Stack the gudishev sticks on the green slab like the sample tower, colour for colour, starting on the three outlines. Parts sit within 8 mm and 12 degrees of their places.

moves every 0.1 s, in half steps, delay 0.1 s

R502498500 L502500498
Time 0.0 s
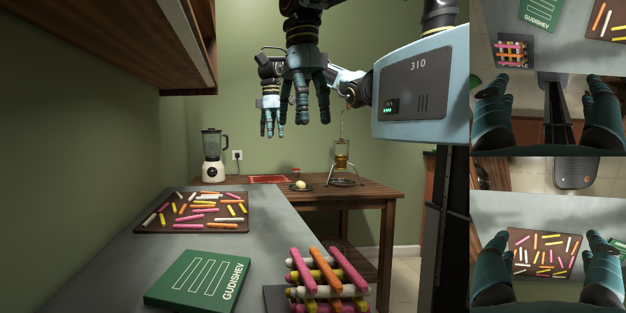C507 R535510453500600500507500400112t519434631i519566631m481566631r481434631e593443503 L536499363500600500493500600112t519566631i519434631m481434631r481566631e565461294

R504504499 L502504500
R504518499e498518498 L502518500e500520500
R504538497e498536498 L504536499e500538500
R502550498e498552498 L504550497e500554500
R502550498e498554498 L502550498e500554500
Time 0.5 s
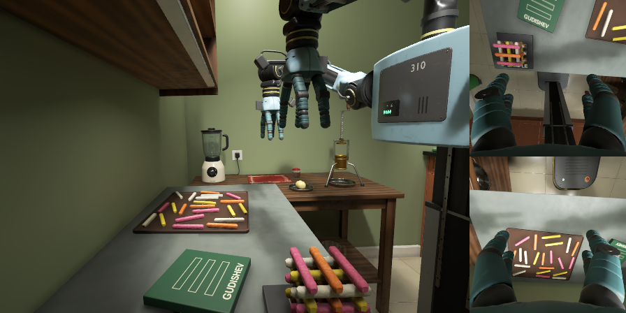C507 R536513453500600500507500400112t519434631i519566631m481566631r481434631e593445503 L536502363500600500493500600112t519566631i519434631m481434631r481566631e565463294

R502538500e498542498 L502540498e500544500
hold
hold
hold
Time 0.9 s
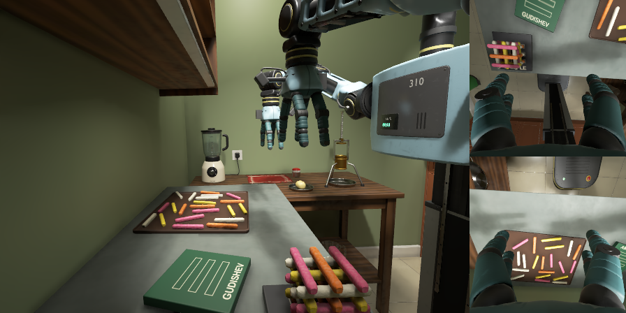C507 R535520453500600500507500400112t519434631i519566631m481566631r481434631e593453503 L535509363500600500493500600112t519566631i519434631m481434631r481566631e565470294

hold
hold
R502500498
B499499504
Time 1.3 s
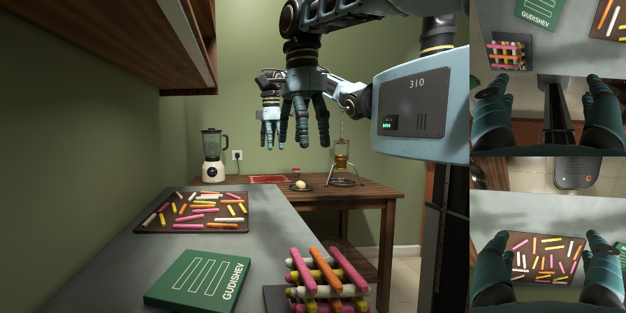C507 R535520453500600500507500400112t519434631i519566631m481566631r481434631e593453503 L536509363500600500493500600112t519566631i519434631m481434631r481566631e565471294

B498496513
B496491525
B495487537
B493484547
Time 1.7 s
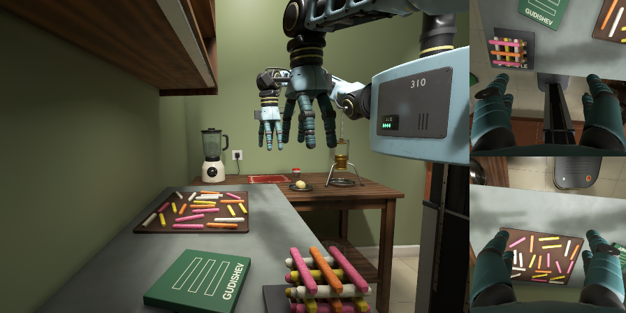C507 R533520450500600500512500401112t519434631i519566631m481566631r481434631e590453503 L538509360500600500488500599112t519566631i519434631m481434631r481566631e569471293

B492481557
B491478565
B491475572
B490474577
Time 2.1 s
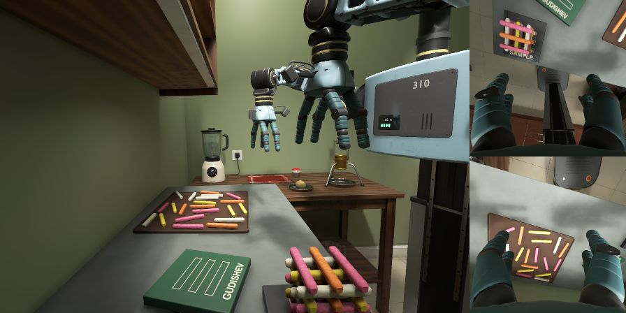C507 R527520441500600500528500404112t519434631i519566631m481566631r481434631e575453503 L547509353500600500472500596112t519566631i519434631m481434631r481566631e587471292

B489472581
B489472583
B489471584
B489472583
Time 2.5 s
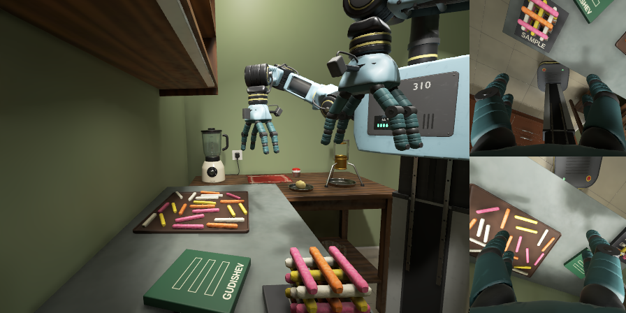C507 R521520427500600500549500413112t519434631i519566631m481566631r481434631e554453497 L560509345500600500450500587112t519566631i519434631m481434631r481566631e613471295

B490473580
B490475574
B491477568
B492480560
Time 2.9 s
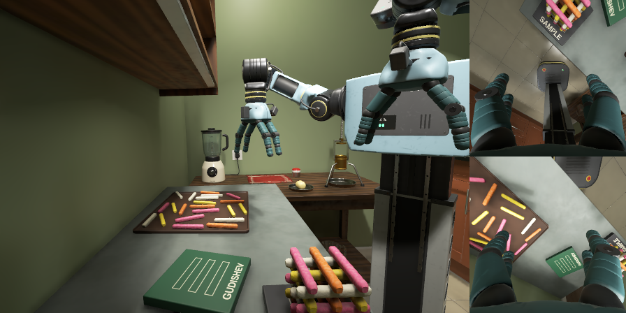C507 R518520412500600500567500426112t519434631i519566631m481566631r481434631e534453487 L575509341500600500432500574112t519566631i519434631m481434631r481566631e638471304

B493483552
B494486541
B495490531
B497494519
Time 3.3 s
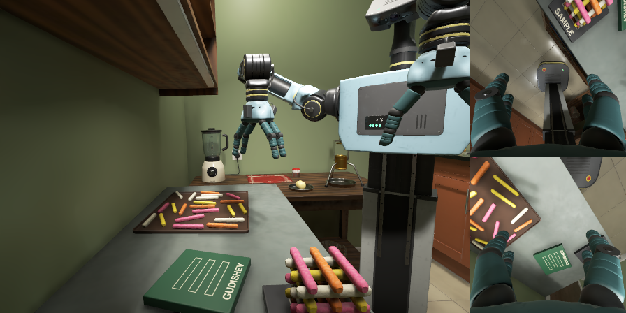C507 R518520402500600500578500437112t519434631i519566631m481566631r481434631e521453477 L585509340500600500422500563112t519566631i519434631m481434631r481566631e655471314

hold
hold
hold
hold
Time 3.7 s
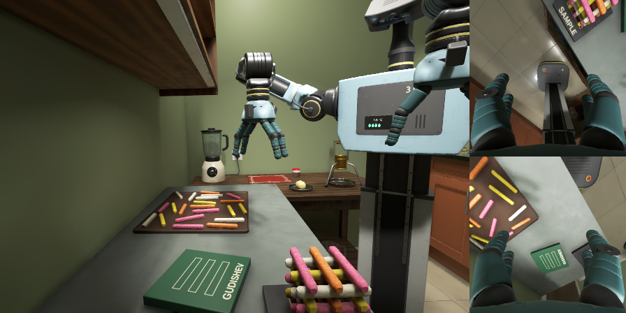C507 R519520401500600500578500438112t519434631i519566631m481566631r481434631e520453476 L586509340500600500421500562112t519566631i519434631m481434631r481566631e656471315

hold
R502500504t500501500i500499500m500499500r500501500
R499504512500504500500t500512500i500488500m500488500r500512500
R496512522500510500500
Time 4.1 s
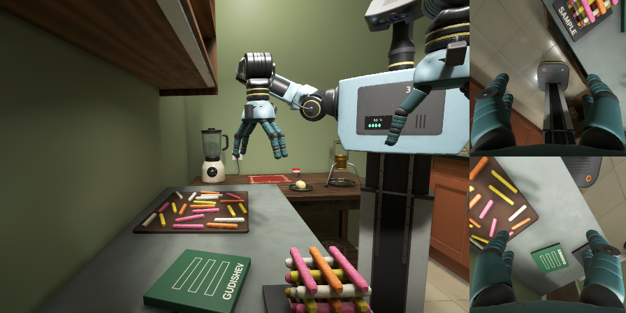C507 R518520401500600500578500438112t519435631i519565631m481565631r481435631e520453477 L586509340500600500421500562112t519566631i519434631m481434631r481566631e656471315

R491520538500516500500t500511500i500489500m500489500r500511500
R487530553500522500500t500511499i500490499m500490499r500510499
R483536565500526500500t500511500i500489500m500489500r500511500
R482542569502528501500t500511500i500489500m500489500r500511500
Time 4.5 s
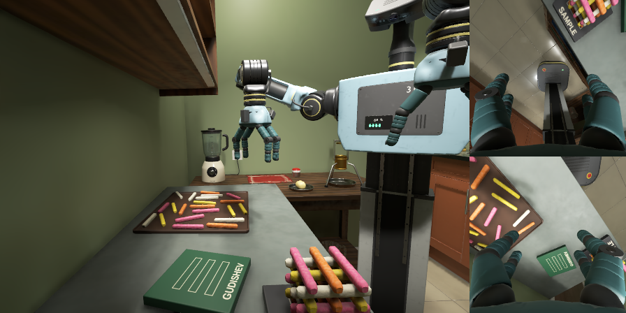C507 R516524408501600500571499430079t519453631i519549631m481549631r481451631e520461485 L586509340500600500421500562112t519566631i519434631m481434631r481566631e656471315

R482544569502528501500t500512500i500489500m500489500r500511500e514566564
R483546568502526501500t500512500i500489500m500489500r500511500e534504551
R483546571502528501500t500512500i500489500m500489500r500511500
R484546573502528501500t500512500i500488500m500488500r500512500
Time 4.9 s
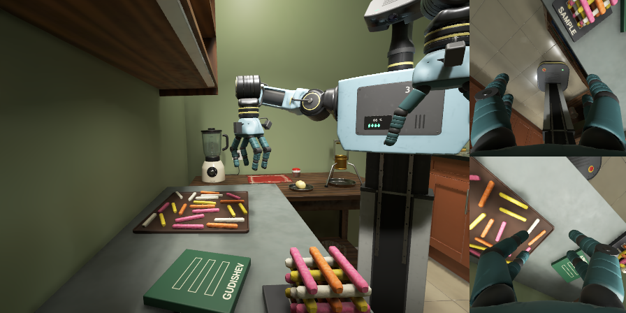C507 R513532419500600500559499420052t519467631i519536631m481536631r481464631e524466494 L585509340500600500421500562112t519566631i519434631m481434631r481566631e656471315

R482546575502528501500t500512500i500488500m500488500r500512500
R479546572502528501500t500511500i500488500m500488500r500512500
R479546572500528500500t500506500i500489500m500489500r500511500
R479546570500528500500t500503500i500494500m500494500r500506500
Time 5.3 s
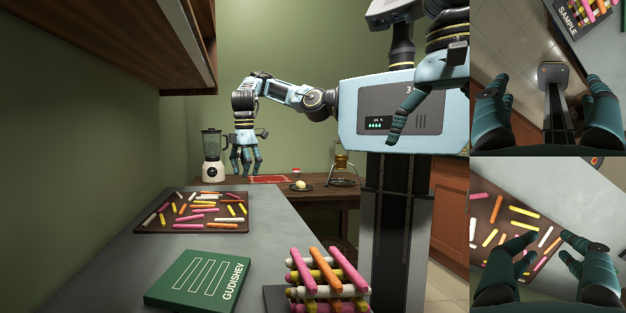C507 R510539430500600500548500412028t519480631i519524632m481524632r481476632e531459498 L586509340500600500421500562112t519566631i519434631m481434631r481566631e656471315

R482546569500528500500t500503499i500497499m500497499r500503499
R482546569502528501500t500501500i500498500m500498500r500502500
R482546569502528501500
R482548569502528501500
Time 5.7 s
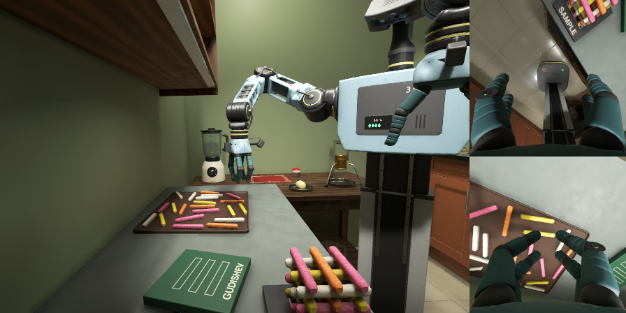C507 R506547441501600499533499406021t519482631i519519631m481519631r481481631e537454500 L586509340500600500421500562112t519566631i519434631m481434631r481566631e656471315

R481548571502528501500i500499500m500499500r500501500
R482548569502528501500
R482546569502528501500
R482546569502528501500
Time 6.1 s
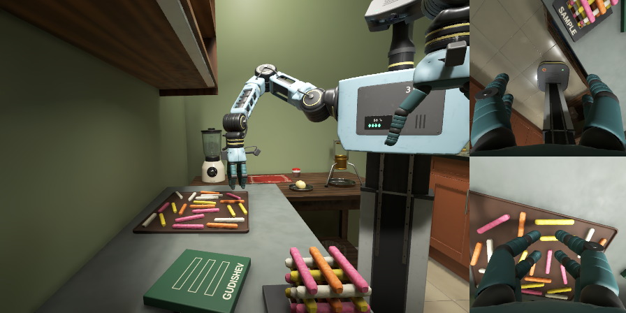C507 R503555452500600500518500402020t519482631i519519631m481519631r481481631e539452501 L586509340500600500421500562112t519566631i519434631m481434631r481566631e656471315

R481544567502526501500
R484540563500526500500
R485532552499522502500
R490522543499518502500
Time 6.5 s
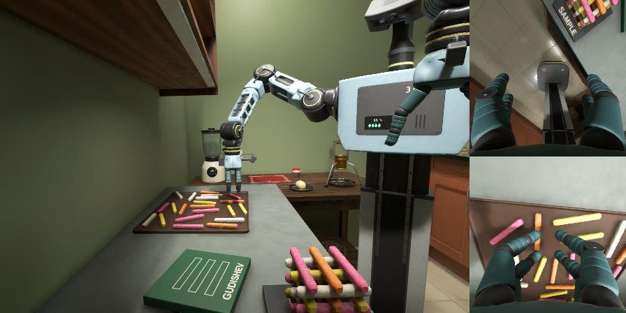C507 R500563463501600500502500400020t519482631i519519631m481519631r481481631e538453501 L586509340500600500421500562112t519566631i519434631m481434631r481566631e656471315

R495512526502512501500
hold
hold
hold
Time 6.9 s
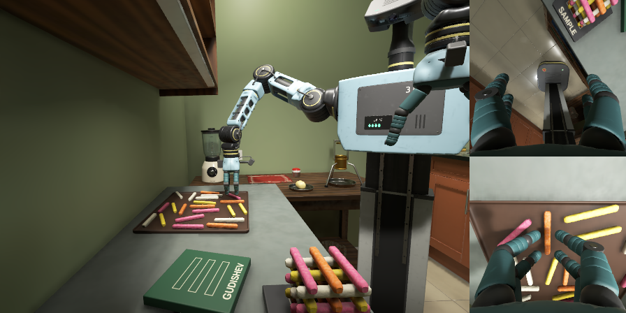C507 R499565468500600500496500400020t519482631i519519631m481519631r481481631e538453501 L586509340500600500421500562112t519566631i519434631m481434631r481566631e656471315

hold
hold
hold
R504496501
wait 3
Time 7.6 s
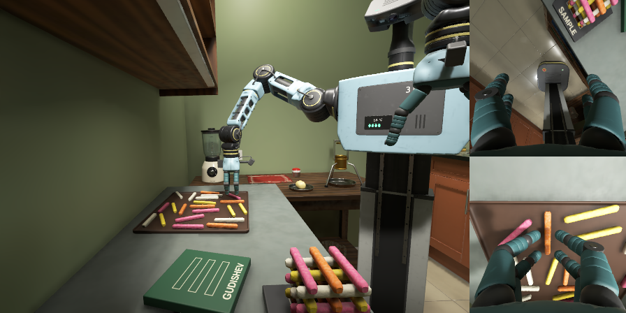C507 R499565468500600500496500400020t519482631i519519631m481519631r481481631e538453501 L586509340500600500421500562112t519566631i519434631m481434631r481566631e656471315

hold
R502530501
R502558501500502500500
R503566500
R503552500
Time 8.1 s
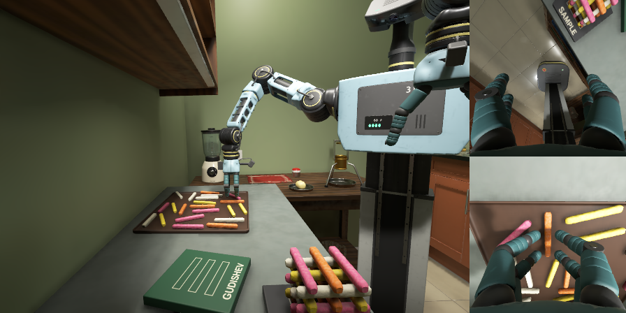C507 R499569468500600500495500400020t519482631i519519631m481519631r481481631e536455500 L586509340500600500421500562112t519566631i519434631m481434631r481566631e656471315

R503528500
hold
hold
hold
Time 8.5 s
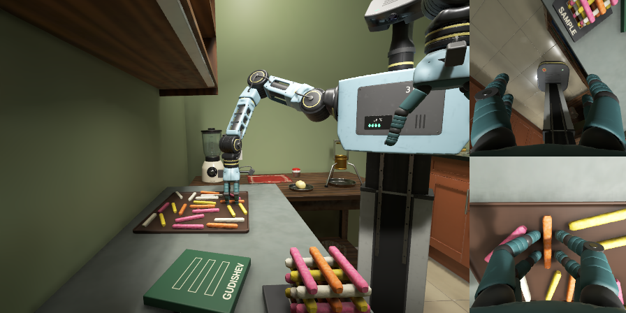C507 R499575467500600500495500400020t519482631i519518631m481518631r481481631e532459499 L586509340500600500421500562112t519566631i519434631m481434631r481566631e656471315

hold
R502502501t500505500i500495500m500495500r500506500e502506507
R502496501
R502480501t500506500i500495500m500495500
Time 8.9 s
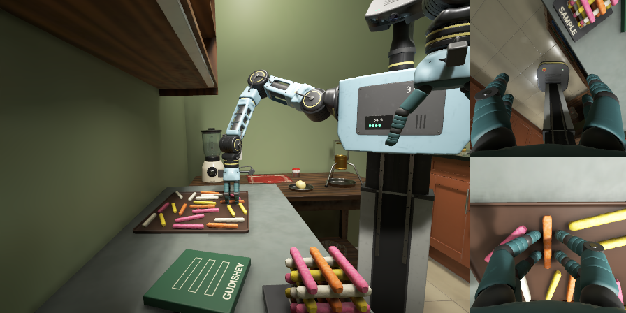C507 R499575468500600500495500400016t519484631i519517631m481517631r481483631e533459500 L586509340500600500421500562112t519566631i519434631m481434631r481566631e656471315

R501462498t500506500i500494500m500495500r500506500
R501442483500492500500t500503500i500497500m500494500r500506500
R498434460499484502500t500502499i500496499m500496499r500504499
R491444420500470500500t500505497i500491496m500491496r500508496
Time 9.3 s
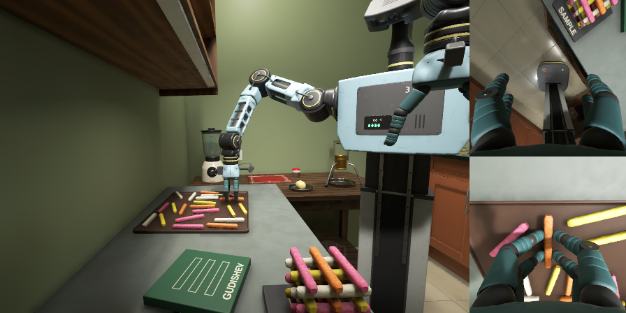C507 R498569466500600500497500400010t519488632i519514632m481513632r481488632e536456501 L586509340500600500421500562112t519566631i519434631m481434631r481566631e656471315

R483462385500458500500t500507497i500488495m500489495r500510495
R476480358500450500500i500489495m500490495
R475490346500448500500i500490496
R476492342499448502500
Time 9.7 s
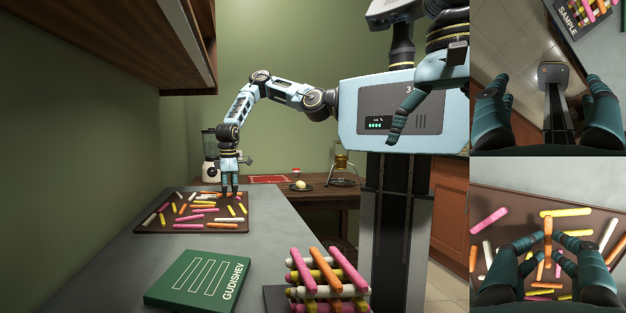C507 R496563451500600501516501401008t519489631i519513631m481512631r481488631e531460499 L586509340500600500421500562112t519566631i519434631m481434631r481566631e656471315

R476494342497448500500
R476494342497448500500
R476498342497448500500e451694406
R476500342499448502500
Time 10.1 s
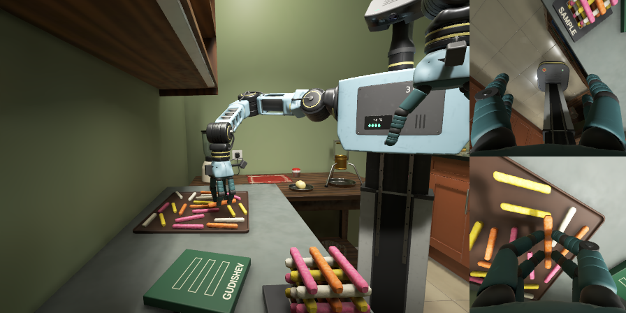C507 R491562426501600501545500410008t519489631i519512631m481512631r481488631e519484492 L586509340500600500421500562112t519566631i519434631m481434631r481566631e656471315

R477500340498448503500
R478500339499448504500
R478500339499446504500
R478502339500446503500
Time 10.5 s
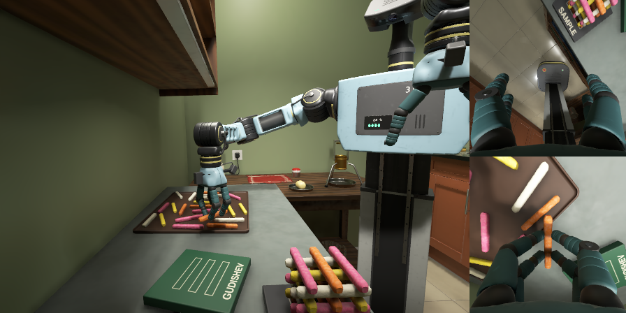C507 R485563397501600500571499429007t519489631i519512631m481512631r481488631e513512464 L586509340500600500421500562112t519566631i519434631m481434631r481566631e656471315

R478504342500446503500
R479504347499446504500
R481506358499448507500
R483506381500454513500
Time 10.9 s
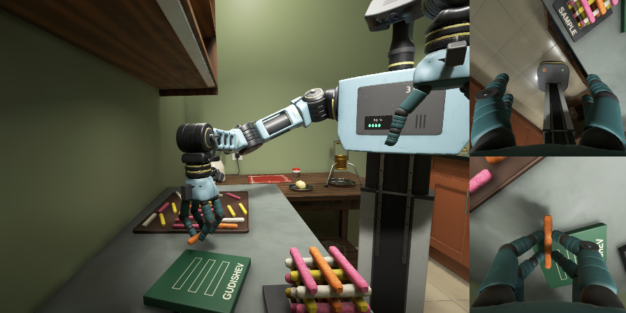C507 R481564374502600501587499450007t519489631i519512631m481512631r481488631e514513443 L586509340500600500421500562112t519566631i519434631m481434631r481566631e656470315

R487506409502464517500
R492504445502476517500
hold
hold
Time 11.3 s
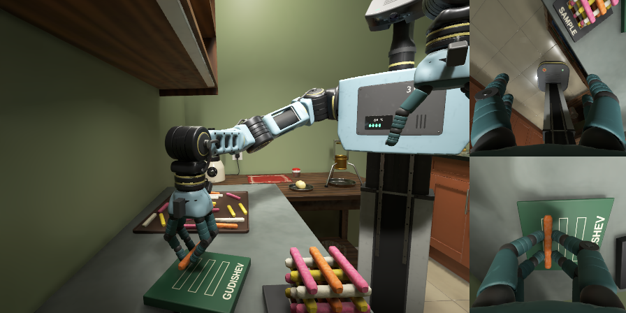C507 R479565357495600502596505472007t519489631i519512631m481512631r481488631e519508423 L586509340500600500421500562112t519566631i519434631m481434631r481566631e656470315

hold
R499498502
hold
hold
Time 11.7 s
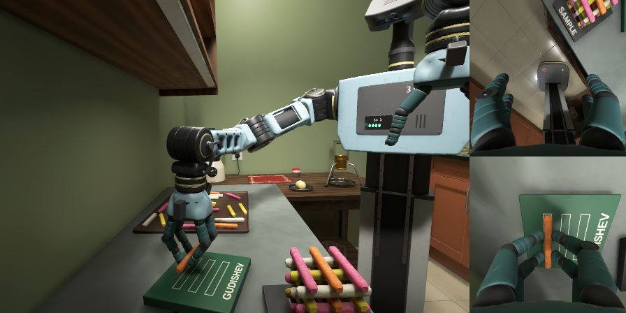C507 R478565356494600502596507473007t519489631i519512631m481512631r481488631e519508423 L586509340500600500421500562112t519566631i519434631m481434631r481566631e656470315

hold
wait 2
R502498504
hold
R502498504
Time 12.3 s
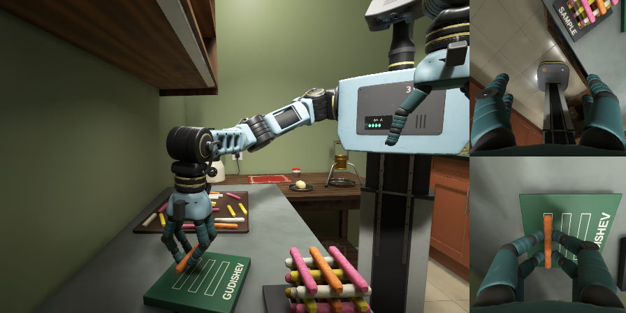C507 R478565356493600502596507473007t519489631i519512631m481512631r481488631e519508423 L586509340500600500421500562112t519566631i519434631m481434631r481566631e656470315

hold
hold
R500514497502500504500
R496528495501500508500
R496532495501500508500
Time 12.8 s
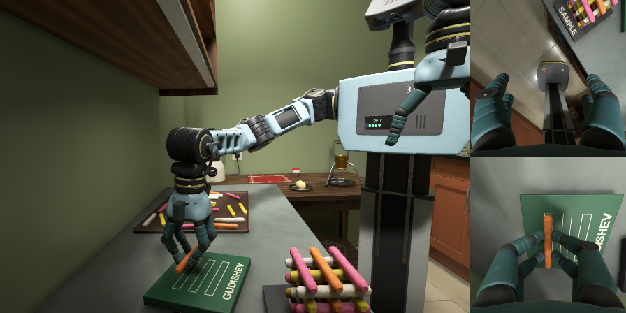C507 R477567356492600502596509473007t519489631i519512631m481512631r481488631e520509422 L586509340500600500421500562112t519566631i519434631m481434631r481566631e656470315

R500526497
R503516500502500504500
R503508502t500505498i500493497m500493498r500507497
Rt500502499i500498499m500498499r500502499
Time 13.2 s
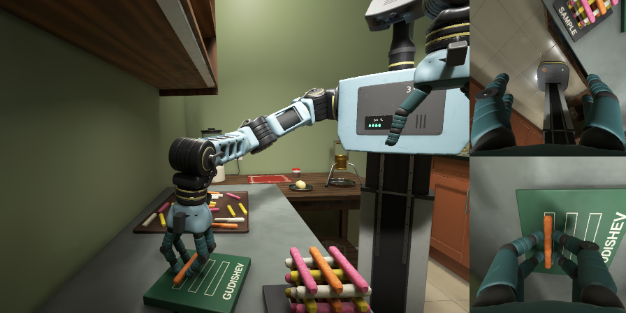C507 R477571355489599503596511473008t519489631i519512631m481512631r481488631e521509421 L586509340500600500421500562112t519566631i519434631m481434631r481566631e656470315

Rt500499500i500501500m500501500r500499500
Rt500497500i500503500m500503500r500497500
Rt500495500i500505500m500505500r500495500
Rt500494500i500506500m500507500r500494500
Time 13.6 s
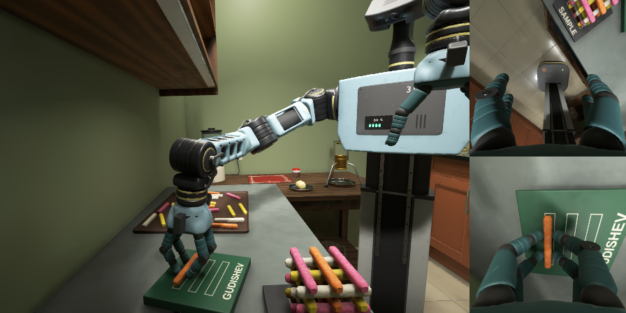C507 R477571356489599504595512473012t519486631i519514631m481514631r481486631e521509420 L586509340500600500421500562112t519566631i519434631m481434631r481566631e656470315

Rt500496500i500506500m500507500r500496500
Ri500506501m500506501r500498500
R503496502m500505501
R503482502498500499500
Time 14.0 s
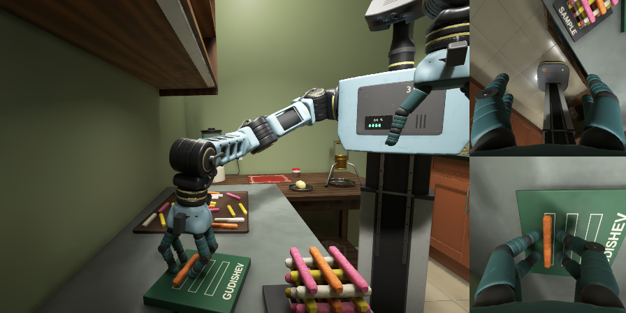C507 R477571356489599504595512473021t519481631i519519631m481519631r481481631e521509420 L586509340500600500421500562112t519566631i519434631m481434631r481566631e656470315

R501464506498498496500
R494446528496496489500i500499500m500499500
R484438556495492484500i500498500m500497500
R472444598496488482500i500497500
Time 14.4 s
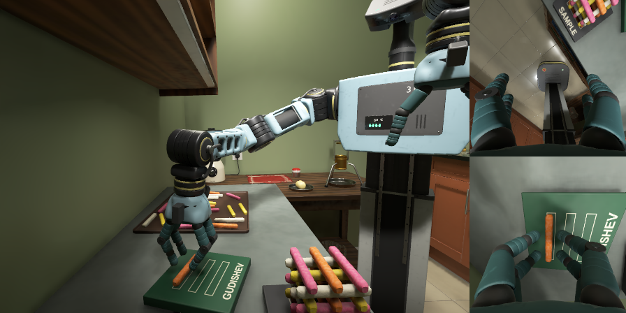C507 R476564359493600502596507474023t519481631i519520632m481521631r481481631e518508425 L586509340500600500421500562112t519566631i519434631m481434631r481566631e656471315

R464456629497482485500
R458470649499478492500
R456480658499476494500m500499500
R456488661501476498500
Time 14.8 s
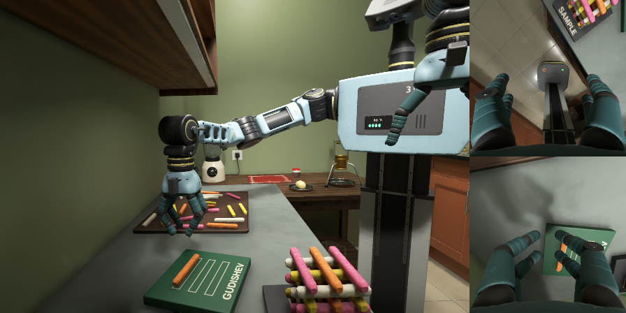C507 R470558380499600499599501485021t519481631i519518632m481519631r481481631e511508445 L586509340500600500421500562112t519566631i519434631m481434631r481566631e656471315

R458494662501476498500
R458498662501476498500
R458500659501476498500
R459502658500476500500
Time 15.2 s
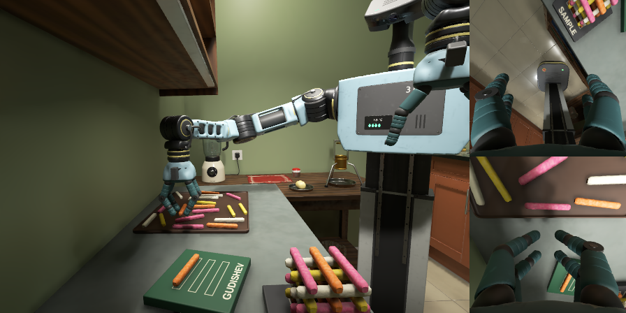C507 R464558403500600499600500497021t519481631i519518632m481518631r481481631e511506462 L586509340500600500421500562112t519566631i519434631m481434631r481566631e656471315

R459504658502476501500
R459506658502476501500
R459506658502476501500
R457506657500476500500
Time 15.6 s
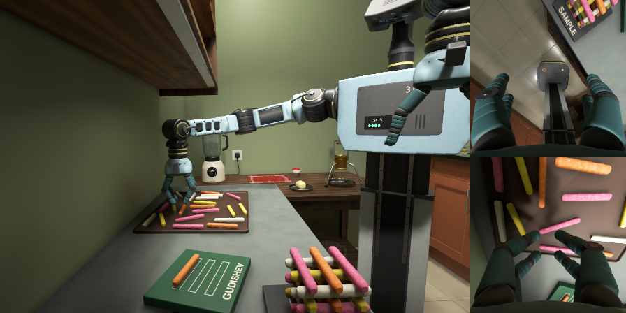C507 R457559429500600499599500511021t519481631i519518632m481518631r481481631e513499479 L586509340500600500421500562112t519566631i519434631m481434631r481566631e656471315

R457508657502476501500
R457510657502476501500
R459512658502476501500
R459512658502476501500
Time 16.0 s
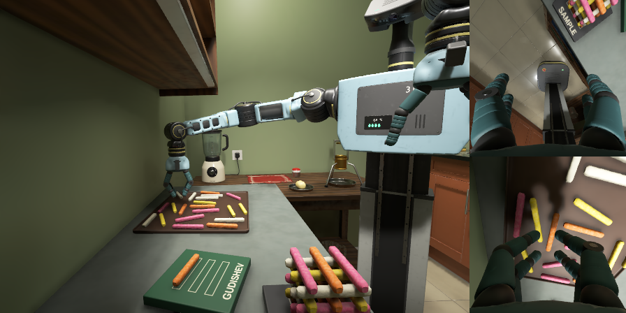C507 R450561455500600499597500524021t519481631i519518632m481518631r481481631e517491488 L586509340500600500421500562112t519566631i519434631m481434631r481566631e656471315

R459512658500476503500
R462514650498476509500
R465516640497476513500
R473514616495480516500
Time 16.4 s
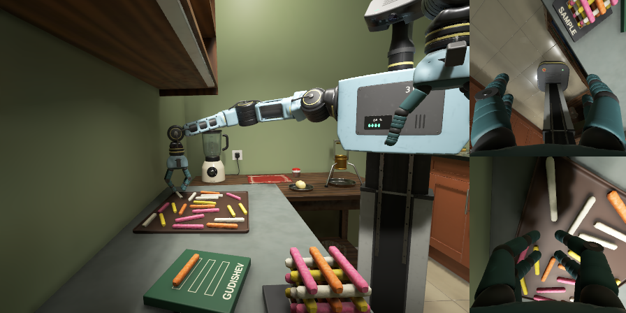C507 R443564480499600498593502537021t519481631i519518632m481518631r481481631e518489490 L586509340500600500421500562112t519566631i519434631m481434631r481566631e656471315

R480512591495484516500
R490506558496490512500
R495502529498496509500
hold
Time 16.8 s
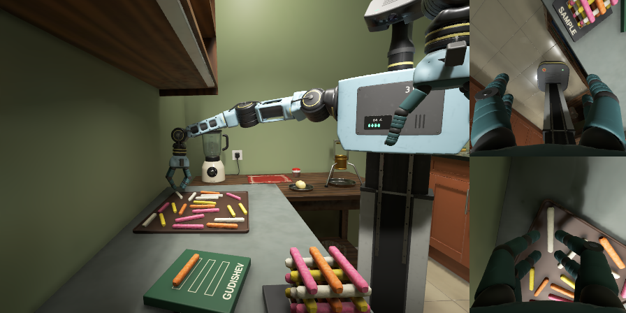C507 R439565494491599494589511545021t519481631i519518632m481518631r481481631e518490491 L586509340500600500421500562112t519566631i519434631m481434631r481566631e657471315

hold
hold
R506498499
hold
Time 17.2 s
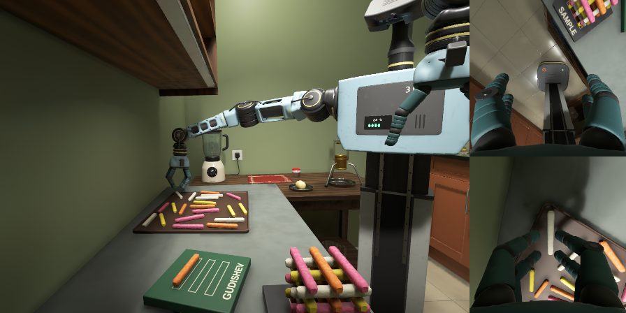C507 R439566495490599495589512544021t519481631i519518632m481518631r481481631e518490491 L586509340500600500421500562112t519566631i519434631m481434631r481566631e656471315

hold
hold
R505526504498500503500
R505550506498500506500
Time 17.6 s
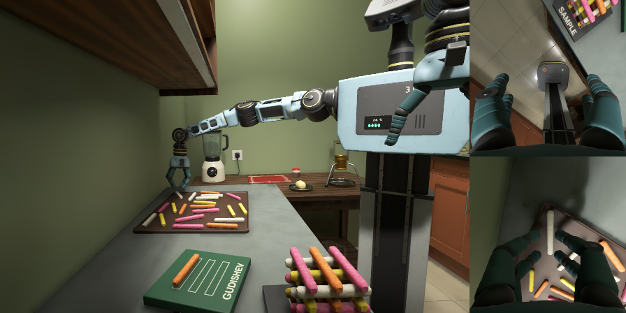C507 R439566495489599495589512544021t519481631i519518632m481518631r481481631e518490491 L586509340500600500421500562112t519566631i519434631m481434631r481566631e656471315

R507556508498500506500
R505542506498500506500
R505524504
Rt500505500i500494500m500495500r500506500
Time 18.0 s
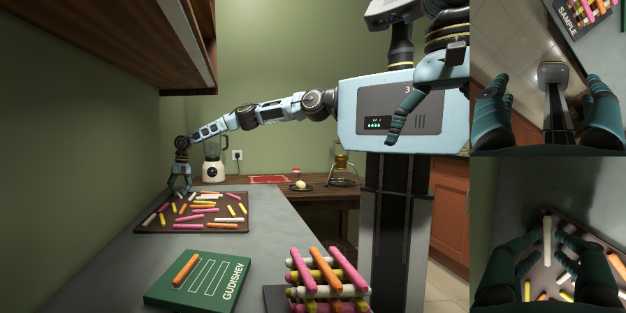C507 R439574496487599493588515544020t519481631i519518631m481518631r481481631e518493491 L586509340500600500421500562112t519566631i519434631m481434631r481566631e656471315

hold
Rt500505500i500495500m500495500r500506500
Rt500505500i500495500m500495500r500506500
Rt500501500i500499500m500495500r500501500
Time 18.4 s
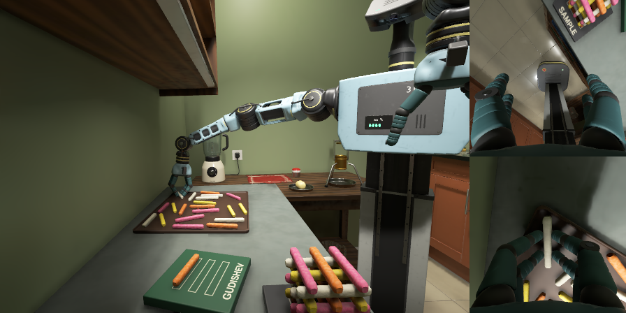C507 R440574496486599493588515544011t519486631i519513631m481514631r481486632e518493490 L586509340500600500421500562112t519566631i519434631m481434631r481566631e656471315

Rt500503499i500496499m500496499r500505498
Rt500506497i500491496m500492496r500510495
Rt500507497i500490496m500491496r500512495
R501498498i500490496r500510496
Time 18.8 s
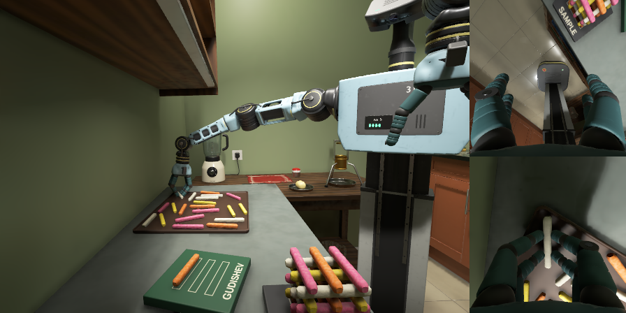C507 R440574496486599493588515544008t519488631i519512631m481512631r481488631e518493490 L586509340500600500421500562112t519566631i519434631m481434631r481566631e656471315

R501482498501500498500
R504462495502500494500
R509442479506504489500
R517436455507508485500
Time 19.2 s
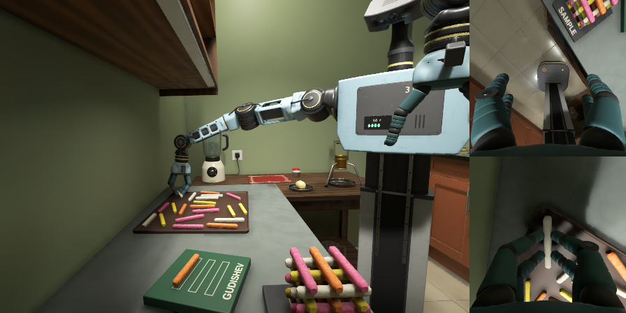C507 R439572496488599494589513544007t519488631i519512631m481512631r481488631e518492491 L585509340500600500421500562112t519566631i519434631m481434631r481566631e656471315

R531446415509514482500
R541462378509518482500
R552478351507522485500
R555486340502524491500
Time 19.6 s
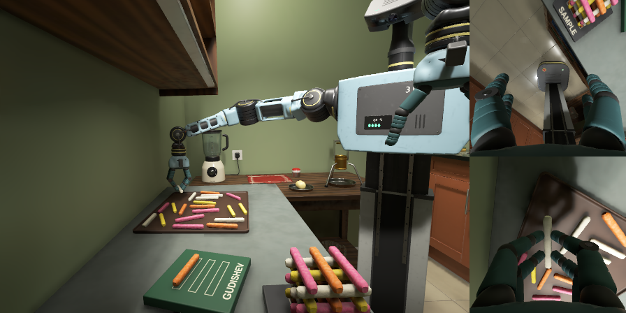C507 R444564481497600499593503538007t519488631i519512631m481512631r481488631e518488491 L586509340500600500421500562112t519566631i519434631m481434631r481566631e657471315

R559490338500524497500
R559492338498524499500
R561494337498524499500
R559496336498524499500
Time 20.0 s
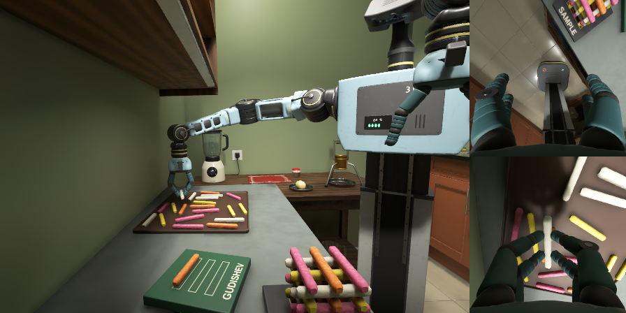C507 R453562452500600501597500523007t519488631i519512631m481512631r481488631e518489490 L586509340500600500421500562112t519566631i519434631m481434631r481566631e656471315

R558498337498524499500
R558498337497524500500
R558498337497524500500
R558498337497524500500
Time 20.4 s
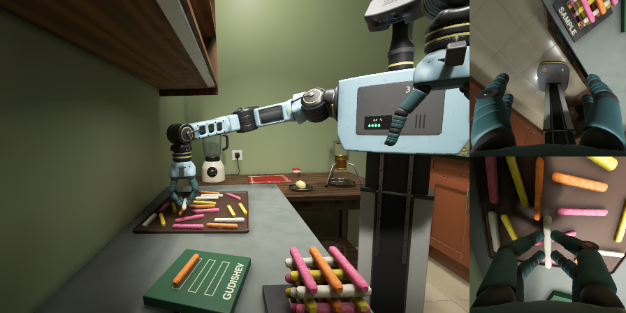C507 R461562428500600500599500511007t519488631i519512631m481512631r481488631e515497484 L586509340500600500421500562112t519566631i519434631m481434631r481566631e656471315

R558498337500524500500
R559500338500524500500
R559500338500524500500
R559502338499524502500
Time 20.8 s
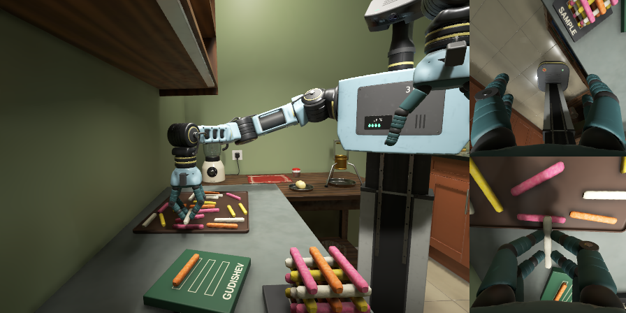C507 R469563402500600501600500498007t519488631i519512631m481512631r481488631e512507468 L586509340500600500421500562112t519566631i519434631m481434631r481566631e656471315

R559502338499524502500
R558502340499524502500
R556504346499524502500
R552506358499524502500
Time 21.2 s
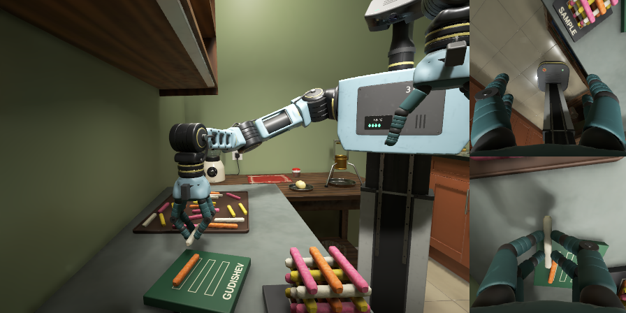C507 R478563375500600501599500484007t519488631i519512631m481512631r481488631e513512446 L586509340500600500421500562112t519566631i519434631m481434631r481566631e656470315

R546508381499520504500
R535506409499516507500
R524504446
R512502474
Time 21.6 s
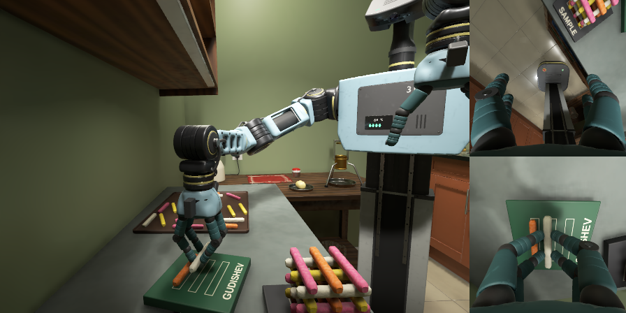C507 R485565354498600501596502472007t519488631i519512631m481512631r481488631e519510423 L586509340500600500421500562112t519566631i519434631m481434631r481566631e656470315

hold
R502500501499500502500
hold
R500498503
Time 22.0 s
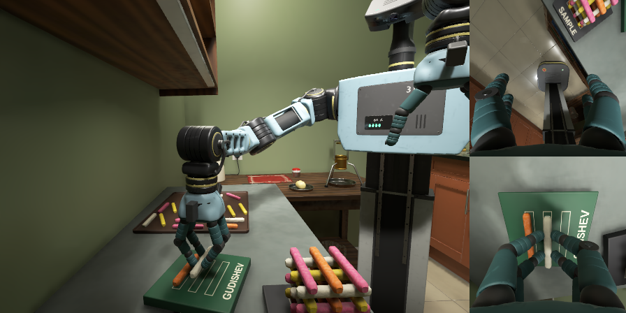C507 R485565353497600501596503472007t519488631i519512631m481512631r481488631e520510423 L586509340500600500421500562112t519566631i519434631m481434631r481566631e656470315

hold
R502500501
R502512501500502503500
R500526500
R500530500502502504500
R500526500500502503500
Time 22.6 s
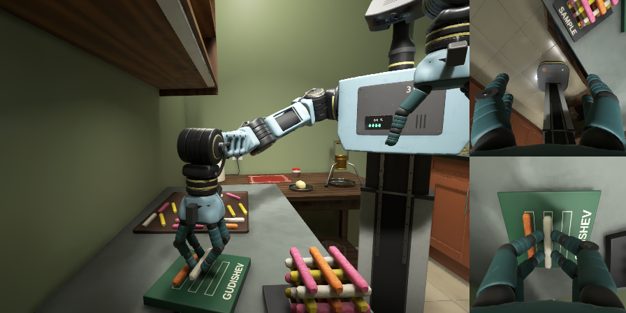C507 R485567353496600501596504471007t519488631i519512631m481512631r481488631e520511422 L586509340500600500421500562112t519566631i519434631m481434631r481566631e656470315

R502516501
R503508502t500504498i500493497m500493497r500507497
R503502502t500501499i500498499m500498499r500502499
Rt500499500i500501500m500501500r500499500
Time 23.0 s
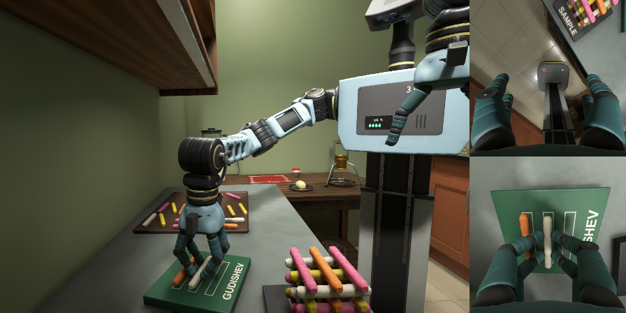C507 R485570353495600501595505471008t519488631i519512631m481512631r481488631e521512421 L586509340500600500421500562112t519566631i519434631m481434631r481566631e656470315

Rt500497500i500503500m500503500r500497500
Rt500496500i500505500m500505500r500496500
Rt500496500i500504500r500496500
Ri500503500
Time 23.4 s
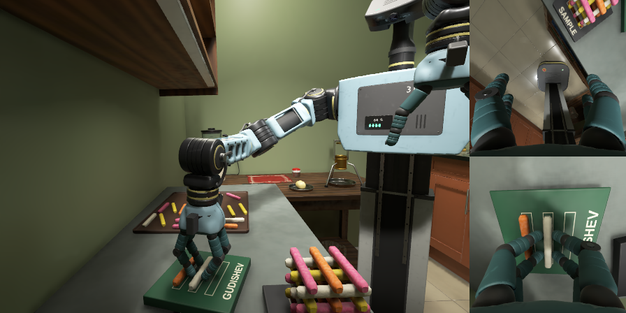C507 R485571353495600501595505471014t519485631i519515631m481515631r481485631e521512422 L586509340500600500421500562112t519566631i519434631m481434631r481566631e656470315

Ri500502500r500498500
R503496502
R503480502
R501464508500502497500
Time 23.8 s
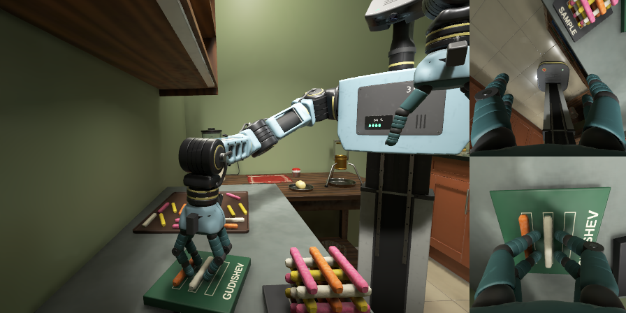C507 R485570353495600501595505471019t519482631i519518631m481518631r481482631e521512422 L586509340500600500421500562112t519566631i519434631m481434631r481566631e656470315

R496452532498508493500
R491450567497518490500
R484460606496532492500
R480472637498546493500
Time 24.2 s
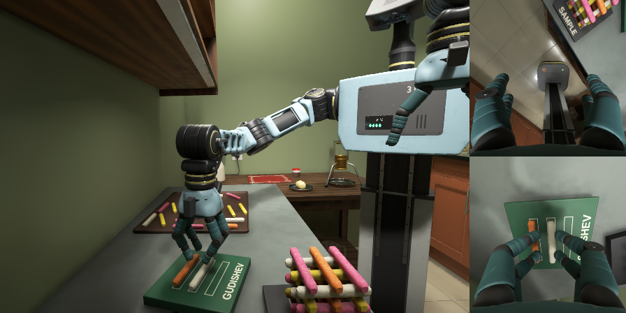C507 R484563359498600500594502465020t519482631i519518631m481518631r481482631e518511426 L586509340500600500421500562112t519566631i519434631m481434631r481566631e656470315

R478484655500554497500
R480490664501558498500
R480494664501558498500
R480498664501558498500
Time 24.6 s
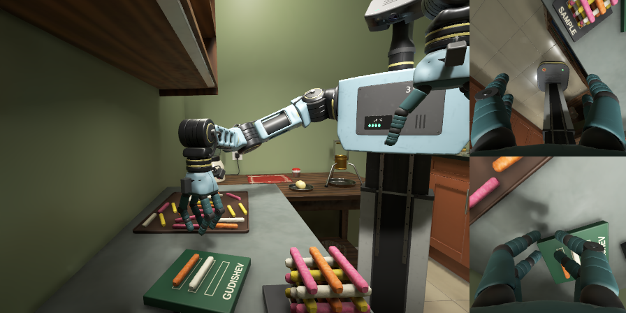C507 R480561383499600499580500439020t519482631i519518631m481518631r481482631e513513450 L586509340500600500421500562112t519566631i519434631m481434631r481566631e656471315

R480500664501558498500
R479502664501560498500
R479504664501560498500
R478506662501560498500
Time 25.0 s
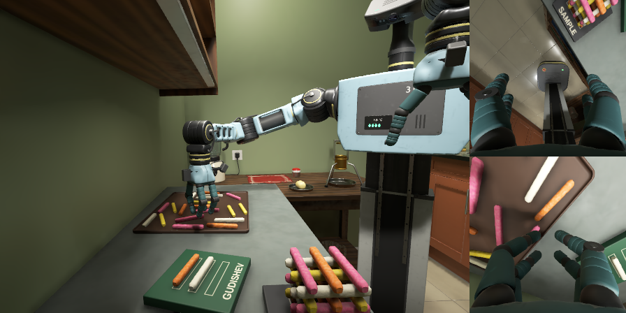C507 R477561413500600499552499415020t519482631i519518631m481518631r481482631e515503480 L586509340500600500421500562112t519566631i519434631m481434631r481566631e656471315

R478508662501558498500
R480508659501558498500
R481508652501558498500e531366542
R481510642502558501500e529398525
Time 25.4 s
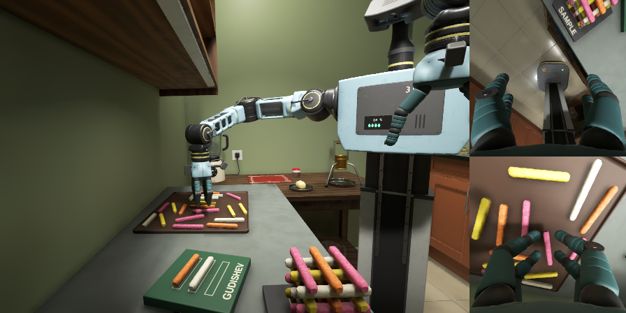C507 R474563436500600499526499403020t519482631i519518631m481518631r481482631e519486491 L586509340500600500421500562112t519566631i519434631m481434631r481566631e656471315

R483510621502550501500e525438520
R488510594502538501500e519460512
R495506559500524500500
hold
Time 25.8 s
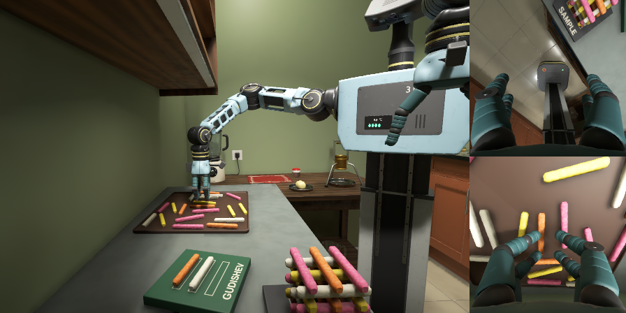C507 R471565455500600499499499400020t519482631i519518631m481518631r481482631e523471495 L586509340500600500421500562112t519566631i519434631m481434631r481566631e656471315

hold
hold
hold
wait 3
R504500498
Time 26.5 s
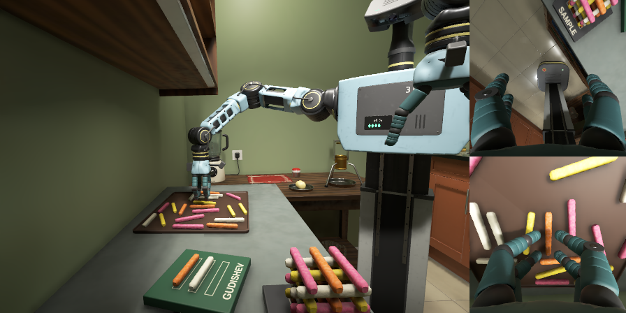C507 R471565457500600500495500400020t519482631i519518631m481518631r481482631e524470496 L586509340500600500421500562112t519566631i519434631m481434631r481566631e656471315

hold
hold
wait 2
R501526498
R500550497500502500500
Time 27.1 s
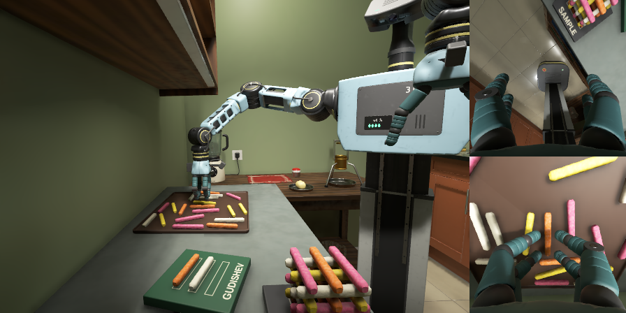C507 R471566457500600500495500400020t519482631i519518631m481518631r481482631e524470496 L586509340500600500421500562112t519566631i519434631m481434631r481566631e656471315

R500556497
R500542500t500504500i500495500m500496500r500505500
R501522498
R503508500t500504500m500496500r500505500
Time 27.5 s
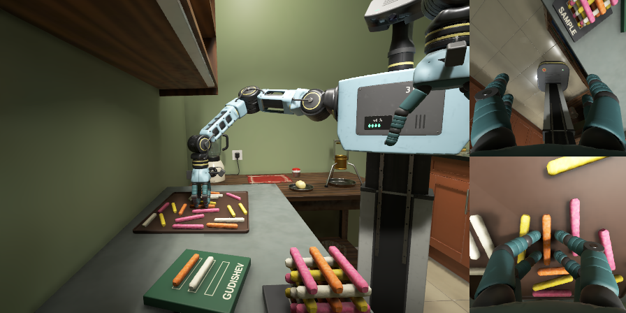C507 R470574456500600499495499400018t519483631i519517631m481517631r481483631e522476495 L585509340500600500421500562112t519566631i519434631m481434631r481566631e656471315

Rt500504500i500495500m500496500r500505500
Rt500504500i500495500m500496500r500506500
Rt500501500i500498499m500498499r500503499
Rt500503498i500493497m500494497r500507497
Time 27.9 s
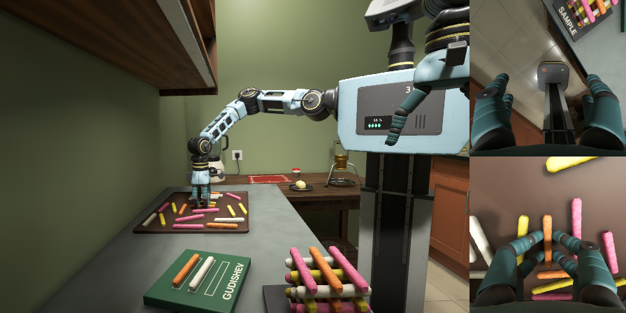C507 R471575456500600500495500400010t519487631i519513632m481514631r481487632e521476494 L586509340500600500421500562112t519566631i519434631m481434631r481566631e656471315

Rt500505497i500490495m500490496r500510495
R502496501
R502478501
R504460498500498500500i500492497
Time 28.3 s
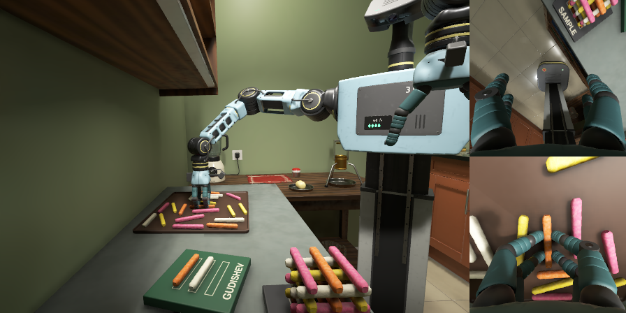C507 R470575456500600500495500400008t519487630i519512630m481513631r481489631e521476494 L586509340500600500421500562112t519566631i519434631m481434631r481566631e656471315

R508442476500492500500
R516438447500482500500
R526446404500466500500
R532460370500454500500
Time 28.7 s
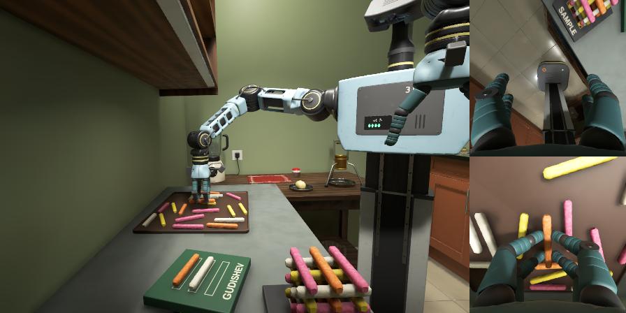C507 R471567453500600499498499400008t519487630i519512630m481513631r481489631e522473495 L586509340500600500421500562112t519566631i519434631m481434631r481566631e656471315

R538474347500444500500
R538484340500442500500
R541490337500442500500e468662420
R541492337499442502500e475652395
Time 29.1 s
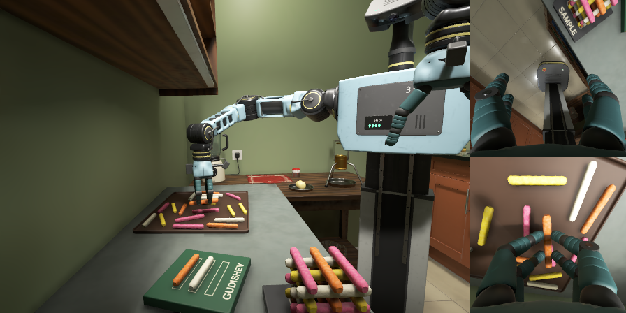C507 R476562430501600500527500404008t519487630i519512630m481513631r481489631e518487491 L586509340500600500421500562112t519566631i519434631m481434631r481566631e656471315

R541494332499442502500e480622373
R543496331499440502500
R543500331499440502500
R543502333499440502500
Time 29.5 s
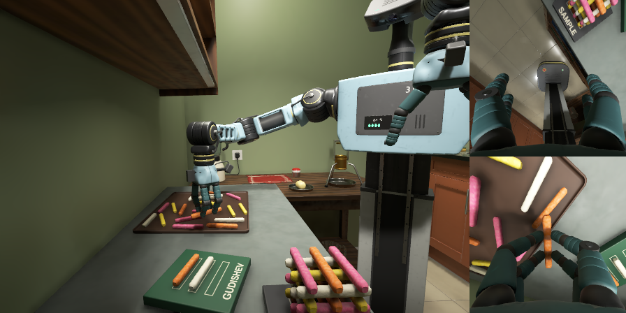C507 R482562403501600500556500417008t519487630i519512630m481513631r481489631e514509473 L586509340500600500421500562112t519566631i519434631m481434631r481566631e656471315

R542504335499440502500
R542506338499440502500
R541508342499440502500
R540510354498442503500
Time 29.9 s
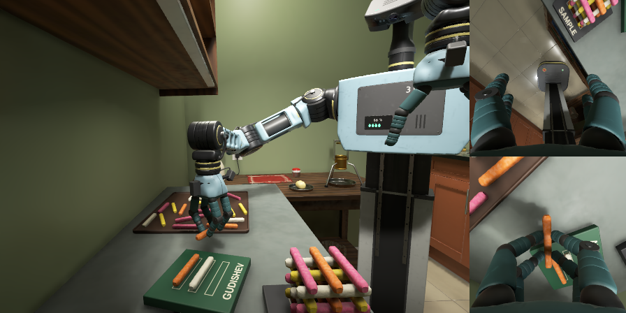C507 R487562376501600501581500441008t519487630i519512630m481513631r481489631e514515447 L586509340500600500421500562112t519566631i519434631m481434631r481566631e656470315

R533512379498450503500
R524512407498460503500
R514510445
R507506475499488502500
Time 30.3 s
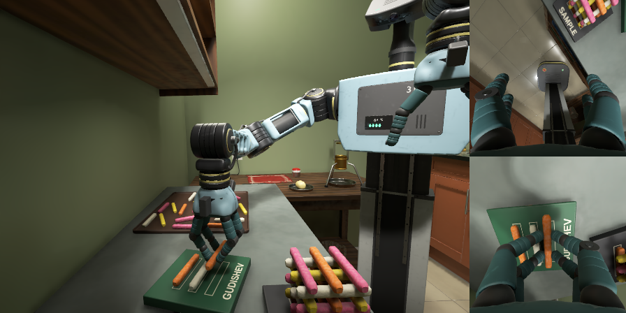C507 R493564354500600501594500467008t519487630i519512630m481513631r481489631e519513426 L586509340500600500421500562112t519566631i519434631m481434631r481566631e656470315

hold
hold
hold
hold
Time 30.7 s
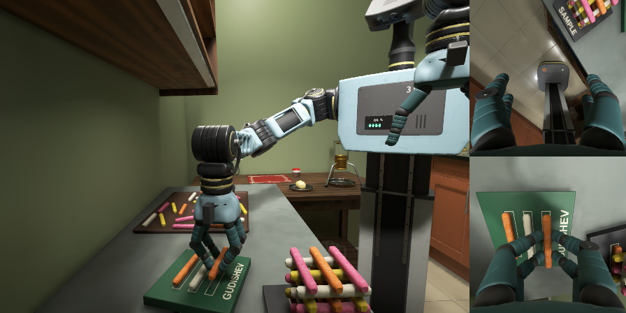C507 R493565351499600501596501472008t519487630i519512630m481513631r481489631e521512423 L586509340500600500421500562112t519566631i519434631m481434631r481566631e656470315

hold
hold
R500500503
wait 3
R500514503499504502500
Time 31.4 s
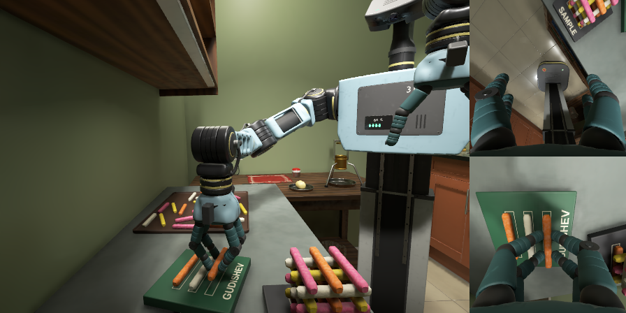C507 R493565351500600500596501472008t519487630i519512630m481513631r481489631e521512423 L586509340500600500421500562112t519566631i519434631m481434631r481566631e656471315

R499526502499508502500
R499532502
R502526501
R502516501
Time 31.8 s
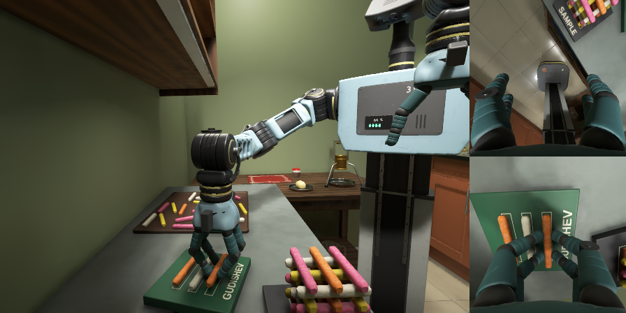C507 R493569351499600500595501469008t519487630i519512630m481513631r481489631e521513423 L586509340500600500421500562112t519566631i519434631m481434631r481566631e656471315

R502508501t500503499i500494498m500493497r500507497
Rt500501500i500498499m500498499r500502499
Rt500499500i500501500m500501500r500499500
Rt500497500i500503500m500503500r500497500
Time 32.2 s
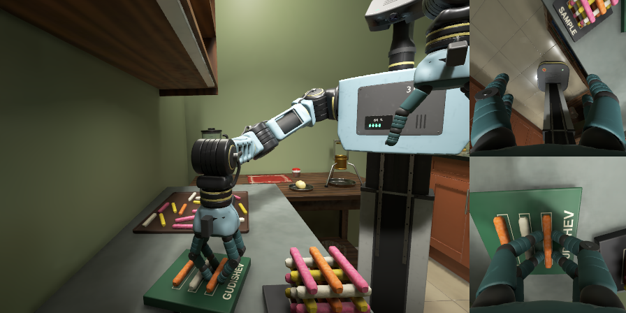C507 R493571351499600500595501469009t519487630i519512631m481513631r481488631e522514422 L586509340500600500421500562112t519566631i519434631m481434631r481566631e656471315

Rt500497500i500503500m500503500r500497500
R503498502
Ri500503500m500502500r500496500
Rt500499500m500502500
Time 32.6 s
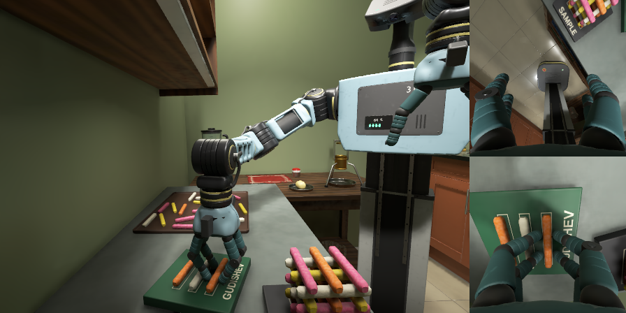C507 R493571351499600500595501469015t519484630i519515631m481516631r481485631e522514422 L586509340500600500421500562112t519566631i519434631m481434631r481566631e656471315

R502496501t500498500i500502500
R502480501
R501462506i500501500
R498446526501492498500
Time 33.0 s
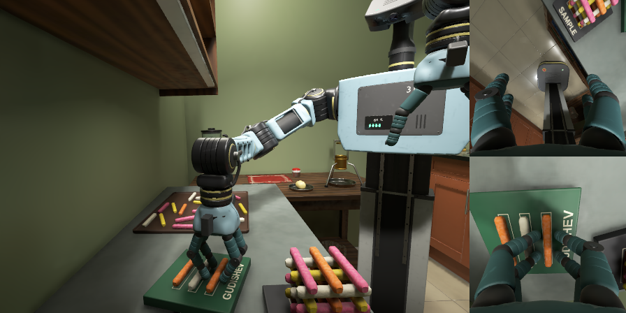C507 R493570351499600500595501469019t519482630i519517631m481518631r481482631e522514422 L586509340500600500421500562112t519566631i519434631m481434631r481566631e656471315

R493442555500480497500
R484452596500464497500
R475466630500450497500t500500501
R470480654501442498500
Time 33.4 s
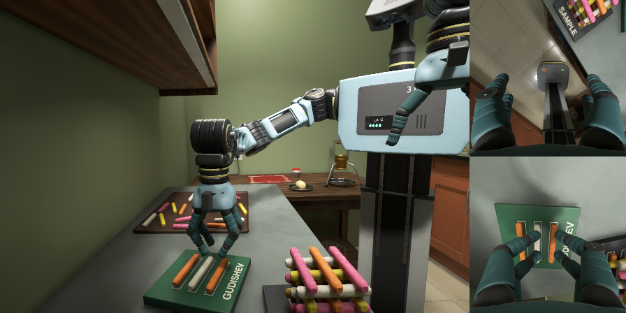C507 R491561360499600499598500480020t519482630i519518631m481518631r481482631e517512430 L586509340500600500421500562112t519566631i519434631m481434631r481566631e656471315

R470490664501438498500
R470496666502436501500
R471500665501436498500
R471502665503434500500
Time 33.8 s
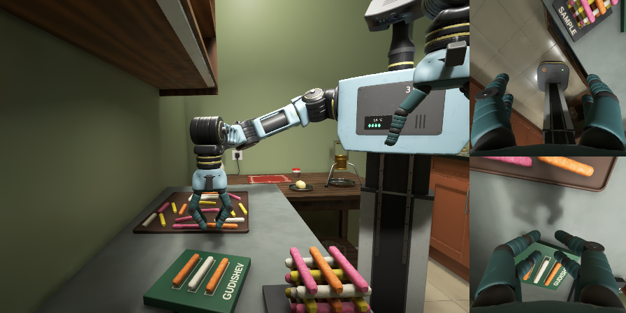C507 R486560386499600499599501514020t519482631i519518631m481518631r481482631e512511455 L586509340500600500421500562112t519566631i519434631m481434631r481566631e656471315

R471502665501434498500
R471504665503434500500
R471506662501436498500
R471508662501436498500
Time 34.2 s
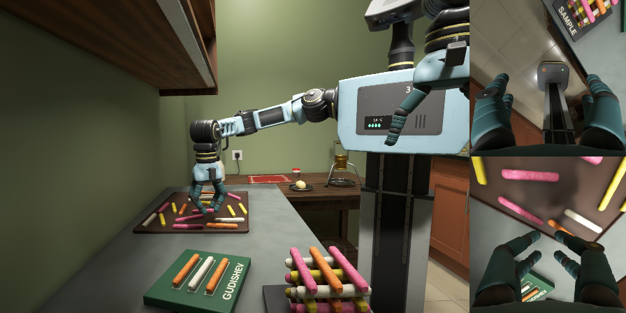C507 R481561413500600499587501549020t519482631i519518631m481518631r481482631e514500479 L586509340500600500421500562112t519566631i519434631m481434631r481566631e656471315

R471508662500438500500
R471508662502436501500
R472510660502436501500
R471512655502436501500
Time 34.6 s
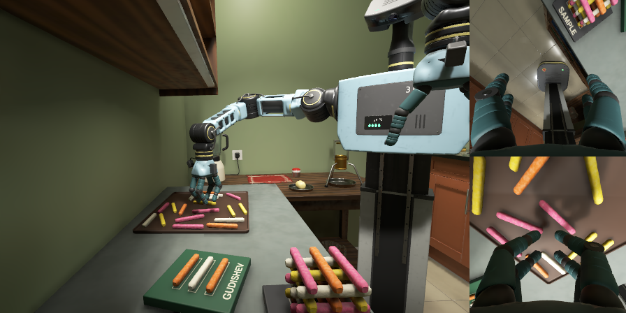C507 R476563439500600499564500577020t519482631i519518631m481518631r481482631e520482494 L586509340500600500421500562112t519566631i519434631m481434631r481566631e656471315

R474514644500438500500
R478512620500446500500
R483510593502458501500
R490506558502474501500
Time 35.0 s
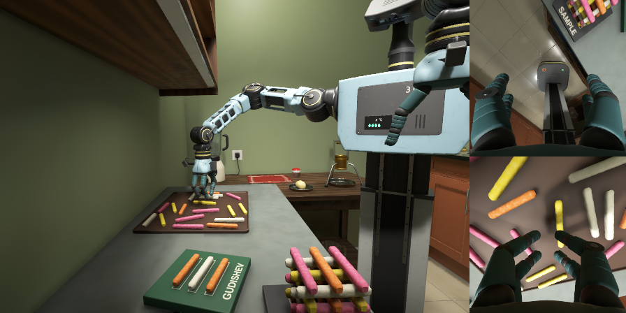C507 R472565463500600499533501594020t519482631i519518631m481518631r481482631e527470499 L586509340500600500421500562112t519566631i519434631m481434631r481566631e656471315

hold
hold
hold
hold
hold
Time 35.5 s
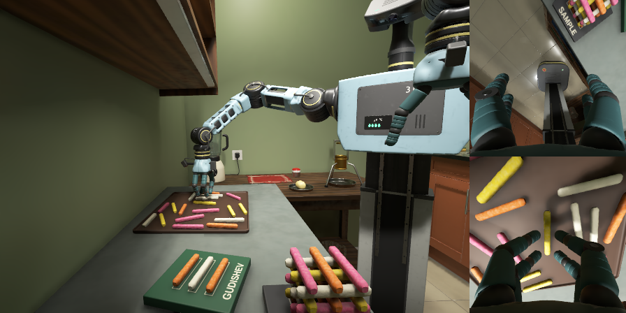C507 R471566467500600500528500596020t519482631i519518631m481518631r481482631e527469499 L586509340500600500421500562112t519566631i519434631m481434631r481566631e656471315

hold
R506498499
hold
R504498498
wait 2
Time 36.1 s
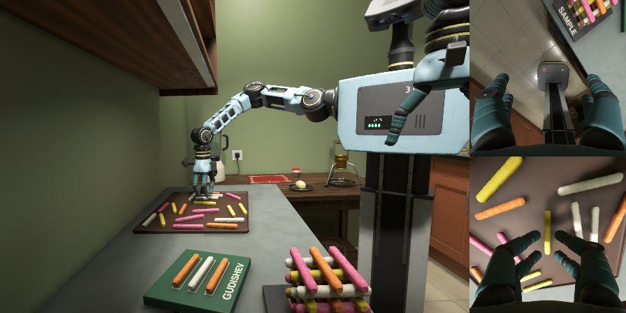C507 R471566466500600500528500596020t519482631i519518631m481518631r481482631e527469499 L586509340500600500421500562112t519566631i519434631m481434631r481566631e656471315

hold
R502524501
R500548503500502500500
R500556503
R499542502t500506500i500496500m500496500r500505500
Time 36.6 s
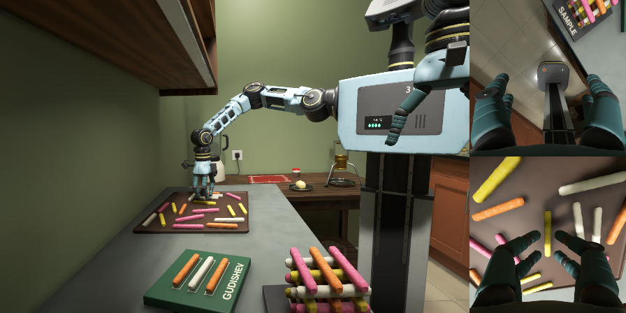C507 R471570467500600500528500596020t519482631i519518631m481518631r481482631e525473498 L586509340500600500421500562112t519566631i519434631m481434631r481566631e656471315

R502522501
R503508500t500506499i500496500m500496500r500505500
Rt500506499i500496500m500496500r500505500
Rt500501500i500498500m500496500r500505500
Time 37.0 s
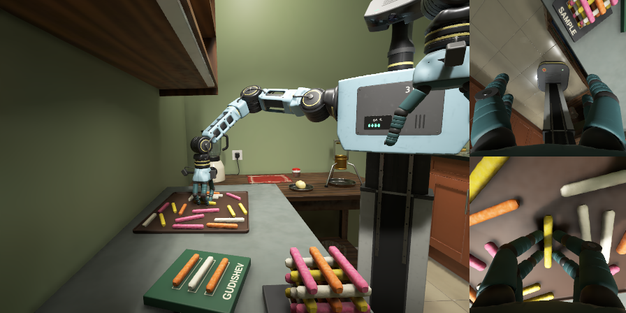C507 R471575467500600500529500596011t519487631i519515631m481514631r481486631e525474498 L586509340500600500421500562112t519566631i519434631m481434631r481566631e656471315

Rt500501500i500499500m500499500r500501500
Rt500504498i500494497m500495497r500506497
Rt500507497i500489496m500490496r500510495
R503496500
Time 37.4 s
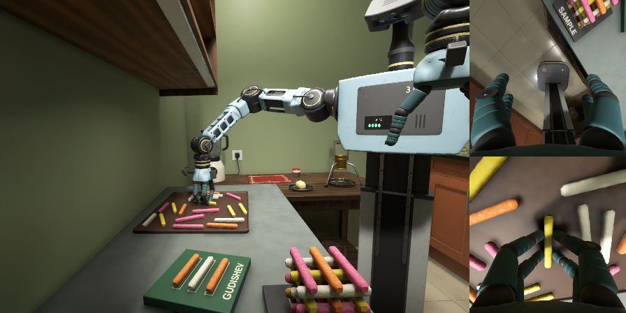C507 R471575467500600500529500596010t519488631i519514631m481514631r481488631e525474498 L586509340500600500421500562112t519566631i519434631m481434631r481566631e656471315

R503480500
R504460495i500491497r500508497
R506448472
R511446440
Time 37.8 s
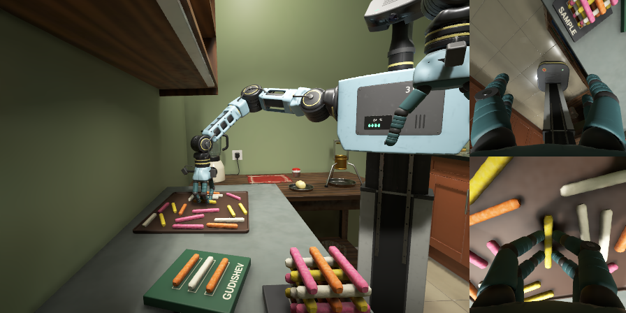C507 R471572466500600500529500596008t519489631i519513631m481513631r481489631e525473498 L586509340500600500421500562112t519566631i519434631m481434631r481566631e656471315

R516454398
R517464364
R517472344
R519478335
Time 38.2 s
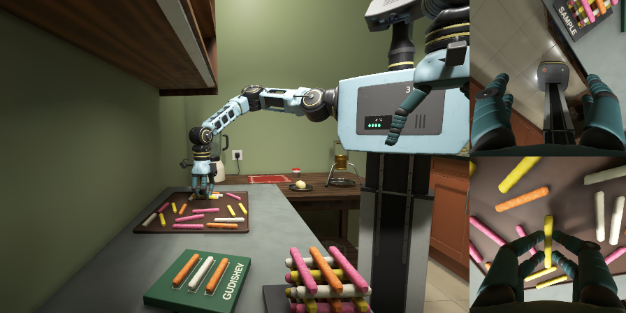C507 R473565453500600500529500596008t519489631i519513631m481513631r481489631e524474497 L586509340500600500421500562112t519566631i519434631m481434631r481566631e656471315

R522480335
R523482333e460626418
R523482333e462618395
R521484332e467602373
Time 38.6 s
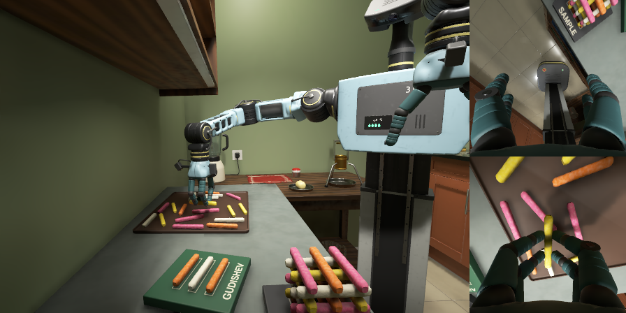C507 R475562426501600500529499596008t519489631i519513631m481513631r481489631e517492488 L586509340500600500421500562112t519566631i519434631m481434631r481566631e656471315

R521486329
R523490330
R523492330
R524494332499498502500
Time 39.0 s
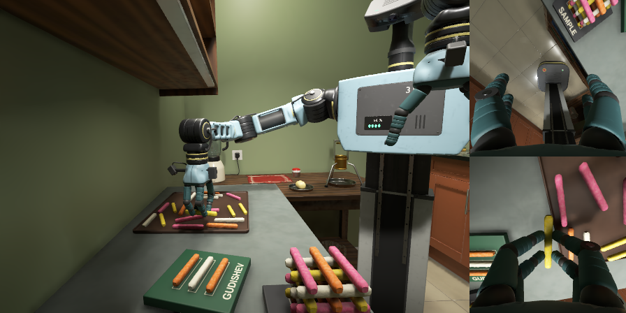C507 R477560398501600500529499596008t519489631i519513631m481513631r481489631e512507467 L586509340500600500421500562112t519566631i519434631m481434631r481566631e656471315

R523496330
R523498333
R522504340495500504500
R523508353491500505500
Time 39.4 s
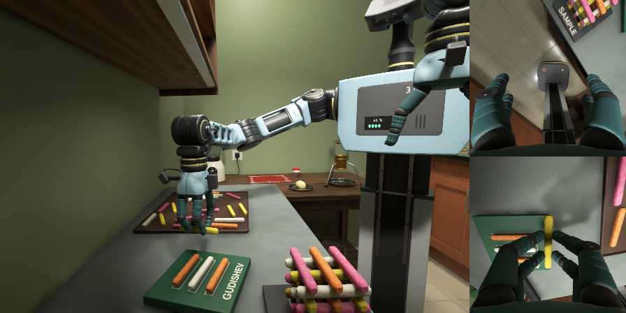C507 R480559371501600500528499596008t519489631i519513631m481513631r481489631e513510439 L586509340500600500421500562112t519566631i519434631m481434631r481566631e656471315

R517512379485500506500
R514514410482500507500
R508514448485498506500
R503510477
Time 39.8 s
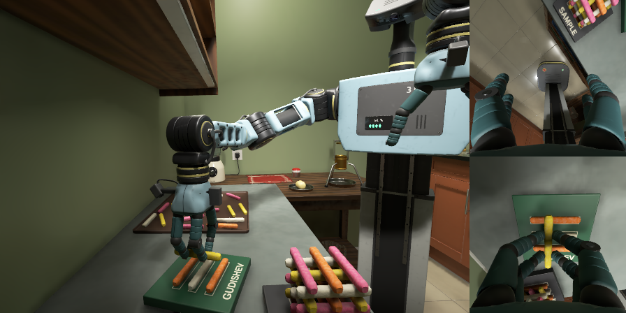C507 R483561349499600495529505596008t519489631i519513631m481513631r481489631e520506419 L586509340500600500421500562112t519566631i519434631m481434631r481566631e656471315

hold
hold
hold
hold
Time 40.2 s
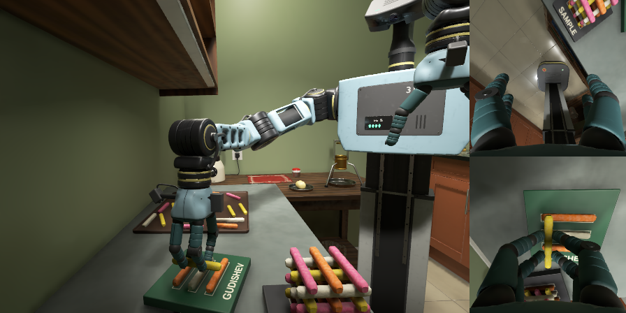C507 R483562345497600491528509596008t519489631i519513631m481513631r481489631e521506418 L586509340500600500421500562112t519566631i519434631m481434631r481566631e656471315

hold
hold
R501498506
hold
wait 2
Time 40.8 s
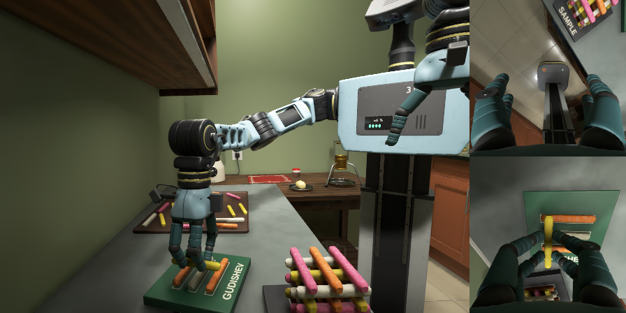C507 R483562346497600491528509596008t519489631i519513631m481513631r481489631e521506418 L586509340500600500421500562112t519566631i519434631m481434631r481566631e656471315

hold
R502514501497500500500
R501528498496500502500
R501534498
R503526500
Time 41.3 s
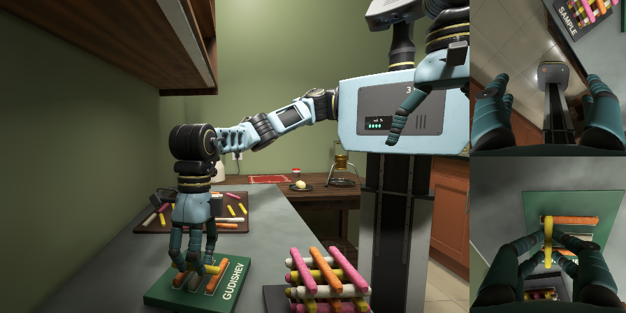C507 R482565345497599490528511596008t519489631i519513631m481513631r481489631e521508418 L586509340500600500421500562112t519566631i519434631m481434631r481566631e656471315

R503516502497500500500
Rt500504498i500493497m500494497r500506497
Rt500501499i500498499m500498499r500502499
Rt500499500i500501500m500501500r500499500
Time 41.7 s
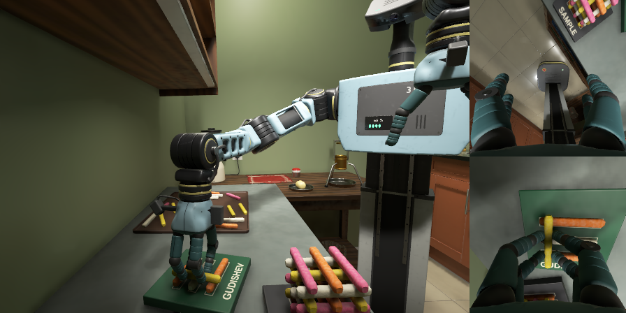C507 R482568345497599489528512595008t519489631i519513631m481513630r481488631e521509419 L586509340500600500421500562112t519566631i519434631m481434631r481566631e656471315

Rt500497500i500503500m500503500r500497500
Rt500495500i500505500m500505500r500495500
Rt500496500
Rt500496500i500502500m500502500
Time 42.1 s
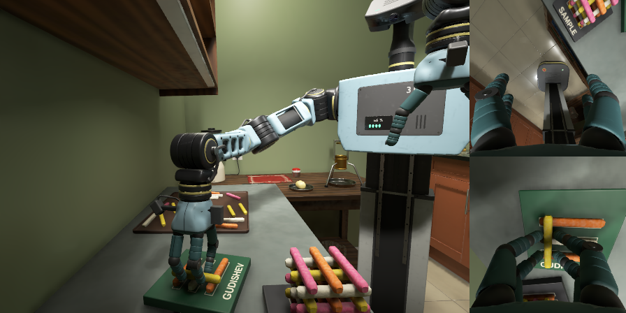C507 R482568345497599489528512595016t519485631i519517631m481517631r481485631e521509419 L586509340500600500421500562112t519566631i519434631m481434631r481566631e656471315

Rr500498500
R502496501
R502480501
R501464506503500500500
R500452526510498497500
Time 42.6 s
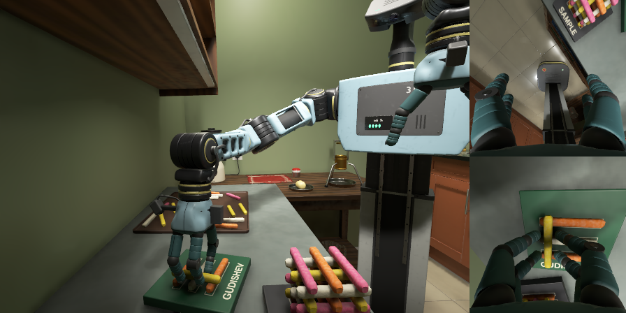C507 R482567345497599489528512595020t519482631i519518631m481518631r481482631e521509419 L586509340500600500421500562112t519566631i519434631m481434631r481566631e656471315

R498452554516496495500
R495462595518490496500
R489476628515486497500
R489488651511484499500
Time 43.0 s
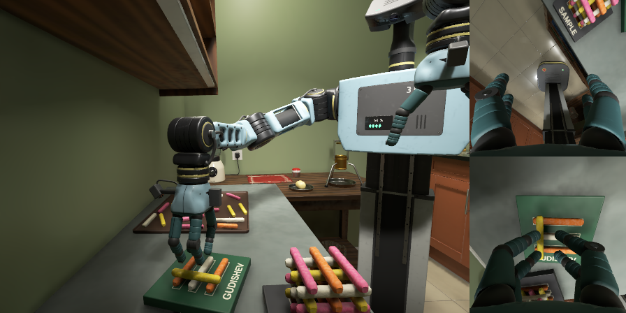C507 R482560352499600495526505596020t519482631i519518631m481518631r481482631e518507423 L586509340500600500421500562112t519566631i519434631m481434631r481566631e656471315

R489494661507484498500
R489498664504484498500
R491500662502482497500e488496650
R489504661502482497500
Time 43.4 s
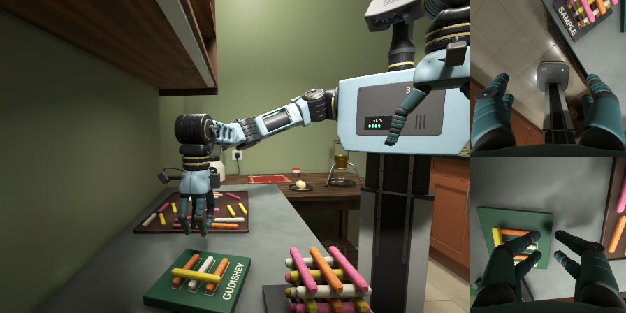C507 R480559376499600499517501598020t519482631i519518631m481518631r481482631e512509447 L586509340500600500421500562112t519566631i519434631m481434631r481566631e656471315

R489504661501482498500
R489508661503482500500
R489508661503482500500
R489510661501482498500
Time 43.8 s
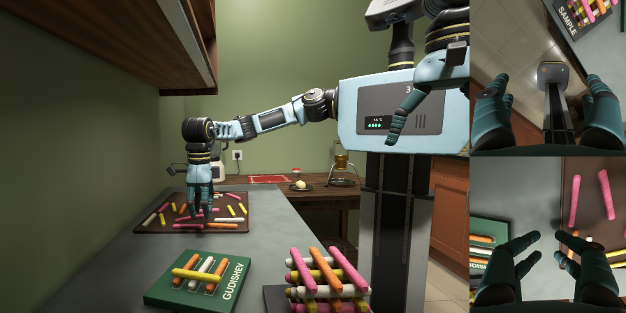C507 R478560402499600499507501600020t519482631i519518631m481518631r481482631e512505472 L586509340500600500421500562112t519566631i519434631m481434631r481566631e656471315

R490512659501482498500
R491516652501484498500
R492518641501484498500
R493520616501486498500
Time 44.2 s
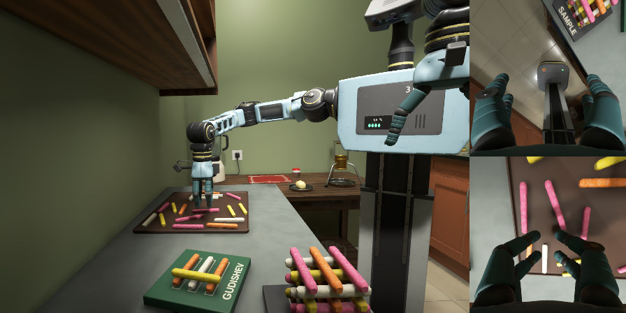C507 R476562428500600499497501600020t519482631i519518631m481518631r481482631e518488490 L586509340500600500421500562112t519566631i519434631m481434631r481566631e656471315

R494520589500488500500
R497514556
hold
hold
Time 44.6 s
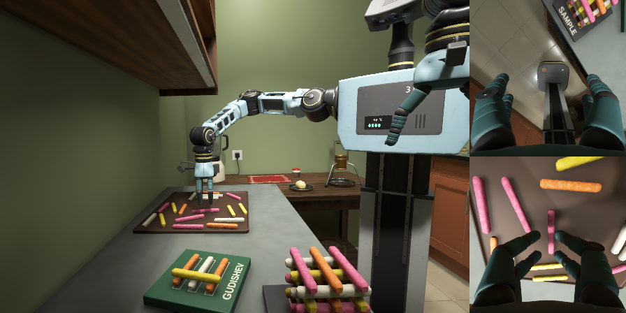C507 R475566445500600499490501599020t519482631i519518631m481518631r481482631e522477496 L586509340500600500421500562112t519566631i519434631m481434631r481566631e656471315

hold
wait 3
R504498498
hold
hold
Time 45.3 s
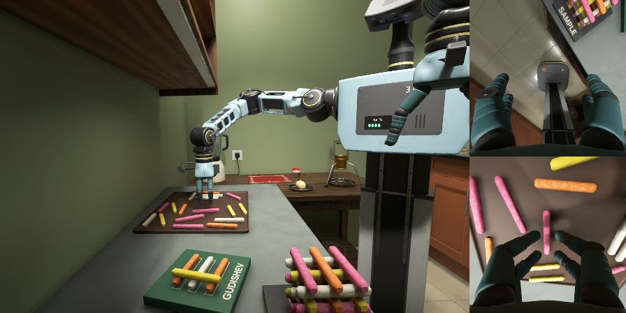C507 R475566445500600500490500599020t519482631i519518631m481518631r481482631e522477496 L586509340500600500421500562112t519566631i519434631m481434631r481566631e656471315

hold
R503498500
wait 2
R501524498
R501548498
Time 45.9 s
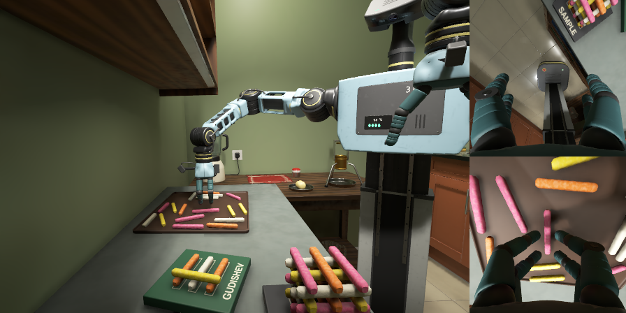C507 R475566445500600500490500599020t519482631i519518631m481518631r481482631e522477496 L586509340500600500421500562112t519566631i519434631m481434631r481566631e656471315

R500556500
R500544500t500504500i500496500m500496500r500504500
hold
R504508501t500504500i500496500r500504500
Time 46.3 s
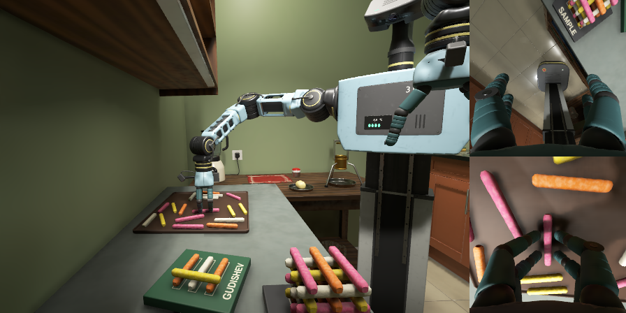C507 R475574445500600500490500599017t519484631i519517631m481516631r481483631e521481494 L585509340500600500421500562112t519566631i519434631m481434631r481566631e656471315

Rt500504500i500496500m500496500r500504500
Rt500504500i500496500r500504500
Rt500502500i500498500m500496500r500505500
Rt500502499i500496498m500497498r500504498
Rt500505497i500491496m500492496r500508496
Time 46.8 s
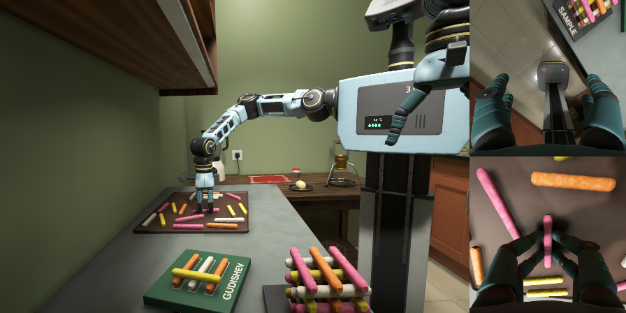C507 R475575445500600500490500599010t519487631i519514631m481513631r481487631e521482494 L586509340500600500421500562112t519566631i519434631m481434631r481566631e656471315

R503496500i500490496m500491496r500509496
R503480500t500505498
R504462495r500508497
R505446474500504500500i500492497
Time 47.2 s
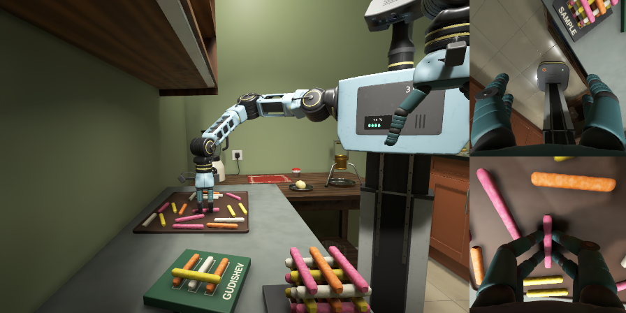C507 R475574445500600500490500599008t519488630i519512630m481513630r481488630e521481494 L586509340500600500421500562112t519566631i519434631m481434631r481566631e656471315

R510442445500506500500
R515450403500512500500
R518460369500516500500
R519470348500518500500
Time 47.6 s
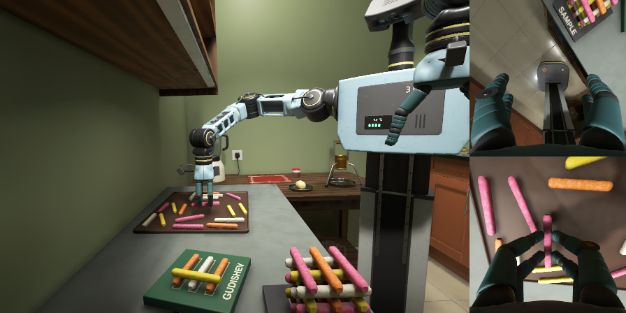C507 R476565435500600500494500600008t519488630i519512630m481512630r481488630e519486492 L586509340500600500421500562112t519566631i519434631m481434631r481566631e656471315

R521474339500520500500e463614401
R523478336500520500500e467604379
R525478334500520503500
R526482333500518503500
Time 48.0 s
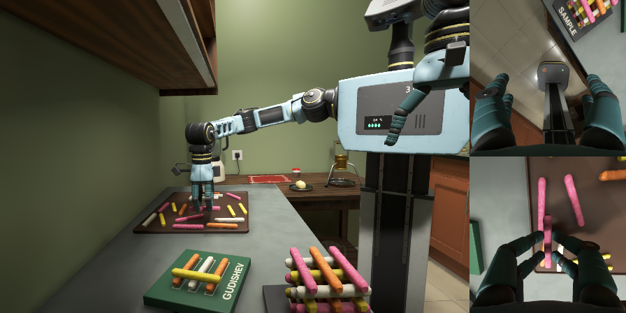C507 R479561409501600500505500600008t519488630i519512630m481512630r481488630e513504474 L586509340500600500421500562112t519566631i519434631m481434631r481566631e656471315

R525486334499518502500
R525490334499518502500
R525494337499520502500
R526500343499520502500
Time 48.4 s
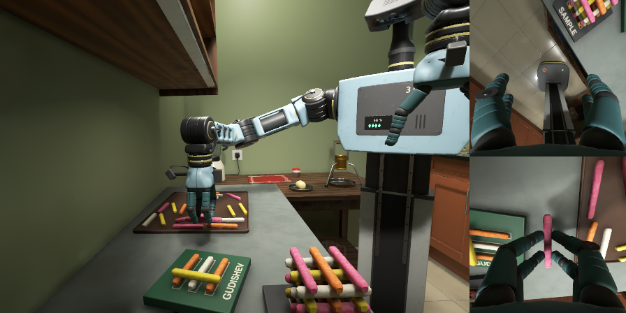C507 R481559385501600500514500599008t519488630i519512630m481512630r481488630e512510455 L586509340500600500421500562112t519566631i519434631m481434631r481566631e656471315

R523506356499518502500
R519514381498516503500
R514516410496512505500
R509514446
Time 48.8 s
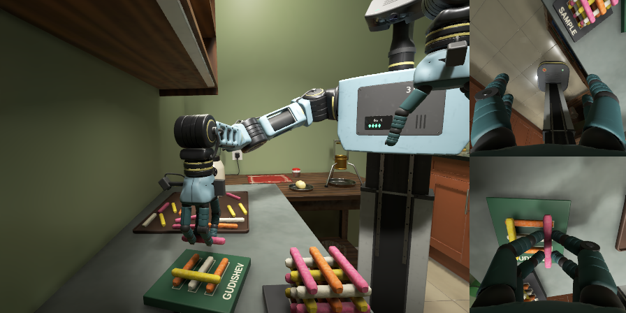C507 R484560360501600500525499597008t519488630i519512630m481512630r481488630e516509430 L586509340500600500421500562112t519566631i519434631m481434631r481566631e656471315

R504508475496504502500
hold
hold
hold
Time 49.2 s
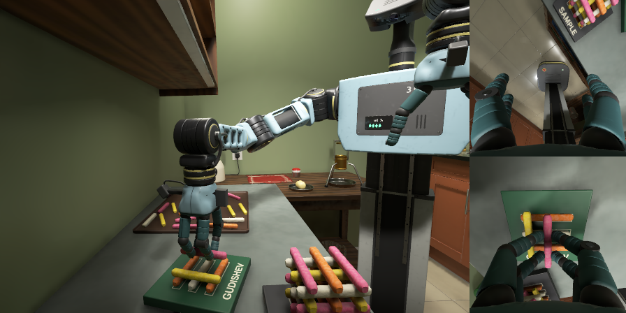C507 R485562353500600499528501596008t519488630i519512630m481512630r481488630e519508423 L586509340500600500421500562112t519566631i519434631m481434631r481566631e656471315

hold
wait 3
R500500503
hold
hold
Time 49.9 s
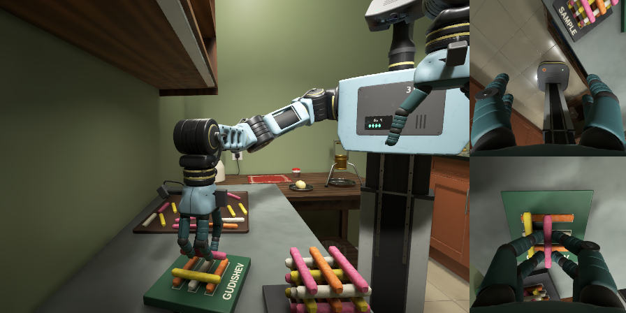C507 R485562353500600499528501596008t519488630i519512630m481512630r481488630e519509423 L586509340500600500421500562112t519566631i519434631m481434631r481566631e656471315

hold
R503512502
R503526500499500502500
R503532500
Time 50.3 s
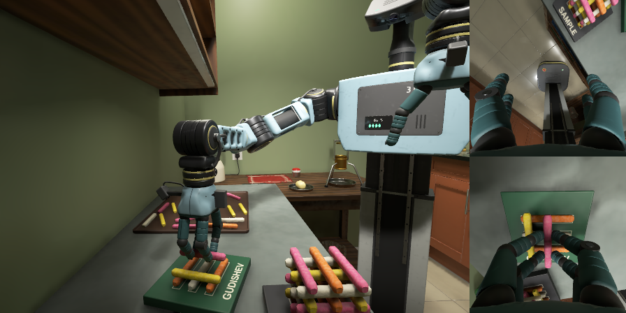C507 R485563353500600499528501596008t519488630i519512630m481512630r481488630e519509423 L586509340500600500421500562112t519566631i519434631m481434631r481566631e656471315

R503528500
R503516502
R503508502t500503499i500494498m500494498r500506498
Rt500501499i500498499m500498499r500502499
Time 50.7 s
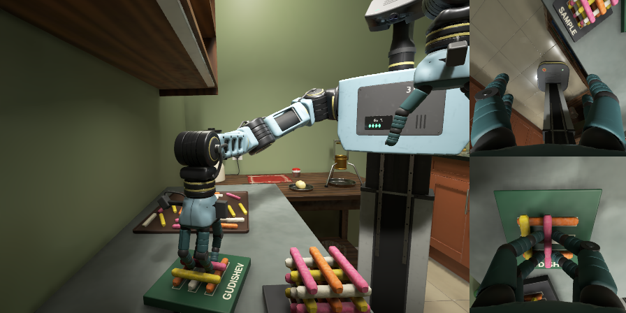C507 R485567353499600498528502596008t519488630i519512630m481512630r481488630e520510423 L586509340500600500421500562112t519566631i519434631m481434631r481566631e656471315

R502500501498500499500t500499500i500501500m500501500r500499500
Rt500497500i500503500m500503500r500497500
Rt500497500i500503500m500503500r500497500
R503498502
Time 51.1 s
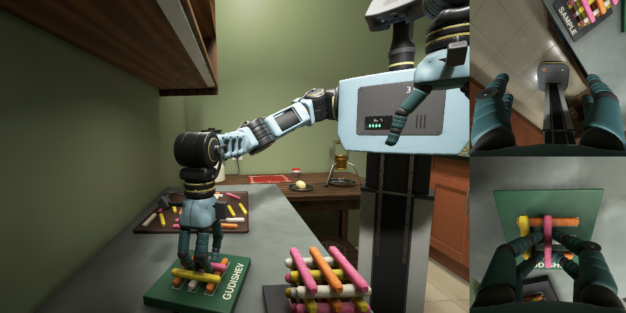C507 R485568353500600498528502596013t519486630i519514631m481515630r481486631e520510423 L586509340500600500421500562112t519566631i519434631m481434631r481566631e656471315

Rt500498500i500502500m500502500r500497500
Ri500502500
R503494502t500498500i500502500m500502500r500498500
R502480501t500499500
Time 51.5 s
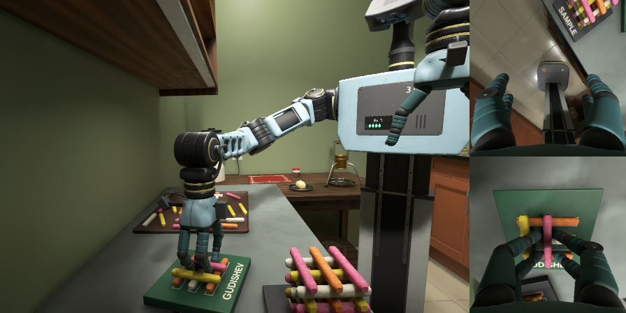C507 R485568353500600498528502596017t519483630i519517631m481517630r481483631e520511423 L586509340500600500421500562112t519566631i519434631m481434631r481566631e656471315

R499464504502502501500t500499501m500501501
R490452523503506500500
R475450549503514500500
R454462583503524500500
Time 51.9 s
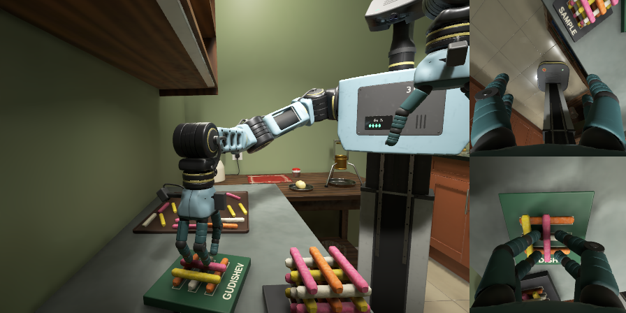C507 R484562354500600498530502595020t519482631i519518631m481518631r481482631e519509424 L586509340500600500421500562112t519566631i519434631m481434631r481566631e656471315

R437476611503534500500
R426488628501542498500
R423496635501544498500
R423500635501544498500
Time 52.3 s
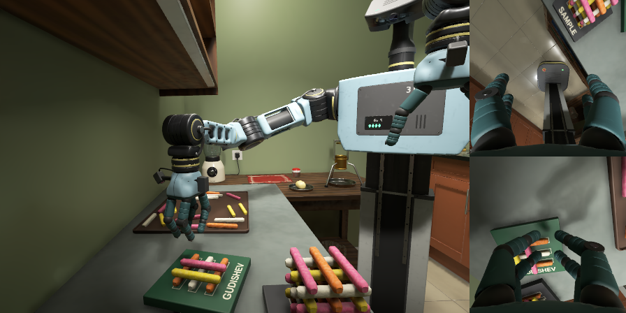C507 R474559372500600499548501588020t519482631i519518631m481518631r481482631e513508436 L586509340500600500421500562112t519566631i519434631m481434631r481566631e656471315

R423502635501544498500e490500581
R423504635500544500500
R423508635502546501500
R423512635502546501500
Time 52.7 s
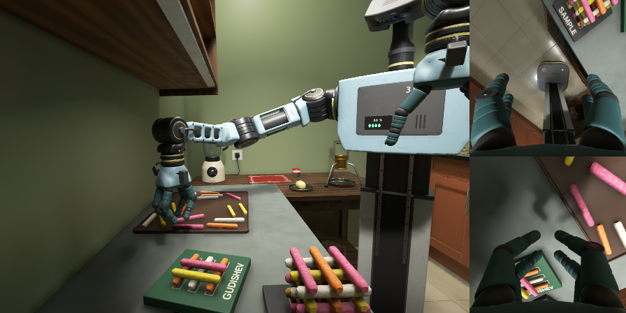C507 R461559394500600499568500573020t519482631i519518631m481518631r481482631e511508451 L586509340500600500421500562112t519566631i519434631m481434631r481566631e656471315

R424514634502544501500
R428516629499544502500
R434520618500542503500
R447522598499538504500
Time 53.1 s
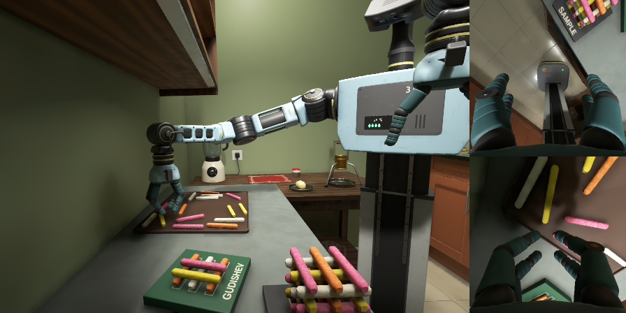C507 R449562416500600499584500554020t519482631i519518631m481518631r481482631e511506461 L586509340500600500421500562112t519566631i519434631m481434631r481566631e656471315

R460522575499530504500
R477516546
R490508523500508503500
hold
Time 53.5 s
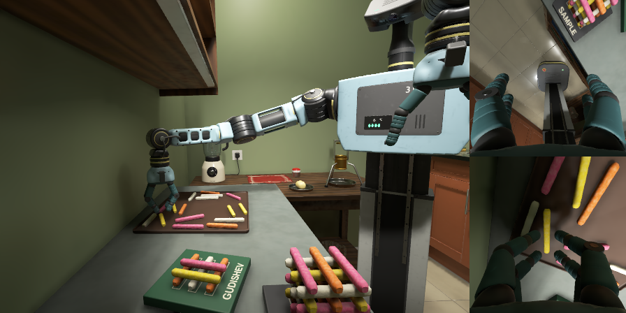C507 R442566428499600498592502540020t519482631i519518631m481518631r481482631e511506464 L586509340500600500421500562112t519566631i519434631m481434631r481566631e656471315

hold
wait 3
R506496499
hold
hold
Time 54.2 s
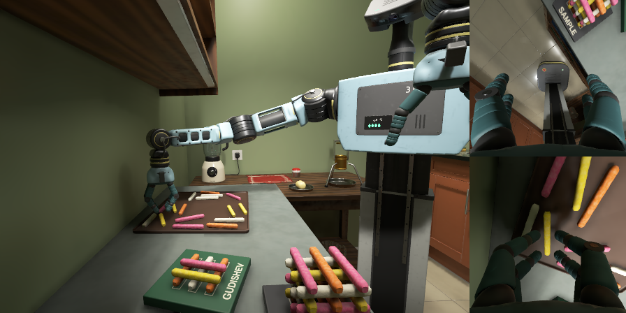C507 R442566428498600499592502539020t519482631i519518631m481518631r481482631e511506464 L586509340500600500421500562112t519566631i519434631m481434631r481566631e656471315

hold
R504524501499500502500
R504548501
R504556501
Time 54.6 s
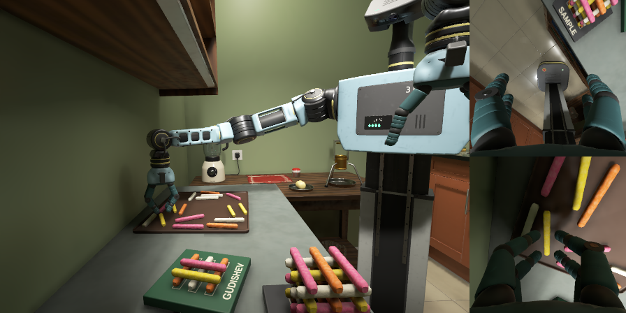C507 R442567428498600499592503539020t519482631i519518631m481518631r481482631e511506464 L586509340500600500421500562112t519566631i519434631m481434631r481566631e656471315

R504542501500500503500t500505500i500496501m500494500r500504501
R504522501
Rt500506500i500496500m500494500r500505500
Rt500506500i500494500m500494500r500506500
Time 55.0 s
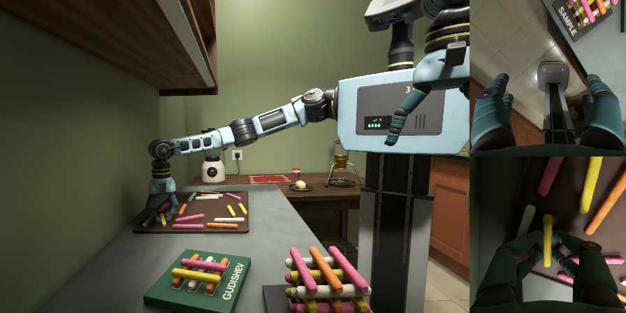C507 R442575428497600499592503539013t519486631i519515631m481514631r481485632e512508463 L586509340500600500421500562112t519566631i519434631m481434631r481566631e656471315

Rt500501500i500494500m500499500r500502500
Rt500502499i500495498m500495498r500505498
Rt500506497i500491496m500490496r500510496
Rt500508496i500490495m500489495r500511495
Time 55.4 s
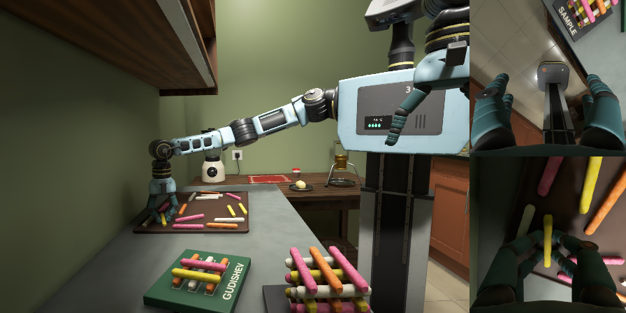C507 R442575428497600499592504539009t519487632i519513632m481512632r481487632e512509463 L586509340500600500421500562112t519566631i519434631m481434631r481566631e656471315

R503496500t500507497i500491496
R503480500
R505460496501500498500
R520446478501494496500
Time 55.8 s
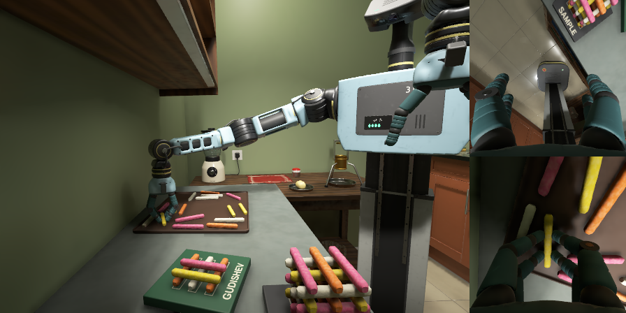C507 R442573428497600499592503539008t519489631i519513631m481512631r481488631e512508464 L586509340500600500421500562112t519566631i519434631m481434631r481566631e656471315

R537442453502484494500
R562450417502470494500
R580462390502460497500
R595472371501452498500
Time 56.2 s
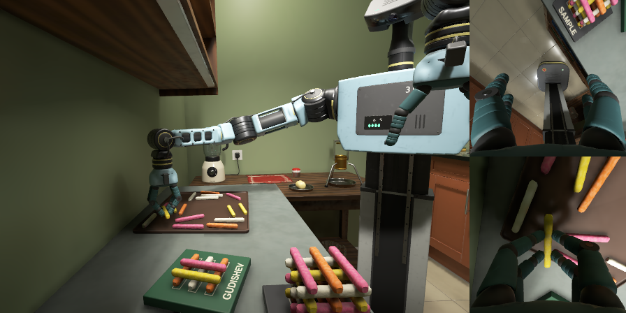C507 R449564417499600500586501551008t519489631i519513631m481512631r481488631e511507463 L586509340500600500421500562112t519566631i519434631m481434631r481566631e656471315

R600478365501448498500
R602482362498448499500
R602486362498448499500
R602488362498448499500
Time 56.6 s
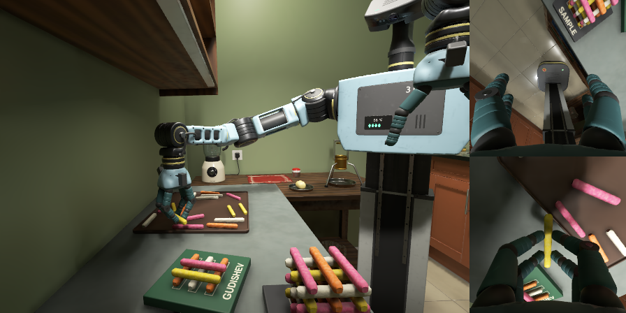C507 R465561394500600500568500573008t519489631i519513631m481512631r481488631e511509455 L586509340500600500421500562112t519566631i519434631m481434631r481566631e656471315

R602492362498446499500
R597494368500446500500
R590498377500448500500
R577502398500456500500
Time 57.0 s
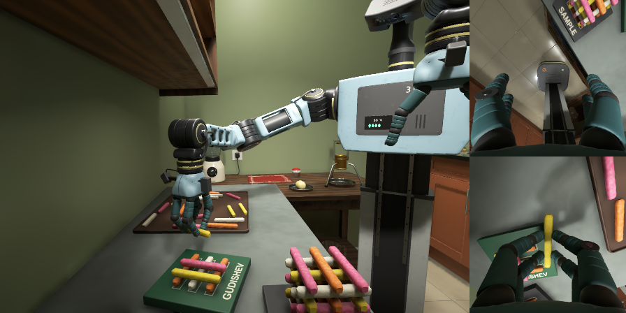C507 R478561374500600500546500589008t519489631i519513631m481512631r481488631e512510445 L586509340500600500421500562112t519566631i519434631m481434631r481566631e656471315

R560506423498466499500
R538504454
R520502478497490500500
hold
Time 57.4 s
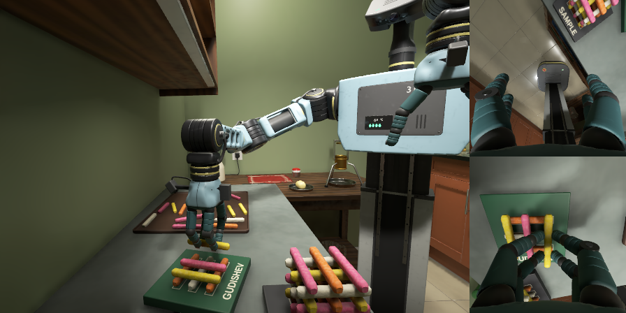C507 R487562362500600500529500596008t519489631i519513631m481512631r481488631e515511433 L586509340500600500421500562112t519566631i519434631m481434631r481566631e656470315

hold
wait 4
R500498503
hold
hold
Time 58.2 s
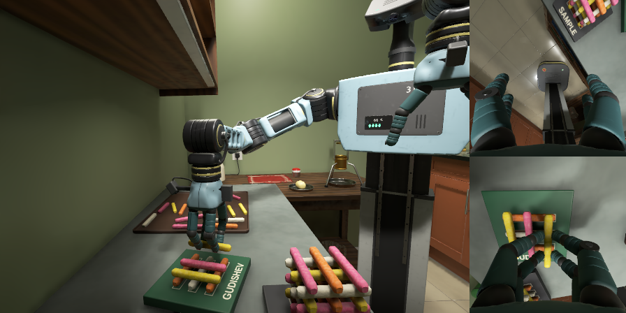C507 R488562361500600500528500596008t519489631i519513631m481512631r481488631e515511433 L586509340500600500421500562112t519566631i519434631m481434631r481566631e656471315

R500514503500498500500
R499528502
R499534502
R500528500
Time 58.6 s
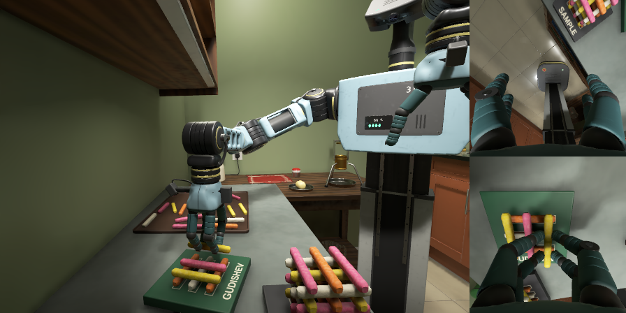C507 R487565361500600500527500596008t519489631i519513631m481512631r481488631e516512433 L586509340500600500421500562112t519566631i519434631m481434631r481566631e656471315

R502516501
Rt500504499i500492497m500492497r500507498
R503502502t500501500i500497499m500497499r500502499
Rt500499500i500501500m500501500r500499500
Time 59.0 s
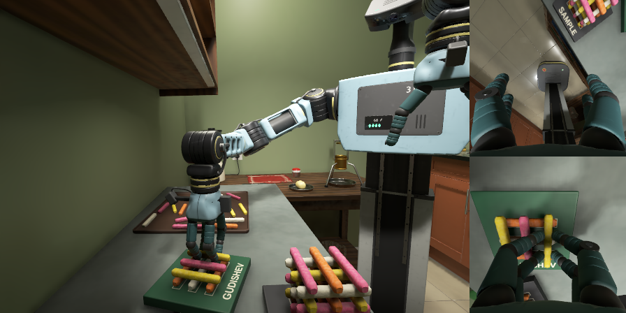C507 R487568361500600500527500596008t519489631i519513631m481512631r481488631e516512433 L586509340500600500421500562112t519566631i519434631m481434631r481566631e656471315

Rt500497500i500504500m500503500r500497500
Rt500495500i500505500m500505500r500495500
Rt500495500i500505500m500506500r500495500
Ri500503500m500504500r500497500
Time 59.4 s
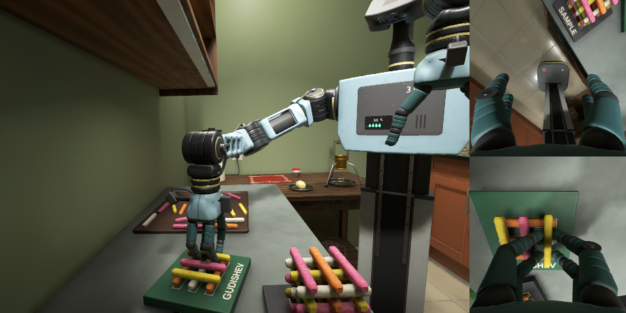C507 R487568361500600500527500596016t519484631i519517631m481515631r481484631e516513433 L586509340500600500421500562112t519566631i519434631m481434631r481566631e656471315

Ri500501500
R502494501e505504494
R502480501
R504464505500498500500
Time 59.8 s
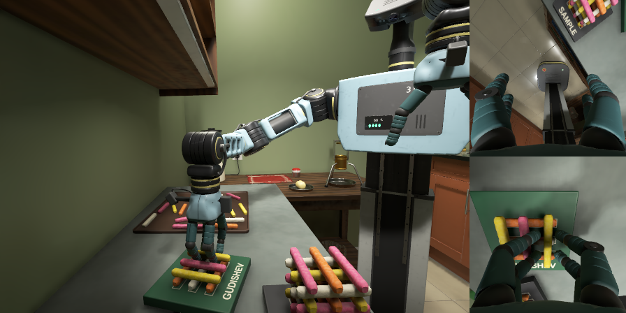C507 R487568361500600500527500596020t519482631i519519631m481518631r481482631e516513433 L586509340500600500421500562112t519566631i519434631m481434631r481566631e656471315

R508452526500496500500
R511452554500494500500
R515466598500490500500
R519484629500486500500
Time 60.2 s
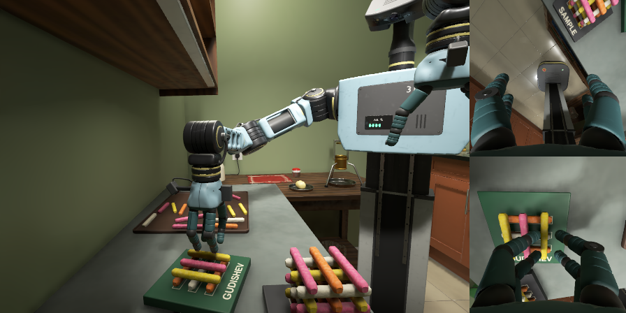C507 R488562364500600499526501597020t519482631i519519631m481518631r481482631e515512437 L586509340500600500421500562112t519566631i519434631m481434631r481566631e656470315

R522500651501484498500
R524506658501482498500
R525512661503482500500
R526514659503482500500
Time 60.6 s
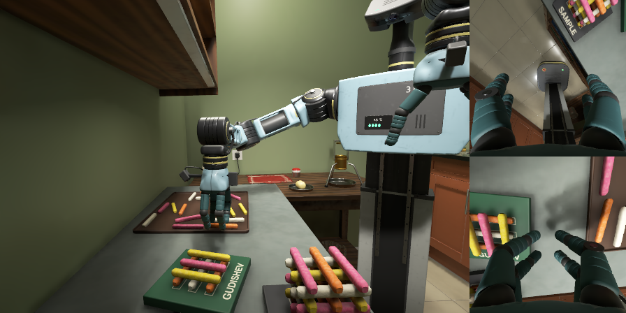C507 R491560386499600499518501598021t519482631i519519631m481518631r481482631e512511460 L586509340500600500421500562112t519566631i519434631m481434631r481566631e656471315

R526518652502482497500
R525520641502482497500
R521520617502484497500
R517518592501488498500
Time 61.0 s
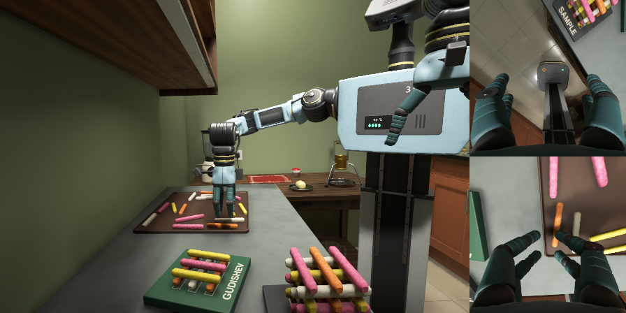C507 R495563411499600499508501600020t519482631i519519631m481518631r481482631e516497484 L586509340500600500421500562112t519566631i519434631m481434631r481566631e656471315

R512512557
hold
hold
hold
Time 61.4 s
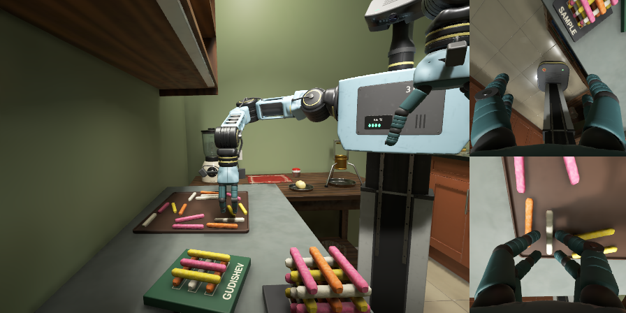C507 R497566422500600499502501600020t519482631i519519631m481518631r481482631e519486492 L586509340500600500421500562112t519566631i519434631m481434631r481566631e656471315

hold
R502524504
R501548506
R501556506
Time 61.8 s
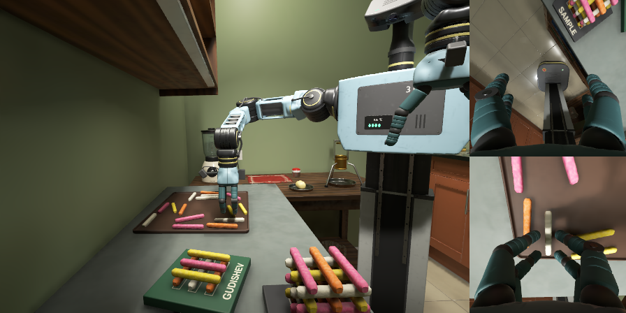C507 R497567423500600500502500600020t519482631i519519631m481518631r481482631e519486492 L586509340500600500421500562112t519566631i519434631m481434631r481566631e656471315

R500544503t500505500i500494500m500494500r500506500
hold
R503508500t500505500i500494500m500494500r500506500
Rt500505500i500494500m500494500r500506500
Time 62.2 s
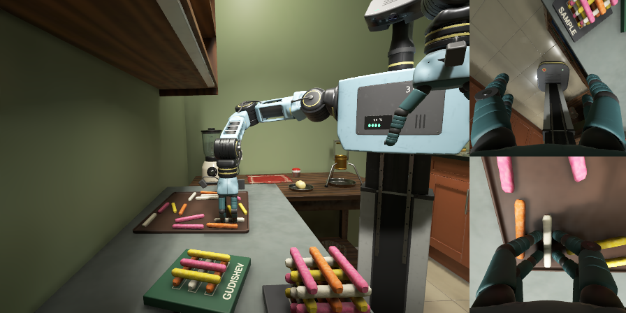C507 R496575423500600500502500600012t519486631i519514631m481514631r481486631e518490491 L586509340500600500421500562112t519566631i519434631m481434631r481566631e656471315

Rt500501499i500498499m500498499r500502499
Rt500503498i500493497m500493497r500507497
Rt500506497i500489495m500489495r500511495
Ri500490496
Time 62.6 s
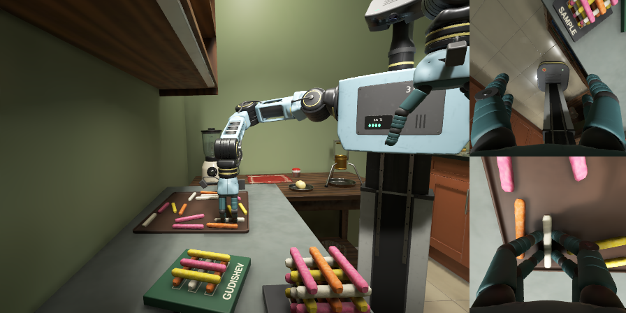C507 R496575423500600500502500600009t519487631i519512631m481512631r481487631e518490491 L586509340500600500421500562112t519566631i519434631m481434631r481566631e656471315

R502496501r500510496
R503482500
R501464498
R498442483500490500500
R493430464500476500500
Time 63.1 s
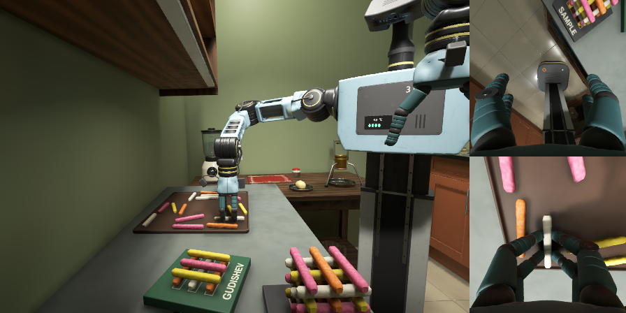C507 R496573423500600500502500600008t519488630i519512631m481512631r481488631e518489491 L586509340500600500421500562112t519566631i519434631m481434631r481566631e656471315

R484434427500456500500
R472444392500440500500
R466460367500428500500
R465470356500424500500
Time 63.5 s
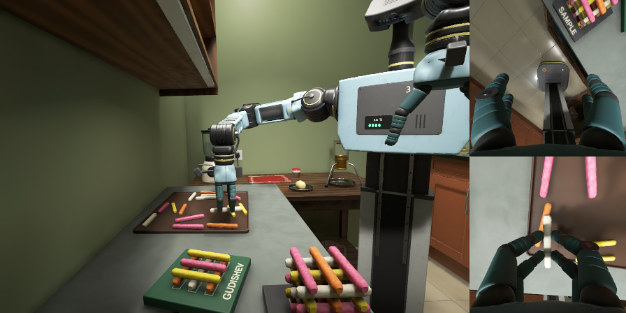C507 R494562414500600500483500599008t519488630i519512631m481512631r481488631e516495486 L586509340500600500421500562112t519566631i519434631m481434631r481566631e656471315

R465478352499422502500
R465482352500422503500
R465486352499422504500
R464490353499422504500
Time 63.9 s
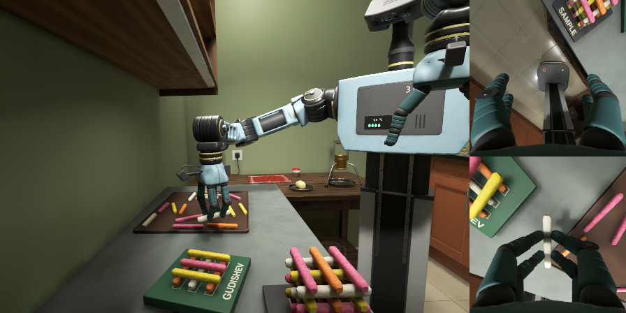C507 R487558390501600500443501582008t519488630i519512631m481512631r481488631e512510462 L586509340500600500421500562112t519566631i519434631m481434631r481566631e656470315

R465494359499422504500
R468498369501424506500
R474504389501434511500
R481506414502446517500
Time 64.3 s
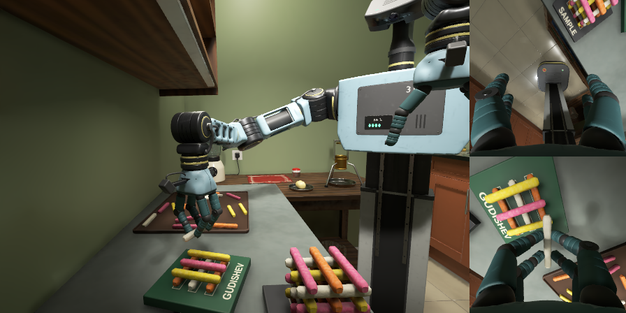C507 R480558367501600501414501551008t519488630i519512631m481512631r481488631e514508435 L586509340500600500421500562112t519566631i519434631m481434631r481566631e656470315

R489506449502466517500
R493502477
hold
R499500502
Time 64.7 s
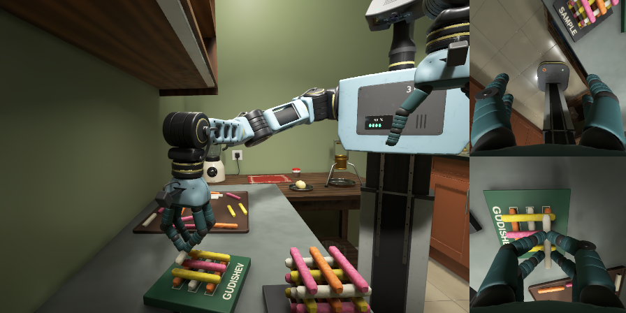C507 R478559356494600502404494528000t519492629i519506629m481512631r481488631e518504422 L586509340500600500421500562112t519566631i519434631m481434631r481566631e656470315

hold
hold
R503500502494502501500
R503502502488502503500
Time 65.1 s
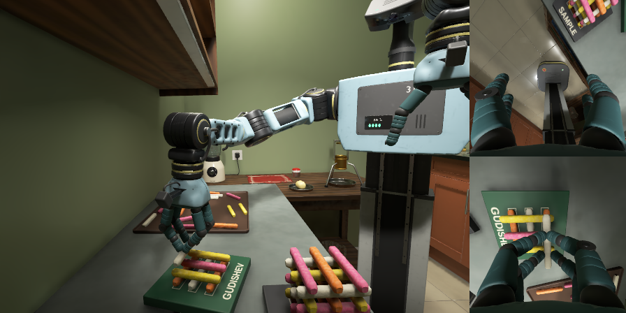C507 R477559356493600502404493528000t519492629i519506629m481512631r481488631e518504422 L586509340500600500421500562112t519566631i519434631m481434631r481566631e656470315

R502504504482502504500
R501508506478502506500
R501510506475502506500
R502512504477502507500
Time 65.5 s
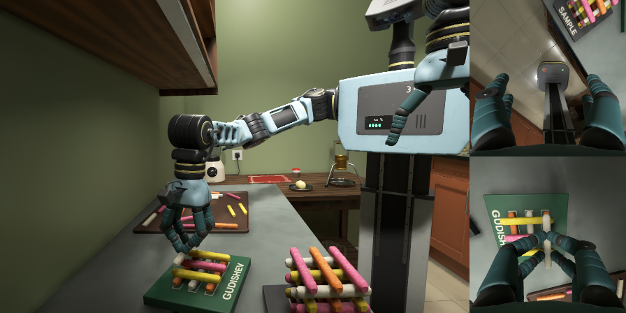C507 R477559356491599494405493530000t519492629i519506629m481512631r481488631e516507428 L586509340500600500421500562112t519566631i519434631m481434631r481566631e656470315

R503510502484502505500
R503510502
hold
R502506501
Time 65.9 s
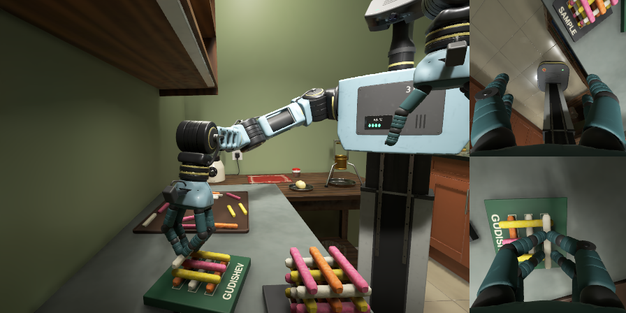C507 R477561356488598484405493531000t519492629i519506629m481512631r481488631e514510435 L586509340500600500421500562112t519566631i519434631m481434631r481566631e656470315

hold
hold
hold
R504498501
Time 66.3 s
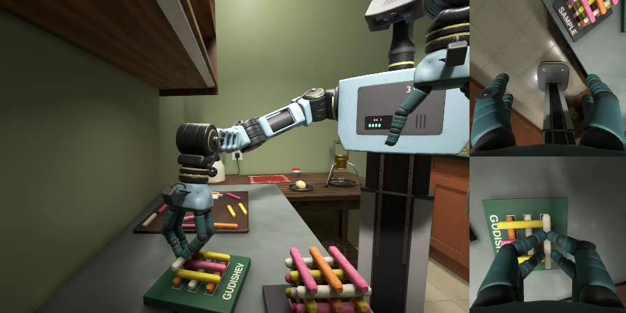C507 R477562356488598484405493532000t519492629i519506629m481512631r481488631e515510435 L586509340500600500421500562112t519566631i519434631m481434631r481566631e656470315

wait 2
Rt500501500i500499499m500492497r500508497
Rt500496501i500504501m500498498r500503498
Rt500492502i500510502m500504500r500496500
Rt500491502i500512502m500506500r500494500
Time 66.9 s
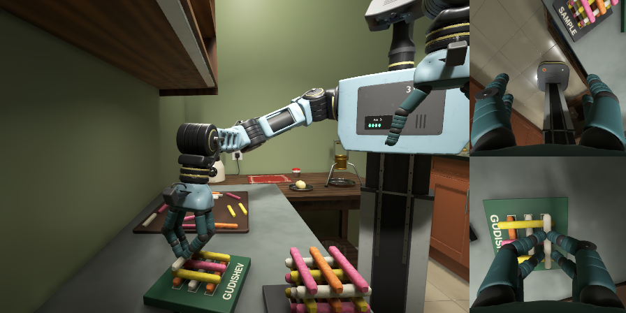C507 R477562356488598484405493531001t519490630i519507629m481513631r481487631e515510435 L586509340500600500421500562112t519566631i519434631m481434631r481566631e656470315

Rm500506500r500494500
Rm500504500
Rr500498500
Rt500499500
R502488501
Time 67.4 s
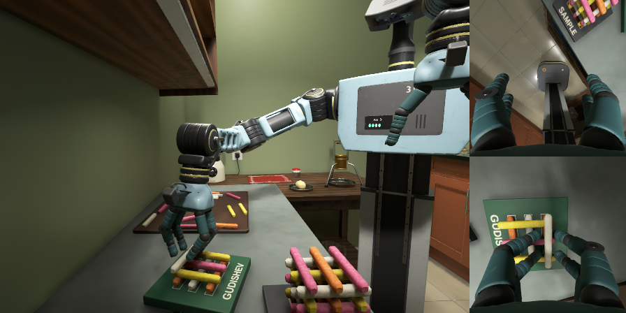C507 R477562356488598484405493531020t519482631i519518631m481519631r481481631e515510435 L586509340500600500421500562112t519566631i519434631m481434631r481566631e656470315

R500470503500500497500
R497460520503498492500
R487464553511494486500
R476478590522490482500
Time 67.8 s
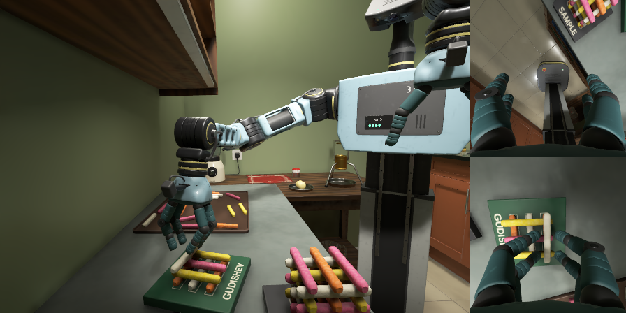C507 R477558357490598484405495531020t519482631i519518631m481519631r481481631e514509435 L586509340500600500421500562112t519566631i519434631m481434631r481566631e656470315

R464490624529488482500
R461500645527486488500
R459506658518484493500
R459510663510482497500
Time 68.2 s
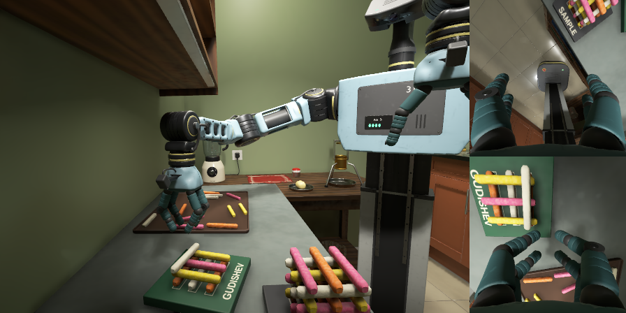C507 R471557376499600497403500524020t519482631i519518631m481519631r481481631e511506442 L586509340500600500421500562112t519566631i519434631m481434631r481566631e656470315

R460512663504482498500
R460514663503484500500
R461516662503484500500
R461516662502484501500
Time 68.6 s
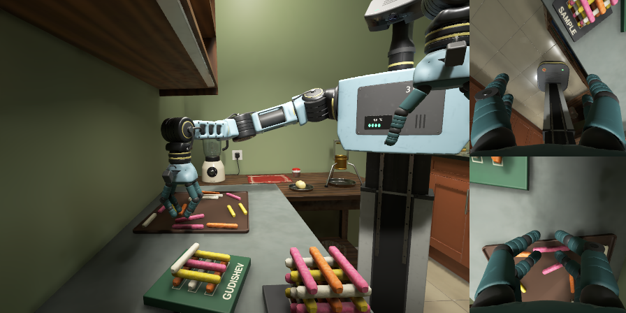C507 R465559403500600499401500514020t519482631i519518631m481519631r481481631e510504463 L586509340500600500421500562112t519566631i519434631m481434631r481566631e656470315

R460516659500482500500
R461518655500482500500
R465520647501484498500
R470518631500486500500
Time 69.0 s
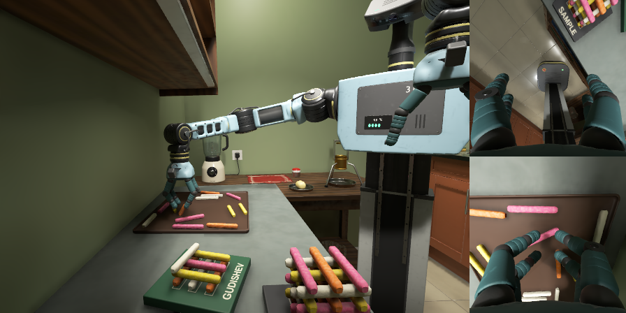C507 R458563429500600499400500505020t519482631i519518631m481519631r481481631e513498480 L586509340500600500421500562112t519566631i519434631m481434631r481566631e656471315

R475516607502488501500
R482512575502490501500
R491506541
hold
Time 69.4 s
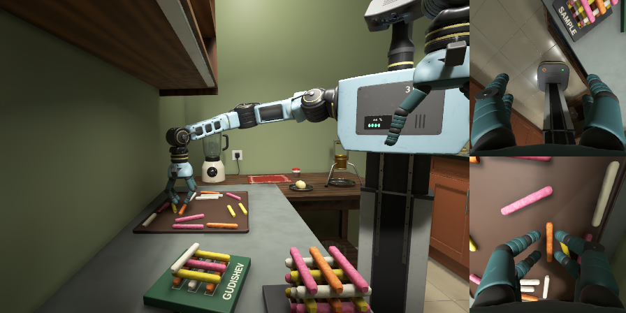C507 R454566446500600500400500497020t519482631i519518631m481519631r481481631e516492487 L586509340500600500421500562112t519566631i519434631m481434631r481566631e656471315

hold
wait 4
R504498498
hold
hold
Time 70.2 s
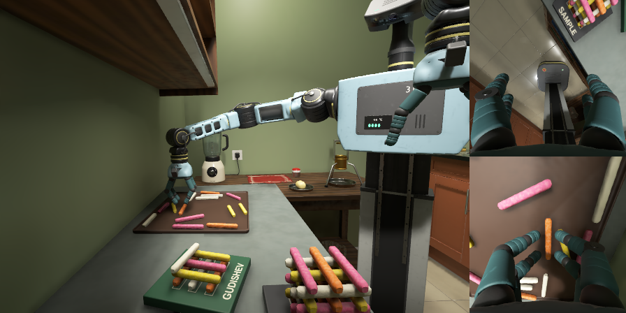C507 R454566447500600500400500497020t519482631i519518631m481519631r481481631e516492487 L586509340500600500421500562112t519566631i519434631m481434631r481566631e656471315

hold
R505524496
R505548494
R505556494
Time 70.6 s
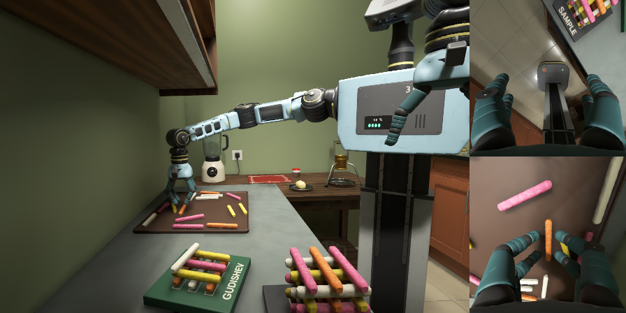C507 R454567446500600500400500497020t519482631i519518631m481519631r481481631e516492487 L586509340500600500421500562112t519566631i519434631m481434631r481566631e656471315

R502542497t500505500i500496500m500495500r500505500
R503522500
Rt500505500i500496500
Rt500505500i500496500m500495500r500505500
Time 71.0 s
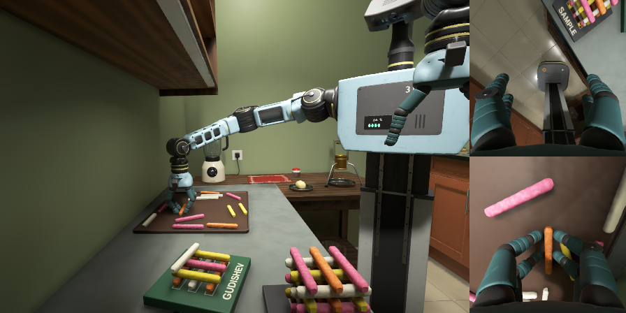C507 R454575446500600500400500497013t519486631i519515631m481515631r481485631e516496485 L586509340500600500421500562112t519566631i519434631m481434631r481566631e656471315

Rt500505500i500496500m500495500r500505500
Rt500501500i500501500m500500501
Rt500503498i500496498m500496498r500504498
Rt500506497i500490496m500490496r500508496
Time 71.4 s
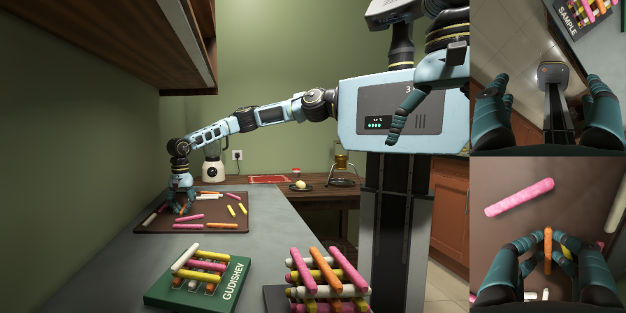C507 R454575446500600500400500497011t519488632i519515631m481514632r481488632e516496485 L586509340500600500421500562112t519566631i519434631m481434631r481566631e656471315

R503496500t500507497i500489496m500489495r500509496
R503480500t500506498
R505462496500502500500
R510448477
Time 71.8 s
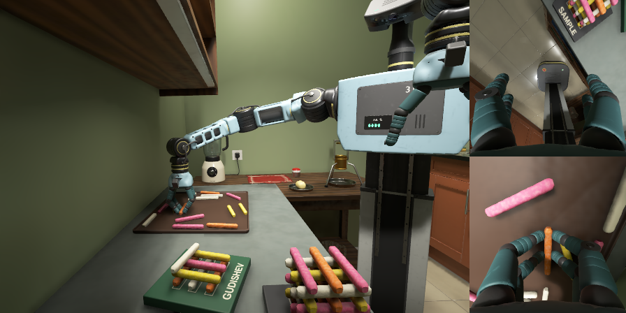C507 R454572445500600500400500497008t519489631i519513631m481512631r481488631e516495486 L586509340500600500421500562112t519566631i519434631m481434631r481566631e656471315

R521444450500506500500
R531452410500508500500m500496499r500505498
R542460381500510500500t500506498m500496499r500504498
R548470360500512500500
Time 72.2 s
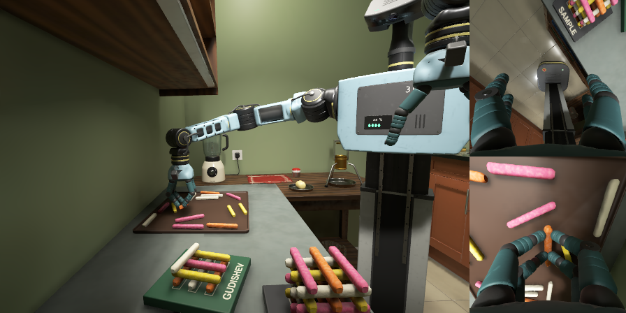C507 R458565434500600500400500501005t519490631i519512630m481507629r481493629e515496483 L586509340500600500421500562112t519566631i519434631m481434631r481566631e656471315

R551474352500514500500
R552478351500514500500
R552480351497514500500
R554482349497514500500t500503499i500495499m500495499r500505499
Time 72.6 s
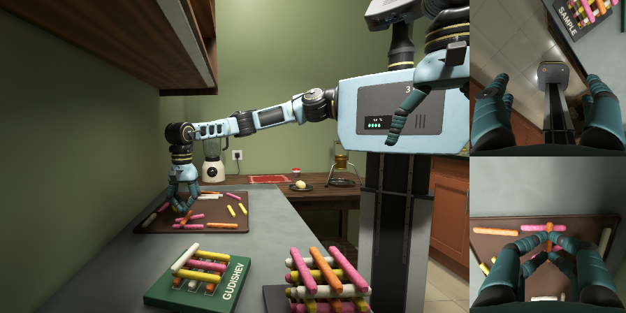C507 R465561410500600501400500509000t519494629i519507629m481506629r481493629e511503470 L586509340500600500421500562112t519566631i519434631m481434631r481566631e656471315

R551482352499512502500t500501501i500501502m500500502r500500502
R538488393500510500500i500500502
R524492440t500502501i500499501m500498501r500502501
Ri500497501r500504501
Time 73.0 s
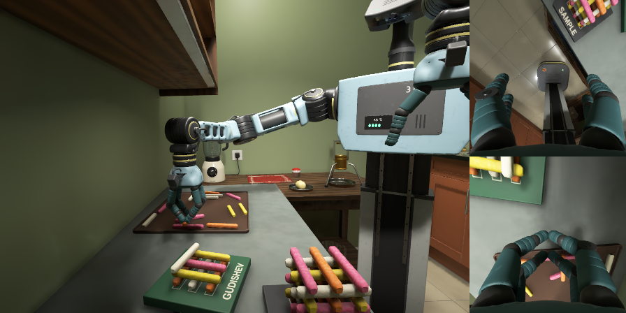C507 R471559391500600500401500515000t519494631i519509631m481507631r481492631e510506458 L586509340500600500421500562112t519566631i519434631m481434631r481566631e656470315

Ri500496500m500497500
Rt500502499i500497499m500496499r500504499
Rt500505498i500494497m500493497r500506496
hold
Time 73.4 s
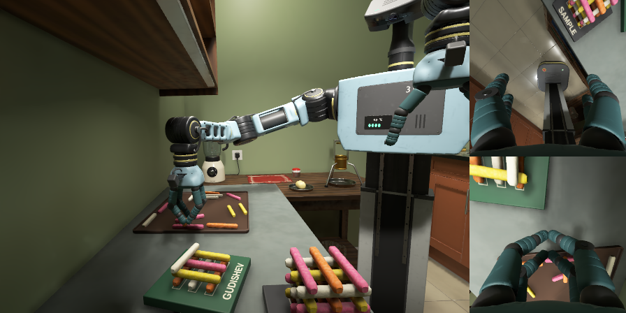C507 R471559390500600500401500515000t519494631i519508631m481507632r481494632e511506456 L586509340500600500421500562112t519566631i519434631m481434631r481566631e656470315

R502498507t500504498i500495498m500494497r500505497
R498498526500498500500t500498500i500500499m500500499r500500499
R491498554499496502500t500491500i500507500m500508500r500493500
R484500586499494502500t500487500i500510500m500512500r500489500
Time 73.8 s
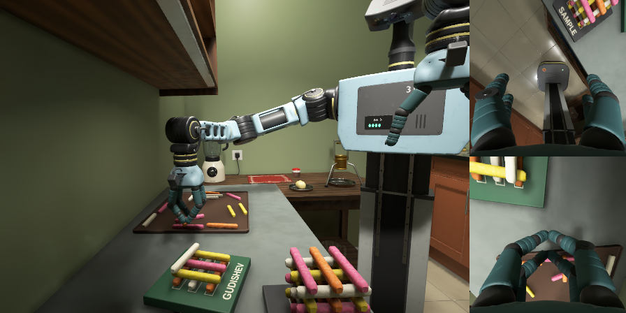C507 R471559391500600500401500515000t519494631i519508631m481507631r481493631e510506457 L586509340500600500421500562112t519566631i519434631m481434631r481566631e656470315

R477500611500492500500r500490500
R474504624500490500500i500506500
R474510622501490498500
R479516602500490500500
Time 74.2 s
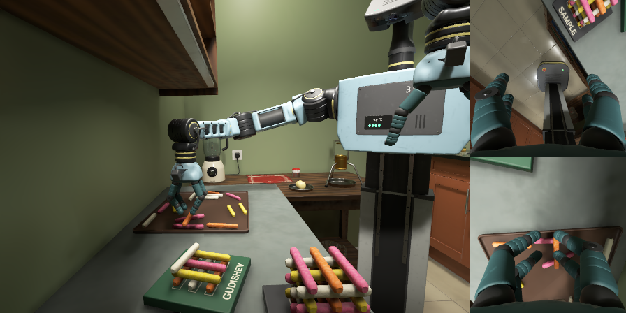C507 R467560409500600499401500510019t519482631i519517631m481517631r481483631e511503470 L586509340500600500421500562112t519566631i519434631m481434631r481566631e656470315

R486518577
R492512547502496501500
hold
hold
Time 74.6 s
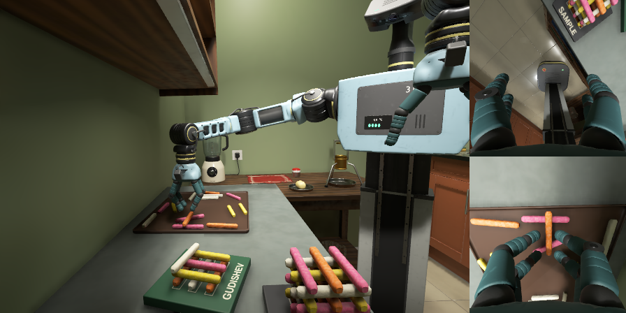C507 R465562421500600499400500507020t519482631i519518631m481518631r481482631e514498480 L586509340500600500421500562112t519566631i519434631m481434631r481566631e656471315

hold
hold
R502520497
R501538496500498500500
R501546496
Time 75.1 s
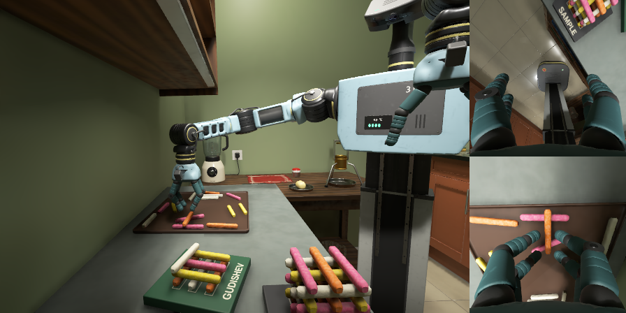C507 R464563421500600500400500507020t519482631i519518631m481518631r481482631e514498480 L586509340500600500421500562112t519566631i519434631m481434631r481566631e656471315

R502540497
R503528500
R503520500
hold
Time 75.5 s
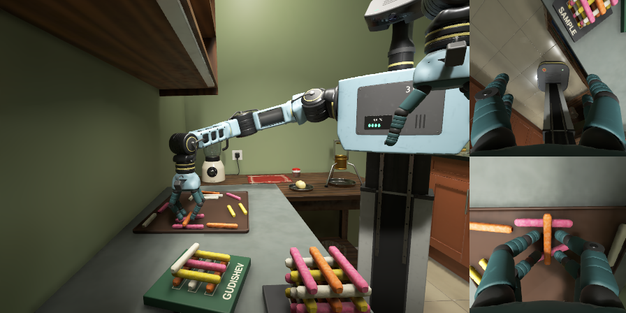C507 R464570421500600500400500506020t519482631i519518631m481518631r481482631e514501478 L586509340500600500421500562112t519566631i519434631m481434631r481566631e656471315

Rt500505500i500495500m500495500r500505500
hold
Rt500505500m500495500r500505500
Rt500505500i500495500m500495500r500505500
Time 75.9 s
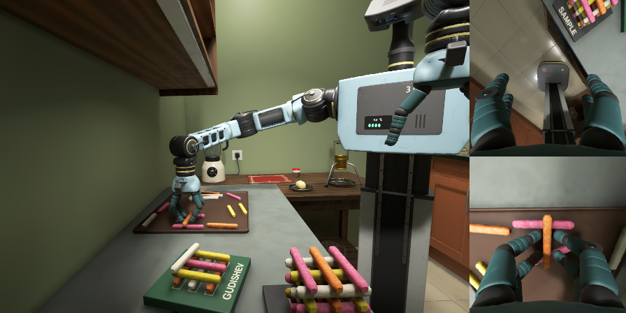C507 R464572421500600500400500506012t519486631i519515631m481515631r481486631e514502478 L586509340500600500421500562112t519566631i519434631m481434631r481566631e656471315

Rt500505500i500495500m500495500r500505500
Rt500502499i500497499m500497499r500503499
Rt500504497i500492496m500492496r500507496
Rt500506497i500489495m500489495r500510495
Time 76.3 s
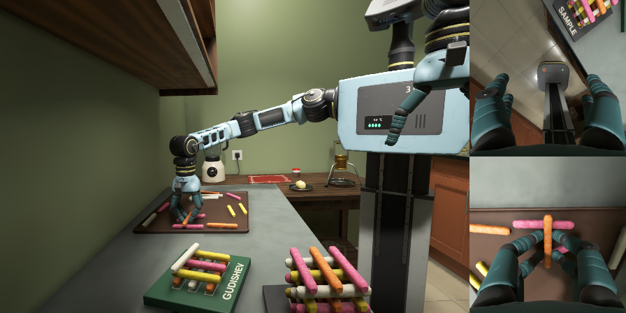C507 R464572421500600500400500506009t519488631i519513632m481513632r481487632e514502478 L586509340500600500421500562112t519566631i519434631m481434631r481566631e656471315

R503494500i500490496m500490496r500509496
R503478500i500492497
R505460494
R514450465500502500500t500505498
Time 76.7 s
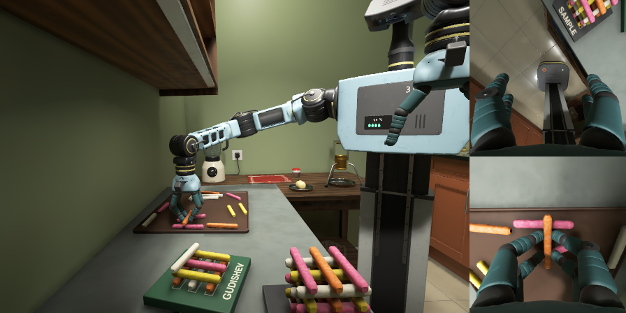C507 R464570421500600500400500506008t519488631i519512631m481512631r481488631e514501478 L586509340500600500421500562112t519566631i519434631m481434631r481566631e656471315

R527452430500506500500
R540458387500510500500
R548464360500514500500
R552468341500514500500
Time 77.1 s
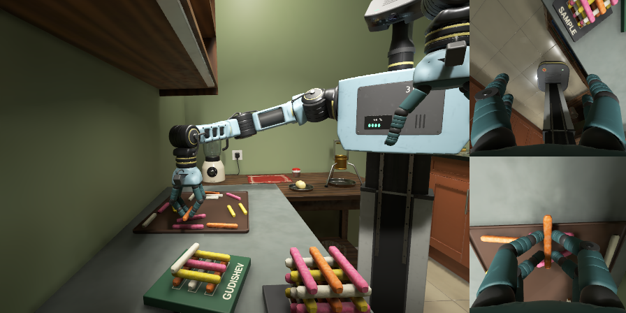C507 R468563409500600500400500509008t519488631i519512631m481512631r481488631e512502473 L586509340500600500421500562112t519566631i519434631m481434631r481566631e656471315

R556472336500516500500
R557478334500516500500
R558482337499516502500
R556486343499516502500
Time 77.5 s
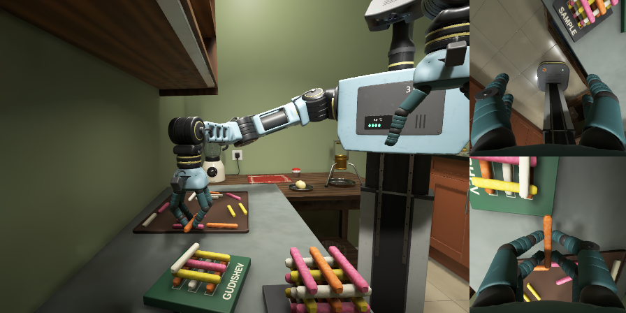C507 R476559382501600501402501518008t519488631i519512631m481512631r481488631e511507453 L586509340500600500421500562112t519566631i519434631m481434631r481566631e656470315

R551492352498514503500
R544498377499512504500
R536504404501510506500
R522504442
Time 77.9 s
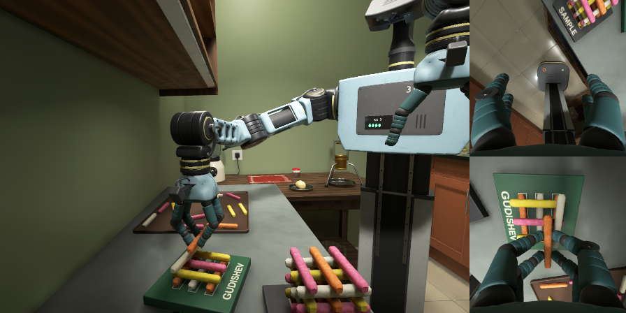C507 R483558358500600501403500526008t519488631i519512631m481512631r481488631e515507430 L586509340500600500421500562112t519566631i519434631m481434631r481566631e656470315

hold
hold
hold
R503500502499500502500
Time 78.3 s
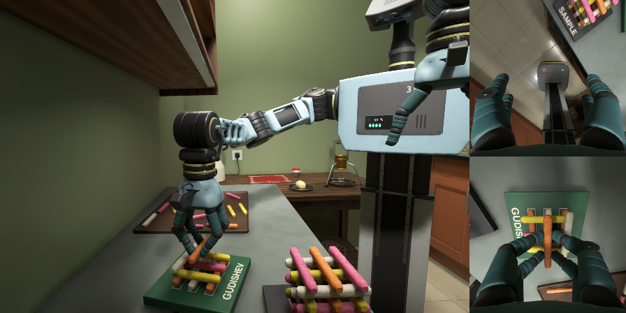C507 R485559353498600501404498528008t519488631i519512631m481512631r481488631e518505422 L586509340500600500421500562112t519566631i519434631m481434631r481566631e656470315

R503500502
hold
hold
R500514503500498500500
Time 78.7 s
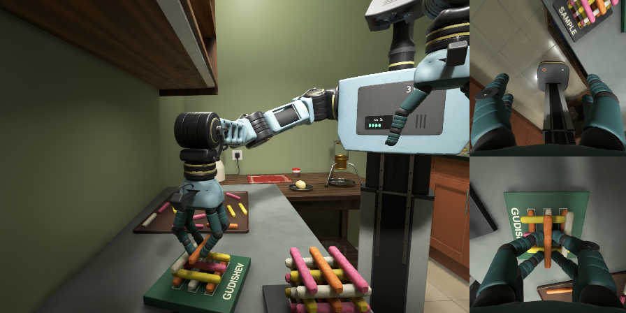C507 R485559353498600501404498528008t519488631i519512631m481512631r481488631e518506422 L586509340500600500421500562112t519566631i519434631m481434631r481566631e656470315

R499528504
R499532504499498502500
R500526503
R502514501
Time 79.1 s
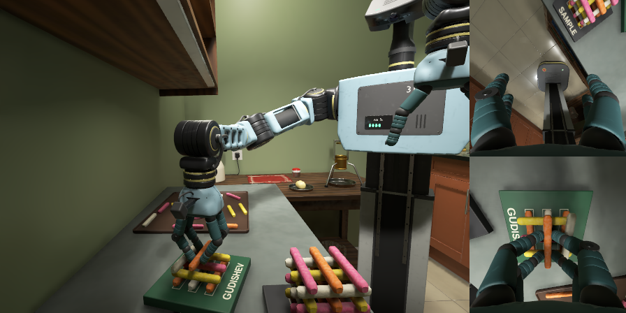C507 R484563353497600501404497527008t519488631i519512631m481512631r481488631e519507422 L586509340500600500421500562112t519566631i519434631m481434631r481566631e656470315

R503508502t500504498i500493497m500493497r500507497
Rt500501499i500498499m500498499r500502499
Rt500499500i500501500m500501500r500499500
Rt500497500i500503500m500503500r500497500
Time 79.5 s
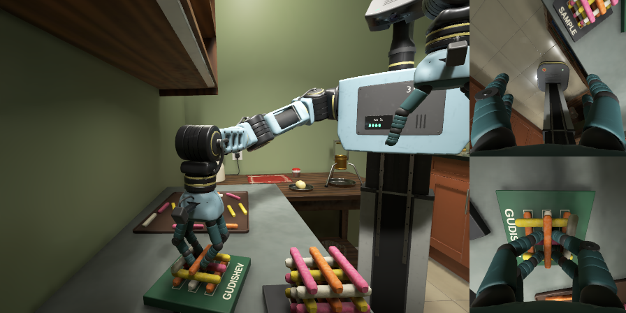C507 R485565353497600500404497527009t519487630i519513631m481513631r481487631e519508423 L586509340500600500421500562112t519566631i519434631m481434631r481566631e656470315

Rt500496500i500504500m500504500r500496500
hold
Rt500497500m500503500r500497500
Ri500502500
R503496502
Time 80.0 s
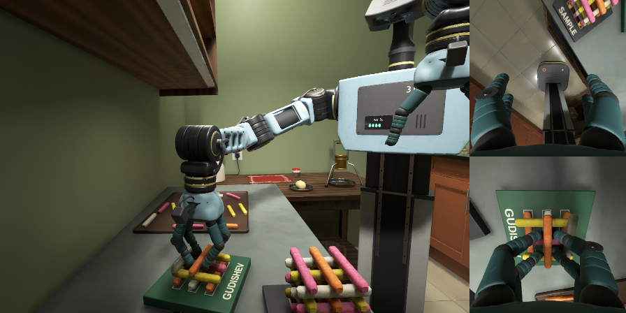C507 R485565353497600500404497527017t519483630i519517631m481517631r481483631e519508423 L586509340500600500421500562112t519566631i519434631m481434631r481566631e656470315

R503480502
R501462506501502498500
R495446526500512497500
R488440554499528494500
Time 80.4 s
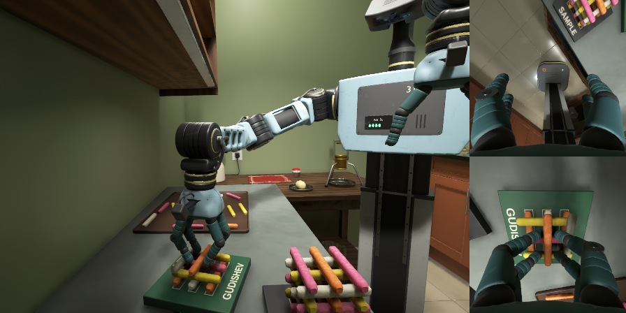C507 R485562353497600501404497527020t519482631i519518631m481518631r481482631e518507423 L586509340500600500421500562112t519566631i519434631m481434631r481566631e656470315

R479450595498552496500
R474464629498574496500
R468480650500588497500
R467488657501594498500e482512635
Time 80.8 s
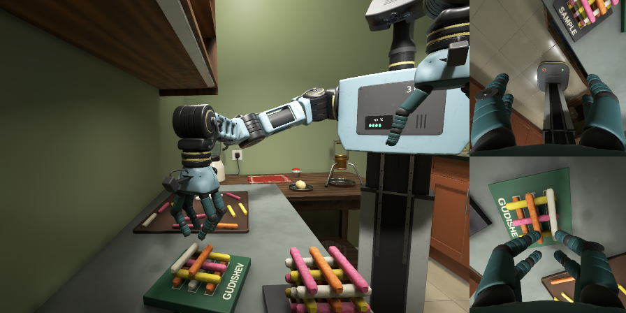C507 R482554365499600500413500549020t519482631i519518631m481518631r481482631e513507436 L586509340500600500421500562112t519566631i519434631m481434631r481566631e656470315

R466496658501596498500
R469502658501596498500
R466506658501596498500
R468510660501596498500
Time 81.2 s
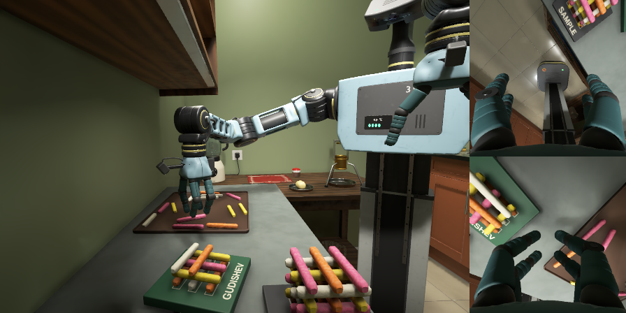C507 R476553390500600499449501586020t519482631i519518631m481518631r481482631e511507459 L586509340500600500421500562112t519566631i519434631m481434631r481566631e656470315

R466510658501596498500
R467512657503596500500
R468512655503594500500
R470514654502594501500
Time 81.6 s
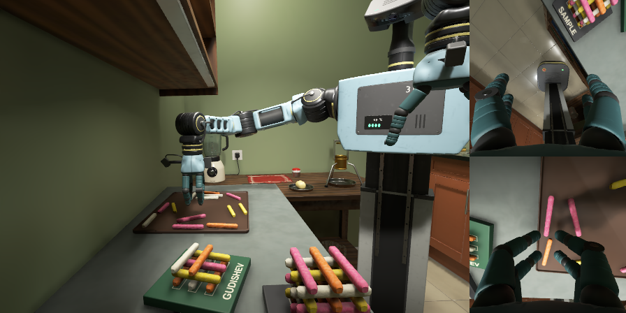C507 R470556419500600500508500600020t519482631i519518631m481518631r481482631e515496484 L586509340500600500421500562112t519566631i519434631m481434631r481566631e656471315

R468514655500594500500
R467516654500594500500
R467516654500594500500
R467518654500594500500
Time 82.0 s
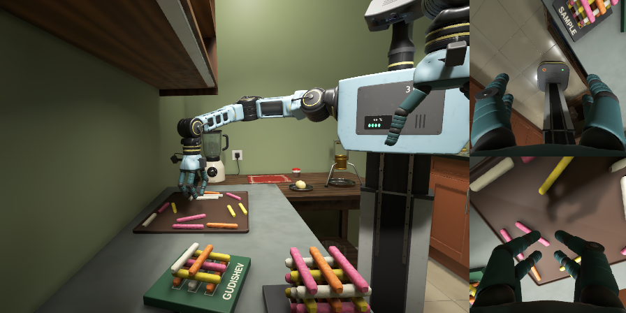C507 R466558441500600500552500585020t519482631i519518631m481518631r481482631e519483493 L586509340500600500421500562112t519566631i519434631m481434631r481566631e656471315

R467518654502594501500
R467520654502594501500
R469520648503596500500
R472520638501592498500
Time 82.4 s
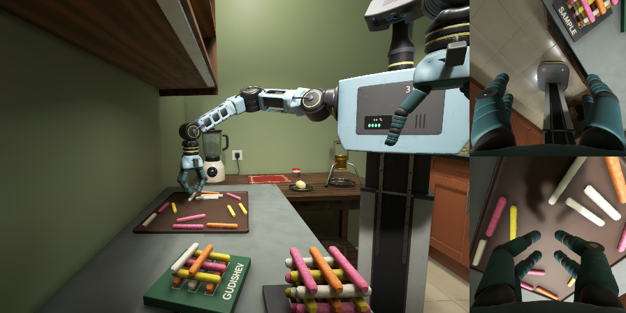C507 R460562466500600499589500547020t519482631i519518631m481518631r481482631e523473496 L586509340500600500421500562112t519566631i519434631m481434631r481566631e656471315

R477518614502580501500
R484514589502562501500
R491508554502538501500
hold
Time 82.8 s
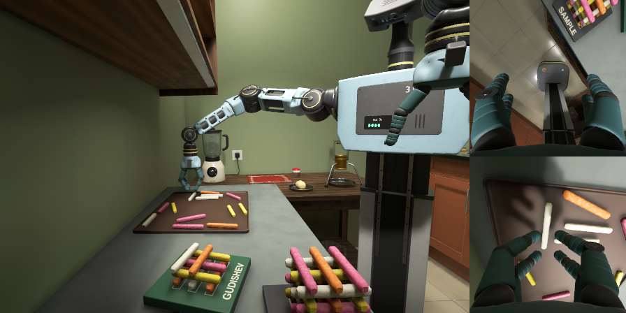C507 R456565487500600499600500501020t519482631i519518631m481518631r481482631e523474496 L586509340500600500421500562112t519566631i519434631m481434631r481566631e656471315

R501500508
hold
hold
hold
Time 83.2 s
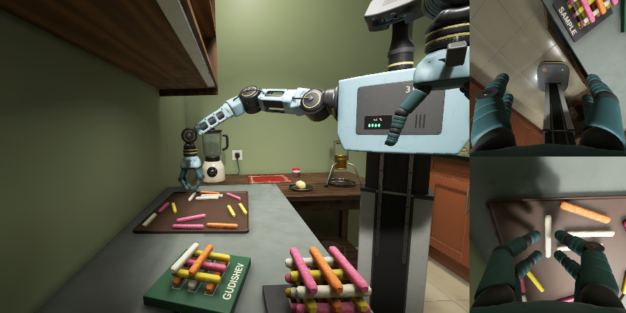C507 R455566490500600500600500493020t519482631i519518631m481518631r481482631e523475496 L586509340500600500421500562112t519566631i519434631m481434631r481566631e656471315

R506526502
R505548504
R505556504
R503542502t500504500i500495500m500495500r500504500
R504522501
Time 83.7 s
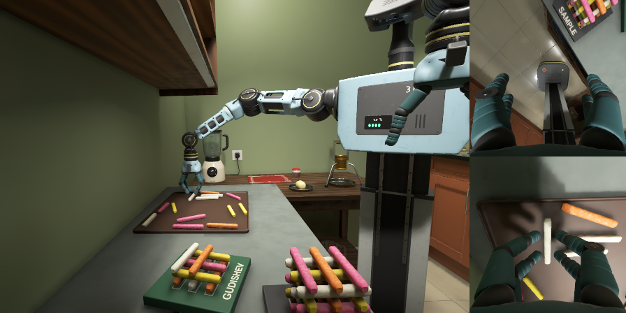C507 R455572490500600500600500493020t519482631i519518631m481518631r481482631e522478496 L586509340500600500421500562112t519566631i519434631m481434631r481566631e656471315

R504508501m500495500r500504500
Rt500504500i500495500m500495500r500504500
Ri500495500m500495500r500504500
Rt500499501i500499500m500499500r500501500
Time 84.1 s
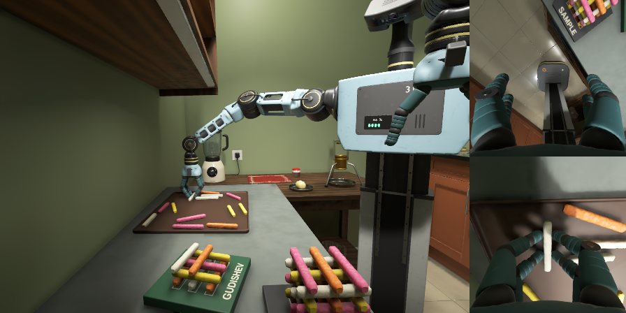C507 R456575490500600500600500493010t519487631i519513631m481513631r481486631e521480495 L586509340500600500421500562112t519566631i519434631m481434631r481566631e657471315

Rt500502499i500495498m500494498r500506498
Rt500505497i500490495m500490495r500510495
R503496500i500491496r500510496
R503480500t500505498m500491496
R504460495
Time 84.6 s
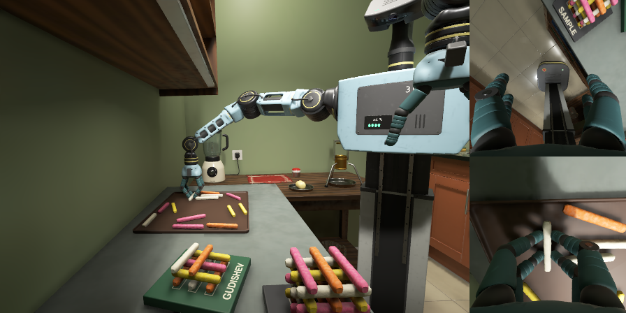C507 R456575490500600500600500493008t519487630i519511630m481511631r481487631e521480495 L586509340500600500421500562112t519566631i519434631m481434631r481566631e656471315

R511442476500502500500
R519434449500504500500e515458509
R529436411500504500500e514464508
R537444380500506500500
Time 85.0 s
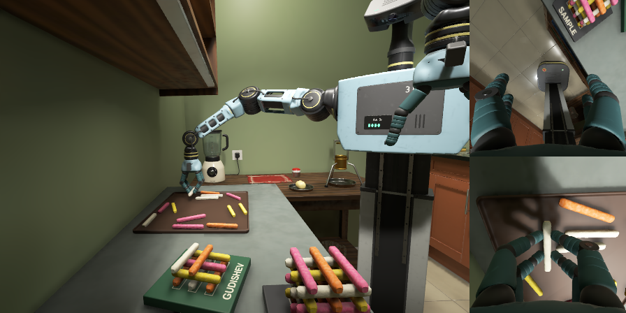C507 R457568487500600500600500492008t519487630i519511630m481511631r481487631e523475496 L586509340500600500421500562112t519566631i519434631m481434631r481566631e656471315

R543458359500506500500
R548468350500506500500
R549476346498506499500
R548480343498506499500
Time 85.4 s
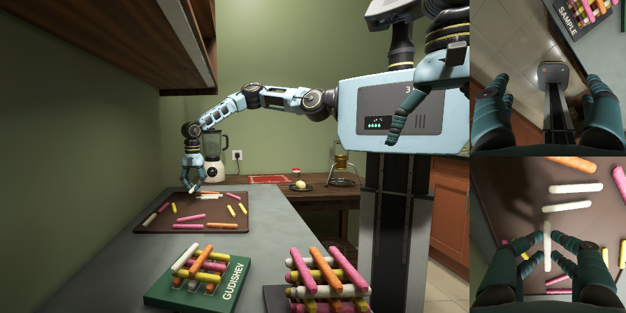C507 R462560466500600501599501489008t519487630i519511630m481511631r481487631e524470496 L586509340500600500421500562112t519566631i519434631m481434631r481566631e656471315

R548484343498506499500
R547488344497508500500
R549490346497508500500
R548492347497508500500e469642438
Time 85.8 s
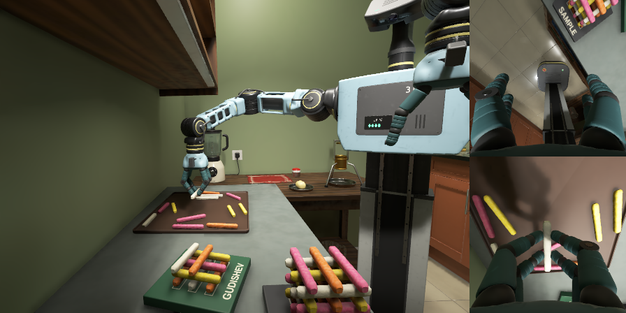C507 R470557437500600501599500485008t519487630i519511630m481511631r481487631e519484492 L586509340500600500421500562112t519566631i519434631m481434631r481566631e656471315

R547494344497508500500e472642412
R547494344
R550496341499506502500
R550496341500506500500
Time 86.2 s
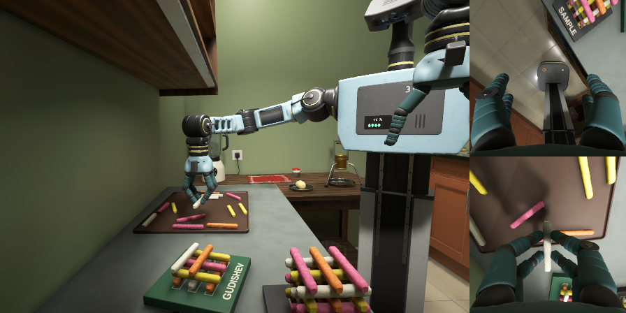C507 R477556412500600500598500481008t519487630i519511630m481511631r481487631e514506476 L586509340500600500421500562112t519566631i519434631m481434631r481566631e656470315

R550498341500506500500
R550500344499506502500
R550502344499506502500
R549504346499506502500
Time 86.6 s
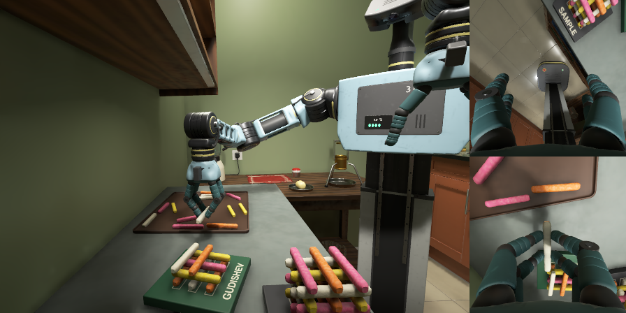C507 R483556389501600501597500477008t519487630i519511630m481511631r481487631e513513459 L586509340500600500421500562112t519566631i519434631m481434631r481566631e656470315

R547506351499506502500
R544508362499506502500
R538510385499506502500
R530510412
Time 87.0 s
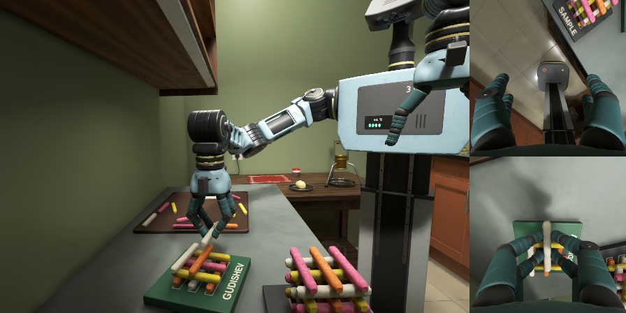C507 R490557365500600501597500474008t519487630i519511630m481511631r481487631e516514435 L586509340500600500421500562112t519566631i519434631m481434631r481566631e656470315

R519508449
R510504477
hold
R502500501
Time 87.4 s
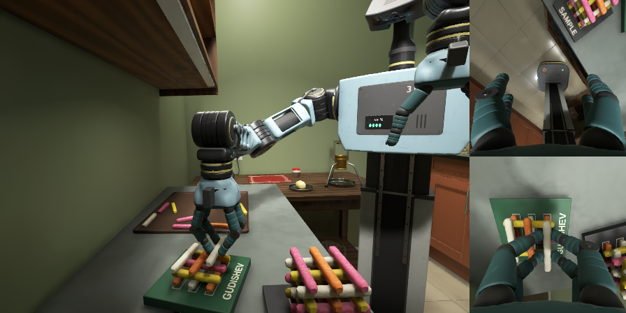C507 R494559353500600501596500472008t519487630i519511630m481511631r481487631e520512424 L586509340500600500421500562112t519566631i519434631m481434631r481566631e656470315

hold
hold
R502514501
R500526503499502502500
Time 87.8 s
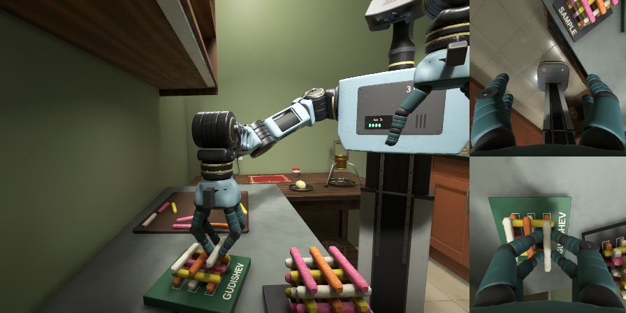C507 R494559353500600500596500472008t519487630i519511630m481511631r481487631e520512424 L586509340500600500421500562112t519566631i519434631m481434631r481566631e656470315

R500532503
R500524503
R503516502
Rt500504499i500495498m500494498r500507498
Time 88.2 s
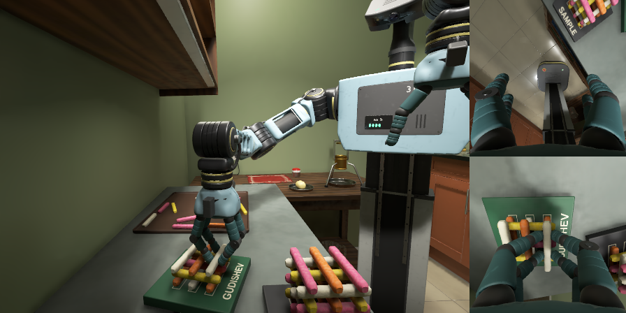C507 R493564353499600500596501471008t519487630i519511630m481511631r481487631e521514425 L586509340500600500421500562112t519566631i519434631m481434631r481566631e656470315

Rt500501499i500498499m500498499r500502499
Rt500499500i500501500m500501500r500499500
Rt500497500i500503500m500503500r500497500
Rt500497500i500503500m500503500r500497500
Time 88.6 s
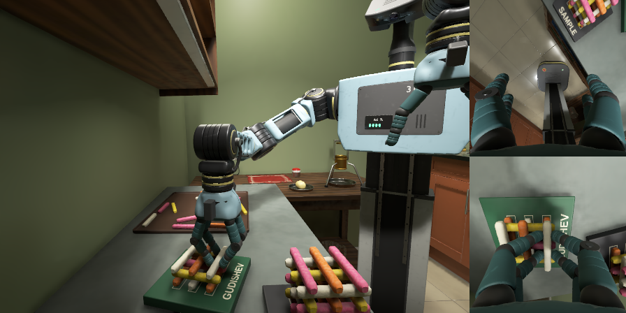C507 R494564353499600500596501471012t519485630i519513631m481513631r481485631e521514425 L586509340500600500421500562112t519566631i519434631m481434631r481566631e656470315

hold
Ri500503500m500504500r500498500
Rt500499500i500503500r500498500
R502496501t500499501
R502480501t500499501
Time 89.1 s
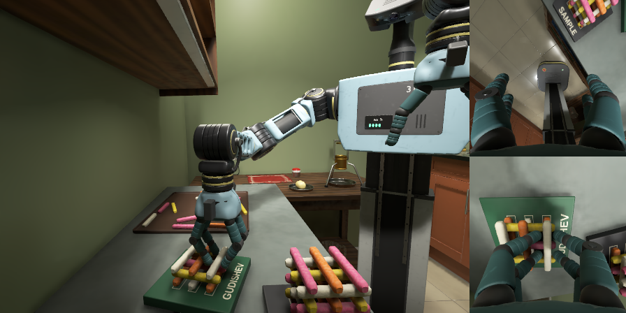C507 R494564353499600500596501471017t519483630i519516631m481517631r481483631e521514425 L586509340500600500421500562112t519566631i519434631m481434631r481566631e656470315

R499462507
R490450533500508500500
R477452566500516500500
R462464605501530498500
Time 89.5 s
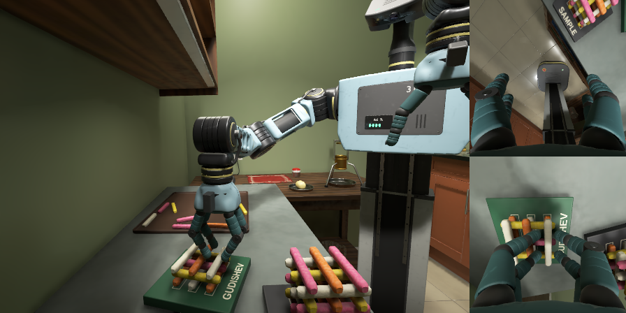C507 R493560354499600500596501471019t519482631i519518631m481518631r481482631e520513426 L586509340500600500421500562112t519566631i519434631m481434631r481566631e656470315

R450480633500540497500
R444494651501546498500e476514626
R440504659500550500500
R440510659501550498500
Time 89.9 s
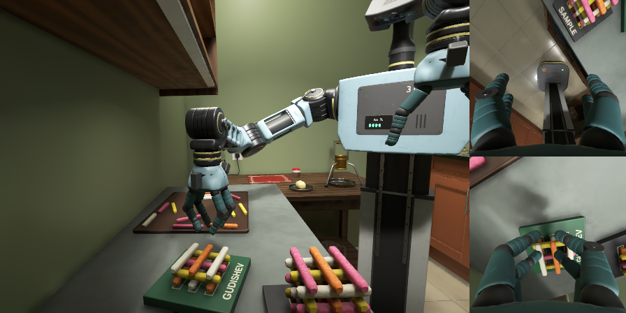C507 R485556376500600499587500450019t519482631i519518631m481518631r481482631e514515448 L586509340500600500421500562112t519566631i519434631m481434631r481566631e656471315

R440514659501552498500
R440520659501552498500
R442524657502552501500
R445526650502550501500
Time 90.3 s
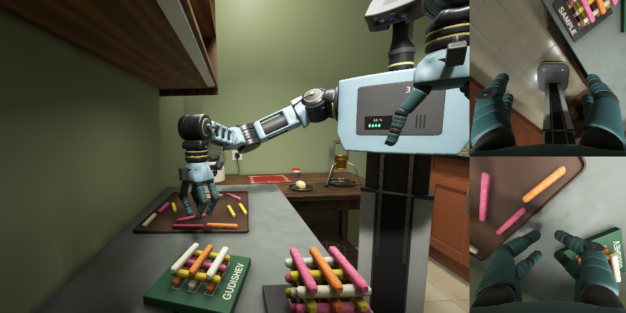C507 R475559402500600499569499427019t519482631i519518631m481518631r481482631e514512470 L586509340500600500421500562112t519566631i519434631m481434631r481566631e656471315

R450528636502550501500
R460530611502542501500
R469528585502534501500
R482520552
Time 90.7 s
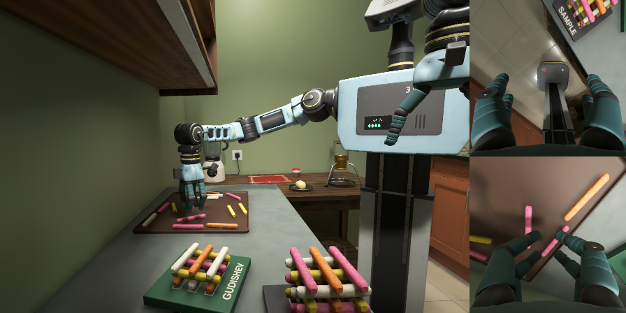C507 R468563421500600499549500413019t519482631i519518631m481518631r481482631e516506481 L586509340500600500421500562112t519566631i519434631m481434631r481566631e656471315

R493508525500510500500
hold
hold
hold
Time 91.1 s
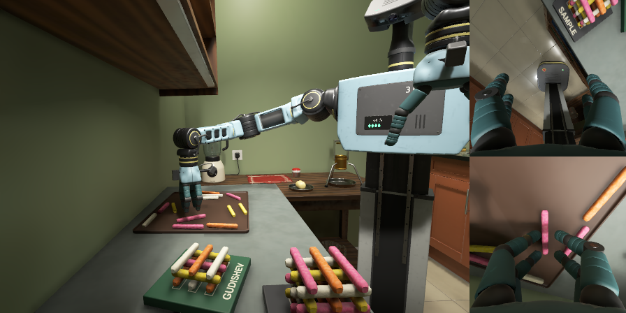C507 R465566428500600500541500409019t519482631i519518631m481518631r481482631e517503485 L586509340500600500421500562112t519566631i519434631m481434631r481566631e656471315

R502526507
R501550511500502500500
R501558511
R502544507t500505500i500496500m500495500r500505500
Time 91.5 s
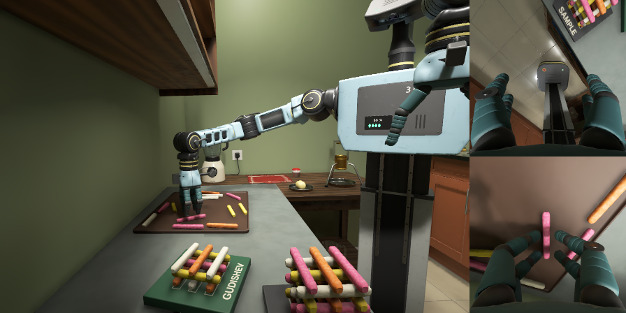C507 R465572429500600500540500408019t519482631i519518631m481518631r481482631e517505484 L586509340500600500421500562112t519566631i519434631m481434631r481566631e656471315

hold
Rt500505500i500496500m500495500
R503500500t500505500i500496500m500495500r500505500
Rt500501500i500496500m500495500r500505500
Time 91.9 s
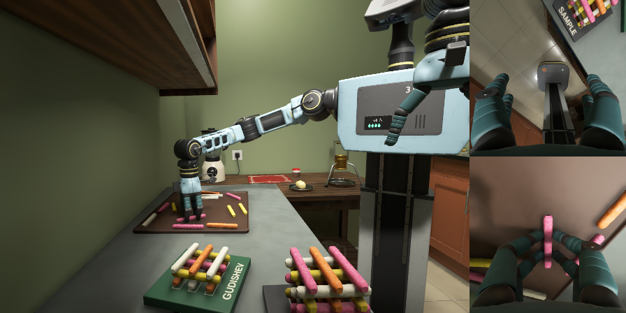C507 R465575429500600500540500408011t519487631i519514631m481514631r481486631e518506484 L586509340500600500421500562112t519566631i519434631m481434631r481566631e656471315

Rt500502499i500498499m500497499r500503499
Rt500505498i500493497m500492497r500507497
Rt500507497i500491496m500490495r500510495
R502496501
R502484501r500509496
R503468500500498500500
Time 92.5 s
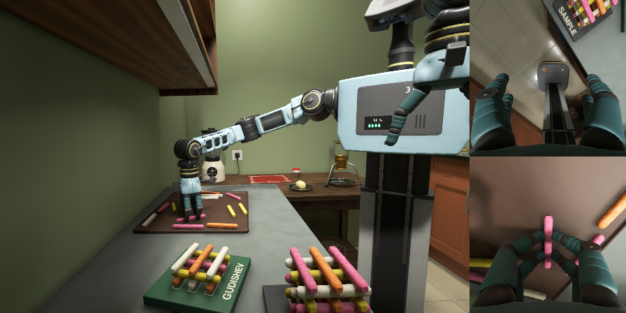C507 R465574429500600500540500408008t519489631i519513630m481512631r481488631e518506484 L586509340500600500421500562112t519566631i519434631m481434631r481566631e656471315

R504446495500486500500
R508434486502470501500
R514436455502446501500
R522448423500426500500
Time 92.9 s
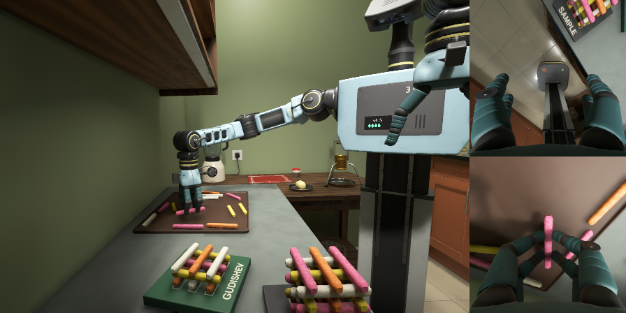C507 R465567428500600500549500413008t519489631i519513630m481512631r481488631e517504484 L586509340500600500421500562112t519566631i519434631m481434631r481566631e656471315

R525462396500412500500
R528470382500406500500
R529474378500404500500
R531478378500404500500
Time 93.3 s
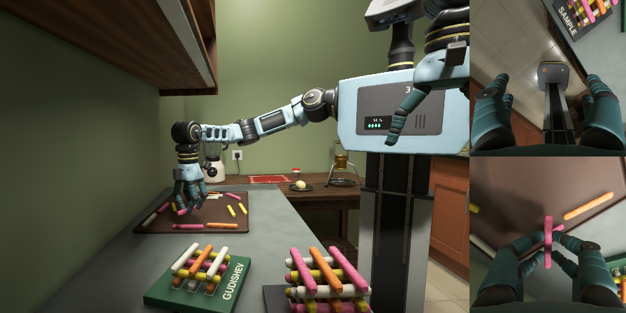C507 R468561411500600500584500445008t519489631i519513630m481512631r481488631e515509475 L586509340500600500421500562112t519566631i519434631m481434631r481566631e656471315

R531480378500404500500
R531480378499404502500
R531482378499404502500
R531484378499404502500
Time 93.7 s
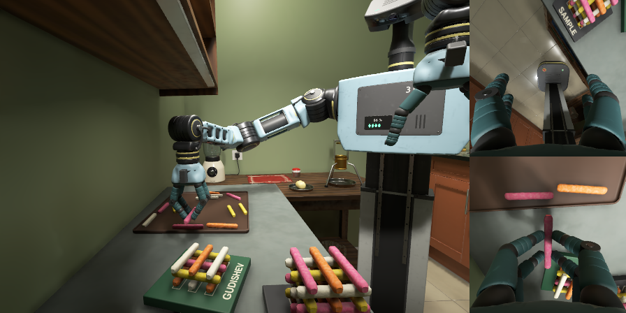C507 R473557389500600500600500503008t519489631i519513630m481512631r481488631e512512454 L586509340500600500421500562112t519566631i519434631m481434631r481566631e656471315

R530486379499402502500
R530486379499402502500
R530488379499404502500
R530490379498404503500
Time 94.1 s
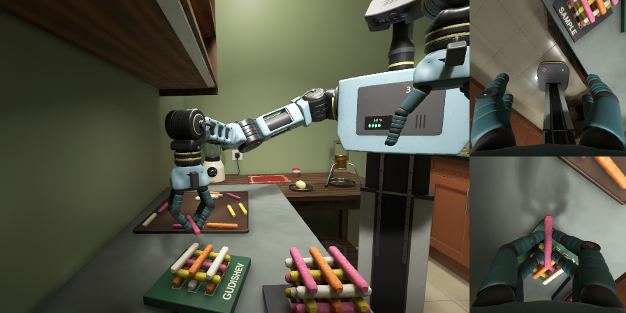C507 R477556371500600500587499550008t519489631i519513630m481512631r481488631e513510440 L586509340500600500421500562112t519566631i519434631m481434631r481566631e656471315

R529494384494404505500
R528496392491406508500
R525500413488420509500
R519504433487436507500
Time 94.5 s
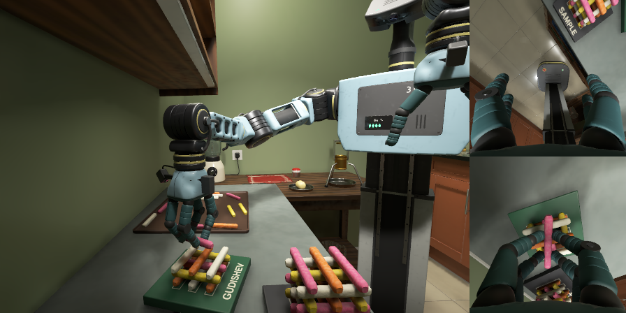C507 R481555350498600497544503590008t519489631i519513630m481512631r481488631e519504420 L586509340500600500421500562112t519566631i519434631m481434631r481566631e656471315

R512504461489460504500
hold
hold
R502500501
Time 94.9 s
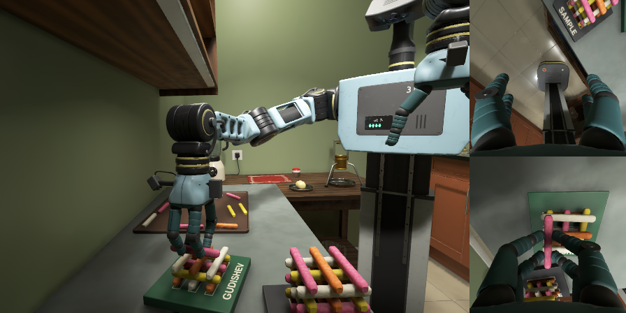C507 R483556345497600492528508596008t519489631i519513630m481512631r481488631e521503417 L586509340500600500421500562112t519566631i519434631m481434631r481566631e656471315

hold
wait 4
R501498506
hold
hold
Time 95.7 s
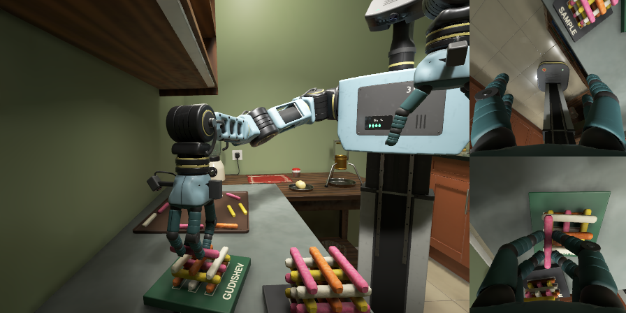C507 R482556345497600492528508596008t519489631i519513630m481512631r481488631e521503417 L586509340500600500421500562112t519566631i519434631m481434631r481566631e656471315

hold
hold
R505514504
R505526504500498500500
R505532504
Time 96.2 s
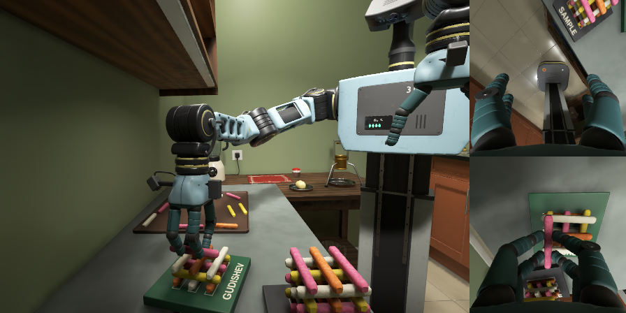C507 R482556345497600492528508596008t519489631i519513630m481512631r481488631e521504417 L586509340500600500421500562112t519566631i519434631m481434631r481566631e656471315

R503526502
R503516502497500500500
Rt500504499i500493498m500493498r500506498
R503502502t500501499i500498499m500498499r500502499
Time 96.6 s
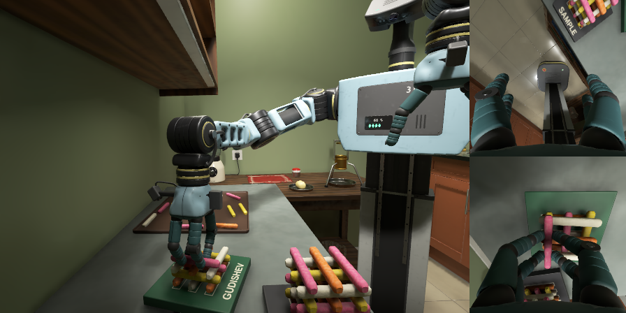C507 R482561345498600492527508596008t519489631i519513630m481512631r481488631e521505417 L586509340500600500421500562112t519566631i519434631m481434631r481566631e656471315

Rt500499500i500501500m500501500r500499500
Rt500497500i500503500m500503500r500497500
Rt500496500i500505500m500504500r500496500
Ri500504500
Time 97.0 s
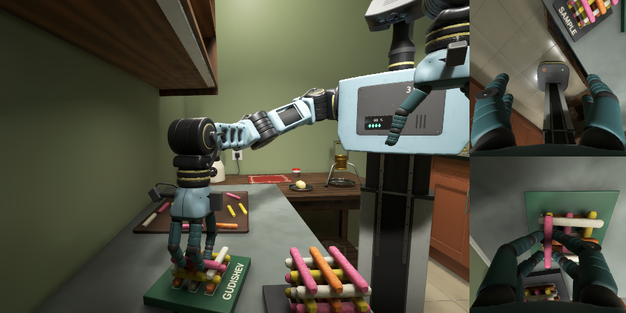C507 R483561345498600491527509596011t519487631i519515631m481514631r481486631e521506418 L586509340500600500421500562112t519566631i519434631m481434631r481566631e656471315

Rt500497500i500501500
Rt500498500i500501500m500502500r500498500
R503494502t500498500
R503478502502500501500
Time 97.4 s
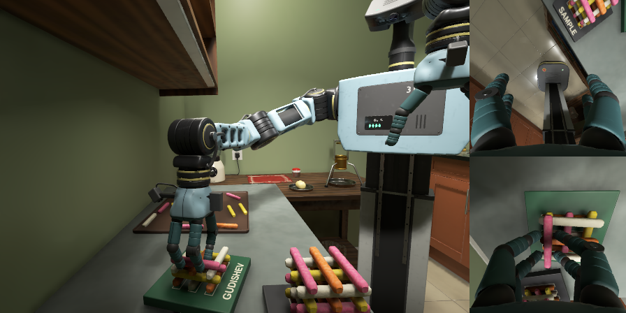C507 R483561345498600491527509596019t519483631i519518631m481517631r481483631e521506418 L586509340500600500421500562112t519566631i519434631m481434631r481566631e656471315

R499460507503502500500
R486446527506510499500
R468446554507520498500
R446462590508536496500
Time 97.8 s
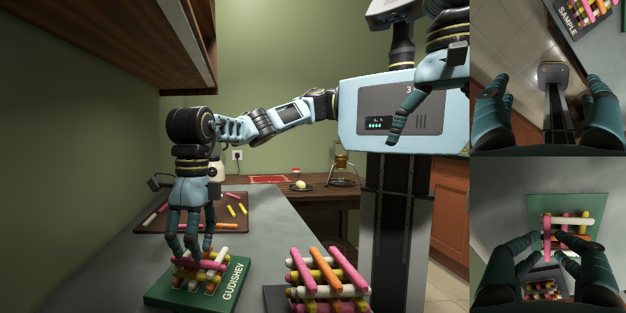C507 R481555347497600493530507595020t519482631i519518631m481518631r481482631e520504418 L586509340500600500421500562112t519566631i519434631m481434631r481566631e656471315

R425482619509552495500e469502562
R414502641508562496500e466512573
R408514649505566496500
R408520651504566498500
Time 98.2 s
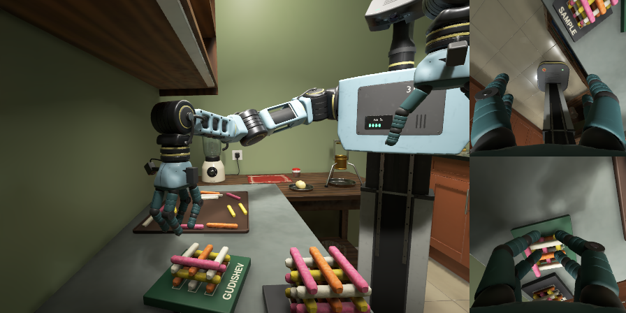C507 R470553366499600498555503583020t519482631i519518631m481518631r481482631e515504428 L586509340500600500421500562112t519566631i519434631m481434631r481566631e656470315

R409522650503566500500
R411524648502566501500
R411526648499568504500
R411528648498568506500
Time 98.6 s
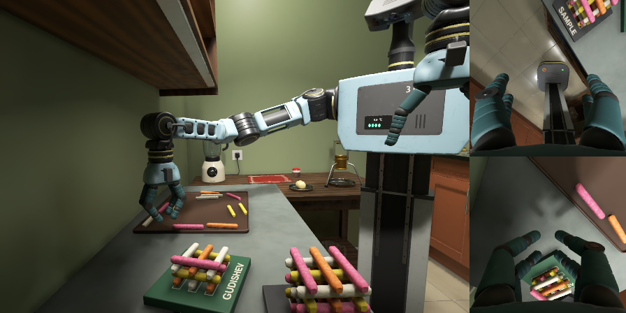C507 R454557390499600499582502557020t519482631i519518631m481518631r481482631e511505442 L586509340500600500421500562112t519566631i519434631m481434631r481566631e656470315

R412530647495568509500
R417530640496566512500
R424530628498564516500
R438526606499556517500
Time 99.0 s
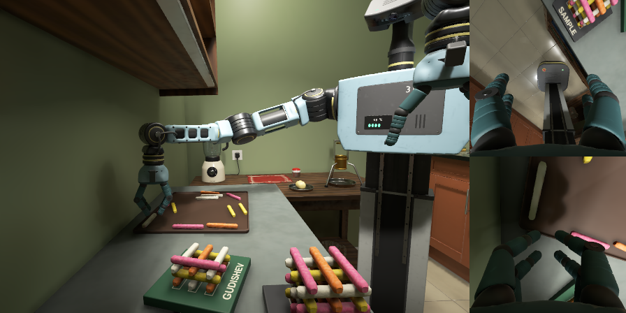C507 R440562414494600498597506522020t519482631i519518631m481518631r481482631e510505453 L586509340500600500421500562112t519566631i519434631m481434631r481566631e656470315

R454520583501544516500
R472512552500528510500
hold
hold
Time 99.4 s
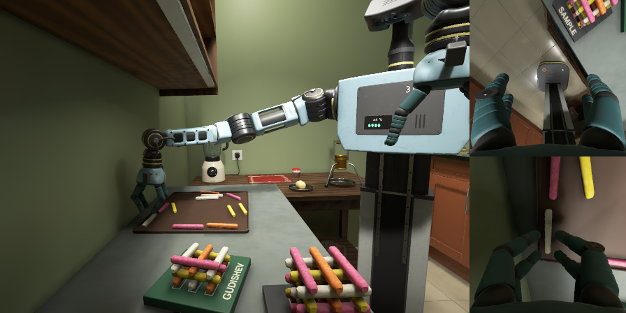C507 R432566428487599500599513498020t519482631i519518631m481518631r481482631e510505457 L586509340500600500421500562112t519566631i519434631m481434631r481566631e656471315

R503498500500500503500
hold
hold
hold
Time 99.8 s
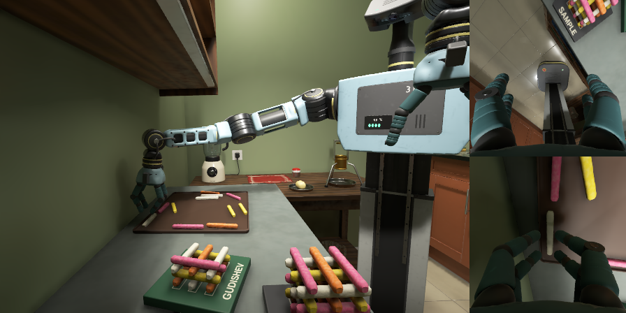C507 R431566428486599500599514497020t519482631i519518631m481518631r481482631e510505457 L586509340500600500421500562112t519566631i519434631m481434631r481566631e656471315

R510520500
R513542500
R513548500
R510538500
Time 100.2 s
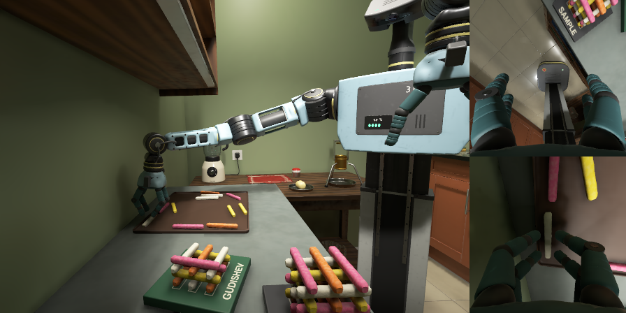C507 R432571428486599500599514497020t519482631i519518631m481518631r481482631e511507457 L586509340500600500421500562112t519566631i519434631m481434631r481566631e656470315

R507520501
R507508501
R507504501
R509504502
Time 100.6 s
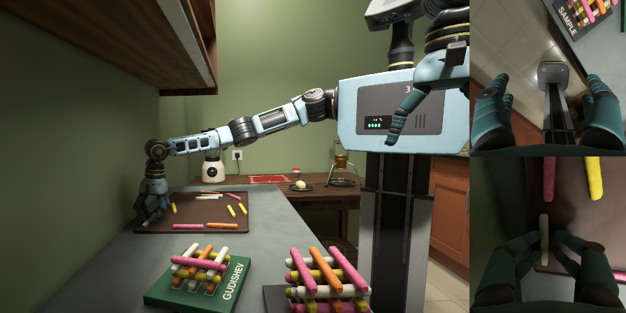C507 R433574427485599500599515497020t519482631i519518631m481518631r481482631e511508457 L586509340500600500421500562112t519566631i519434631m481434631r481566631e656470315

R509504502
R507504501
R504502501
R503502500t500499500i500496500m500495500r500499500
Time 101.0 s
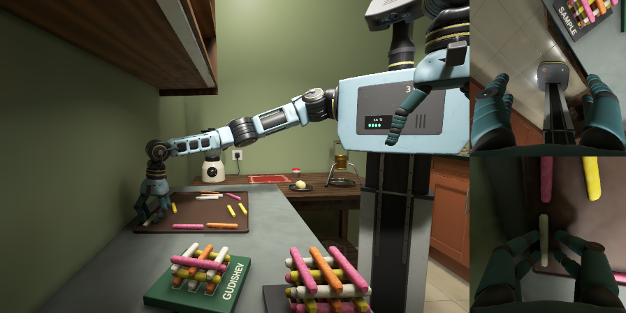C507 R433574428485599500599515497020t519482631i519518631m481518631r481482631e511508458 L586509340500600500421500562112t519566631i519434631m481434631r481566631e656470315

hold
hold
Ri500496500m500496500
R502500501m500496500
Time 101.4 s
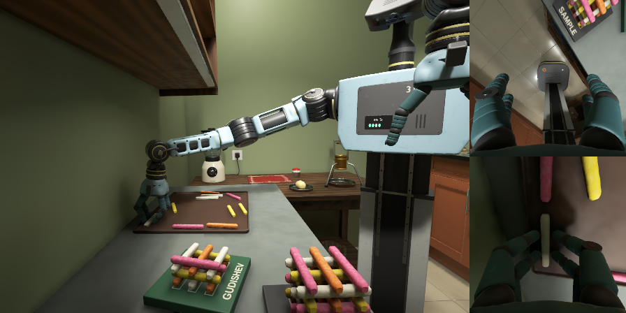C507 R433575428486599500599514497017t519481631i519514630m481513631r481481631e511508458 L586509340500600500421500562112t519566631i519434631m481434631r481566631e656470315

Ri500497500m500496500
Ri500497500m500496500
Ri500497501m500496501
Ri500497501m500496500
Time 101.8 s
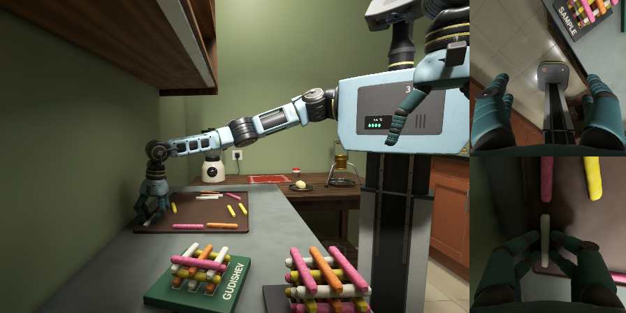C507 R433575428486599500599514497014t519481631i519511630m481509631r481481631e511508457 L586509340500600500421500562112t519566631i519434631m481434631r481566631e656470315

Ri500497501m500501500
Ri500496500
Rt500501499i500499499m500498499r500502499
Rt500505499i500495497m500492497r500507498
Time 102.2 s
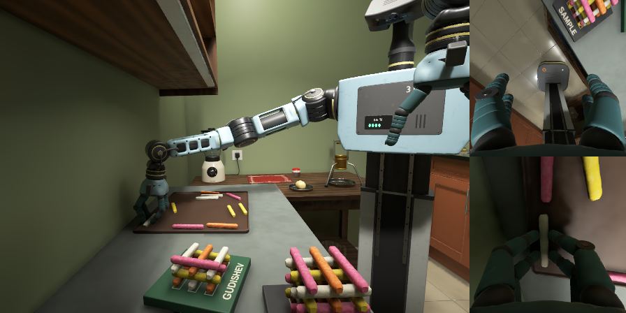C507 R433575428486599500599514497011t519480631i519507631m481508631r481480631e511508457 L586509340500600500421500562112t519566631i519434631m481434631r481566631e656470315

Rt500507498i500492496m500489496r500510497
R504496501
R504480501
R505460496500498497500
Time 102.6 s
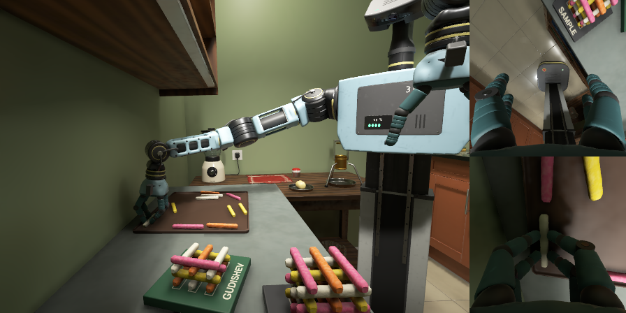C507 R433575428485599500599515497008t519482630i519506630m481506630r481482631e511508458 L586509340500600500421500562112t519566631i519434631m481434631r481566631e656470315

R515440481499490492500r500509497
R531430460501480486500
R554434428502464484500
R576442399503448482500
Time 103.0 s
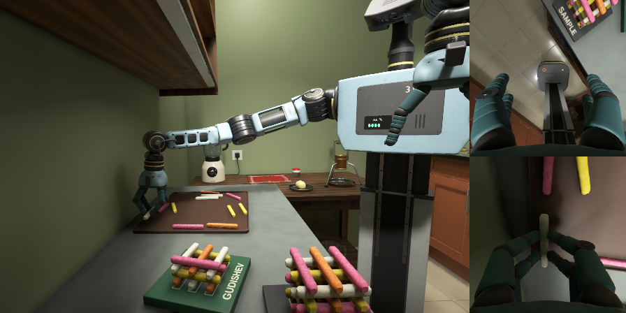C507 R436566424490600500599510504008t519482630i519506630m481506630r481482631e510506458 L586509340500600500421500562112t519566631i519434631m481434631r481566631e656470315

R590456380504438485500
R596462369504434488500
R600470368503434492500e506514446
R600474365502432494500
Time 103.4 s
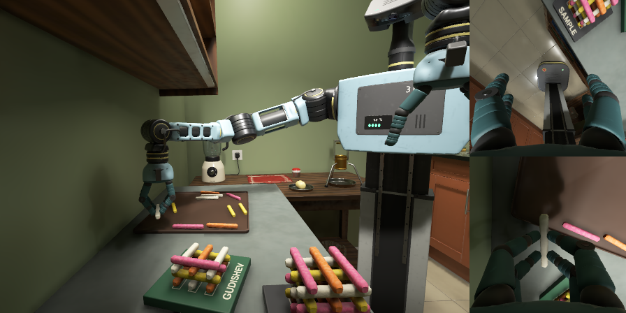C507 R449559405498600500593502536008t519482630i519506630m481506630r481482631e510505454 L586509340500600500421500562112t519566631i519434631m481434631r481566631e656470315

R601480366500432497500
R601482366500432497500
R601486366498434499500
R600488368498434499500
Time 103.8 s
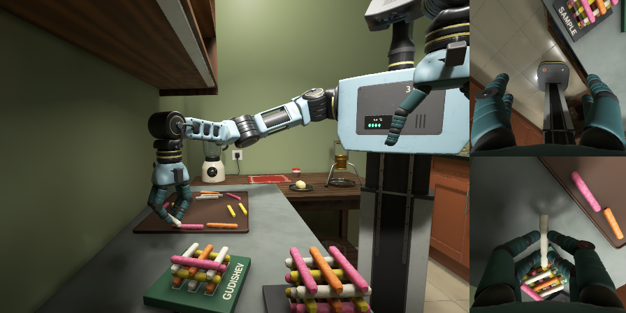C507 R464556382500600501573500569008t519482630i519506630m481506630r481482631e511507444 L586509340500600500421500562112t519566631i519434631m481434631r481566631e656470315

R596492372498434499500
R589496382500436500500
R576502402499444502500
R559504424497456500500
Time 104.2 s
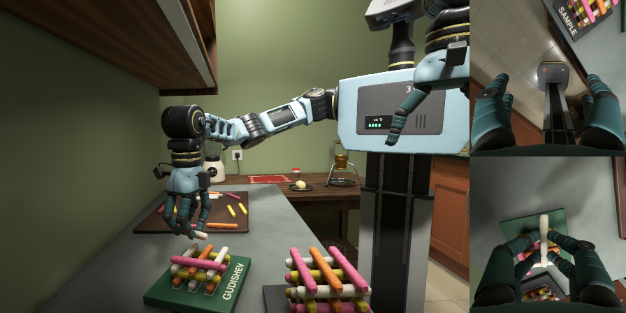C507 R479555361500600501543500590008t519482630i519506630m481506630r481482631e515506430 L586509340500600500421500562112t519566631i519434631m481434631r481566631e656470315

R537504455497472500500
hold
hold
hold
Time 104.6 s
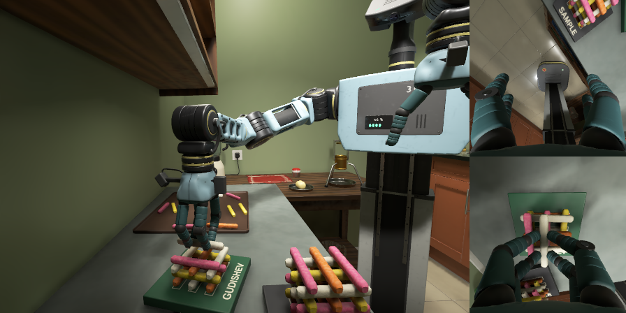C507 R485556353500600500528500596008t519482630i519506630m481506630r481482631e518506423 L586509340500600500421500562112t519566631i519434631m481434631r481566631e656470315

hold
hold
R504512508
R506524512i500494498
R505528514
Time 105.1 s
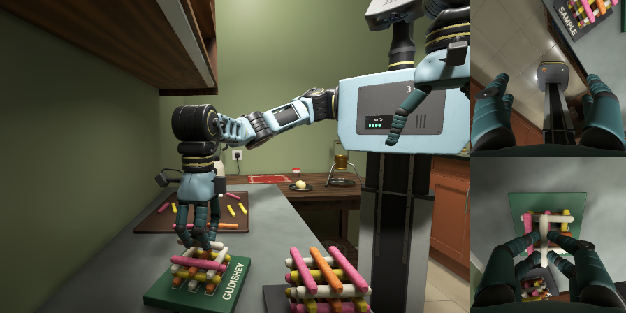C507 R485556353500600499528501596008t519482630i519506630m481506630r481482631e518506423 L586509340500600500421500562112t519566631i519434631m481434631r481566631e656470315

R505524509
R504514505
Rt500504499i500495498m500493497r500507498
R503502500t500501499i500498499m500498499r500502499
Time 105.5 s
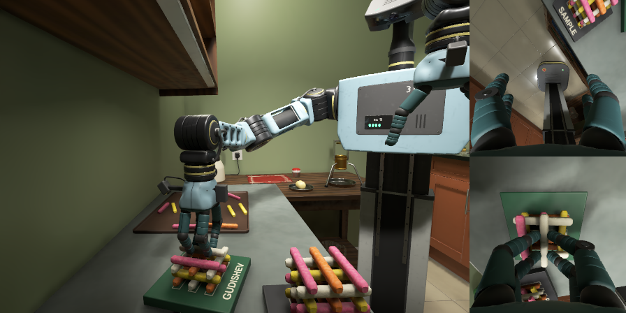C507 R485560355500600499528501596008t519482630i519507630m481506630r481482631e518508425 L586509340500600500421500562112t519566631i519434631m481434631r481566631e656470315

Rt500499500i500501500m500501500r500499500
R501498498t500497500i500503500m500503500r500497500
R501498498t500495500i500505500m500505500r500496500
R500498497t500496500
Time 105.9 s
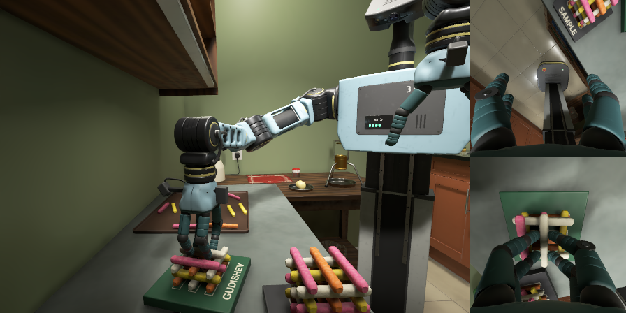C507 R485561355500600499528501596011t519481630i519508631m481507631r481480631e518508425 L586509340500600500421500562112t519566631i519434631m481434631r481566631e656470315

R501498496t500499500i500510500m500510500r500499500
Rt500502500i500510500m500510500r500502500
R501494498t500504500i500506500m500506500r500504500
R503478500
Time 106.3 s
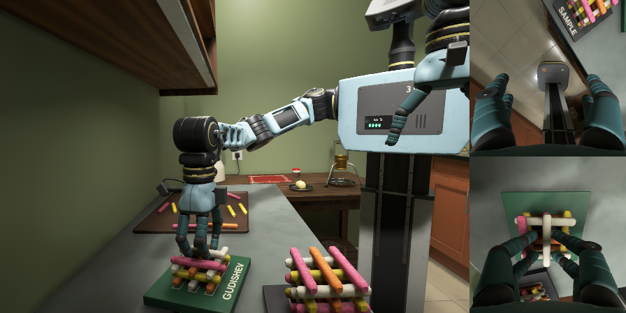C507 R485561354500600499528501596022t519478630i519517631m481516631r481478631e518508424 L586509340500600500421500562112t519566631i519434631m481434631r481566631e656470315

R502462507500502500500t500500501i500496499m500497499
R505460536500504500500t500503499i500491498m500492498r500507498
R508470575501508498500t500501500i500499500m500498500r500502500
R512484615501512498500t500504499i500496499m500495499r500506499
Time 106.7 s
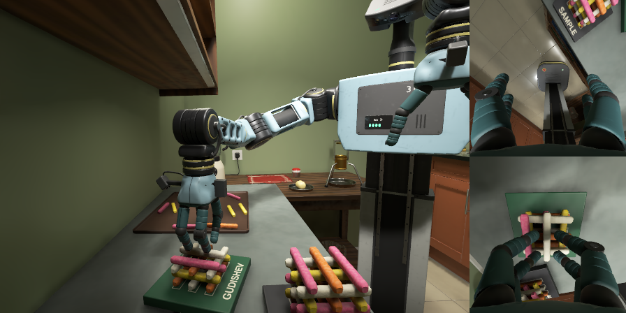C507 R485556356500600499529501596016t519481630i519514630m481514630r481483630e516507429 L586509340500600500421500562112t519566631i519434631m481434631r481566631e656470315

R515492643501518498500t500500501i500505501m500505501r500498501e470528644
R518498660501522498500i500504501
R518502666501522498500
R518504666503522500500
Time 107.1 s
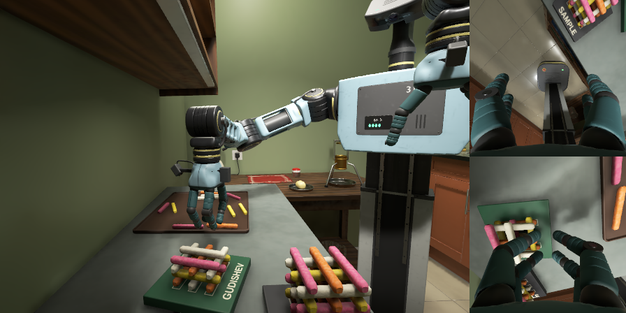C507 R487555378499600499538501592019t519482631i519517630m481517630r481483631e512511454 L586509340500600500421500562112t519566631i519434631m481434631r481566631e656471315

R518506666503522500500
R519506664501522498500
R518508666502524497500
R519508664502524497500
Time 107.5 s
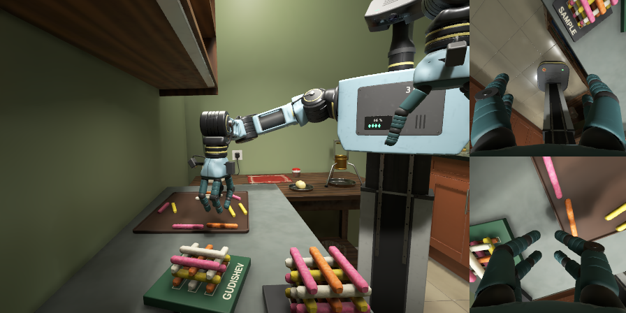C507 R490556401499600499548501588020t519482631i519518631m481518631r481482631e513504475 L586509340500600500421500562112t519566631i519434631m481434631r481566631e656471315

R519508664502524497500
R519508662501522498500
R518510663501522498500
R517512665501524498500
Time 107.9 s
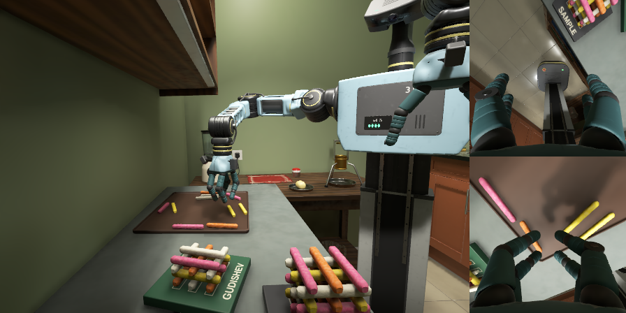C507 R493558428499600500559501581020t519482631i519518631m481518631r481482631e521478495 L586509340500600500421500562112t519566631i519434631m481434631r481566631e656471315

R517514665501524498500e579400536
R517516665500524500500
R516518662500524500500
R517520655500524500500
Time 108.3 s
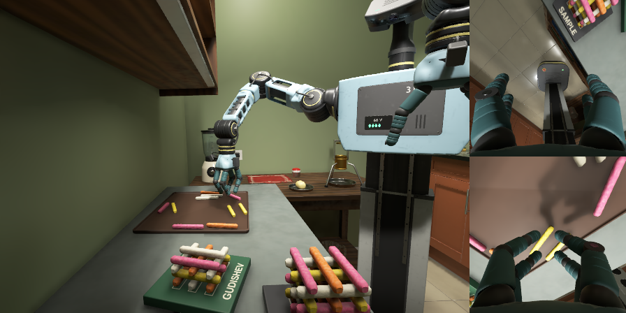C507 R496560454500600500569500572020t519482631i519518631m481518631r481482631e535458501 L586509340500600500421500562112t519566631i519434631m481434631r481566631e656471315

R517520642503522500500
R514520619503518500500
R512520593503514500500
R509514557
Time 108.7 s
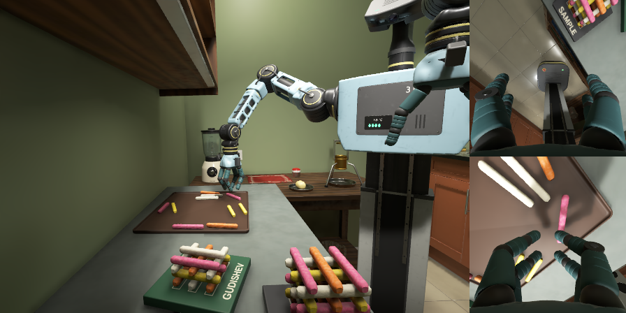C507 R498564478500600499578500563020t519482631i519518631m481518631r481482631e543452504 L586509340500600500421500562112t519566631i519434631m481434631r481566631e656471315

R505506529502506501500
hold
hold
hold
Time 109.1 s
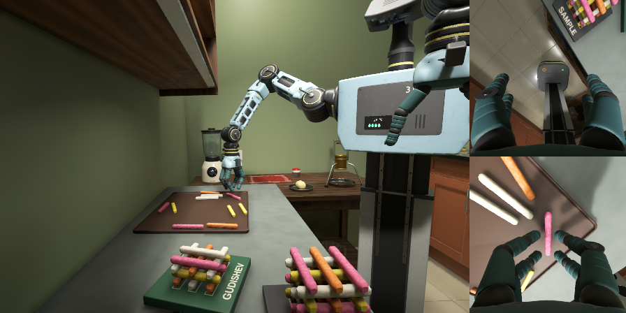C507 R499566485500600500580500560020t519482631i519518631m481518631r481482631e545452505 L586509340500600500421500562112t519566631i519434631m481434631r481566631e656471315

hold
hold
R502500497
hold
hold
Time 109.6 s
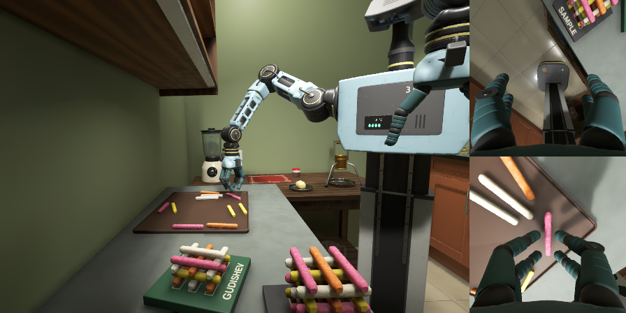C507 R499566485500600500580500560020t519482631i519518631m481518631r481482631e545452505 L586509340500600500421500562112t519566631i519434631m481434631r481566631e656471315

R501498498
hold
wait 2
R504526501
R506548502
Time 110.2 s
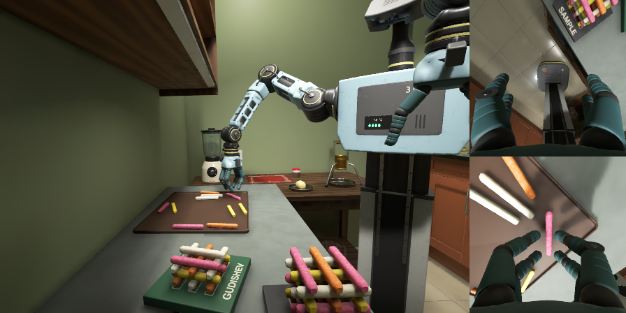C507 R499566485500600500580500560020t519482631i519518631m481518631r481482631e545452505 L586509340500600500421500562112t519566631i519434631m481434631r481566631e656471315

R506556505
R503542502t500505500i500496500m500496500r500504500
R503522502500500500500
Rt500505500i500496500r500504500
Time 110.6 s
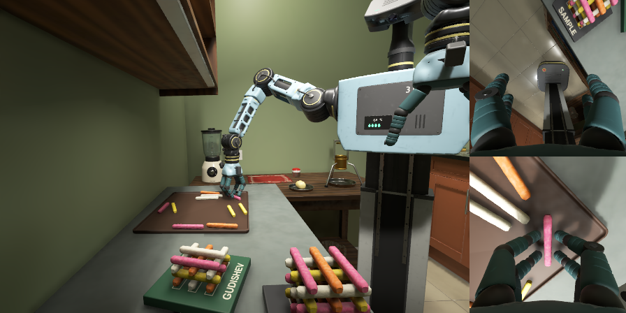C507 R499574485500600500580500560016t519484631i519517631m481517631r481484631e540456504 L585509340500600500421500562112t519566631i519434631m481434631r481566631e656471315

Rt500505500i500496500m500496500r500504500
Rt500505500i500496500m500496500r500504500
Rt500500499i500501500r500504500
Rt500503499i500496499m500497499r500503499
Rt500506497i500490496m500492497r500508497
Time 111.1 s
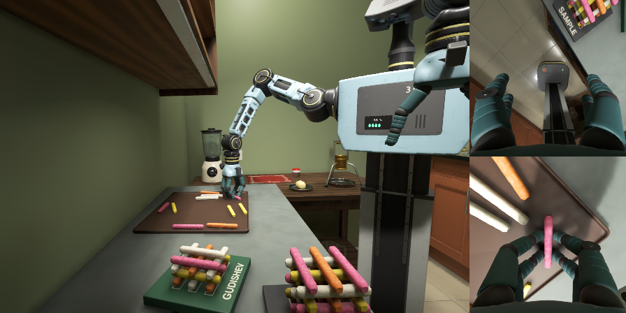C507 R499575485500600500580500560011t519488631i519515631m481514631r481487631e539457504 L586509340500600500421500562112t519566631i519434631m481434631r481566631e656471315

R503496500t500507497i500489496m500491496r500509496
R503480500
R502460494t500506498e522484507
R500446467500496500500
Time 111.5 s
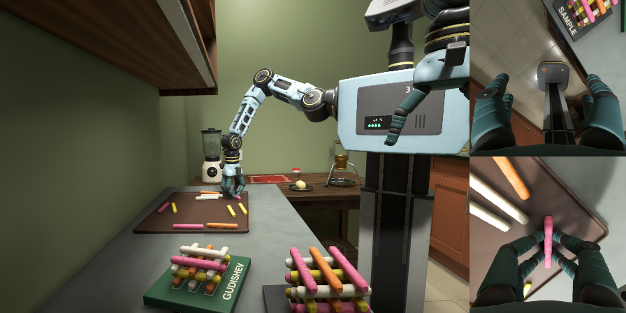C507 R499573485500600500580500560008t519489630i519513631m481513631r481488631e540456504 L586509340500600500421500562112t519566631i519434631m481434631r481566631e656471315

R497442432500492500500
R494446390500486500500
R491452359500480500500
R490460340500476500500
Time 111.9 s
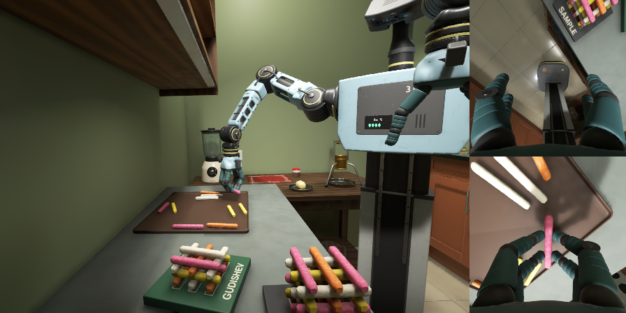C507 R498563470500600501576500565008t519489631i519513631m481513631r481488631e540453503 L586509340500600500421500562112t519566631i519434631m481434631r481566631e656471315

R489466335498474499500
R489470332497474500500e428576475
R489472332497476500500e422602470
R488474329499476502500
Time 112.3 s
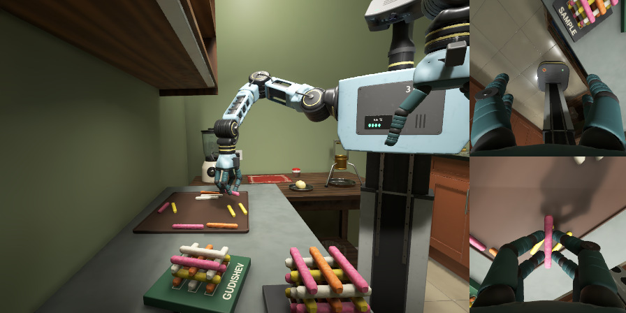C507 R495559447500600501567499574008t519489631i519513631m481513631r481488631e532459500 L586509340500600500421500562112t519566631i519434631m481434631r481566631e656471315

R488476329499476502500
R488480329497476500500
R487482331497476500500e444706383
R488486329497476500500e459678350
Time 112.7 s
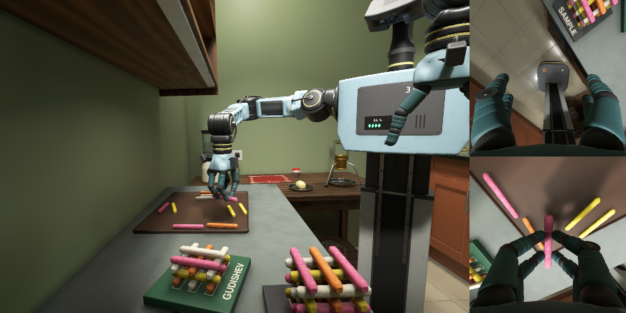C507 R492555415501600500555499584008t519489631i519513631m481513631r481488631e517494487 L586509340500600500421500562112t519566631i519434631m481434631r481566631e656471315

R491486326499474502500
R493490323500472503500
R492492324500472503500
R492498334499472504500
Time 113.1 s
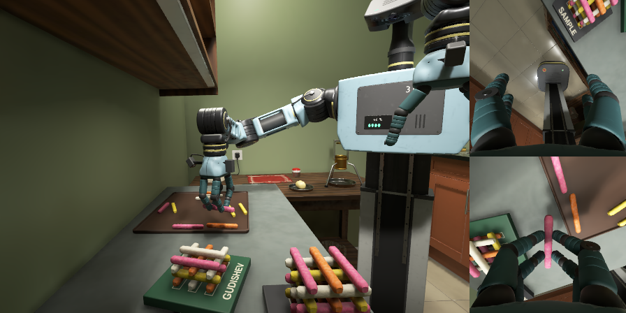C507 R490554391502600500544499590008t519489631i519513631m481513631r481488631e513510466 L586509340500600500421500562112t519566631i519434631m481434631r481566631e656470315

R492502347499474504500
R492508373499478504500
R495512402498482503500
R497510439
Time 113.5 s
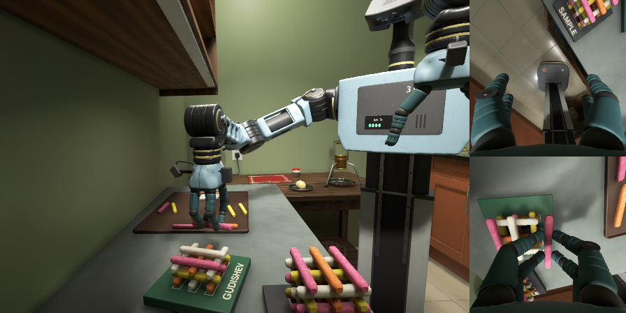C507 R488555366502600501532498595008t519489631i519513631m481513631r481488631e514512439 L586509340500600500421500562112t519566631i519434631m481434631r481566631e656470315

hold
hold
hold
hold
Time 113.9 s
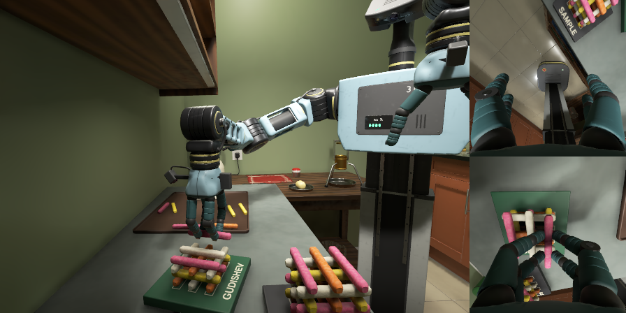C507 R487556361501600500528500596008t519489631i519513631m481513631r481488631e516510432 L586509340500600500421500562112t519566631i519434631m481434631r481566631e656470315

hold
hold
hold
R500498503
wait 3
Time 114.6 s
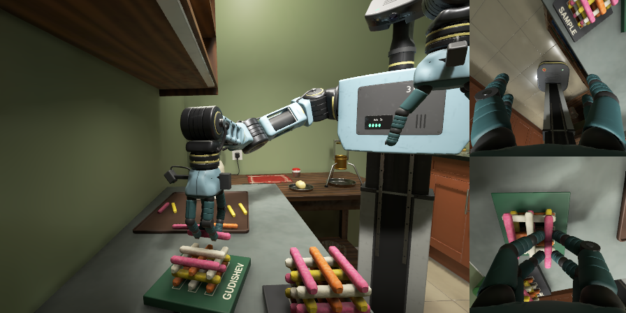C507 R487556361500600500528500596008t519489631i519513631m481513631r481488631e516510432 L586509340500600500421500562112t519566631i519434631m481434631r481566631e656470315

R503514502500498500500
R503526502
R503532502
R503526500
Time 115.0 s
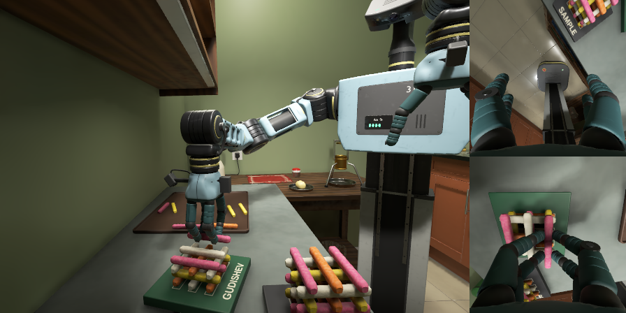C507 R487559361500600500528500596008t519489631i519513631m481513631r481488631e516511432 L586509340500600500421500562112t519566631i519434631m481434631r481566631e656470315

hold
R502506501t500504499i500492497m500494498r500506498
R502502501t500501499i500497499m500498499r500502499
Rt500499500i500501500m500501500r500499500
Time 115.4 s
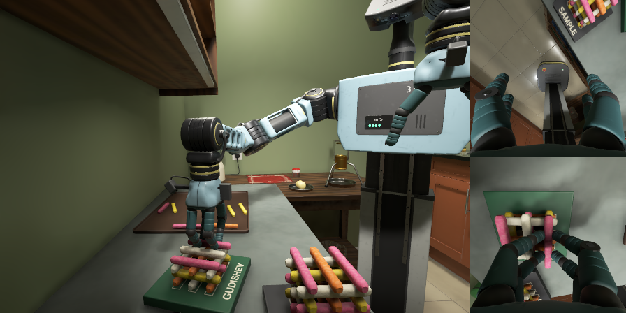C507 R487561361500600500528500596008t519489631i519513631m481513631r481488631e516512432 L586509340500600500421500562112t519566631i519434631m481434631r481566631e656470315

Rt500497500i500503500m500503500r500497500
Rt500495500i500505500m500505500r500495500
Rt500496500
Rt500496500i500502500m500502500
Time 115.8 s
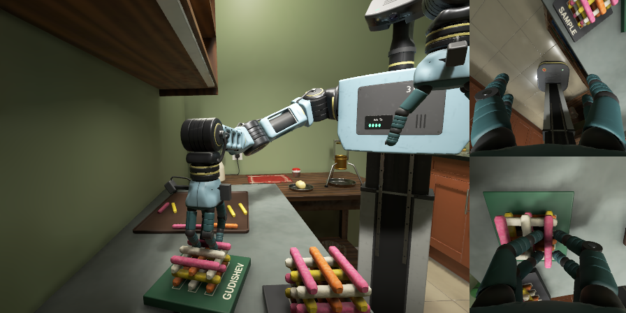C507 R487561361500600500528500596016t519485631i519517631m481517631r481485631e516512432 L586509340500600500421500562112t519566631i519434631m481434631r481566631e656470315

R503498502
R503494502r500499500
R503478502
R502462507
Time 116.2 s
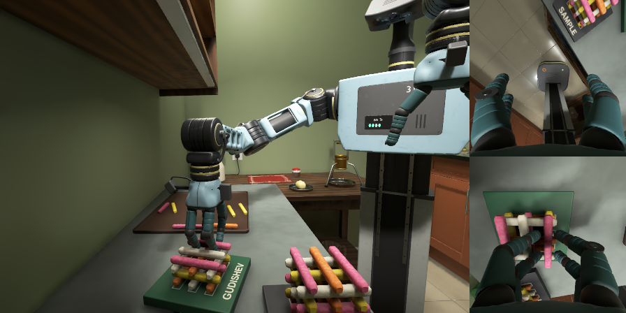C507 R487561361500600500528500596020t519482631i519518631m481518631r481482631e516512432 L586509340500600500421500562112t519566631i519434631m481434631r481566631e656470315

R504452534499498502500
R507454569500496500500
R509474613500494500500
R510496647501492498500
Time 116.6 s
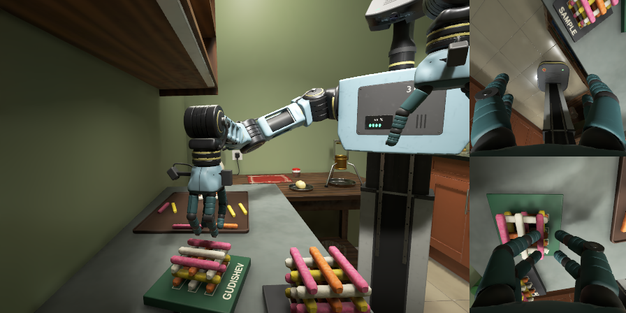C507 R488554367500600499526501596020t519482631i519518631m481518631r481482631e514511437 L586509340500600500421500562112t519566631i519434631m481434631r481566631e656470315

R512518664501490498500
R513532669501488498500
R515542661503488500500
R513546647503488500500
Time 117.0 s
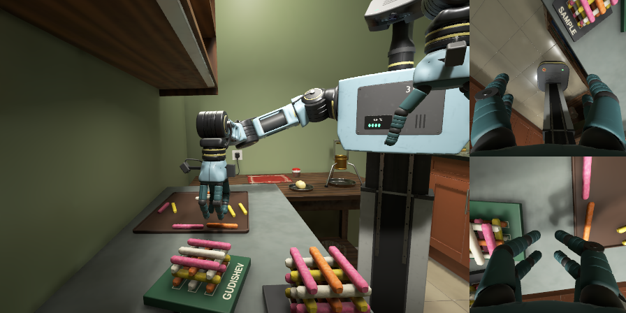C507 R489557392499600499521501598020t519482631i519518631m481518631r481482631e512510462 L586509340500600500421500562112t519566631i519434631m481434631r481566631e656470315

R512546618
R509542590501492498500
R507530553
R505516526
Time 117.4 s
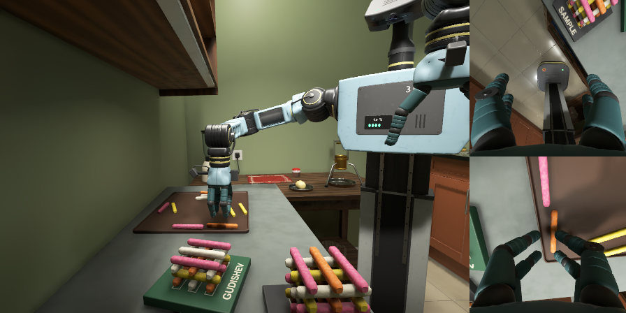C507 R491565411499600500516501599020t519482631i519518631m481518631r481482631e515500482 L586509340500600500421500562112t519566631i519434631m481434631r481566631e656471315

hold
hold
hold
R502524504500502500500
R504546505
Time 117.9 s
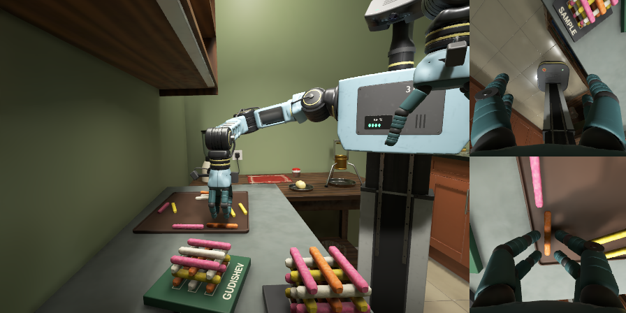C507 R491566413500600500515500599020t519482631i519518631m481518631r481482631e516498485 L586509340500600500421500562112t519566631i519434631m481434631r481566631e656471315

R504554505
R502542504500502500500t500505500i500495500m500496500r500505500
R503522502
Rt500505500i500495500m500496500
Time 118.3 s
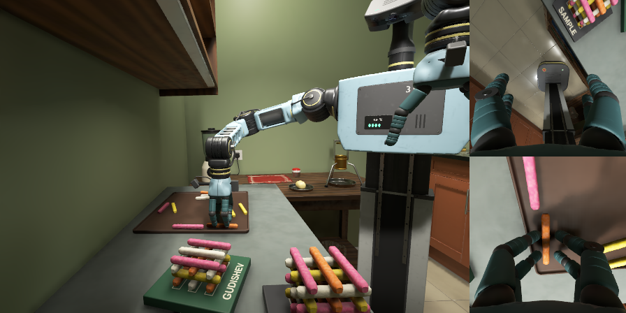C507 R491573414500600500516500599018t519483631i519517631m481517631r481483631e516501484 L586509340500600500421500562112t519566631i519434631m481434631r481566631e656470315

Rt500505500i500495500m500496500r500505500
Rt500503500i500499500m500496500r500505500
Rt500501499i500497499m500499499r500502499
Rt500504498i500492497m500494497r500506497
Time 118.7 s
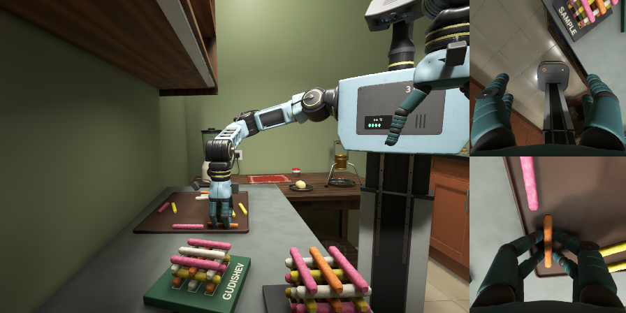C507 R491575414500600500517500599010t519488632i519514632m481514631r481488632e516501484 L586509340500600500421500562112t519566631i519434631m481434631r481566631e656470315

Rt500506497i500488495m500490496r500509496
R502496501
R502484501i500491496m500491497
R503468500500498500500m500492497
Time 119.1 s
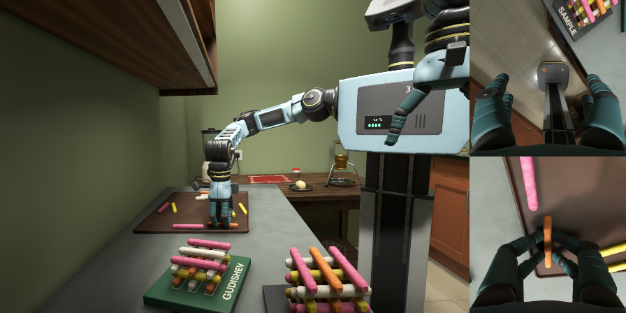C507 R491575414500600500517500599008t519488631i519512631m481512630r481488631e516501484 L586509340500600500421500562112t519566631i519434631m481434631r481566631e656470315

R501450486500488500500
R500438467500474500500
R497438432500452500500
R493442404500432500500
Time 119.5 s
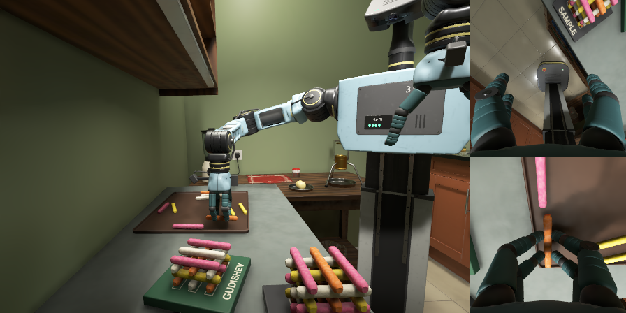C507 R491566410500600500505500600008t519488631i519512631m481512630r481488631e515502482 L586509340500600500421500562112t519566631i519434631m481434631r481566631e656470315

R491450381500420500500
R491454371502416501500
R492458370500414503500
R493462368500414503500
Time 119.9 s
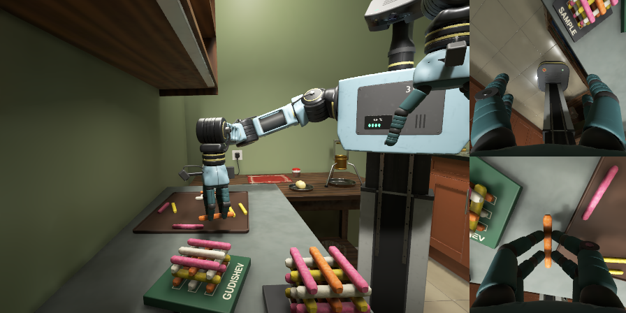C507 R489559392501600500466500594008t519488631i519512631m481512630r481488631e513509468 L586509340500600500421500562112t519566631i519434631m481434631r481566631e656470315

R492466370499414502500
R490470369499414502500
R491474374499414502500
R492480380498416503500
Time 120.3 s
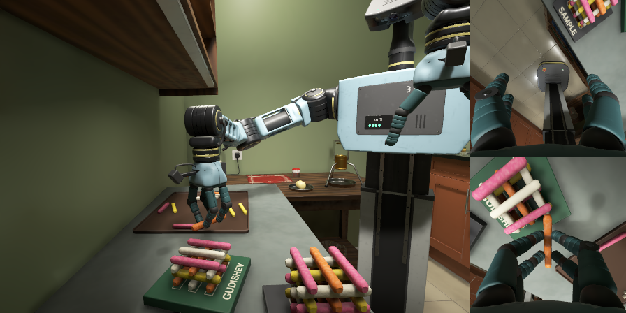C507 R486554371501600501426500567008t519488631i519512631m481512630r481488631e512510445 L586509340500600500421500562112t519566631i519434631m481434631r481566631e656470315

R494490400499426504500
R496498424499442504500
R497502455499464504500
hold
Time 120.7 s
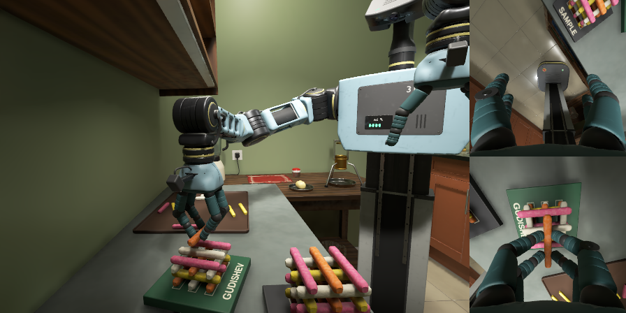C507 R485552355500600501405500532008t519488631i519512631m481512630r481488631e516504425 L586509340500600500421500562112t519566631i519434631m481434631r481566631e656470315

hold
hold
R502500501499500502500
hold
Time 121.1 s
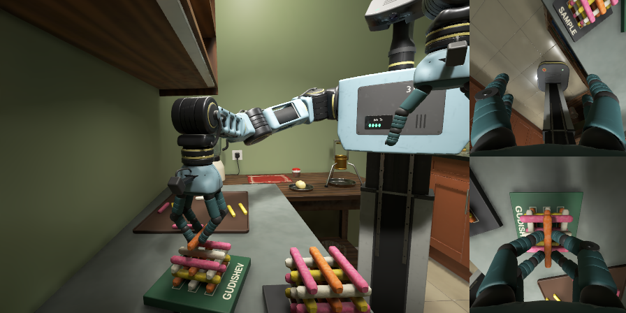C507 R485552353499600501404499528008t519488631i519512631m481512630r481488631e517503422 L586509340500600500421500562112t519566631i519434631m481434631r481566631e656470315

R503508502
R503522502
R503530502
R503530502
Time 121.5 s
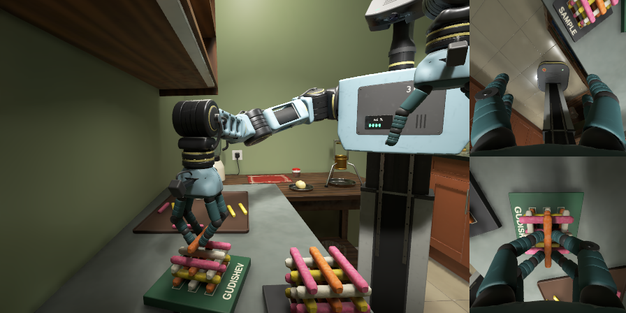C507 R485554353498600501404498528008t519488631i519512631m481512630r481488631e517504423 L586509340500600500421500562112t519566631i519434631m481434631r481566631e656470315

R504520501
R503510502
R503504502t500503499i500496498m500496498r500504498
Rt500501500i500501500m500501500r500501500
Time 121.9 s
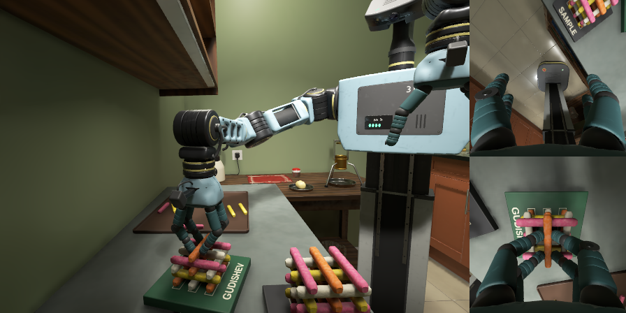C507 R485558353498600501404498528008t519488631i519512631m481512630r481488631e518505423 L586509340500600500421500562112t519566631i519434631m481434631r481566631e656470315

Rt500498500i500502500m500502500r500498500
R502500501t500495500i500504500m500504500r500496500
Rr500496500
Rr500497500
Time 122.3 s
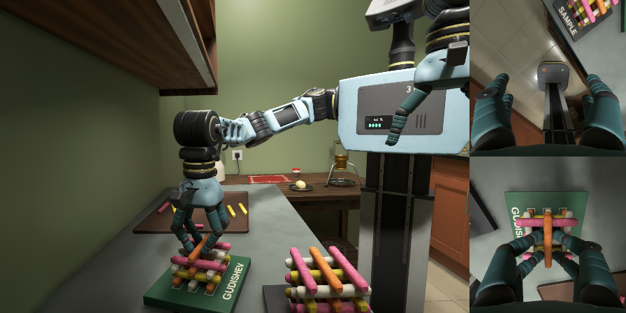C507 R485558353498600501404498528016t519484631i519516631m481516631r481485631e518505423 L586509340500600500421500562112t519566631i519434631m481434631r481566631e656470315

Rt500498500r500497500
Ri500501500
R503488502m500501500
R503470502i500501500
R505454516
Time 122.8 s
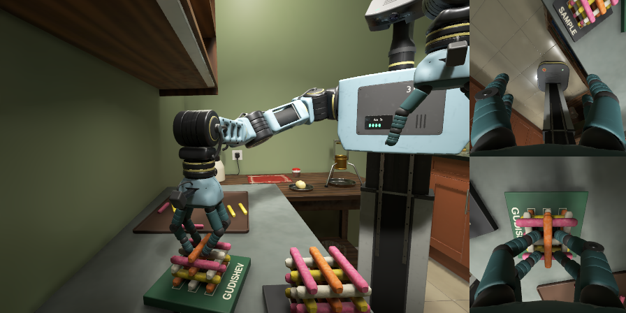C507 R485558353498600501404498528019t519482631i519518631m481518631r481482631e518505423 L586509340500600500421500562112t519566631i519434631m481434631r481566631e656470315

R507444541500496497500
R510454579500490497500e469512580
R515476618500482497500
R519500649500478497500
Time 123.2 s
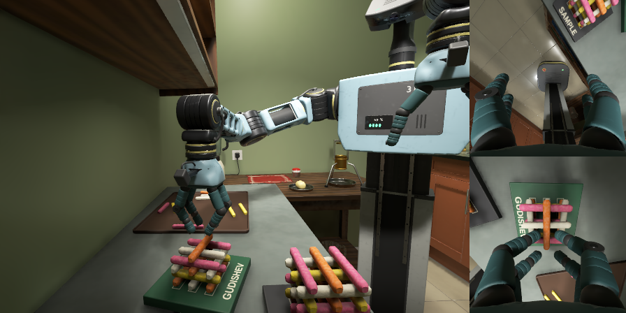C507 R486550362499600500403499524020t519482631i519518631m481518631r481482631e513506434 L586509340500600500421500562112t519566631i519434631m481434631r481566631e656471315

R521514666501476498500
R523522670501474498500
R524528668503474500500
R524532665502474497500
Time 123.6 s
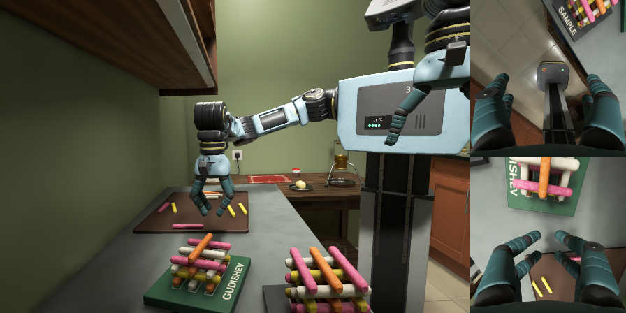C507 R489552386499600499401499512020t519482631i519518631m481518631r481482631e511507456 L586509340500600500421500562112t519566631i519434631m481434631r481566631e656471315

R525534664502474497500
R524534665502474497500
R524536665501474498500
R525536661501474498500
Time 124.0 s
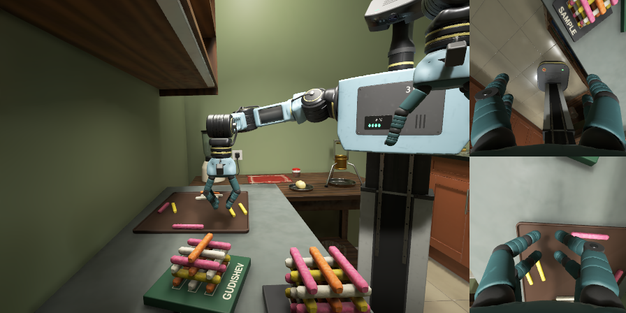C507 R493558412499600499400499497020t519482631i519518631m481518631r481482631e514497483 L586509340500600500421500562112t519566631i519434631m481434631r481566631e656471315

R524536652501474498500
R521532633501476498500
R517526609501480498500
R511518577
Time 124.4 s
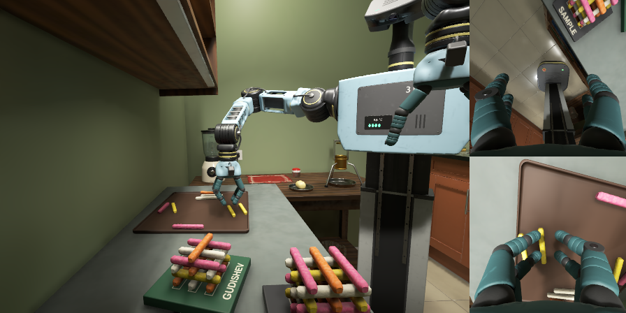C507 R496564436499600499402499483020t519482631i519518631m481518631r481482631e524475497 L586509340500600500421500562112t519566631i519434631m481434631r481566631e656471315

R507510543
hold
R502500504502498501500
hold
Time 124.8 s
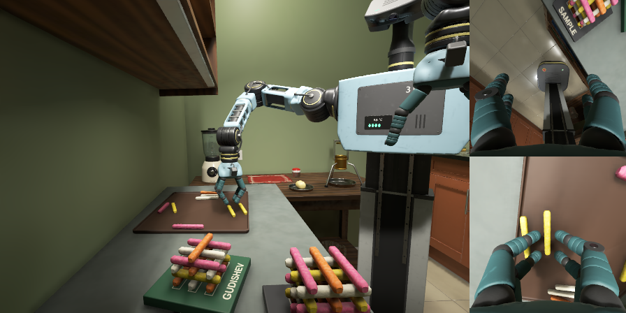C507 R497566443500600499402500479020t519482631i519518631m481518631r481482631e528468500 L586509340500600500421500562112t519566631i519434631m481434631r481566631e656471315

hold
R503498500500500500500
R504502501
R504526501
R504548501
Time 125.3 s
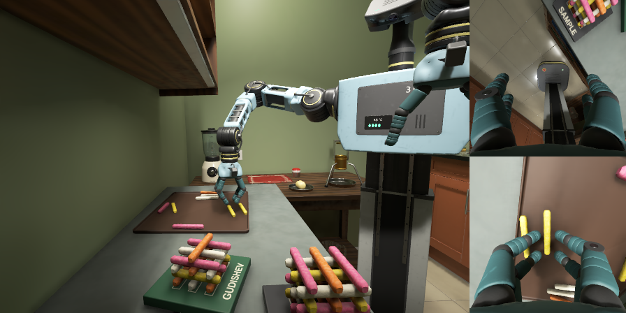C507 R497566443500600500402500478020t519482631i519518631m481518631r481482631e528468500 L586509340500600500421500562112t519566631i519434631m481434631r481566631e656471315

R503552500
R503542500t500504500i500495500m500496500r500504500
R503522500
Rt500504500r500504500
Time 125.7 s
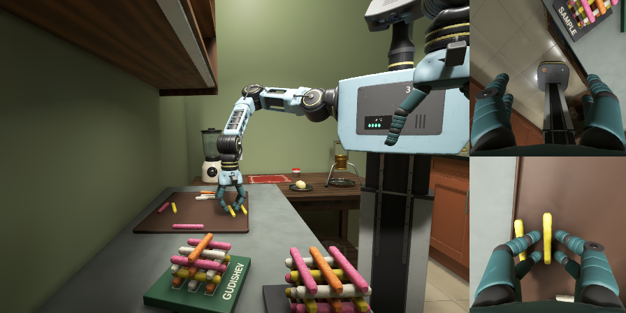C507 R497573443500600500402500478018t519483631i519518631m481517631r481483631e525473498 L586509340500600500421500562112t519566631i519434631m481434631r481566631e656471315

Rt500504500i500495500m500496500r500504500
Rt500504500i500495500r500504500
Rt500499500i500501500m500496500r500504500
Rt500502499i500496498m500497499r500503499
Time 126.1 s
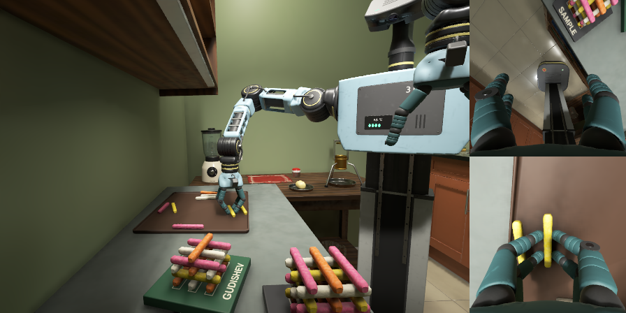C507 R498575443500600500402500478010t519487631i519514632m481513631r481487631e525473498 L586509340500600500421500562112t519566631i519434631m481434631r481566631e656471315

Rt500505498i500491496m500493497r500508497
R503496500t500507498i500489496m500492497r500509496
R503480500t500506498m500492497
R501462496
R497444475500504500500
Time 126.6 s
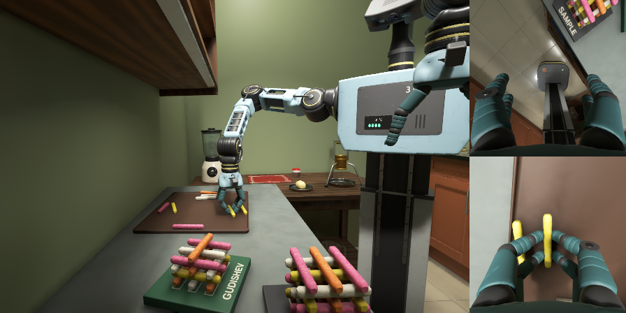C507 R498574443500600500402500478008t519488631i519512631m481512631r481488631e525473498 L586509340500600500421500562112t519566631i519434631m481434631r481566631e656471315

R490436444500508500500
R482436405500514500500
R474440376500520500500
R469446357500524500500
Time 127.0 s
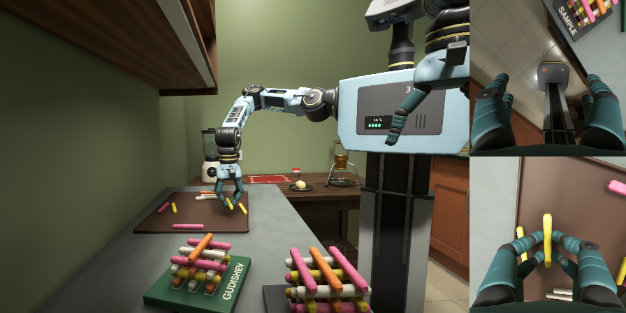C507 R496565436500600500402500482008t519488631i519512631m481512631r481488631e524474497 L586509340500600500421500562112t519566631i519434631m481434631r481566631e656471315

R466452347500526500500e443642400
R469458344500526500500
R470462343499526502500
R470466340499526502500
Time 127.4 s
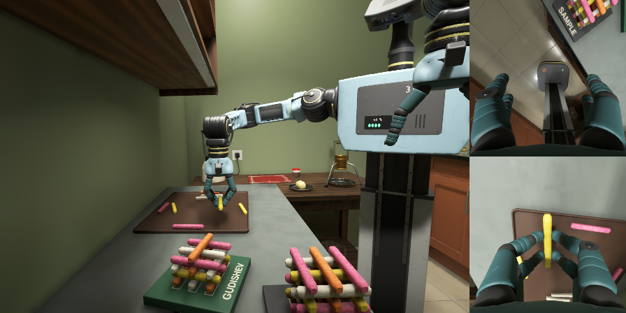C507 R489556409501600500400501497008t519488631i519512631m481512631r481488631e513500478 L585509340500600500421500562112t519566631i519434631m481434631r481566631e656470315

R470470340500524503500
R468476339500524503500
R470482340500524503500
R470488346499526504500
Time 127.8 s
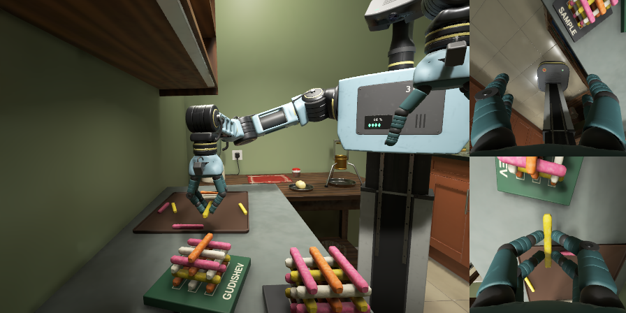C507 R484552386501600500401501510008t519488631i519512631m481512631r481488631e511507457 L586509340500600500421500562112t519566631i519434631m481434631r481566631e656470315

R472494357499524507500
R478502382500522513500
R484510409501516516500
R492510445501510516500
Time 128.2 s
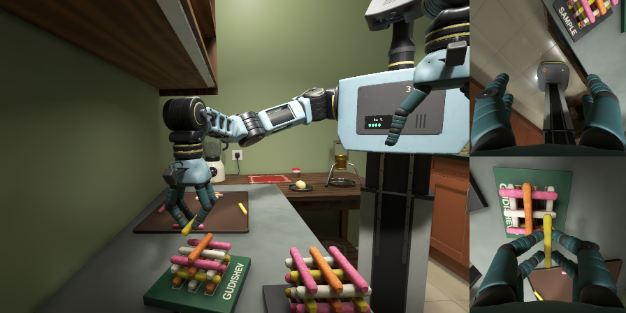C507 R478551362501600501403500524008t519488631i519512631m481512631r481488631e515504429 L586509340500600500421500562112t519566631i519434631m481434631r481566631e656470315

hold
hold
hold
hold
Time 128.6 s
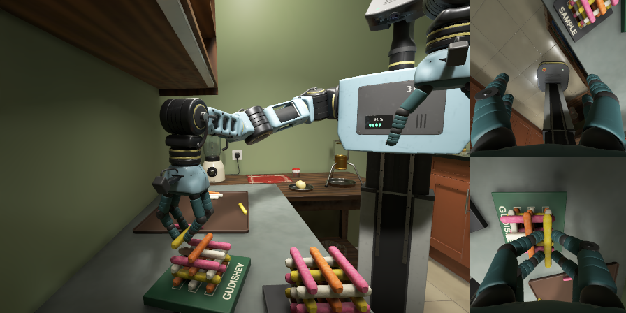C507 R477552355495600502404494528008t519488631i519512631m481512631r481488631e518502421 L586509340500600500421500562112t519566631i519434631m481434631r481566631e656470315

hold
R502514501
R502526501
R500532503
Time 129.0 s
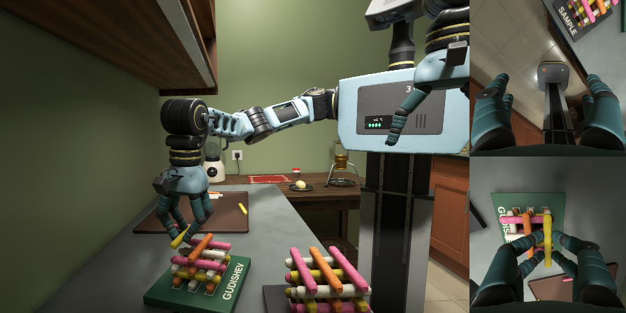C507 R477553355494600502404494528008t519488631i519512631m481512631r481488631e518502421 L586509340500600500421500562112t519566631i519434631m481434631r481566631e656470315

R500526503500500503500
hold
R503508502t500504499i500494498m500494498r500506498
Rt500501499i500498499m500498499r500502499
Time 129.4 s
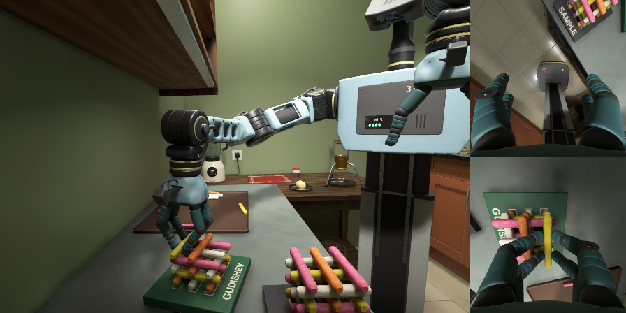C507 R476558355493600502404493528008t519488631i519512631m481512631r481488631e518504421 L586509340500600500421500562112t519566631i519434631m481434631r481566631e656470315

Rt500499500i500501500m500501500r500499500
Rt500497500i500503500m500503500r500497500
Rt500496500i500504500m500504500r500496500
Rt500496500
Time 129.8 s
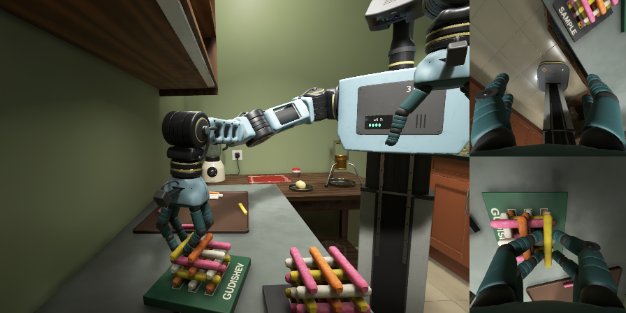C507 R477558355493600502404493528011t519486631i519514631m481514631r481487631e518504421 L586509340500600500421500562112t519566631i519434631m481434631r481566631e656470315

Rr500497500
Ri500502500r500498500
R503494502t500499500m500501500
R503482502r500499500
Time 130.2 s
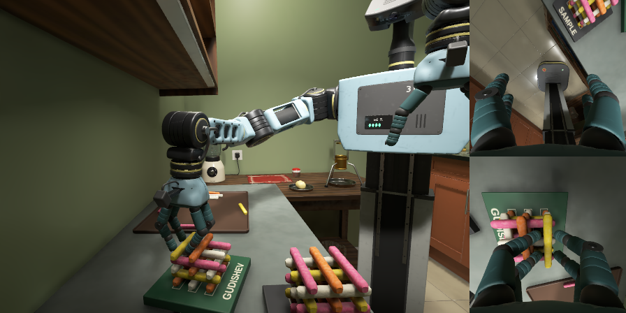C507 R477558355493600502404493528018t519483631i519517631m481517631r481483631e518504421 L586509340500600500421500562112t519566631i519434631m481434631r481566631e656470315

R501468506500502497500
R495458519499512494500
R489458540498526493500
R478470571496550492500
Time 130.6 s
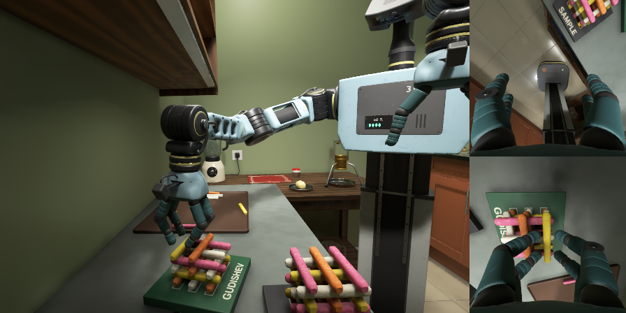C507 R476554356494600502405494529020t519482631i519518631m481518631r481482631e518503422 L586509340500600500421500562112t519566631i519434631m481434631r481566631e656470315

R467488601495570491500
R460502621496582492500
R458510627496588495500
R459512628500588497500e484520599
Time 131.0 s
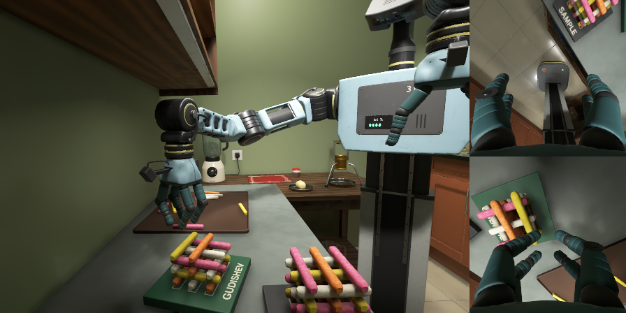C507 R472551369499600500419499559020t519482631i519518631m481518631r481482631e513504434 L586509340500600500421500562112t519566631i519434631m481434631r481566631e656470315

R460516626500588500500e489518595
R460516626500588500500e496516590
R460516626500590500500e498506587
R460516626501590498500
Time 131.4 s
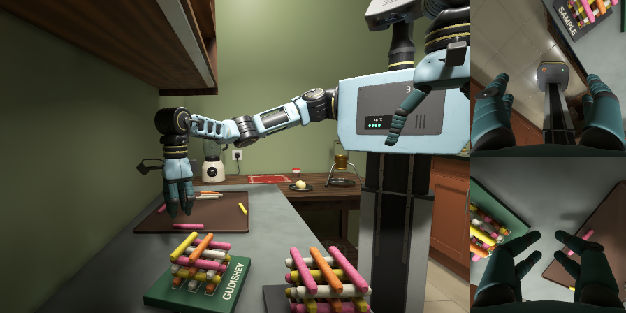C507 R465554390500600499458501591020t519482631i519518631m481518631r481482631e511508452 L586509340500600500421500562112t519566631i519434631m481434631r481566631e656471315

R460518626503590500500
R460518623503588500500
R460520623502588501500
R460520623500588500500
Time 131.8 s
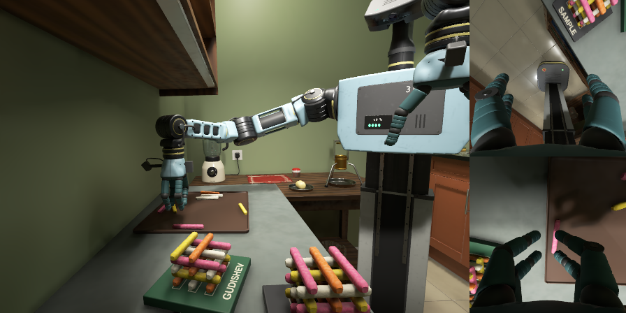C507 R458557411500600500507500600020t519482631i519518631m481518631r481482631e512507466 L586509340500600500421500562112t519566631i519434631m481434631r481566631e656470315

R462520625500588500500
R460520626500588500500
R462520625502588501500
R462520617502588501500
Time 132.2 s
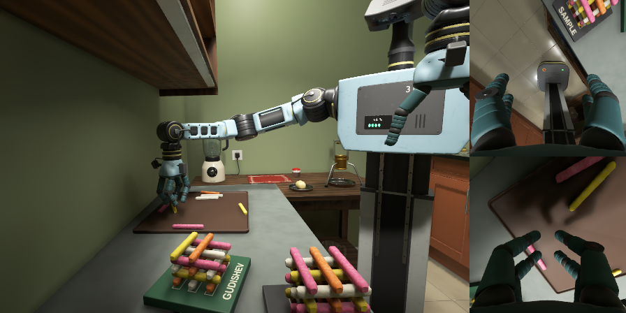C507 R452561431500600499554500584020t519482631i519518631m481518631r481482631e514504476 L586509340500600500421500562112t519566631i519434631m481434631r481566631e656470315

R466520610502586501500
R472518592500576500500
R479514572502560501500
R489508544502536501500
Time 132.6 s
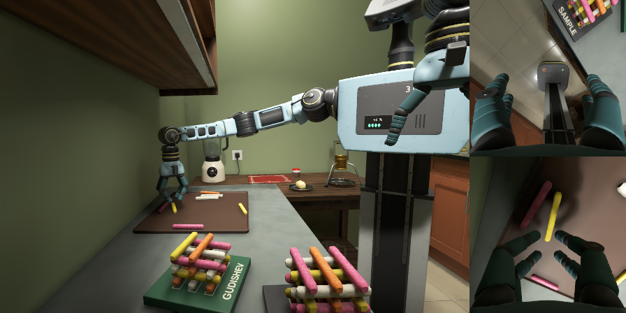C507 R445565449500600500587500548020t519482631i519518631m481518631r481482631e515501481 L586509340500600500421500562112t519566631i519434631m481434631r481566631e656470315

hold
hold
hold
hold
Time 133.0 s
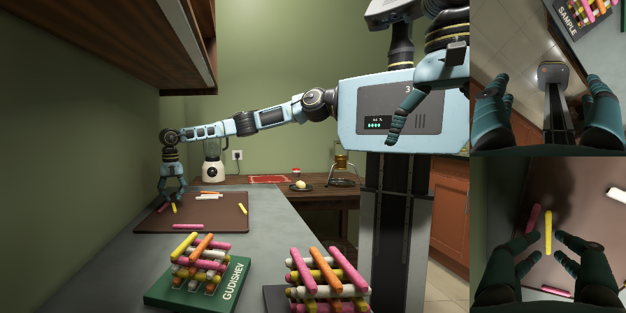C507 R444566455500600500594500534020t519482631i519518631m481518631r481482631e515501482 L586509340500600500421500562112t519566631i519434631m481434631r481566631e657471315

hold
hold
hold
R506496499
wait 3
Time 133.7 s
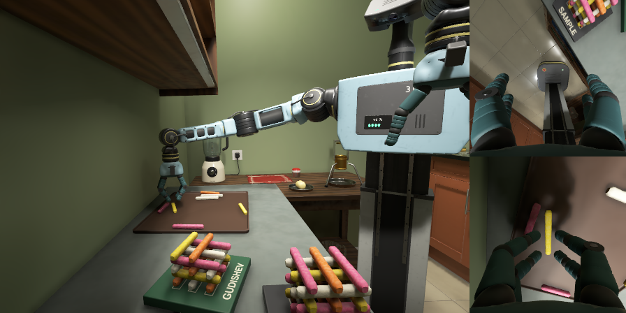C507 R444566455500600500594500534020t519482631i519518631m481518631r481482631e515501482 L586509340500600500421500562112t519566631i519434631m481434631r481566631e656470315

R506526505
R508550506500502500500
R508556506
R506542502t500504500i500495500m500496500r500505500
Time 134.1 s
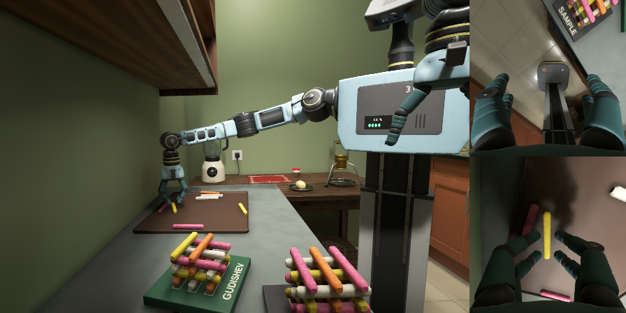C507 R444571455500600500594500534020t519482631i519518631m481518631r481482631e515502482 L586509340500600500421500562112t519566631i519434631m481434631r481566631e656470315

R504522501499500502500
Rt500504500i500495500m500496500
Rt500504500i500495500m500496500r500505500
Rt500504500i500495500m500496500r500505500
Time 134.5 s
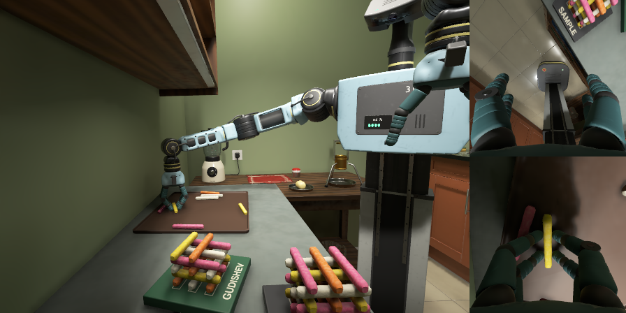C507 R444575455500600500594500534012t519486631i519514631m481514631r481486631e516504481 L586509340500600500421500562112t519566631i519434631m481434631r481566631e656470315

Rt500501500i500498500m500499500r500501500
Rt500503498i500493497m500494497r500506497
Rt500505497i500489495m500490495r500509495
R503496500m500490496
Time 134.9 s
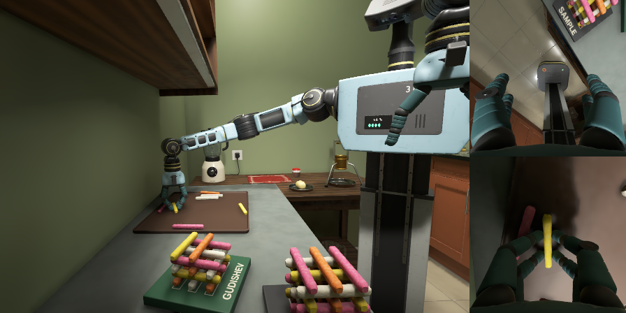C507 R444575455500600500594500534009t519487631i519512631m481513631r481488631e516504481 L586509340500600500421500562112t519566631i519434631m481434631r481566631e656470315

R504480501i500491496m500492497
R505460496r500508497
R515442481500504500500
R526432457500508500500
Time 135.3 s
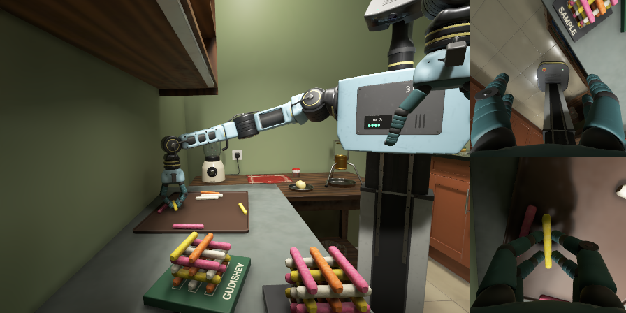C507 R445570454499600500594501533008t519487630i519511631m481512630r481488630e516502483 L586509340500600500421500562112t519566631i519434631m481434631r481566631e656470315

R543436422501514498500
R556444392500520500500
R566456369498522499500
R572464358498524499500
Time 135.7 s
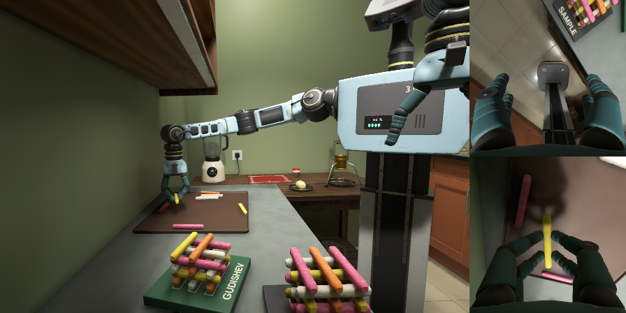C507 R451562442499600500597501526008t519487630i519511631m481512630r481488630e516499484 L586509340500600500421500562112t519566631i519434631m481434631r481566631e656470315

R573468354498524499500
R573472354498524499500
R573474354500524500500
R573476354500524500500
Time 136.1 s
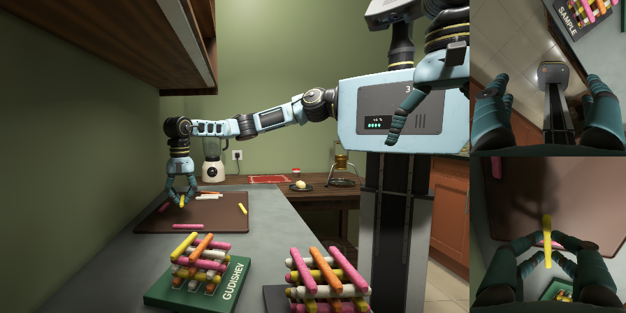C507 R463556415500600500599500511008t519487630i519511631m481512630r481488630e513506473 L586509340500600500421500562112t519566631i519434631m481434631r481566631e656470315

R574478355500526500500
R575480354498526499500
R575482354498524499500
R574484352498524499500
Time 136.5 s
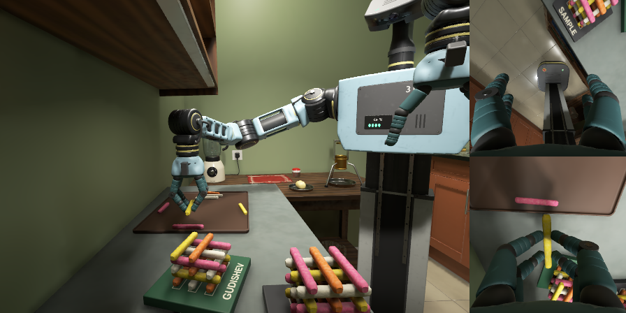C507 R473554394500600501600500498008t519487630i519511631m481512630r481488630e512510461 L586509340500600500421500562112t519566631i519434631m481434631r481566631e656470315

R573488354499524502500
R573490357499524502500e528508370
R571492363499524502500
R566494372497524500500
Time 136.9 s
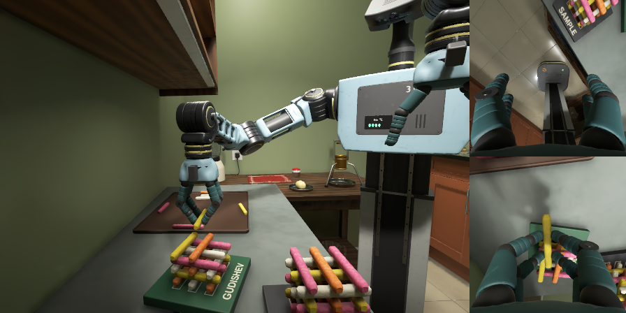C507 R484552370500600501599500484008t519487630i519511631m481512630r481488630e514512441 L586509340500600500421500562112t519566631i519434631m481434631r481566631e656470315

R556498392499520502500
R545502416499516502500
R529504449
hold
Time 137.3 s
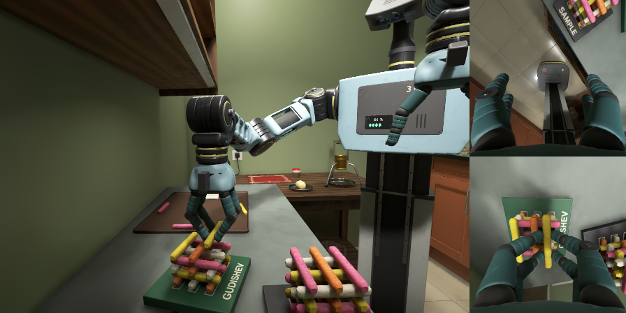C507 R492552352500600501596500473008t519487630i519511631m481512630r481488630e520511424 L586509340500600500421500562112t519566631i519434631m481434631r481566631e656470315

hold
hold
R500498503
hold
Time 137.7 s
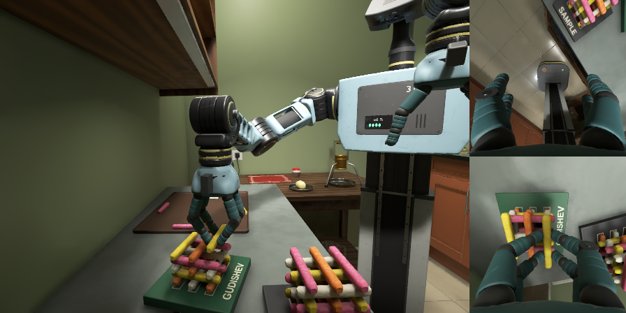C507 R493552351499600500596501472008t519487630i519511631m481512630r481488630e521510421 L586509340500600500421500562112t519566631i519434631m481434631r481566631e656470315

R502506501500502500500
R500520503500504500500
R500530503
R500530503
R502520501
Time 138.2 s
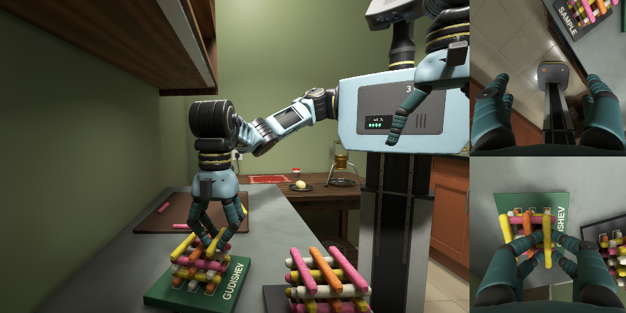C507 R493555351500600500596500471008t519487630i519511631m481512630r481488630e521511421 L586509340500600500421500562112t519566631i519434631m481434631r481566631e656470315

R503512502
Rt500503499i500496498m500496498r500504498
Rt500499500i500499500m500499500r500499500
Rt500498500i500502500m500502500r500498500
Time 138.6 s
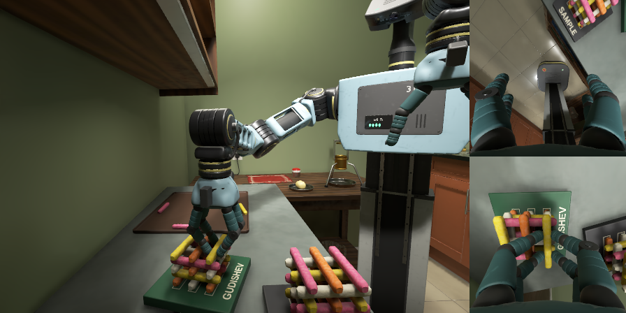C507 R493558351500600500596500471008t519487630i519512631m481513630r481488630e522512421 L586509340500600500421500562112t519566631i519434631m481434631r481566631e656470315

Rt500496500i500503500m500504500r500497500
hold
Ri500503500r500498500
Ri500504500m500502500r500498500
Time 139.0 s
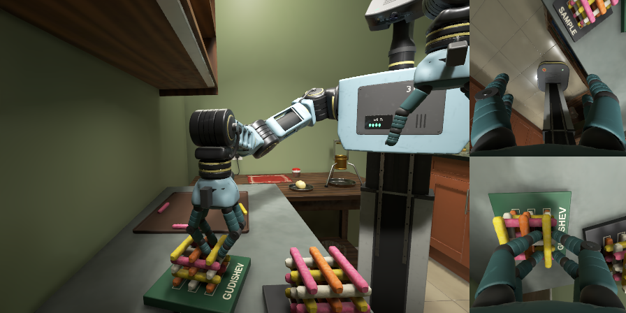C507 R493558351500600500596500471016t519483630i519515631m481516630r481485631e522512421 L586509340500600500421500562112t519566631i519434631m481434631r481566631e656470315

Rr500498500
R502488501t500499501
R502470501
R499454517500496500500r500499500
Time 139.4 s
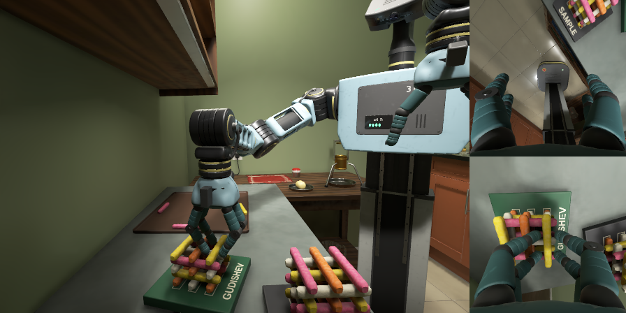C507 R493557351500600500596500471019t519482631i519518631m481517630r481483631e522512421 L586509340500600500421500562112t519566631i519434631m481434631r481566631e656470315

R496444545500486500500
R486448583500472500500m500501501
R480462621500456500500e445488620
R475482650501442498500e446484648
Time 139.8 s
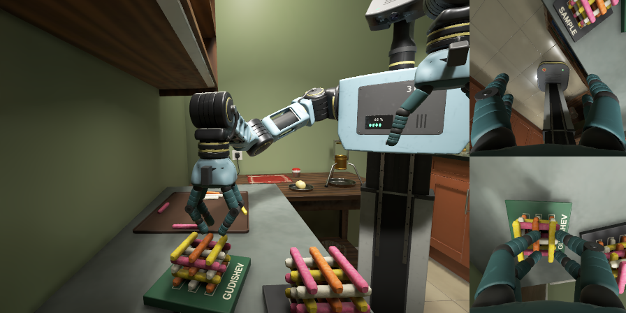C507 R491548361499600500598501483020t519482631i519518631m481518631r481482631e516511432 L586509340500600500421500562112t519566631i519434631m481434631r481566631e656470315

R474496664501434498500
R476508668502432497500
R474512667501432498500
R475516666501432498500
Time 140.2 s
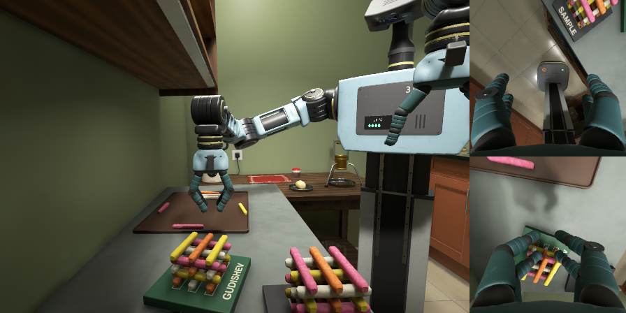C507 R487548384499600499599501515020t519482631i519518631m481519631r481482631e511509452 L586509340500600500421500562112t519566631i519434631m481434631r481566631e656471315

R474518667503432500500
R474522667503432500500
R473524666503432500500
R475524663501432498500
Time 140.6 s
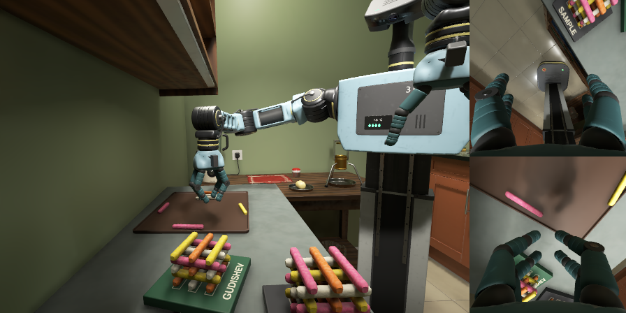C507 R483552411499600499586501550020t519482631i519518631m481519631r481482631e513500479 L586509340500600500421500562112t519566631i519434631m481434631r481566631e656471315

R476524661501432498500
R476524661503432500500
R474526662502432501500
R472526663502432501500
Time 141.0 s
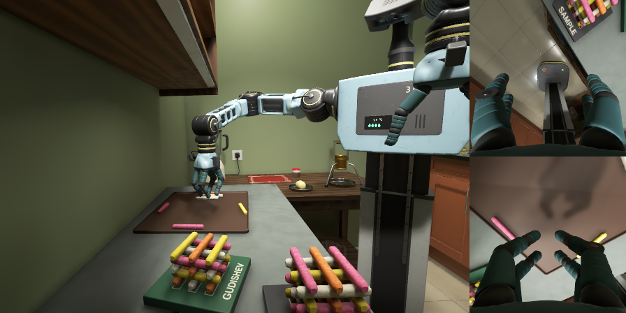C507 R479557437500600500561500579020t519482631i519518631m481519631r481482631e521479495 L586509340500600500421500562112t519566631i519434631m481434631r481566631e656471315

R472528663500432500500
R473528659500432500500
R476528651502432501500
R480526634502438501500
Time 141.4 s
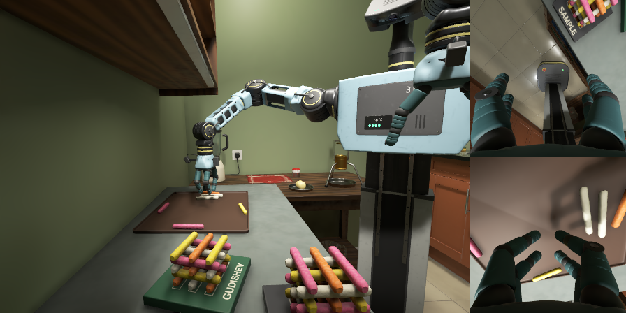C507 R474562463500600499527501596020t519482631i519518631m481519631r481482631e528467500 L586509340500600500421500562112t519566631i519434631m481434631r481566631e656471315

R485522607502448501500
R490514575502464501500
R495508542502480501500
hold
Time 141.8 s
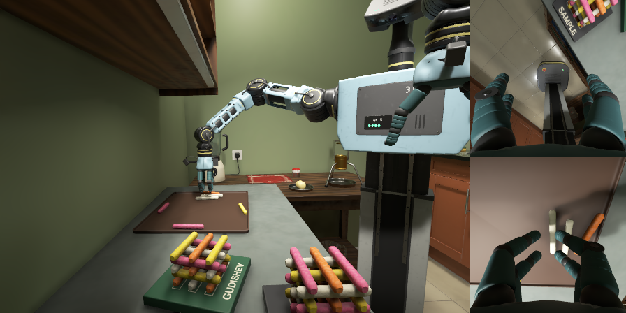C507 R472566481500600500499500600020t519482631i519518631m481519631r481482631e531466502 L586509340500600500421500562112t519566631i519434631m481434631r481566631e656471315

hold
hold
hold
R504518495
R505538491
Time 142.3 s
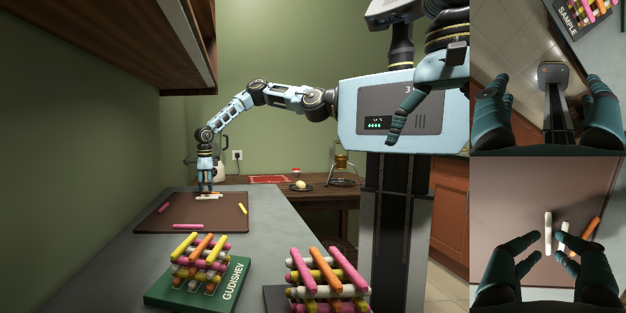C507 R472566482500600500498500600020t519482631i519518631m481519631r481482631e531466502 L586509340500600500421500562112t519566631i519434631m481434631r481566631e656471315

R505546491
R505542494
R504528498
R503518500
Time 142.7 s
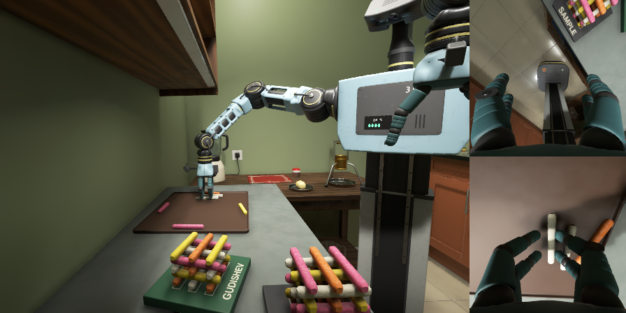C507 R472573480500600500498500600020t519482631i519518631m481519631r481482631e529470501 L586509340500600500421500562112t519566631i519434631m481434631r481566631e656471315

hold
R503504500t500505500i500495500m500494500r500504501
hold
Rt500506500m500494500r500504500
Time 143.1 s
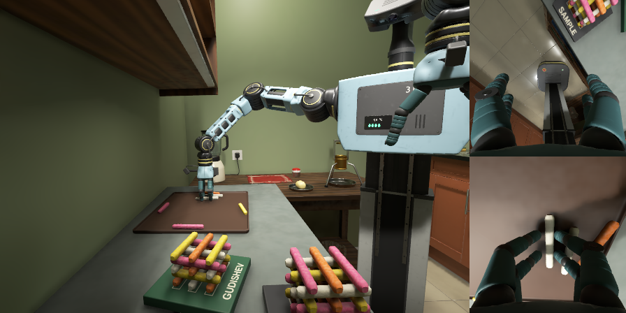C507 R472575480500600500498500600014t519485631i519515631m481515631r481484631e528471500 L586509340500600500421500562112t519566631i519434631m481434631r481566631e656471315

Rt500506500i500495500m500494500r500506500
Rt500501500i500498500m500494500r500506500
Rt500502499i500498499m500497499r500502499
Rt500505498i500493497m500492497r500506497
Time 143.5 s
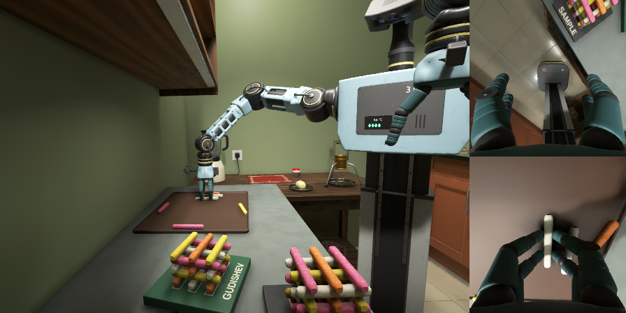C507 R472575480500600500498500600010t519488632i519514632m481513632r481487632e528471500 L586509340500600500421500562112t519566631i519434631m481434631r481566631e656471315

Rt500508496i500489495m500489494r500510495
R503496500t500507497m500489495
R503480500i500490496
R502460497500502500500
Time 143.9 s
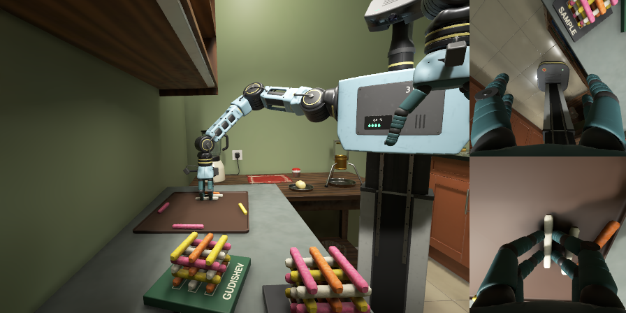C507 R472575480500600500498500600008t519489631i519513631m481512631r481488631e528471500 L586509340500600500421500562112t519566631i519434631m481434631r481566631e656471315

R505444474
R507440442500504500500
R513444399500506500500
R516452365500508500500e485518491
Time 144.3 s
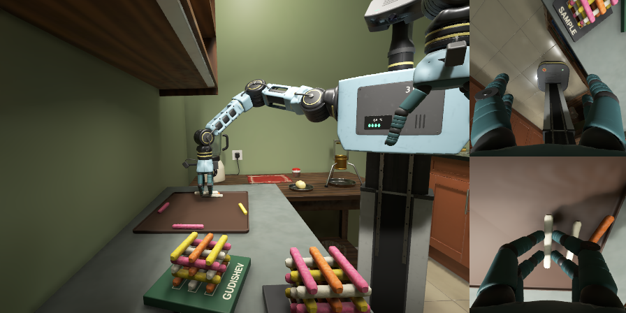C507 R472567475500600500499500600008t519489631i519513631m481512631r481488631e530468501 L586509340500600500421500562112t519566631i519434631m481434631r481566631e656471315

R517458344500510500500
R518460337500510500500
R517462334497512500500
R519466335497512500500
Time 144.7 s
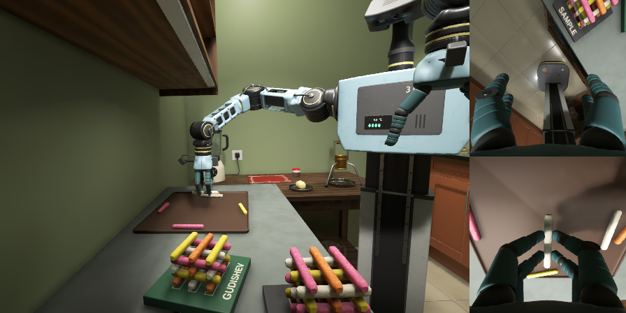C507 R474560450500600501505499600008t519489631i519513631m481512631r481488631e526472499 L586509340500600500421500562112t519566631i519434631m481434631r481566631e656471315

R520468333497512500500
R519470332499510502500
R519470332499510502500
R519472332500510500500
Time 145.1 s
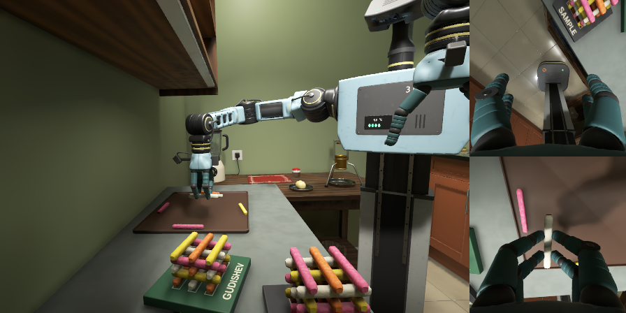C507 R476555423500600500511500599008t519489631i519513631m481512631r481488631e517489490 L586509340500600500421500562112t519566631i519434631m481434631r481566631e656471315

R520472331500512500500
R521474329500510500500
R521476329499510502500
R521478329499510502500
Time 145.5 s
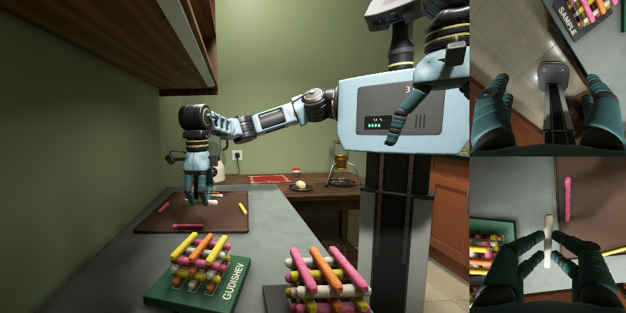C507 R478551395501600500517499598008t519489631i519513631m481512631r481488631e512506467 L586509340500600500421500562112t519566631i519434631m481434631r481566631e656471315

R520482331499510502500
R521486332498510503500
R521490339496510505500
R518496352494510505500
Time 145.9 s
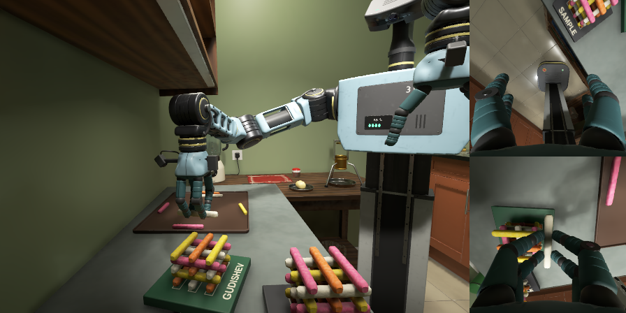C507 R481548367501600500523499597008t519489631i519513631m481512631r481488631e513507439 L586509340500600500421500562112t519566631i519434631m481434631r481566631e656470315

R514502377488508506500
R511508407485506506500
R507510445
hold
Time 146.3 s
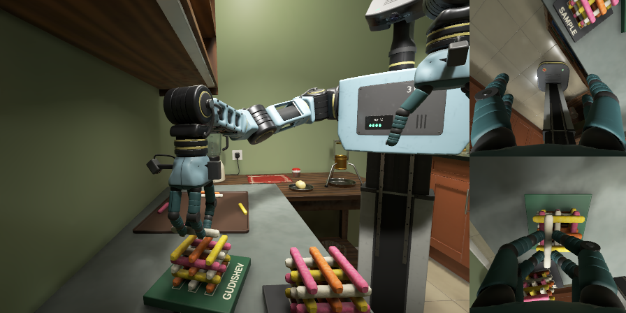C507 R483548347499600495528505596008t519489631i519513631m481512631r481488631e520501418 L586509340500600500421500562112t519566631i519434631m481434631r481566631e656470315

R499504494
hold
hold
hold
hold
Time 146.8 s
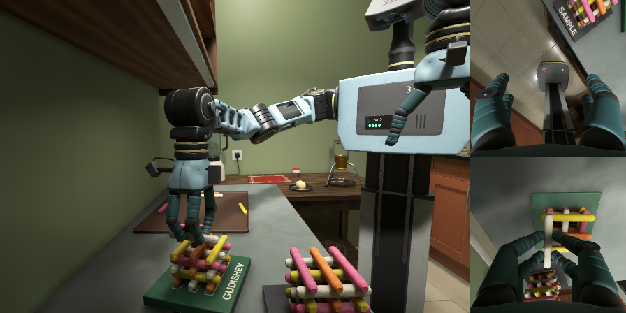C507 R483549345498600493528507596008t519489631i519513631m481512631r481488631e521501416 L586509340500600500421500562112t519566631i519434631m481434631r481566631e656470315

hold
R502498504
hold
R502498504
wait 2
R500514503499498502500
R500528503497496500500
R500534503
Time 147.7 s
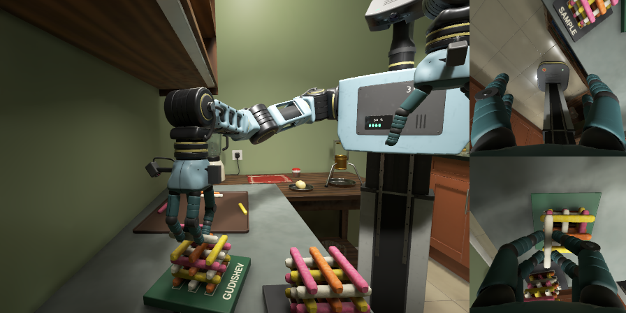C507 R482549345498600493528507596008t519489631i519513631m481512631r481488631e521501416 L586509340500600500421500562112t519566631i519434631m481434631r481566631e656470315

R502526504
R503516502499498502500
Rt500504498i500493497m500493497r500507497
Rt500501499i500498499m500498499r500502499
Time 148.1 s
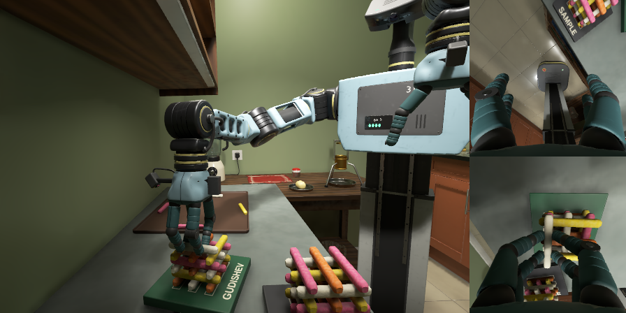C507 R482554345498600492526508596008t519489631i519513631m481512631r481488631e521503417 L586509340500600500421500562112t519566631i519434631m481434631r481566631e656470315

Rt500499500i500501500m500501500r500499500
Rt500497500i500503500m500503500r500497500
Rt500495500i500505500m500505500r500495500
Rt500496500
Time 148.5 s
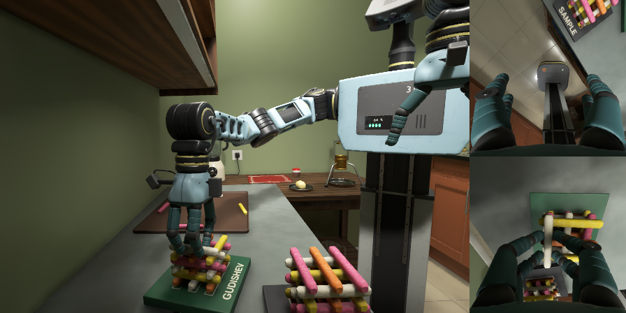C507 R482555345497600492526509596011t519487631i519515631m481514631r481486631e521504417 L586509340500600500421500562112t519566631i519434631m481434631r481566631e656470315

Rt500497500i500502500
Rt500498500m500502500r500499500
R503496502
R503480502501500498500
R502462507
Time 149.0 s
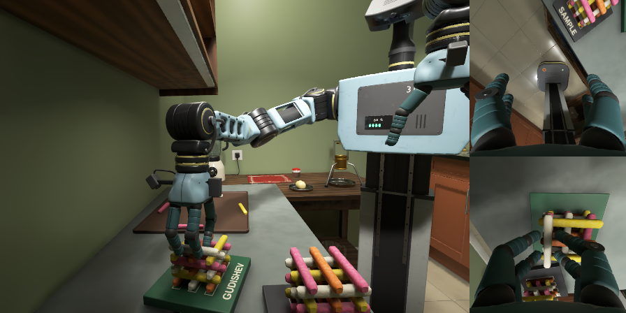C507 R482555345497600492526508596020t519482631i519518631m481518631r481482631e521504417 L586509340500600500421500562112t519566631i519434631m481434631r481566631e656470315

R506450528507506498500
R513448555512516497500
R522466598514528495500
R531488633511540496500
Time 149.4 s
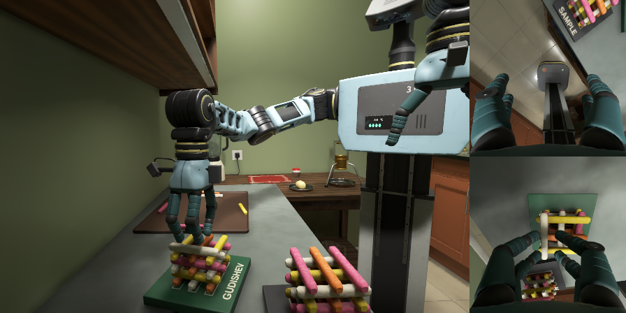C507 R483548348498600495528505596020t519482631i519518631m481518631r481482631e519502419 L586509340500600500421500562112t519566631i519434631m481434631r481566631e656470315

R536510657507546498500
R538520666504548498500
R539526669502550497500e481512675
R540530667502550497500
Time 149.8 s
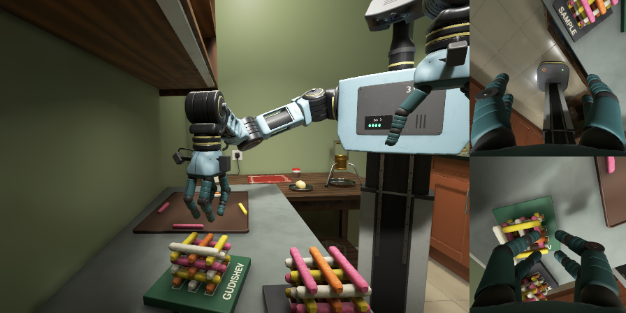C507 R488548371498600499550502587020t519482631i519518631m481518631r481482631e513510442 L586509340500600500421500562112t519566631i519434631m481434631r481566631e656471315

R539532665502550497500
R539534665504550495500
R538534663509550489500
R536536662515550481500
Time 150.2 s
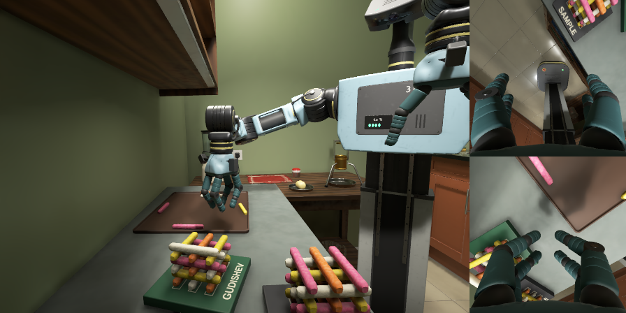C507 R495554400499600499574501567020t519482631i519518631m481518631r481482631e514502478 L586509340500600500421500562112t519566631i519434631m481434631r481566631e656470315

R536536659517550475500
R534536658516550472500
R532534651515550471500
R528530643512548474500
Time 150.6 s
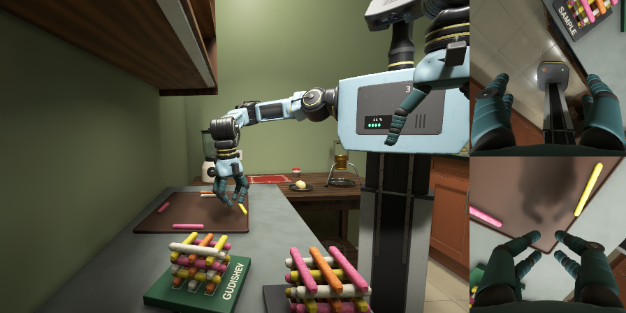C507 R500560423510599505588488547020t519482631i519518631m481518631r481482631e518487491 L586509340500600500421500562112t519566631i519434631m481434631r481566631e656470315

R524526622507542481500
R519520596504534488500
R513512561502522494500
hold
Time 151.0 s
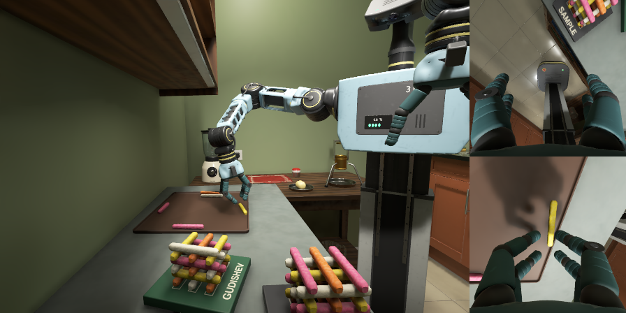C507 R505565444524597505594475523020t519482631i519518631m481518631r481482631e524470496 L586509340500600500421500562112t519566631i519434631m481434631r481566631e656470315

hold
R503500502
hold
hold
hold
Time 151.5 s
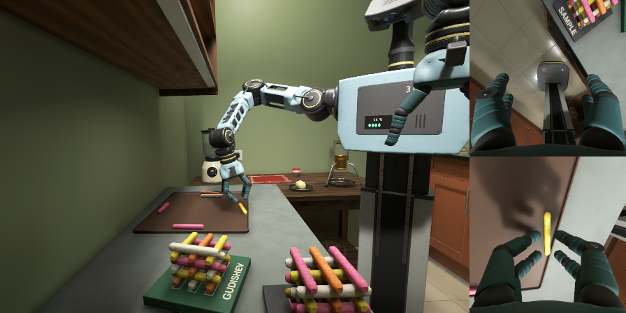C507 R505565448525597505595474519020t519482631i519518631m481518631r481482631e526467497 L586509340500600500421500562112t519566631i519434631m481434631r481566631e656470315

hold
R504498498
hold
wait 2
R508524499
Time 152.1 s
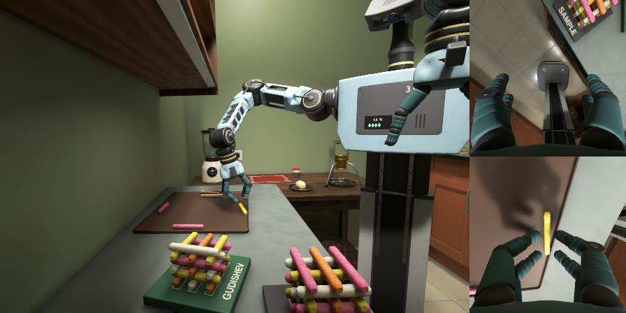C507 R506565447525597505595474519020t519482631i519518631m481518631r481482631e526467497 L586509340500600500421500562112t519566631i519434631m481434631r481566631e656470315

R513548500
R514556501
R509544502
R504524501
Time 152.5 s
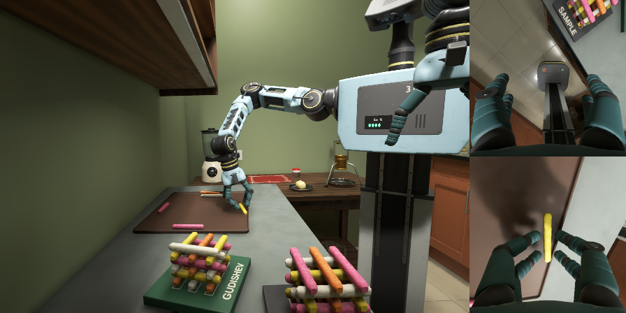C507 R507572447526597505595474519020t519482631i519518631m481518631r481482631e524471496 L586509340500600500421500562112t519566631i519434631m481434631r481566631e656470315

R504510501t500504500i500496500m500495500r500505500
hold
Rt500503501m500495500
Rt500503501i500496501m500495500r500504501
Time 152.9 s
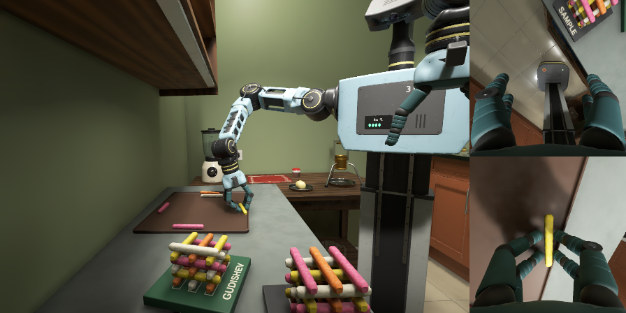C507 R507574447525597505595474519012t519486631i519515631m481514631r481487631e523472496 L586509340500600500421500562112t519566631i519434631m481434631r481566631e656470315

Rt500504501i500496501m500494500r500504501
Rt500505500i500495500r500505500
Rt500501499i500498499m500498499r500502499
Rt500503498i500493497m500493497r500506497
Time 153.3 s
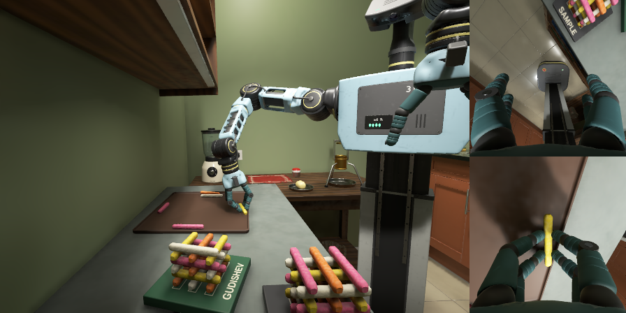C507 R507574447525597505595474519008t519489632i519513632m481513632r481489632e523472496 L586509340500600500421500562112t519566631i519434631m481434631r481566631e656470315

R502500501t500505497i500490495m500489495r500509495
R503482500i500490496r500509496
R499462494m500490496r500508497
R494442468500492503500r500508497
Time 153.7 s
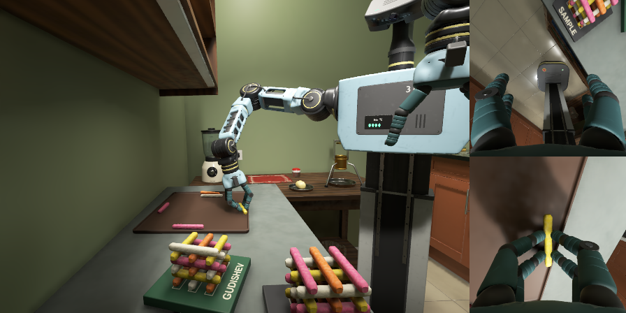C507 R507572447525597505595474519006t519489630i519512631m481512631r481490631e524471496 L585509340500600500421500562112t519566631i519434631m481434631r481566631e656470315

R489434436499484504500t500505498i500490496m500489496r500510496
R482436395496468512500
R476442365491456521500
R473448345488448529500
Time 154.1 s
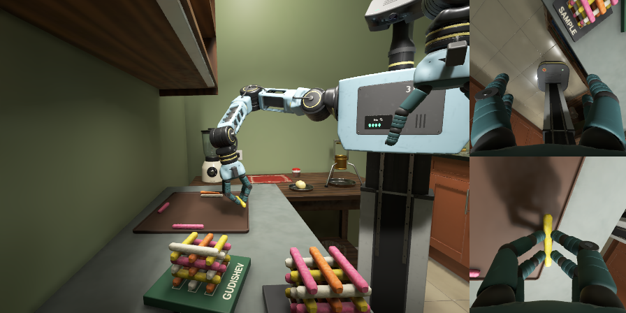C507 R504562433519598507592479533006t519489630i519512631m481512631r481489631e521477494 L586509340500600500421500562112t519566631i519434631m481434631r481566631e656470315

R469454337485448529500
R469456334485446526500e465662395
R467460333484446521500e470636366
R468464329489444514500
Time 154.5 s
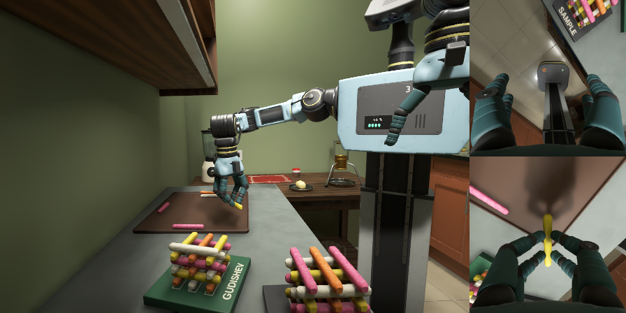C507 R498556411505600503582494557006t519489630i519512631m481512631r481489631e516497485 L586509340500600500421500562112t519566631i519434631m481434631r481566631e656470315

R467468327493444509500
R466470325496444505500
R467472327498444503500
R469478334498444503500
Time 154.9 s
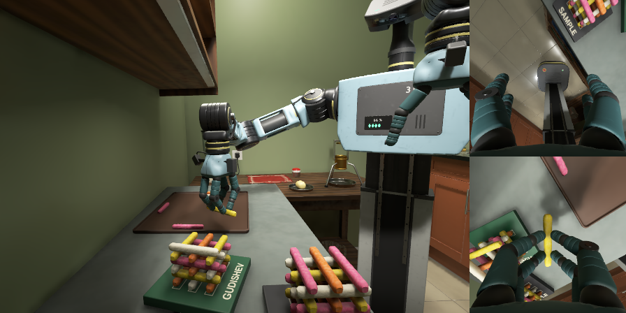C507 R491551379502600500558499581006t519489630i519512631m481512631r481489631e512511451 L586509340500600500421500562112t519566631i519434631m481434631r481566631e656471315

R472482347499444504500
R475490372499452504500
R482496400496462505500
R489500439496476505500
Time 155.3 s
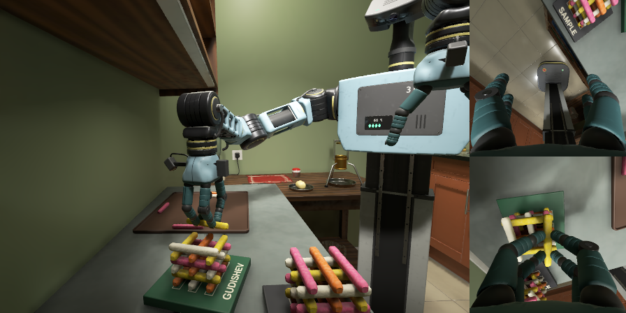C507 R486549359501600501536499593006t519489630i519512631m481512631r481489631e515507431 L586509340500600500421500562112t519566631i519434631m481434631r481566631e656471315

hold
hold
hold
hold
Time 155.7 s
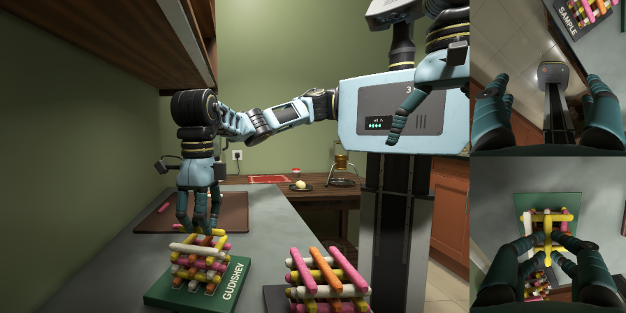C507 R485549353500600500528500596006t519489630i519512631m481512631r481489631e518504422 L586509340500600500421500562112t519566631i519434631m481434631r481566631e656471315

hold
hold
R502510501
R502522501500498500500
R502526501
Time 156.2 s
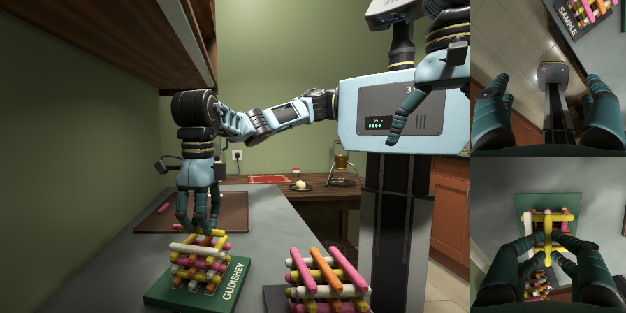C507 R485549353499600499528501596006t519489630i519512631m481512631r481489631e518504423 L586509340500600500421500562112t519566631i519434631m481434631r481566631e656471315

R502522501
R502514501
Rt500504499i500493497m500492497r500507497
Rt500501500i500497499m500497499r500503499
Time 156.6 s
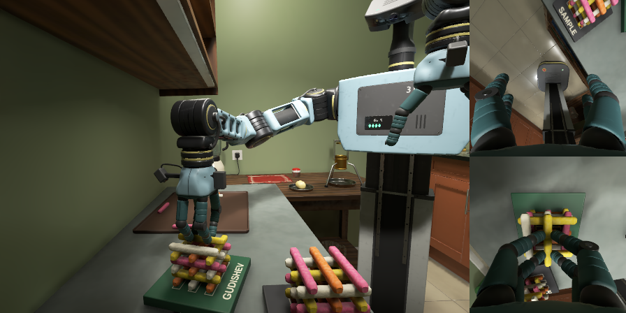C507 R485554353500600500527500596006t519489630i519512631m481512631r481489631e518505422 L586509340500600500421500562112t519566631i519434631m481434631r481566631e656471315

Rt500499500i500501500m500501500r500499500
Rt500497500i500503500m500503500r500497500
Rt500495500i500505500m500505500r500495500
Rt500494500i500506500m500506500r500493500
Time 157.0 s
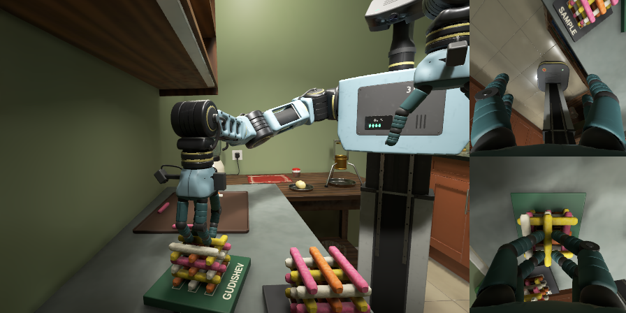C507 R485554353500600500527501596010t519487631i519514631m481514631r481487631e518505422 L586509340500600500421500562112t519566631i519434631m481434631r481566631e656471315

Ri500504500r500495500
Rm500502500
R503496502
R503480502
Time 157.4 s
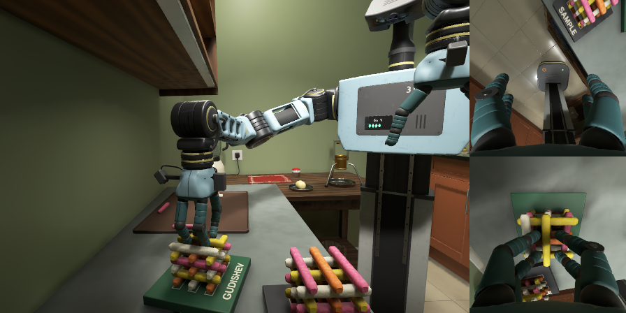C507 R485554353500600500527501596020t519482631i519518631m481519631r481482631e518505422 L586509340500600500421500562112t519566631i519434631m481434631r481566631e656471315

R501464508
R499458537
R496462573501498498500
R493478616501496498500
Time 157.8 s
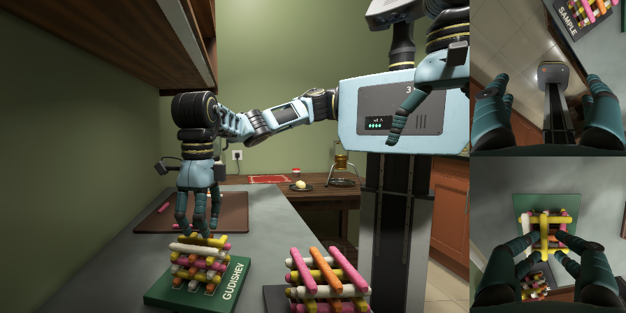C507 R485549355499600499527501596020t519482631i519518631m481519631r481482631e517504424 L586509340500600500421500562112t519566631i519434631m481434631r481566631e656471315

R490494647501494498500
R488506665501492498500
R489512671501492498500
R489516671503492500500
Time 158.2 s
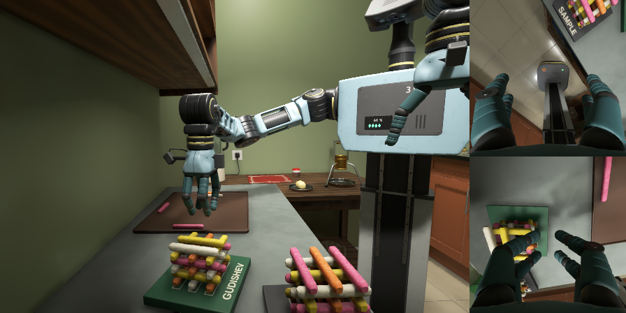C507 R483548378499600499524501597020t519482631i519518631m481519631r481482631e511507445 L586509340500600500421500562112t519566631i519434631m481434631r481566631e656471315

R490518669503492500500
R490520669501492498500
R490522669501492498500
R490524669501492498500
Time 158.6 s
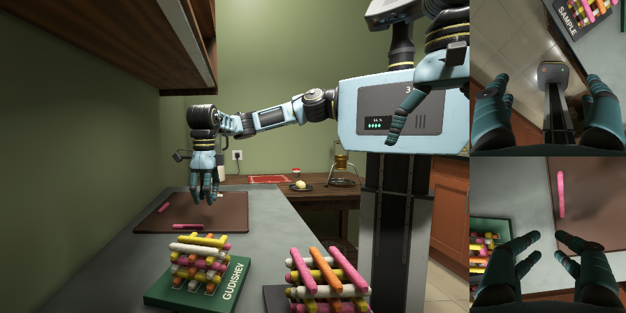C507 R481551405499600499520501598020t519482631i519518631m481519631r481482631e512503472 L586509340500600500421500562112t519566631i519434631m481434631r481566631e656471315

R490524667501492498500
R490524667501492498500
R490522667501492498500
R490524667503492500500
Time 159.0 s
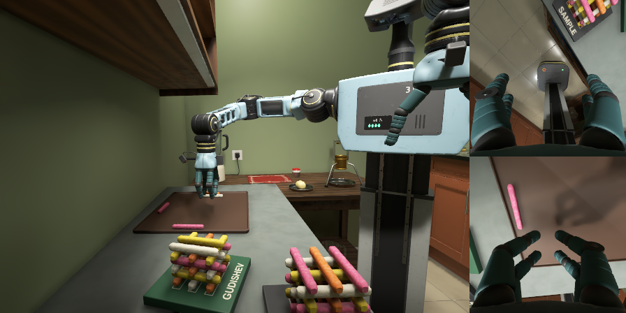C507 R479557436500600499515501599020t519482631i519518631m481519631r481482631e522478495 L586509340500600500421500562112t519566631i519434631m481434631r481566631e656471315

R490524667502494501500
R488526665502494501500
R488526665500494500500
R490526659500492500500
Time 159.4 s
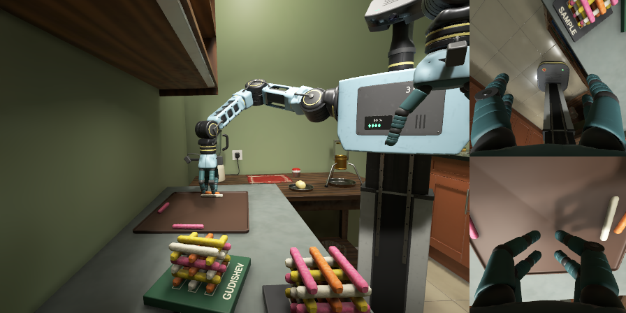C507 R478561459500600500511500599020t519482631i519518631m481519631r481482631e529467500 L586509340500600500421500562112t519566631i519434631m481434631r481566631e656471315

R492524648502492501500
R493522624
R495518595503494500500
R497510559
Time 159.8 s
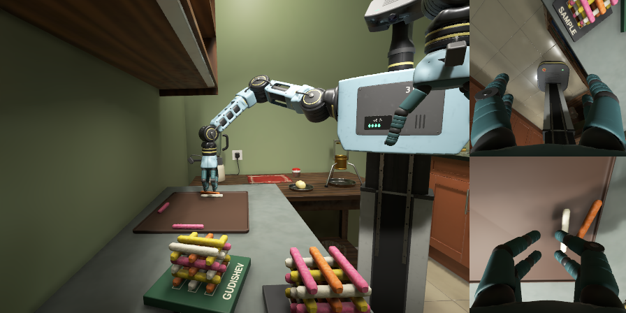C507 R476565484500600500507500600020t519482631i519518631m481519631r481482631e534463503 L586509340500600500421500562112t519566631i519434631m481434631r481566631e656471315

R501504528
R503500510
hold
hold
hold
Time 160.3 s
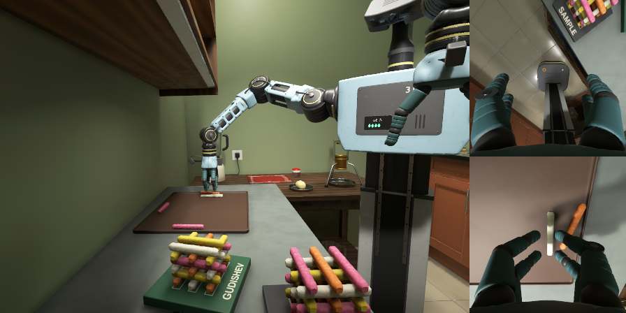C507 R476566488500600500506500600020t519482631i519518631m481519631r481482631e534464504 L586509340500600500421500562112t519566631i519434631m481434631r481566631e656471315

R495524504499502502500
R489548507
R489554507
R494542505t500504500i500495500m500494500r500505500
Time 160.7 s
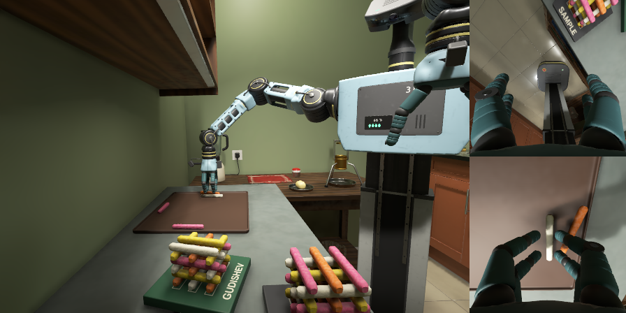C507 R474572489500600500507500600020t519482631i519518631m481519631r481482631e532467503 L586509340500600500421500562112t519566631i519434631m481434631r481566631e656471315

R499522502
Rt500504500i500495500m500494500
Rt500504500i500495500m500494499r500505500
Rt500504500i500495500m500494499r500505500
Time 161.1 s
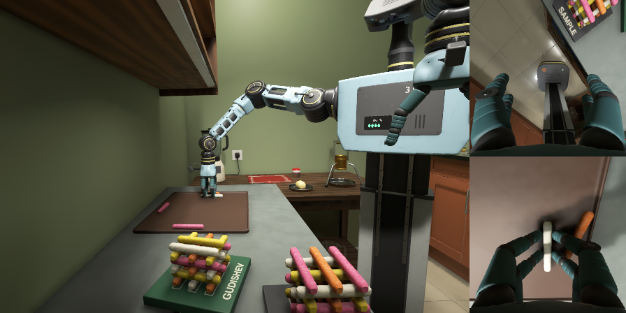C507 R474575489500600500507500600012t519486631i519514631m481513632r481486631e530469502 L586509340500600500421500562112t519566631i519434631m481434631r481566631e656471315

Rt500501500i500498499m500497499r500502499
Rt500503498i500494497m500493497r500506497
Rt500505497i500490495m500489495r500510495
R503496500
R503480500i500492497
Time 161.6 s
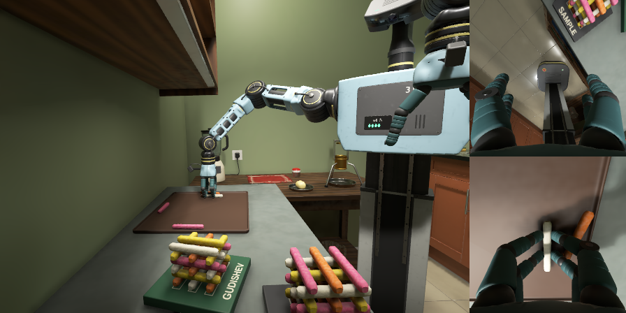C507 R474575489500600500507500600008t519487630i519512630m481511631r481487631e530469502 L586509340500600500421500562112t519566631i519434631m481434631r481566631e656471315

R504462495
R506448472500502500500m500491496
R510442442
R512444403500504500500
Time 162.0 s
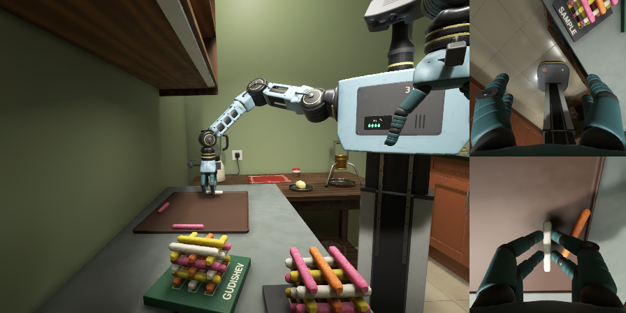C507 R474569487499600500507500600008t519487630i519512630m481511631r481487631e532466503 L586509340500600500421500562112t519566631i519434631m481434631r481566631e656471315

R515448373500506500500e490498490
R517456354500508500500
R518462347500508500500
R519466345500508500500
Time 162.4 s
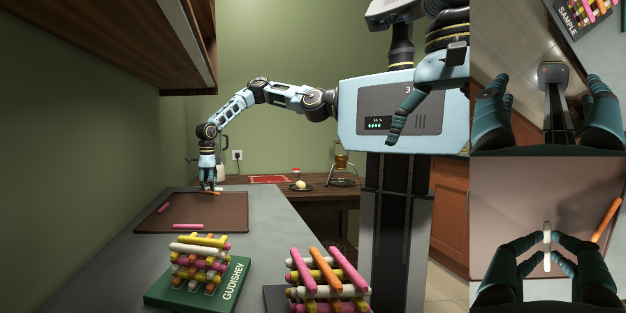C507 R476561466499600500511500599008t519487630i519512630m481511631r481487630e531464502 L586509340500600500421500562112t519566631i519434631m481434631r481566631e656471315

R519468345498508499500
R519470345498508499500
R520472343497508500500
R520474343497508500500
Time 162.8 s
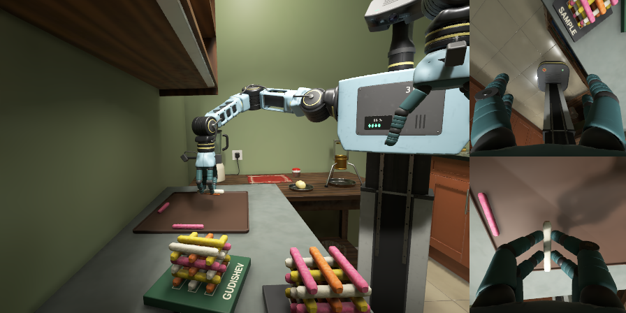C507 R478556438500600501515499599008t519487630i519512630m481511631r481487630e522476496 L586509340500600500421500562112t519566631i519434631m481434631r481566631e656471315

R518476342499508502500
R517476344499508502500e454644393
R518478342500508500500e460624368
R520478341499508502500
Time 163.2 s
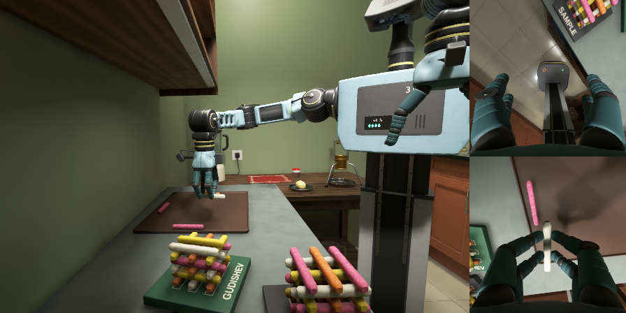C507 R480553416500600500519500598008t519487630i519512630m481511631r481487630e516494486 L586509340500600500421500562112t519566631i519434631m481434631r481566631e656471315

R521482339499506502500
R522484340499506502500
R521486342499506502500
R521488349499506502500
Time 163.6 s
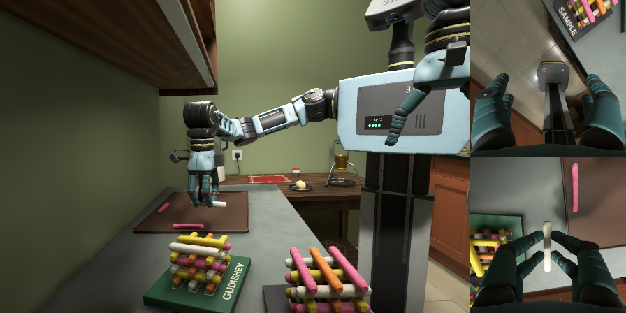C507 R482550389501600500524500597008t519487630i519512630m481511631r481487630e511508462 L586509340500600500421500562112t519566631i519434631m481434631r481566631e656471315

R519492358499506502500
R516498381499506502500
R513502409
R509504446
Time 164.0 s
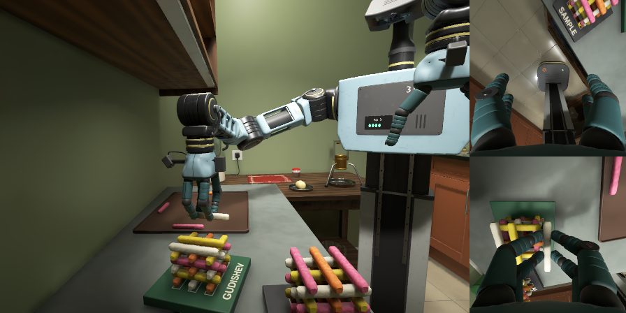C507 R485549367501600501527499596008t519487630i519512630m481511631r481487630e513508438 L586509340500600500421500562112t519566631i519434631m481434631r481566631e656470315

R504502475
R502500494
R502500501499502502500
hold
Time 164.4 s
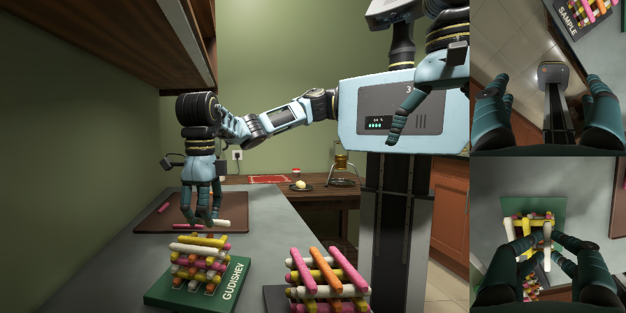C507 R485549362500600500528500596008t519487630i519512630m481511631r481487630e515507431 L586509340500600500421500562112t519566631i519434631m481434631r481566631e656470315

R502500501
hold
R502506501
R500520503
R502528504500498500500
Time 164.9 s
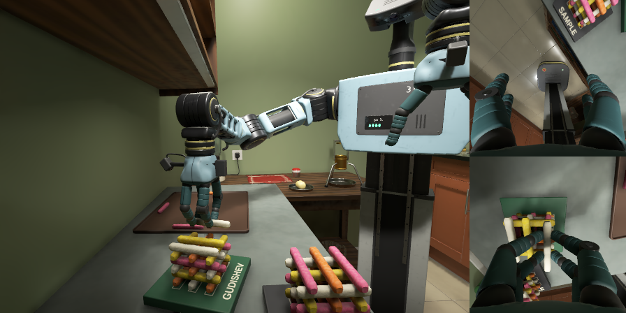C507 R485550362500600500528500596008t519487630i519512630m481511631r481487630e515508432 L586509340500600500421500562112t519566631i519434631m481434631r481566631e656470315

R502528504
R502520501
hold
R502504501t500502499i500496498m500495498r500505498
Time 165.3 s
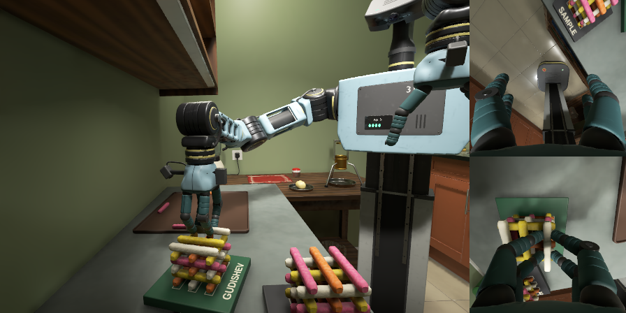C507 R485554362500600500528500596008t519487630i519512630m481511631r481487630e515509432 L586509340500600500421500562112t519566631i519434631m481434631r481566631e656470315

R503500502t500499500i500499500m500499500r500499500
Rt500498500i500502500m500502500r500498500
Rt500497500i500504500m500504500r500497500
hold
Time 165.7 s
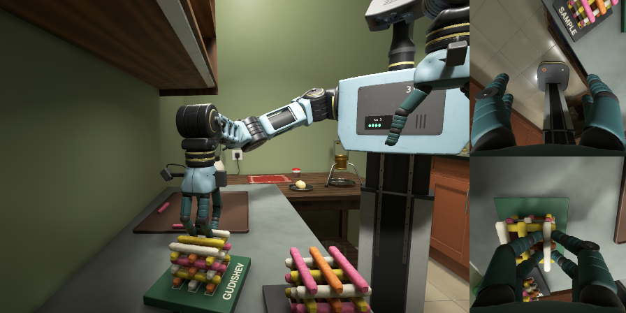C507 R485555362500600500528500596011t519486630i519513631m481512631r481485631e515509432 L586509340500600500421500562112t519566631i519434631m481434631r481566631e656470315

hold
Ri500503500m500503500r500498500
Rt500499501m500503500
R502488501
R502470501t500499500
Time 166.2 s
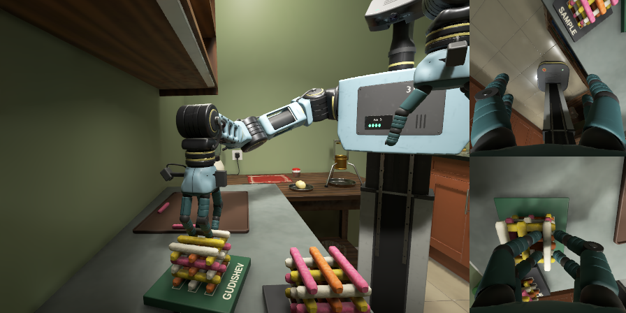C507 R485555362500600500528500596017t519483630i519517631m481517631r481483631e515509432 L586509340500600500421500562112t519566631i519434631m481434631r481566631e656470315

R501458518t500499500
R499456547
R495468588500502500500
R493486626
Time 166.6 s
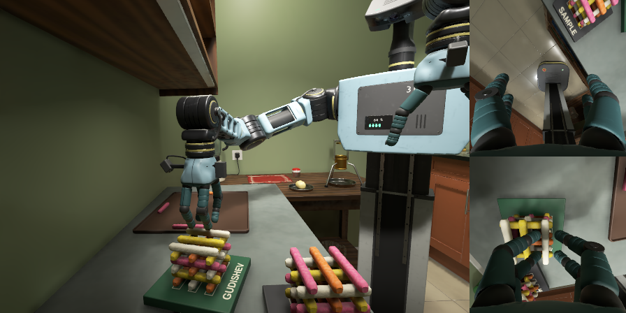C507 R485549364500600500528500596019t519482631i519518631m481518631r481482631e514508434 L586509340500600500421500562112t519566631i519434631m481434631r481566631e656470315

R491500655500504500500
R490510669
R491512672501504498500
R491516672
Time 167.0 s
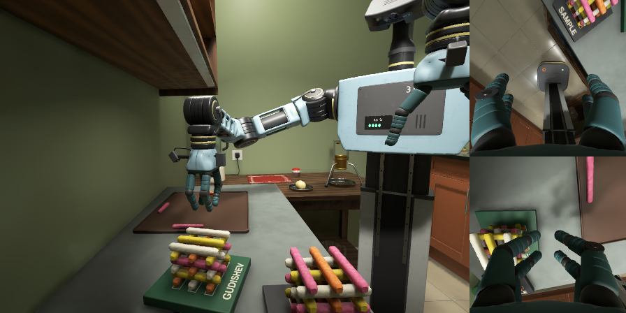C507 R483548386499600499529501596019t519482631i519518631m481518631r481482631e511508457 L586509340500600500421500562112t519566631i519434631m481434631r481566631e656471315

R492516671
R491518672503502500500
R492518671503504500500
R492518671
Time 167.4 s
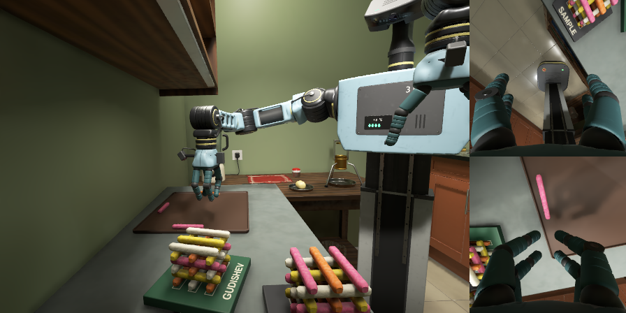C507 R482551414499600499530501595019t519482631i519518631m481518631r481482631e515496484 L586509340500600500421500562112t519566631i519434631m481434631r481566631e656471315

R492518671501504498500
R490518669
R489520671500504500500
R489522671500504500500
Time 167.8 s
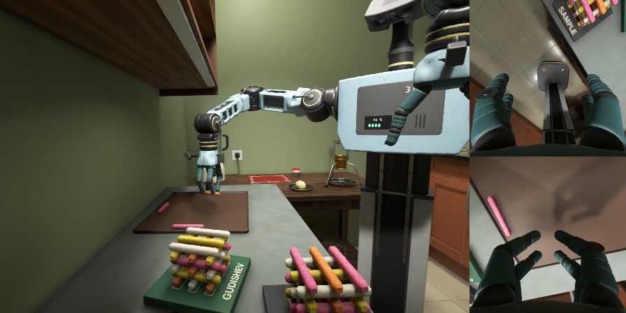C507 R480555441500600500532500595020t519482631i519518631m481518631r481482631e525471497 L586509340500600500421500562112t519566631i519434631m481434631r481566631e656471315

R489524671
R490526669503504500500
R491528662
R491530655502504501500
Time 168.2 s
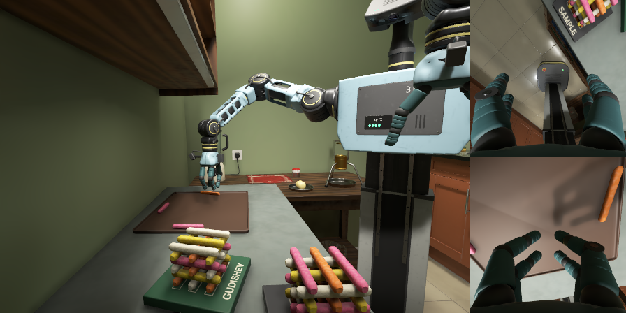C507 R478559469500600499534501594020t519482631i519518631m481518631r481482631e533461501 L586509340500600500421500562112t519566631i519434631m481434631r481566631e656471315

R493528636
R496526610502502501500
R498520577
hold
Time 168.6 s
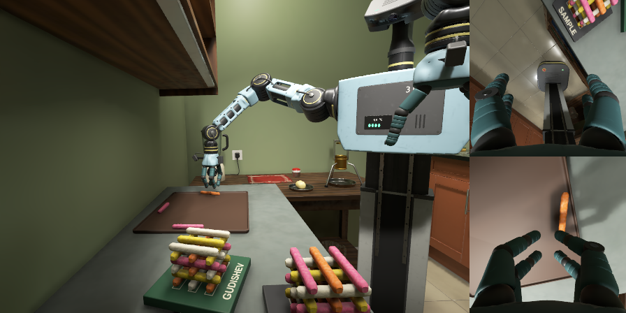C507 R477564492500600499536501593020t519482631i519518631m481518631r481482631e536461504 L586509340500600500421500562112t519566631i519434631m481434631r481566631e656471315

R502504517
hold
hold
hold
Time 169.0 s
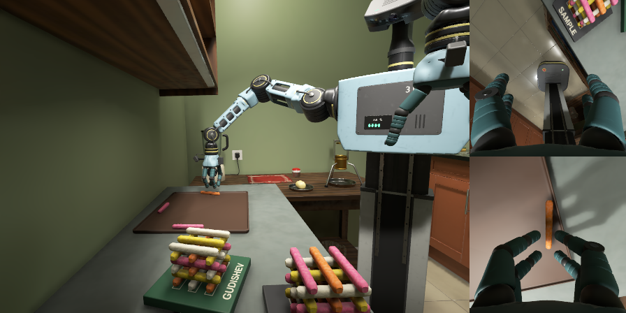C507 R477566498500600500536500593020t519482631i519518631m481518631r481482631e536462505 L586509340500600500421500562112t519566631i519434631m481434631r481566631e656471315

R506524499500502500500
R508548499
R508554499
R507542498t500504500i500496500m500495500r500504500
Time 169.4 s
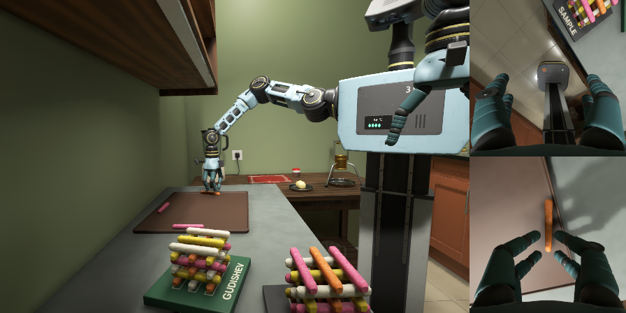C507 R478570497500600500537500593020t519482631i519518631m481518631r481482631e535464505 L586509340500600500421500562112t519566631i519434631m481434631r481566631e656471315

R504522498
Rt500504500m500495500r500504500
Rt500504500i500496500m500495500r500504500
Rt500504500i500496500m500495500r500504500
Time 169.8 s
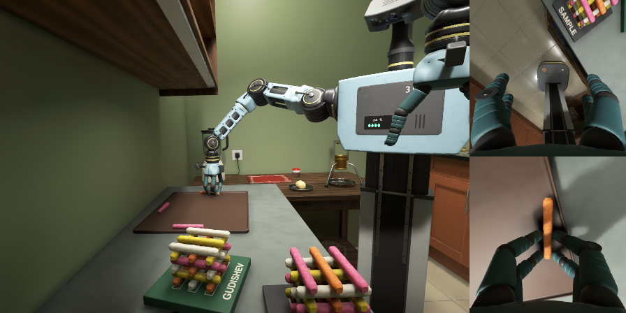C507 R478575497500600500537500593012t519486631i519514631m481514631r481486631e533466504 L586509340500600500421500562112t519566631i519434631m481434631r481566631e656471315

Rt500501500i500501500m500499500r500501500
Rt500502498i500496498m500494497r500505498
Rt500506497i500490496m500489495r500510496
R502496501
R502480501t500505498i500492497m500491496
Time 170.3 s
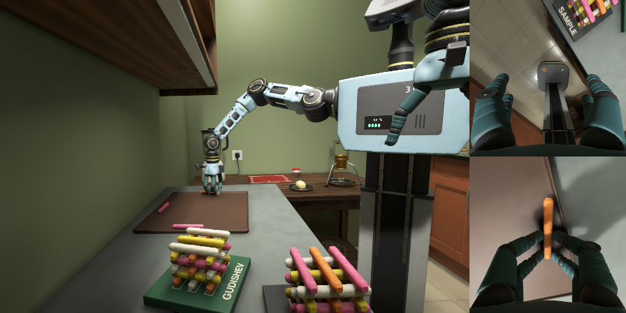C507 R478575497500600500537500593009t519488630i519513630m481512631r481487631e533467504 L586509340500600500421500562112t519566631i519434631m481434631r481566631e656471315

R504460495500502500500
R504446468500508500500
R507440435500516500500e512470497
R508442392500526500500e503474490
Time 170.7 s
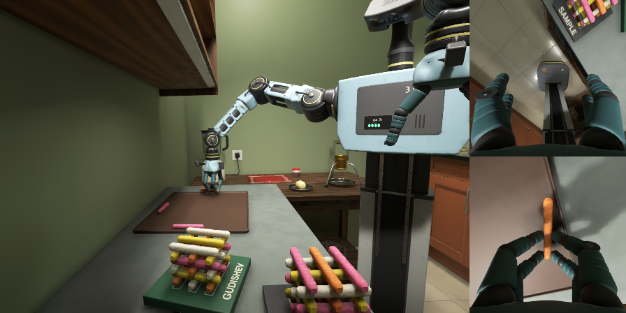C507 R478569495500600500539500592008t519488630i519512630m481511631r481487631e535462504 L586509340500600500421500562112t519566631i519434631m481434631r481566631e656471315

R510446363500536500500
R510452346500544500500
R512456337498546499500
R512460335498548499500
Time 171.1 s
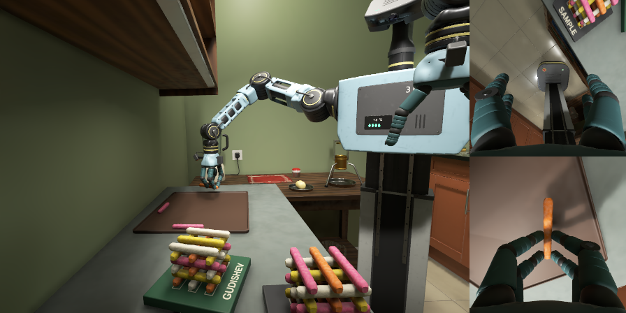C507 R478561476500600501553500585008t519488630i519512630m481511631r481487631e534460502 L586509340500600500421500562112t519566631i519434631m481434631r481566631e656471315

R512462335497548500500
R512466335497548500500
R513468333497548500500e442590470
R513470333497548500500e435642463
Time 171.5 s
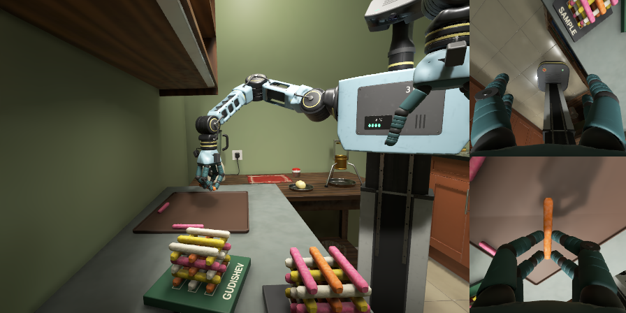C507 R479555449500600501574500568008t519488630i519512630m481511631r481487631e527463497 L586509340500600500421500562112t519566631i519434631m481434631r481566631e656471315

R510470333499548502500e440702446
R509472335499550502500e448726407
R509474335499552502500e460706365
R511474332499550502500
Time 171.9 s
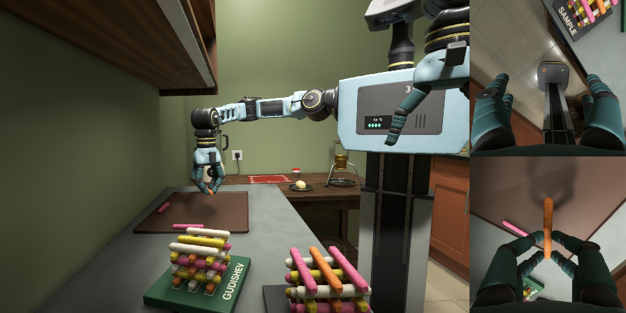C507 R480551422500600501589500546008t519488630i519512630m481511631r481487631e517491489 L586509340500600500421500562112t519566631i519434631m481434631r481566631e656471315

R516474325499548502500e475582324
R516476325499546502500e479528327
R515478327499546502500e488500329
R512480327500546503500
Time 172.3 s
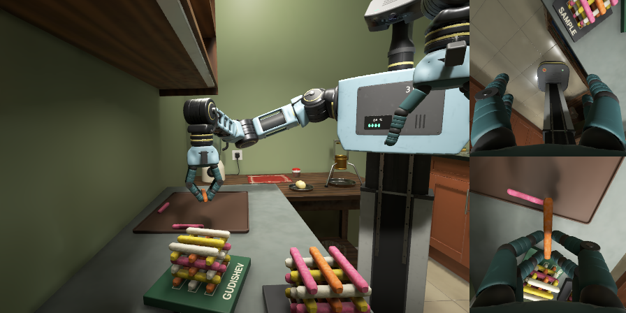C507 R481547395501600500598499519008t519488630i519512630m481511631r481487631e512510463 L586509340500600500421500562112t519566631i519434631m481434631r481566631e656470315

R513484330500546503500
R513488336499546504500
R514494349499546507500
R512502373500540513500
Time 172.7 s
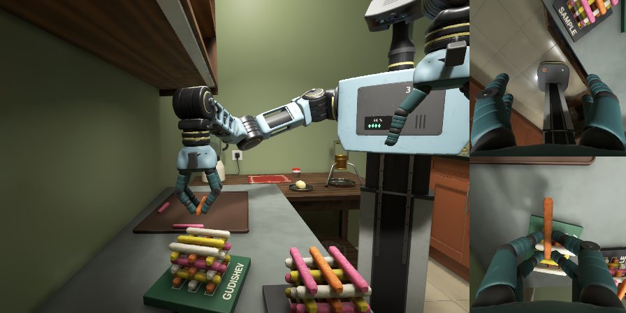C507 R482545367501600501600499493008t519488630i519512630m481511631r481487631e514507435 L586509340500600500421500562112t519566631i519434631m481434631r481566631e656471315

R510506402501532518500
R505506441
R502502471
hold
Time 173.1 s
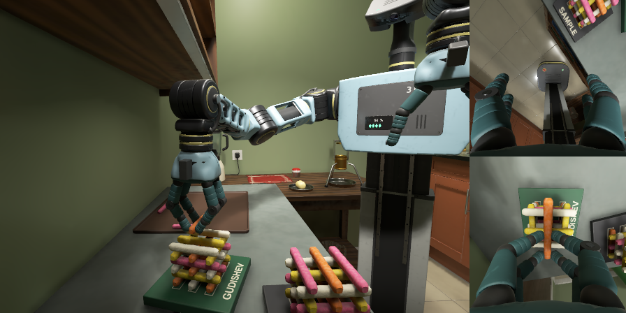C507 R484546349495600502596505473008t519488630i519512630m481511631r481487631e521502416 L586509340500600500421500562112t519566631i519434631m481434631r481566631e656471315

hold
hold
hold
hold
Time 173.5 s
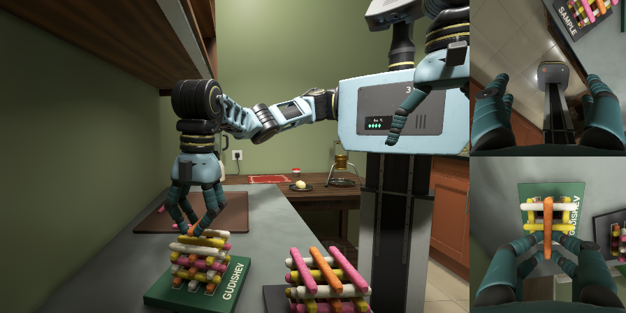C507 R484546348493600502596507472008t519488630i519512630m481511631r481487631e521501415 L586509340500600500421500562112t519566631i519434631m481434631r481566631e656471315

hold
R502498504t500504499r500510496
R501498506
hold
hold
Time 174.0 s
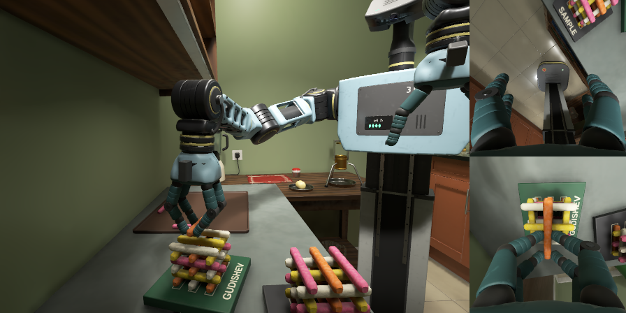C507 R483546348493600502596507472008t519488630i519512630m481512631r481487631e521501415 L586509340500600500421500562112t519566631i519434631m481434631r481566631e656471315

hold
R503510502
R504522501
R503528502
R503524502
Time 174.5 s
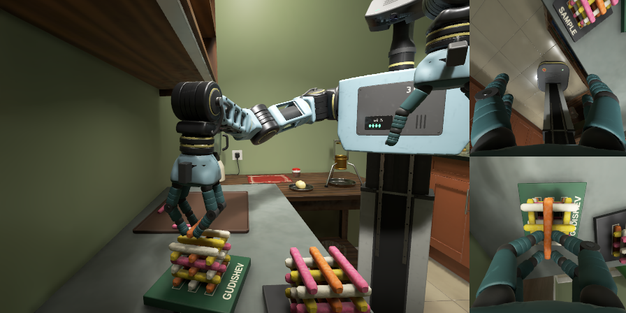C507 R483547348493600502596507472008t519488630i519512630m481512631r481488631e521502415 L586509340500600500421500562112t519566631i519434631m481434631r481566631e656471315

R503516502
Rt500503499i500494498m500494498r500507497
Rt500501499i500498499m500498499r500502499
Rt500499500i500501500m500501500r500499500
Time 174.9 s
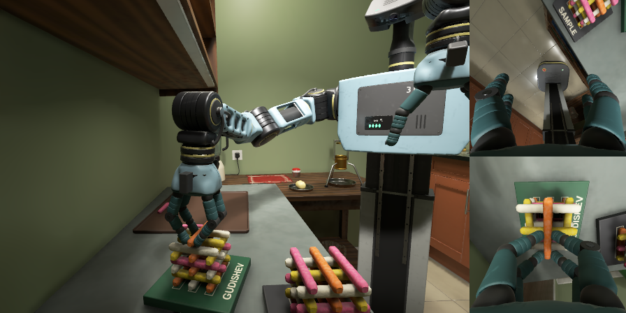C507 R484551348493600502596507472008t519488630i519512630m481512631r481487631e522503416 L586509340500600500421500562112t519566631i519434631m481434631r481566631e656471315

Rt500497500i500503500m500503500r500497500
Rt500496500i500504500m500504500r500496500
hold
Rm500503500
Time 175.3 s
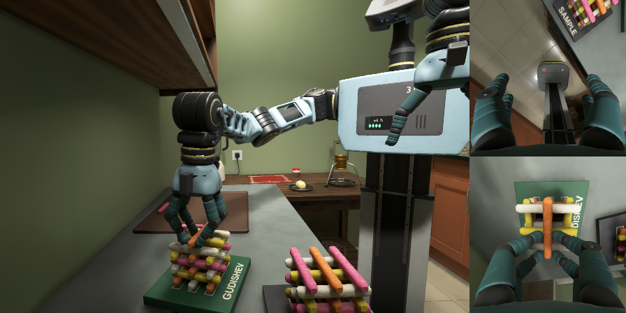C507 R484551348493600502596507472014t519485630i519515630m481514631r481485631e522503416 L586509340500600500421500562112t519566631i519434631m481434631r481566631e656471315

Rt500499500m500502500
R503496502i500501500m500502500r500499500
R502480504t500499500
R499464507
R487456533499498494500
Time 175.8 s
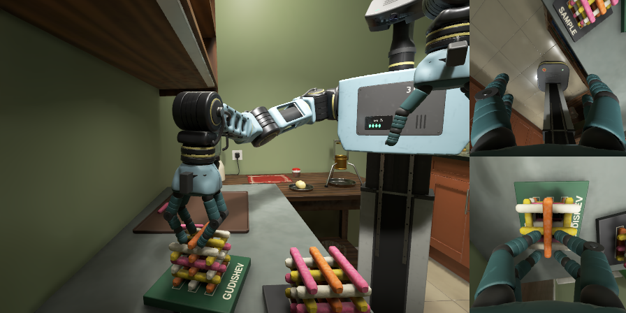C507 R484550348493600502596507472018t519483630i519517631m481518631r481482631e522503416 L586509340500600500421500562112t519566631i519434631m481434631r481566631e656471315

R471462564497498490500
R452480604497496488500
R440496630497494490500
R433508645498492493500
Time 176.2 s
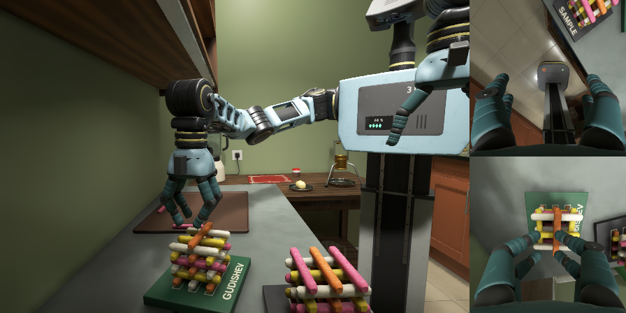C507 R480544356497600501596503473019t519482630i519518631m481518631r481482631e517503423 L586509340500600500421500562112t519566631i519434631m481434631r481566631e656471315

R432514650500490497500
R432520650501492498500
R433522648501492498500
R433526648501492498500
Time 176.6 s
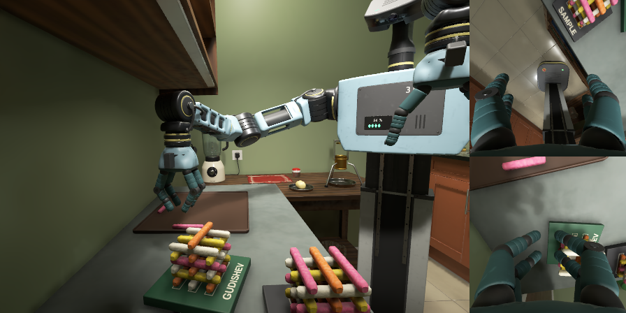C507 R469546380499600499598500478019t519482630i519518631m481518631r481482631e511506443 L586509340500600500421500562112t519566631i519434631m481434631r481566631e656471315

R433528648502492501500
R433528648502490501500
R435530647502490501500
R435530647500492500500
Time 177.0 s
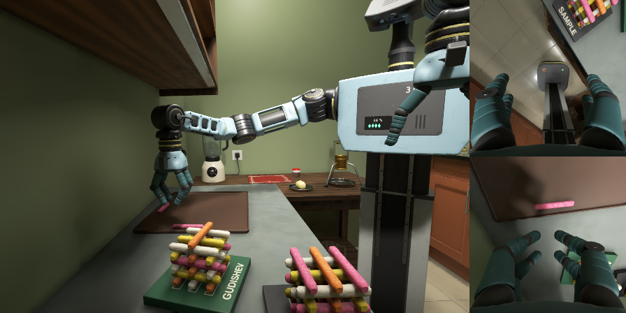C507 R456552407500600500599500484019t519482630i519518631m481518631r481482631e510504463 L586509340500600500421500562112t519566631i519434631m481434631r481566631e656471315

R434532644502492501500
R434534644502492501500
R435536642502492504500
R439538637502492507500
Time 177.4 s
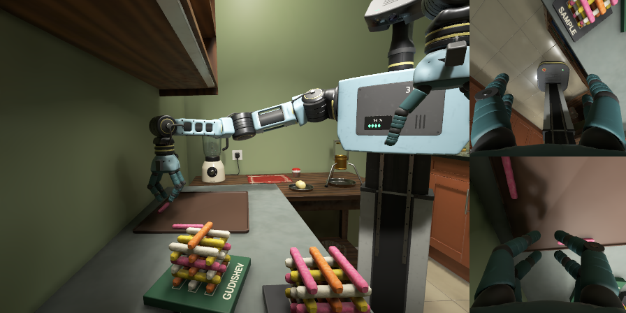C507 R447557428500600500599500488019t519482630i519518631m481518631r481482631e511503469 L586509340500600500421500562112t519566631i519434631m481434631r481566631e656471315

R445538630503492510500
R455534607501492511500
R466528583501494511500
R480518548
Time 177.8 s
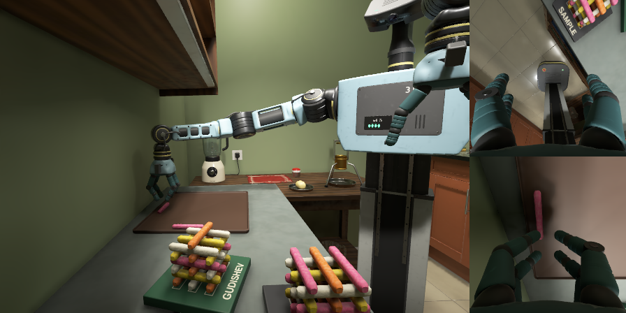C507 R437563449497600500600503492019t519482630i519518631m481518631r481482631e512502473 L586509340500600500421500562112t519566631i519434631m481434631r481566631e656471315

R492508524
hold
R503498500500500503500
hold
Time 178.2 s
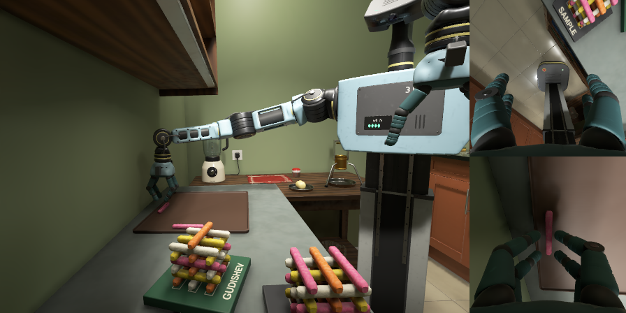C507 R434566456494600500600506494019t519482630i519518631m481518631r481482631e512502473 L586509340500600500421500562112t519566631i519434631m481434631r481566631e656471315

R504498501
hold
hold
R506524502
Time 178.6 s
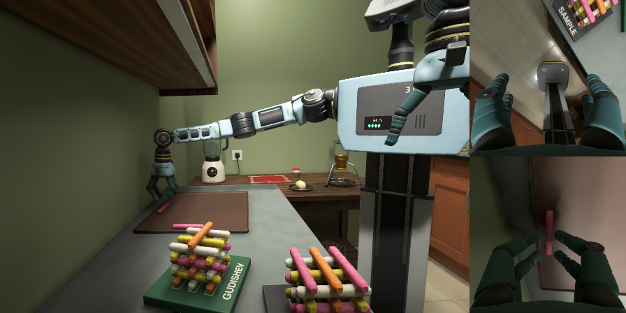C507 R434566455493600500600507494019t519482630i519518631m481518631r481482631e512502474 L586509340500600500421500562112t519566631i519434631m481434631r481566631e656471315

R508548503500500503500
R508556503
R506544502
R504524501500500503500
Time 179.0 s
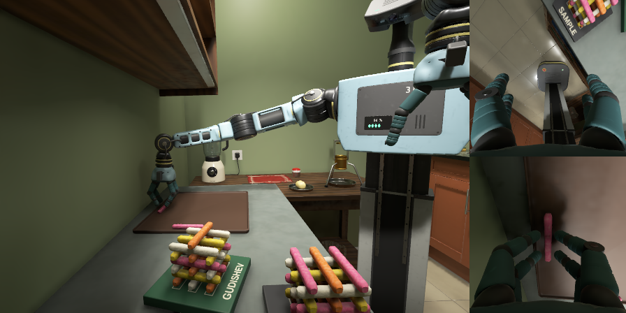C507 R434572456492600501600508494019t519482630i519518631m481518631r481482631e513504473 L586509340500600500421500562112t519566631i519434631m481434631r481566631e656471315

Rt500503500i500496500m500495500r500504500
Rm500496500
Rt500503500m500496500r500504500
Rt500503500i500496500m500496500r500505500
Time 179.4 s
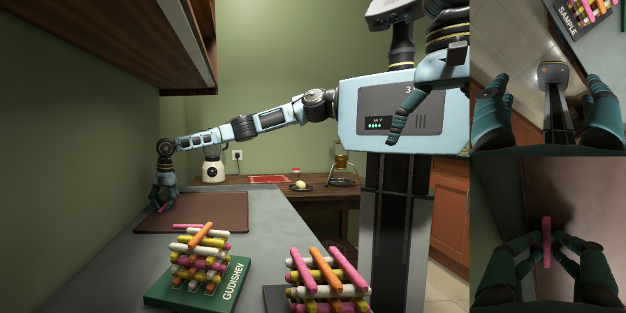C507 R435575456491600501599509494015t519484630i519515631m481515631r481484631e513505473 L586509340500600500421500562112t519566631i519434631m481434631r481566631e656471315

R503500500t500503500m500496500
Rt500503500i500496500m500499500r500502500
Rt500501500i500498499m500498499r500503499
Rt500504498i500493497m500493497r500508496
R503498500t500505498i500491497m500491497r500510496
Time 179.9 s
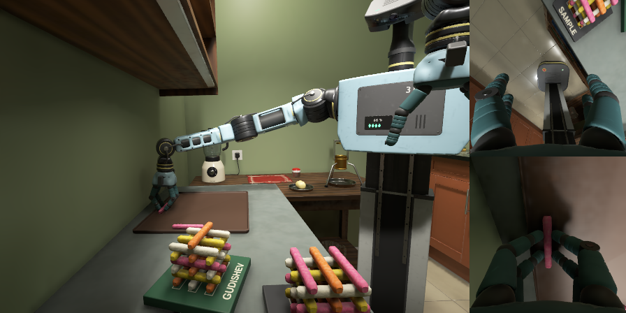C507 R435575456491600501599509494010t519486631i519513631m481513631r481487631e513505473 L586509340500600500421500562112t519566631i519434631m481434631r481566631e656471315

R503480500i500492497
R505460496500502497500
R514442475499502492500m500492497
R526434447499504489500
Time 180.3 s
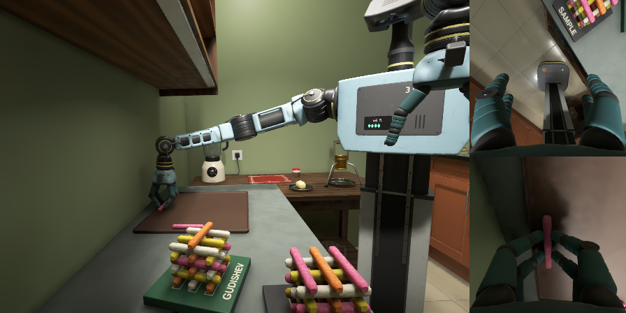C507 R434572455492600501599508494008t519487630i519512630m481513631r481488631e513504474 L585509340500600500421500562112t519566631i519434631m481434631r481566631e656471315

R542434406499506489500
R556438376499508489500e497506475
R565444358499508492500e496512466
R571448350499508494500e493514457
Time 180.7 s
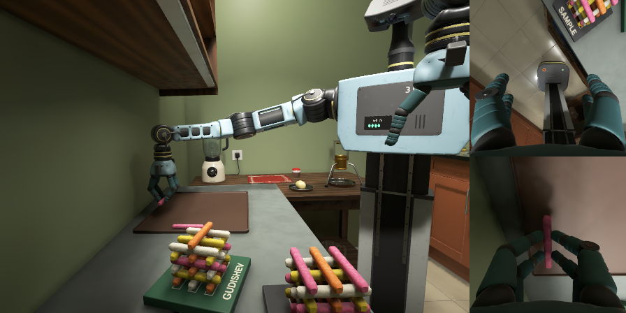C507 R442560437499600500599501490008t519487630i519512630m481513631r481488631e512503471 L586509340500600500421500562112t519566631i519434631m481434631r481566631e656471315

R572450348500510497500
R574454345500510497500
R573456344498510499500
R572460341498510499500
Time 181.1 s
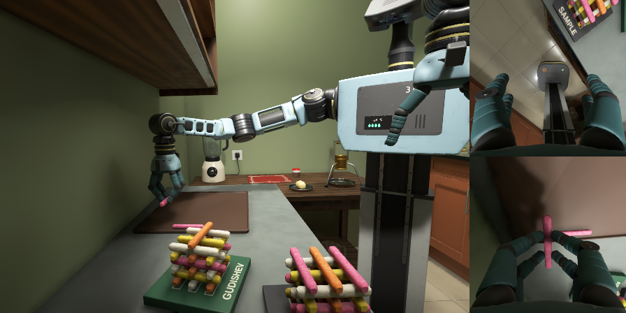C507 R451554415500600501599500485008t519487630i519512630m481513631r481488631e511504466 L586509340500600500421500562112t519566631i519434631m481434631r481566631e656471315

R571462343500510500500
R573464344500510500500
R573466344500510500500
R573470344499510502500
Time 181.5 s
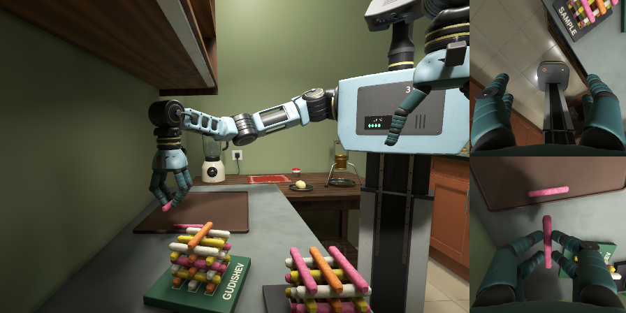C507 R462548389500600501598500479008t519487630i519512630m481513631r481488631e510506450 L586509340500600500421500562112t519566631i519434631m481434631r481566631e656471315

R571478350498508503500
R568486360499508504500
R557496384499508507500
R544504410501506508500
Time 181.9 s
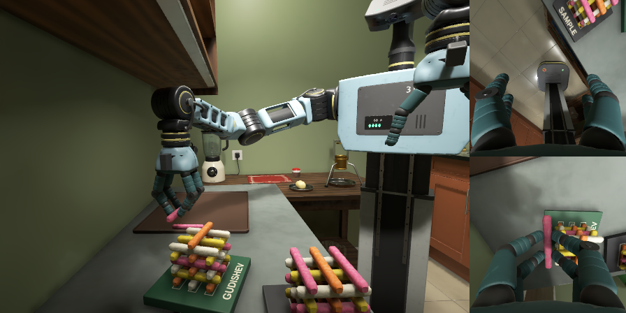C507 R473545365499600501597501474008t519487630i519512630m481513631r481488631e514503431 L586509340500600500421500562112t519566631i519434631m481434631r481566631e656470315

R529506446501504508500
hold
hold
hold
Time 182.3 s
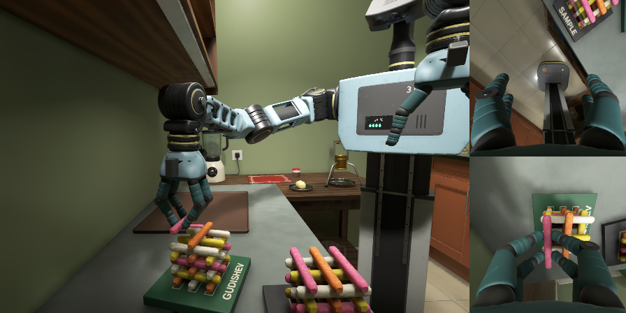C507 R477546355495600502596506472008t519487630i519512630m481513631r481488631e518501420 L586509340500600500421500562112t519566631i519434631m481434631r481566631e656470315

hold
hold
R504512501500502500500
R504524501
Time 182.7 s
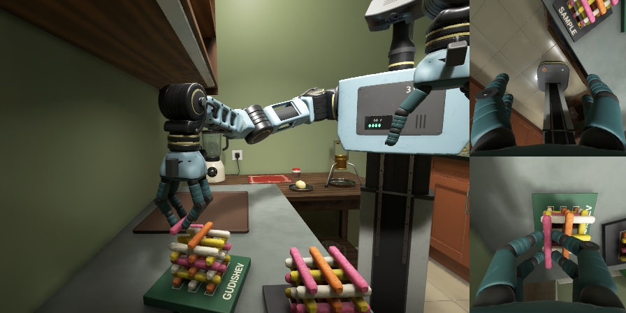C507 R477546355495600502596506472008t519487630i519512630m481513631r481488631e518501421 L586509340500600500421500562112t519566631i519434631m481434631r481566631e656471315

R504530501
R502524501499502502500
R502516501
R503508502t500503499i500494498m500494498r500506498
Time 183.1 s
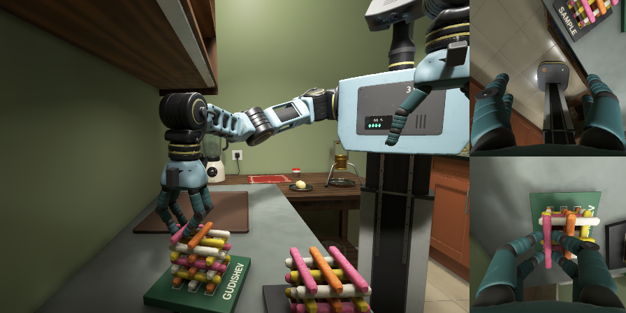C507 R477550355495600502595506471008t519487630i519512630m481513631r481488631e518503420 L586509340500600500421500562112t519566631i519434631m481434631r481566631e656471315

R503502502500500500500t500501499i500498499m500498499r500502499
Rt500499500i500501500m500501500r500499500
R503498502t500497500i500503500m500503500r500497500
Rt500497500i500503500m500503500r500497500
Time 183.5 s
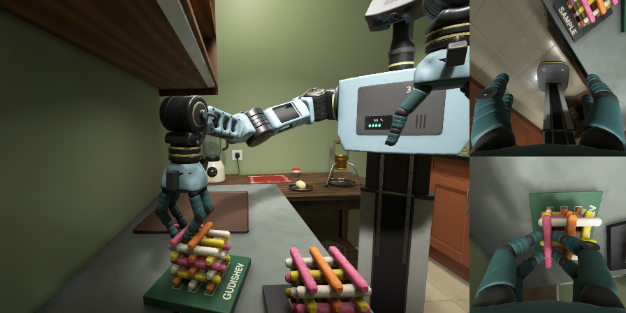C507 R477551355494600502595506471011t519486630i519513631m481514631r481487631e519503421 L586509340500600500421500562112t519566631i519434631m481434631r481566631e656471315

hold
Ri500503500m500502500r500497500
Rt500499500i500503500m500502500
R503496502t500499501r500498500
R503480502t500499501
R502464507498502499500m500501500r500499500
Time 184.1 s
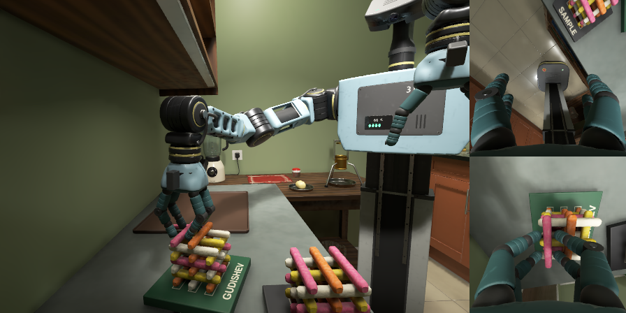C507 R477551355495600502595506471018t519483630i519517631m481517631r481483631e518504421 L586509340500600500421500562112t519566631i519434631m481434631r481566631e656471315

R494454534498514496500t500499500
R487460566497530490500
R480482608496554489500
R473506636496574489500e472544615
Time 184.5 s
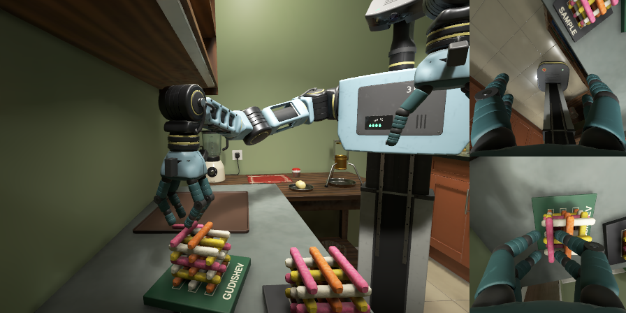C507 R476545359496600501594504465020t519482631i519518631m481518631r481482631e516503425 L586509340500600500421500562112t519566631i519434631m481434631r481566631e656471315

R470526654491588488500
R469540661488596486500
R469550661482598484500
R472558658478598483500
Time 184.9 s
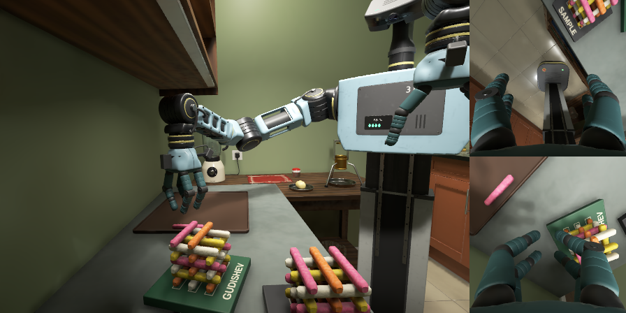C507 R472548382502600496569495428020t519482631i519518631m481518631r481482631e512510446 L586509340500600500421500562112t519566631i519434631m481434631r481566631e656471315

R475562647474598488500
R478562632475594490500
R485558605481580495500
R491550577487562497500e529486583
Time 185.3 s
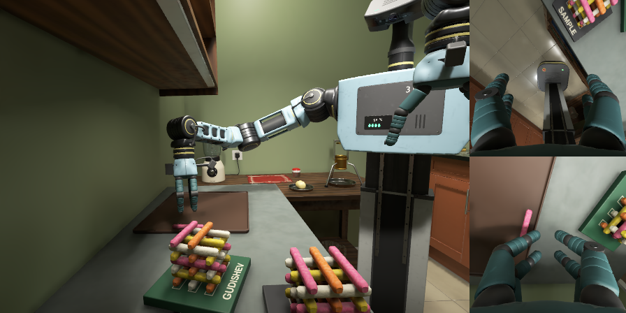C507 R467558406503598480520480404020t519482631i519518631m481518631r481482631e516513474 L586509340500600500421500562112t519566631i519434631m481434631r481566631e656471315

R497536543494538498500
hold
R502506507500506500500
hold
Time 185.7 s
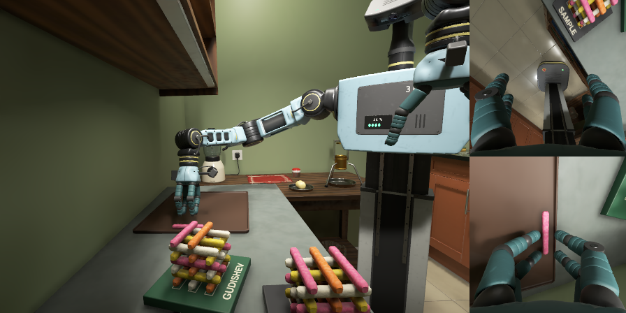C507 R466565415498596474493474404020t519481631i519518631m481518631r481482631e520511485 L586509340500600500421500562112t519566631i519434631m481434631r481566631e656470315

hold
hold
R502524497
R502546494
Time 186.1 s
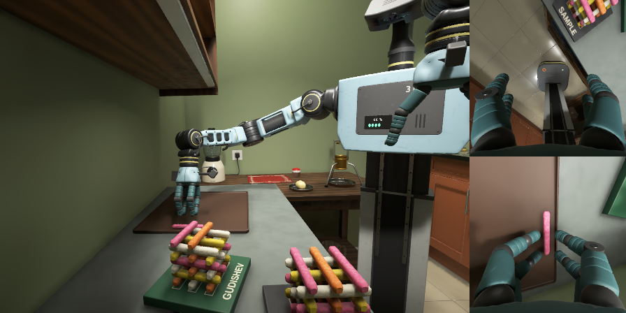C507 R466565415498597474492474404020t519481631i519518631m481518631r481482631e520511485 L586509340500600500421500562112t519566631i519434631m481434631r481566631e656470315

R502554494500502500500
R502542497
R503524500
Rt500505500i500496500m500496500r500505500
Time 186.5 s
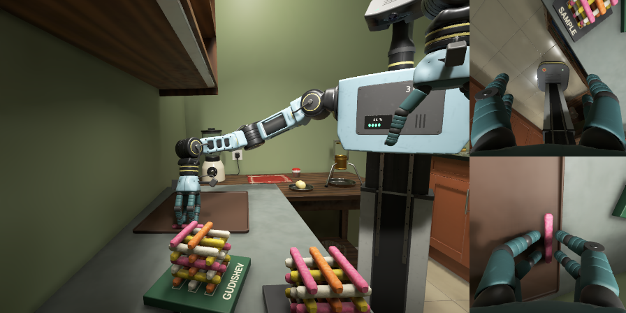C507 R465573414498597474492474404020t519481631i519518631m481518631r481482631e521514483 L586509340500600500421500562112t519566631i519434631m481434631r481566631e656470315

hold
Rt500504500m500496500
Rt500504500i500496500m500496500r500504500
R503500500t500504500i500501500m500501500r500504500
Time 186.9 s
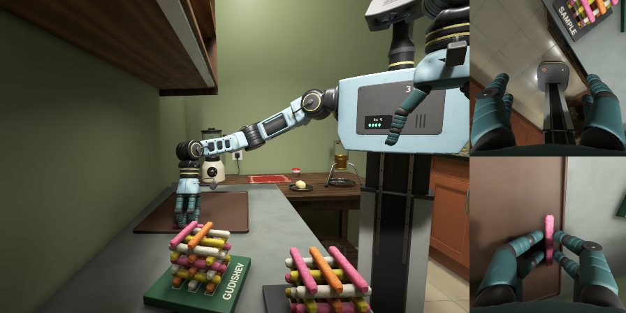C507 R465574415498597474492474404012t519486631i519515631m481515631r481486631e521515483 L586509340500600500421500562112t519566631i519434631m481434631r481566631e656470315

Rt500504500r500504500
Rt500501500r500504500
Rt500499500r500502500
Rt500502499i500494498m500494498r500503498
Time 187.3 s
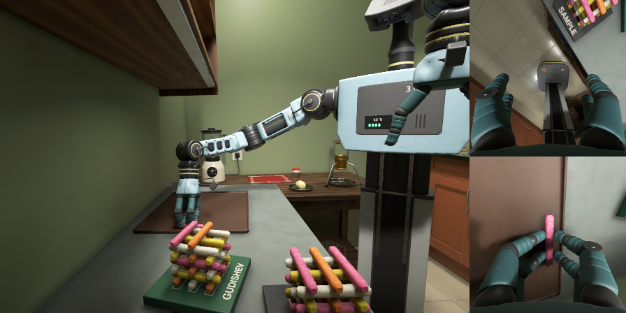C507 R465574414498597474492474404009t519490631i519516631m481516631r481490631e521515483 L586509340500600500421500562112t519566631i519434631m481434631r481566631e656470315

Rt500506498i500490497m500489497r500508496
Rt500506498i500490497m500490497
Rr500508496
R503496502t500505498
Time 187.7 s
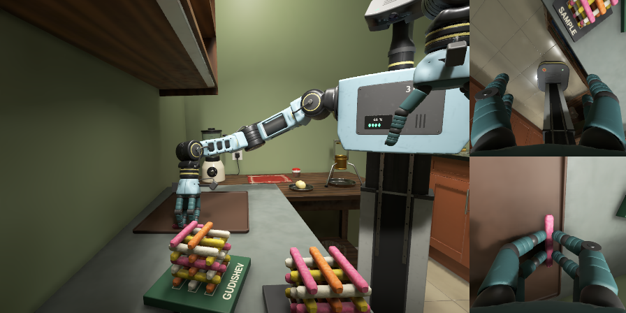C507 R465574414498597474492474404006t519491630i519513630m481514630r481491630e521515483 L586509340500600500421500562112t519566631i519434631m481434631r481566631e656470315

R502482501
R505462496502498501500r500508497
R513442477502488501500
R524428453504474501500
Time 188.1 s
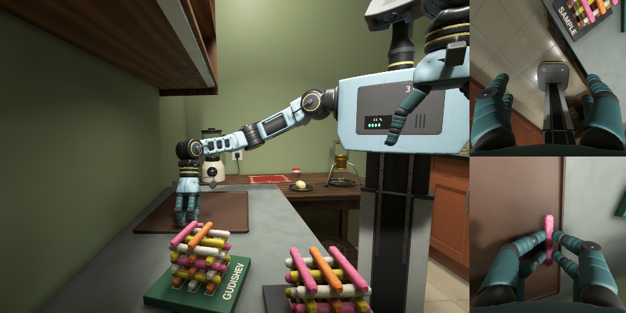C507 R465572414498597474492474404006t519491630i519513630m481513630r481491630e521514483 L586509340500600500421500562112t519566631i519434631m481434631r481566631e656470315

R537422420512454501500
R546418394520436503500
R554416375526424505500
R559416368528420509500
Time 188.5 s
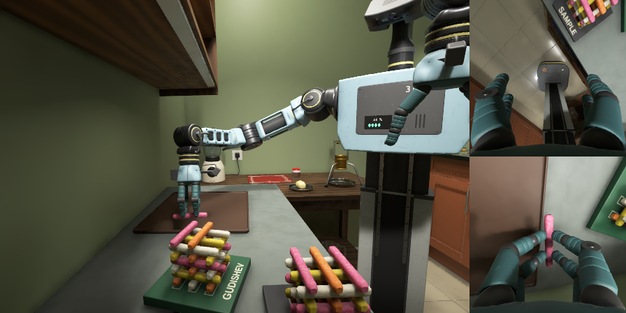C507 R470561404502598479512479403006t519491630i519513630m481513630r481491630e517514475 L586509340500600500421500562112t519566631i519434631m481434631r481566631e656470315

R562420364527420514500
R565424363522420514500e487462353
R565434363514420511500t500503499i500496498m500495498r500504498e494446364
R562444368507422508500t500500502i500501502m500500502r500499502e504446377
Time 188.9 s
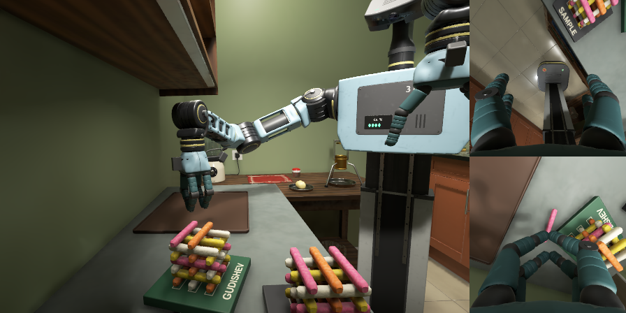C507 R479549382502600497555496416000t519495629i519508629m481509629r481496629e513512450 L586509340500600500421500562112t519566631i519434631m481434631r481566631e656470315

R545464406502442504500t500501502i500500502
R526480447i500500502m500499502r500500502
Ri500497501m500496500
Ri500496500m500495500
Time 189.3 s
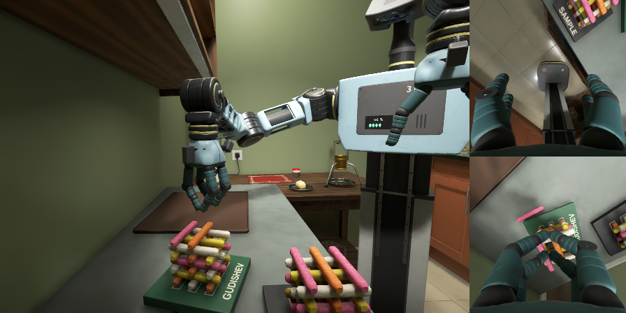C507 R487542365500600501581501441000t519495631i519509631m481510631r481494631e513505434 L586509340500600500421500562112t519566631i519434631m481434631r481566631e656470315

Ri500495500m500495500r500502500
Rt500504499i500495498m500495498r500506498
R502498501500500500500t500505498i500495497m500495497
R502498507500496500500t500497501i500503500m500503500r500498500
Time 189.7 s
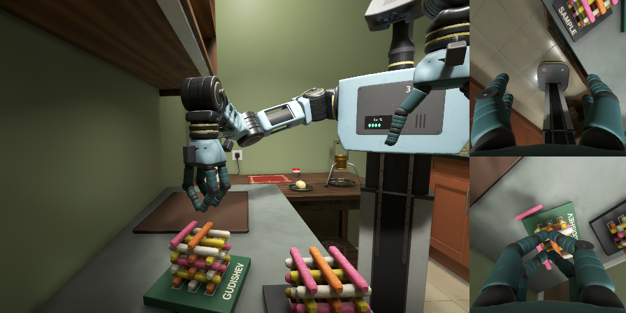C507 R487541364500600500581500442000t519495632i519508632m481507632r481494632e513505434 L586509340500600500421500562112t519566631i519434631m481434631r481566631e656470315

R499498517501492498500t500472504i500526504m500526504r500473504
R496498532501484498500t500453502i500547501m500547501r500451501
R493498542502478497500t500453498i500547498m500548498r500450498e487488536
R490498553504474498500t500469495i500533496m500533496e486486545
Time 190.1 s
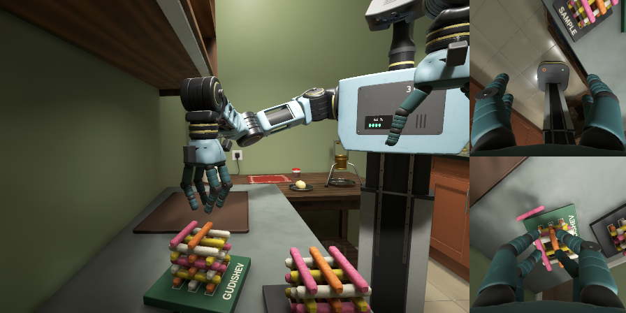C507 R486541367500600501584500446059t519462636i519537635m481536635r481465635e512505437 L586509340500600500421500562112t519566631i519434631m481434631r481566631e656470315

R487498559504470498500
R486500560504468498500
R485506562504468498500
R486516557507468498500t500499500
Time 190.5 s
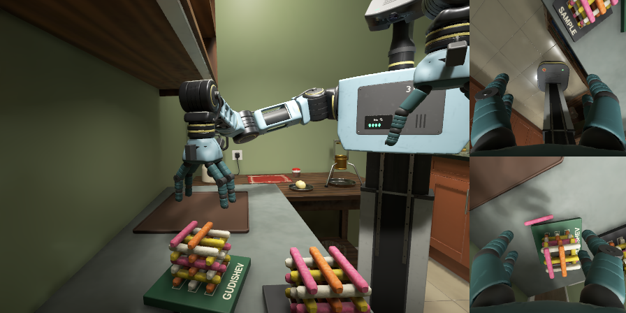C507 R484541375501600502591500459103t519440631i519560631m481559632r481441631e510503444 L586509340500600500421500562112t519566631i519434631m481434631r481566631e656470315

R486528550507468498500r500499500
R487540536506472499500
R490550523506478499500
R493554512506486499500
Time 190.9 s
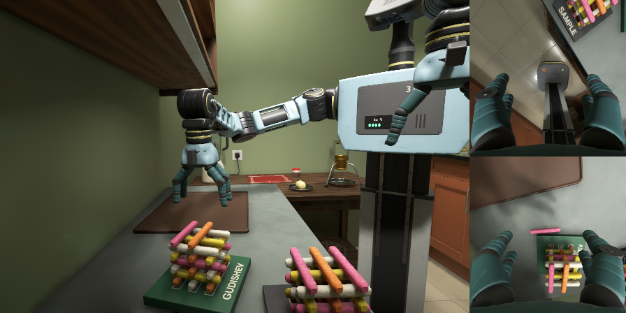C507 R482546384501600506598500478105t519439631i519561631m481560631r481439631e510504451 L586509340500600500421500562112t519566631i519434631m481434631r481566631e656470315

R496558505
R498558499506498499500
R498558496
R499554494504500501500
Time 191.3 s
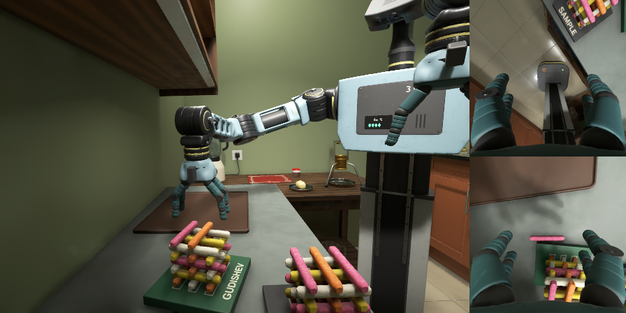C507 R480555385502600509598500482105t519439631i519561631m481560631r481439631e511506450 L586509340500600500421500562112t519566631i519434631m481434631r481566631e656470315

R501550493504500501500
R499540494
R502530494t500498500i500502500m500503500r500498500
R501518498
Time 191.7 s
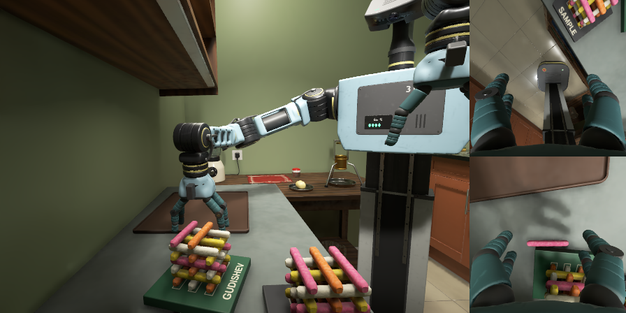C507 R480564384502599511598500482105t519439631i519561631m481560631r481439631e512509447 L586509340500600500421500562112t519566631i519434631m481434631r481566631e656470315

R503508500500500500500m500502500
hold
hold
hold
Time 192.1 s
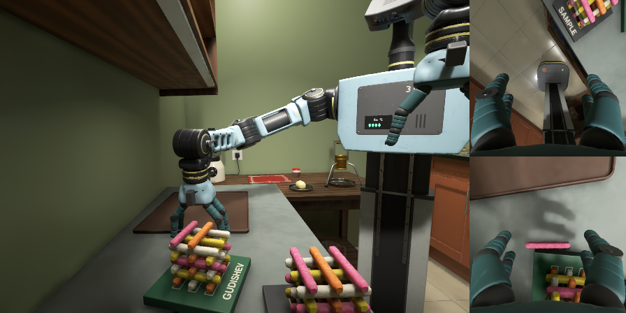C507 R480566383502599512598500482109t519437631i519563631m481563631r481437631e512509446 L586509340500600500421500562112t519566631i519434631m481434631r481566631e656470315

hold
hold
R503498500
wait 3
R503506502492500501500
R503514502486500502500
R504526505480500502500
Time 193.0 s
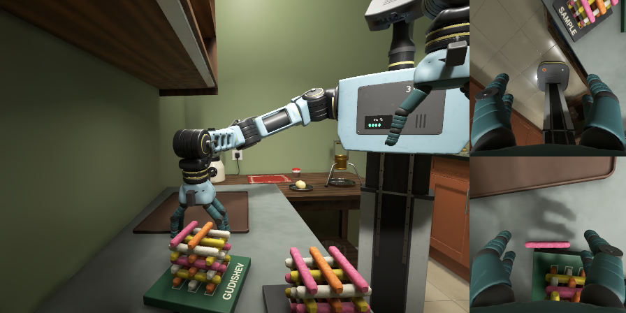C507 R480567383502600510598500482109t519437631i519563631m481563631r481437631e512510446 L586509340500600500421500562112t519566631i519434631m481434631r481566631e656470315

R502534504480500503500
R503538502
R503536502
R504530501
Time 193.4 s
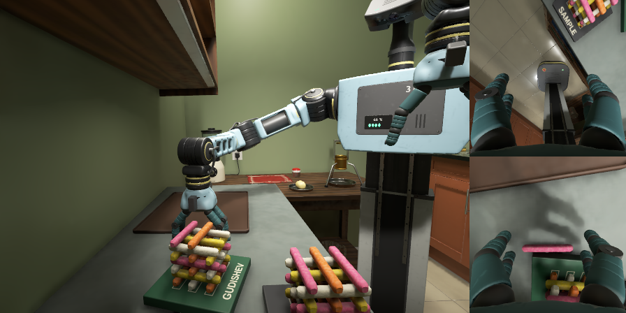C507 R480572383501600501598499482109t519437631i519563631m481563631r481437631e512511452 L586509340500600500421500562112t519566631i519434631m481434631r481566631e656470315

R504522501
R502512501
hold
hold
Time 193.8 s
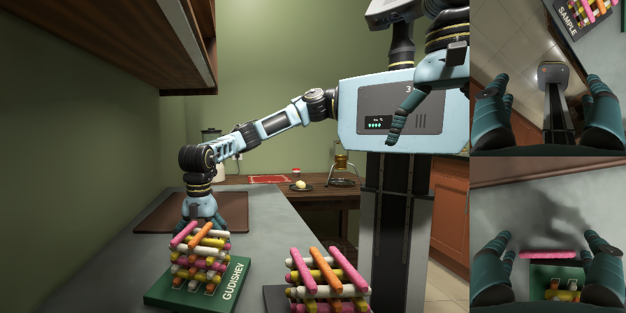C507 R480576383501600500598499482109t519437631i519563631m481563631r481437631e513513452 L586509340500600500421500562112t519566631i519434631m481434631r481566631e656470315

hold
Rt500507500i500494500m500494500r500507500
Rt500505501i500498501m500497501r500503501
Rt500505501i500492502m500492502r500509502
Rt500505500i500496500m500496500r500505500
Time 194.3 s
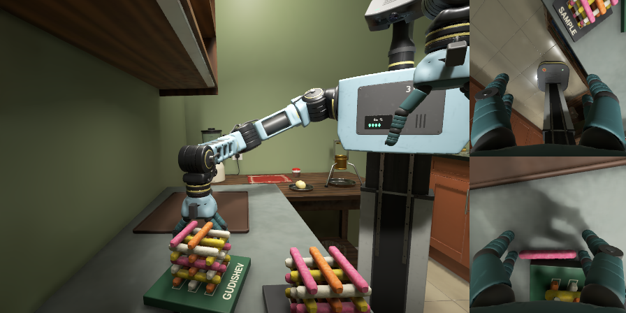C507 R480576383501600500598499482101t519442631i519560632m481559632r481441631e513513452 L586509340500600500421500562112t519566631i519434631m481434631r481566631e656470315

Rt500504499i500498499m500498499r500504499
Rt500503499i500499498m500499498r500502499
Rt500502500i500498499m500504499r500497500
Ri500496500r500497500
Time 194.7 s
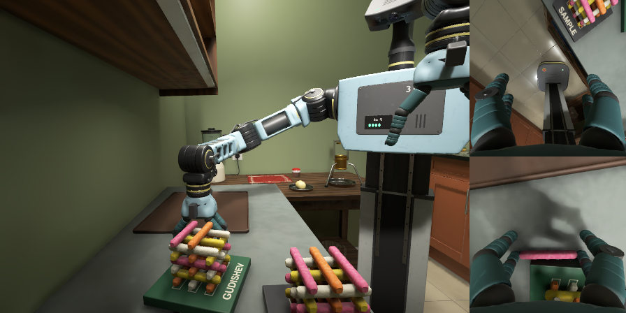C507 R480576383501600500598499482092t519447631i519556631m481556631r481445631e513513452 L586509340500600500421500562112t519566631i519434631m481434631r481566631e656470315

Rt500504501i500496501m500495501r500506501
Rt500507501i500491502m500487502r500513501
Rt500500499i500499500m500495500r500504500
Rt500499499i500499499m500499500
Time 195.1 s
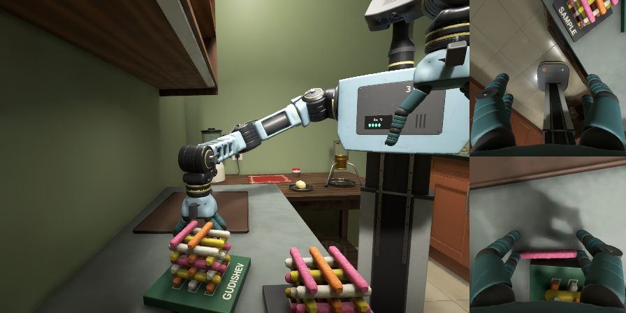C507 R480576383501600500598499482081t519452632i519550632m481555631r481447631e513513452 L586509340500600500421500562112t519566631i519434631m481434631r481566631e656470315

R503496500t500496500i500502499m500496500r500502500
R504492501t500498500m500495500
R503484502m500494500r500503500
R504474505i500501500r500504500
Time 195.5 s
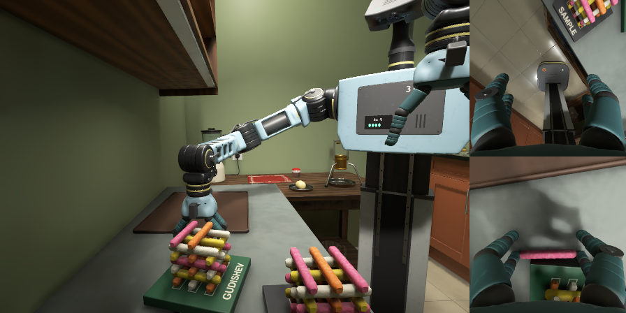C507 R480576383501600500598499482086t519449631i519551631m481554631r481446631e513513452 L586509340500600500421500562112t519566631i519434631m481434631r481566631e656470315

R504464508m500495500
R504458508m500495500r500505500
R504458508m500494501
R504470505m500494501r500506501
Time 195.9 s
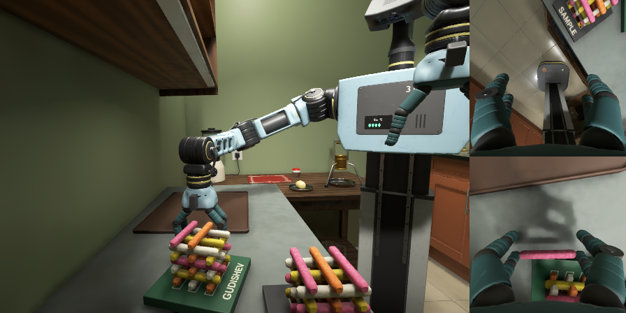C507 R480570384500600500598500482086t519448631i519551631m481553630r481446630e512511454 L586509340500600500421500562112t519566631i519434631m481434631r481566631e656470315

hold
Rm500494501r500507501
hold
Rm500493501r500507501
Rr500508502
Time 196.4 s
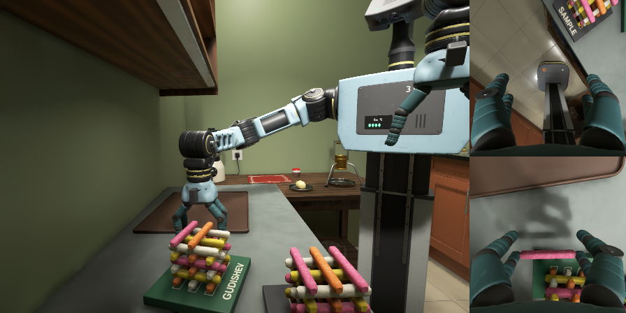C507 R480568385501600500598499482086t519448631i519551631m481553631r481447631e512510455 L586509340500600500421500562112t519566631i519434631m481434631r481566631e656470315

R503494502t500503500i500497500r500508501
R505486504t500507501i500491501m500488502r500512502
R505474506t500507501i500489501m500487502r500514502
R505462506t500499500i500501500m500497501r500503501
R505452509i500505499m500497500r500503500
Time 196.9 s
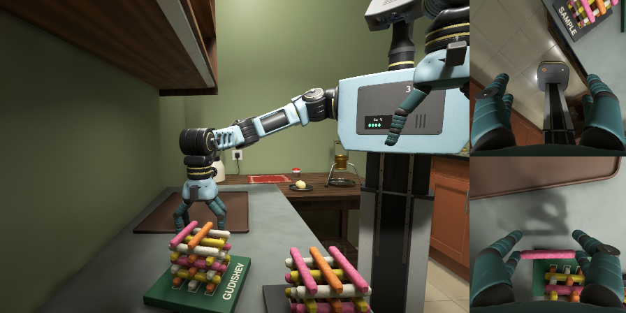C507 R481565385501600500598499482072t519455632i519543632m481552631r481448631e512510455 L586509340500600500421500562112t519566631i519434631m481434631r481566631e656470315

R507446508m500496500r500504500
R507444508503494500500m500495500r500505500
R506442505506484499500m500494500r500506500
R506440502508472499500
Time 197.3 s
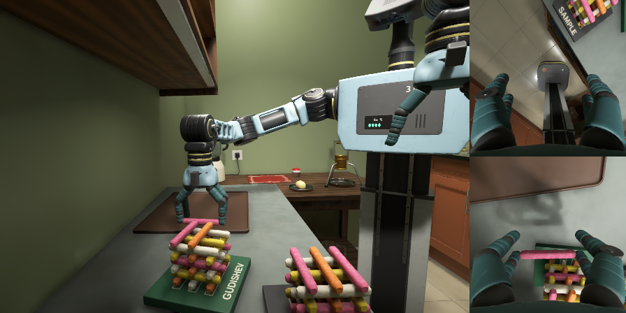C507 R481557387501600501599500484082t519451631i519549631m481553631r481447631e511507457 L586509340500600500421500562112t519566631i519434631m481434631r481566631e656470315

R507440498508464499500m500493501r500507501
R509440492511458499500m500492501r500508501
R508442486513454500500
R512446479514450501500m500491501r500509501
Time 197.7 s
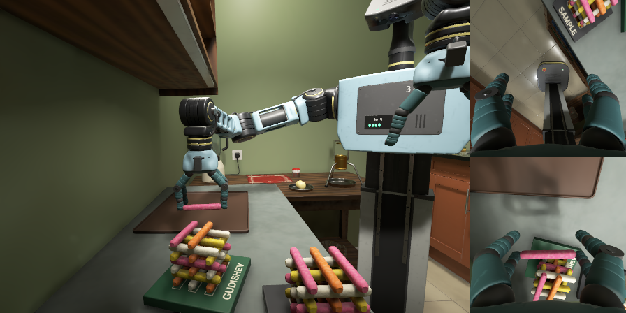C507 R482546386500600507600499507083t519450631i519549631m481553630r481447630e510503453 L586509340500600500421500562112t519566631i519434631m481434631r481566631e656470315

R514452468515448504500e496466446
R516460459515446507500m500490501r500510501e498456448
R517468452515444507500e501456440
R516478447515444507500m500489501r500511501e506460436
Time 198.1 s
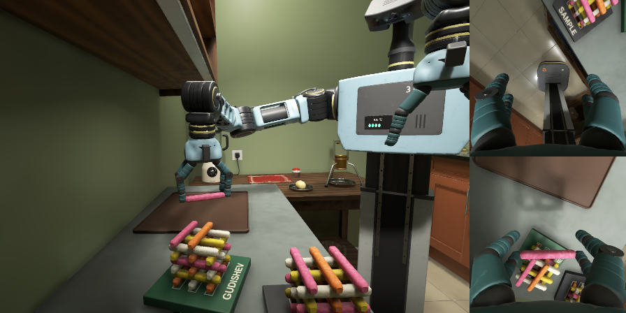C507 R484540380495599514593499536083t519450631i519550631m481552630r481448630e509497444 L586509340500600500421500562112t519566631i519434631m481434631r481566631e656470315

R518488443514442508500e510472435
R518496441513442510500m500488502r500512501e513478437
R518502441511442511500
R518508441510444510500m500488502
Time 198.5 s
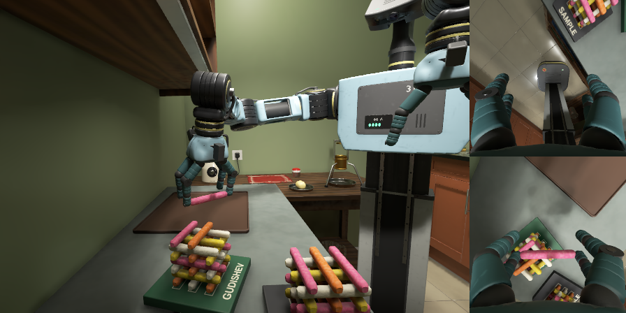C507 R485538371486597519579499561083t519450631i519550631m481552631r481448630e510494437 L586509340500600500421500562112t519566631i519434631m481434631r481566631e656470315

R518512441509446512500m500487501r500513501
R517516442509448512500
R516518444507450513500r500514501
R516518447506452512500m500487501
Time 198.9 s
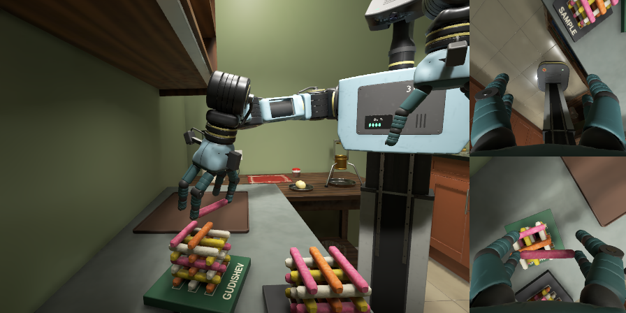C507 R487541361473595519554499584083t519450631i519550631m481551631r481448631e514493426 L586509340500600500421500562112t519566631i519434631m481434631r481566631e656470315

R515516451504456511500r500515502
R513514460503464510500
R510510470501472508500m500486500r500516501
R507508481501480506500
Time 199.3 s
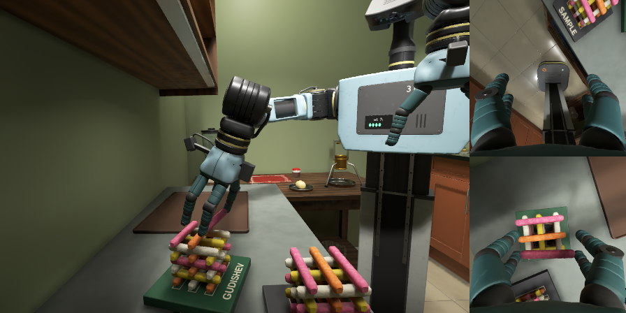C507 R489544353464592514534499594083t519450631i519550631m481551631r481448631e516493422 L586509340500600500421500562112t519566631i519434631m481434631r481566631e656470315

Rr500516501
Rm500485501
Rm500485501r500516501
R503498502
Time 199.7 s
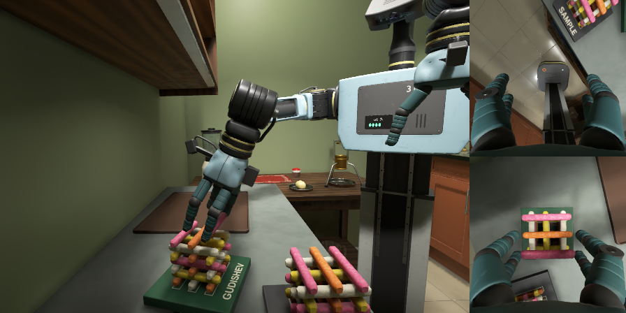C507 R489544351463592512529499596083t519450631i519550631m481551631r481449631e516493421 L586509340500600500421500562112t519566631i519434631m481434631r481566631e656470315

Rm500484501r500517501
R503500502
R503508502r500517500
R503516502m500483501
R502522501
R500524503r500517500
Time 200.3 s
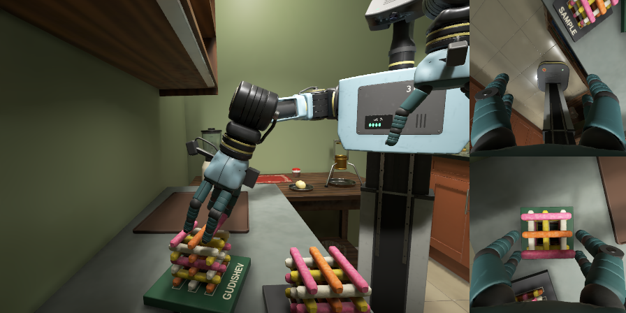C507 R490546352463592512529499596083t519450631i519550631m481551631r481449631e516494421 L586509340500600500421500562112t519566631i519434631m481434631r481566631e656470315

R500520503m500482501
R503514502r500518500
hold
R503504502t500494500i500506500m500488502r500512502
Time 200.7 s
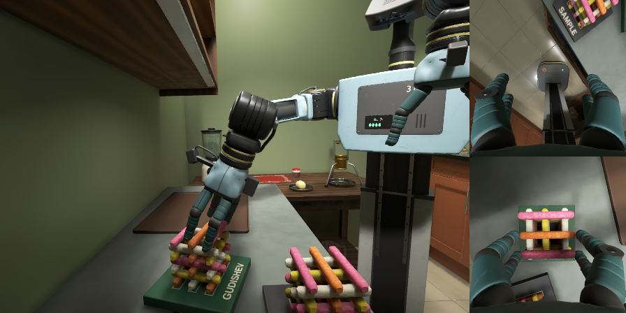C507 R490549352463592513529499596083t519450631i519550631m481551631r481449631e516495421 L586509340500600500421500562112t519566631i519434631m481434631r481566631e656470315

Rt500489500i500511500m500493504r500506503
R502500501t500491500m500495504r500504504
Ri500506500m500496503r500503503
Rm500497502r500502502
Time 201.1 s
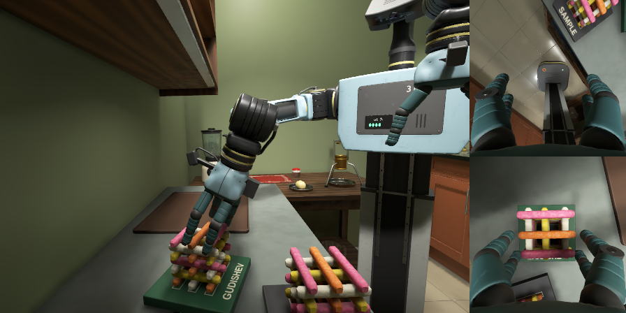C507 R490550352463592512529499596100t519441631i519558631m481553633r481448632e516496421 L586509340500600500421500562112t519566631i519434631m481434631r481566631e656470315

Rm500498501r500501501
R502498501m500499500r500500501
R502490501m500499500r500499500
R502478501m500501499r500498499
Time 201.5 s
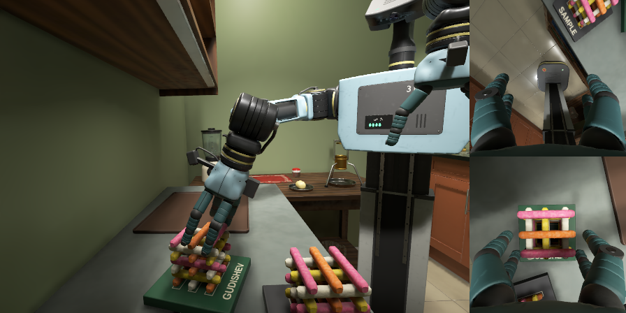C507 R490550352463592512529499596104t519440631i519560631m481554633r481446634e516495421 L586509340500600500421500562112t519566631i519434631m481434631r481566631e656470315

R500464503m500502499r500498499
R501454506m500503499r500497498
R499448514498500496500m500504499r500496499
R494448528497500490500m500504499r500497499
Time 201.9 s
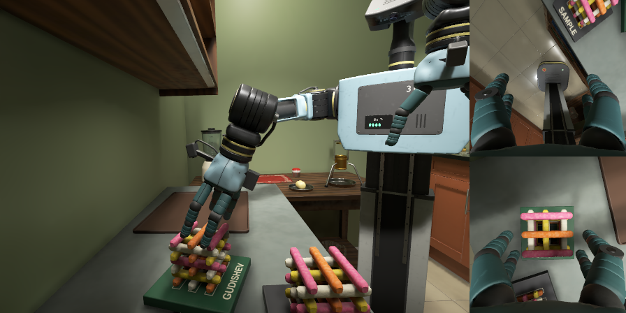C507 R490545352463592512529499596104t519440631i519560631m481556633r481444633e516494422 L586509340500600500421500562112t519566631i519434631m481434631r481566631e656470315

R487454556495500484500m500503499r500498499
R479466582493500479500m500502499
R473480610492500474500r500499499
R469494625492500471500
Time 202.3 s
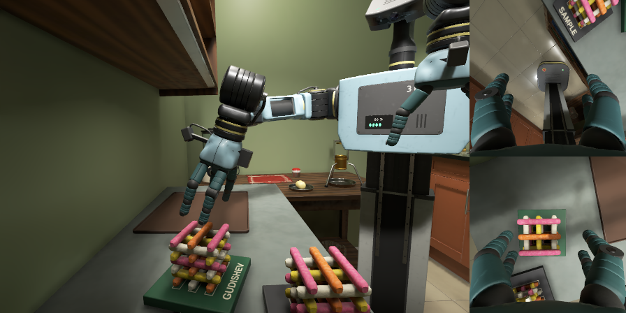C507 R488537360471595509529500596104t519440631i519560631m481560631r481441631e510491434 L586509340500600500421500562112t519566631i519434631m481434631r481566631e656470315

R466506633492500471500
R467512631492502471500
R468520627494502472500
R472522618494500472500
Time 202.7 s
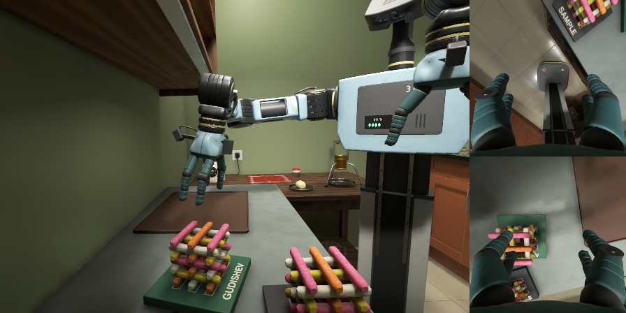C507 R483538379484599504529501596104t519440631i519560631m481560631r481440631e508492451 L586509340500600500421500562112t519566631i519434631m481434631r481566631e656470315

R477522598494500478500
R484520576495500484500
R492514547
R497506523499500494500
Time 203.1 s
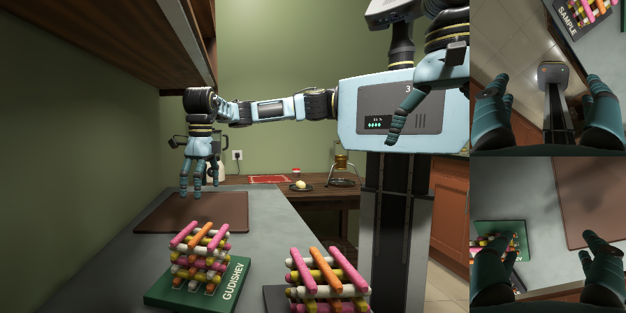C507 R479542396497600500529500596104t519440631i519560631m481560631r481440631e509492467 L586509340500600500421500562112t519566631i519434631m481434631r481566631e656470315

hold
hold
hold
hold
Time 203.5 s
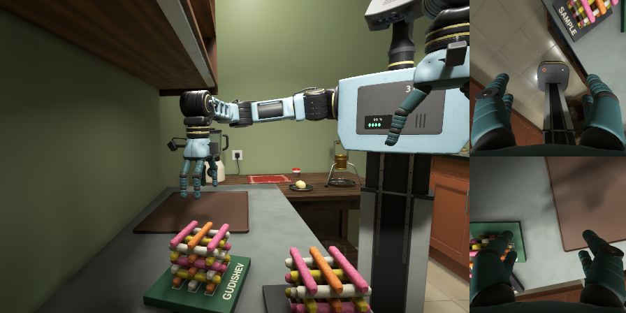C507 R479543398500600500529500596104t519440631i519560631m481560631r481440631e509492469 L586509340500600500421500562112t519566631i519434631m481434631r481566631e656470315

hold
hold
hold
hold
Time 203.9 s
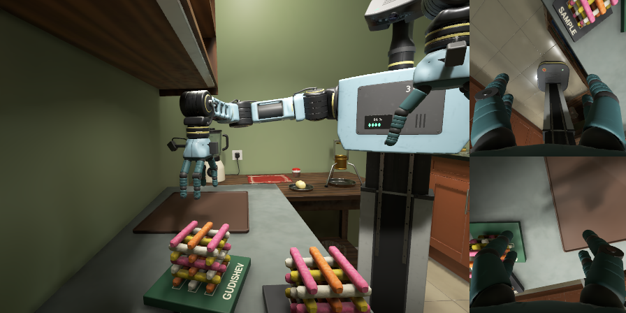C507 R479543399500600500529500596104t519440631i519560631m481560631r481440631e509492469 L586509340500600500421500562112t519566631i519434631m481434631r481566631e656470315

hold
hold
hold
hold
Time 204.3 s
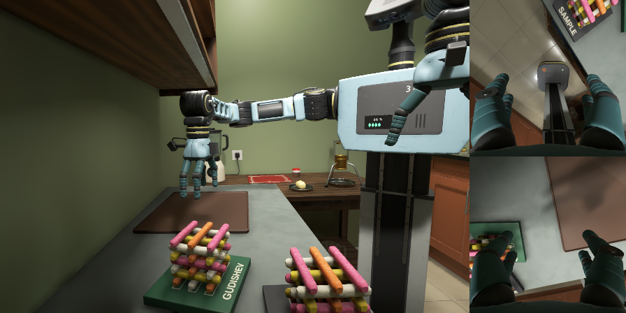C507 R479543398500600500529500596104t519440631i519560631m481560631r481440631e509492469 L586509340500600500421500562112t519566631i519434631m481434631r481566631e656470315

done
